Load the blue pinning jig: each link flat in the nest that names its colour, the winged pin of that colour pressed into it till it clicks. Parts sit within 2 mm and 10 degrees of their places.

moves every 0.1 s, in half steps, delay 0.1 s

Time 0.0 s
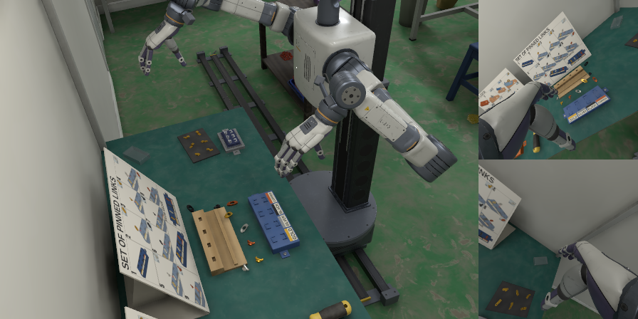C541 R432657542500600500404500471096t515488623i521606624m504606625r487607622l472604602e466636627 L525682451500600500596500529096t515512623i521394624m504394625r487393622l472396602e609689453

hold
R500498500 L500496500
R500488500e500488500 L500488500e500488500
R500476500e500476500 L500476500e500476500
R500462500e500462500 L500464500e501462502
R501452502e500454500 L501454502e500454500
R500442500e502446499 L500442500e496446498
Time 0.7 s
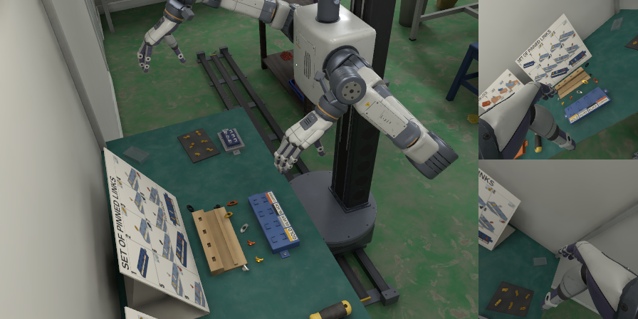C541 R432653542500600500404500471096t515488623i521606624m504606625r487607622l472604602e466633627 L525678451500600500596500529096t515512623i521394624m504394625r487393622l472396602e609685453

R500440500e503444498 L500438500e495444496
R500446500e503448498 L500444500e496448498
R500454500e500454500 L500454500e500454500
R500456500e500454500 L500456500e501454502
R500452500e500454500 L500454500e500452500
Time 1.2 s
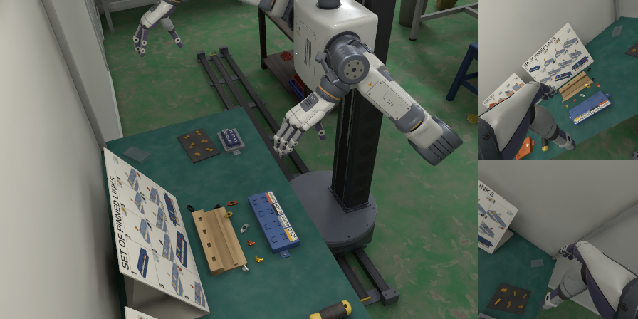C541 R432640542500600500404500471096t515488623i521606624m504606625r487607622l472604602e467620627 L525665451500600500596500529096t515512623i521394624m504394625r487393622l472396602e608673452

R500454500e500454500 L500454500e500454500
R500452500e500454500 L500454500e500454500
R500456500e498454501 L500456500e501454502
R500452500e500452500 L500452500e500452500
R500452500e500452500 L500452500e500452500
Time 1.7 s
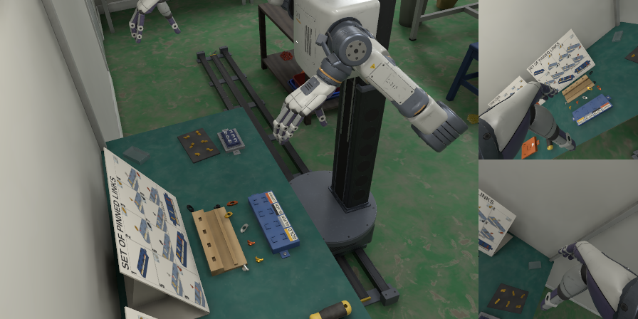C541 R432629542500600500404500471096t515488623i521606624m504606625r487607622l472604602e466609627 L525654451500600500596500529096t515512623i521394624m504394625r487393622l472396602e608662452

R500452500e500452500 L500452500e500452500
R500454500e500454500 L500454500e500454500
R500456500e500454500 L500456500e500454500
R500456500e500456500 L500456500e500456500
R500456500e500456500 L500456500e500456500
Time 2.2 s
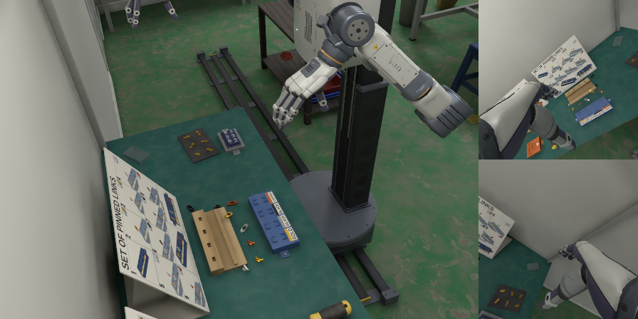C541 R432618542500600500404500471096t515488623i521606624m504606625r487607622l472604602e466598627 L525643451500600500596500529096t515512623i521394624m504394625r487393622l472396602e608651452

R500462500e498460501 L500460500e501460502
R500470500e495464504 L500470500e505464504
R500484500e495478504 L500484500
Re498490501
hold
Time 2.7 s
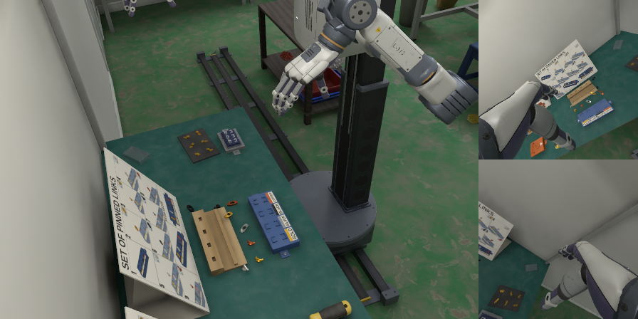C541 R432610542500600500404500471096t515488623i521606624m504606625r487607622l472604602e466589627 L525635451500600500596500529096t515512623i521394624m504394625r487393622l472396602e609642453

hold
hold
hold
B500502502
B500512509
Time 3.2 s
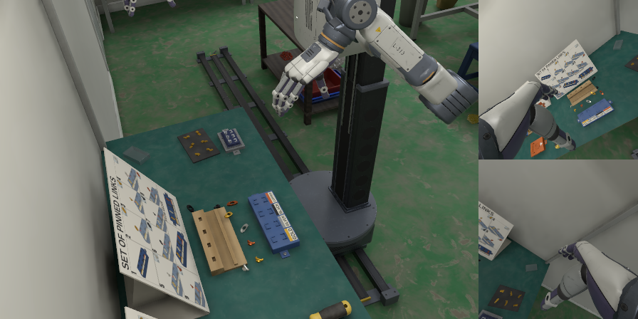C541 R432610542500600500404500471096t515488623i521606624m504606625r487607622l472604602e466589627 L525635451500600500596500529096t515512623i521394624m504394625r487393622l472396602e609642453

B500527522
R503500490 B500543534
B501553542
B502556545
B503550541
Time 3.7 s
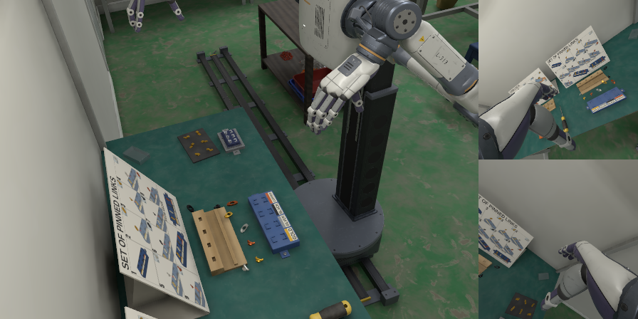C541 R443610510500600500408500461096t515488623i521606624m504606625r487607622l472604602e467589603 L545635429500600500592500539096t515512623i521394624m504394625r487393622l472396602e625642442

B504538532
B503521518
hold
hold
hold
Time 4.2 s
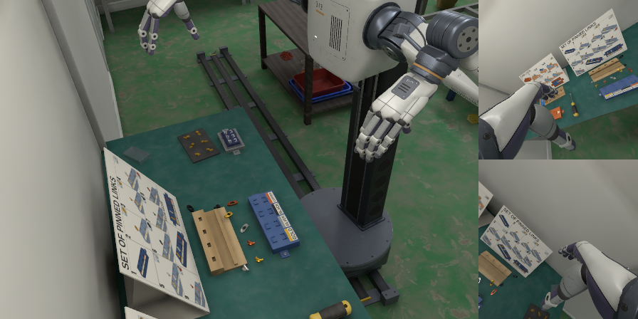C541 R452610485500600500411500454096t515488623i521606624m504606625r487607622l472604602e471589576 L561635413500600500589500546096t515512623i521394624m504394625r487393622l472396602e643642430

hold
hold
hold
hold
hold
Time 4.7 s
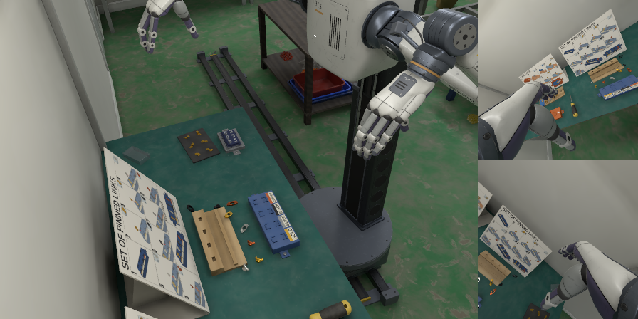C541 R452610486500600500411500454096t515488623i521606624m504606625r487607622l472604602e470589577 L560635414500600500589500546096t515512623i521394624m504394625r487393622l472396602e642642431

hold
hold
hold
hold
Li499500500m500507500r500502500
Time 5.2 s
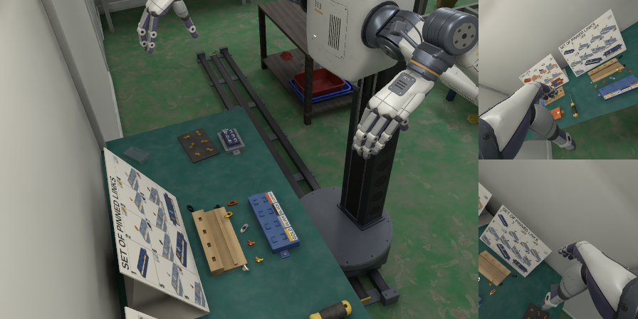C541 R452610487500600500411500454096t515488623i521606624m504606625r487607622l472604602e470589577 L560635414500600500589500546096t515512623i521394624m504394625r487393622l472396602e642642431

Li497500500m500533494r500520501l501508504
Li495500500m501556473r501552487l503537506
Li495500500m502551457r502563458l507561486
Lm502528460r502543447l506554460
Lr502515460l505527455
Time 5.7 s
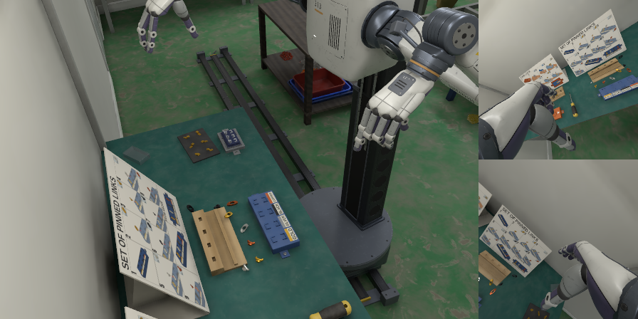C541 R452610487500600500411500454096t515488623i521606624m504606625r487607622l472604602e470589577 L560635414500600500589500546073t515512623i516395624m505453592r489455595l476448601e642642431

Lm501503492r501501486l501504473
Lm500501495r500500498l500500491
Lr500500498
Lr500499497l500500498
hold
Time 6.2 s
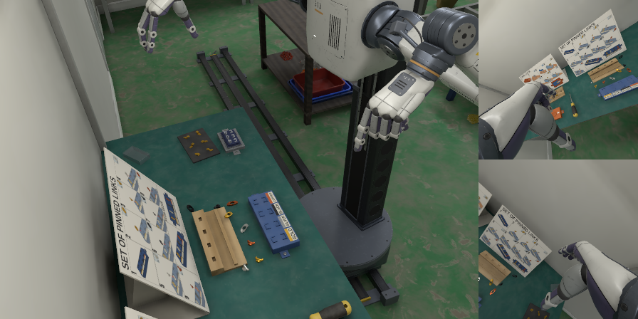C541 R452610487500600500411500454096t515488623i521606624m504606625r487607622l472604602e470589577 L560635414500600500589500546072t515512623i515395624m506457575r490460568l479462563e642642431

Ll500500498
Lr500500499l500500498
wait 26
Le492508497
Le486518494
Le480522492
Le478522491
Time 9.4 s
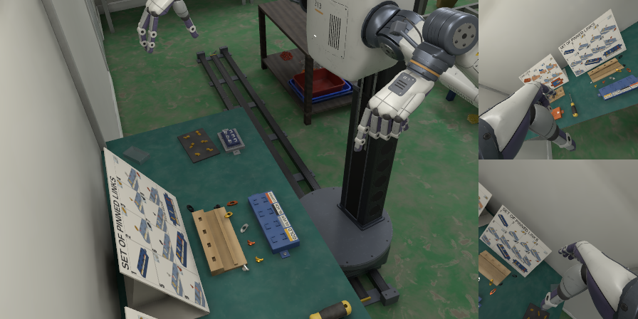C541 R452610487500600500411500454096t515488623i521606624m504606625r487607622l472604602e470589577 L560635414500600500589500546072t515512623i515395624m506457575r490460566l478461560e641644430

Le476520492
Le476522492
Le474520492
Le474522492
hold
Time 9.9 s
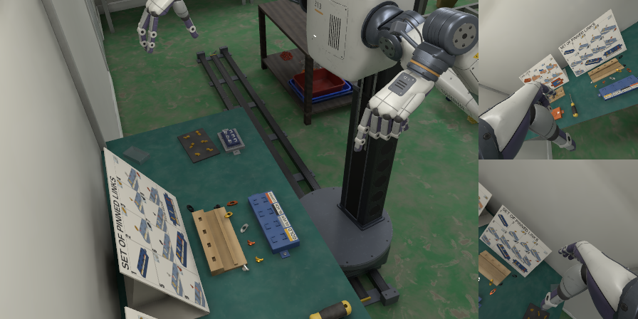C541 R452610487500600500411500454096t515488623i521606624m504606625r487607622l472604602e470589577 L560635414500600500589500546072t515512623i515395624m506457575r490460566l478461560e635649428

hold
hold
hold
hold
Le489508496
Le482514495
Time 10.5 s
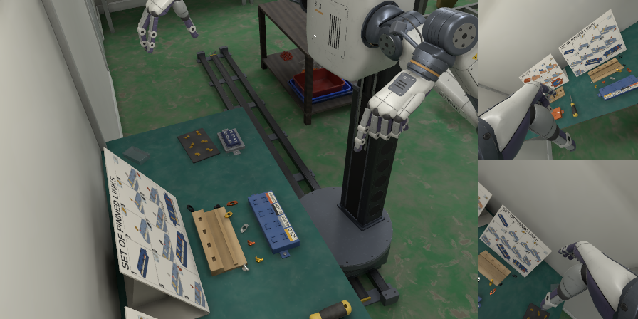C541 R452610487500600500411500454096t515488623i521606624m504606625r487607622l472604602e470589577 L560635414500600500589500546072t515512623i515395624m506457575r490460566l478461560e633650428

Le480516494
L496504502500502500500t500490501i500516501
L492510506500506500500t500488501i500517498e488512499
L480522514500512500500t500487501i500515496
L467538523500520500500t500490497i501514483
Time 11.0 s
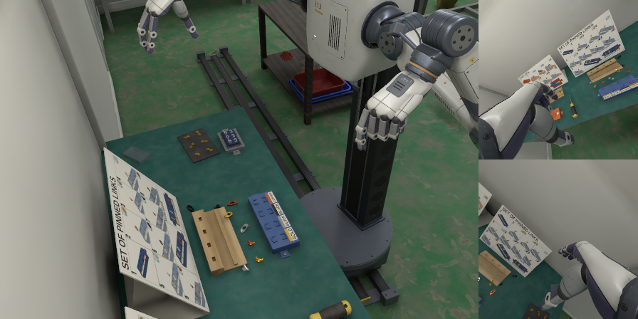C541 R452610487500600500411500454096t515488623i521606624m504606625r487607622l472604602e470589577 L559636415500600500590500543054t515502624i515411623m506457575r490460566l478461560e630653427

L451556532502528499500t500489491i501512485
L440570542501536497500t501487483i501510489
L432578548500542500500t501491485i501509497
L426586554500546500500t500489491i501511500
L421592556500548500500t501490497i501505500
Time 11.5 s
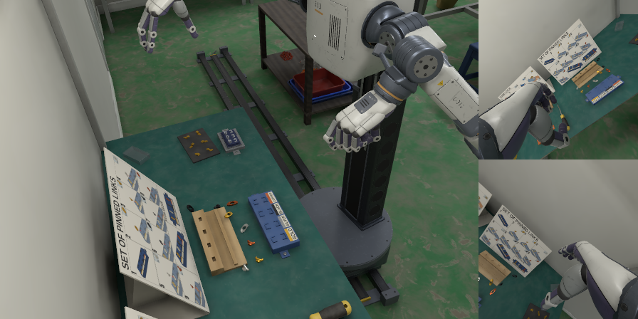C541 R452610487500600500411500454096t515488623i521606624m504606625r487607622l472604602e470589577 L547651423501600500598499518027t516485608i517429608m506457575r490460566l478461560e629658428

L417594558502550499500t501490499i501504500
L417596558500550500500t500497499i500501499
L417594558500550500500t499502499i500504498m500500498r500500499l501500499e466488481
L419596557500550500500t500499500i500501500m500500499r499500500l501500500e443512483
L417594558501550502500t501497500r500500501e420548494
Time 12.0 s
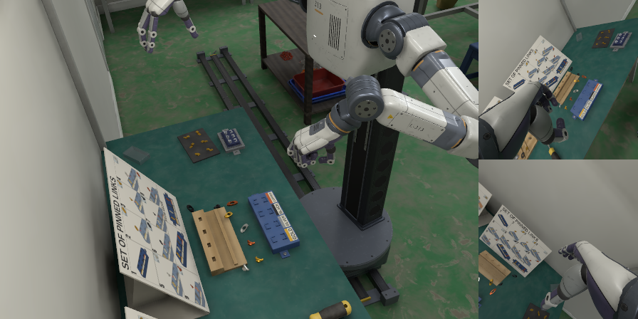C541 R452610487500600500411500454096t515488623i521606624m504606625r487607622l472604602e470589577 L528673437503600499598497478016t516477606i518435607m506457574r490460566l479461559e626656426

L416594556501550502500t501496500m500500501r500500501e406574508
L416594556500550500500t500500499i500501500e398580518
L419594557500550500500t500498499i500504499m500500499r500500499l500500499
L420594559498548501500t500499500i500501500m500499500l500500499
L420594559498548501500t500497500i500502499m500500499
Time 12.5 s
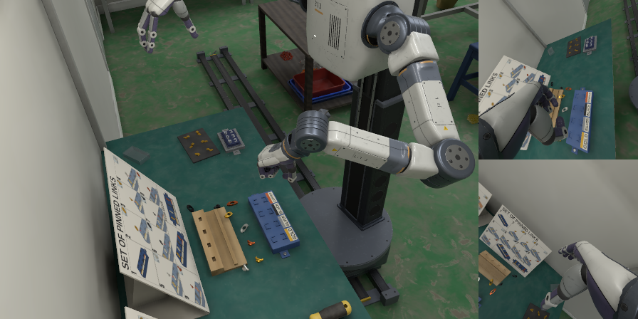C541 R452610487500600500411500454096t515488623i521606624m504606625r487607622l472604602e470589577 L508695450503600499581497441011t517473606i518437607m506457573r490460566l479461559e604670428

L421594556497548499500i500498501m500500501r500500501l500500501
L421594556500548500500t500499500m500500501r500500501l500500501
L419596557498548501500
L421594556498548501500
L424594554498548501500
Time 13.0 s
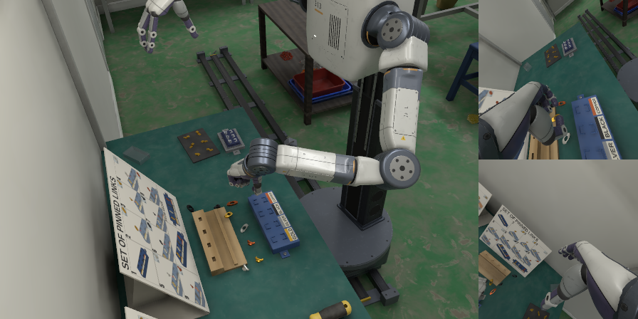C541 R452610487500600500411500454096t515488623i521606624m504606625r487607622l472604602e470589577 L490718463503600497552496415010t517471606i518435608m506457574r490460566l479461560e580682437

L432588548498542501500
L448576539498532501500
L466560525498522501500
L484544512
L495530503
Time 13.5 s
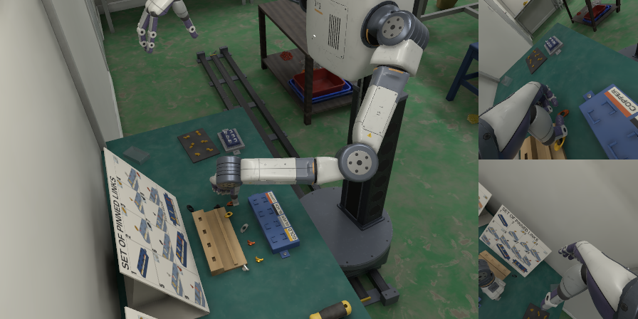C541 R452610487500600500411500454096t515488623i521606624m504606625r487607622l472604602e470589577 L477736473502600495526495404010t517471606i518435608m506457574r490460566l479461560e560684448

L499518498
L502510499
hold
hold
hold
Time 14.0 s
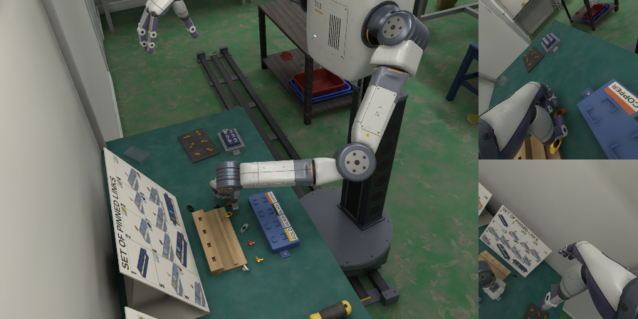C541 R452610487500600500411500454096t515488623i521606624m504606625r487607622l472604602e470589577 L476739473502600495526495404010t517471606i518435608m506457574r490460566l479461560e559685450

L500504500
L498508501
L498510501
L497510499500502500500
L499510498
L499510498
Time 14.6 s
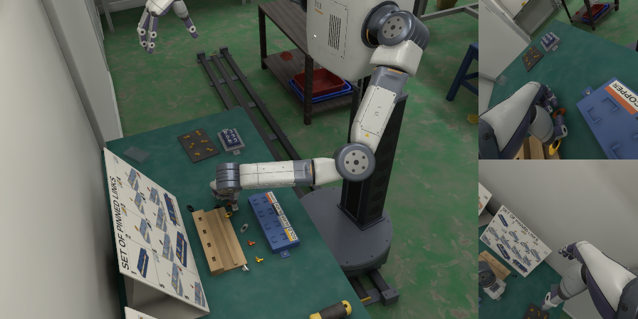C541 R452610487500600500411500454096t515488623i521606624m504606625r487607622l472604602e470589577 L476741473502600495526495404010t517471606i518435608m506457574r490460566l479461560e558685451

L500506500
hold
hold
Lt500496501i500505500
hold
Lt500496500i500505500
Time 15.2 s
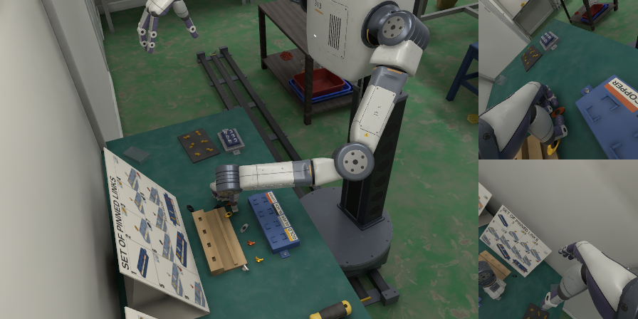C541 R452610487500600500411500454096t515488623i521606624m504606625r487607622l472604602e470589577 L476742473502600495525495403009t517470606i518436608m506457574r490460566l479461560e558685451

Li501505500
Lt500498500i500505500
Lt500503500i500501500
Lt501500499i501502499m500500499r500500499l500500499
Lt501497497i501504497m500500497r500500497l501500497
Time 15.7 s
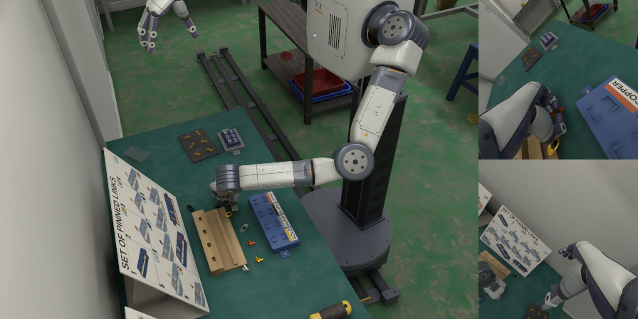C541 R452610487500600500411500454096t515488623i521606624m504606625r487607622l472604602e470589577 L476742473502600495525495403003t517467607i518441608m506457574r490460566l479461560e558685451

Lt501495498i501505497
Lm500500497r500500497l501499497
Lt500495498i501507497m500500497r500500497l501500497
Lm500500497r500500497
Lm500500497r500500497l500500498
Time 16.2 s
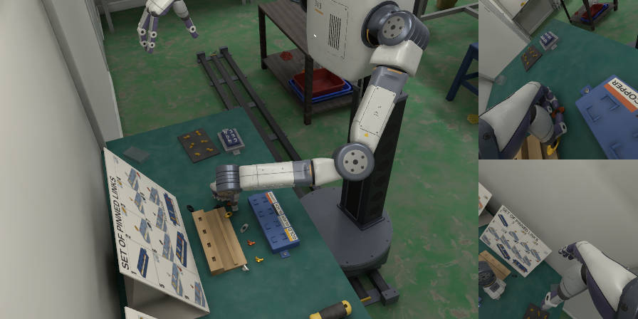C541 R452610487500600500411500454096t515488623i521606624m504606625r487607622l472604602e470589577 L476742473502600495525495403003t518467606i519441608m506456570r490460562l479461556e558685451

Lm500500497r500500497l500500498
hold
L500500500m500500497r500499497l500499498
L500492500
L502482499
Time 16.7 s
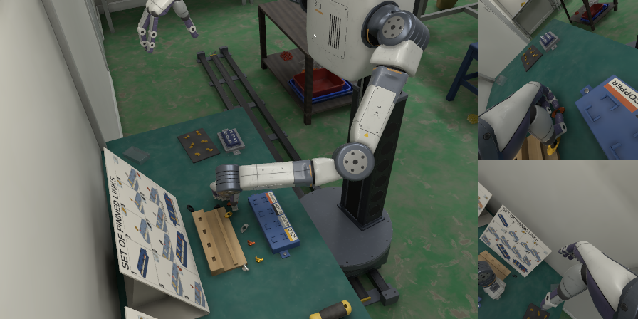C541 R452610487500600500411500454096t515488623i521606624m504606625r487607622l472604602e470589577 L476742473502600495525495403003t518467606i518442608m506456566r490460558l479461553e558685451

L510460497m500499498r499499499l500499499
L524446495501500497500
L555448489502498495500
L583464482505498491500r500498499l500499499
L592482480504498489500
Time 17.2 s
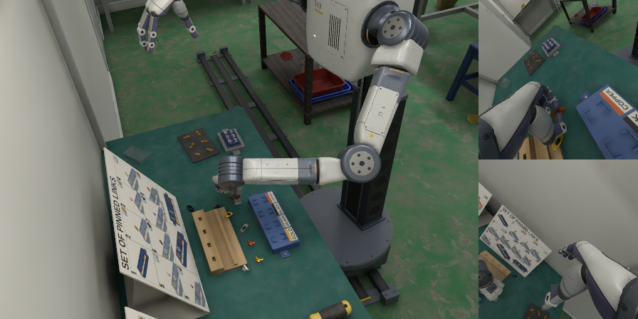C541 R452610487500600500411500454096t515488623i521606624m504606625r487607622l472604602e470589577 L480733472503600495525495403003t518467606i518442608m506455563r490459557l478459551e562684447

L581494483505498491500
L555504489501498493500
L530512494
L511514499501500497500
L503512501
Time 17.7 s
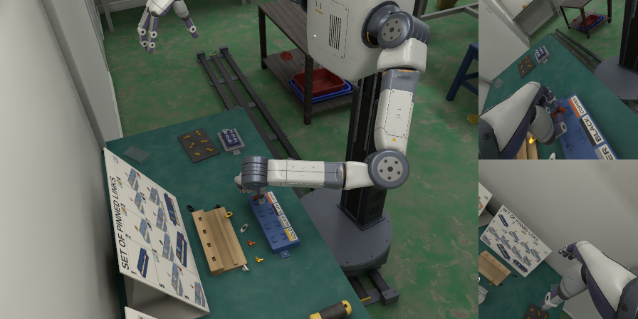C541 R452610487500600500411500454096t515488623i521606624m504606625r487607622l472604602e470589577 L497732468509600497527495404003t518467606i518442608m506455563r490457556l478458551e576685441

L500510500
L500510500
hold
hold
hold
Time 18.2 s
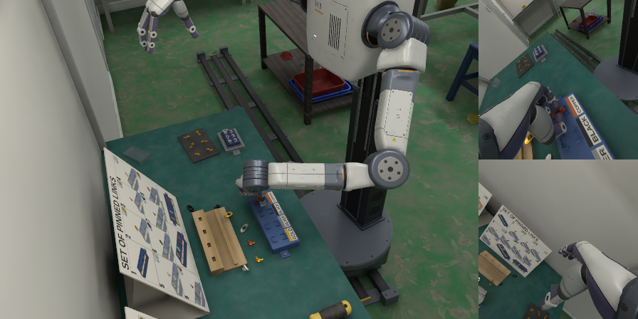C541 R452610487500600500411500454096t515488623i521606624m504606625r487607622l472604602e470589577 L497734468509600498527495404003t518467606i518442608m506455563r490457556l478458551e576686442

L500502500499502503500
L500502500496502506500
L502504499497502508500
L502504499
L500506500
L500506500
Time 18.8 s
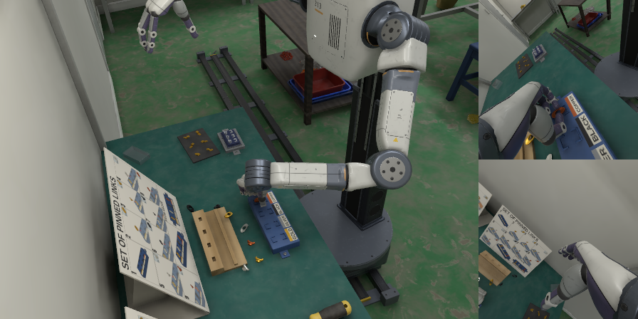C541 R452610487500600500411500454096t515488623i521606624m504606625r487607622l472604602e470589577 L498735468505600496526495403003t518467606i518442608m506455563r490457556l478458551e578686442

hold
L500502500
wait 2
Lt500497499i501504498
Lt500499500i500501500
Lt500502500i500498500
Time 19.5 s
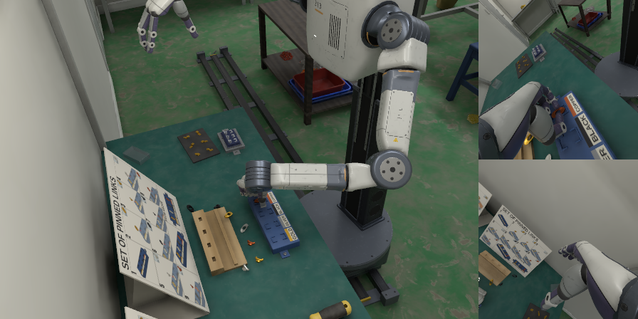C541 R452610487500600500411500454096t515488623i521606624m504606625r487607622l472604602e470589577 L497736468505600496526495403003t518467606i518442608m506455563r490457556l478458551e578686442

Lt500505501i499495500
Lt500505500
Lt500502500i499496500m500501503r500502502l500501502
Lm500501506r500502504l500502504
Lm500502507l501503504
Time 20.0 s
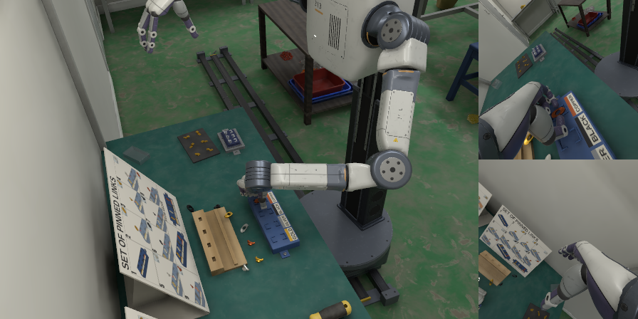C541 R452610487500600500411500454096t515488623i521606624m504606625r487607622l472604602e470589577 L497736468505600496526495403010t518472607i518437608m506456563r490457556l478458551e578686442

Lm500500506r500501506l501501505
Lm500500505
L500496500m500499504r500500504l500500503
L496488500500498500500r500500502
L487484500501488502500r500500502l500500502
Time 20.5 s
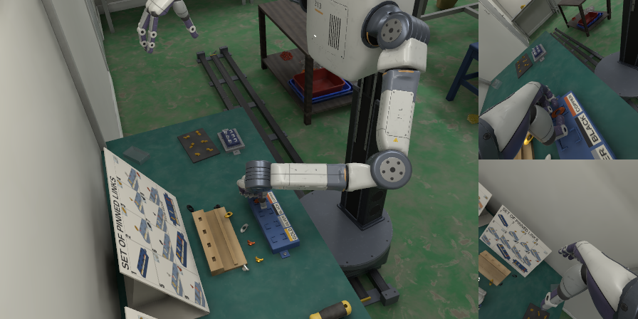C541 R452610487500600500411500454096t515488623i521606624m504606625r487607622l472604602e470589577 L497736469505600496526495403010t518471607i517436608m506457573r490460564l478460557e578686442

L473484500501472502500r500500502
L458488500501456502500i500499500l501500501
L445490500501442502500
L436494502502434504500
L432496502502428504500
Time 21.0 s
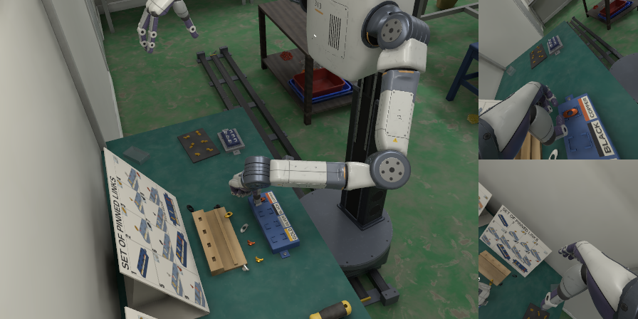C541 R452610487500600500411500454096t515488623i521606624m504606625r487607622l472604602e470589577 L490733468505600498549496413010t518471607i517435608m506456574r490460566l479461559e577687443

L432498502500426504500
L430498503500426504500
L429498501500426504500
L428498502500426504500
L429500501498426505500
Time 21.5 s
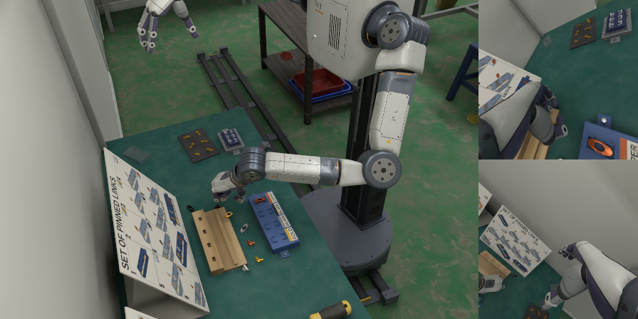C541 R452610487500600500411500454096t515488623i521606624m504606625r487607622l472604602e470589577 L474732469503600502589498455010t518471607i518435608m506456574r490459566l479461559e574692450

L430502503498426505500
L430502503497426504500
L428504503497424504500e440512564
L428504503495426503500e431492546
L430508503495428503500e427480537
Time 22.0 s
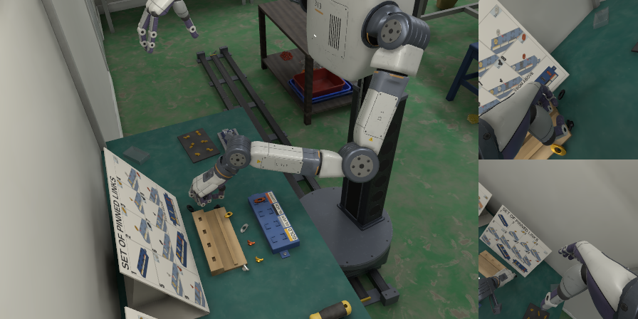C541 R452610487500600500411500454096t515488623i521606624m504606625r487607622l472604602e470589577 L457732469499600502599500514010t518471607i518435608m506456574r490459566l479461559e563696463

L438512501495436503500e430480543
L450522502496446502500
L468526502496464502500
L485526501
L497524499
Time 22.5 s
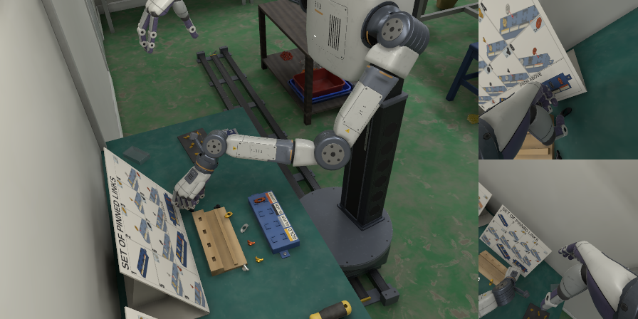C541 R452610487500600500411500454096t515488623i521606624m504606625r487607622l472604602e470589577 L444736469498600499582503558010t518471607i518435608m506456574r490459566l479461559e548692473

L502520499
hold
hold
hold
L500506504
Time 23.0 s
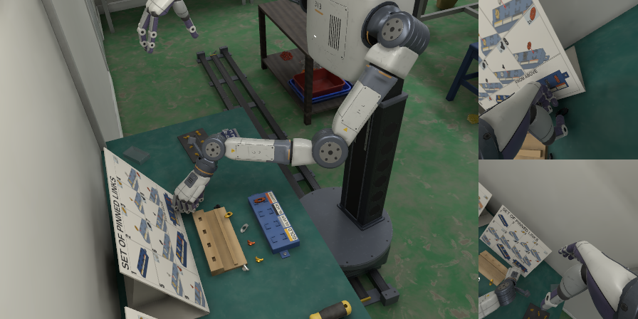C541 R452610487500600500411500454096t515488623i521606624m504606625r487607622l472604602e470589577 L444739469497600498580503560010t518471607i518435608m506456574r490459566l479461559e548693475

L498510505
L499512507
L499510503
L501514502502502499500
L500512500i500500499
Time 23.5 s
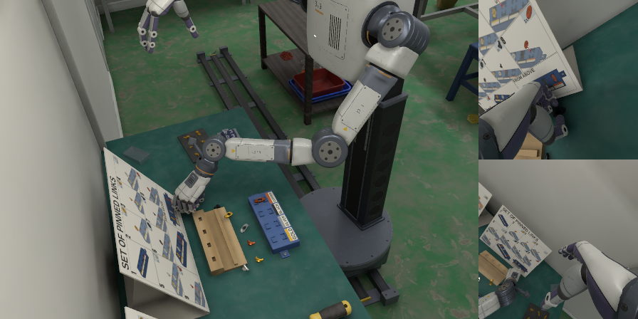C541 R452610487500600500411500454096t515488623i521606624m504606625r487607622l472604602e470589577 L444741470497600498580504559010t518471607i517435608m506456574r490459566l479461559e548693476

hold
L497508499
hold
Lt500495500i501504501
hold
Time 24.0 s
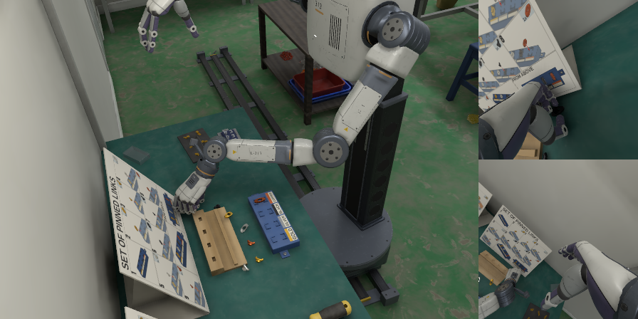C541 R452610487500600500411500454096t515488623i521606624m504606625r487607622l472604602e470589577 L444742471496600498581505559010t518471607i518435607m506456574r490459566l479461559e548693476

Li501505500
Li501505500
Li501505500
Lt500502499i500501499
Lt500499498i500502498m500500498r500500498l500500499
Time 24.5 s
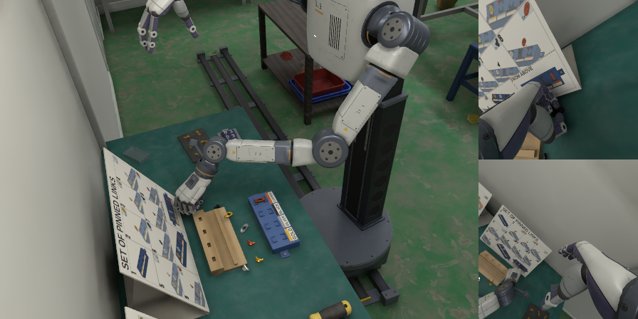C541 R452610487500600500411500454096t515488623i521606624m504606625r487607622l472604602e470589577 L443742470496600498581504559003t518467607i519441609m506456574r490459566l479461559e548693476

Lt500496497i500504497m500500497r500500497l500500497
Lm500500497
Lt501494498i501506498m500500497r500500497
Lm500500497r500500497l501499498
Lm500500497l501499498
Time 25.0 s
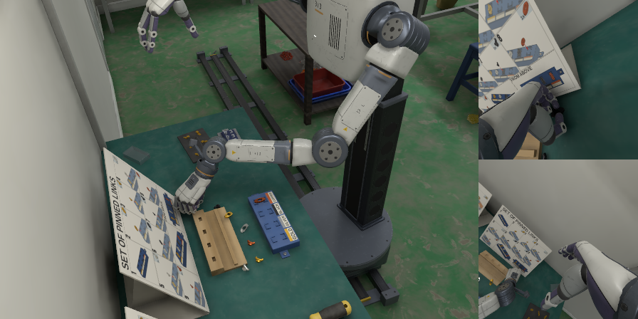C541 R452610487500600500411500454096t515488623i521606624m504606625r487607622l472604602e470589577 L444742471497600498581504559003t518467606i518441608m507456570r490460562l479461556e548693476

Li501506497m500500497r500500497l501499498
Lm500500497l500500498
L499498498m500500497r500499497l500500498
L499490498
L505476497500506500500t500495498i501505498m500500497r500499498l500499498
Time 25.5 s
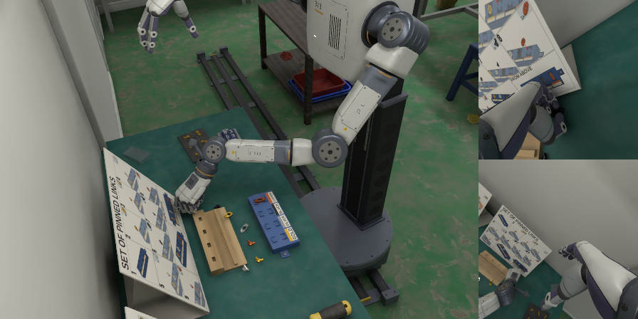C541 R452610487500600500411500454096t515488623i521606624m504606625r487607622l472604602e470589577 L444742470497600498581503559003t518467606i518442608m507456565r490459558l479460553e548693476

L517460494501516502500t500497498i501503498m500499498
L538456491501532502500t500498499i501502499m500499500r499499500l500499500
L556462486503550501500m500500502l500500501
L567474483503562501500i500503499
L573484480504568500500t500497498i500504498
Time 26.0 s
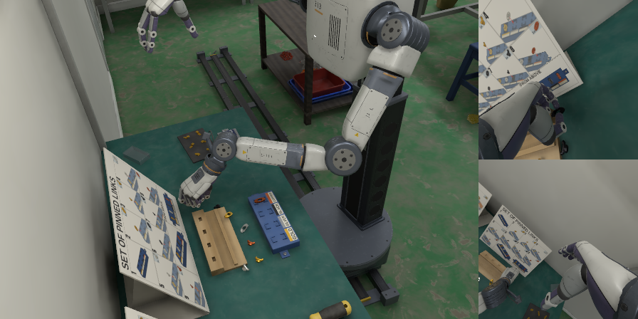C541 R452610487500600500411500454096t515488623i521606624m504606625r487607622l472604602e470589577 L451734469496600500592504538003t518467606i519441608m507456565r490458558l478459552e556695468

L575490481504572500500t500496498m500500499l500500499e579476406
L577492480504574500500i501505497r500499499
L579496480506574499500t500495498i501506497m500499498
L577496480505572497500r500499498
L577498480505572497500t500494497i501507497
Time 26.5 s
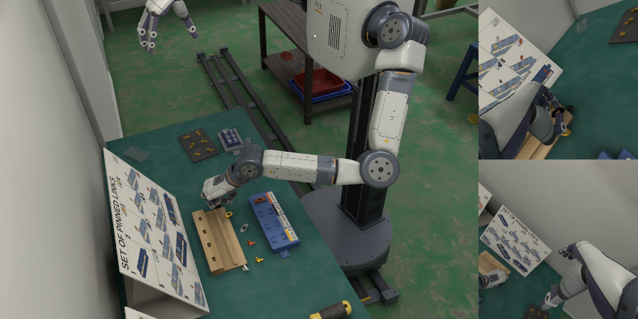C541 R452610487500600500411500454096t515488623i521606624m504606625r487607622l472604602e470589577 L469732465497600504598503482003t518467606i518442608m507455564r490457557l478459552e573690447

L575498481505572497500l500499499
L575500480505572497500
L575500480505574497500
L575500481505572497500
L574500482505570496500
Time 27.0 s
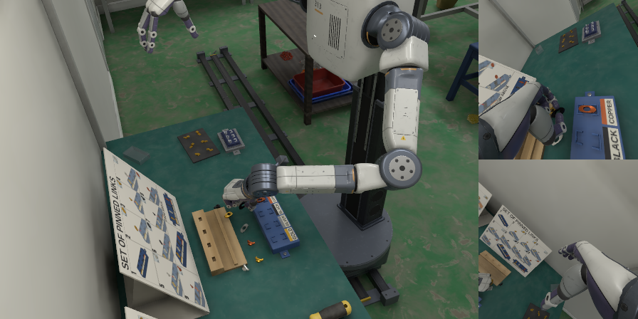C541 R452610487500600500411500454096t515488623i521606624m504606625r487607622l472604602e470589577 L487731460502600507572503431003t518467606i518442608m507455563r490457556l478458551e582682437

L566500484503564496500
L556502486503556496500
L541506489501540497500
L525510492501524497500
L512512497499512498500t500496498i501505497
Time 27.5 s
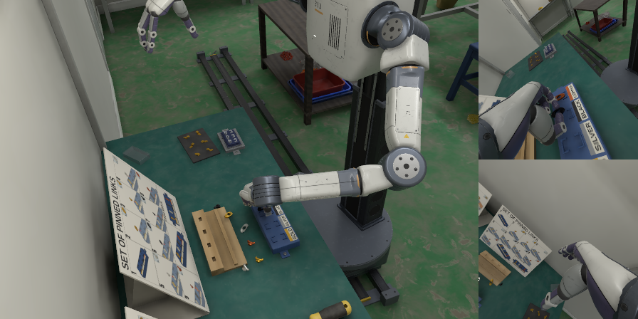C541 R452610487500600500411500454096t515488623i521606624m504606625r487607622l472604602e470589577 L500732457507600506536503407003t518467606i518442608m507455563r490457556l478458551e582678434

L504512500t500497499i501504498m500500501r500500501l501501501
L502510499499502498500m500501502r500501502l501501502
L500510500r500501503
L500508500m500501502l501501502
hold
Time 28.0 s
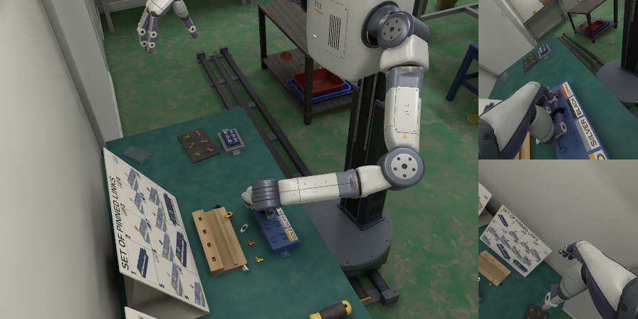C541 R452610487500600500411500454096t515488623i521606624m504606625r487607622l472604602e470589577 L501734457508599506532503405003t518467607i519442608m507456565r490458558l478459553e582679434

hold
hold
L500500500499498503500
L500500500499498507500
L502500499496498511500
L502500499497498512500
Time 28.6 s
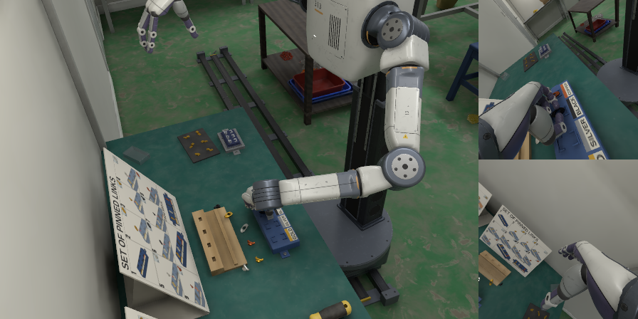C541 R452610487500600500411500454096t515488623i521606624m504606625r487607622l472604602e470589577 L501735457506600505533503406003t518467607i519442608m507456566r490458559l479460553e583679434

L502502499498498510500
L500504500
L500506500
L500506500
L500504500
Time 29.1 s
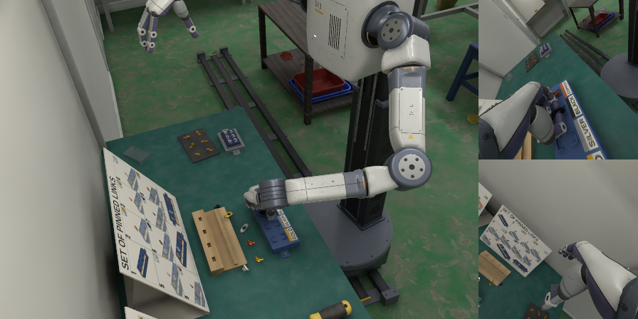C541 R452610487500600500411500454096t515488623i521606624m504606625r487607622l472604602e470589577 L501735457500600504534504406003t518467607i519442608m507456566r490458559l479460553e586679434

hold
hold
Lt500498500i500502499
Lt501500500i500501500
Lt500502500i500498500
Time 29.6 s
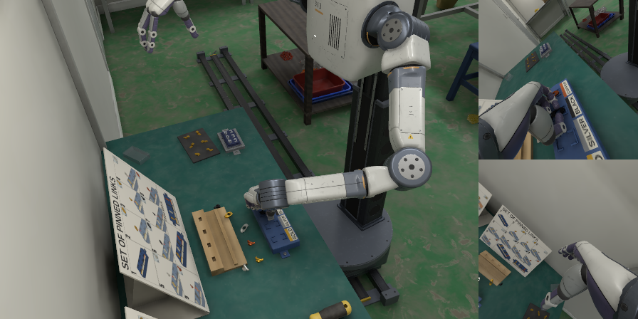C541 R452610487500600500411500454096t515488623i521606624m504606625r487607622l472604602e470589577 L501736457500600504534504406003t518467606i518442608m507456566r490458559l479460553e586679434

Lt500505502i500496500
Lt500505500i500496499
hold
Lt500504500
hold
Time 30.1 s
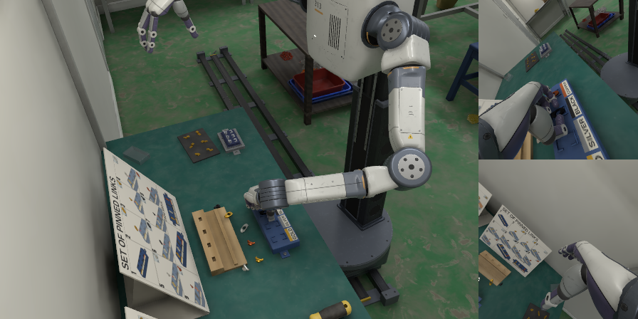C541 R452610487500600500411500454096t515488623i521606624m504606625r487607622l472604602e470589577 L501736457500600504533504406009t518470606i518437608m507456566r490458559l479460553e586679434

Lt500501501i500498500m500500501r500500501l500500501
Lt500498500m500500504r500500502l500500502
L499496498498498501500t500498500m500500506r500500503
L497486499i499500500m500500506l500500502
L490480494498488501500i499500500r500500502
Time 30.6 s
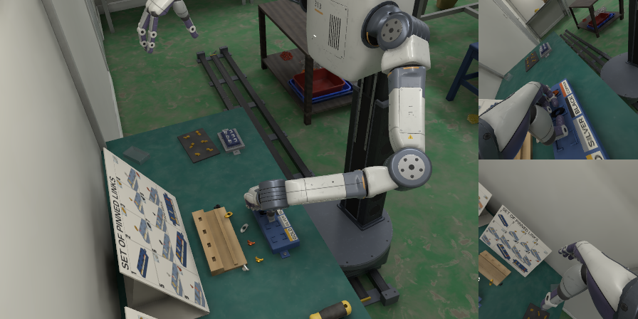C541 R452610487500600500411500454096t515488623i521606624m504606625r487607622l472604602e470589577 L501736457500600504534504406010t518471606i518435608m507456570r490458561l478460555e586679434

L479480488497476499500m500500502r500500502l500500502
L466486481495458498500r500500502
L453490476494446496500l500500502
L446496471494436496500m500500501r500501501
L443502470494434496500r500501501l501500501
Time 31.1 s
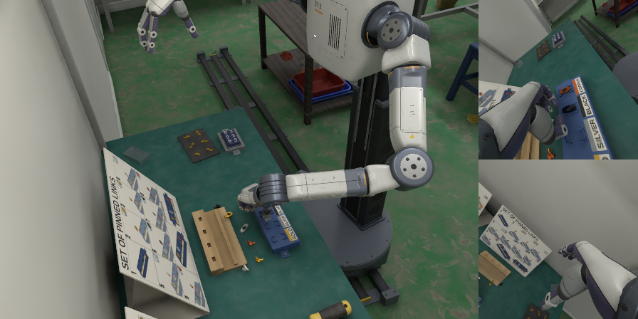C541 R452610487500600500411500454096t515488623i521606624m504606625r487607622l472604602e470589577 L496732453501600501555500416010t518470606i518435608m507456573r490458564l478460558e586679433

L449512472494440496500
L459524480495452498500r500501501l501501501
L473532486495470498500
L488532493497484499500r500501501
L496524497
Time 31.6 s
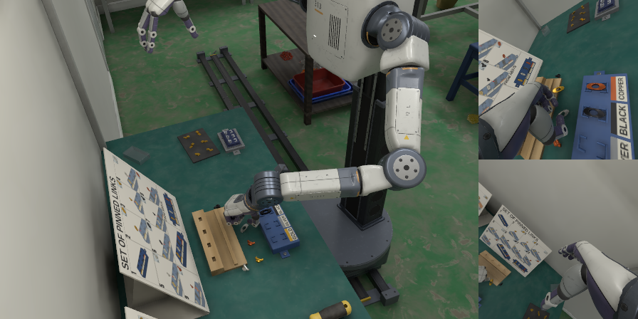C541 R452610487500600500411500454096t515488623i521606624m504606625r487607622l472604602e470589577 L485736447504600498585495447010t518470606i518435608m507456574r490459565l479461559e583681436

L502518499
hold
L501504502
hold
hold
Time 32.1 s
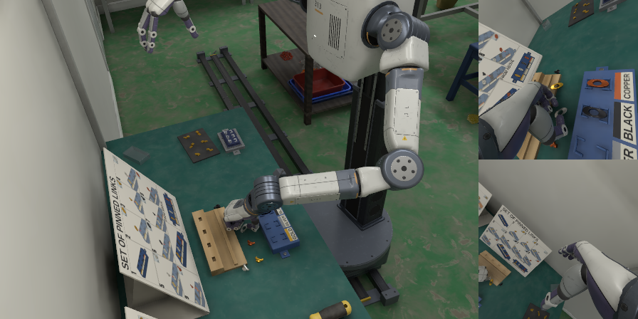C541 R452610487500600500411500454096t515488623i521606624m504606625r487607622l472604602e470589577 L485739447504600497586495449010t518470606i518435608m507456574r490460566l479461559e583682437

hold
L500504500
L500508500500502500500
L500510500
L500510500
L500510500
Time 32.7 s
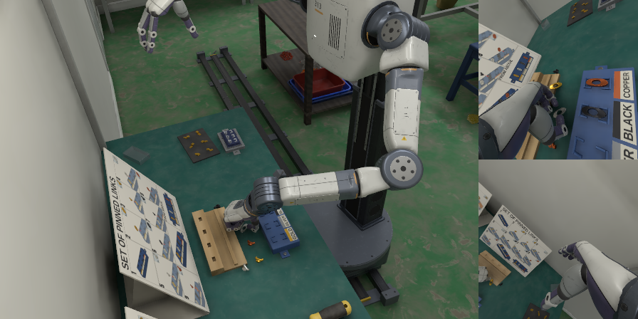C541 R452610487500600500411500454096t515488623i521606624m504606625r487607622l472604602e470589577 L485741447504600497586495449010t518470606i518435608m507456574r490460566l479461559e582682437

L500510500500502500500
hold
hold
L500502500i500499500
Lt500495500i501505500
hold
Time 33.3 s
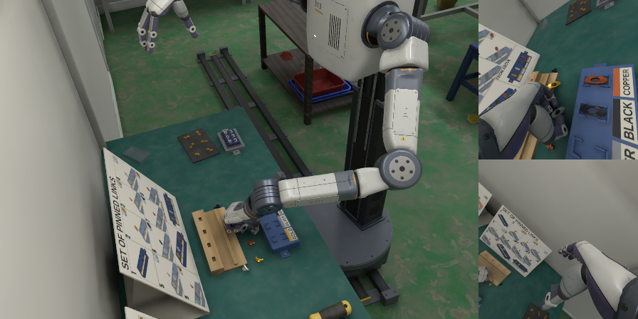C541 R452610487500600500411500454096t515488623i521606624m504606625r487607622l472604602e470589577 L485742447504600497585495448010t518470606i518436608m507456574r490460566l479461559e582683438

hold
Li500505500
Lt500503500i499500500
Lt500501499i500502499m500500499
Lt500497498i501503498m500500497r500500497l500500497
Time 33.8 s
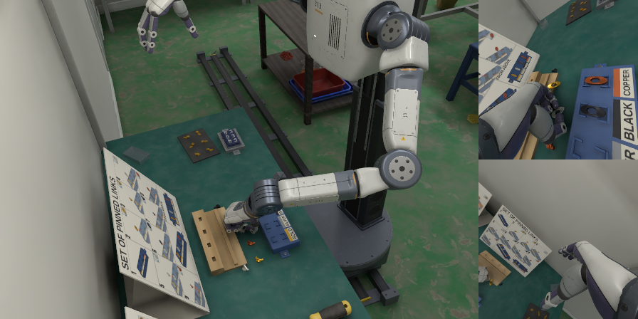C541 R452610487500600500411500454096t515488623i521606624m504606625r487607622l472604602e470589577 L484742447504600497585495448004t518468606i518440608m507456574r490460566l479461559e582683438

Lt500494497i501506497l501500497
Lt500495498m500500497r500500497
Lt500495498i501506498m500500497r500500497l501499497
Lm500500497
Lm500500497r500500497
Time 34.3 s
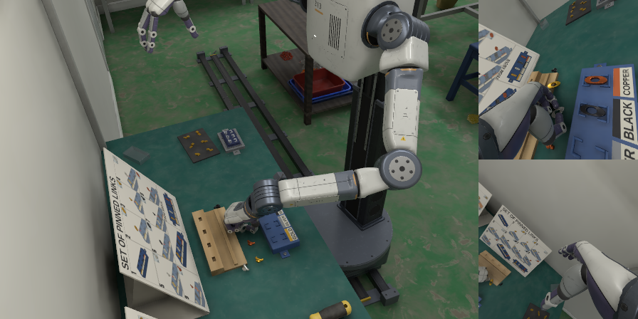C541 R452610487500600500411500454096t515488623i521606624m504606625r487607622l472604602e470589577 L485742447504600497585495448003t518466606i518441607m507456570r490460562l479460555e582683438

Lm500500497r500499497l500500498
hold
L500496500m500500497r500499497l500500498
L500488500
L506470499500506500500
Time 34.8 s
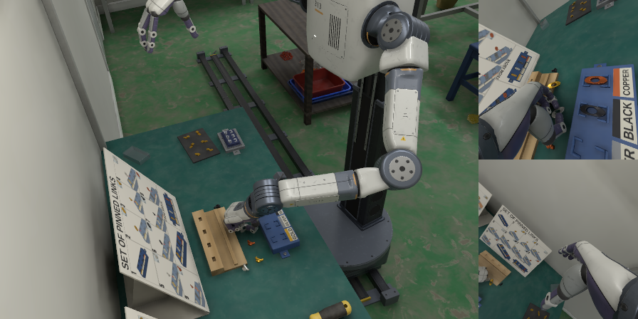C541 R452610487500600500411500454096t515488623i521606624m504606625r487607622l472604602e470589577 L485742447505600497585495448003t518466606i519441608m507456565r490459558l479460552e582683438

L514450498500516500500m500499498r500499499l500499499
L530446494502532499500
L548458493505550496500
L560476491506564495500r499499499l500499499
L565488491506570495500
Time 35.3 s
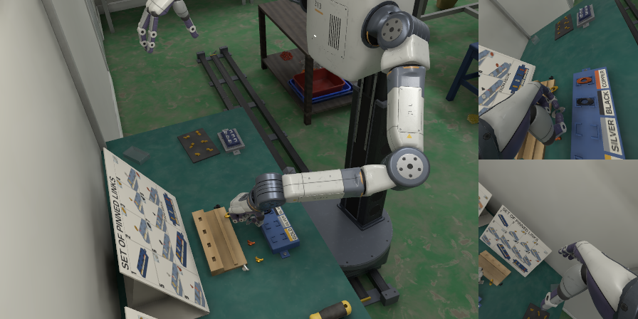C541 R452610487500600500411500454096t515488623i521606624m504606625r487607622l472604602e470589577 L491732446505600497571494429003t518466606i519441608m507455563r490458556l478459551e584679433

L563496492504566494500
L555498494504558494500
L539502494502544495500
L527510496503530496500
L514514498501516497500
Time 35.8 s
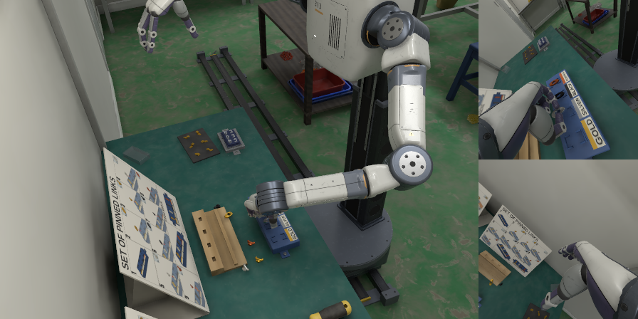C541 R452610487500600500411500454096t515488623i521606624m504606625r487607622l472604602e470589577 L504731445507600497531495405003t518466606i519441608m507455563r490458556l478458551e584675431

L506514499
L500510500
L500510500
L500508500
hold
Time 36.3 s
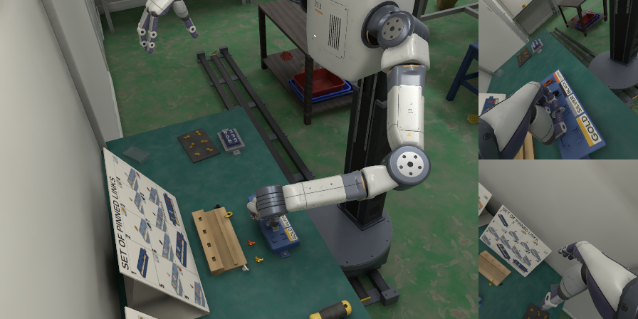C541 R452610487500600500411500454096t515488623i521606624m504606625r487607622l472604602e470589577 L505734444508600497527495404003t518466606i519441608m507455563r490458556l478458551e583675431

hold
hold
L501502502500500504500
L501504502497500508500
L501504502497500508500
L500506500498500505500
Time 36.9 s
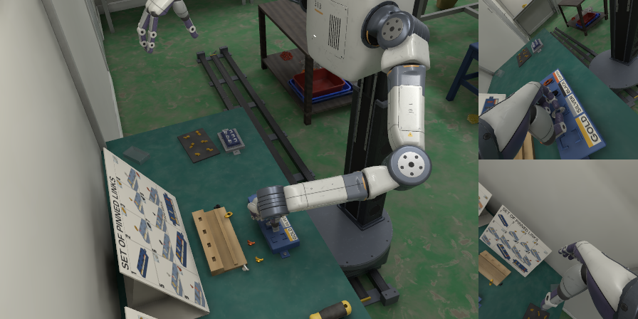C541 R452610487500600500411500454096t515488623i521606624m504606625r487607622l472604602e470589577 L505735445506600497527495404003t518466606i519441608m507455563r490458556l478458551e584676431

L500506500
L500508500
hold
hold
hold
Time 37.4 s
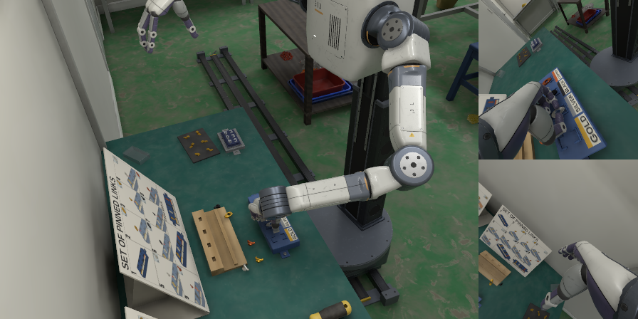C541 R452610487500600500411500454096t515488623i521606624m504606625r487607622l472604602e470589577 L505736445503600496527495404003t518466606i519441608m507455563r490458556l478458551e585676432

Lt500498499i500503498
Lt501500500i500501500
Lt500502500i500498500
Lt500505501i500496500
hold
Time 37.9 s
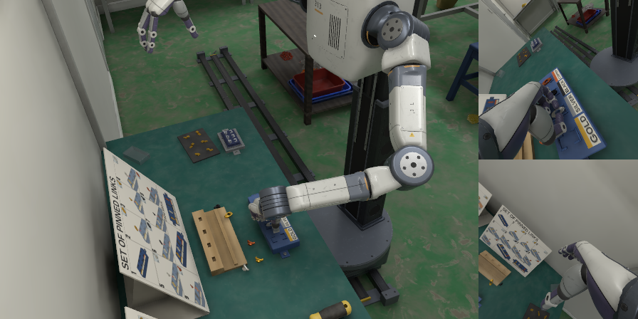C541 R452610487500600500411500454096t515488623i521606624m504606625r487607622l472604602e470589577 L505736445503600496527495404004t518467606i518441608m507455563r490458556l478458551e585676432

hold
Lt500500499i500498500
Lt500499499i500498501
hold
Li499499501
L498496501
L496488502499498503500
L483480506500490504500t500501500i500497500m500500501
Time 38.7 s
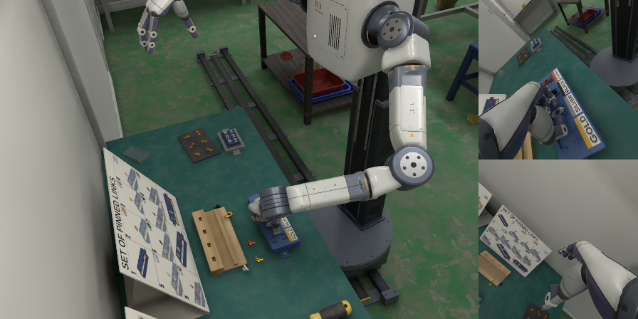C541 R452610487500600500411500454096t515488623i521606624m504606625r487607622l472604602e470589577 L505736445504600496527495404009t518470606i518437608m507455563r490458556l478458551e585676432

L463480516501478506500i500498500m500501505r500502503l500501501
L437484530502462508500m500500506r500502506l501502505
L414490542501448511500m500500506r500501505l500502504
L399496549502440513500i500501500m499500506r500500503l501501506
L396500550501438515500r500499504
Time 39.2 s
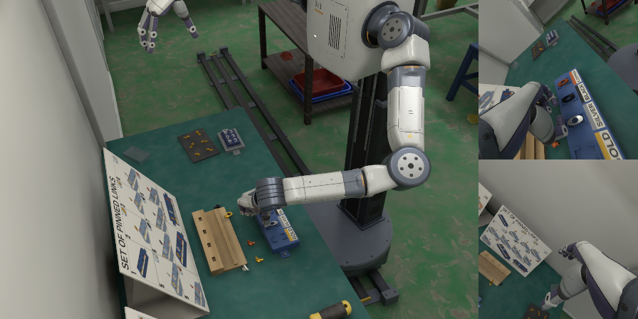C541 R452610487500600500411500454096t515488623i521606624m504606625r487607622l472604602e470589577 L494732449499600496548497412011t518471606i518434608m507456569r490460561l478460554e583678433

L405506546499444516500m500501504l501501504
L423514537497454512500m500500502r500500502l500500502
L450520524497470508500r500500502l500500501
L475524512498484505500
L493522503r500501501
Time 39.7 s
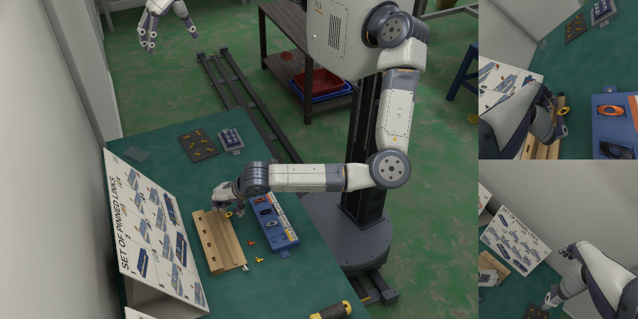C541 R452610487500600500411500454096t515488623i521606624m504606625r487607622l472604602e470589577 L474734459492600494578503438011t518471606i518435608m506456574r490459565l478461559e576685441

L500518500r500501501
hold
hold
L500502500
hold
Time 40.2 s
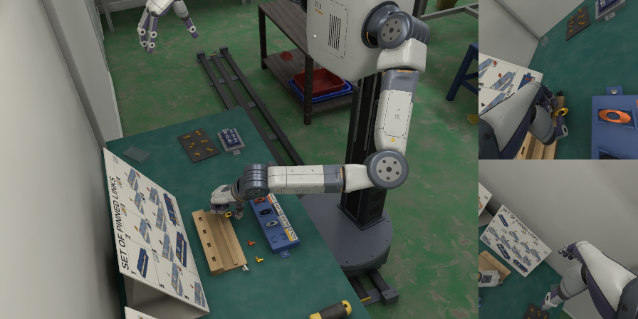C541 R452610487500600500411500454096t515488623i521606624m504606625r487607622l472604602e470589577 L473738459491599493580504440011t518471606i518435608m506456574r490460566l478461559e576686442

hold
L501502502500502500500
L501506502500506500500
L500510500500508500500
L499512498500508500500
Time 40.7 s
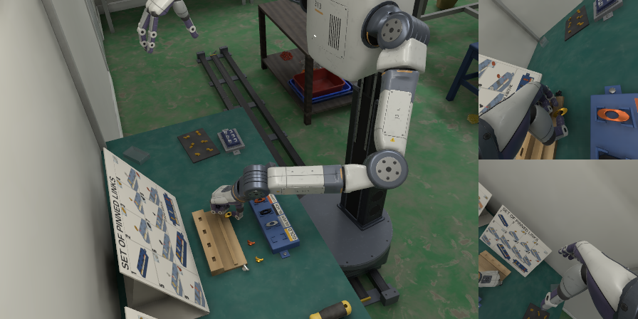C541 R452610487500600500411500454096t515488623i521606624m504606625r487607622l472604602e470589577 L473738459490599494578504438011t518471606i518435608m506456574r490460566l478461559e576686442

L500512500500508500500
L500510500500508500500
hold
hold
hold
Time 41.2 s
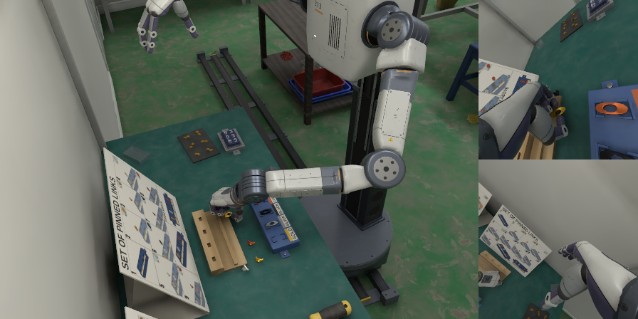C541 R452610487500600500411500454096t515488623i521606624m504606625r487607622l472604602e470589577 L473740459490599494575504434010t518471606i518435608m506456574r490460566l478461559e575686443

Lt499495500i500505500
Lt500495500
hold
Li500505500
Lt500499500i501505500
Lt500498500i501505500
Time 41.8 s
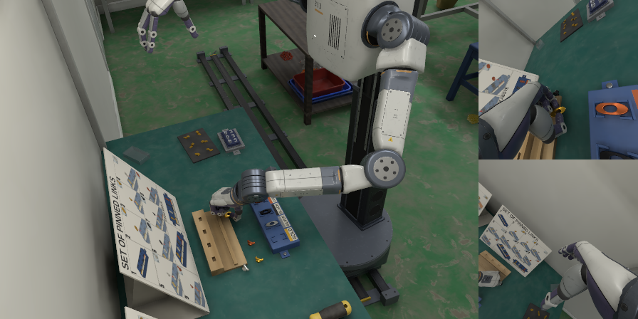C541 R452610487500600500411500454096t515488623i521606624m504606625r487607622l472604602e470589577 L473740460490599494575504434003t518466606i518440608m506456574r490460566l478461559e575686443

Lt500501500i500501499
Lt500499499i500503498m500500499r500500499
Lt500496498i501505497m500500497r500500497l501500497
Lt500495497
Lt500494497i501507497m500500497r500500497
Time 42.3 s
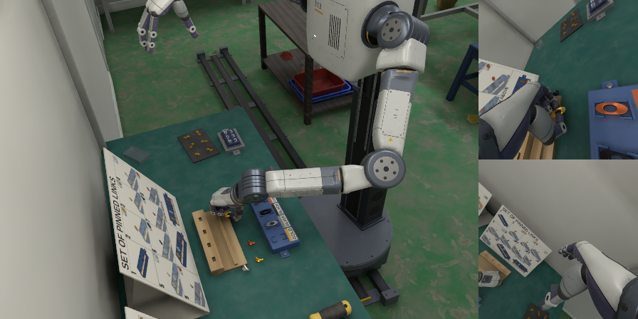C541 R452610487500600500411500454096t515488623i521606624m504606625r487607622l472604602e470589577 L473740460490599494575504434003t518467606i518441608m506456572r490460564l479461558e575686443

Lm500500497r500500497l501500498
Lm500500497l501500498
Lm500500497r500500497l500500498
Lm500500497r500500497l500500498
hold
L500498500m500500497r500499497l500499498
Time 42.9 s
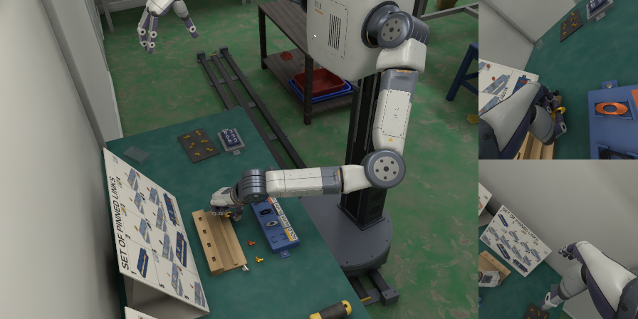C541 R452610487500600500411500454096t515488623i521606624m504606625r487607622l472604602e470589577 L473740460490599494575504434003t518466606i518441608m506456567r490460560l479460554e575686443

L500490500
L508476494503504496500
L518462482506510495500m500499498r500499499l500499499
L539458466510518489500
L562466448515530481500
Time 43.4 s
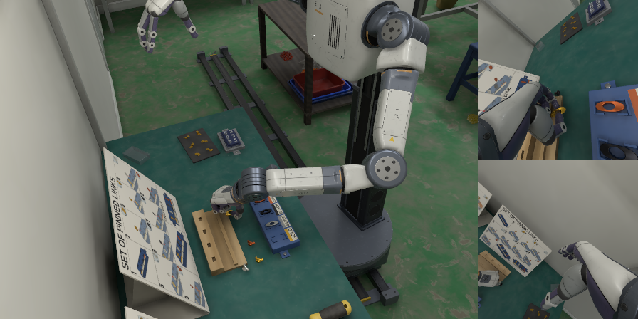C541 R452610487500600500411500454096t515488623i521606624m504606625r487607622l472604602e470589577 L475737458492600496573503432003t518466606i518441608m506456564r490459557l478459552e575685441

L581478432521540474500r500498499l500499499
L590488425524546471500
L592492424523546469500
L591496427520546468500
L580498437517540470500
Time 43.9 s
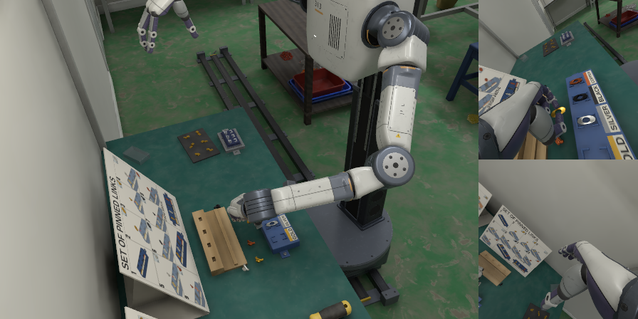C541 R452610487500600500411500454096t515488623i521606624m504606625r487607622l472604602e470589577 L493732444512599510550503414003t518466606i518441608m506455563r490457556l478458551e575677434

L569502449511534472500
L549504463506524480500
L527510478503516488500
L513514489
L504512498
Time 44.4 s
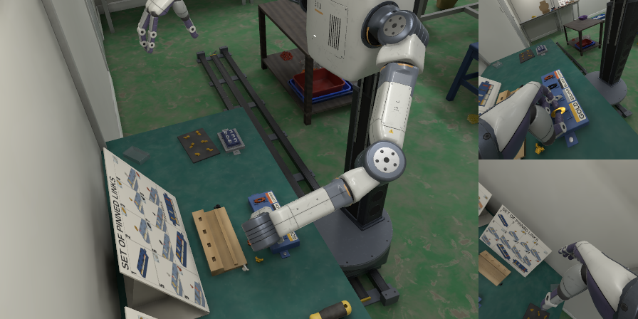C541 R452610487500600500411500454096t515488623i521606624m504606625r487607622l472604602e470589577 L508732433532594514529504404003t518466606i518441608m506455563r490457556l478458551e569672433

L502510499
L500510500499500498500
L500508500
hold
hold
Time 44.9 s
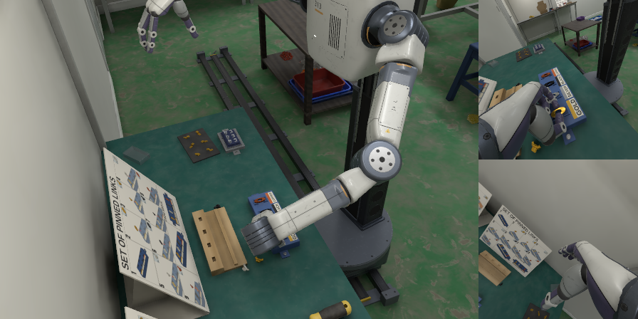C541 R452610487500600500411500454096t515488623i521606624m504606625r487607622l472604602e470589577 L509734433533593513528504404003t518466606i518441608m506455563r490457556l478458551e567673434

hold
L500502500500502504500
L502504499499504507500
L502504499499504507500
L502504499500502504500
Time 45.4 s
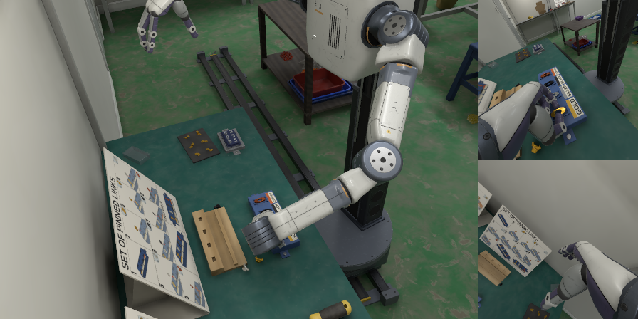C541 R452610487500600500411500454096t515488623i521606624m504606625r487607622l472604602e470589577 L509735433531594512526504404003t518466606i518441608m506455563r490457556l478458551e568673434

L500506500
L500506500
L498504501
hold
hold
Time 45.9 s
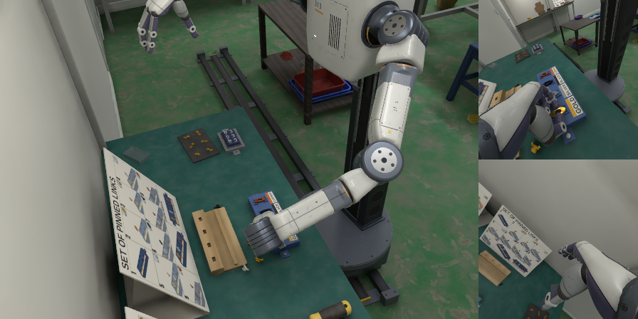C541 R452610487500600500411500454096t515488623i521606624m504606625r487607622l472604602e470589577 L509736433530595512526504403003t518466606i518441608m506455563r490457556l478458551e568673434

L500504500t500497499i501504498
Lt500500501i500501500
Lt500503501i500498500
Lt500505502i499496500
hold
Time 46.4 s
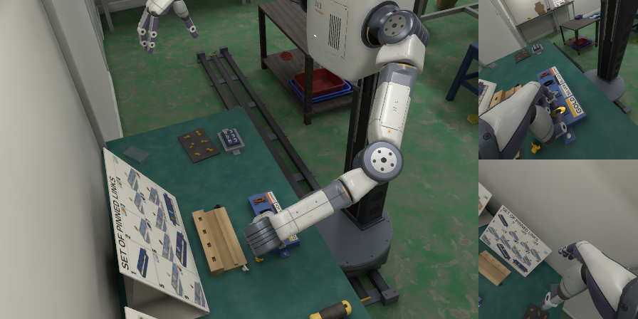C541 R452610487500600500411500454096t515488623i521606624m504606625r487607622l472604602e470589577 L509736433530595512526504403005t518468606i518440608m506455563r490457556l478458551e568673434

L500500500t500503500
Lt500502499i500499500
Lt499502499
Lt500499500i500499500m500501502r500501502l500501501
Lm500501506r500502504l500501503
L500496500m500501507r500501503l500501503
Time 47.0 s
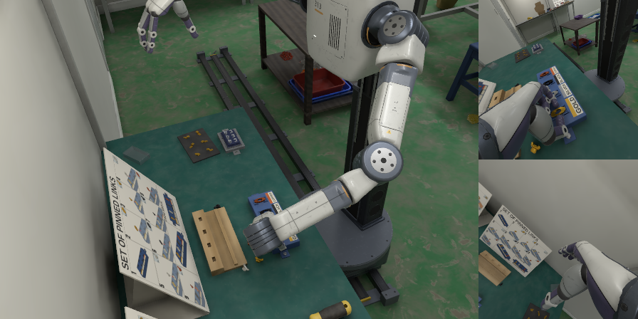C541 R452610487500600500411500454096t515488623i521606624m504606625r487607622l472604602e470589577 L509736433530595512526504403010t518471606i518437608m506455563r490457556l478458551e568673434

L500488500500498500500t499500500l500501503
L497484499499488503500m500500503r500500502l500500502e523494487
L493484499498472505500m500500503l501502503
L490490498498456505500t500501500i500499499m500500503l501502503
L488492499496442506500r500500502l501501503
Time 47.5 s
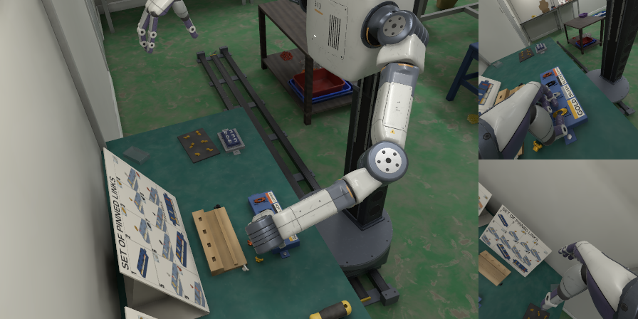C541 R452610487500600500411500454096t515488623i521606624m504606625r487607622l472604602e470589577 L508734433528595514533504406009t517470606i518436608m506457571r490459560l478460555e572673432

L486494498495432509500m500500502
L484494499495426509500r499500502l501500502
L484496499493426508500r499500502l500500502
L482496500492426506500
L482498500492424506500r500500502
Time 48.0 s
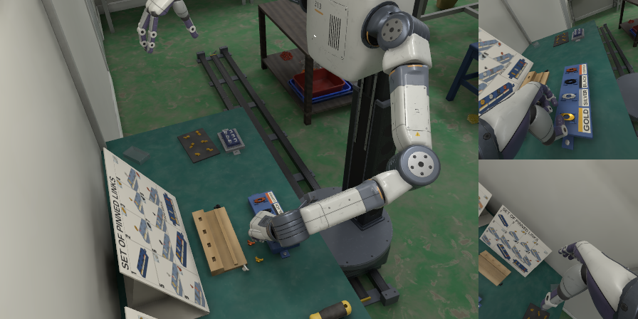C541 R452610487500600500411500454096t515488623i521606624m504606625r487607622l472604602e470589577 L504732433513597521576504435010t517471606i518435607m506457574r490459563l479461559e590675430

L483500502491424504500e567490496
L483500502491426504500
L482500504490426503500r500501501
L479500503490426503500
L479500503489426501500
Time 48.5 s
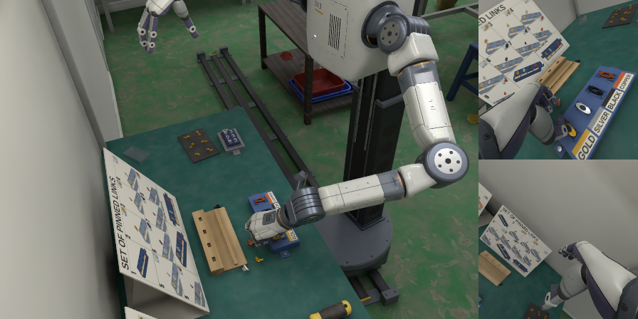C541 R452610487500600500411500454096t515488623i521606624m504606625r487607622l472604602e470589577 L500732433499599517599503490010t517471606i518435607m506457574r490459565l478461560e604674430

L479500503488426499500
L479502503490424498500
L479502501489424496500
L478504500491424495500
L478506500492424493500
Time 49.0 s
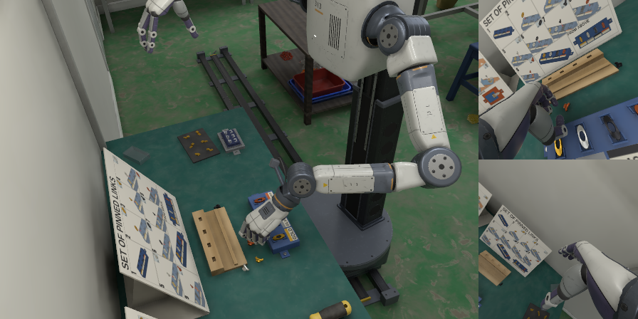C541 R452610487500600500411500454096t515488623i521606624m504606625r487607622l472604602e470589577 L495732433492600506588504547010t517471606i518435607m506457574r490460566l478461560e603684438

L479508501494426492500
L479512503494434492500
L484520503494446492500
L490526503497464493500
L496530500
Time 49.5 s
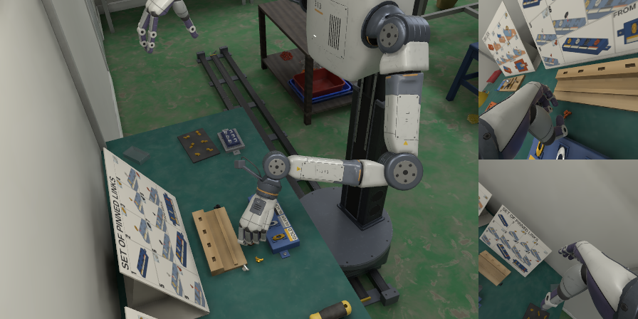C541 R452610487500600500411500454096t515488623i521606624m504606625r487607622l472604602e470589577 L490734433496600497550504586010t517471606i518435607m506457574r490460566l478461560e588696452

L500526500
L500520500
hold
L500506500
hold
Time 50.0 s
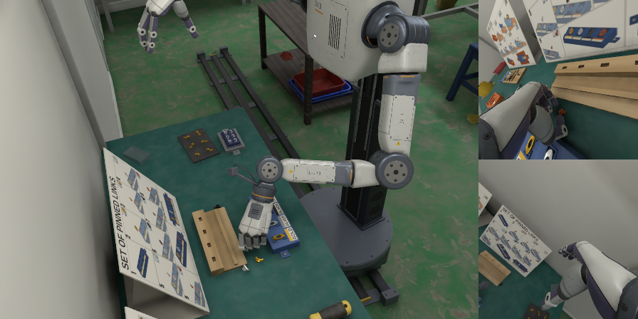C541 R452610487500600500411500454096t515488623i521606624m504606625r487607622l472604602e470589577 L489740433498600497544504590010t517471606i518435607m506457574r490460566l478461560e585698455

hold
hold
L500502500
L500506500500498500500
L500510500
L500510500
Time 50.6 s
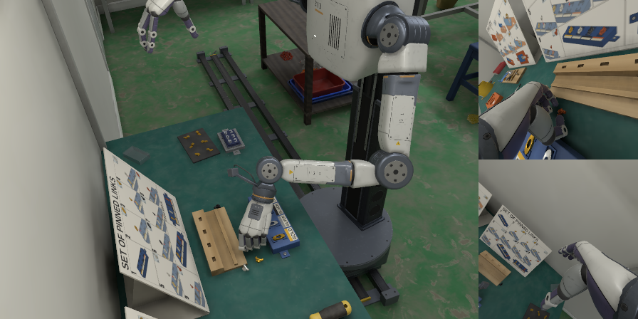C541 R452610487500600500411500454096t515488623i521606624m504606625r487607622l472604602e470589577 L489740433498600497544504590010t517471606i518435607m506457574r490460566l478461560e585698455

L500510500
L500508500
L500506500
hold
hold
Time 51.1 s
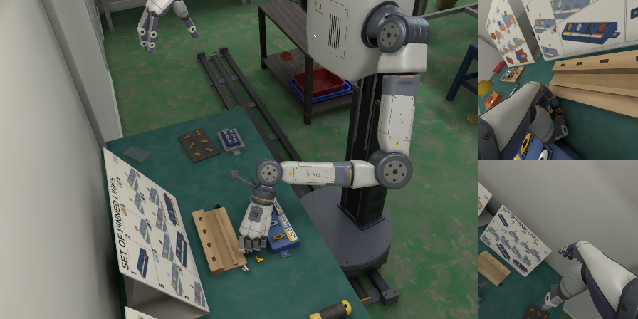C541 R452610487500600500411500454096t515488623i521606624m504606625r487607622l472604602e470589577 L489742433498600497543504590010t517471606i518435607m506457574r490460566l478461560e585698456

Lt500495500i500505500
hold
hold
Li501505500
Lt500501500
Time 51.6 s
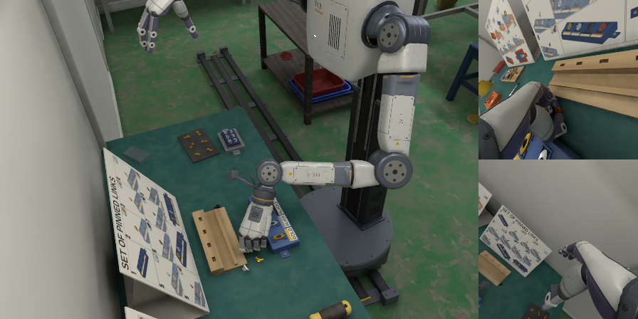C541 R452610487500600500411500454096t515488623i521606624m504606625r487607622l472604602e470589577 L489742433498600497543504590004t517467606i518439608m506457574r490460566l478461560e585698456

Lt500502499i500501499
Lt500499498i500502498m500500498r500500498l501500498
Lm500500497r500500497
Lt501496499i501503499m500500497l501500497
Lm500500497r500500497
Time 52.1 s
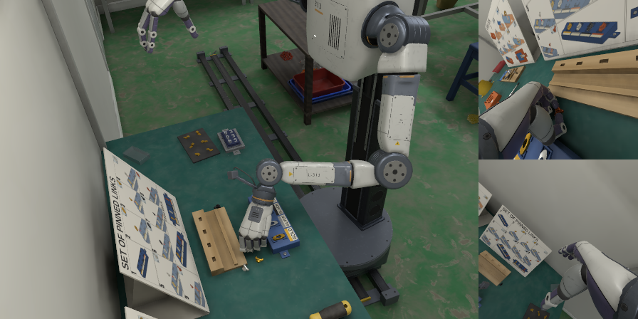C541 R452610487500600500411500454096t515488623i521606624m504606625r487607622l472604602e470589577 L489742433498600497543504590003t517467605i518441607m506457572r490460564l479461558e585698456

Lm500500497r500500497l501500497
Lt500497499i500504499m500500497
Lm500500497r500500497l500500498
hold
L500496500t500497499m500500497r500499498l500499498
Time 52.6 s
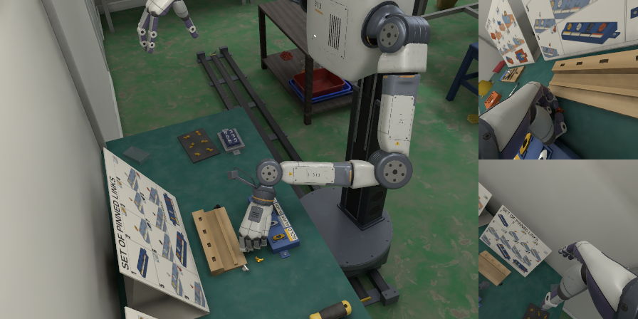C541 R452610487500600500411500454096t515488623i521606624m504606625r487607622l472604602e470589577 L489742433498600497543504590003t518466606i518441608m506457567r490460560l479461554e585698456

L500486500
L503472501500506500500
L507462501500518500500i501504498m500499499r500499499l500499499
L515462499500536500500
L521470499500554500500
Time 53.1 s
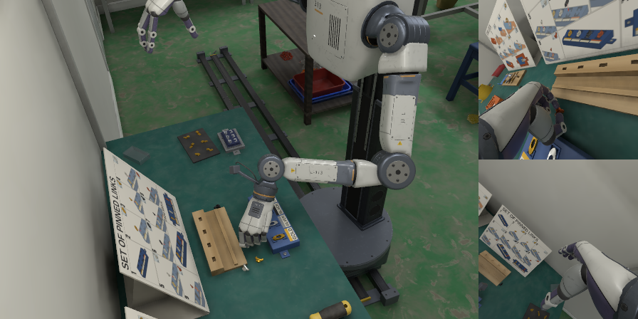C541 R452610487500600500411500454096t515488623i521606624m504606625r487607622l472604602e470589577 L490737433498600497549504587003t518466606i518441608m506456564r490459558l478459553e586697454

L527478496500566500500e572454437
L528484498501572502500e573444431
L530490497503574501500
L530494499503574501500
L530494497503574501500
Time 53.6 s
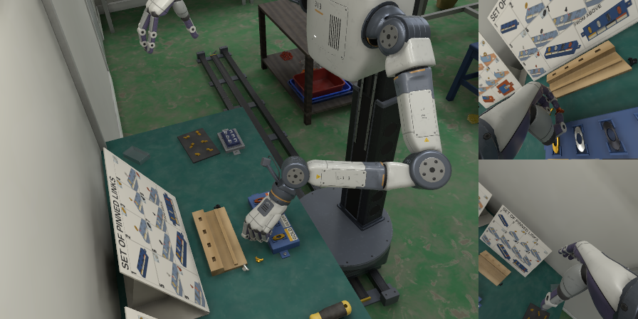C541 R452610487500600500411500454096t515488623i521606624m504606625r487607622l472604602e470589577 L496733433497600498587504549003t518466606i519441608m506456564r490459558l478459552e601687440

L528496498503574501500
L527498496503574501500
L529500495502574499500
L529500495500574500500
L529500495501572502500
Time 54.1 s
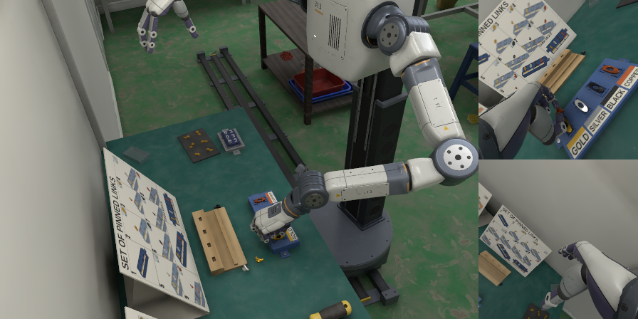C541 R452610487500600500411500454096t515488623i521606624m504606625r487607622l472604602e470589577 L503732432497600501600503491003t518466606i519441608m506456564r490459558l478459552e609671428

L527500496503574501500
L528500498503576501500
L526498499503574501500
L528500498503574501500
L527502496502574499500
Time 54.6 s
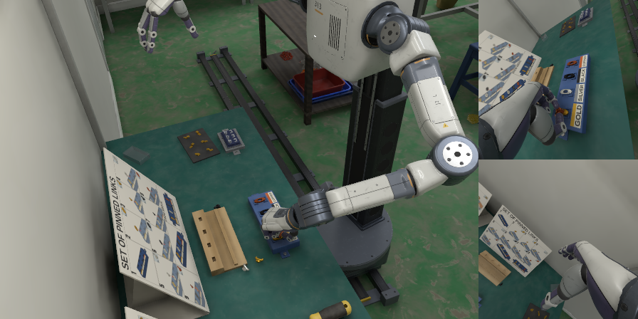C541 R452610487500600500411500454096t515488623i521606624m504606625r487607622l472604602e470589577 L510732432497600503577504436003t518466606i519441608m506456564r490459558l478459552e606667426

L527502496500576500500
L526504499499572498500
L524504499499566498500
L521508499499556498500
L517510498499544498500
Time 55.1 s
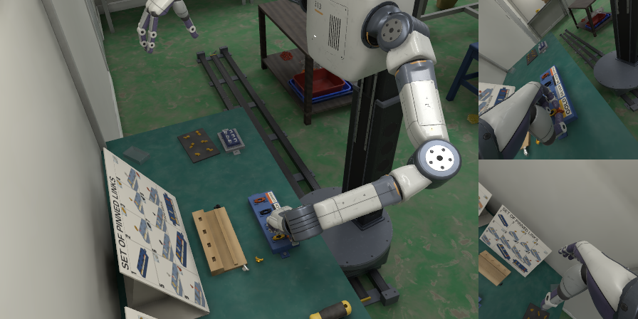C541 R452610487500600500411500454096t515488623i521606624m504606625r487607622l472604602e470589577 L516733431499600504530504405003t518466606i519441608m506456564r490459558l478459552e597669426

L510514497499526498500
L504516500501512497500
L502514499
L500512500
L500508500
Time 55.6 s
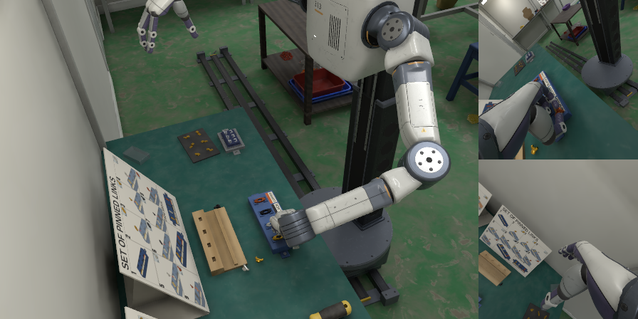C541 R452610487500600500411500454096t515488623i521606624m504606625r487607622l472604602e470589577 L518736431501600505514505401003t518466606i519441608m506456564r490459558l478459552e592670427

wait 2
Lt500498499i500503498r500499500
Lt500499500i500501500
L500502500t500501500i500499500r500501500
Lt500504501i500497500r500501500
Lt500505501i500496500
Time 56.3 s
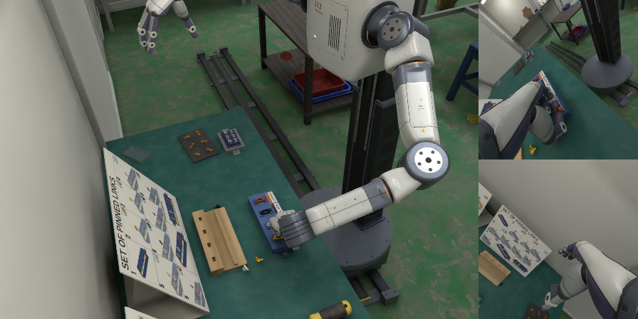C541 R452610487500600500411500454096t515488623i521606624m504606625r487607622l472604602e470589577 L518736431501600505514504401004t518467606i518441608m506456564r490458558l478459552e591670427

Lt500504500
hold
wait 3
L500500500
L500494500500498500500
L500488500501494497500
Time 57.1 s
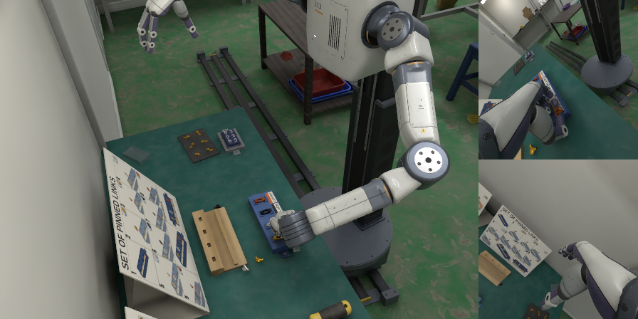C541 R452610487500600500411500454096t515488623i521606624m504606625r487607622l472604602e470589577 L518736431501600505515504401010t518471606i518437608m506456564r490459558l478459552e591670427

L497486499502482490500t500499500i500498500m500501503r500500502l500500502
L497486499503468483500t499504500i499494499m500500506r500500504l500501504
L496490497506454475500m500501507r500501503l500501503
L496492497510446471500i499496500m500500506r500500502
L496496497514438469500m500500504r500500502l500500502
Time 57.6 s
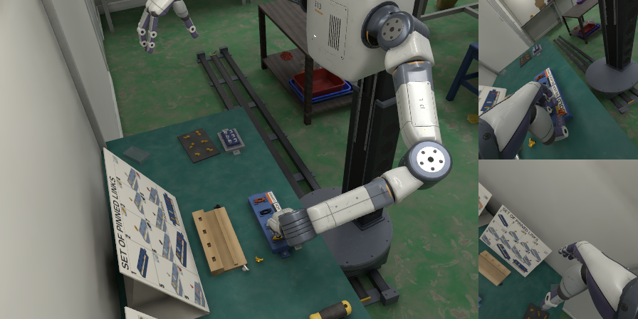C541 R452610487500600500411500454096t515488623i521606624m504606625r487607622l472604602e470589577 L518734431510599508533504406015t517474606i518432607m506456570r490459561l478460555e592670426

L498496496517436470500r500500502
L499498494519436471500e514496498
L501498493525434473500m500500501r500500502l500500502
L501500493526434476500
L502500495530434479500r500500502
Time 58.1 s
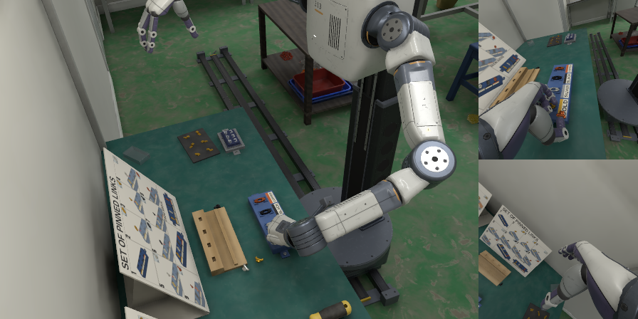C541 R452610487500600500411500454096t515488623i521606624m504606625r487607622l472604602e470589577 L518732431524592531576502435017t517475606i517431608m506456574r490459563l478460558e595669426

L504500494532436483500r500500502l501501501
L504502494532436484500
L506504495532436489500
L507504497532440493500
L507504497528448498500e553498508
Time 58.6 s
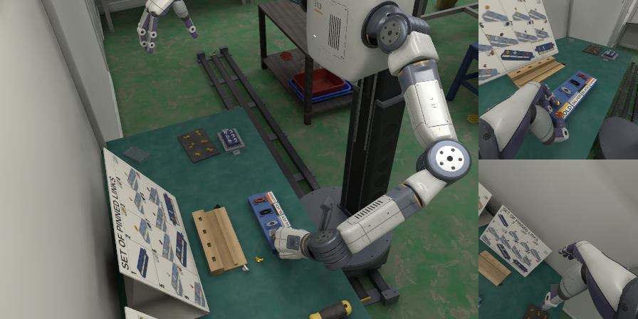C541 R452610487500600500411500454096t515488623i521606624m504606625r487607622l472604602e470589577 L518732431511576563598500482017t517475606i517431608m506456574r490459566l479461559e604671428

L505504497524456499500
L504508498515470499500
L502512499509484500500
L500512500
L498510501
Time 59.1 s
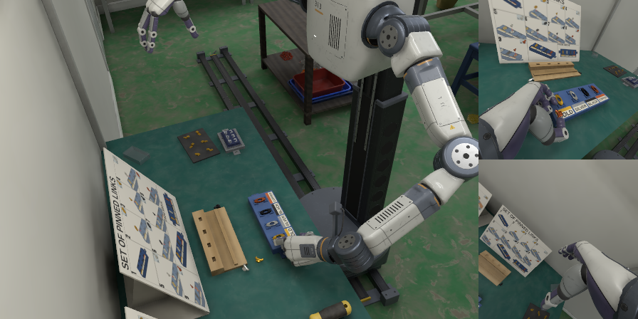C541 R452610487500600500411500454096t515488623i521606624m504606625r487607622l472604602e470589577 L518733431490564576599499514017t517475606i517431608m506456574r490459566l479461559e613671430

L498506501
L500504500
hold
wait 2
L500504500500498500500
L501508502t500495500i500505500
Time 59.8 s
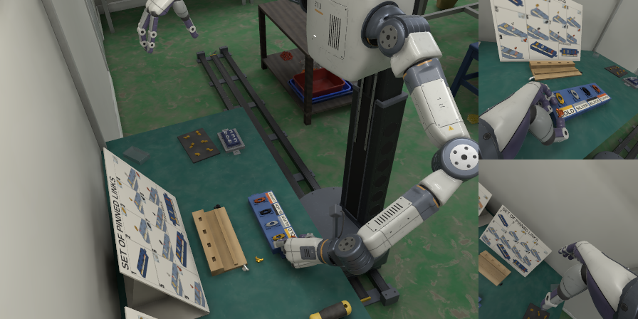C541 R452610487500600500411500454096t515488623i521606624m504606625r487607622l472604602e470589577 L518735431490564576599499514017t517475606i517431608m506456574r490459566l479461559e613672430

hold
Li501505500
L502502499i501505500
Lt500503500i500501500
Lt500501499i500502498m500500498r500500498l500500499
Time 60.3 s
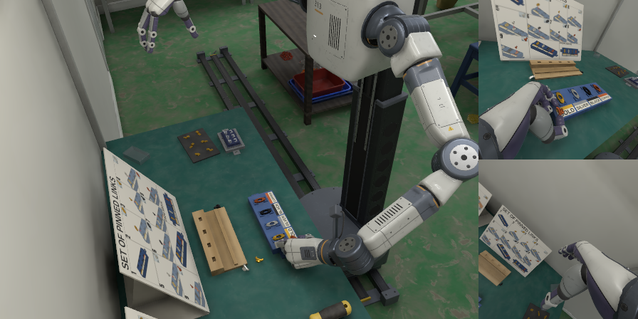C541 R452610487500600500411500454096t515488623i521606624m504606625r487607622l472604602e470589577 L518735431489564576599499515010t517471606i518436608m506456574r490459566l479461559e613673431

Lt500499499i500503498m500500497r500500497l500500497
Li500503499m500500497
Lm500500497r500500497
Lt501500501i500500501m500500501r499500500l500500501
Lt500496501i500503501m500500504r500500503l500500503
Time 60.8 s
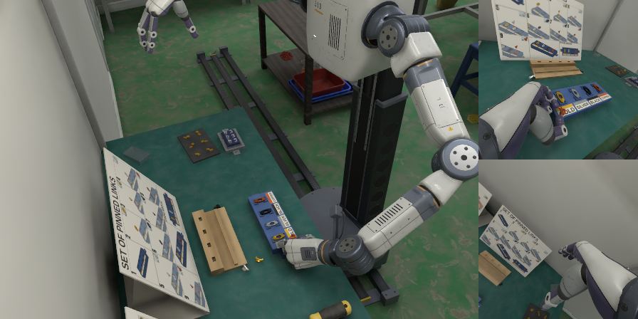C541 R452610487500600500411500454096t515488623i521606624m504606625r487607622l472604602e470589577 L518736431489564576599499515008t517471605i518439607m507456571r491459563l479461557e613673431

Lt500498501i500499501m500501503r500500502l500500502
L500494500t500502500i499493501m500500502r500500502l500500502
L500486500497502499500t500504500i499490500
L498474496488504499500i499494500
L497464495477510498500i500499500
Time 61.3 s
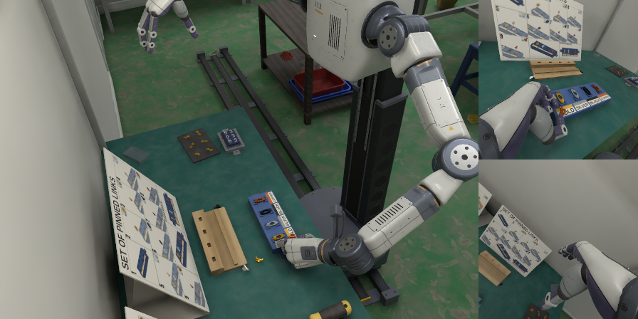C541 R452610487500600500411500454096t515488623i521606624m504606625r487607622l472604602e470589577 L518735431489565576599499515011t517471606i517434608m507457574r490460565l478461560e614672430

L494456492462516499500
L492452488451522499500
L491450486443524501500
L491452486439526503500
L492456488439526507500
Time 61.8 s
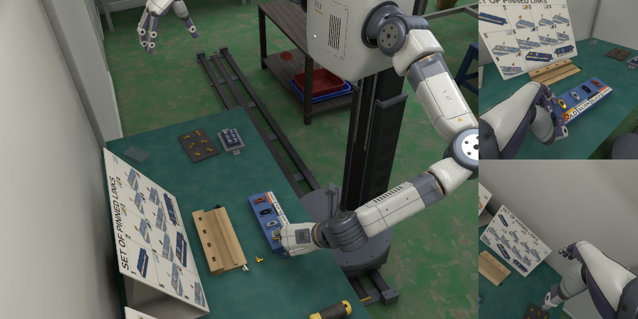C541 R452610487500600500411500454096t515488623i521606624m504606625r487607622l472604602e470589577 L518726428499585553600500502013t517472607i517433608m507457574r490460566l478461560e616661425

L493460490440524509500
L496466491449520509500
L497470493458518509500
L497480493470514508500
L498488496480508505500
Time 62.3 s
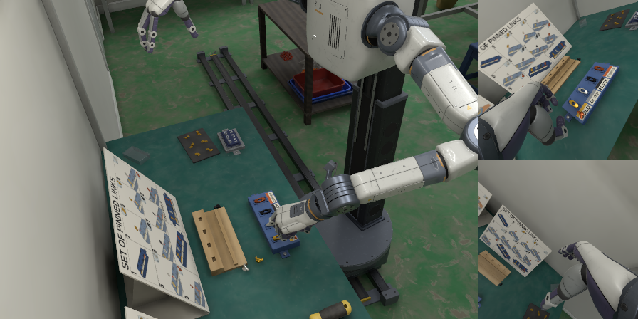C541 R452610487500600500411500454096t515488623i521606624m504606625r487607622l472604602e470589577 L516717424499599510598503483013t517472607i517433608m507457574r490460566l478461560e619651422

L501494497488504503500
hold
L500500500
hold
hold
hold
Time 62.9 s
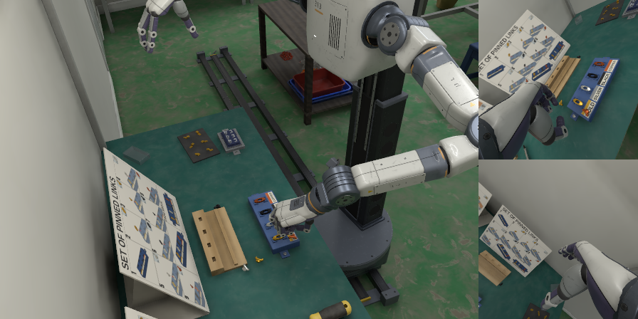C541 R452610487500600500411500454096t515488623i521606624m504606625r487607622l472604602e470589577 L516715423496600501598504478013t517472607i517433608m507457574r490460566l478461560e620649422

L501502502500506500500t500499499i500501499
L501504502500512500500t500496499i500504499m500500499r500500499l501500499
L501510506500524500500t500498499i500502499m499500500r500500501l501500500
L502514508500536500500t500497499i500503499m500500498r500500499l501500498
L503518512500550500500t500502501i500499501m500500501r500500501l500500501
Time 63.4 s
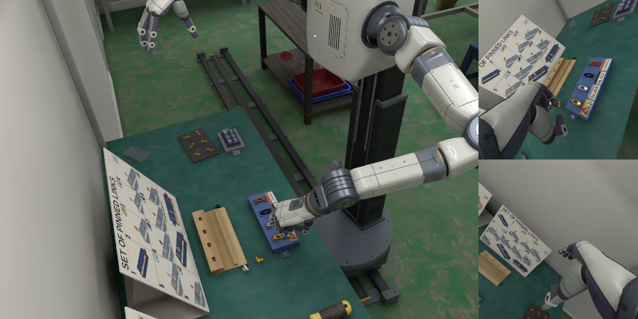C541 R452610487500600500411500454096t515488623i521606624m504606625r487607622l472604602e470589577 L516717423496600501595504468009t517470606i518436607m506457574r490460566l479461559e619651422

L502520513500560500500t500502501
L501522515500566500500l500500501
L502526517499570498500
L503526516499572498500
L504526518499574498500e434534505
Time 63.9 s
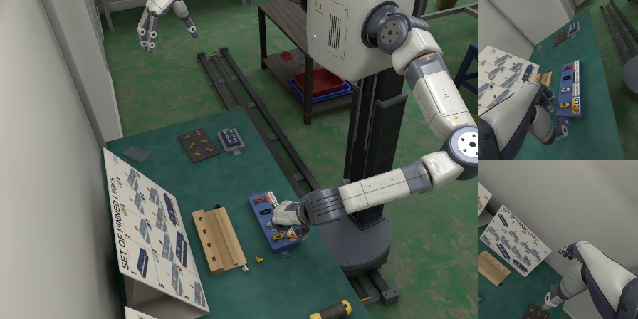C541 R452610487500600500411500454096t515488623i521606624m504606625r487607622l472604602e470589577 L517722427498600502568503426011t517471606i518435608m506457574r490460566l479461560e611659423

L502526517500574500500e431526504
L502526517500572500500
L503526516500572500500
L503524516499566498500
L502522514499556498500
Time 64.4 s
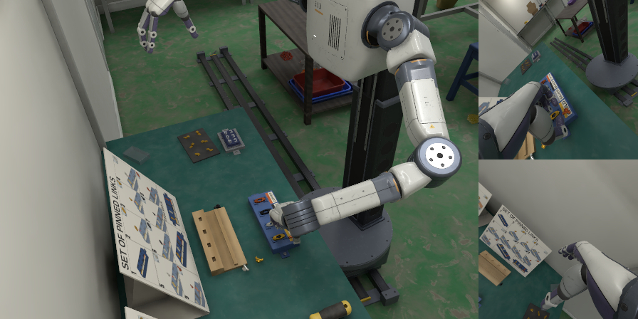C541 R452610487500600500411500454096t515488623i521606624m504606625r487607622l472604602e470589577 L518728431499600503514504401011t517472606i518435608m506457574r490460566l479461560e595666425

L501520511499546498500
L501518506500530500500
L500516504500516500500
L500514500
L501510502500502500500
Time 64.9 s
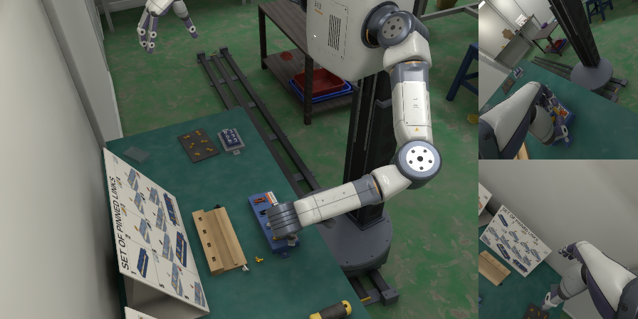C541 R452610487500600500411500454096t515488623i521606624m504606625r487607622l472604602e470589577 L518732433500600503486503401011t517472606i518435608m506457574r490460566l479461560e586669426

L500506500
hold
hold
hold
L500504500
L500506500
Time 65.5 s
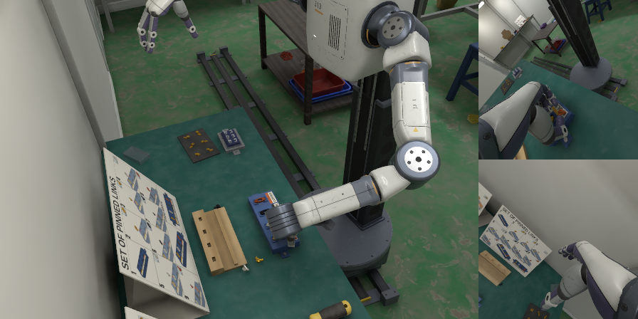C541 R452610487500600500411500454096t515488623i521606624m504606625r487607622l472604602e470589577 L518734433500600503486503401011t517472606i518435608m506457574r490460566l479461560e586669427

L500510500
L500510500
L500510500
L500508500
L499506498
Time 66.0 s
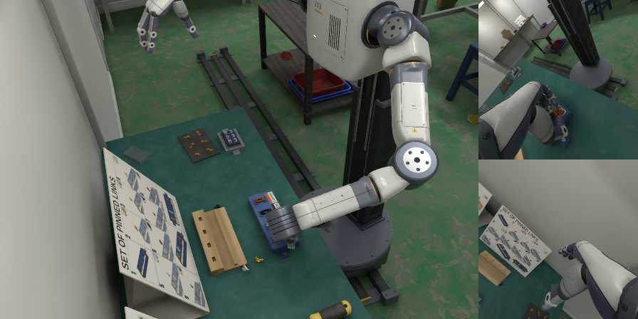C541 R452610487500600500411500454096t515488623i521606624m504606625r487607622l472604602e470589577 L518736433500600503486503401011t517472606i518435608m506457574r490460566l479461560e585670427

hold
hold
Lt500495500i500505500
hold
Li501505500
Li501505500
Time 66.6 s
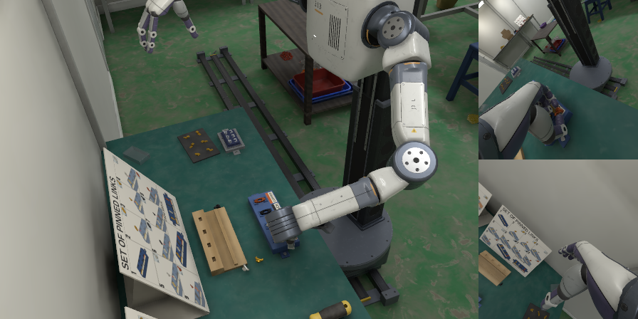C541 R452610487500600500411500454096t515488623i521606624m504606625r487607622l472604602e470589577 L518736433500600503486503401006t517468606i518438608m506457574r490460566l479461560e585670428

Lt500499500i501505500
Lt500502499i500501499
Lt500499498i500502498m500500498r500500498l500500498
Lm500500497r500500497l501500497
Lt501496499i501504499m500500497
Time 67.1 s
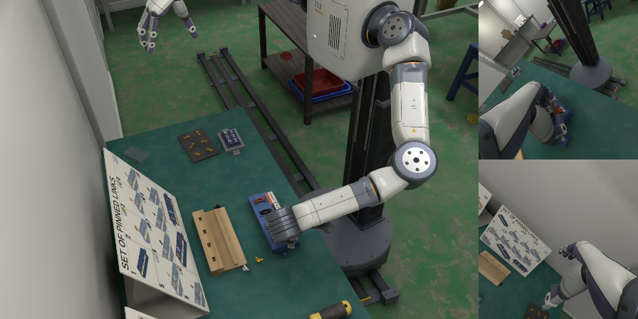C541 R452610487500600500411500454096t515488623i521606624m504606625r487607622l472604602e470589577 L518736433500600503486503401004t517468606i518441608m506457574r490460566l479461560e585670428

Lm500500497r500500497l501499497
Lm500500497r500500497
Lt500497499i500505498m500500497l500500498
Lm500500497r500500497l500500498
Lm500500497l500500498
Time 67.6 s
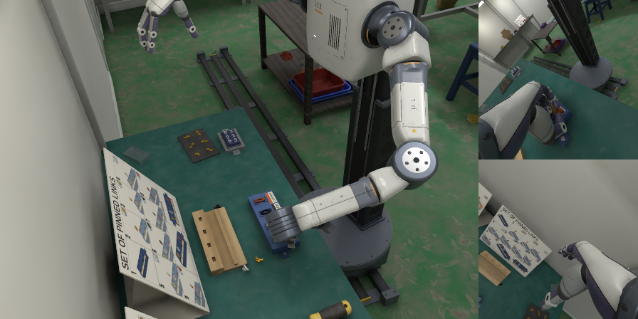C541 R452610487500600500411500454096t515488623i521606624m504606625r487607622l472604602e470589577 L518736433500600503486503401003t518467606i519442608m506457569r490460561l479460555e585670428

L500496500500498500500
L502486499499496498500m500499498r500499498l500499499
L501482497501486497500
L500484496501472497500
L501494493504462498500m500500499r499499499l500499499
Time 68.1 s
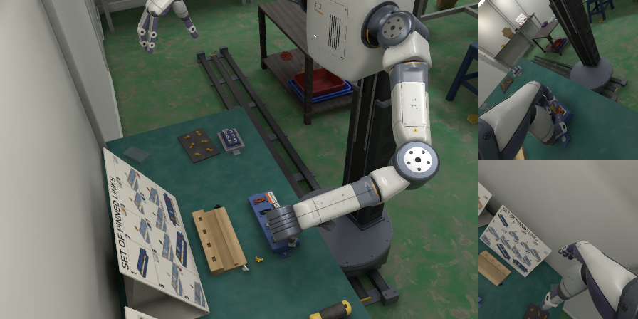C541 R452610487500600500411500454096t515488623i521606624m504606625r487607622l472604602e470589577 L518734432501600503489503401003t518467606i518442609m507456565r490459558l479460553e586670427

L501502493504460498500
L502508495502470499500
L501512497
L500514500
L498512501
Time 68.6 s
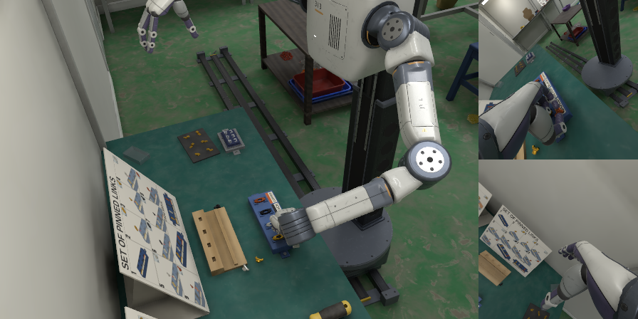C541 R452610487500600500411500454096t515488623i521606624m504606625r487607622l472604602e470589577 L518735431501600505515505401003t518467606i518442609m507456564r490458557l478459552e592670427

L498510501
hold
hold
hold
hold
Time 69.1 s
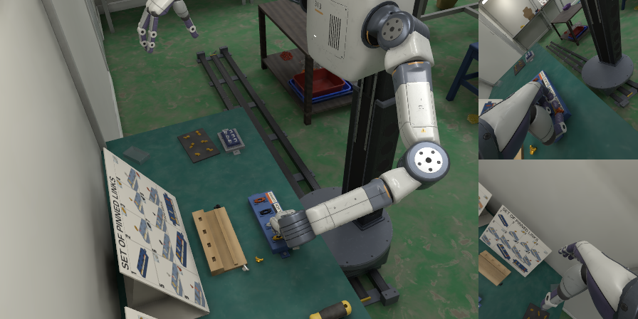C541 R452610487500600500411500454096t515488623i521606624m504606625r487607622l472604602e470589577 L518736431501600505515505401003t518467606i518442608m507456564r490458557l478459552e591671427

Lt500499500i501502499
Lt499500500i500501500
Lt500502500i500498500
Lt500505502i499496500
Lt500505500i499496500
Lt500504501
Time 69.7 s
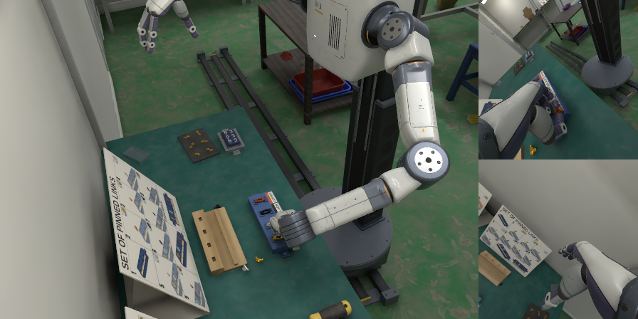C541 R452610487500600500411500454096t515488623i521606624m504606625r487607622l472604602e470589577 L518736431501600505515505401006t518469606i518440608m507456564r490458557l478459552e591671427

Lt500503500i500498500
Li500498500
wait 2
L500496500500498500500
L500490500501496497500t500501500
L500486500501488493500t500499500i500498500m500500502r500500501l500501501
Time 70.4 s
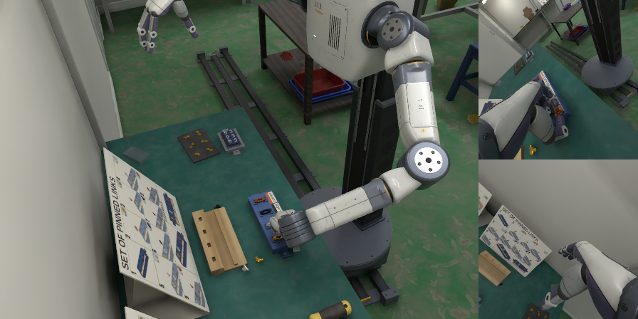C541 R452610487500600500411500454096t515488623i521606624m504606625r487607622l472604602e470589577 L518736431501600505515505401012t518472606i518436608m507456564r490458557l478459552e591671427

L497486499502476486500t500498500i500499500m500501505r500500502l500501504e501488493
L497488499505460478500t499503500i499495500m500500506r500501506
L496492497508448471500m500500506l500500503
L498494496512442470500m500500505r500500504
L497496495515438471500r500500502l500500502
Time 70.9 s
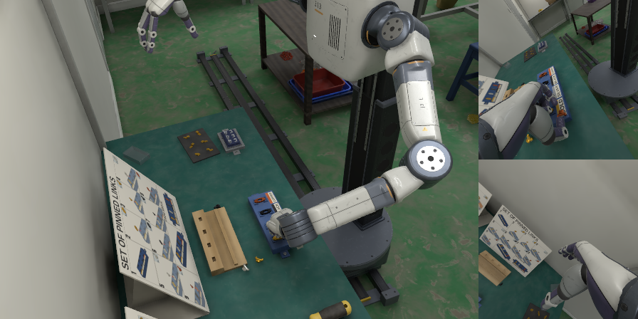C541 R452610487500600500411500454096t515488623i521606624m504606625r487607622l472604602e470589577 L518733431515598511542504410016t517475606i517431608m507456571r490459563l478460556e592669426

L499496494519436471500r500500502
L501498493522434472500
L501500493525436474500r500500502l501500501
L502502495527436478500r500501501
L504502494531436481500l501501501
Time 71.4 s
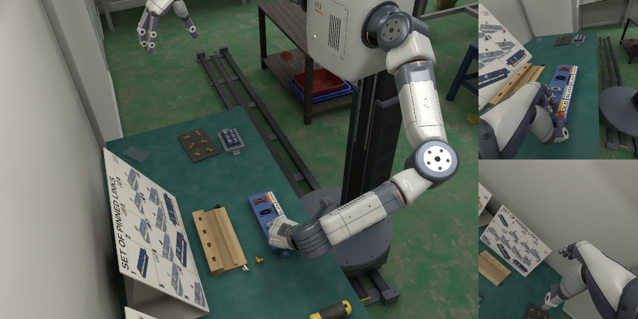C541 R452610487500600500411500454096t515488623i521606624m504606625r487607622l472604602e470589577 L518732431524589538582502443017t517475606i517431608m507457574r490459566l478460558e596670426

L505500493532434483500e547498502
L506502495533436486500e553496503
L506502495531438491500l500501501
L507504497531442496500
L505504497526450499500
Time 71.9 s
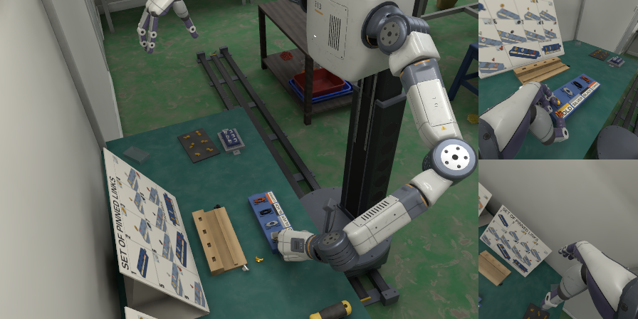C541 R452610487500600500411500454096t515488623i521606624m504606625r487607622l472604602e470589577 L518732431506573568600500492017t517475606i517431608m507457574r490460566l478461559e606670427

L504506498520464499500
L502510499511478499500
L502512499504490500500
L500512500
L500508500
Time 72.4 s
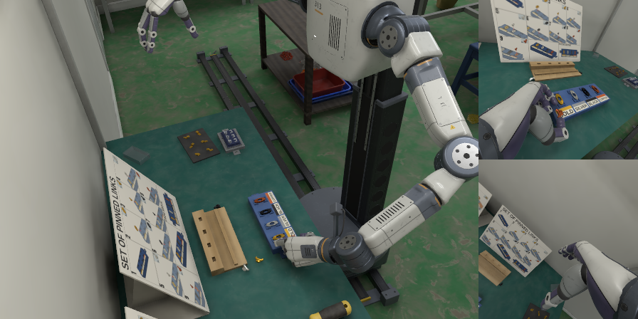C541 R452610487500600500411500454096t515488623i521606624m504606625r487607622l472604602e470589577 L519734431490564576599499515017t517475606i517431608m507457574r490460566l478461560e614671430

hold
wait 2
L498504501
L498506501502500499500
L498508501
L500508500
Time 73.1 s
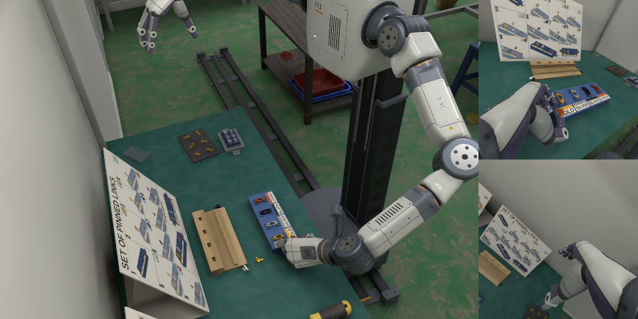C541 R452610487500600500411500454096t515488623i521606624m504606625r487607622l472604602e470589577 L518735431490564576599499514017t517475606i517431608m507457574r490460566l478461560e613672430

L500506500
hold
Li500499500
Lt500495500i500505500
hold
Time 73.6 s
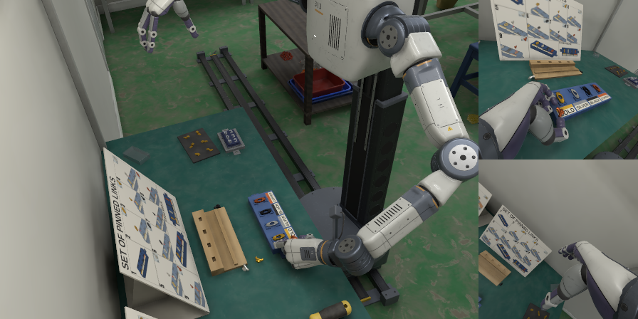C541 R452610487500600500411500454096t515488623i521606624m504606625r487607622l472604602e470589577 L518736431490564576599499514016t517475606i517431607m507457574r490460566l478461560e613673430

Li500505500
Li501505500
Lt500499500
Lt500502500i500501500
Lt500500499i500501499m500500498r500499498l501499498
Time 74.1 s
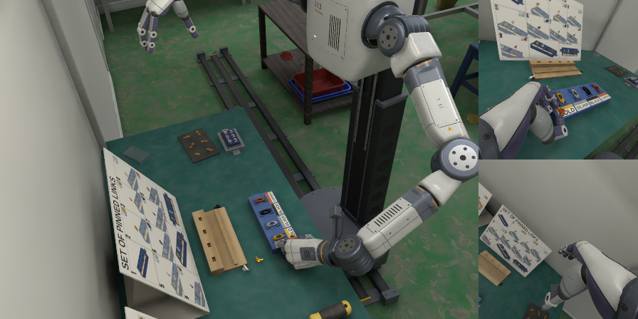C541 R452610487500600500411500454096t515488623i521606624m504606625r487607622l472604602e470589577 L518736431490564576599499515010t517471607i518437608m507457574r490460566l478461560e613673430

Lm500500497r500500497
Lt500497499i500503499m500500497l501500497
Lm500500497r500500497l500500498
Lm500500497l500500498
Lm500500497r500499498l500499498
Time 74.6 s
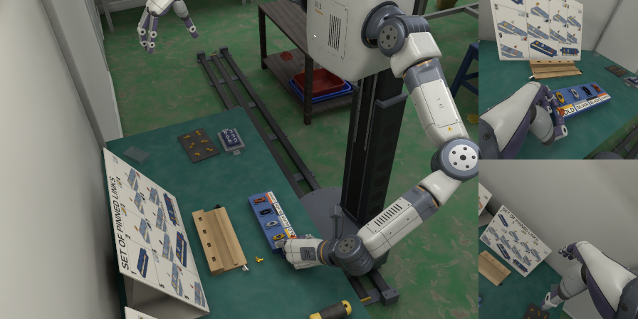C541 R452610487500600500411500454096t515488623i521606624m504606625r487607622l472604602e470589577 L518736431490564576599499514010t517471607i518437607m507456570r490460562l479461556e613673430

Lr500499498
hold
L500502500497498499500
L500502500493498499500
L500500500486500498500
L501498502479500497500
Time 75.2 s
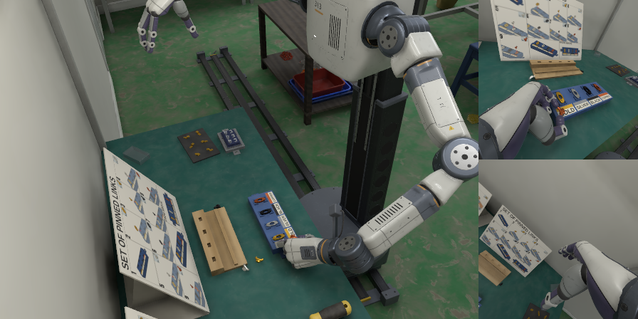C541 R452610487500600500411500454096t515488623i521606624m504606625r487607622l472604602e470589577 L518736431489566574599499515010t517471607i518437608m507456567r490459560l478460555e613672430

L501496502471500494500
L500494504464500495500t500499499
L500492504461500497500
L499492507458500496500
L501492506458500496500
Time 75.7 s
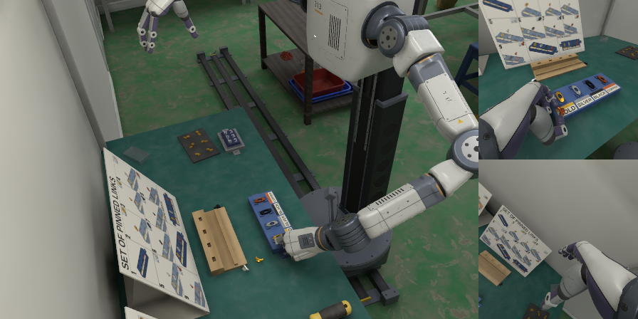C541 R452610487500600500411500454096t515488623i521606624m504606625r487607622l472604602e470589577 L518735431492583554599499515009t517471607i518437608m507456567r490459560l478460555e618665427

L499494507458500496500
L498494505458500496500
L499494507458500496500
L499494507456502497500
L500496509456502497500
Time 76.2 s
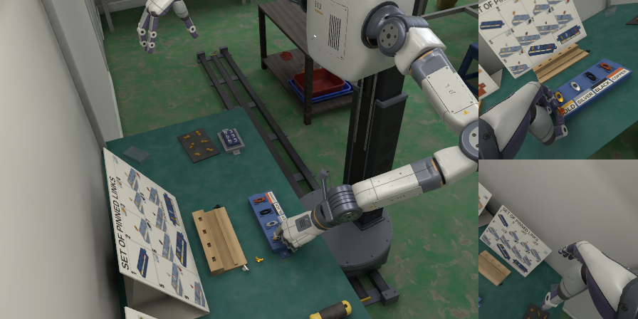C541 R452610487500600500411500454096t515488623i521606624m504606625r487607622l472604602e470589577 L519734431496597523599501515009t518471607i518437608m507456567r490459560l478460555e620655424

L499496507456500497500
L499496507458498496500
L498498505455498495500
L496498506455500495500
L497498508455500495500
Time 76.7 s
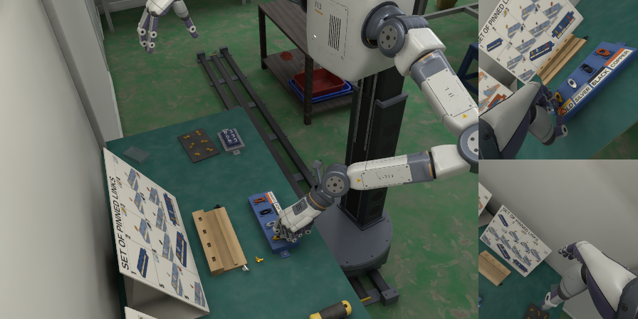C541 R452610487500600500411500454096t515488623i521606624m504606625r487607622l472604602e470589577 L519734432499599488599503515009t518471607i518437608m507456567r490459560l478460555e620659425

L499500507456500497500
L499500507458500496500e486540518
L500500509458500496500
L498502510458500496500
L500504509460500495500
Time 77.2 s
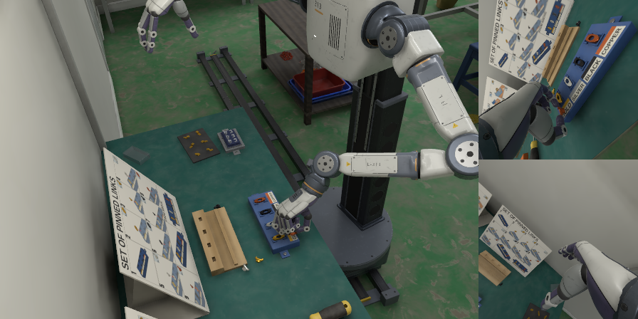C541 R452610487500600500411500454096t515488623i521606624m504606625r487607622l472604602e470589577 L518733432502589455599504513009t518471607i518437608m507456567r490459560l478460555e618668429

L498502505464500495500
L500502504470500497500
L499502503479500497500
L499502503486500498500
hold
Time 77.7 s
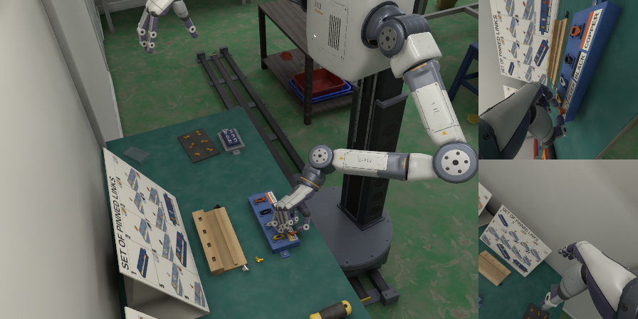C541 R452610487500600500411500454096t515488623i521606624m504606625r487607622l472604602e470589577 L518733433505576435599505512009t517471607i518437608m507456567r490459560l478460555e615677434

hold
hold
Li500502499
Lt501500500i500501500
Lt500502500i500498500
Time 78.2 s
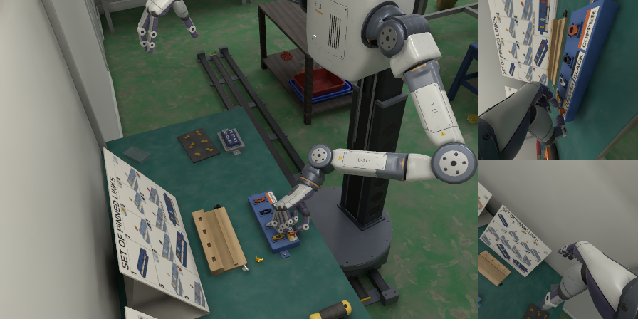C541 R452610487500600500411500454096t515488623i521606624m504606625r487607622l472604602e470589577 L518733433505574433599505512009t517471607i518437608m507456567r490459560l478460555e614678435

Lt499505501i499495500
Li499494500
Lt499503500m500500503r500500502l500500502
Lt500501499m500500505r500500503
Lm500500505r500499503l500500502
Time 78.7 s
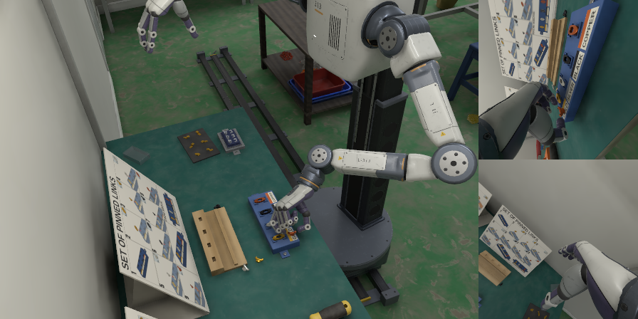C541 R452610487500600500411500454096t515488623i521606624m504606625r487607622l472604602e470589577 L518733433505575434599505512017t517476607i517431608m507457569r490459561l478460556e614678435

Lm500500504r500500502l500500502
Lr500500502
L502500499503500501500
L502500499507502501500r500500502l501500501
L502500499516502501500r500501501
L501498497525502501500r500501501l500501501
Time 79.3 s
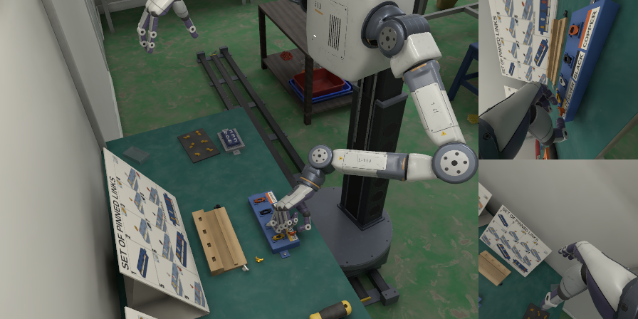C541 R452610487500600500411500454096t515488623i521606624m504606625r487607622l472604602e470589577 L518733433504576435599505512017t517476606i517431608m507457574r490459565l478460558e615677435

L500498496538502501500l500501501
L500498496550504502500
L499498494559504503500
L502500495562502504500
L501500493559502503500
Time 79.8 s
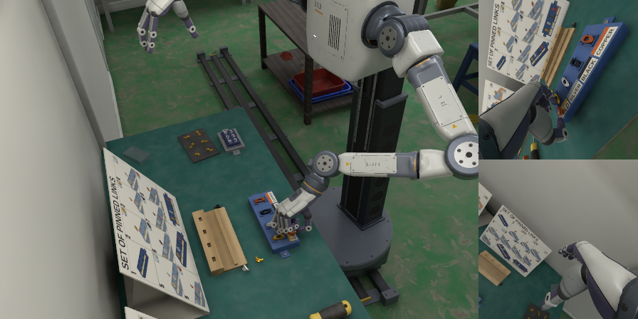C541 R452610487500600500411500454096t515488623i521606624m504606625r487607622l472604602e470589577 L518733433502592462599502511017t517476606i517431608m507457574r490460566l478461560e618668429

L502500495550502502500
L499498494537502502500
L499500498525500501500
L500500500514500502500
L500500500507500501500
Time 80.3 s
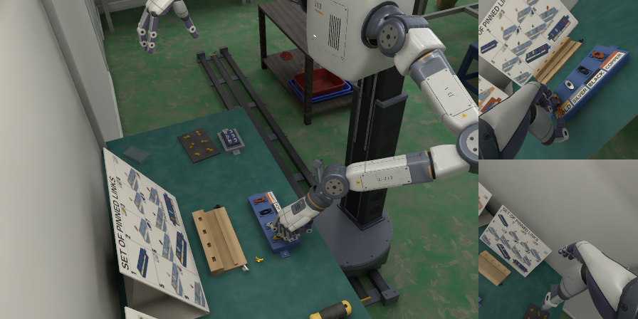C541 R452610487500600500411500454096t515488623i521606624m504606625r487607622l472604602e470589577 L518734433500600497600500510017t517476606i517431608m507457574r490460566l478461560e620658425

hold
hold
hold
L499502503499496498500
L497504504499494498500t501495500i501505500
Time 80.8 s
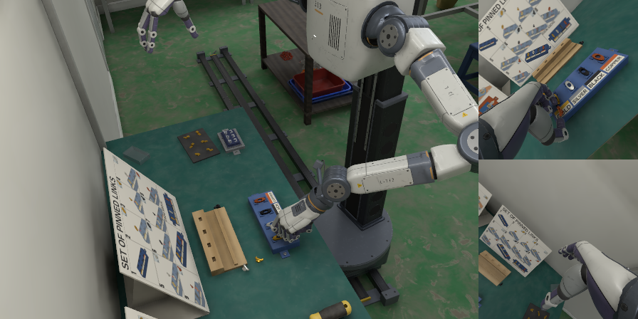C541 R452610487500600500411500454096t515488623i521606624m504606625r487607622l472604602e470589577 L518734433500600500599500510017t517476606i517431608m507457574r490460566l478461560e620657424

hold
L498504501i501505500
Lt500498500i500505500
Li500505500
L500500500t499502500i500501499
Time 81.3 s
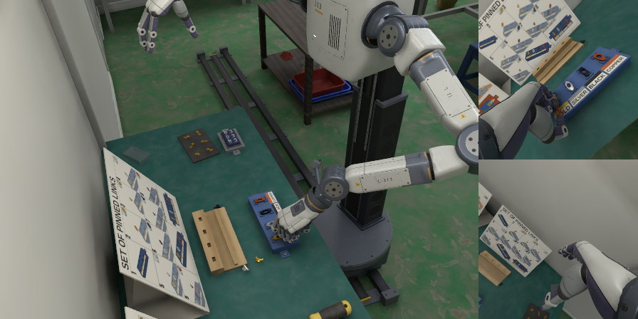C541 R452610487500600500411500454096t515488623i521606624m504606625r487607622l472604602e470589577 L518734434500600500599500513010t518471606i518436608m507457574r490460566l478461560e619659425

Lt500499499i501503498m500500498r500499498l501500498
Lm500500497r500500497
Lt501496499i501504499m500500497l501500497
Lm500500497r500500497
Li500504499m500500497r500500497l500500498
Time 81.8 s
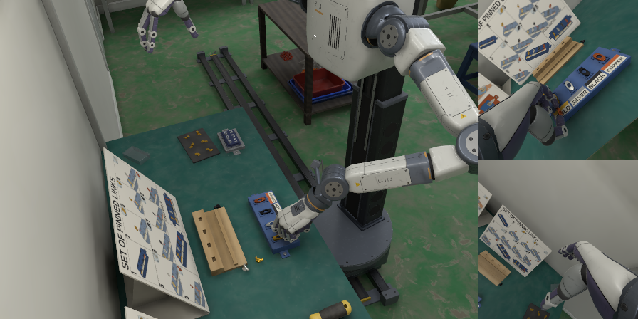C541 R452610487500600500411500454096t515488623i521606624m504606625r487607622l472604602e470589577 L518734434500600500599500513010t518471606i518437608m507457571r490460563l479461557e619659425

Lm500500497r500500497l500500498
Lm500500497r500500497l500500498
hold
L498498501m500500497r500499498l500499498
L497492504500498500500
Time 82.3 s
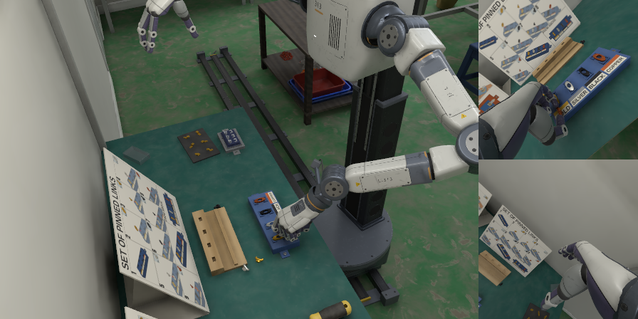C541 R452610487500600500411500454096t515488623i521606624m504606625r487607622l472604602e470589577 L518734434500600500599500513009t518471607i518437608m507456567r490460559l479461554e619659425

L488486517502496499500
L478482537504492500500t499498498m500499499r499499499l500499499e483516502
L462484563507490501500
L451486582510486502500
L441490595512484501500
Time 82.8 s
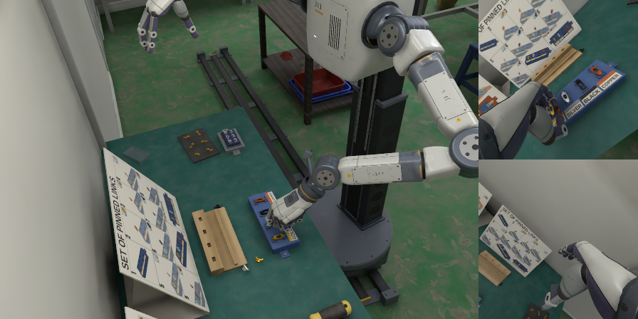C541 R452610487500600500411500454096t515488623i521606624m504606625r487607622l472604602e470589577 L513731442500600503598499518009t518471606i518437608m507456564r490459558l478459552e616662425

L440492600512482501500
L442494597512484501500
L450496584510486502500
L463500562507488501500
L475506541505492502500
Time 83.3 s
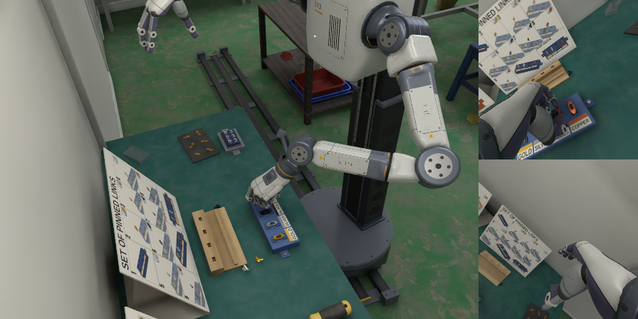C541 R452610487500600500411500454096t515488623i521606624m504606625r487607622l472604602e470589577 L500729464498599512595498530009t518471606i518437608m507456564r490458558l478459552e603679434

L489512519
L495512507
L499510503
hold
hold
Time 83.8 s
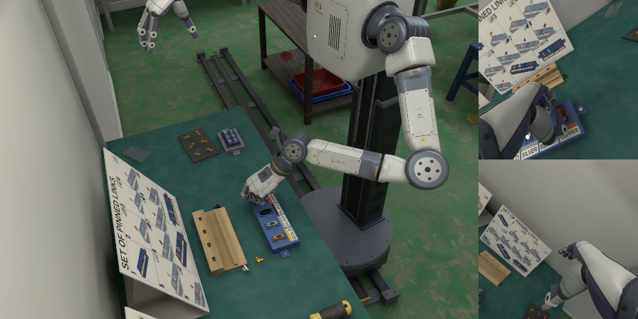C541 R452610487500600500411500454096t515488623i521606624m504606625r487607622l472604602e470589577 L497731468497599514595498533009t518471606i518437608m507456564r490458558l478459552e599684438

hold
L502500499499500503500
L502502499
L502506499497500504500
L500506500497500504500
L501508502499500503500
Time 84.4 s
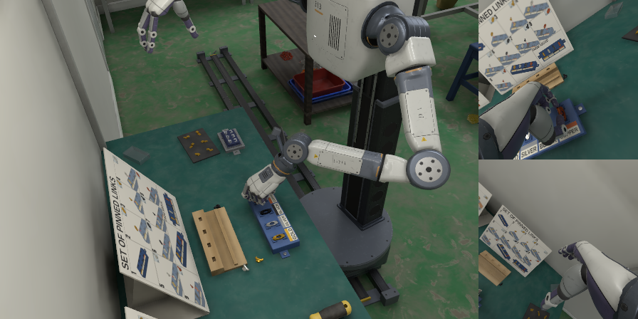C541 R452610487500600500411500454096t515488623i521606624m504606625r487607622l472604602e470589577 L497732468496599513595500533009t518471606i518437608m507456564r490458558l478459552e600685438

L501508502
L500508500
L500508500
L500508500
hold
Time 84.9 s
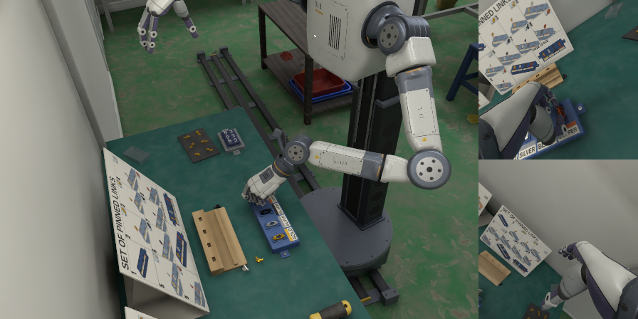C541 R452610487500600500411500454096t515488623i521606624m504606625r487607622l472604602e470589577 L497733468494599513595501533009t518470606i518437608m507456564r490458558l478459552e601685438

hold
L500508500
L500510500
L500514500
L502516499
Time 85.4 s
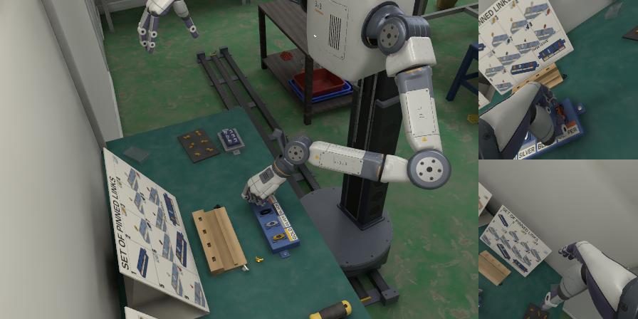C541 R452610487500600500411500454096t515488623i521606624m504606625r487607622l472604602e470589577 L497733468494599513595502533009t518470605i518436608m507456564r490458558l478459552e601685438

L502518499t499499500i501506498r500499499
L502518499
L503520501
L503522501
L503522501
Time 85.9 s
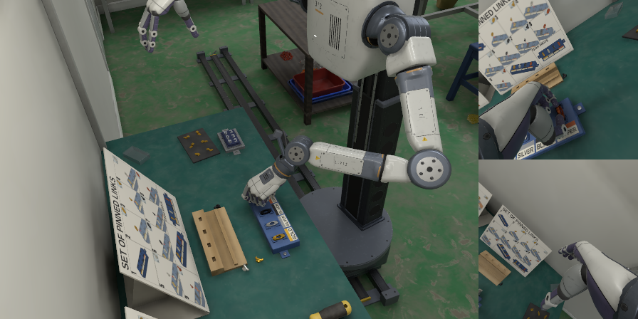C541 R452610487500600500411500454096t515488623i521606624m504606625r487607622l472604602e470589577 L497734468494599512595502533009t518470605i518436608m507456564r490458557l478459552e601685439

L502522499
L502524499
L503526501
L499502498499500498500
L500502500
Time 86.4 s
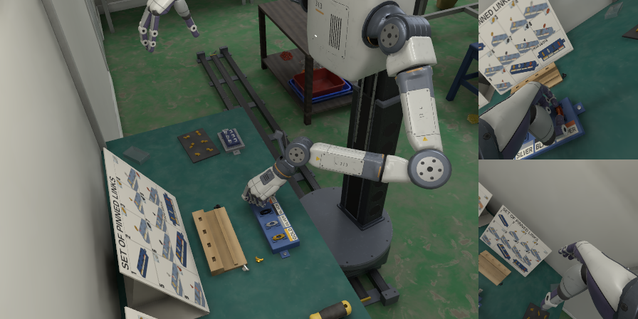C541 R453609487500600500411500454096t515488623i521606624m504606625r487607622l472604602e470589577 L497734468493599512595503533010t518470605i518436607m507456564r490458557l478459552e601686439

hold
hold
hold
L500504500
L500500500500500500500
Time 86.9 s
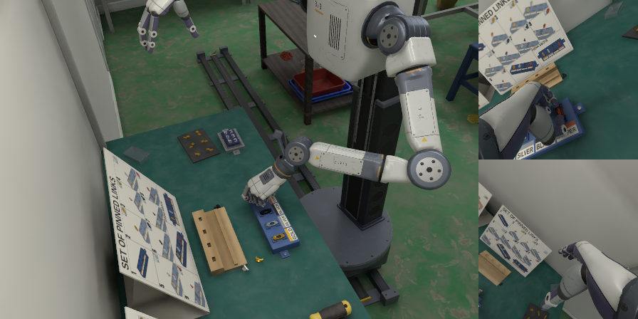C541 R452610487500600500411500454096t515488623i521606624m504606625r487607622l472604602e470589577 L497734468493599512595502533010t518471606i518437608m507456564r490458557l478459552e601686439

hold
hold
hold
Lt500498499i501503499
Lt500499500i500501500
Lt500501500i500499500
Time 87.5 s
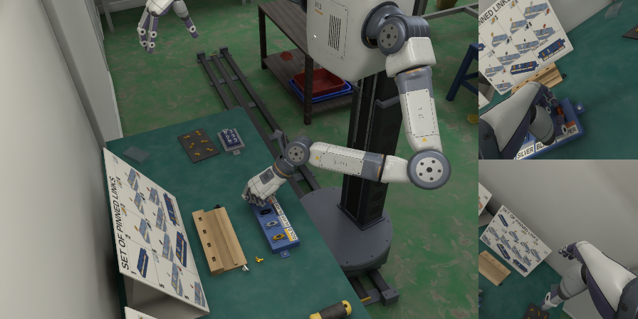C541 R452610487500600500411500454096t515488623i521606624m504606625r487607622l472604602e470589577 L497734468493599512595502533009t518471607i518437608m507456564r490458557l478459552e601686439

Lt499504501i499496500
Lt499506501i499493500r500500501
Lt499504500m500501505r500500502l500500502
Lt500502499i500497499m500500506r500502506l501503503
Lm500500506l501502505
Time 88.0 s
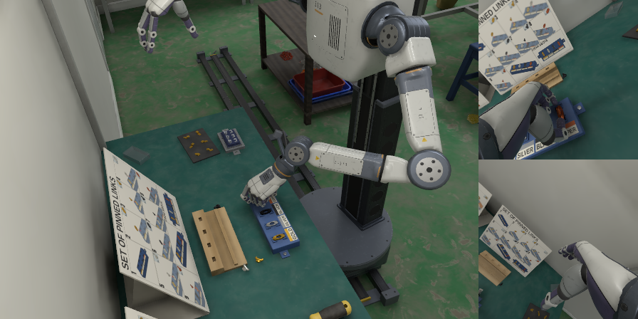C541 R452610487500600500411500454096t515488623i521606624m504606625r487607622l472604602e470589577 L497734468493599512595502533018t517476607i517430609m507456567r490458558l478459553e601686439

Lm500500505r500500504l500500503
Lm500501504r500500502l500500503
Lr500500502
L497494499r500500502l500500502
L491490500499500498500t500499500i500501500r500500502l501500502
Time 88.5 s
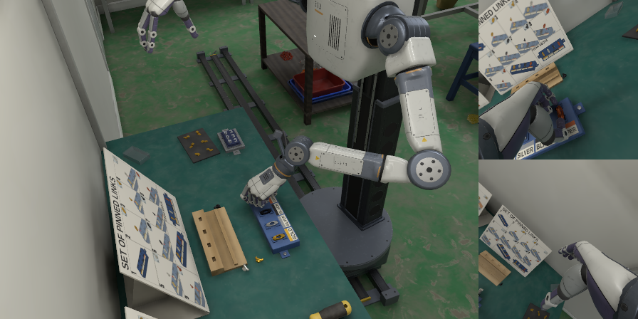C541 R452610487500600500411500454096t515488623i521606624m504606625r487607622l472604602e470589577 L497734468493599512595502533017t517476606i517430608m507457574r490459564l478461558e601686439

L472488502496498497500t500496499i500503499m500500499r500500499l501500500
L446490504494498496500t500499500i500501500m500499501r500501501l501500501
L419494506492496497500
L401498506489496496500
L388506507488496497500
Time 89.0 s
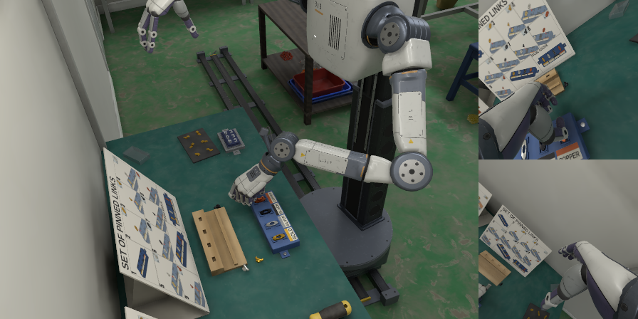C541 R452610487500600500411500454096t515488623i521606624m504606625r487607622l472604602e470589577 L486732468495600508594502534016t517474606i517432607m507456574r490460566l479461560e592688441

L390512507486496498500
L408526507488496499500
L435536503490496498500
L467542500
L488536499
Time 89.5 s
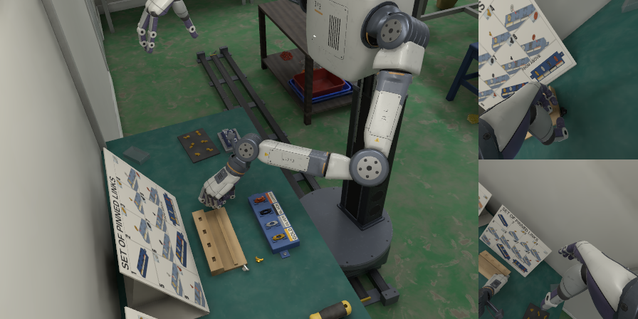C541 R452610487500600500411500454096t515488623i521606624m504606625r487607622l472604602e470589577 L465737469498600499593502537016t517475606i517432608m507456575r490460566l479461560e569692451

L500526500
L502516499
L500506500e500496496
hold
hold
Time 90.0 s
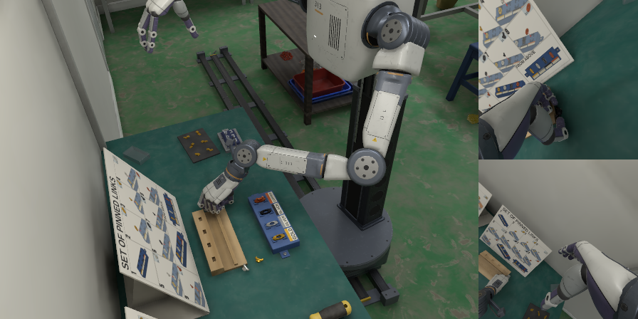C541 R452610487500600500411500454096t515488623i521606624m504606625r487607622l472604602e470589577 L465742469498600499593503537016t517475606i517432608m507456575r490460566l479461560e568693453

hold
L497502499
L496506500501502502500t501496500i501505500
hold
Li500505500
Lt500497500i500505500
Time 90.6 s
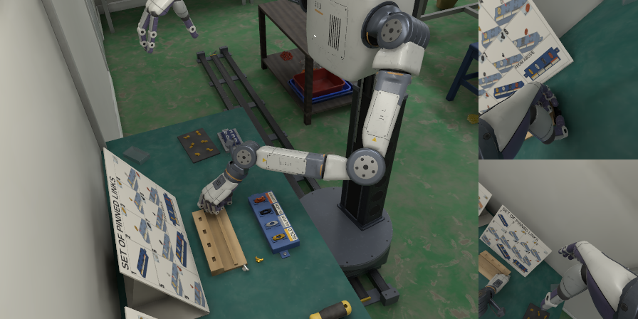C541 R452610487500600500411500454096t515488623i521606624m504606625r487607622l472604602e470589577 L464742469497600499593503536011t517472606i518436608m507456575r490460566l479461560e568692453

Li500505500
Lt499500500i500501500
Lt500500499i500501499m500500499r500500499l500500499
Lm500500497r500500497l500500497
Lt501497499i501504499
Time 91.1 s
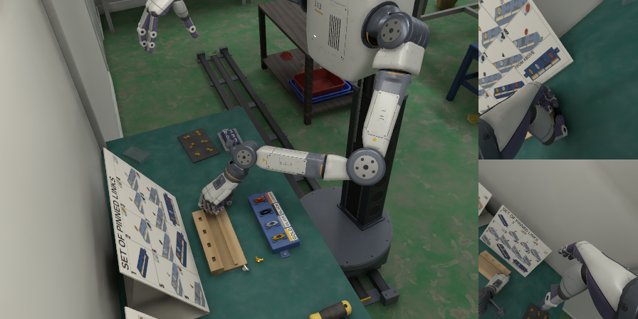C541 R452610487500600500411500454096t515488623i521606624m504606625r487607622l472604602e470589577 L464742469497600499593503536009t517471606i518438608m507456574r490460566l479461559e568692453

Lm500500497r500500497
Lm500500497r500500497l500500498
Lm500500497l500499498
Lm500500497r500499498
Ll500499498
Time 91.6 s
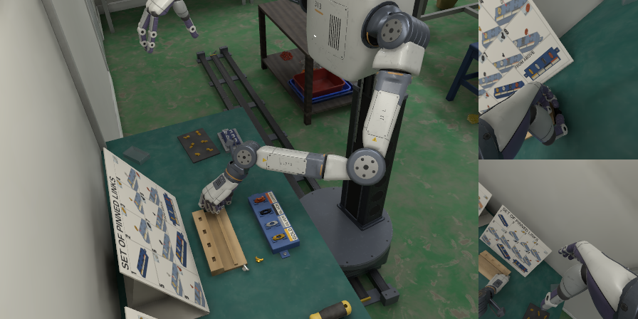C541 R452610487500600500411500454096t515488623i521606624m504606625r487607622l472604602e470589577 L464742469497600499593503536007t518469606i518439608m507456569r490460561l478460556e568692453

L501502502
L503502507
L509500514
L511500519
L511500519
L512500521
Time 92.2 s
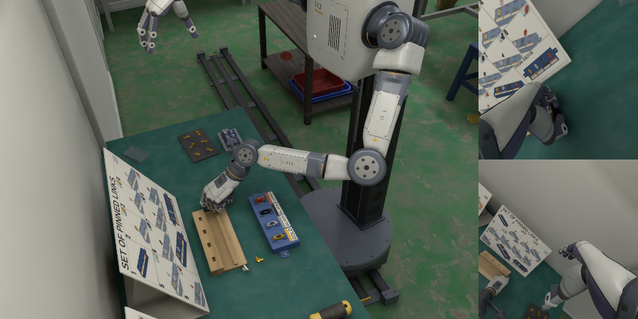C541 R452610487500600500411500454096t515488623i521606624m504606625r487607622l472604602e470589577 L465742471497600499593503536007t518469606i518438608m507456568r490459560l478460554e569693453

L511500519
L510500517
L508500512
hold
hold
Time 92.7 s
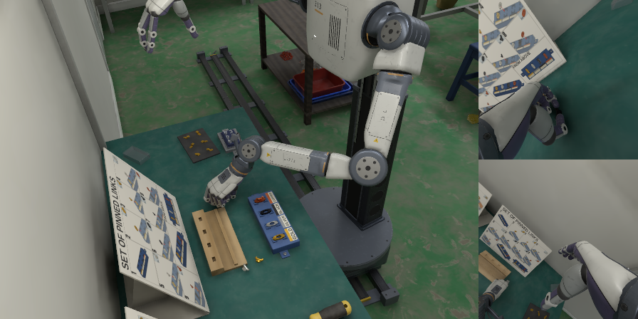C541 R452610487500600500411500454096t515488623i521606624m504606625r487607622l472604602e470589577 L468742475497600499593503536007t518469606i518438608m507456568r490459560l478460554e570694455

hold
Lt499500499i500503498
Lt499500500i500501500
Lt500501500i500499500
Lt500503500i500496500
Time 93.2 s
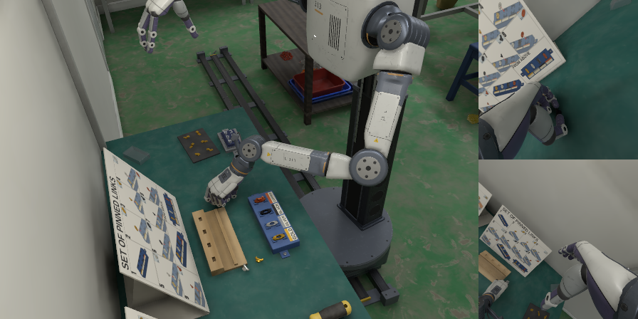C541 R452610487500600500411500454096t515488623i521606624m504606625r487607622l472604602e470589577 L468742476497600499593503536008t518470606i518438608m507456568r490459560l478460554e571694455

Lt500505500i500494500
Lt499508500i499492499m500500503r500500502l500500502
Lt499504500m500501505r500501503
hold
Lm499500503r500500502l500500502
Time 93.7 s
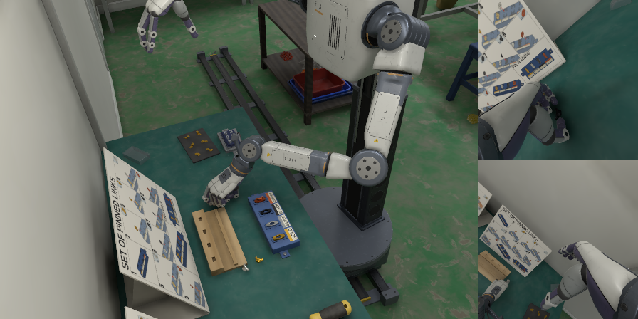C541 R452610487500600500411500454096t515488623i521606624m504606625r487607622l472604602e470589577 L468742476497600499593503536019t517477606i517430608m507457571r490460563l478460556e571694455

Lm499500502r500500502
L500498500r500500503l501501503
L500490500t500497499i500503499m500500499r500500501l501501501
L500480500t499500500i499500500m500500501r500500501l501501502
L500474500t500498500i500502500m500500499r500500499l501500500
L500474500t500501501i500500501m500500501r500500501l500500501
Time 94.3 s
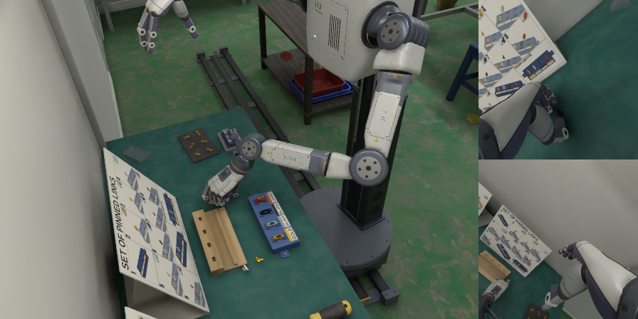C541 R452610487500600500411500454096t515488623i521606624m504606625r487607622l472604602e470589577 L468740476497600499593503536017t517475606i517430607m506457574r490460566l479461559e571694454

hold
L500492500
hold
hold
L498494501500502500500
L498488501500506500500
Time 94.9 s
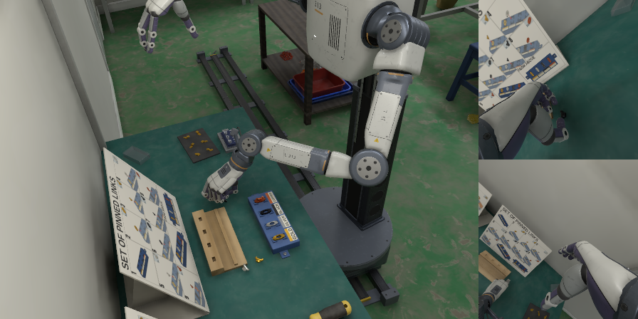C541 R452610487500600500411500454096t515488623i521606624m504606625r487607622l472604602e470589577 L468737476497600499593503536017t517476607i517431608m506457574r490460566l479461559e570693454

L500486500497518499500
L500492500496532500500t500498500
L500496500493546499500t500497499i500503499r500500499
L500496500493558499500t500497500i500503500
L503498501493564499500t500498499i500502499
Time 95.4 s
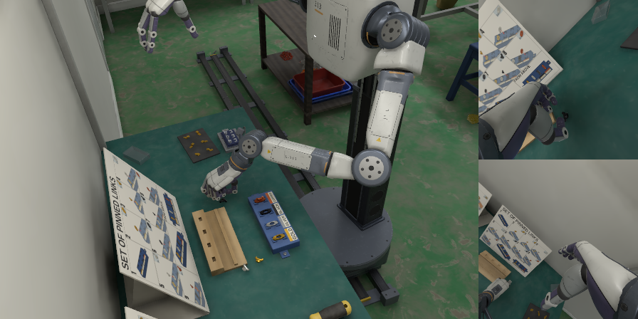C541 R452610487500600500411500454096t515488623i521606624m504606625r487607622l472604602e470589577 L468735476497600496599504514015t517474606i517432608m506457574r490460566l479461559e570690449

L503500501492568502500t500499500i500501500
L503504501492570502500i500502499
L501504502492570502500t500501500i500500501r500500501
L500504500493570503500
L502504499494570505500
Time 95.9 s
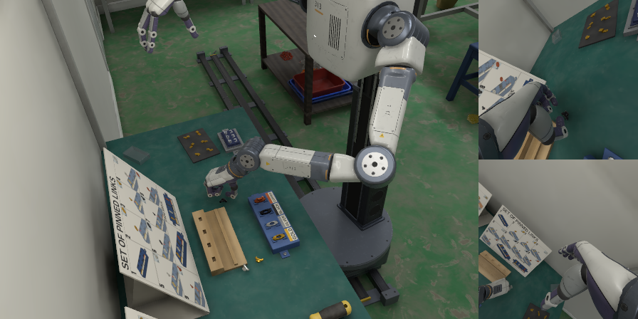C541 R452610487500600500411500454096t515488623i521606624m504606625r487607622l472604602e470589577 L468735476493599492591503459013t517473606i517433608m506457574r490460566l479461559e569681440

L504504498494570505500
L502504499494570505500i500500499
L503504501495568507500
L501506502497564508500
L502506499498554505500t500499500
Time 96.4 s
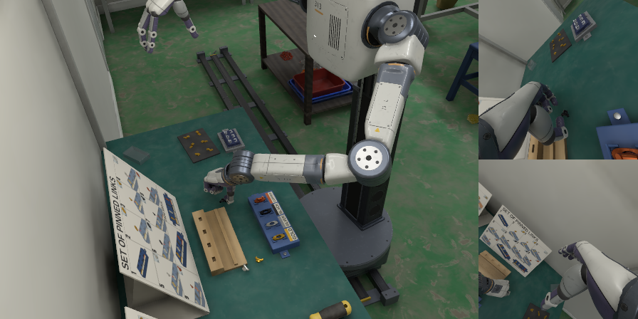C541 R452610487500600500411500454096t515488623i521606624m504606625r487607622l472604602e470589577 L468736476484598493555503417014t517473606i517433607m506457574r490460566l479461560e565674436

L500506500498544505500
L502508499499528503500
L502512499499514503500
L500512500500506500500
L500512500
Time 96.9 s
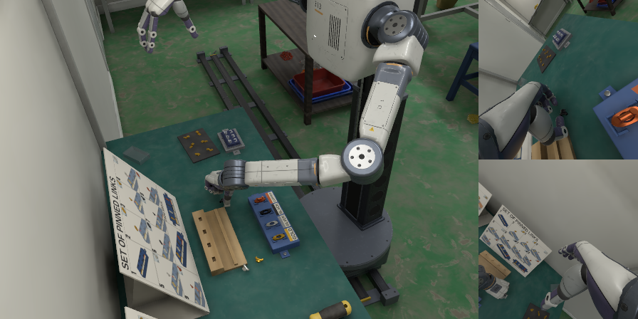C541 R452610487500600500411500454096t515488623i521606624m504606625r487607622l472604602e470589577 L468738476479598497531504405013t517473606i517433607m506457574r490460566l479461560e561674438

hold
hold
L500500500
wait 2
L500502500498504501500
L503506501498508501500
L503508501500508500500
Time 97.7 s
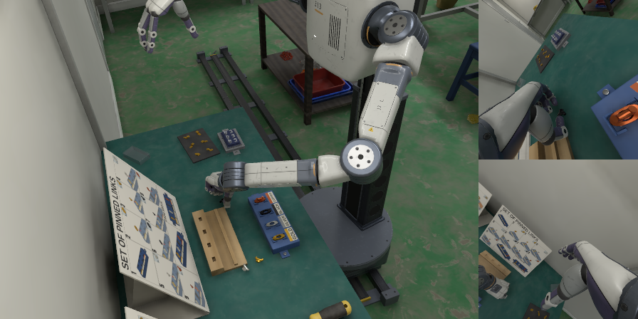C541 R452610487500600500411500454096t515488623i521606624m504606625r487607622l472604602e470589577 L468739476479598497530504405013t517473606i517433607m506457574r490460566l479461560e560675439

L503512501499506498500
L501512502
L500512500
hold
hold
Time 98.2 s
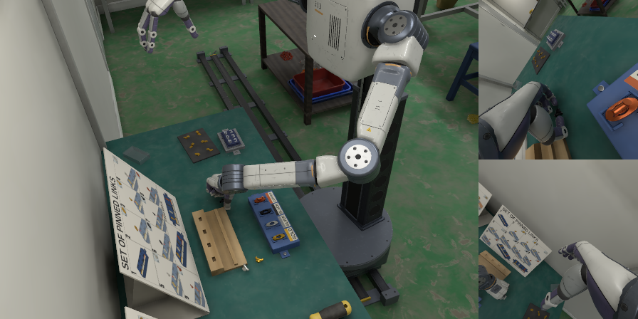C541 R452610487500600500411500454096t515488623i521606624m504606625r487607622l472604602e470589577 L469742476479598497526503403013t517473606i517433607m506457574r490460566l479461560e559676440

L500502500
Lt500496500i500505500
hold
hold
Lt500497500i500505500
Li501505500
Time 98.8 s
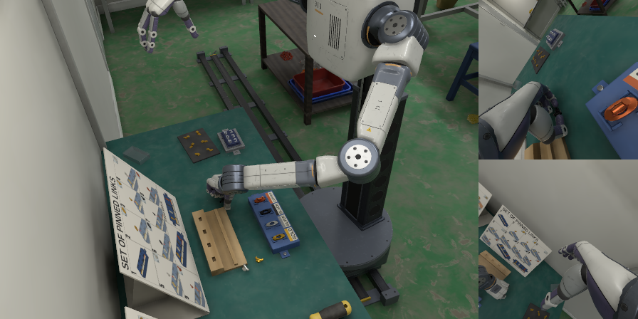C541 R452610487500600500411500454096t515488623i521606624m504606625r487607622l472604602e470589577 L469742476479598497526503404008t518470606i518437607m506457574r490460566l479461560e559676440

Lt500502500
Lt500504500i501505500
Lt500499499i500501499r500500499
Lt500495499i500502499m500500497r500500497l500500497
Ll501500497
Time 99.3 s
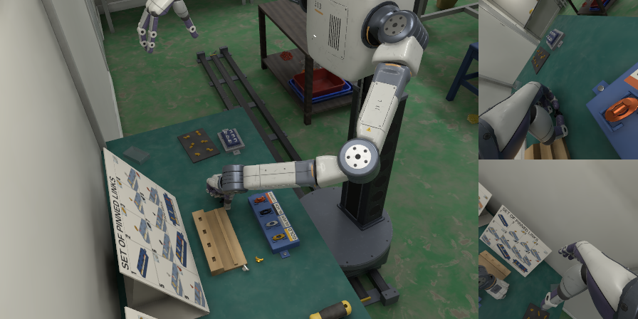C541 R452610487500600500411500454096t515488623i521606624m504606625r487607622l472604602e470589577 L469742476479598497526503404006t518471606i519442607m506457574r490460566l479461560e559676440

Li500503499m500500497r500500497
Li501504499m500500497r500500497l501499498
Lt500497499m500500497r500500497l500500498
Lm500500497r500500497l500500498
Li500504498m500500497r500500497l500500498
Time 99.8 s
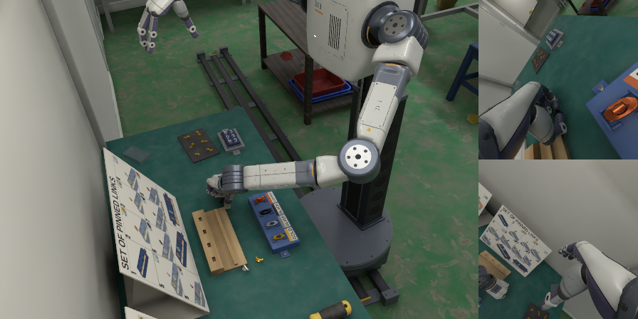C541 R452610487500600500411500454096t515488623i521606624m504606625r487607622l472604602e470589577 L469742476479598497526503404003t518467606i519442608m506457569r490460562l479460556e559676440

L500500500
L498492501m500499498r500499498l500499498
L502482499
L513466489e513480476
L527458474m500500499r499498499
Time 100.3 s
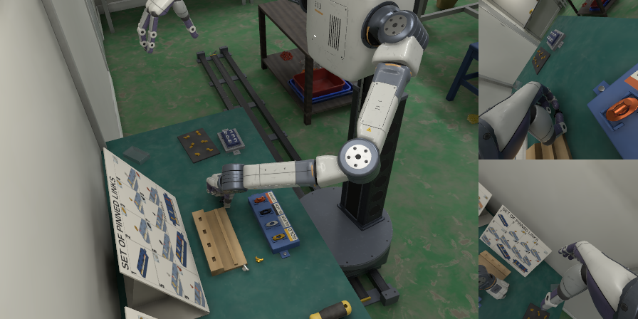C541 R452610487500600500411500454096t515488623i521606624m504606625r487607622l472604602e470589577 L469741476479598497526503403003t518467606i518441608m506456566r490460558l479459553e560675440

L552458451502500499500
L575470430503502496500
L591482418
L596490414502502495500
L596494414502502495500e586470463
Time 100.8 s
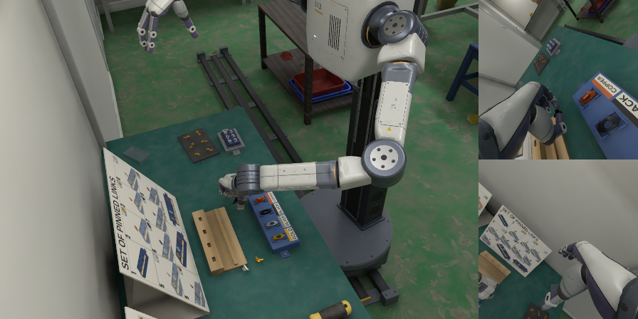C541 R452610487500600500411500454096t515488623i521606624m504606625r487607622l472604602e470589577 L482733464480598498525503403003t518467606i518441608m506456565r490458557l478459552e573670430

L599498410502502495500e584466466
L599500410502502495500
L595502412
L590504419500502496500
L579506429500502496500
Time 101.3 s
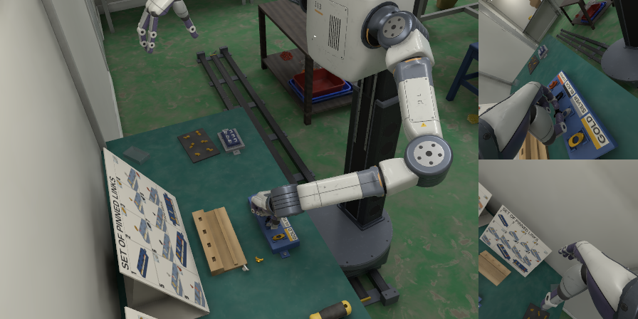C541 R452610487500600500411500454096t515488623i521606624m504606625r487607622l472604602e470589577 L505732443484599500524504403003t518467606i518441608m506456565r490458557l478459552e593663423

L562510444
L541512460
L524516480
L507514492
L502512499
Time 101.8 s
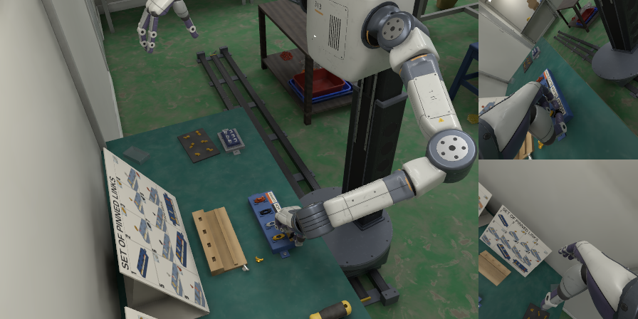C541 R452610487500600500411500454096t515488623i521606624m504606625r487607622l472604602e470589577 L519734431485599500523503403003t518467606i518441608m506456565r490458557l478459552e602659422

L498510501
hold
Lt499498499i501505497
hold
L500502500
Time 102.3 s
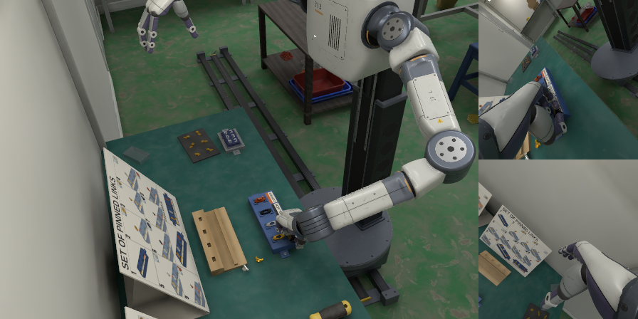C541 R452610487500600500411500454096t515488623i521606624m504606625r487607622l472604602e470589577 L519736431485599500523503403003t518467606i518441608m506456565r490458557l478459552e602660422

hold
hold
Lt499499499i501503498
Lt499500500i500501500
Lt500501500i500499500
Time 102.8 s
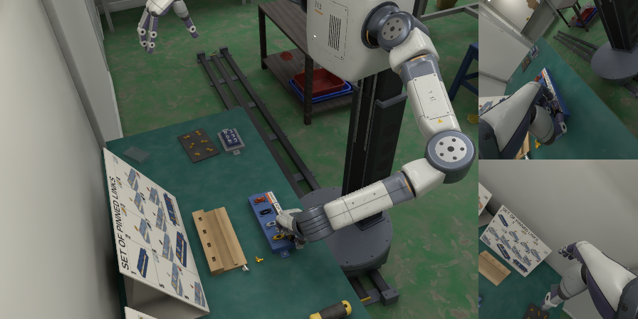C541 R452610487500600500411500454096t515488623i521606624m504606625r487607622l472604602e470589577 L519736431485599500523503403003t518467606i518442608m506456565r490458557l478459552e602660422

Lt500504500i499497500
Lt500505501i499496500
Lt500503500
hold
Lt500499499i500498500
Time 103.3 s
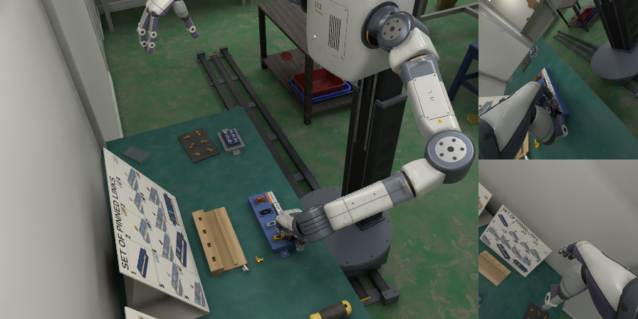C541 R452610487500600500411500454096t515488623i521606624m504606625r487607622l472604602e470589577 L519736431485599500523503403010t518471606i518438607m506456565r490458557l478459552e602660422

Lt500499500
hold
L500498500502500499500
L500492500501498497500i500501500
L500486500502494495500i500499500m500500502r500501502l500500501
L497486499503482488500m500501505r500501504
L497488499507470481500t499505500i499494500m500501507l501503503
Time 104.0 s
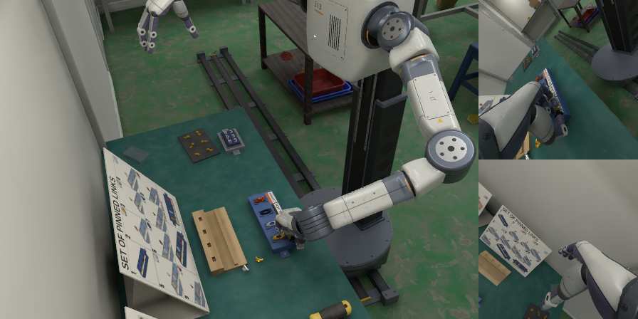C541 R452610487500600500411500454096t515488623i521606624m504606625r487607622l472604602e470589577 L519735431488599500526504403009t518471606i518436607m506456566r490459558l478459553e601660422

L495490498509456473500m500500506l501501505e491490495
L494492496513448467500m500500504r500500502e491490495
L494494496518442464500m500500503r500500502l500500503e489494496
L496498495523438465500m500500502r500500502l500500502
L496498495527438469500r500500502
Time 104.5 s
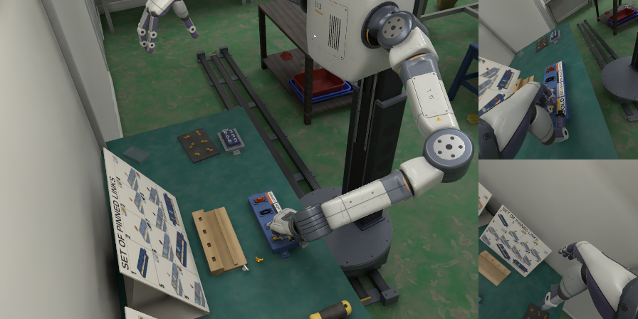C541 R452610487500600500411500454096t515488623i521606624m504606625r487607622l472604602e470589577 L519733431510599511561502421017t517475606i517431607m506457574r490459563l479461558e600658421

L497498495531438472500r500500502
L499500494534438475500
L501500493535438476500
L503502492537438480500r500501501
L504502494540438485500
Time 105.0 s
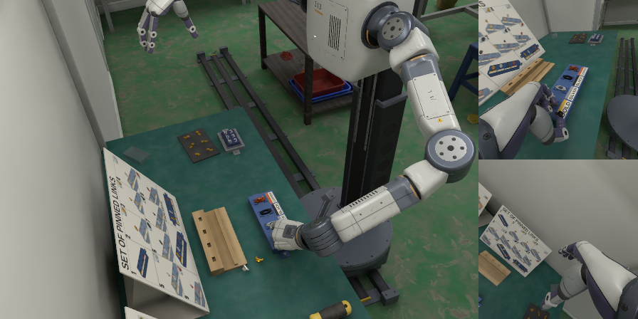C541 R452610487500600500411500454096t515488623i521606624m504606625r487607622l472604602e470589577 L518732431518588544592501461017t517475606i517431607m506457574r490459565l478461559e601659421

L505504491540440490500e534502506
L505504493539442494500e538500506
L505504496534450497500
L505506497529458500500
L504510498518472500500
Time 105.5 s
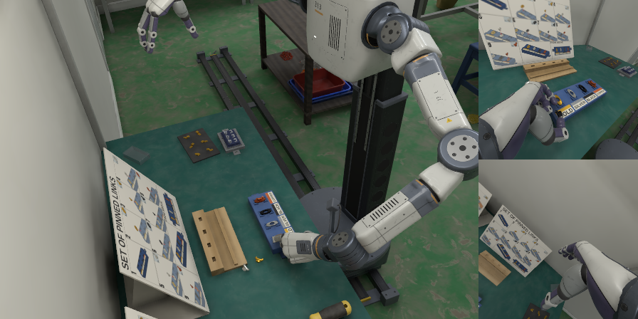C541 R452610487500600500411500454096t515488623i521606624m504606625r487607622l472604602e470590577 L518732430496569572600499506017t517475606i517431607m506457574r490460566l478461559e609660423

L502512499510484502500
L500512500e504516509
L499512503e503516510
L499508503500500500500e501512506
L500504500
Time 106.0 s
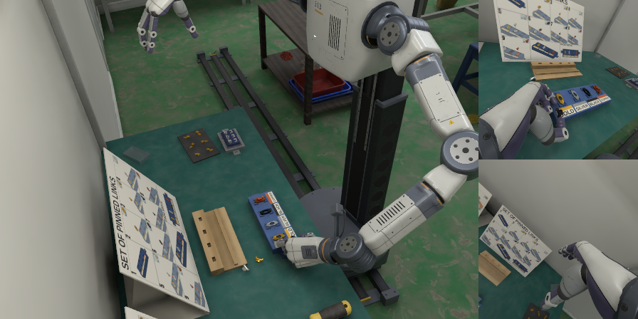C541 R452610487500600500411500454096t515488623i521606624m504606625r487607622l472604602e470589577 L519734431488564576599499516017t517475606i517431607m506457574r490460566l479461559e612663425

hold
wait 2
L500504500499498498500
L499506498499496498500t500495500i500505500
L500506500
L500504500i501505500
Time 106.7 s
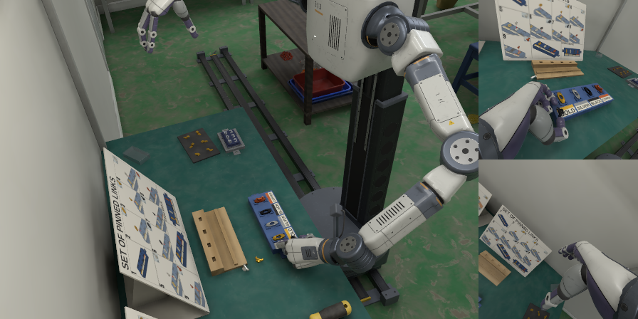C541 R452610487500600500411500454096t515488623i521606624m504606625r487607622l472604602e470589577 L518735430487565575598498518014t517473607i517433608m506457574r490460566l479461559e612664425

Li501505500
Lt500499500i500505500
Lt500502500i499500500
Lt500500499i500502499m500500499r500500499l500500499
Li500501499m500500497r500500497l500500498
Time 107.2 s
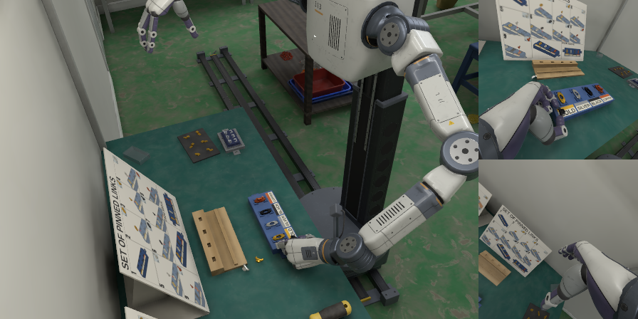C541 R452610487500600500411500454096t515488623i521606624m504606625r487607622l472604602e470589577 L518735430487565575598498518010t517472607i518437608m506457574r490460566l478461559e612664425

Lt501498499i501503499l501500497
Lm500500497r500500497
Lt500498499m500500497r500499498l501499498
Li500503499r500499498
hold
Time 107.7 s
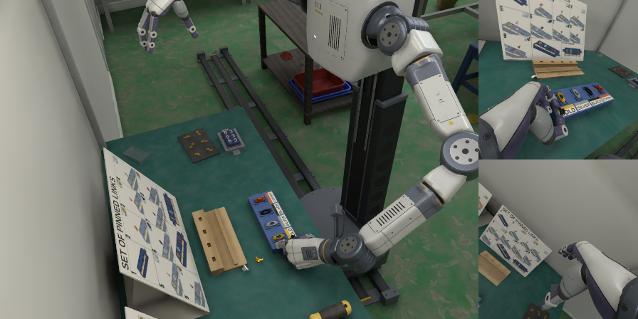C541 R452610487500600500411500454096t515488623i521606624m504606625r487607622l472604602e470589577 L518736430487565575598498518010t518471607i518437608m506457570r490460562l479460556e612664425

hold
L500500500497500499500
L500500500495500498500
L500498500486500498500
L499496503479500497500
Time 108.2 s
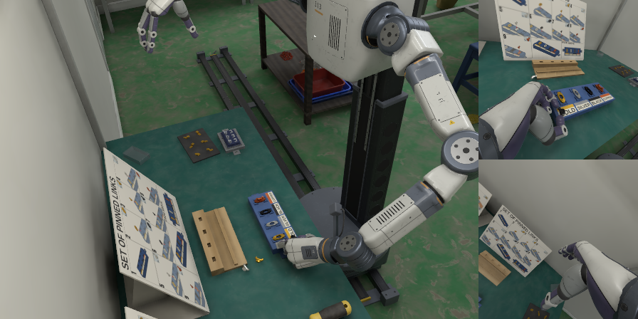C541 R452610487500600500411500454096t515488623i521606624m504606625r487607622l472604602e470589577 L518736430488566574598498518010t518471607i518437608m506457569r490459561l479460555e612663425

L499494503470500497500
L499494503464500495500
L499492503460500495500
L500492504459500493500
L499492507457500494500
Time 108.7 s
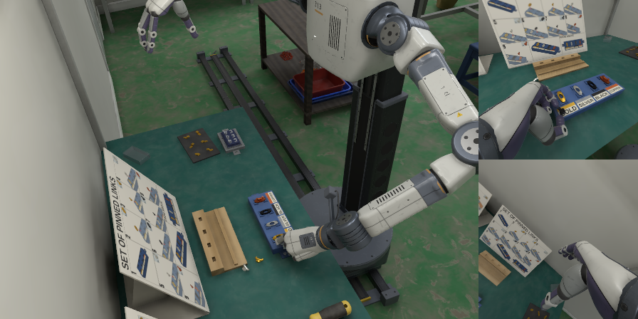C541 R452610487500600500411500454096t515488623i521606624m504606625r487607622l472604602e470589577 L518735430490584553598499518009t518471606i518437608m506457569r490459561l479460555e616656422

L499494507458500496500
L499494507462500496500
L500494504464500495500e497476493
L499496507464502495500
L499496507460502495500
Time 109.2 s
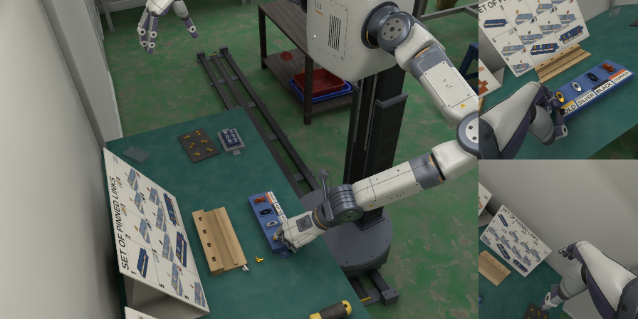C541 R452610487500600500411500454096t515488623i521606624m504606625r487607622l472604602e470589577 L519734431495597524598501518009t518471606i518437608m506457569r490459561l479460555e616647420

L499496507459500493500
L498496505457498494500
L498496505457498494500
L497498508455500495500
L497498508455500495500
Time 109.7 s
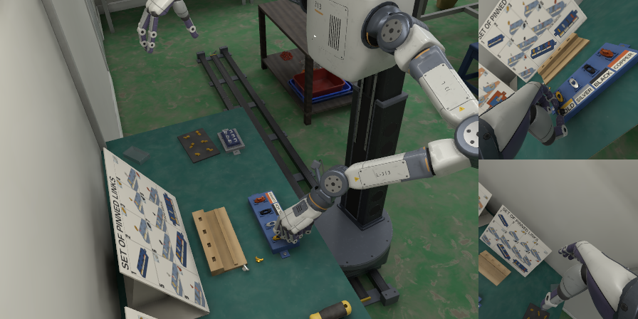C541 R452610487500600500411500454096t515488623i521606624m504606625r487607622l472604602e470589577 L519733431499600491598502518009t518471606i518437608m506457569r490459561l479460555e616650421

L497498508457500494500
L499498507457500494500
L497498508457500494500
L497502508457500494500
L497502508456500492500
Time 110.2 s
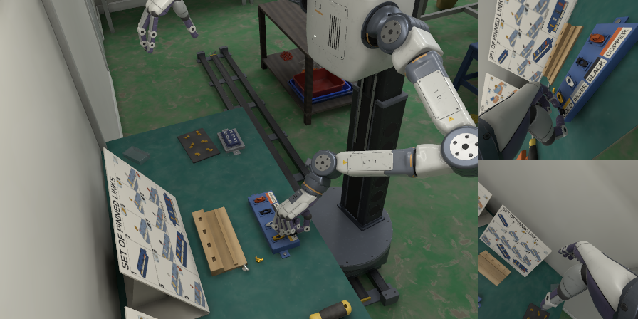C541 R452610487500600500411500454096t515488623i521606624m504606625r487607622l472604602e470589577 L518732432504591458599504517009t518471606i518437608m506457569r490459561l479460555e612658423

L499502507462500494500
L499502507469500495500
L500502504476500496500
L500502504483500497500
L501500502490500498500
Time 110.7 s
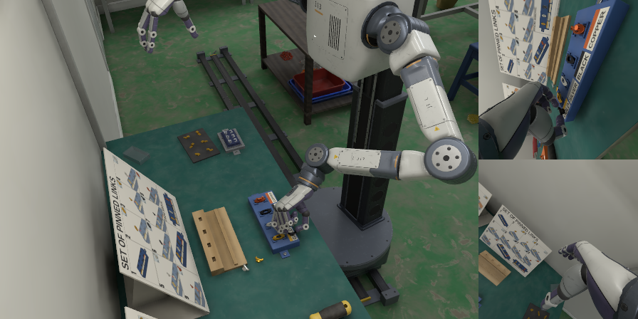C541 R452610487500600500411500454096t515488623i521606624m504606625r487607622l472604602e470589577 L518732432507576435599504516009t518471606i518437608m506457569r490459561l479460555e606668426

hold
hold
hold
Lt499499500i500502499
Lt499500500i500501500
Lt500502500i500498500
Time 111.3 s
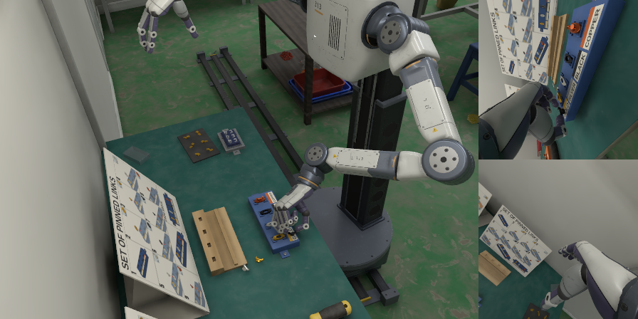C541 R452610487500600500411500454096t515488623i521606624m504606625r487607622l472604602e470589577 L518732432508574433599504516009t517471607i518437608m506457569r490459561l479460555e605669427

Lt500505500i499495500
Lt500505500i499493500m500500501r500500501
Lt500503500m500500503r500500502l500500502
Li500498500m500500504
Lr500500502
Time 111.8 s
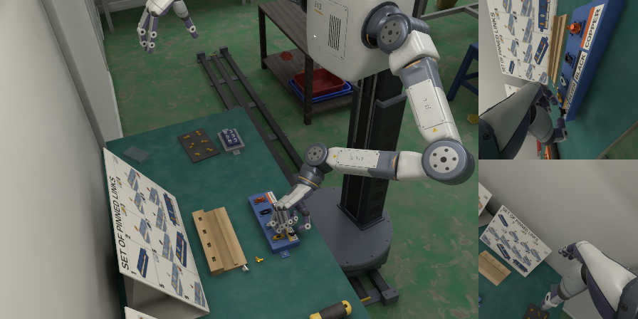C541 R452610487500600500411500454096t515488623i521606624m504606625r487607622l472604602e470589577 L518732432508574433599504516017t517476607i517431608m506457570r490459562l479460556e605669427

Lm500500502r500500502l500500502
Lm500500502r500500502
L500500500503500501500r500500502
L500500500507500501500l500501501
L499500498516502501500
L501500497526502503500
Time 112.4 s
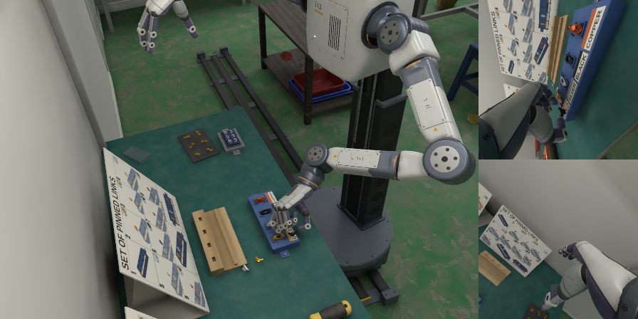C541 R452610487500600500411500454096t515488623i521606624m504606625r487607622l472604602e470589577 L518732433507576436599504516018t517476607i517430608m506457574r490459566l478460559e606668426

L500500496538502504500
L503500496551502504500
L500500496558502505500
L500500496563502505500
L499502494558502505500
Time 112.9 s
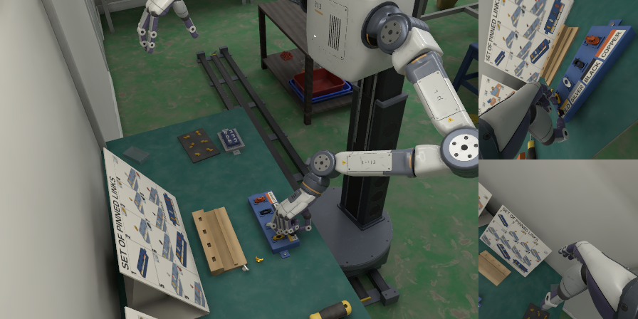C541 R452610487500600500411500454096t515488623i521606624m504606625r487607622l472604602e470589577 L518733433504594466599501515018t517476607i517430608m506457574r490459566l478461559e612659423

L500500496549502505500
L500500496538500504500
L501500497526500503500
L501500497514500502500
hold
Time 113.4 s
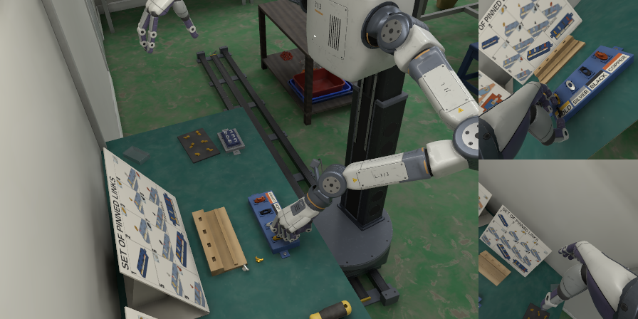C541 R452610487500600500411500454096t515488623i521606624m504606625r487607622l472604602e470589577 L518734433500600499599500514018t517476607i517430608m506457574r490459566l478461559e615651421

hold
hold
L502504499
L502506499502500499500t500495500i500506500
hold
L500504500i501506500
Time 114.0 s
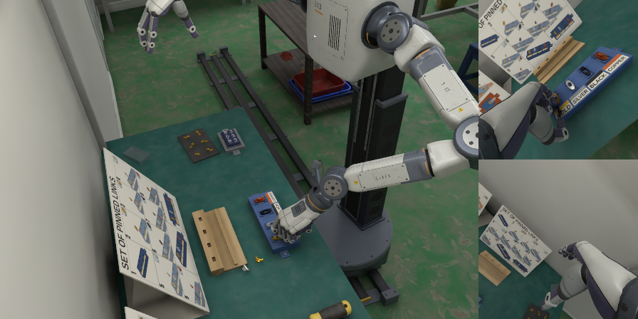C541 R452610487500600500411500454096t515488623i521606624m504606625r487607622l472604602e470589577 L518734433500600500599500514014t517474607i517433608m506457574r490459566l478461559e616651421

Li501506500
Lt500503499i500501499
Lt500500499i500503498m500500498r500500499l501500499
Lt500498499i500503498m500500497r500500497l501500497
L500500500t501496499m500500497
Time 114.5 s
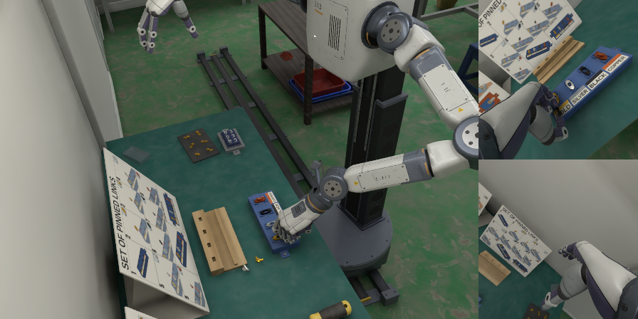C541 R452610487500600500411500454096t515488623i521606624m504606625r487607622l472604602e470589577 L518735433500600500599500514012t517473606i518437607m506457573r490459565l479461559e615651421

Lt501496499i501504499m500500497r500500497
Lm500500497r500500497l500500498
Lt500498499m500500497l500500498
Lm500500497r500500497l500499498
L498498501
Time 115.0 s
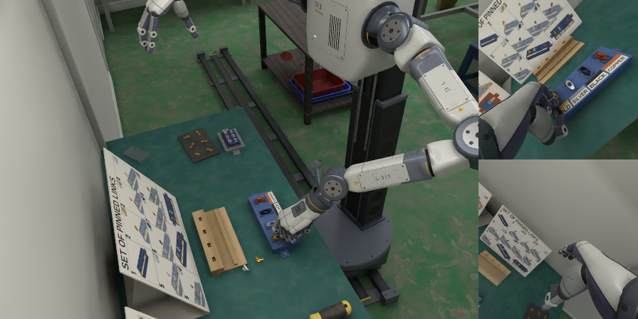C541 R452610487500600500411500454096t515488623i521606624m504606625r487607622l472604602e470589577 L518734433500600500599500514009t518471606i518437608m506457568r490460561l479461555e616651421

L495490504500498500500m500500497r500499498l500499498
L487484515502496499500
L473480535504492500500t500497499i501505498m500499498r500499498l500499498
L456482557509488500500e463530502
L442484577511482499500e447546506
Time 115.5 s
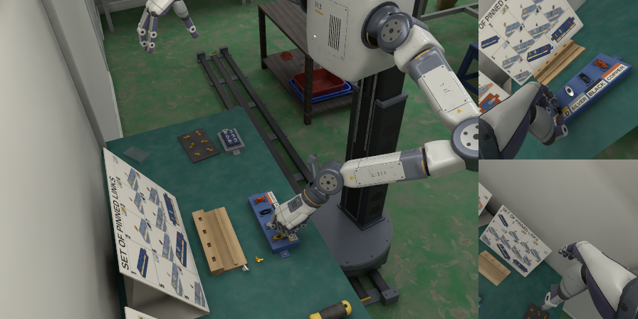C541 R452610487500600500411500454096t515488623i521606624m504606625r487607622l472604602e470589577 L515731437500600502598499517009t518471607i518438608m506456565r490459558l478459552e614652421

L438488579511480499500
L442492577510482502500
L454498558507486501500
L472506538504492500500
L485510519503496501500
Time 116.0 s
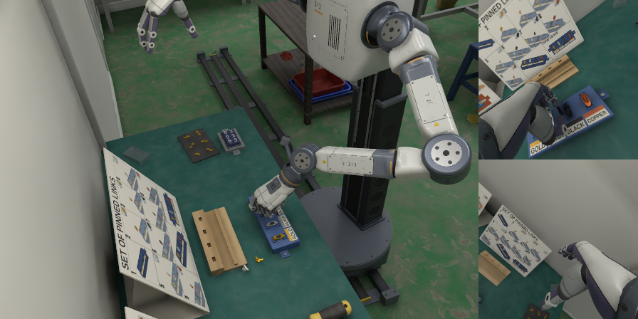C541 R452610487500600500411500454096t515488623i521606624m504606625r487607622l472604602e470589577 L502730454499599510595497530009t518471607i519437608m506456565r490459557l478459552e602663423

L495512507
L499510503
hold
hold
hold
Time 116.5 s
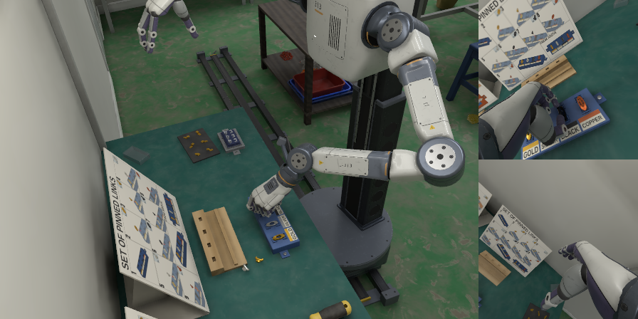C541 R452610487500600500411500454096t515488623i521606624m504606625r487607622l472604602e470589577 L501732456499599511595498531009t518471607i519437608m506456565r490459557l478459552e600666425

hold
L502500499499498503500
L502500499497498508500
L501502502496498511500
L501504502497498508500
hold
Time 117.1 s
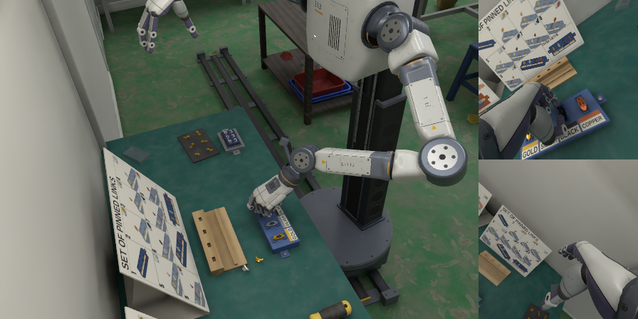C541 R452610487500600500411500454096t515488623i521606624m504606625r487607622l472604602e470589577 L501732456494599509595503532009t518471607i519437608m506456565r490459557l478459552e602667425

L500506500
L500506500
L500508500
L500508500
hold
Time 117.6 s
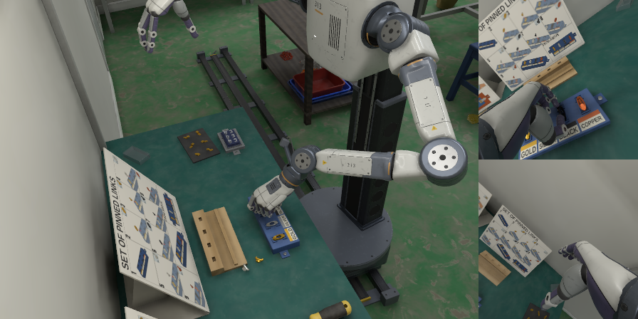C541 R452610487500600500411500454096t515488623i521606624m504606625r487607622l472604602e470589577 L501733456493599509594504533009t518471607i519437608m506456565r490459557l478459552e602668426

hold
L500506500500500500500
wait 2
L500508500
L502510499
L502512499
L502514499
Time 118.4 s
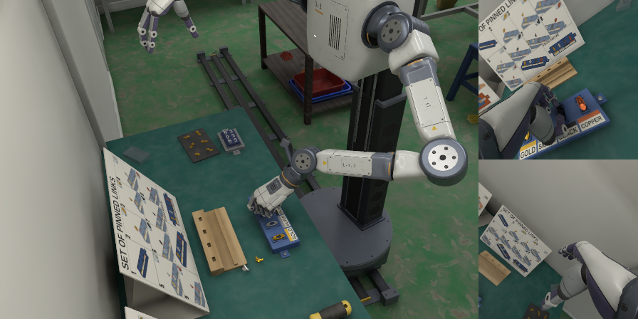C541 R452610487500600500411500454096t515488623i521606624m504606625r487607622l472604602e470589577 L501733456492599509594504533009t518470606i519437608m506456565r490459557l478459552e602668426

L503516501
L503518501
L503520501
L503520501
L503522501
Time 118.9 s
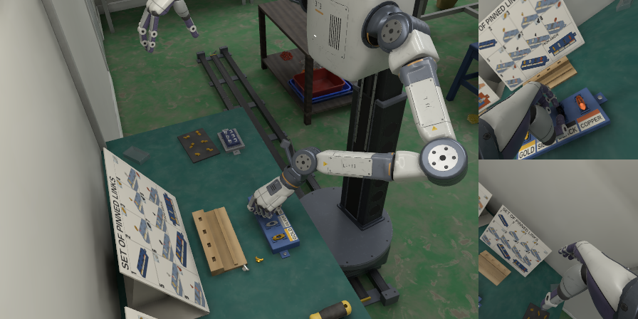C541 R452610487500600500411500454096t515488623i521606624m504606625r487607622l472604602e470589577 L501734456492599509594505533009t518470606i519437607m506456565r490459557l478459552e602668426

L503520501499500498500
L502522499
L502524499
L497502499500500500500
L500502500501500497500
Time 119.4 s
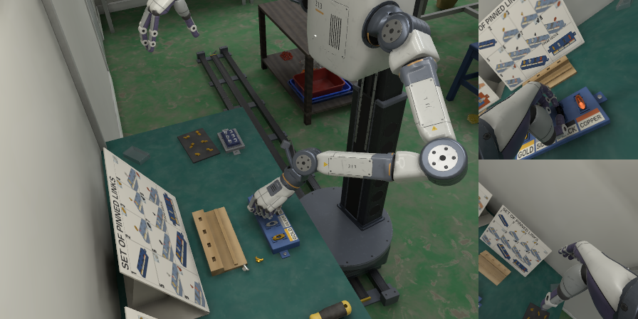C541 R453609487500600500411500454096t515488623i521606624m504606625r487607622l472604602e470589577 L501734456491599508594505533009t518470605i519436607m506456565r490459557l478459552e602669426

hold
L500504500
hold
hold
Li500505498r499499500
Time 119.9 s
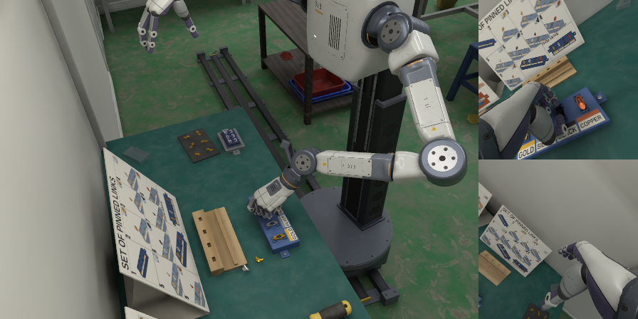C541 R452610487500600500411500454096t515488623i521606624m504606625r487607622l472604602e470589577 L501734456492599509594504533009t518470606i518437608m506456565r490458557l478459552e602668426

L503504501t500499499i500502499r500499500
Lt500501500i500499500r500501500
Lt500503500i500497500r500501500
Lt500506502i500495500
Lt499505501i499493500m500501504r500500502l500501502
Lt499503500i499496500m500500506l500500503
Lm500501507r500501506l500501503
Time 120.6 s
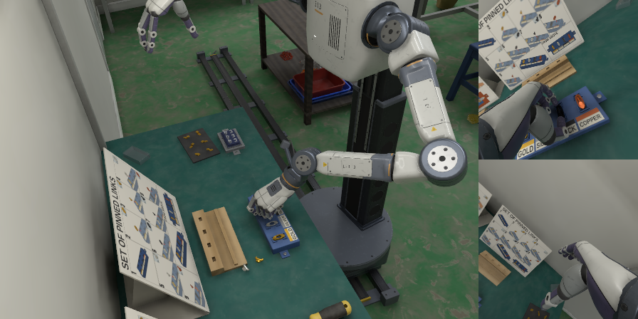C541 R452610487500600500411500454096t515488623i521606624m504606625r487607622l472604602e470589577 L502735456493599509594504533016t518475607i518432608m506456565r490459558l478459552e603669426

Lm500500505l501503504
Li500501500m500500504r500500503l501502503
Lr500500502l501501503
L498494496r500500502
L497488493t500498500i500502500r500500502l500500502
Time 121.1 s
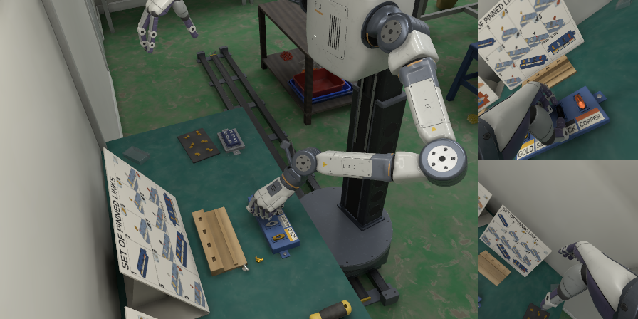C541 R452610487500600500411500454096t515488623i521606624m504606625r487607622l472604602e470589577 L502734456493599509594504533018t517476606i517431608m506456574r490460564l479461558e603669426

L489484472497502499500t500497499i500503499
L481488451496504497500t500498500i500501500r500500501
L471492421495506498500
L464498402494508496500
L459500387492510497500
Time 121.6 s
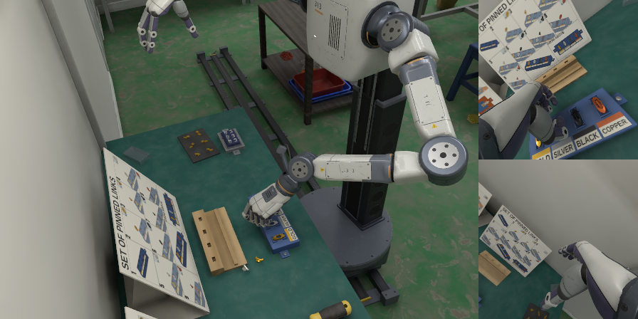C541 R452610487500600500411500454096t515488623i521606624m504606625r487607622l472604602e470589577 L497732445494600507595504530015t517474606i517432608m506456574r490460566l479461559e601665424

L456502381492510497500
L454504382492510497500
L458510389492510497500
L465518408493508499500
L477528433494506501500
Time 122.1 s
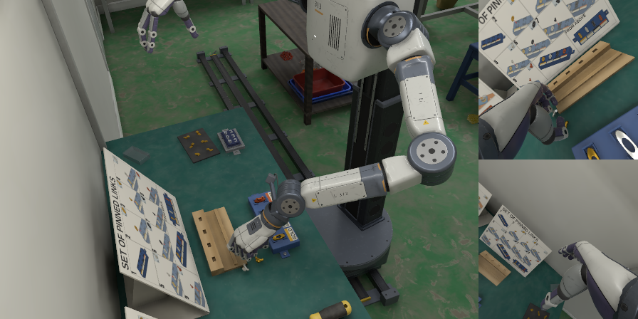C541 R452610487500600500411500454096t515488623i521606624m504606625r487607622l472604602e470589577 L488733418497600501598502522015t517474606i517432608m506456574r490460566l479461559e592661422

L487530464
L495528485
L499520498
L500514500e494500501
L500508500
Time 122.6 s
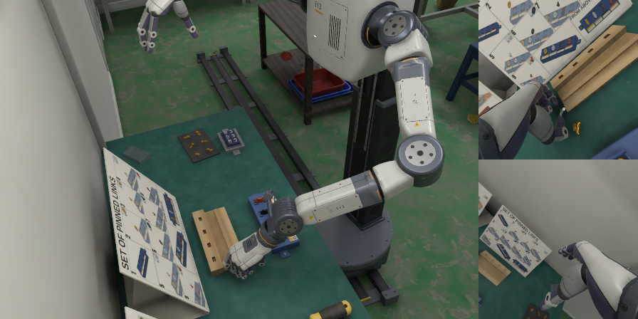C541 R452610487500600500411500454096t515488623i521606624m504606625r487607622l472604602e470589577 L485739411497600499598503520015t517474606i517432608m506456574r490460566l479461559e587663423

hold
hold
hold
L500500500500496496500
L498500501501492493500
L496498502504486485500
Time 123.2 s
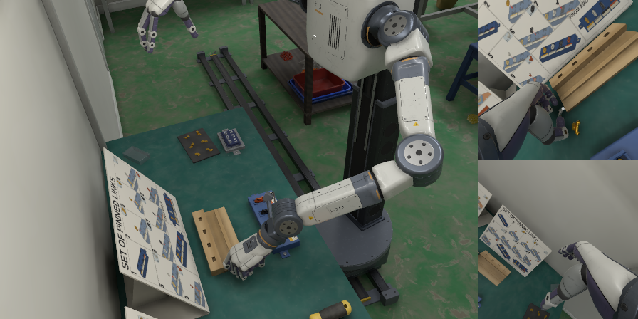C541 R452610487500600500411500454096t515488623i521606624m504606625r487607622l472604602e470589577 L485740411498600499598503521015t517474606i517432608m506456574r490460566l479461559e587663423

L496498502507480481500
L496498502506478480500
L496500502505482482500
L498504501504488489500
L500508500502494495500
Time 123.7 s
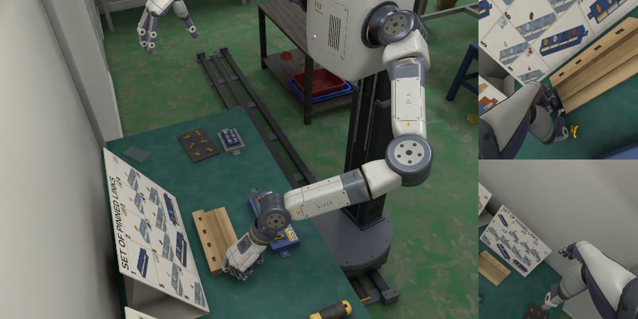C541 R452610487500600500411500454096t515488623i521606624m504606625r487607622l472604602e470589577 L485740412511599504593489534015t517474606i517432608m506456574r490460566l479461559e581663424

L500514500
L500512500
L500508500
hold
hold
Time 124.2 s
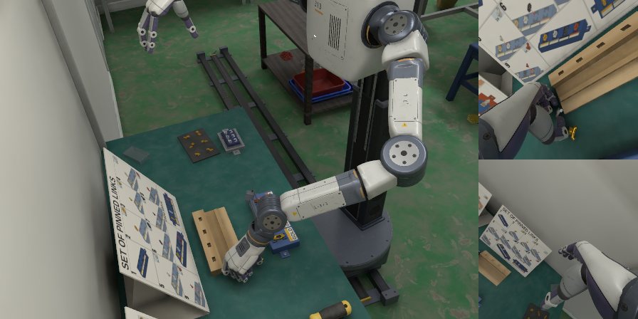C541 R452610487500600500411500454096t515488623i521606624m504606625r487607622l472604602e470589577 L485742412513599505592486537015t517474606i517432608m506456574r490460566l479461559e579664425

Lt500496500i500505500
hold
hold
Lt500498500i500505500
Lt500498500
Lt500502500i501505500
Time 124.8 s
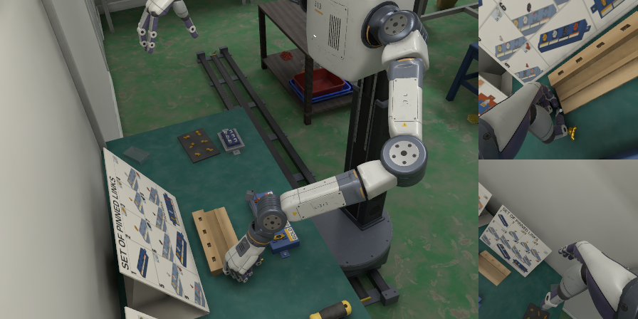C541 R452610487500600500411500454096t515488623i521606624m504606625r487607622l472604602e470589577 L485742412513599505592486536008t517470606i518437608m506456574r490460566l479461559e579664425

Lt500504500i501505500
Li501505500
Li500505500
Li500505500
Lt500499500i499500500
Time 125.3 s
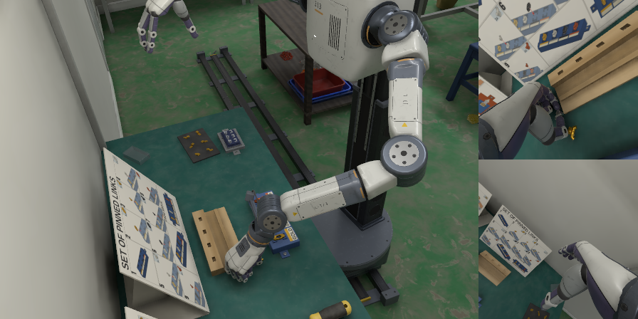C541 R452610487500600500411500454096t515488623i521606624m504606625r487607622l472604602e470589577 L485742412513599505592486536007t517473606i519445608m506456574r490460566l479461559e579664425

Lt500496499i500501499m500500499r500500499l500499499
Lt500495498i500502498m500500497r500500497l501500497
Li501503498
Li501505498m500500497r500500497l501500497
Li501505498m500500497r500500497l500500497
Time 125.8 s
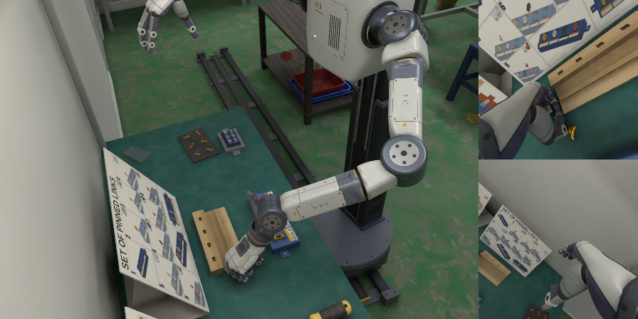C541 R452610487500600500411500454096t515488623i521606624m504606625r487607622l472604602e470589577 L485742412513599505592486536005t517470607i519445608m506456572r490460564l479461557e579664425

Lm500500497r500500497
hold
Lm500500497r500499498l500499499
L500500500
L500492500
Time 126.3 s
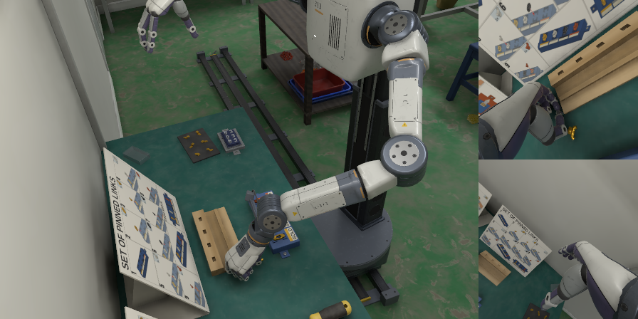C541 R452610487500600500411500454096t515488623i521606624m504606625r487607622l472604602e470589577 L485742412513599505592486536005t517470607i519445608m507456567r491460560l479461554e579664425

L502480499500502500500m500499498r499499498l500499499
L509466505501514502500
L519460511499528503500
L529462519498546505500
L538472524497560508500
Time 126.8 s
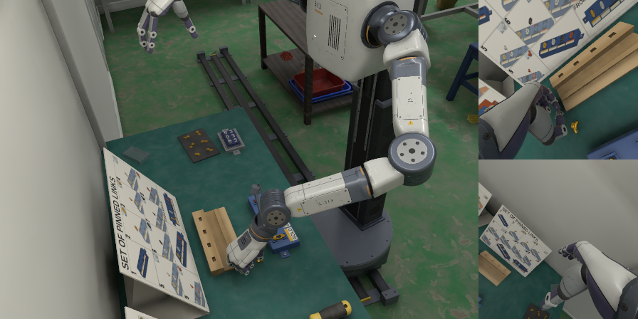C541 R452610487500600500411500454096t515488623i521606624m504606625r487607622l472604602e470589577 L487736413512599503596487526005t517470607i519445608m507455565r490459558l478459553e582661423

L546484527498568510500
L550490529499572512500
L549494528499574512500
L549496528501574511500
L549498528503574510500
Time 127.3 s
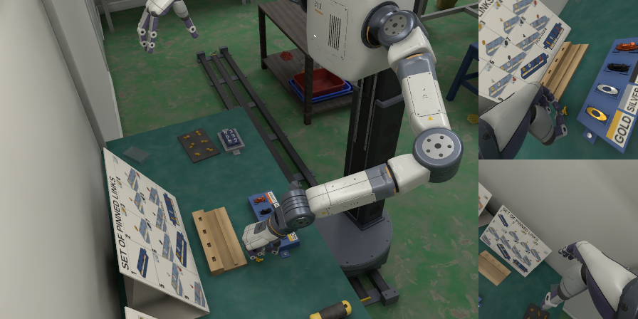C541 R452610487500600500411500454096t515488623i521606624m504606625r487607622l472604602e470589577 L497732419503600496596496471005t517470607i519445608m507455565r490459558l478459553e594657420

L549498528505574511500
L548500526507574510500
L548502526509574509500e501506502
L548504526508574507500
L545502525508572507500
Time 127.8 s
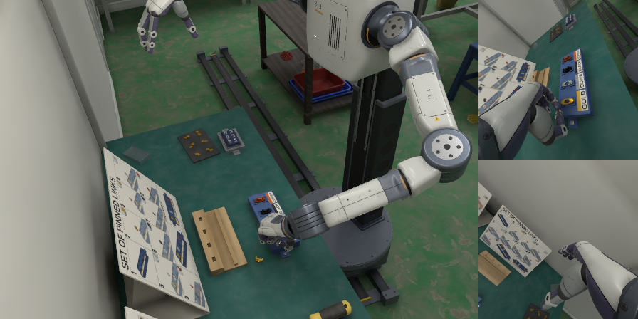C541 R452610487500600500411500454096t515488623i521606624m504606625r487607622l472604602e470589577 L508732426493600501562505422005t517470607i519445608m507455565r490459558l478459553e599658421

L543504524509568505500
L539504521509562505500
L531506518508550503500
L524508513505538502500
L514512506504522498500
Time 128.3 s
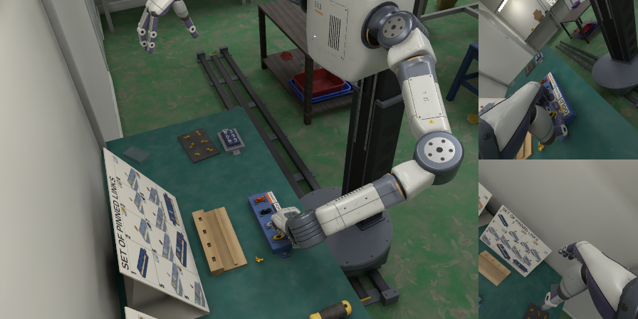C541 R452610487500600500411500454096t515488623i521606624m504606625r487607622l472604602e470589577 L517733431491599511517512402005t517470607i519445608m507455565r490459558l478459553e595660422

L506514504
L500514500
L500512500
hold
hold
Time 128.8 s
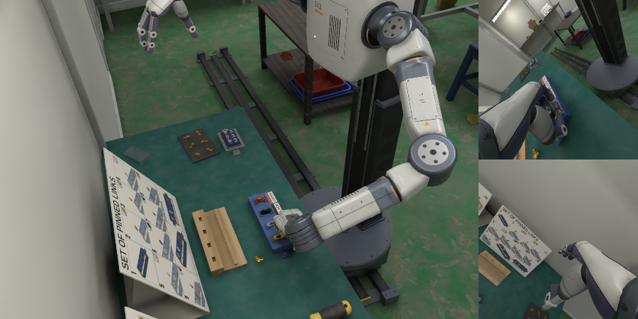C541 R452610487500600500411500454096t515488623i521606624m504606625r487607622l472604602e470589577 L519735432493599512511513401005t517470607i519445608m507455565r490459558l478459553e593662422

hold
Lt500498499i500504498r500499500
Lt500499500i500501499r500499500
Lt500501500i500499500r500501500
Lt500504500i500497500r500501500
Lt500506501i500495500
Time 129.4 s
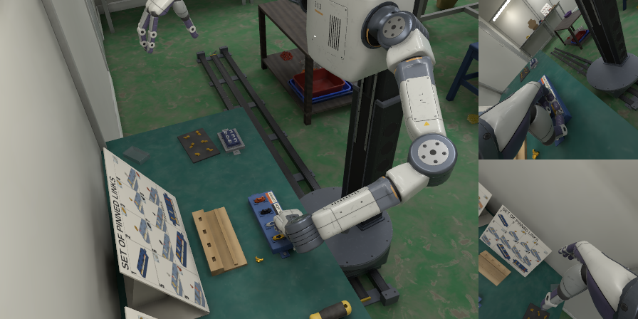C541 R452610487500600500411500454096t515488623i521606624m504606625r487607622l472604602e470589577 L519735432493599512511513401006t517470607i519444608m507455565r490458558l478459553e593662422

Lt499503500i499493500m500500502r500500501l500500501
Lt500497499i499493499m500501505r500500502l500501504
Li499496500m500500506
Li500498500m500500506r500500504l500500503
Lm500500504r500500504l500500502
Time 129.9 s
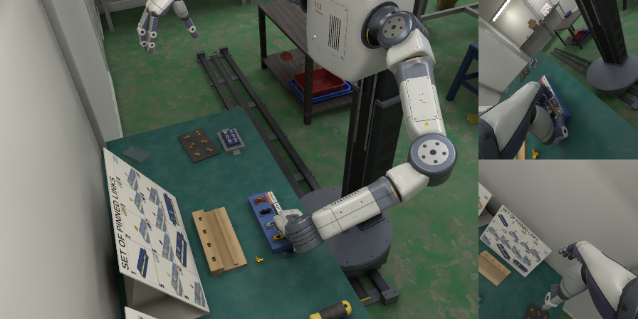C541 R452610487500600500411500454096t515488623i521606624m504606625r487607622l472604602e470589577 L519735432493599512511513401011t517472606i518436608m507456569r490459560l478460556e593662422

Lm500501503
L500494500499498498500r500500502l501500502
L500488500500492496500r500500502
L497484499499482489500
L497488499502468481500t500505500i499495499l500501501
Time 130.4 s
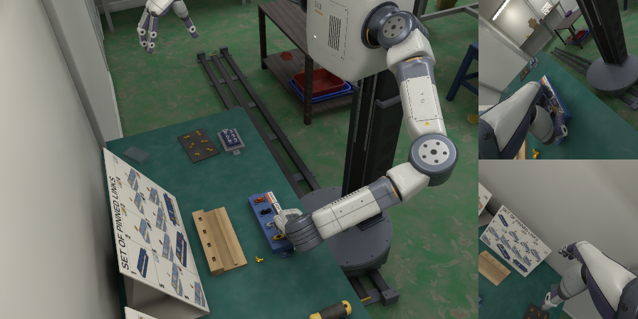C541 R452610487500600500411500454096t515488623i521606624m504606625r487607622l472604602e470589577 L519735432494599512513512402010t517471606i518435608m507457574r490459564l478460558e593662422

L495492498505456473500r500501501e505486496
L496494497507446468500i499496500
L496494495511440463500
L496496495516438464500
L496500495519436466500
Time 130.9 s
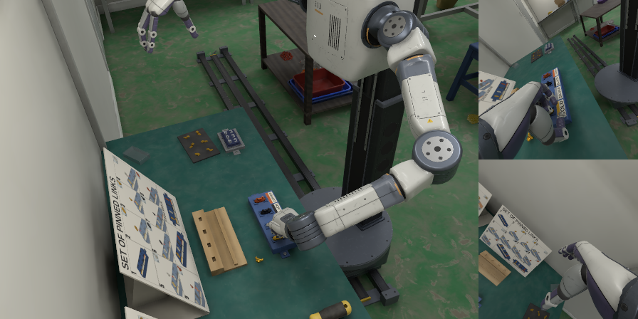C541 R452610487500600500411500454096t515488623i521606624m504606625r487607622l472604602e470589577 L518732432510598517549510413017t517476606i517431608m507457574r490460566l478461560e595659421

L497500495522436467500
L499502494525436470500
L501502493530436474500
L503502492532436478500
L503502492533436482500e536496500
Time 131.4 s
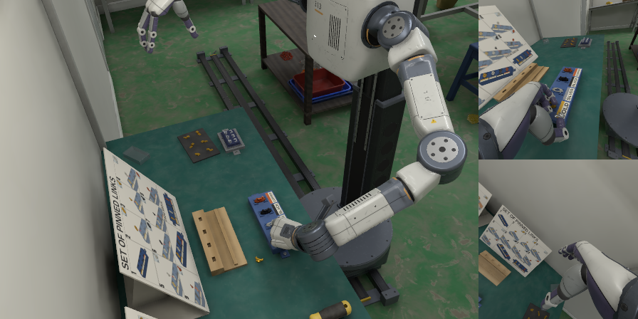C541 R452610487500600500411500454096t515488623i521606624m504606625r487607622l472604602e470589577 L518732432520588544587505451017t517476606i517430608m507457574r490460566l478461560e598660422

L504504494533436486500
L504504494532438489500
L505506496530446492500
L505506496527456496500
L504510498517472498500
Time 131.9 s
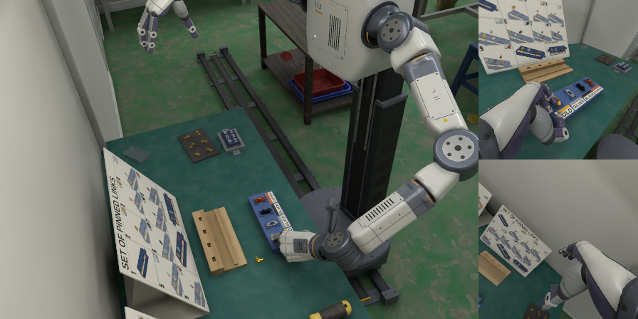C541 R452610487500600500411500454096t515488623i521606624m504606625r487607622l472604602e470589577 L518732431500571571600500500017t517476606i517430608m507457574r490460566l478461560e607660422

L502512499509484500500e513516509
L500512500
L501512502
L500506500500500500500
hold
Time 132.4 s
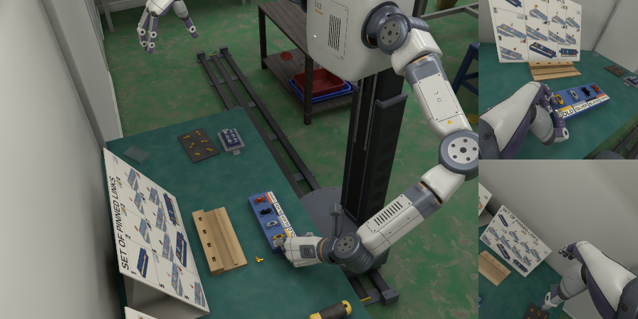C541 R452610487500600500411500454096t515488623i521606624m504606625r487607622l472604602e470589577 L518734431490565575599499514017t517476606i517430608m507457574r490460566l478461560e611662424

hold
hold
L502502499500498500500
L502506499502496499500
L504508498502494499500e511510508
L502506499502494499500e511512508
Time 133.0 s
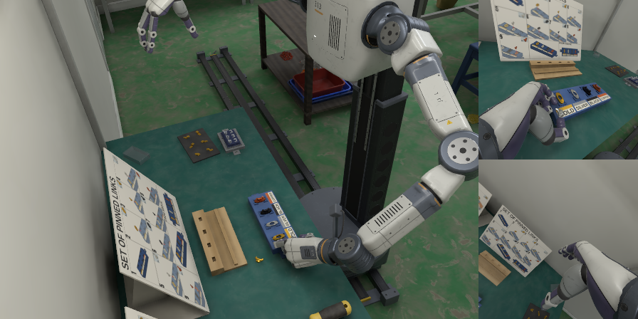C541 R452610487500600500411500454096t515488623i521606624m504606625r487607622l472604602e470589577 L518735431489564576599499515017t517476606i517430608m507457574r490460566l478461560e611663424

L502504499500496500500
hold
hold
Lt500495500i500505500
hold
hold
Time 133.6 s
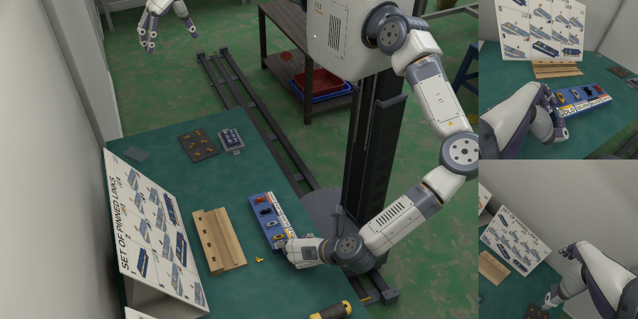C541 R452610487500600500411500454096t515488623i521606624m504606625r487607622l472604602e470589577 L518735431487564576598499518016t517475606i517431608m507457574r490460566l478461560e612664425

Li500505500
Lt500499500
Lt500503500i500501500
Lt500500499i500501499m500500499r500500498l501500499
Lm500500497r500500497l501500497
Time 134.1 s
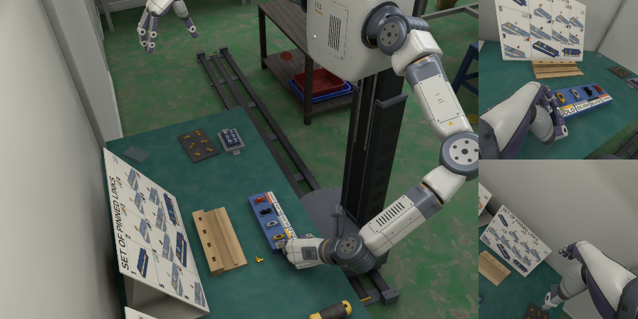C541 R452610487500600500411500454096t515488623i521606624m504606625r487607622l472604602e470589577 L518735431487564576598499518010t517472606i518436608m507457574r490460566l478461560e612664425

Lt500497499i500503499r500500497
Lt500498500m500500497r500500497l501500497
Lm500500497r500499498l500499498
Lr500499498
Lm500499498l500499499
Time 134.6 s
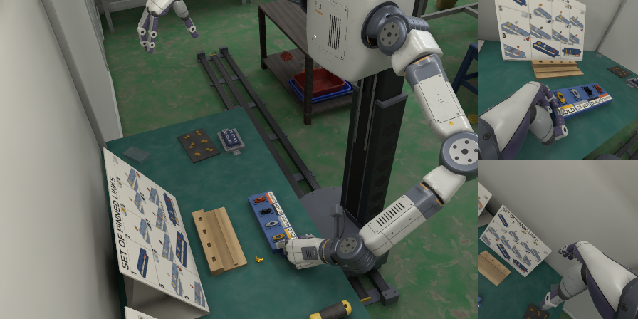C541 R452610487500600500411500454096t515488623i521606624m504606625r487607622l472604602e470589577 L519736431487564576598499518010t518471606i518437607m507457570r490460562l479461556e612664425

Lr500499499
hold
L501500502496500500500
L501500502490500498500
L499498503483500497500
L499496503474500497500
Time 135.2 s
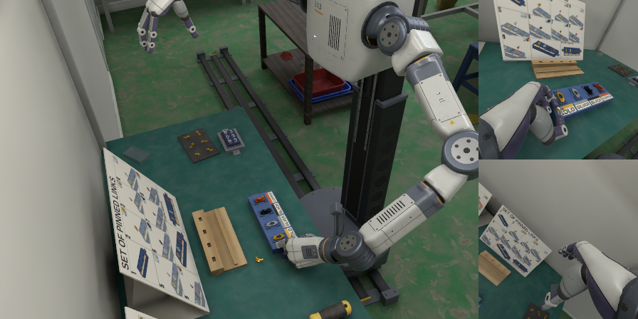C541 R452610487500600500411500454096t515488623i521606624m504606625r487607622l472604602e470589577 L519736431488567573598499518010t518471607i518436607m507456568r490459560l479460555e613663425

L499494503467500496500
L500492504462500494500
L498492505459500493500
L498492505457500494500
L498494505457500494500
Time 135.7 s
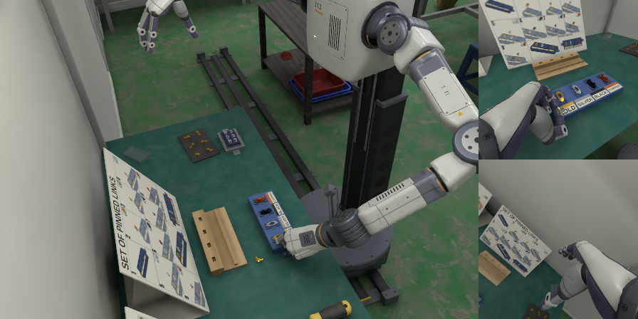C541 R452610487500600500411500454096t515488623i521606624m504606625r487607622l472604602e470589577 L519735431491586551598499518010t518471607i518437608m507456568r490459560l479460555e616655422

L499494507459500493500
L499494507462500494500
L499496507463500493500
L499496507462500494500
L498496505459500493500
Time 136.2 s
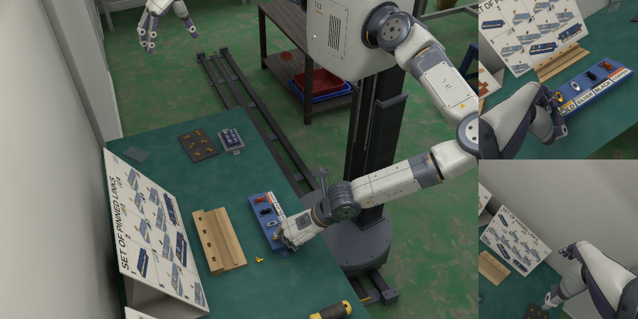C541 R452610487500600500411500454096t515488623i521606624m504606625r487607622l472604602e470589577 L519734431496598521598500518010t518471607i518437608m507456568r490459560l479460555e616647420

L498496505457500494500
L498496505457500494500
L497498508457500494500
L496498506456500492500e482526504
L497500508456500492500
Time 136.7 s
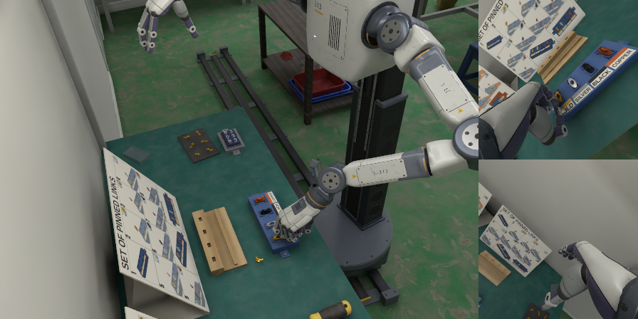C541 R452610487500600500411500454096t515488623i521606624m504606625r487607622l472604602e470589577 L519734432502599488598501518010t518471607i518437608m507456568r490459560l479460555e616651421

L499500507456500492500
L498502510457500494500
L499500507457500494500
L499502507459500493500
L499502507461500492500
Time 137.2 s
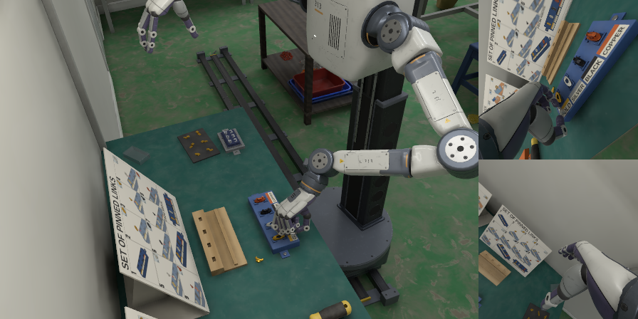C541 R452610487500600500411500454096t515488623i521606624m504606625r487607622l472604602e470589577 L518733432507589455598502518010t517471607i518437608m507456568r490459560l479460555e610660423

L499502507466500494500
L498502505473500495500
L499502503480500496500
L499500503488500497500
hold
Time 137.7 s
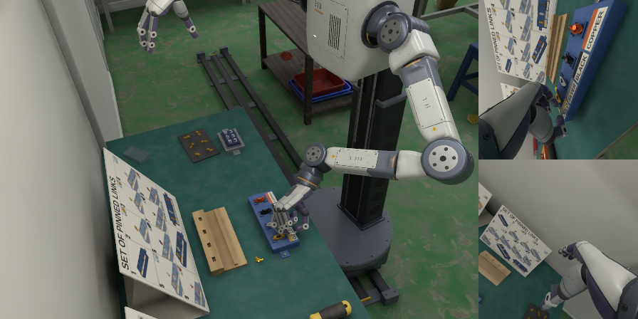C541 R452610487500600500411500454096t515488623i521606624m504606625r487607622l472604602e470589577 L518733433510576436598502517010t517471607i518437608m507456568r490459560l479460555e605668426

L500500500
hold
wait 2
Li500501500
Lt500501500i500499500
Lt500503501i500497500
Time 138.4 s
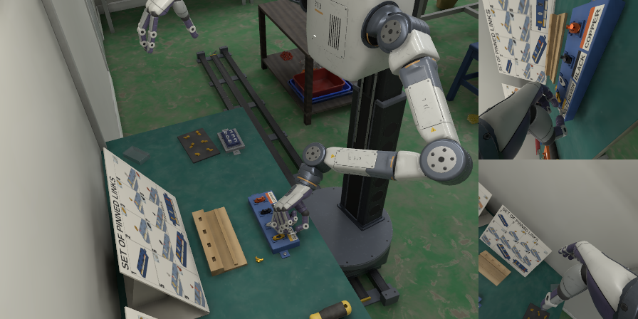C541 R452610487500600500411500454096t515488623i521606624m504606625r487607622l472604602e470589577 L518733433510575434599501517010t517471606i518436608m507456568r490459560l479460555e604669427

Lt499506501i499495499
Lt499504500i499495500m500500503r500500502l500500502
Lt500502499m500501505r500501503l500501503
Lr500501504l500501504
Lm500500503r500501503
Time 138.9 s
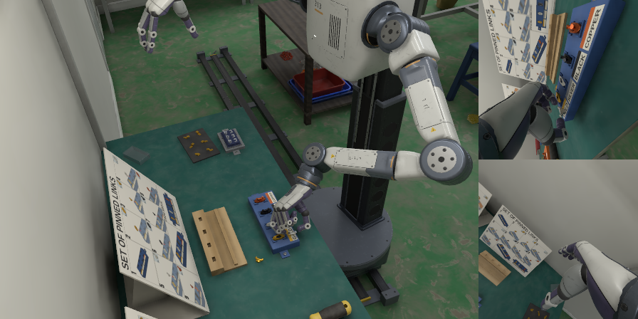C541 R452610487500600500411500454096t515488623i521606624m504606625r487607622l472604602e470589577 L518733433510575434599501517017t517476607i517431608m507456571r490459563l478461557e604669427

Lm500500502
Lr500500502
L500500500503500501500
L500500500508500503500
L501500497517500503500
L501500497529502504500
L502498495540502505500
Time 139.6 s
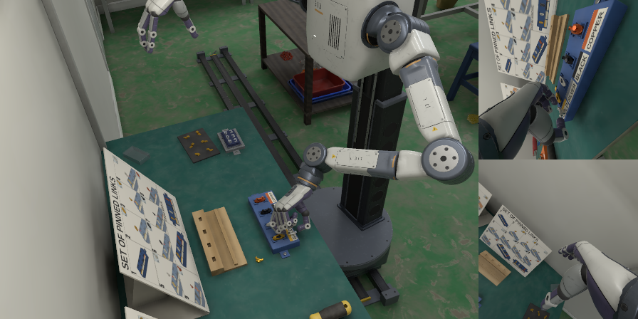C541 R452610487500600500411500454096t515488623i521606624m504606625r487607622l472604602e470589577 L518733433509578438599502517017t517476606i517431608m507457574r490460566l478461559e605667426

L500498496553502508500e532442478
L501498493560500509500
L501500493562500508500
L502500495555500509500
L500500496546502509500
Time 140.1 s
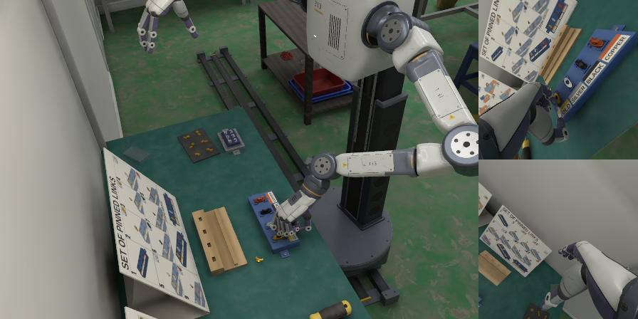C541 R452610487500600500411500454096t515488623i521606624m504606625r487607622l472604602e470589577 L518734433504596474599500517017t517476606i517431608m507457574r490460566l478461559e612655422

L500500496534500506500
L500500496522500505500
L499500498512500503500
hold
L500500500502500499500
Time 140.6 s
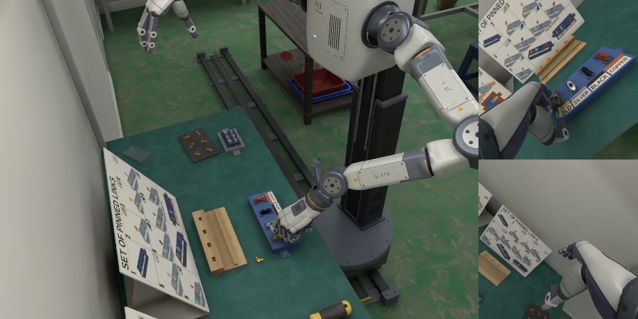C541 R452610487500600500411500454096t515488623i521606624m504606625r487607622l472604602e470589577 L518734433499600500599501516017t517476606i517431608m507457574r490460566l478461559e616650421

hold
hold
L500504500499504498500
L500506500497506499500t500495500i500505500
hold
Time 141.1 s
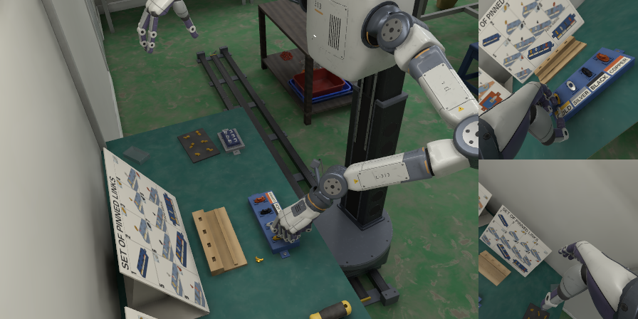C541 R452610487500600500411500454096t515488623i521606624m504606625r487607622l472604602e470589577 L518734433500600500599500516017t517476606i517431608m507457574r490460566l478461559e615650421

L501502502500504500500i500505500
Li500505500
Lt500503500i500501500
Lt500500499i500502498m500500499r500500498
Lt500498499i500503498m500500497r500500497l501500497
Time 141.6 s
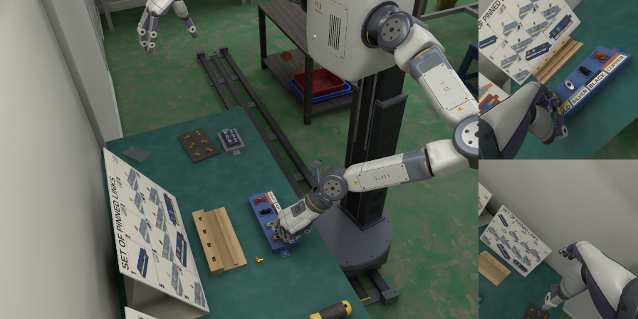C541 R452610487500600500411500454096t515488623i521606624m504606625r487607622l472604602e470589577 L518734433500600500599500513011t517472607i518436608m507457574r490460566l478461559e615650420

Lt501496499i501504499
Lm500500497r500500497
Li501504499m500500497r500500497l500500498
Lt500497499m500500497l500500498
Lm500500497r500500497l500499498
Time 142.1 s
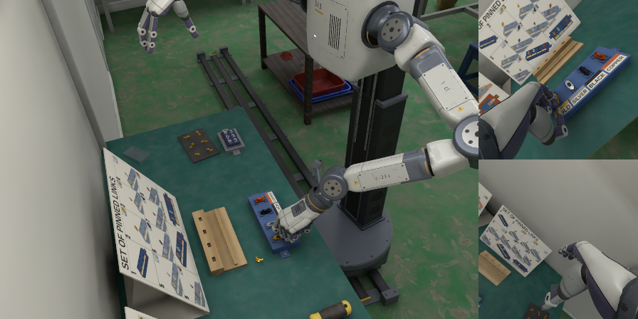C541 R452610487500600500411500454096t515488623i521606624m504606625r487607622l472604602e470589577 L518734433500600500599500513009t518471606i518437608m507456570r490460562l479461556e615650420

L498496501500498500500m500500497l500499498
L496488502
L483482510504494500500m500499498r499499498l500499498
L466478525508486498500
L450480540513480498500
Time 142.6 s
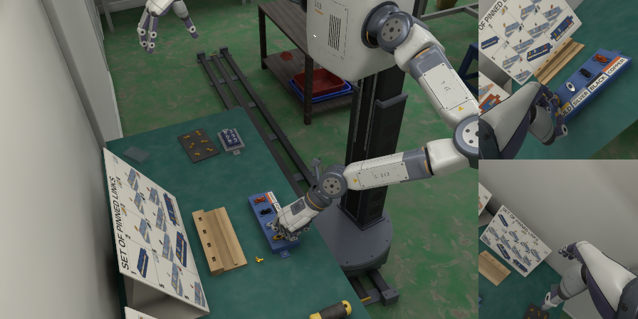C541 R452610487500600500411500454096t515488623i521606624m504606625r487607622l472604602e470589577 L517732434500600500599500514009t518471607i518437608m507456566r490460559l479460553e615650420

L442484546515476499500m500500499r500498499
L448492539513478500500
L462504527509484500500
L480510514
L494512505
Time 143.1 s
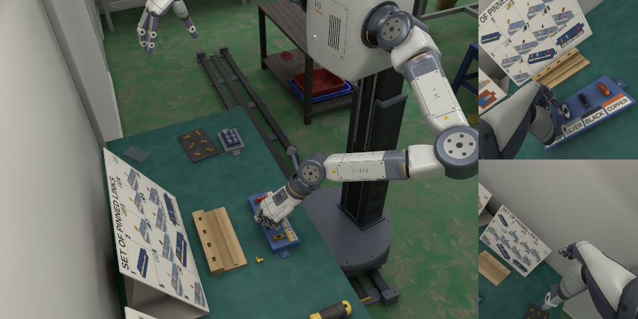C541 R452610487500600500411500454096t515488623i521606624m504606625r487607622l472604602e470589577 L506730443500599511595497530009t518471607i518437608m507456564r490458557l478459552e606658422

L500508500500498500500
hold
hold
hold
L501502502498500501500
L501504502496498500500
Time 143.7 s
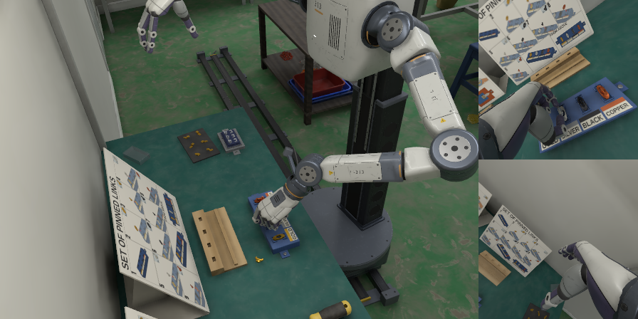C541 R452610487500600500411500454096t515488623i521606624m504606625r487607622l472604602e470589577 L505731444500599511595497532009t518471607i518437608m507456564r490458557l478459552e605660422

L501506502
L498508501
L500508500e495498498
L500508500
L502508499
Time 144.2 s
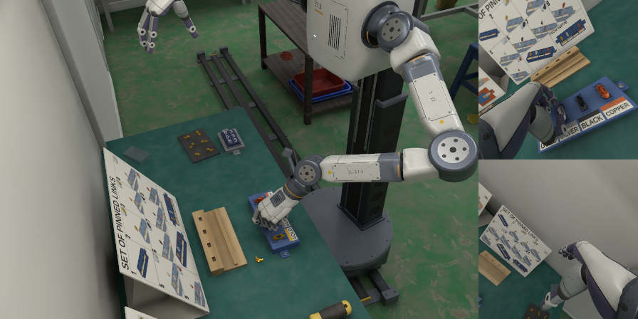C541 R452610487500600500411500454096t515488623i521606624m504606625r487607622l472604602e470589577 L505732444500600509594497533009t518470607i518437608m507456564r490458557l478459552e605661422

L500510500
L500508500499500498500
hold
hold
hold
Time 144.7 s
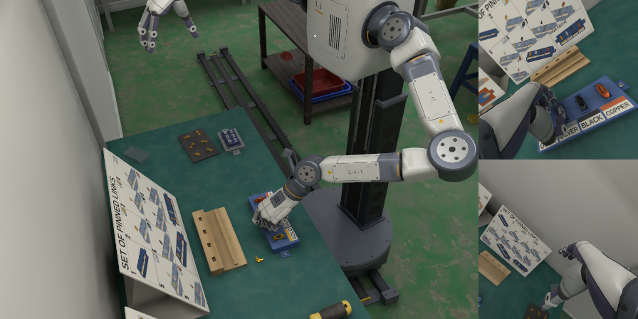C541 R452610487500600500411500454096t515488623i521606624m504606625r487607622l472604602e470589577 L505733444500600509594497533009t518470606i518437607m507456564r490458557l478459552e604660422

L503510501
L503512501
L503514501
L502516499
L503518501
L503520501
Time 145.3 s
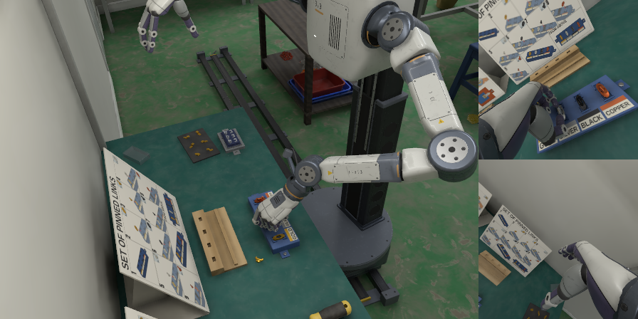C541 R452610487500600500411500454096t515488623i521606624m504606625r487607622l472604602e470589577 L505733444500600509595498533009t518470606i518437607m507456564r490458557l478459552e604661422

L503522501
L503522501
L503520501
L503522501
L503526501
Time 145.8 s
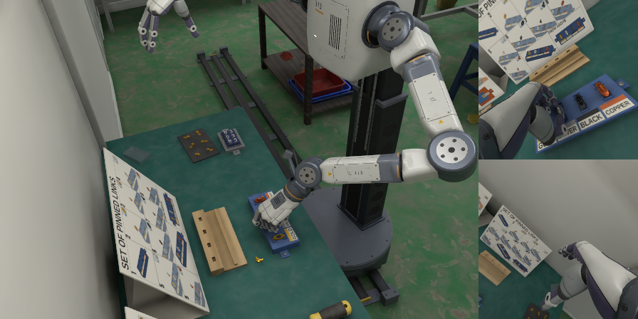C541 R452610487500600500411500454096t515488623i521606624m504606625r487607622l472604602e470589577 L505734444499600509595498533009t518470606i518436607m507456564r490458557l478459552e604661423

L503528501
L499502498500500500500
hold
hold
L500504500499500498500
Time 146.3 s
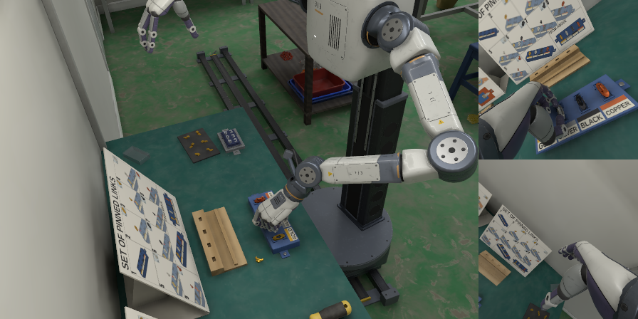C541 R452610487500600500411500454096t515488623i521606624m504606625r487607622l472604602e470589577 L505734444499600509595498533009t518470606i518437607m507456564r490458557l478459552e604661423

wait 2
L503506501t500499499i500503499
Lt500499500i500501500
Lt500502500i500498500
Lt500504500i500496500
Lt500506502i500495500
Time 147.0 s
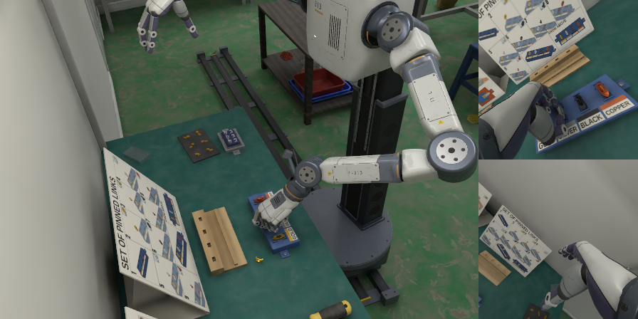C541 R452610487500600500411500454096t515488623i521606624m504606625r487607622l472604602e470589577 L505734444499600508595498533009t518470606i518436607m507456564r490458557l478459552e604661423

Lt500504500
Li499498500m500501503r500500502l500500502
Lt499500499m500500506l500501504
Lm500500506r500503504l500501503
Lm500500506r500502504l501502503
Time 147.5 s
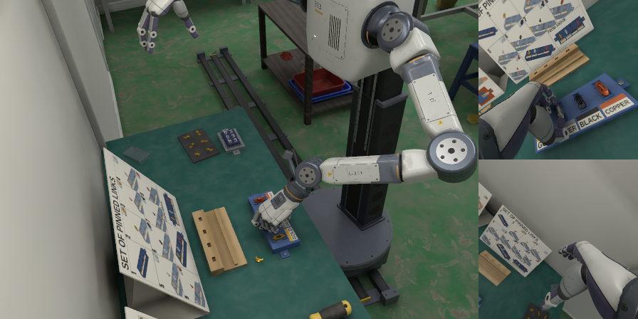C541 R452610487500600500411500454096t515488623i521606624m504606625r487607622l472604602e470589577 L505735444500600508594498533017t518476606i517431607m507456567r490458559l478459554e604661423

L500496500r500501503l501501503
L499490498500498500500m500500503r500500502l501501503
L496486491500490500500t500499500r500500504l500500503
L491486478498478501500t500497499i500503499m499500500r500500502l500500501
L484490463496466500500t500498500i500500501m499500501r500500502l500500501
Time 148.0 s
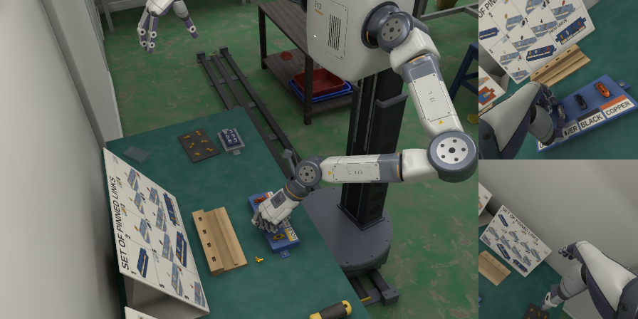C541 R452610487500600500411500454096t515488623i521606624m504606625r487607622l472604602e470589577 L505733443500600508594498535017t517475606i517431607m507456574r490460564l479461558e604661422

L478494451496454500500t500498500i500502500m500500499
L474498441493444499500t500501500i500500501m500500501
L472502433493436499500t500498500i500503499m500500499l500500499
L470506432490434498500t500501500i500501500m500500501l501500500
L470508434492438497500t500498500i500503499m500500499r500500499e440532518
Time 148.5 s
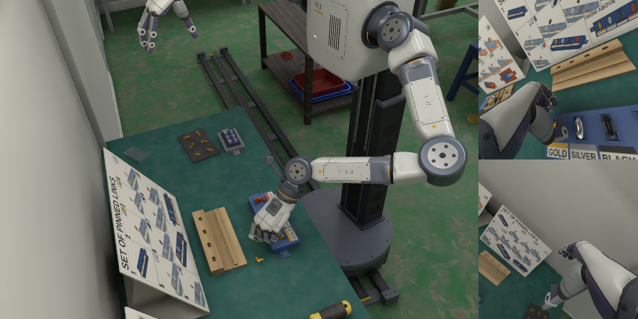C541 R452610487500600500411500454096t515488623i521606624m504606625r487607622l472604602e470589577 L500732431497600504574499567014t517473606i517433608m506456574r490460566l478461559e599666425

L472516442492446497500t500501500i500500501m500500501r500500501l500500501
L481526456495460498500t500498499i500502499m500500499r500500499l500499500
L488534475496474497500t501500500i500501500m500500501r500500501
L496530487497486499500t501497500i501503499m500500499r500500499l500500499
L498522496t501500501i500500501m500500501r500500501l500500501
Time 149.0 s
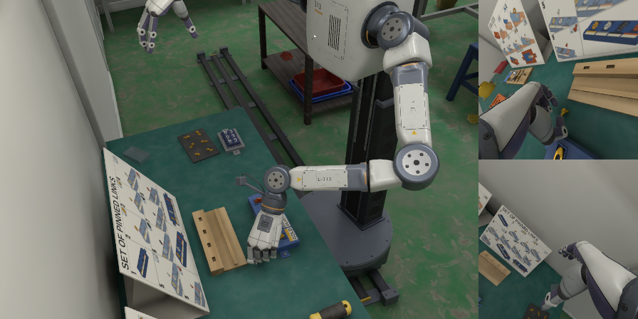C541 R452610487500600500411500454096t515488623i521606624m504606625r487607622l472604602e470589577 L495737419499600499543502590011t517472605i518435607m506457573r490460565l479461559e588673429

L500516500t500500501
L501510502l500500501
L500506500
hold
hold
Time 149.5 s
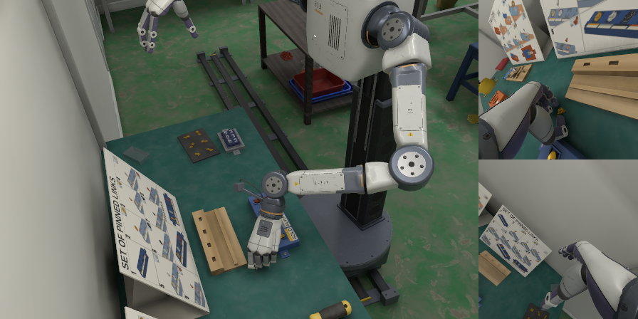C541 R452610487500600500411500454096t515488623i521606624m504606625r487607622l472604602e470589577 L495740419499600498541503591011t518472607i518435608m506457574r490460566l478461560e587675430

hold
L500502500
L497506499498498501500
L497512499
L498512501
hold
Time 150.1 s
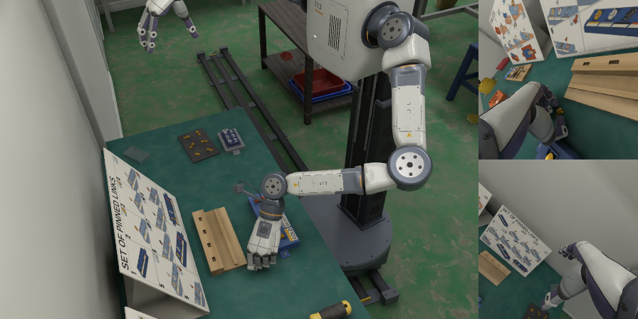C541 R452610487500600500411500454096t515488623i521606624m504606625r487607622l472604602e470589577 L494742418499600497540503592011t518472607i518435608m506457574r490460566l478461560e586676431

hold
hold
Lt500495500i501505500
hold
Li500505500
Lt500498500i500505500
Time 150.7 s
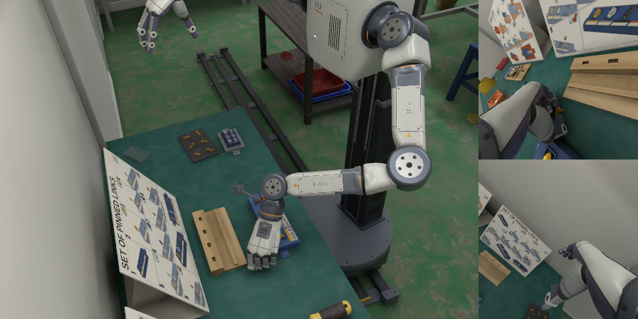C541 R452610487500600500411500454096t515488623i521606624m504606625r487607622l472604602e470589577 L494742419499600497540503592005t518468607i518439608m506457574r490460566l478461560e586676431

Lt500498500i500505500
Lt500502499i500502499r500500499l501500499
L500502500t501499497i501503497m500500498r500500497l501500497
Lm500500497
Lt500495498i500504498m500500497r500500497l501500497
Li500504499m500500497r500500497l500500497
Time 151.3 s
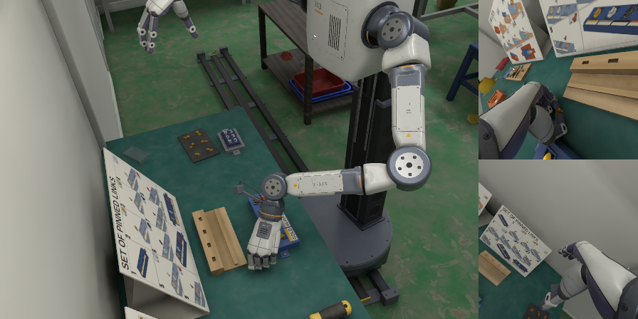C541 R452610487500600500411500454096t515488623i521606624m504606625r487607622l472604602e470589577 L494742419499600497540503592004t518468605i519442607m506457572r490460564l479461558e586676431

Lt499497500m500500497r500500497
Lm500500497r500500497l500500498
Lm500500497r500499497l500499498
L500500500
L500490500m500500497l500499498
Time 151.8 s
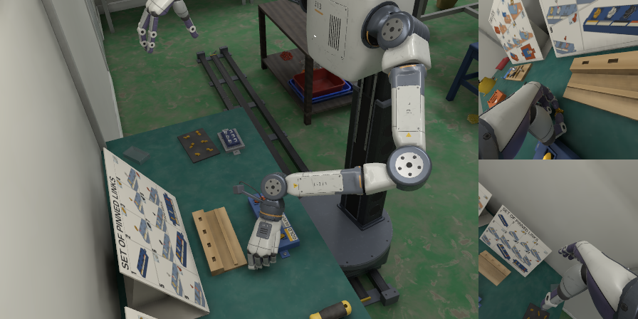C541 R452610487500600500411500454096t515488623i521606624m504606625r487607622l472604602e470589577 L494742419499600497540503592003t518467606i518442608m506457568r490460560l479460554e586676431

L500480500500504500500m500499498r499499499l500499499
L504466503500514500500
L509460505500530500500
L517464507500548500500
L522474509500562500500e557446466
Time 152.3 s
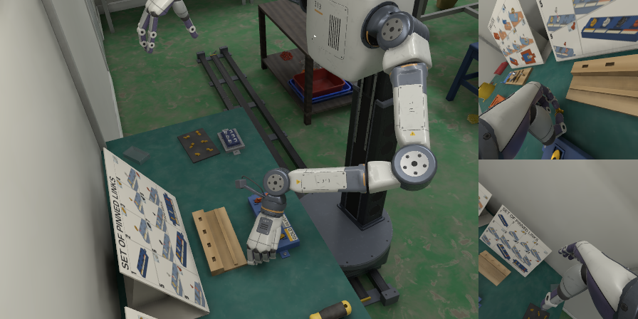C541 R452610487500600500411500454096t515488623i521606624m504606625r487607622l472604602e470589577 L495737419498600497548504588003t518467606i518442608m506456565r490459558l478459552e589673429

L525484510500570500500
L525488510500574500500
L524492513501574502500
L524492513501576502500
L524496513503576501500
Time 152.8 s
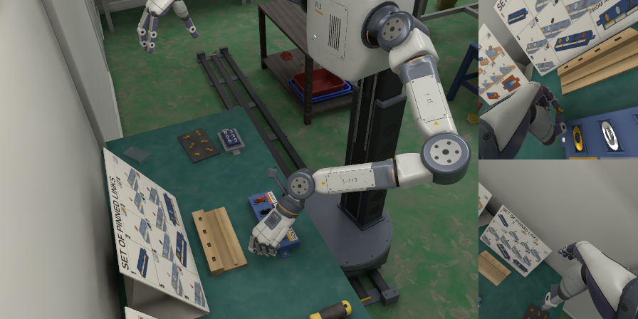C541 R452610487500600500411500454096t515488623i521606624m504606625r487607622l472604602e470589577 L500733422497600497587504550003t518467606i518442608m506456565r490459558l478459552e602661422

L523496511502576499500
L522498509501568502500e503448483
L519498507501562502500
L519500507501558502500
L517500507502558499500
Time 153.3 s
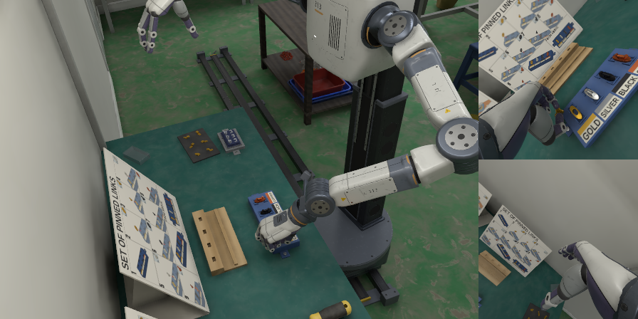C541 R452610487500600500411500454096t515488623i521606624m504606625r487607622l472604602e470589577 L506732425496600500600504495003t518467607i518442608m506456565r490459558l478459552e605649418

L520500508500562500500
L519500511500566500500
L521500512501572502500
L521500512503574501500
L523502511503576501500
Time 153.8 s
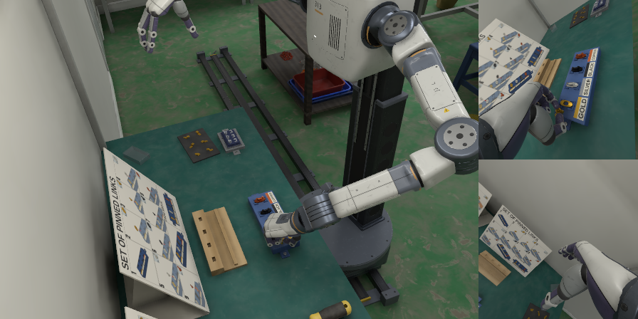C541 R452610487500600500411500454096t515488623i521606624m504606625r487607622l472604602e470589577 L510732427496600502585504447003t517467607i518442608m506456565r490459558l478459552e604650418

L522502514502578499500
L521502512500576500500
L521502512500572500500e453510503
L520504510500566500500
L517508507499554498500
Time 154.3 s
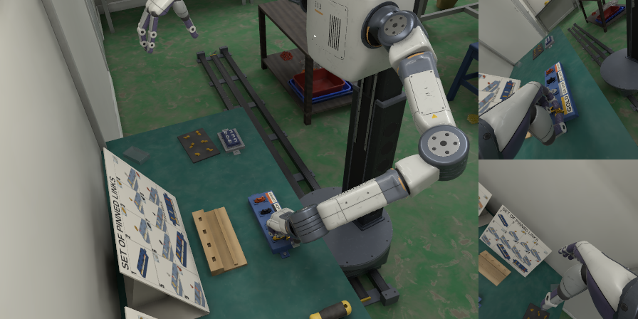C541 R452610487500600500411500454096t515488623i521606624m504606625r487607622l472604602e470589577 L515732430497600505539505408003t517467607i518442608m506456565r490459558l478459552e596655420

L512512506499540498500
L506514504499522498500
L503514501
L502514499
L500512500
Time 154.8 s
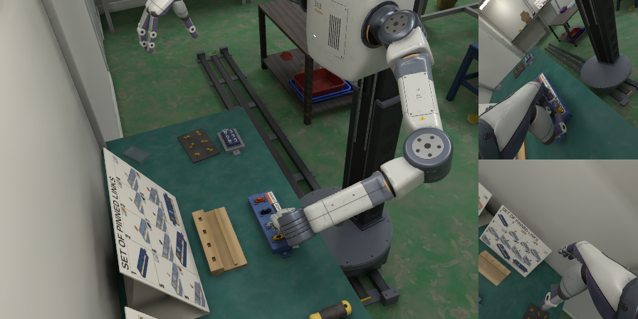C541 R452610487500600500411500454096t515488623i521606624m504606625r487607622l472604602e470589577 L518735431499600505511505401003t517467607i518442608m506456565r490459558l478459552e589657421

hold
hold
hold
Lt500499499i500503498
Lt500499500i500501500
Lt500502500i500498500
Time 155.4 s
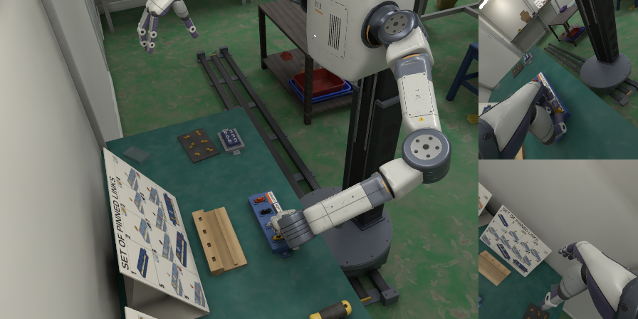C541 R452610487500600500411500454096t515488623i521606624m504606625r487607622l472604602e470589577 L518736431500600505511505401003t518467606i518442608m506456565r490459558l478459552e589657421

Lt500505500i500496500
Li500496500
Li499495500m500500501r500500501l500500501
Lt500499500i499497500m500501505r500502503l500501504
Lt500499500
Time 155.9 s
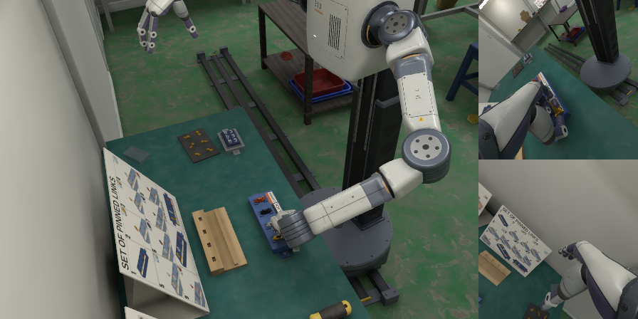C541 R452610487500600500411500454096t515488623i521606624m504606625r487607622l472604602e470589577 L518736431500600505511505401011t517472606i518436608m506456565r490459558l478459553e589658421

Lr500500502
Lr500500501
L500498500r500499501
L500492500501498497500r500500501
L500486500501490493500m500500501r500500502l501501501
L497484499503476488500m500500503l501501502
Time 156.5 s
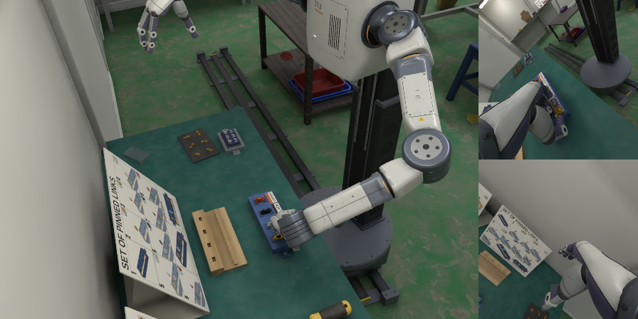C541 R452610487500600500411500454096t515488623i521606624m504606625r487607622l472604602e470589577 L518735431501600505512505401010t518471606i517435608m506457570r490460562l478460556e589657421

L497488499504462480500t499505500i499495499m500500503r500500502l501501502
L496492497507450472500m500500503r500500502
L498494496509442469500r500500502l500500501
L496494495513438467500i500499500l500500501e505494497
L497496495517436467500
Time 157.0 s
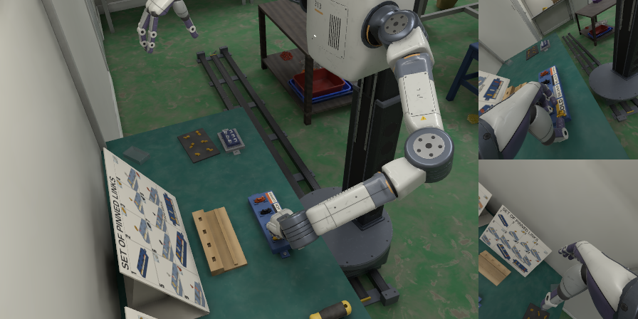C541 R452610487500600500411500454096t515488623i521606624m504606625r487607622l472604602e470589577 L518733431517598513547504412017t517476606i517430607m506457574r490460565l479461559e590657420

L497498495521436470500r500500501
L499500494523434473500
L501500493526434476500
L504502494530434479500
L504502494532436483500e538500501
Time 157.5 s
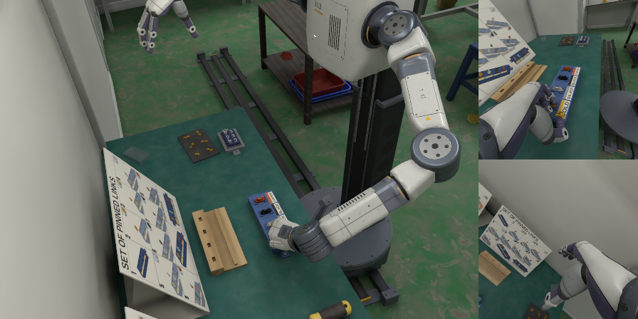C541 R452610487500600500411500454096t515488623i521606624m504606625r487607622l472604602e470589577 L518732431524587543586502449017t517476606i517431608m506457574r490460566l478461560e593657420

L504502494531436487500
L506502495533438491500
L507504497532442493500
L507504497527450496500
L504506498521462497500e539516512
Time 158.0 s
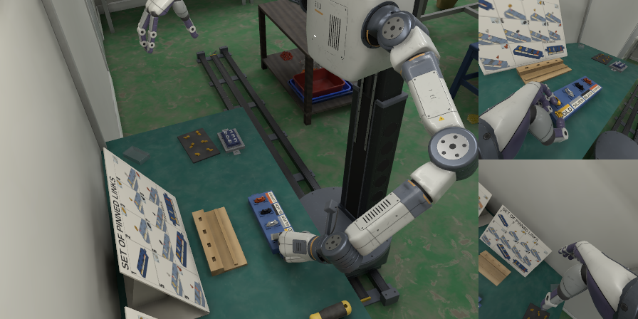C541 R452610487500600500411500454096t515488623i521606624m504606625r487607622l472604602e470589577 L518732431503570571600500497017t517476606i517431608m506457574r490460566l478461560e604657421

L504510498513476498500
L501514502507488501500
L500512500e503516507
L498510501e501514506
Le500510504
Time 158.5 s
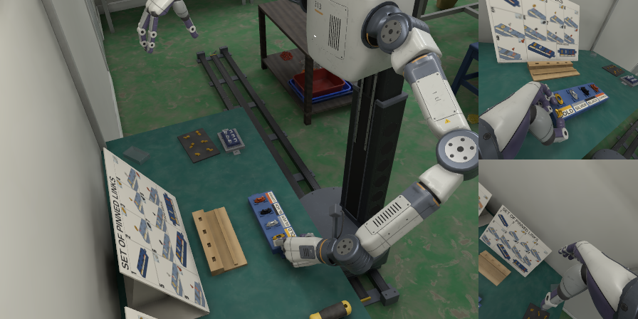C541 R452610487500600500411500454096t515488623i521606624m504606625r487607622l472604602e470589577 L518734431492564576599499511017t517476606i517431608m506457574r490460566l478461560e609661423

L500502500
hold
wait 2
L500502500
L500504500
L502506499e501512506
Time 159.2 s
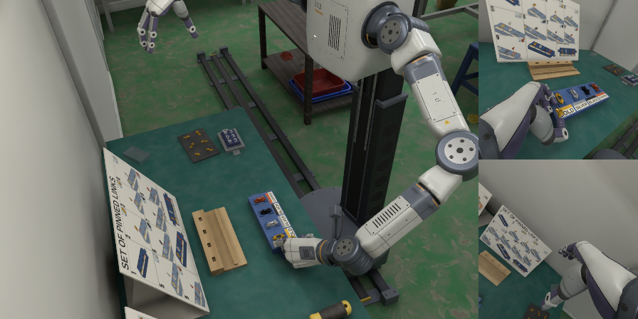C541 R452610487500600500411500454096t515488623i521606624m504606625r487607622l472604602e470589577 L518735431492564576599499511017t517476606i517431608m506457574r490460566l478461560e609662424

L500506500e502514508
Le501512506
L500502500
hold
Lt501495500i500505500
hold
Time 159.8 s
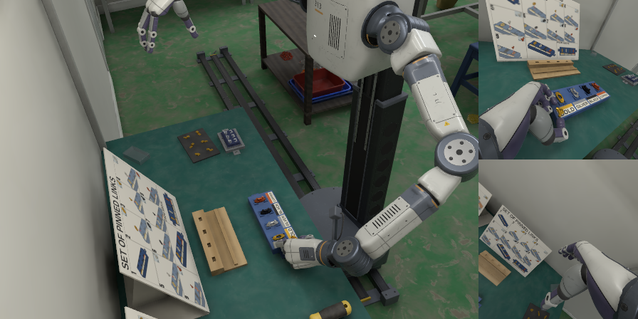C541 R452610487500600500411500454096t515488623i521606624m504606625r487607622l472604602e470589577 L518735431492564576599499511017t517476606i517431607m506457574r490460566l478461560e609664425

hold
Lt500498500i500505500
Li501505500
Lt500502500i500501500
Lt500500499i500501499m500500498r500499498l501500498
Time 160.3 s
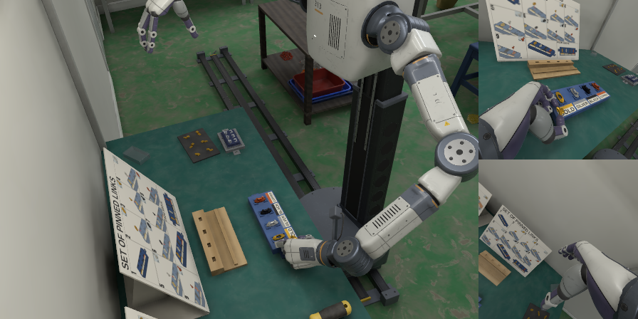C541 R452610487500600500411500454096t515488623i521606624m504606625r487607622l472604602e470589577 L518735431492564576599499511010t517472607i518436608m506457574r490460566l478461560e609664425

Li500500499m500500497r500500497
Lt500497499i500503499m500500497l501500497
Lm500500497r500500497
Ll500499498
Li500502500m500499498r500499498
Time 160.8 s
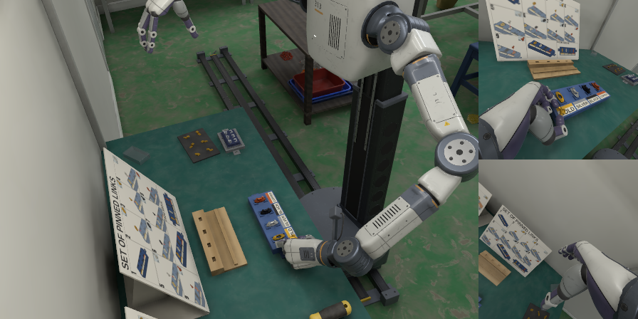C541 R452610487500600500411500454096t515488623i521606624m504606625r487607622l472604602e470589577 L519736431492564576599499511008t517470606i518439607m506457570r490460563l479461557e609664425

Lt500497501i500503501m500500505r500500504l500500503
Lt500496501i500504501l500501504
L499500498499500498500i500504501
L500500500496500497500t500496500i501505500
L500498500490500498500i501505500
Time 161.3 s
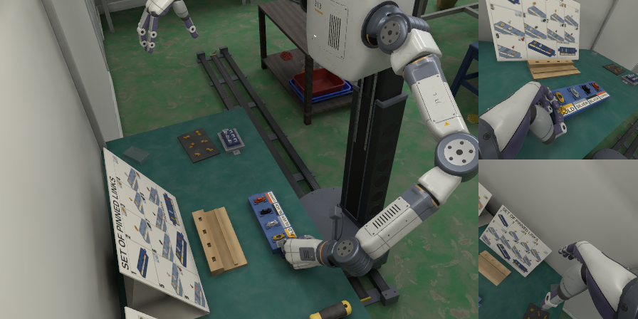C541 R452610487500600500411500454096t515488623i521606624m504606625r487607622l472604602e470589577 L518736431492564576599499511002t518466607i518443608m507457574r490460566l479461559e609664425

L501496502482500500500t500497500i501505500
L501494502475500499500t500497500
L500494504468500498500t500497500
L500494504462500499500t500496500
L500492504458500500500t500495499
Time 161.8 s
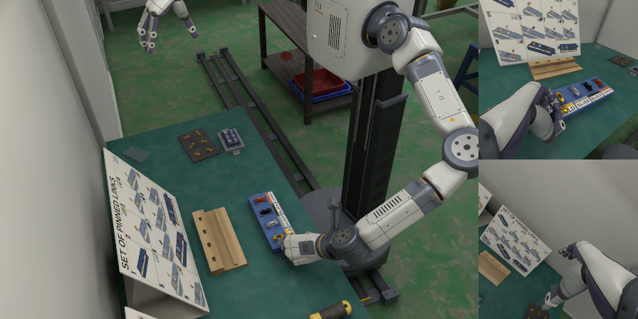C541 R452610487500600500411500454096t515488623i521606624m504606625r487607622l472604602e470589577 L519735430493576565599499512000t518462607i520449608m507457574r490460566l479461560e612659423

L500492504460500499500t500499499i500501499
L500494504471500500500t500497498i500504498m500500498r500500498l500499498
Lm500500497r500500497l501500497
Lm500500497r500500497l501500497
Lt501498498i501502498m500500497r500500497l501500498
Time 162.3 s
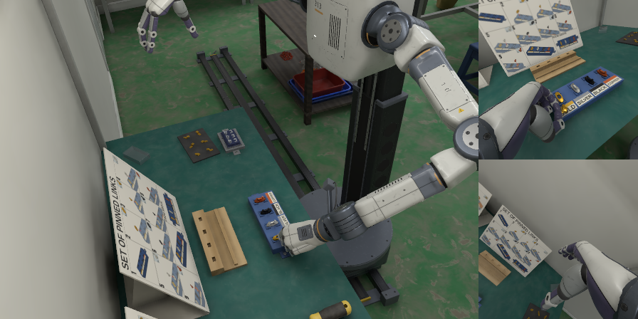C541 R452610487500600500411500454096t515488623i521606624m504606625r487607622l472604602e470589577 L519734431493590543599502511000t517460607i519449608m507457573r490460564l479461558e616652421

L500498500500500500500t501498499
L500488500t500503500i499496499m499500500r500499500
L498476496494504501500t500509500i499488500m500500503r500500502l500500502
L496458491482512500500t500511500i498485500m500500502r500499503l500500503
L492446484470522499500t500510501m500500502r500500502
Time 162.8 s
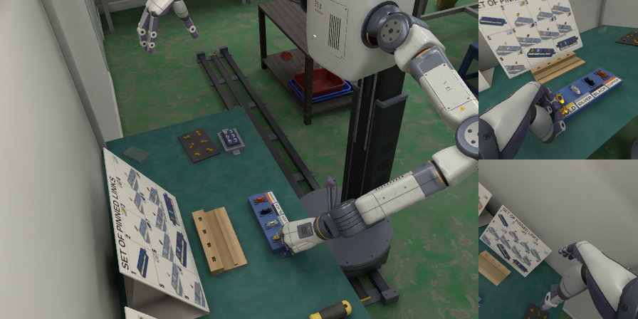C541 R452610487500600500411500454096t515488623i521606624m504606625r487607622l472604602e470589577 L518732430494591541599503510001t517466606i519442607m506457572r490460563l479461557e616650421

L490438478458530500500t500505500m500500502r500500502l500500502
L489438477454534502500
L491446478456530506500
L493458481465526506500
L498472486474518506500
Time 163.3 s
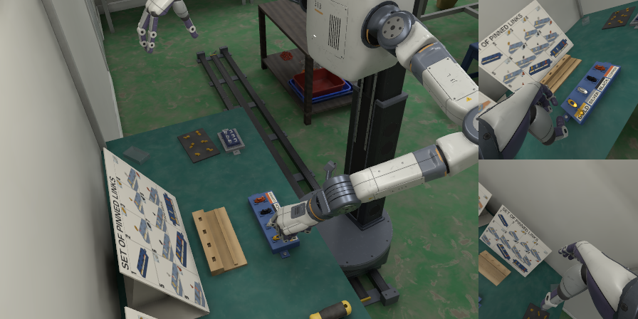C541 R452610487500600500411500454096t515488623i521606624m504606625r487607622l472604602e470589577 L516719424498599511599503486012t518473606i518434607m506457574r490460566l479461559e617643419

L497482490484512503500
hold
hold
hold
L501502502500504500500t500499500
L502504504500512500500t500497499i500503499m500500499r500500499l500500499
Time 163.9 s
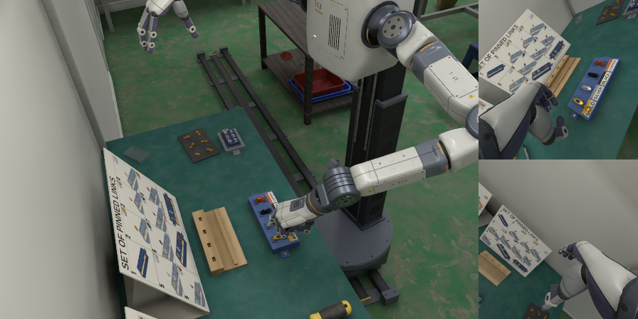C541 R452610487500600500411500454096t515488623i521606624m504606625r487607622l472604602e470589577 L516716422497600501598504478013t518473606i518433607m506457574r490460566l479461560e618641419

L501506506500524500500t500499500i500501500m500499500r499500500l501500500
L500510509500536500500t500497499i500503499m500500499r500500499l500500499
L501514511500546500500t500501501i500500501m500500501r500500501l500500501
L501516511500554500500
L502518513500562500500i500499501
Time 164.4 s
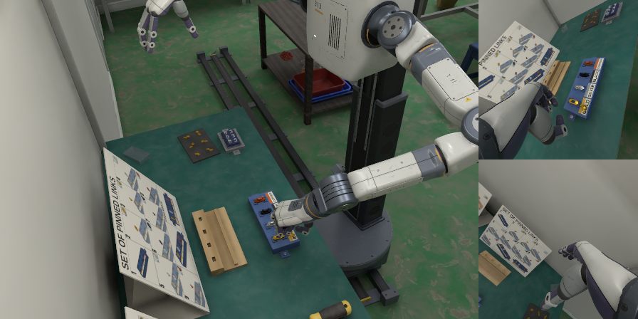C541 R452610487500600500411500454096t515488623i521606624m504606625r487607622l472604602e470589577 L516717424497600501591503458009t518470606i518436607m506457573r490460565l479461559e615644419

L501520515500566500500
L501520515500568500500
L501520515500568500500e443528501
L501520515499570498500
L501520515499570498500
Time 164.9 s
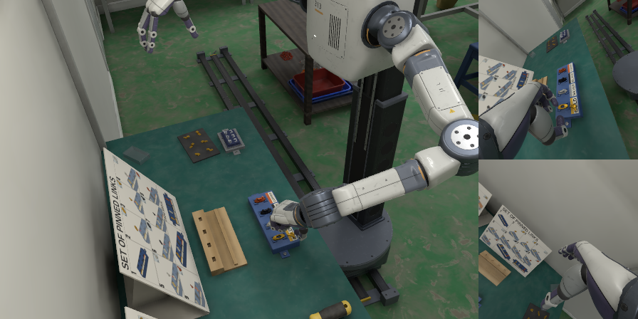C541 R452610487500600500411500454096t515488623i521606624m504606625r487607622l472604602e470589577 L517722427498600503557504418011t518472607i518435608m506457574r490460566l479461560e605652419

L502520517500570500500
L503520516500570500500
L501520515500570500500
L501520515499568498500
L501520515499566498500
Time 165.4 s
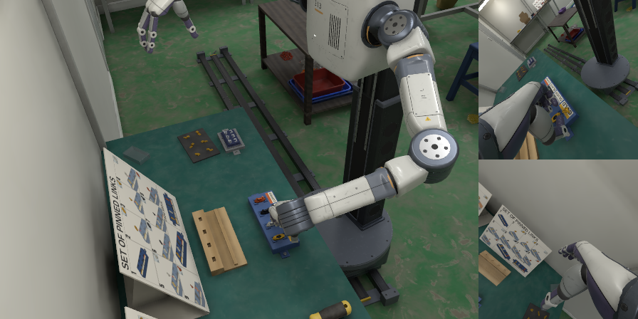C541 R452610487500600500411500454096t515488623i521606624m504606625r487607622l472604602e470589577 L517727431499600504504504400011t518472607i518435608m506457574r490460566l479461560e590658421

L501520515499562498500
L502518513500552500500e455504508
L501514511500542500500
L500514504498526501500
L500514504
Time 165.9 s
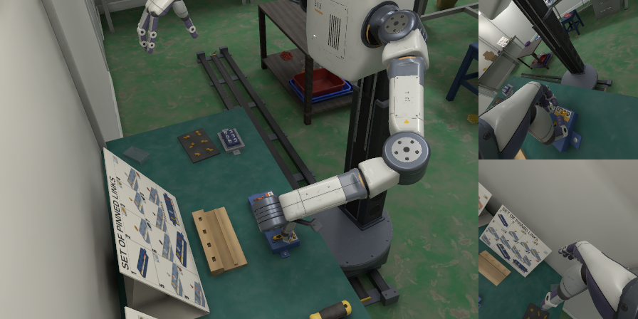C541 R452610487500600500411500454096t515488623i521606624m504606625r487607622l472604602e470589577 L518731434501600503458504409011t518472607i518435608m506457574r490460566l479461560e578661424

L500514500499504498500
L500510500
L500506500
hold
hold
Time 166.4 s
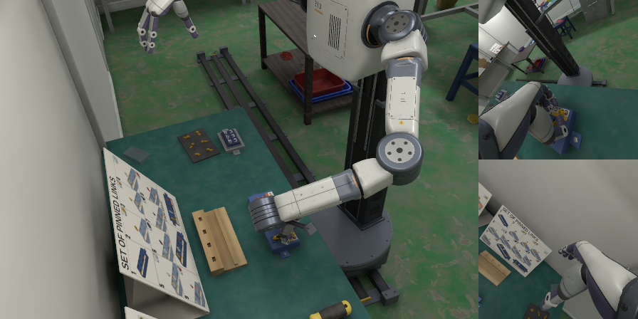C541 R452610487500600500411500454096t515488623i521606624m504606625r487607622l472604602e470589577 L517734434502600503452504412011t518472607i518435608m506457574r490460566l479461560e576662425

hold
L500502500
L499506498
L499510498
L499512498
L500510500
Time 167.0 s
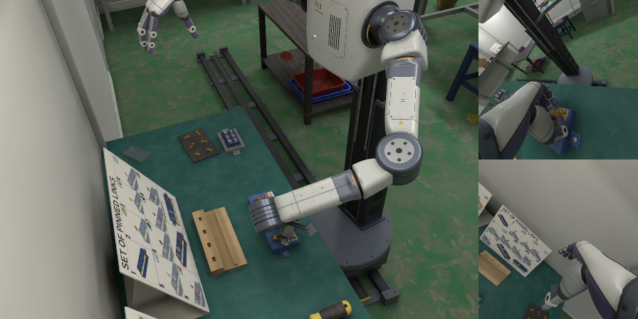C541 R452610487500600500411500454096t515488623i521606624m504606625r487607622l472604602e470589577 L517735434502600503453503412011t518472607i518435608m506457574r490460566l479461560e576662425

L500508500501502502500
L500506500
hold
hold
Lt500495500i500505500
hold
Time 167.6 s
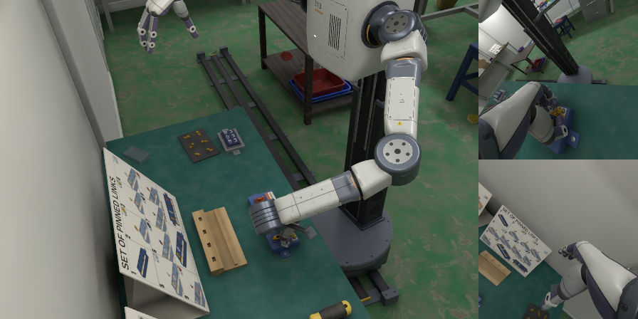C541 R452610487500600500411500454096t515488623i521606624m504606625r487607622l472604602e470589577 L517736434501600503452503412011t518471606i518435608m506457574r490460566l479461560e576663425

Li501505500
Li501505500
Li501505500
Lt500502499i500501499r500500499l500500499
Lt500499498i500502498m500500497r500500497l500500497
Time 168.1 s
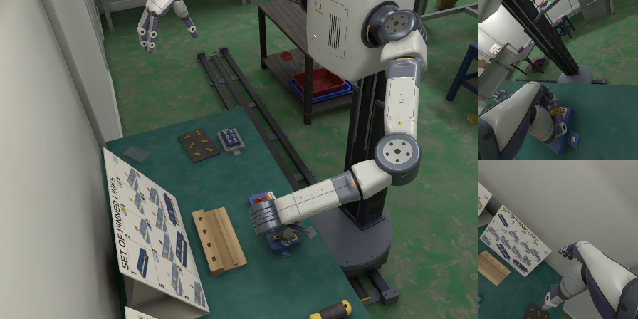C541 R452610487500600500411500454096t515488623i521606624m504606625r487607622l472604602e470589577 L517736434501600503452503412003t518467607i519441608m506457574r490460566l479461560e576663425

Ll501500497
Lt500496499i500503499m500500497r500500497
Lm500500497r500500497l501499498
Lm500500497l500500498
Li501504499m500500497r500500497l500500498
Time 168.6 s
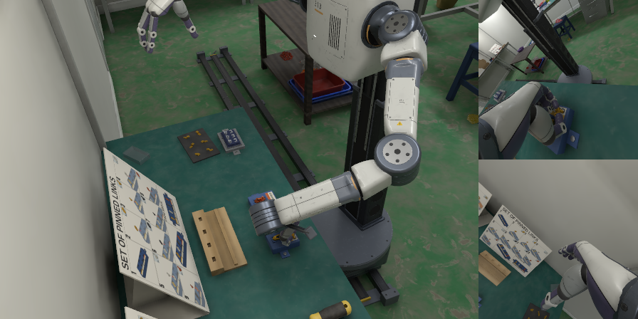C541 R452610487500600500411500454096t515488623i521606624m504606625r487607622l472604602e470589577 L517736434501600503452503412003t518467606i518441608m507457571r490460562l479461557e576663425

Lm500500497r500500497l500500498
hold
L500496500500498500500m500500497r500499498l500499498
L502490499500496500500
L501484497500488500500
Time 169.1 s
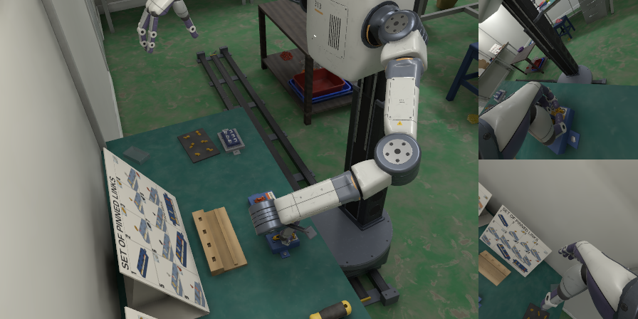C541 R452610487500600500411500454096t515488623i521606624m504606625r487607622l472604602e470589577 L517736434501600503452503412003t518467606i519441608m507456566r490460559l479460553e576663425

L502484495499474498500i500504498m500499499r499499499l500499499
L501488493501458497500
L502494490501446497500
L503498488502440499500
L504500489502440499500
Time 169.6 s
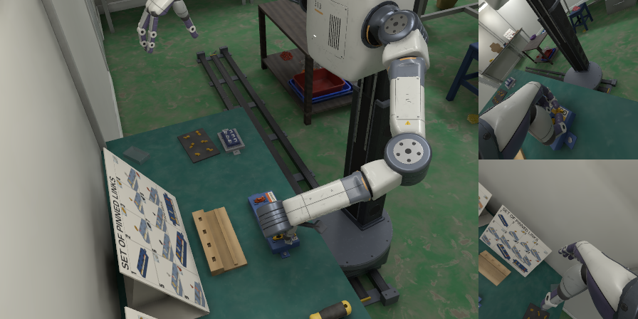C541 R452610487500600500411500454096t515488623i521606624m504606625r487607622l472604602e470589577 L518733433502600504475504403003t518467606i518441608m507456564r490458557l478459552e581662424

L502502490500448500500e547490491
L501506493500460500500
L500510496500474500500
L502514499
L500512500
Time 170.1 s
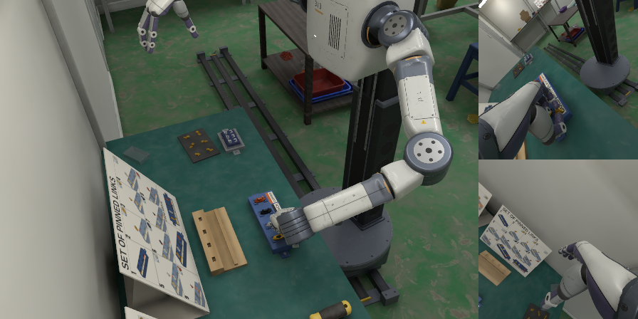C541 R452610487500600500411500454096t515488623i521606624m504606625r487607622l472604602e470589577 L518734431501600505513504401003t518467606i518441608m507456564r490458557l478459552e590661422

L500510500
L500508500
L500504500500500500500
hold
hold
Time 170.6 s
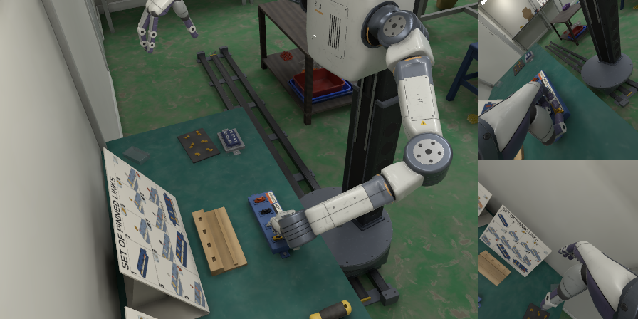C541 R452610487500600500411500454096t515488623i521606624m504606625r487607622l472604602e470589577 L518736431501600505514504401003t518467606i518441608m507456564r490458557l478459552e590662422

Lt500499500i500502499
Lt500500501i500501500
Lt500502500i500498500
Lt500505501i499495500
Lt500504500
Lt500502500i500496500m500500501r500500501l500500501
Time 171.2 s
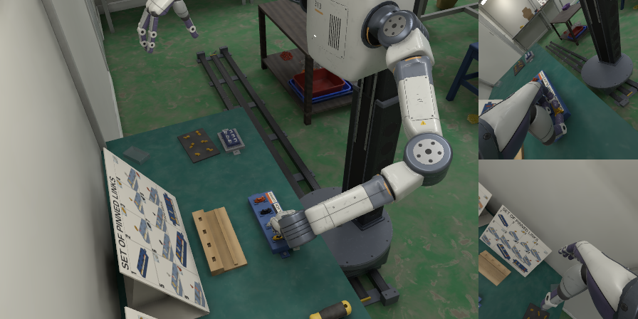C541 R452610487500600500411500454096t515488623i521606624m504606625r487607622l472604602e470589577 L518736431501600505514504401006t518469607i518439608m507456564r490458557l478459552e590662422

Li500498500
Lm500500501
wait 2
L500496500500498500500
L500490500501496497500
L500486500501488493500m500501503r500500502l501501502
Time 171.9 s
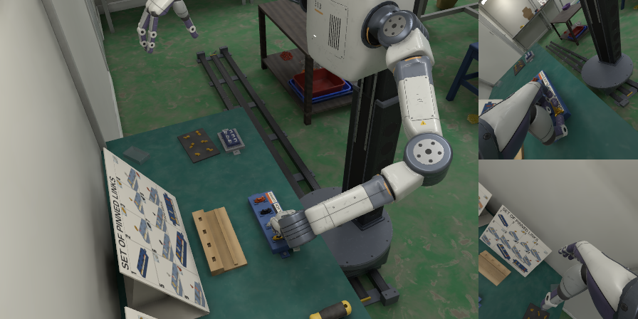C541 R452610487500600500411500454096t515488623i521606624m504606625r487607622l472604602e470589577 L518736431501600505515504401010t518471607i518435608m507456565r490458558l478459553e590662422

L497486499502476486500m500501505l501502503
L496490497504462480500t499505500i499495499m500500506l500500503
L496492497508450474500m500500505r500500502l500500502
L498494496512442470500m500500504l500500502
L498496496516438468500r500500502
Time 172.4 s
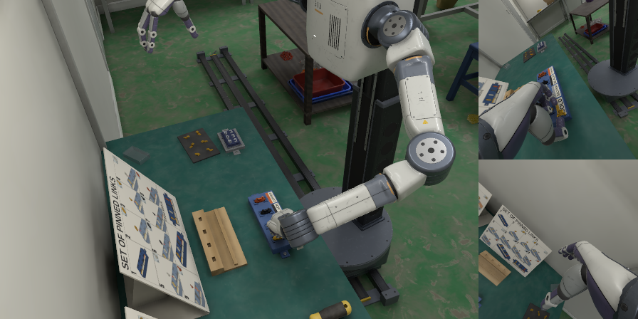C541 R452610487500600500411500454096t515488623i521606624m504606625r487607622l472604602e470589577 L518733431514599510541504409016t517475606i517431607m507456572r490458561l478459556e591661422

L497498495518436469500r500500502l500500502e508496498
L497498495522434472500r500500502
L499498494525436474500r500500502l501500501
L502500495529436477500
L503502492530436479500r500500501
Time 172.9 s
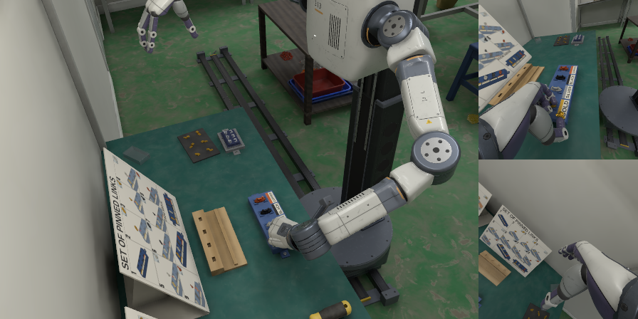C541 R452610487500600500411500454096t515488623i521606624m504606625r487607622l472604602e470589577 L518732431524589538582502442017t517476607i517430607m507457574r490459564l478460559e594661422

L504502494532434483500r500501501l500501501
L504502494531436487500
L506502495533438491500r500501501e550498502
L507504497530444494500l501500500e548496503
L507506497528452498500e546498507
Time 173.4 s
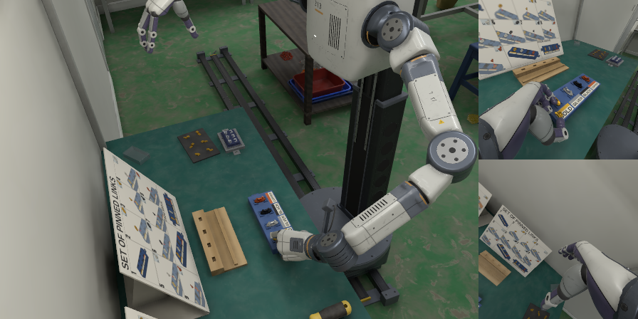C541 R452610487500600500411500454096t515488623i521606624m504606625r487607622l472604602e470589577 L518732430507573568600500491017t517476607i517430607m507457574r490460565l478461560e603661423

L504508498520464499500
L502510499512478501500
L500512500504490500500
L500512500e504516509
L500510500
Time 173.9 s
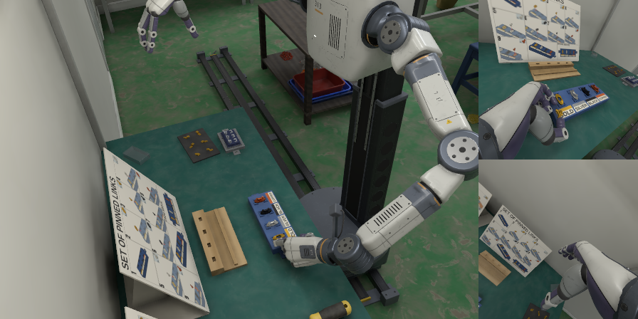C541 R452610487500600500411500454096t515488623i521606624m504606625r487607622l472604602e470589577 L518734430491564576599499513017t517476607i517430607m507457574r490460566l479461559e610662424

hold
hold
hold
L500504500500498500500
L500508500t501495500i501505500
hold
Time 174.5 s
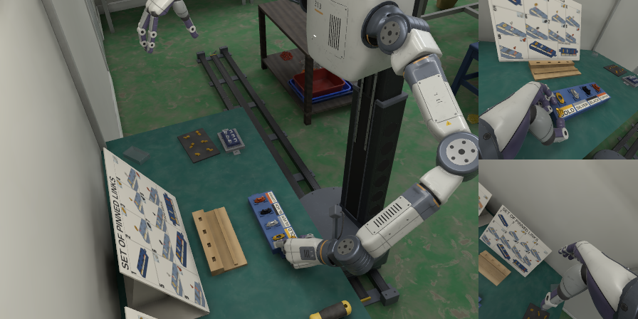C541 R452610487500600500411500454096t515488623i521606624m504606625r487607622l472604602e470589577 L518735430491564576599499513017t517475607i517431607m507457574r490460566l479461559e610664425

hold
Li500505501
Lt500499500
Lt500502500i500501500
Lt500499498i501502498m500500498r500500499l500500498
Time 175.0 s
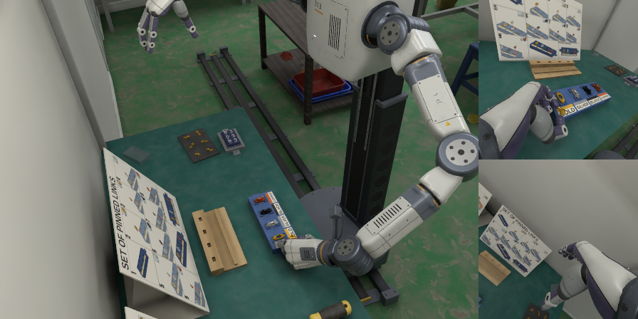C541 R452610487500600500411500454096t515488623i521606624m504606625r487607622l472604602e470589577 L518735430490564576599499513009t518471607i518437609m507457574r490460566l479461559e610665425

Lt500497498i501503498m500500497r500500497
Lt500497499m500500497l500500497
Li500502500m500500497r500500497
Lt500497501i500503501m500500503r500500503l500500502
Lt500496501i500503501
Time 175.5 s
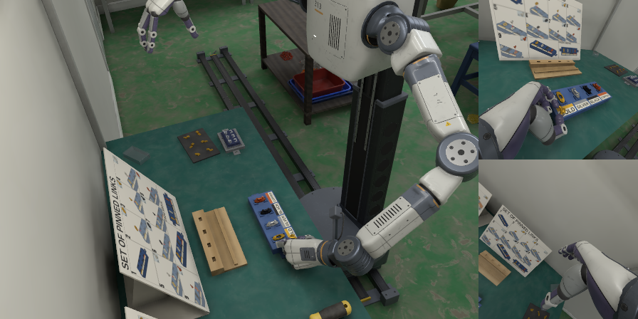C541 R452610487500600500411500454096t515488623i521606624m504606625r487607622l472604602e470589577 L518736430491564576599499513005t518469605i519440607m507456570r490460562l479461556e610665425

Lt500496501i500504501
Lt500496500i500504500
L500498500i500505500
L500492500498504501500t500497500i501505500
L500486500496510500500t500497500
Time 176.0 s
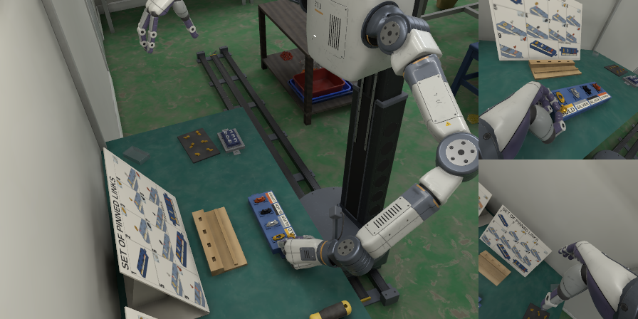C541 R452610487500600500411500454096t515488623i521606624m504606625r487607622l472604602e470589577 L518735431491564576599499513000t518463606i519446608m507457574r490460566l478461559e610665425

L496484502489522501500t500497500
L495486503482534500500t500507500i498488500
L493490503477548502500t500510500i498486500
L494490505473558504500
L492492506470564508500
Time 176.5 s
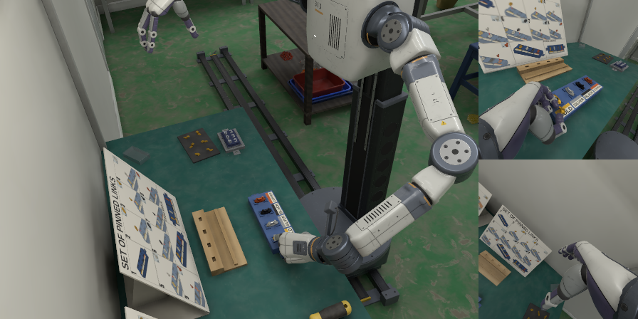C541 R452610487500600500411500454096t515488623i521606624m504606625r487607622l472604602e470589577 L518733431508573568599500488007t518469607i518437608m507456574r490460566l478461559e605663424

L495492507469566510500
L495494507471566514500e449494496
L497492508473566518500e455492495
L497494508476566520500e461492497
L500496509478568524500
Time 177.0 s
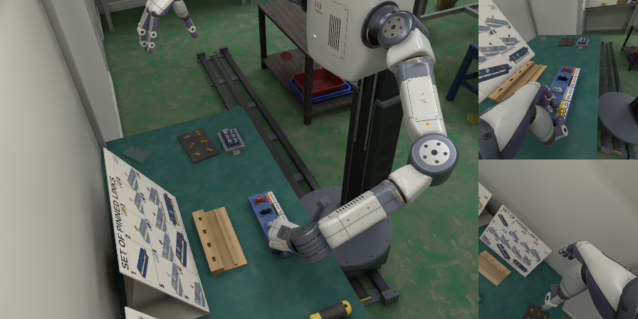C541 R452610487500600500411500454096t515488623i521606624m504606625r487607622l472604602e470589577 L518732431528588538579501439011t518471607i518435608m507456574r490460566l478461559e593663423

L499496507481566525500
L501496506482566527500
L502496508487566528500
L503498505491566531500
L503498505495564531500
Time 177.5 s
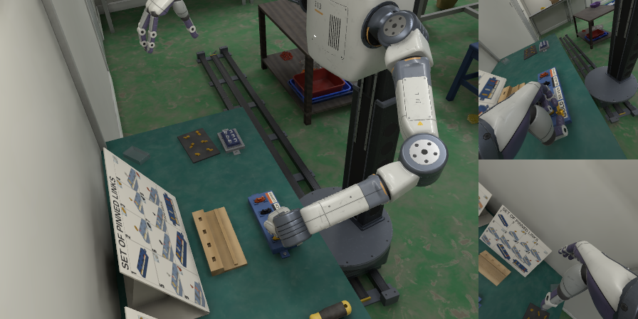C541 R452610487500600500411500454096t515488623i521606624m504606625r487607622l472604602e470589577 L518731432520597510536503407011t518471607i518435608m507456574r490460566l478461559e588662423

L504500503496560529500
L504500503499552525500
L503504501501540520500e493496499
L501508502502526513500
L500512500501514506500
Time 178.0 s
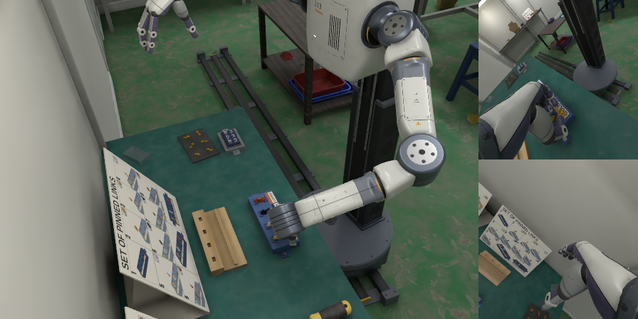C541 R452610487500600500411500454096t515488623i521606624m504606625r487607622l472604602e470589577 L518732432502600504493504400011t518471607i518435608m507456574r490460566l478461559e587662423

L500512500
L500510500
hold
hold
hold
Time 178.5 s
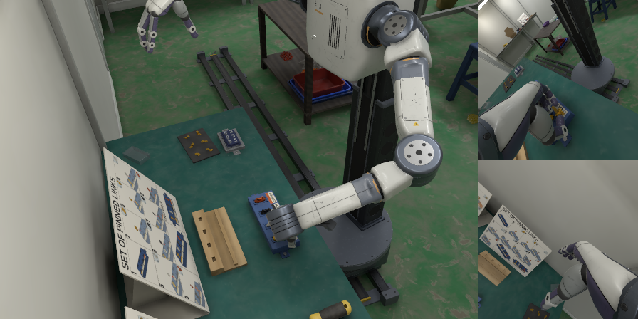C541 R452610487500600500411500454096t515488623i521606624m504606625r487607622l472604602e470589577 L518734432500600504489504401011t518471607i518435608m507456574r490460566l478461559e585663423

L500492500500502500500
L500484500500506500500
L498482501500516500500
L499486503500528500500
L498496505500536500500
L497502504499536498500
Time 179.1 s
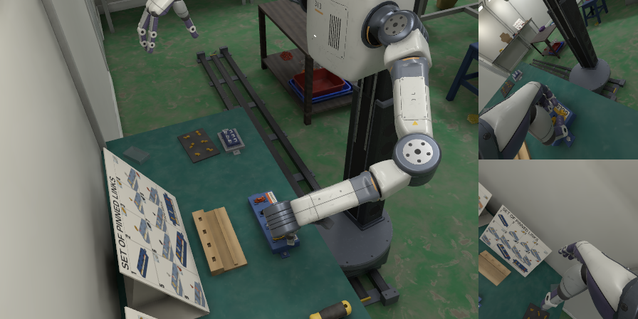C541 R452610487500600500411500454096t515488623i521606624m504606625r487607622l472604602e470589577 L518731433500600504480504402011t518471607i518435608m507456574r490460566l478461559e584662423

L497510504497526499500
L499514503
L501514502500504500500
L500510500
L500506500
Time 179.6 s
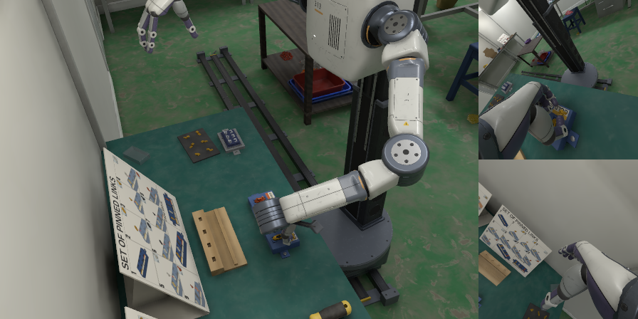C541 R452610487500600500411500454096t515488623i521606624m504606625r487607622l472604602e470589577 L517733433501600503463503407011t518471607i518435608m507456574r490460566l478461559e579663425

hold
hold
hold
L500504500
L500506500500502500500
L500510500
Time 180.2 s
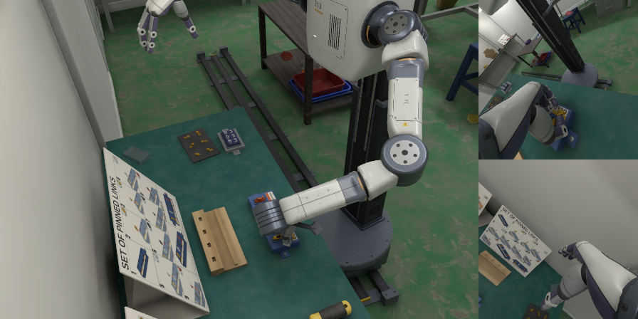C541 R452610487500600500411500454096t515488623i521606624m504606625r487607622l472604602e470589577 L517734433501600503463503407011t518471607i518435608m507456574r490460566l478461559e579663425

L498510501
L500512500
L500510500
hold
hold
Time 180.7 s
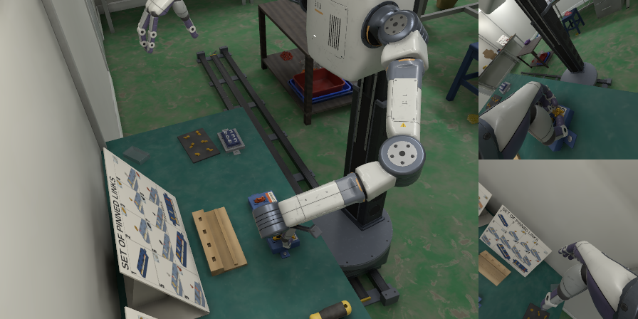C541 R452610487500600500411500454096t515488623i521606624m504606625r487607622l472604602e470589577 L517736433502600503462504408011t518471607i518435608m507456574r490460566l478461559e578664426

Lt500495500i501505500
L499502498500502500500
Li501505500
Li500505500
Lt500499500i500503500
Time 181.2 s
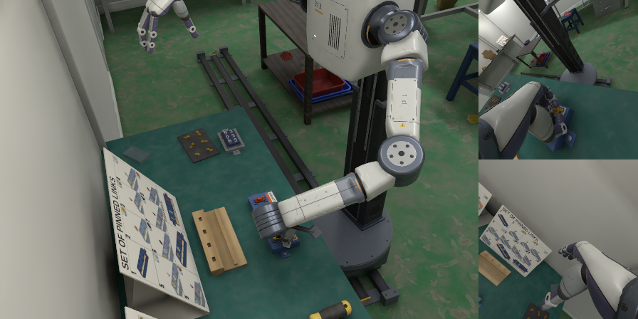C541 R452610487500600500411500454096t515488623i521606624m504606625r487607622l472604602e470589577 L517736433501600503461503408004t518467606i519439608m507456574r490460566l478461559e577664426

Lt500502499i500501499
L500502500t500499498i500503498m500500497r500500497l501500498
hold
Lt500496499i500504499m500500497r500500497l501500497
Lm500500497r500500497
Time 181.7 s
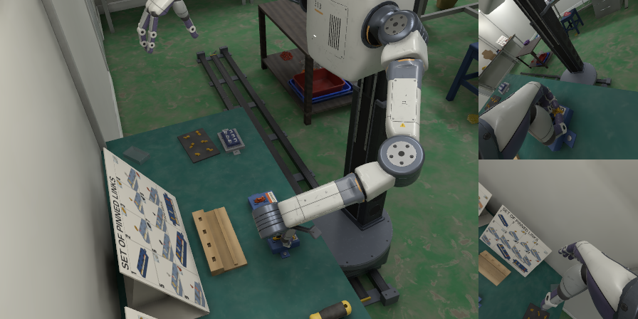C541 R452610487500600500411500454096t515488623i521606624m504606625r487607622l472604602e470589577 L517736433501600503461503408003t518467605i518441607m507456571r490460564l479461558e577665426

Li501504499m500500497l500500498
Lm500500497r500500497l500500498
Lm500500497r500500497l500500498
hold
L500496500500498500500m500500497r500499498l500499498
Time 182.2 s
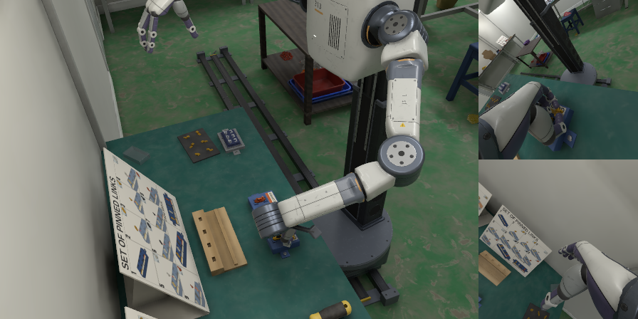C541 R452610487500600500411500454096t515488623i521606624m504606625r487607622l472604602e470589577 L517736433501600503461503408003t518466606i519441608m507456567r490460560l479460554e577664426

L500490500
L501484497500490500500
L501484497500478500500m500499499r500499499l500499499
L502488495497464499500
L504494494497452499500
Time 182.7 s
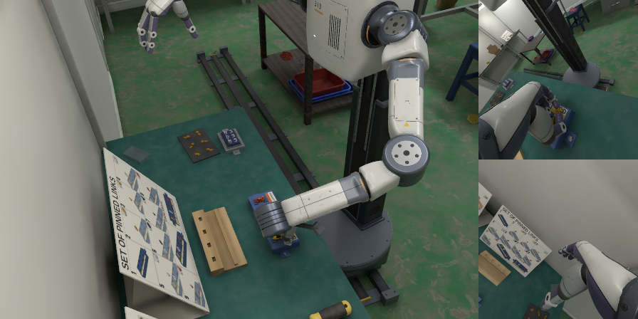C541 R452610487500600500411500454096t515488623i521606624m504606625r487607622l472604602e470589577 L517734433501600503470503405003t518466606i519441608m507456564r490459558l478459552e580664425

L505498491498446496500e546490489
L504500494499448498500e544490490
L502504495499458498500
L503508496499468498500
L501510497499480498500
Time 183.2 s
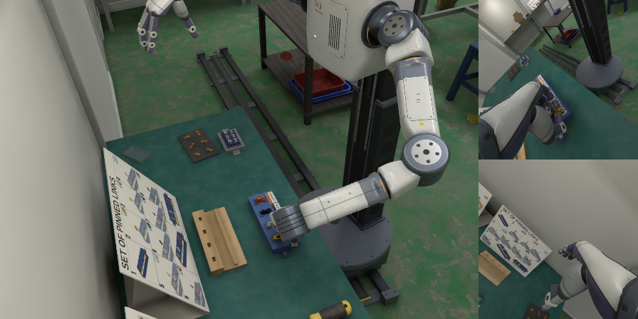C541 R452610487500600500411500454096t515488623i521606624m504606625r487607622l472604602e470589577 L518734431503600502508502400003t518466606i519441608m507455564r490459558l478459552e589662423

L500512500
L500512500
L500510500
L500506500
L500504500
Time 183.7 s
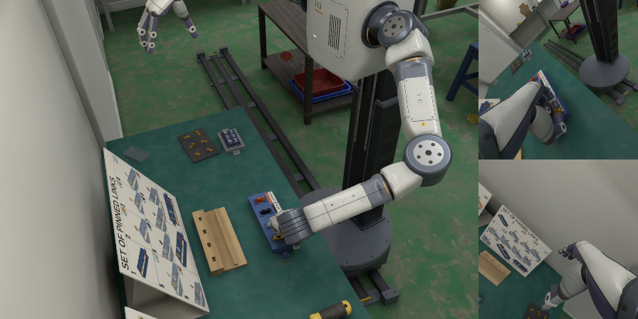C541 R452610487500600500411500454096t515488623i521606624m504606625r487607622l472604602e470589577 L518736431503600502514501401003t518466606i519441608m507455564r490459558l478459552e590663423

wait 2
Lt500499500i500502499
Lt500499500i500501500
Lt500502500i500498500
Lt500505501i500495500
Lt500504500
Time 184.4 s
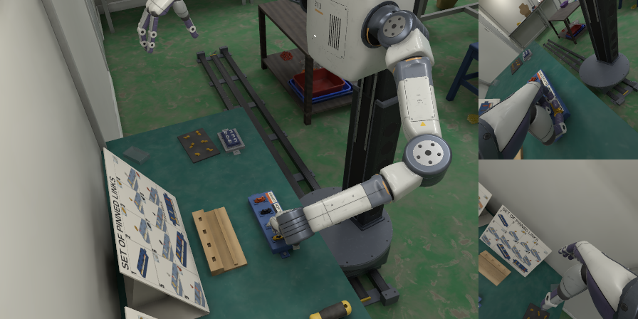C541 R452610487500600500411500454096t515488623i521606624m504606625r487607622l472604602e470589577 L518736431503600502514501401005t518468606i519440608m507455564r490459558l478459552e590663423

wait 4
Li499499501
L500496500500498500500
L500490500501496497500i499498501
L498486501502488495500t500499500
L497486499503476488500i500499500m500501505r500502503l500501503
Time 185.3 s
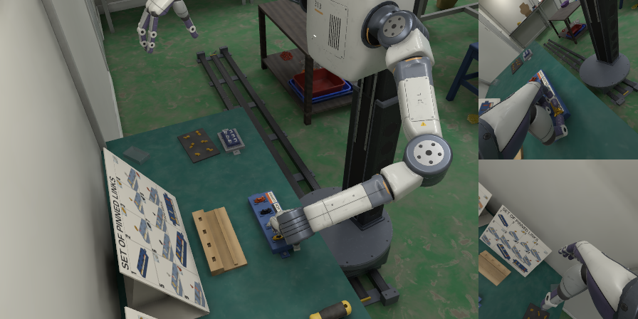C541 R452610487500600500411500454096t515488623i521606624m504606625r487607622l472604602e470589577 L518736431503600502515501401010t518471606i518436609m507455564r490459558l478459552e591663423

L497488499504462480500t499505500i499495499m500501507
L496492497508450474500m500501507r500501506l500500504
L496494495512442470500m499500505
L496496495517438470500m499500503l500500502
L497496495519436471500m500500502r500499503l501502503e508498498
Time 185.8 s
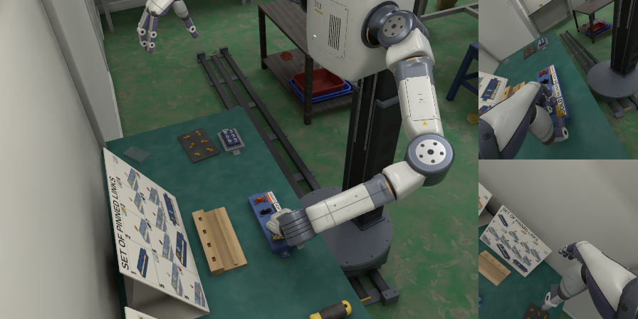C541 R452610487500600500411500454096t515488623i521606624m504606625r487607622l472604602e470589577 L518733431518598510545501411016t517475606i517431608m507457572r490460563l478459556e591662423

L498498496523436473500
L502500495525436474500m500500501r500500502l500500501
L502500495527436478500l500500501
L503500492529436482500
L504502494531438485500
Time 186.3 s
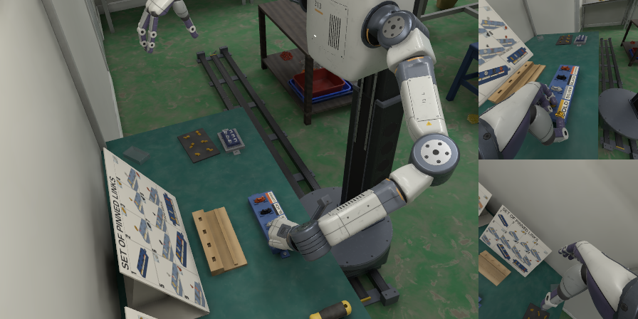C541 R452610487500600500411500454096t515488623i521606624m504606625r487607622l472604602e470589577 L518732431526588541584500446017t517475606i517430608m506457574r490460566l478460559e595663423

L504504494532438489500e543500501
L505504496533440491500
L505502496530444494500
L505504497526452499500
L505506497518466500500
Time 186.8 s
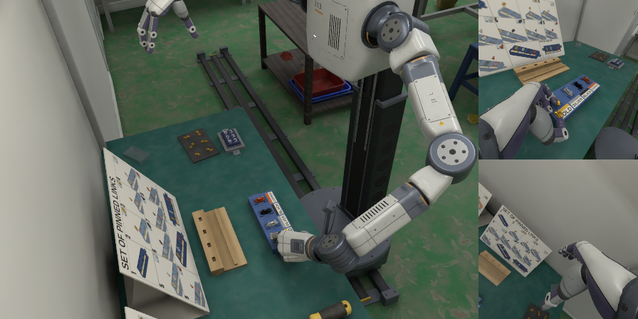C541 R452610487500600500411500454096t515488623i521606624m504606625r487607622l472604602e470589577 L518732431506571570600499492017t517476606i517430608m506457574r490460566l478461560e605663424

L503510501512480501500
L500512500504490500500
L500514500
L500510500
hold
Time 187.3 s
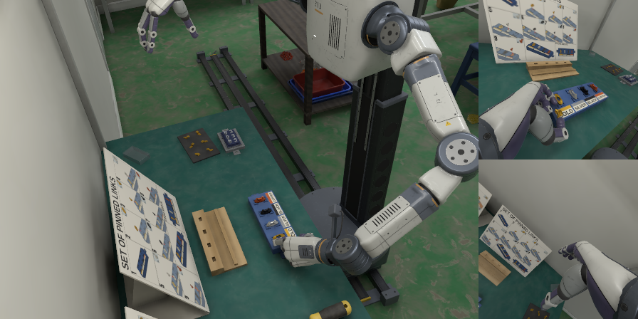C541 R452610487500600500411500454096t515488623i521606624m504606625r487607622l472604602e470589577 L518734431493565576600499510017t517476606i517430608m506457574r490460566l478461560e610665425

hold
hold
L500502500
L500504500500502500500
L500506500
L500506500502502499500
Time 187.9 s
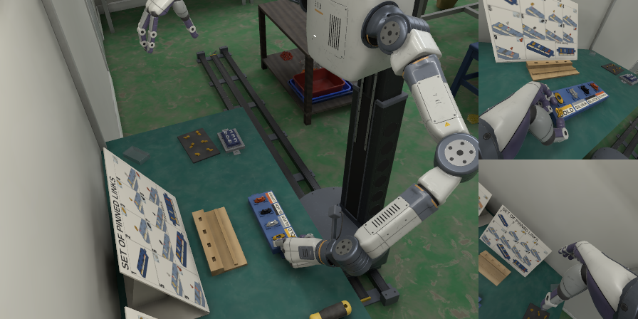C541 R452610487500600500411500454096t515488623i521606624m504606625r487607622l472604602e470589577 L518735431493565576600499510017t517476606i517430608m506457574r490460566l478461560e609665425

L500504500
hold
hold
Lt501495500i501505500
hold
hold
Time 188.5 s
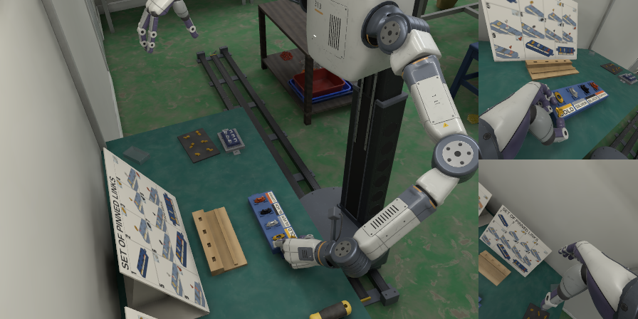C541 R452610487500600500411500454096t515488623i521606624m504606625r487607622l472604602e470589577 L518735431494564577600499509016t517475606i517431608m506457574r490460566l478461560e608666426

Li500505500
Lt500502500i500501500
Lt500501499i500502499m500500498r500500498l501500498
Lt500499499i501503499m500500497r500500497
Li500503499m500500497l501500497
Lm500500497r500500497
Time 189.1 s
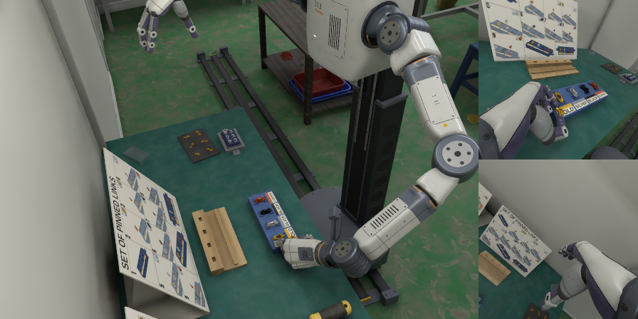C541 R452610487500600500411500454096t515488623i521606624m504606625r487607622l472604602e470589577 L518736431494564577600499509011t518473606i518436607m506457572r490460565l479461558e608666426

Lt500498499m500500497l500499498
Lr500499498
hold
L500500500496500502500
L500500500494500501500
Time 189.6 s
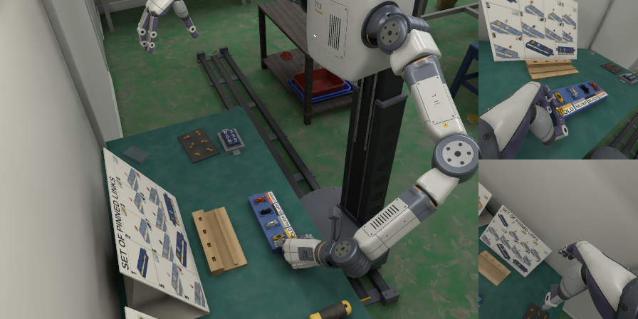C541 R452610487500600500411500454096t515488623i521606624m504606625r487607622l472604602e470589577 L518735431494564577600499509010t518472606i518436608m506457569r490459562l479460555e608666426

L501498502486500498500
L499498503479500497500
L499496503470500497500
L499494503463500498500
L500494504461500497500
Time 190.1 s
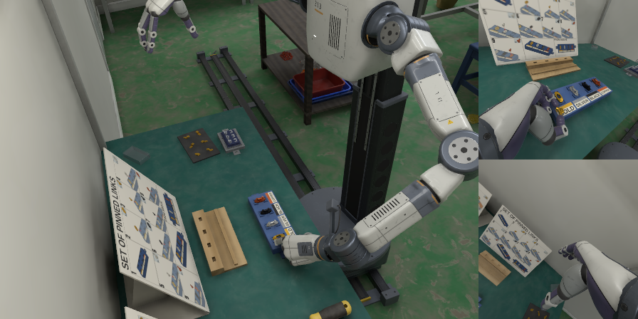C541 R452610487500600500411500454096t515488623i521606624m504606625r487607622l472604602e470589577 L518736431495574567600499509010t518471606i518436608m506457569r490459561l479460555e611662424

L501494506458500496500
L498494505458500496500
L498494505456500497500
L498496505458500496500
L501496506458500496500
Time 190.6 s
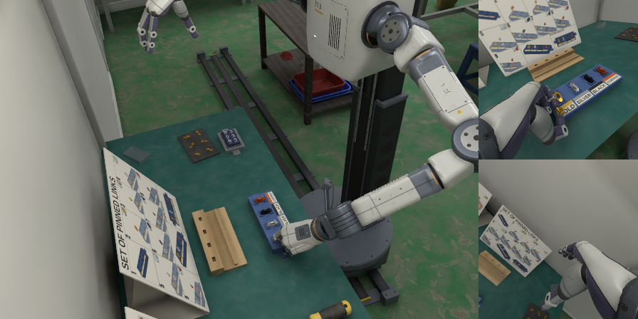C541 R452610487500600500411500454096t515488623i521606624m504606625r487607622l472604602e470589577 L518735431498592539600498509010t518471606i518436608m506457569r490459561l479460555e615652421

L499496507459500498500
L499496507458502496500
L499496507456502497500t499499500r499499499
L498498505456500497500
L500498504456498497500
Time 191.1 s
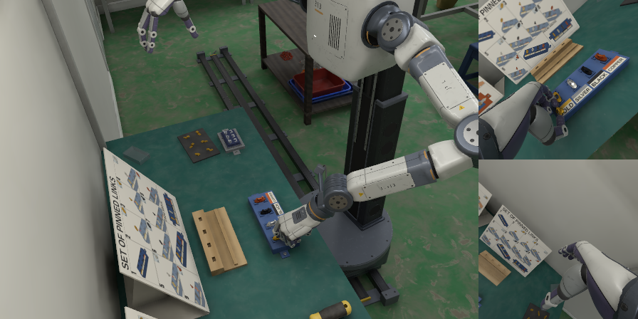C541 R452610487500600500411500454096t515488623i521606624m504606625r487607622l472604602e470589577 L518734431501600506600498509010t518471606i518436608m506457569r490459561l479460555e615649420

L498498505456498497500e489524505
L499498507456500497500
L499500507456500497500
L499502507458500496500
L497502508458500496500
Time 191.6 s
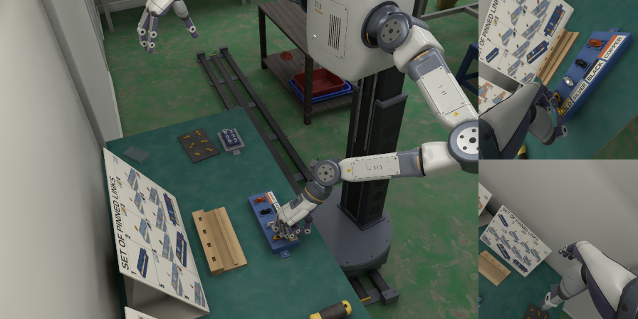C541 R452610487500600500411500454096t515488623i521606624m504606625r487607622l472604602e470589577 L518734432504596472600499510010t517471607i518436608m506457568r490459561l479460555e613655422

L499502507457500494500
L499502507458500496500
L498502505462500496500
L500502504470500497500i501503499l500500499
L500502504479500497500
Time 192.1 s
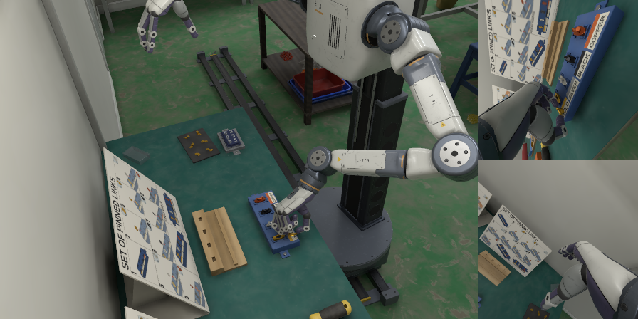C541 R452610487500600500411500454096t515488623i521606624m504606625r487607622l472604602e470589577 L518733432506581442599499510010t517471607i518436608m506457568r490459561l479460555e608665425

L501502502486500498500
Li500503499
L500502500
hold
hold
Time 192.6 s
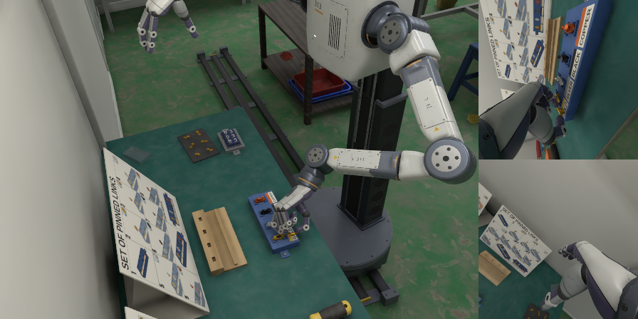C541 R452610487500600500411500454096t515488623i521606624m504606625r487607622l472604602e470589577 L518733432508574433599499510010t517471607i518437608m506457568r490458561l478460555e606668427

Li500502499
Lt501500500i500501500
Lt500502500i500498500
Lt500505500i500496500
Lt499505500i499495500
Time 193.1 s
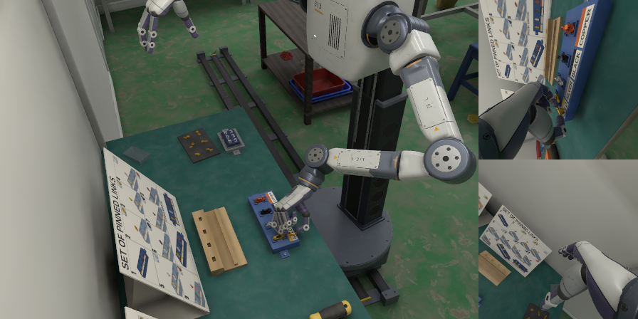C541 R452610487500600500411500454096t515488623i521606624m504606625r487607622l472604602e470589577 L518733432508574434599499510010t517472607i518436608m506457568r490458561l478460555e606668427

Li499496500m500500502r500500502l500500502
Lt500501500m500500504r500501503l501501503
Lm500500504r500502503
Lm500500503r500501503l501501503
Lm500500502l500500502
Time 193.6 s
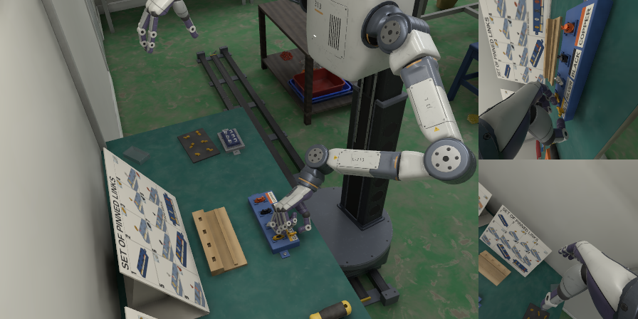C541 R452610487500600500411500454096t515488623i521606624m504606625r487607622l472604602e470589577 L518733432508574433599499510018t517476607i517431608m506457572r490460564l479461557e606668427

L500500500502500499500t500499500r500500502
L500500500507500501500l500500501
L499498498514500502500
L501498497524502504500
L500498496536502505500
L502498495549500505500
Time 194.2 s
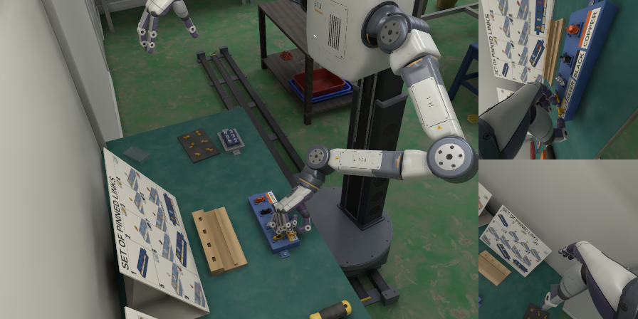C541 R452610487500600500411500454096t515488623i521606624m504606625r487607622l472604602e470589577 L518733432507580440599499510017t517476607i517431608m506457574r490460566l478461560e608666426

L502498495558500505500
L502498495563500505500
L502498495559502507500
L500498496550500507500
L500498496538500504500
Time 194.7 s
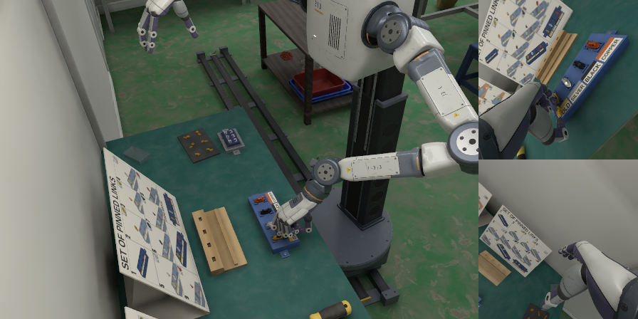C541 R452610487500600500411500454096t515488623i521606624m504606625r487607622l472604602e470589577 L518734433503598480600499509017t517476607i517431608m506457574r490460566l478461560e615654422

L499500498526500503500
L499500498514500502500
L502500499507500501500
hold
hold
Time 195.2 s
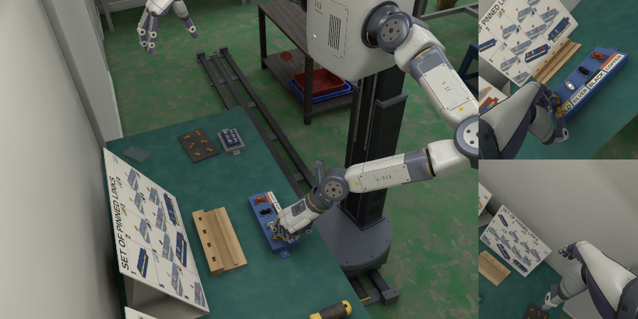C541 R452610487500600500411500454096t515488623i521606624m504606625r487607622l472604602e470589577 L518734433500600500600500509017t517476607i517431608m506457574r490460566l478461560e616650421

hold
L498504501500502500500
L496506502t501495499i501505500
L496506502500502500500
Li500505500
Lt500498500i500505500
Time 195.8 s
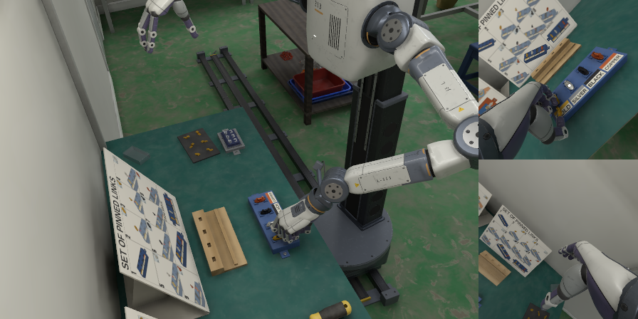C541 R452610487500600500411500454096t515488623i521606624m504606625r487607622l472604602e470589577 L518734433500600500600500508012t518472606i518434608m506457574r490460566l478461560e615650421

Lt499503500i500501500
Lt499501499i500502498m500500499r500500499l501500499
Lt500498499i501503498m500500497r500500497l501500497
Li501504498
Lm500500497r500500497l501500497
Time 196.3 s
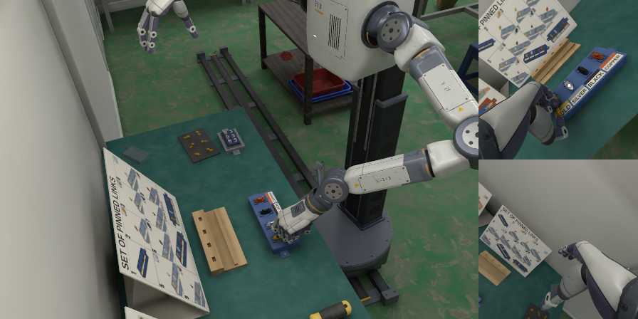C541 R452610487500600500411500454096t515488623i521606624m504606625r487607622l472604602e470589577 L518734433500600500600500508011t517472606i518437607m506457573r490460565l479461559e615651421

Lt500498499i500504499m500500497r500500497l501500497
Lm500500497
Lm500500497r500500497l500500498
L499498498
L497490499m500500497r500499498l500499499
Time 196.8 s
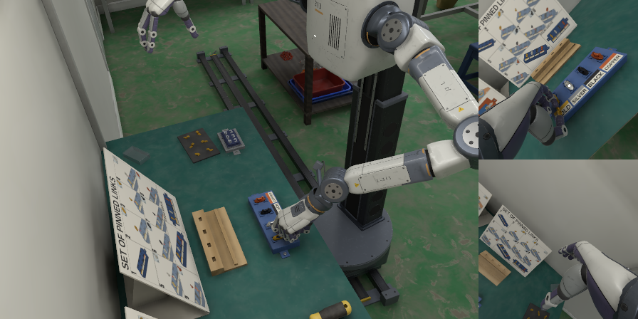C541 R452610487500600500411500454096t515488623i521606624m504606625r487607622l472604602e470589577 L518734433500600500600500508009t517471606i518437607m506457568r490460560l479461554e615650421

L493484499502494499500
L483480497504488500500e491494495
L476480496509480500500m500499499r500499499l500499499
L466484494512474503500
L466488494512470503500
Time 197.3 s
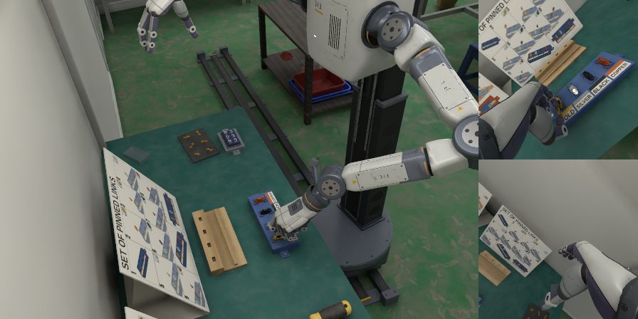C541 R452610487500600500411500454096t515488623i521606624m504606625r487607622l472604602e470589577 L515731433500600503599500514009t518471606i518437608m506457565r490459559l479460553e614650420

L468494493511472504500r500499499
L478500495508480503500
L486506498504488503500
L493510499
L497512499500498500500
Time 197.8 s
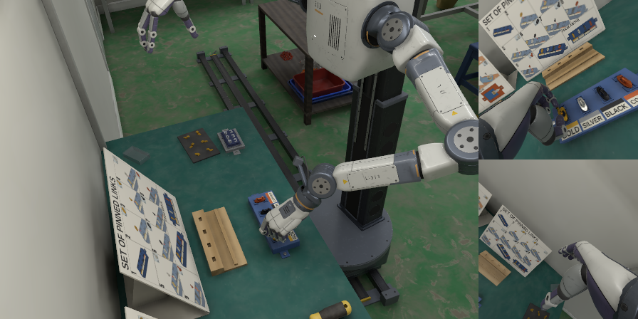C541 R452610487500600500411500454096t515488623i521606624m504606625r487607622l472604602e470589577 L509730432496599510594500533010t518471606i518437608m506456564r490458557l478459552e611654421

hold
hold
hold
hold
L501504502498500501500
L501506502497500499500
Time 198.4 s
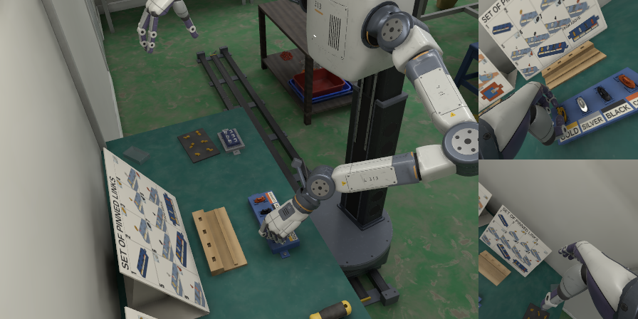C541 R452610487500600500411500454096t515488623i521606624m504606625r487607622l472604602e470589577 L509731432496599510594500534010t518471606i518437608m506456564r490458557l478459552e610655421

L499508503497500499500
L498506501497500499500
L500506500
L501508502
L501508502
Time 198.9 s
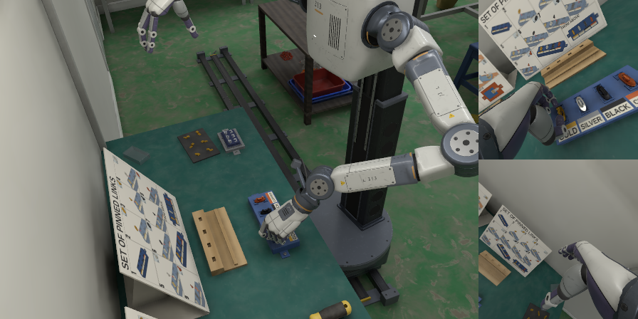C541 R452610487500600500411500454096t515488623i521606624m504606625r487607622l472604602e470589577 L508733432496600509594500534010t518471606i518437608m506456564r490458557l478459552e610656421

L500510500
hold
hold
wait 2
L502510499
L503512501
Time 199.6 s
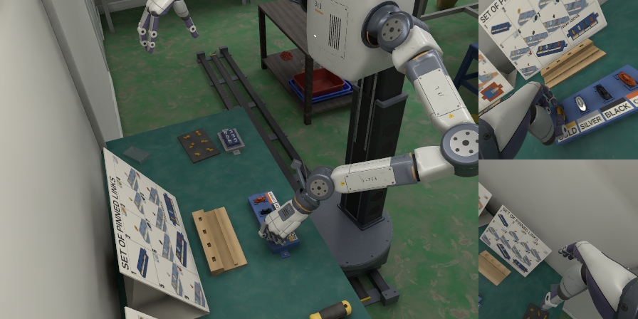C541 R452610487500600500411500454096t515488623i521606624m504606625r487607622l472604602e470589577 L508733432496600508594501534010t518471606i518437607m506456564r490458557l478459552e610656421

L503514501
L503516501
L502518499
L503520501
L503522501
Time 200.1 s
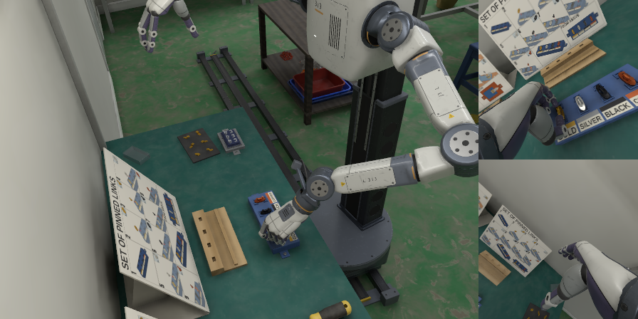C541 R452610487500600500411500454096t515488623i521606624m504606625r487607622l472604602e470589577 L509734432496600508594501534010t518471605i518437607m506456564r490458557l478459552e610656422

L503522501t498499500
L502522499
L503522501
L503526501
L503528501
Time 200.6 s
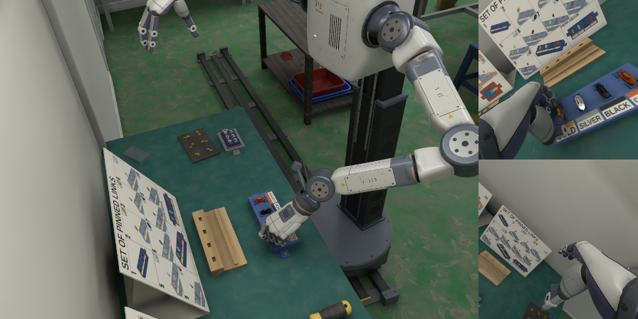C541 R452610487500600500411500454096t515488623i521606624m504606625r487607622l472604602e470589577 L509734432495600508594502534010t518471605i518436606m506456564r490458557l478459552e610657422

L498502496500500500500t500498501
L499502498501500497500
hold
hold
hold
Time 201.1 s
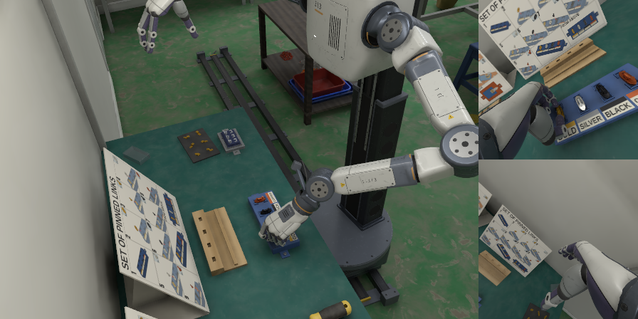C541 R452610487500600500411500454096t515488623i521606624m504606625r487607622l472604602e470589577 L508734432496600509594501534010t518471606i518437607m506456564r490458557l478459552e610657422

hold
L499502498
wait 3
L500500500
hold
hold
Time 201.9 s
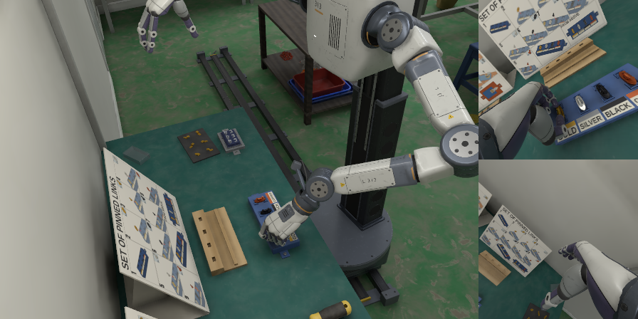C541 R452610487500600500411500454096t515488623i521606624m504606625r487607622l472604602e470589577 L508734432496600509594500534010t518471607i518437608m506456564r490458557l478459552e610657422

hold
hold
Lt500499499i501502499
Lt500500499i500501500
Lt500502500i500498500
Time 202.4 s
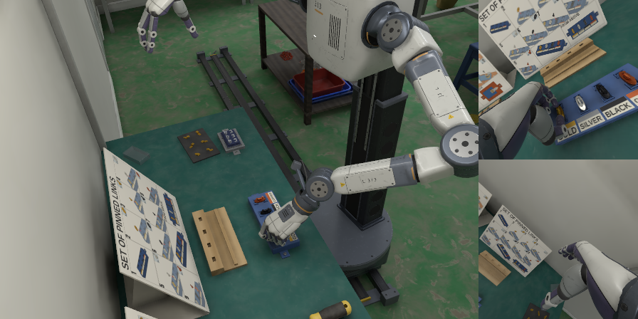C541 R452610487500600500411500454096t515488623i521606624m504606625r487607622l472604602e470589577 L508734432496600509594500534010t518471606i518437608m506456564r490458557l478459552e610657422

Lt499505502i499496500
Lt499505501i499494500
Lt499503500m500501504r500500502l500501502
Lt500501499m500500506r500500504l501502503
Lm500500506r500501503l500501505
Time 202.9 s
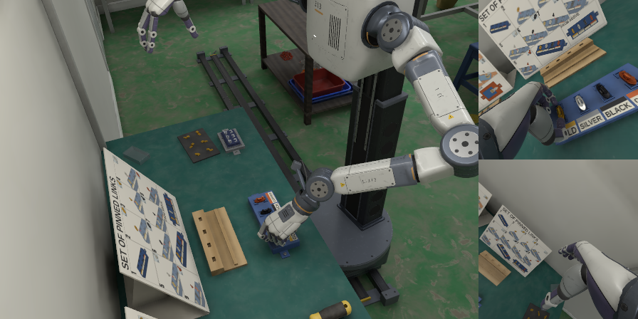C541 R452610487500600500411500454096t515488623i521606624m504606625r487607622l472604602e470589577 L508734432496600509594500534017t517476607i517431608m506457566r490458558l478460553e610657422

Lm500500506
Lr500500502l500500503
L500498500r500500502
L503492501m500500501l501500502
L504478500500502500500t498507500i499492500r500500502
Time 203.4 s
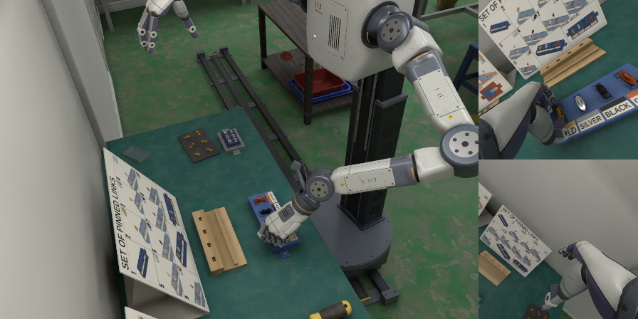C541 R452610487500600500411500454096t515488623i521606624m504606625r487607622l472604602e470589577 L508734432496600509594500534017t517476607i517431608m506457574r490459563l478461558e610657422

L507458497500504500500
L516440483497510499500t499506500r500500502
L536428465494520501500
L557426448491530500500
L568432438491538500500r500501501
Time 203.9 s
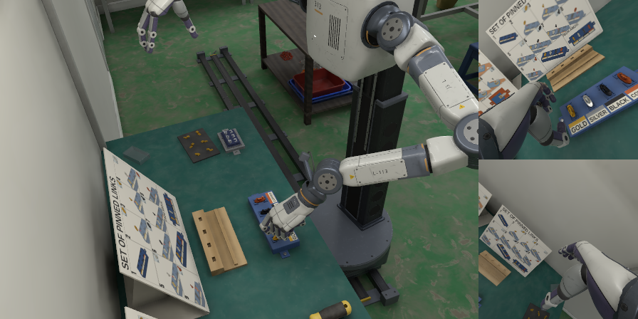C541 R452610487500600500411500454096t515488623i521606624m504606625r487607622l472604602e470589577 L513722428497600506597501525028t516483607i516423608m506457574r490459565l479461560e614649420

L567442437492538502500
L559454443492534502500
L545466456495526503500
L528478471496518502500
L515488481498512501500
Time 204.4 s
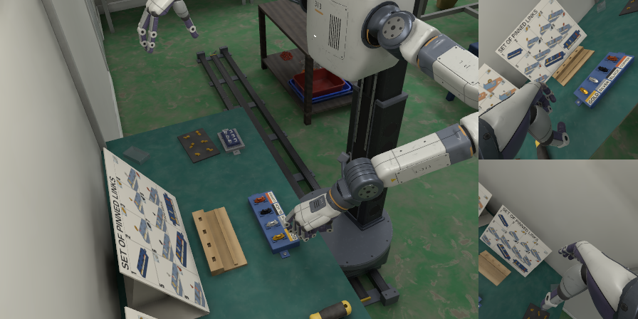C541 R452610487500600500411500454096t515488623i521606624m504606625r487607622l472604602e470589577 L527710415497600500600503499028t516483607i516423608m506457574r491460566l479461560e627632421

L507496492
hold
hold
L500500500
hold
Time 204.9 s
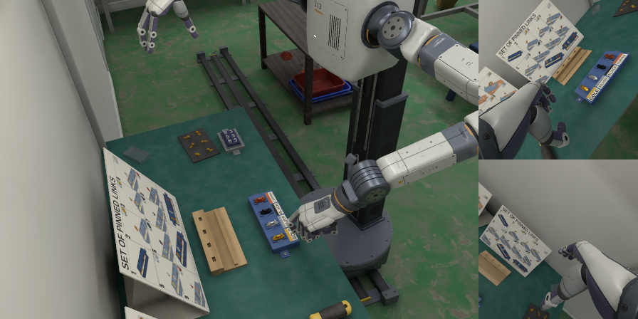C541 R452610487500600500411500454096t515488623i521606624m504606625r487607622l472604602e470589577 L528709413496600500600504495028t516483607i516423608m506457574r491460566l479461560e628630422

hold
hold
hold
hold
hold
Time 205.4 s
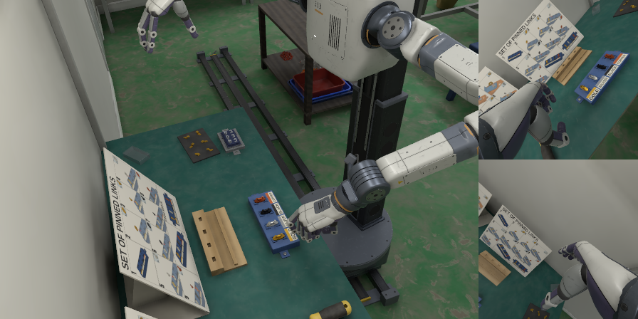C541 R452610487500600500411500454096t515488623i521606624m504606625r487607622l472604602e470589577 L528709413496600500600504495028t516483607i516423608m506457574r491460566l479461560e628630422

done
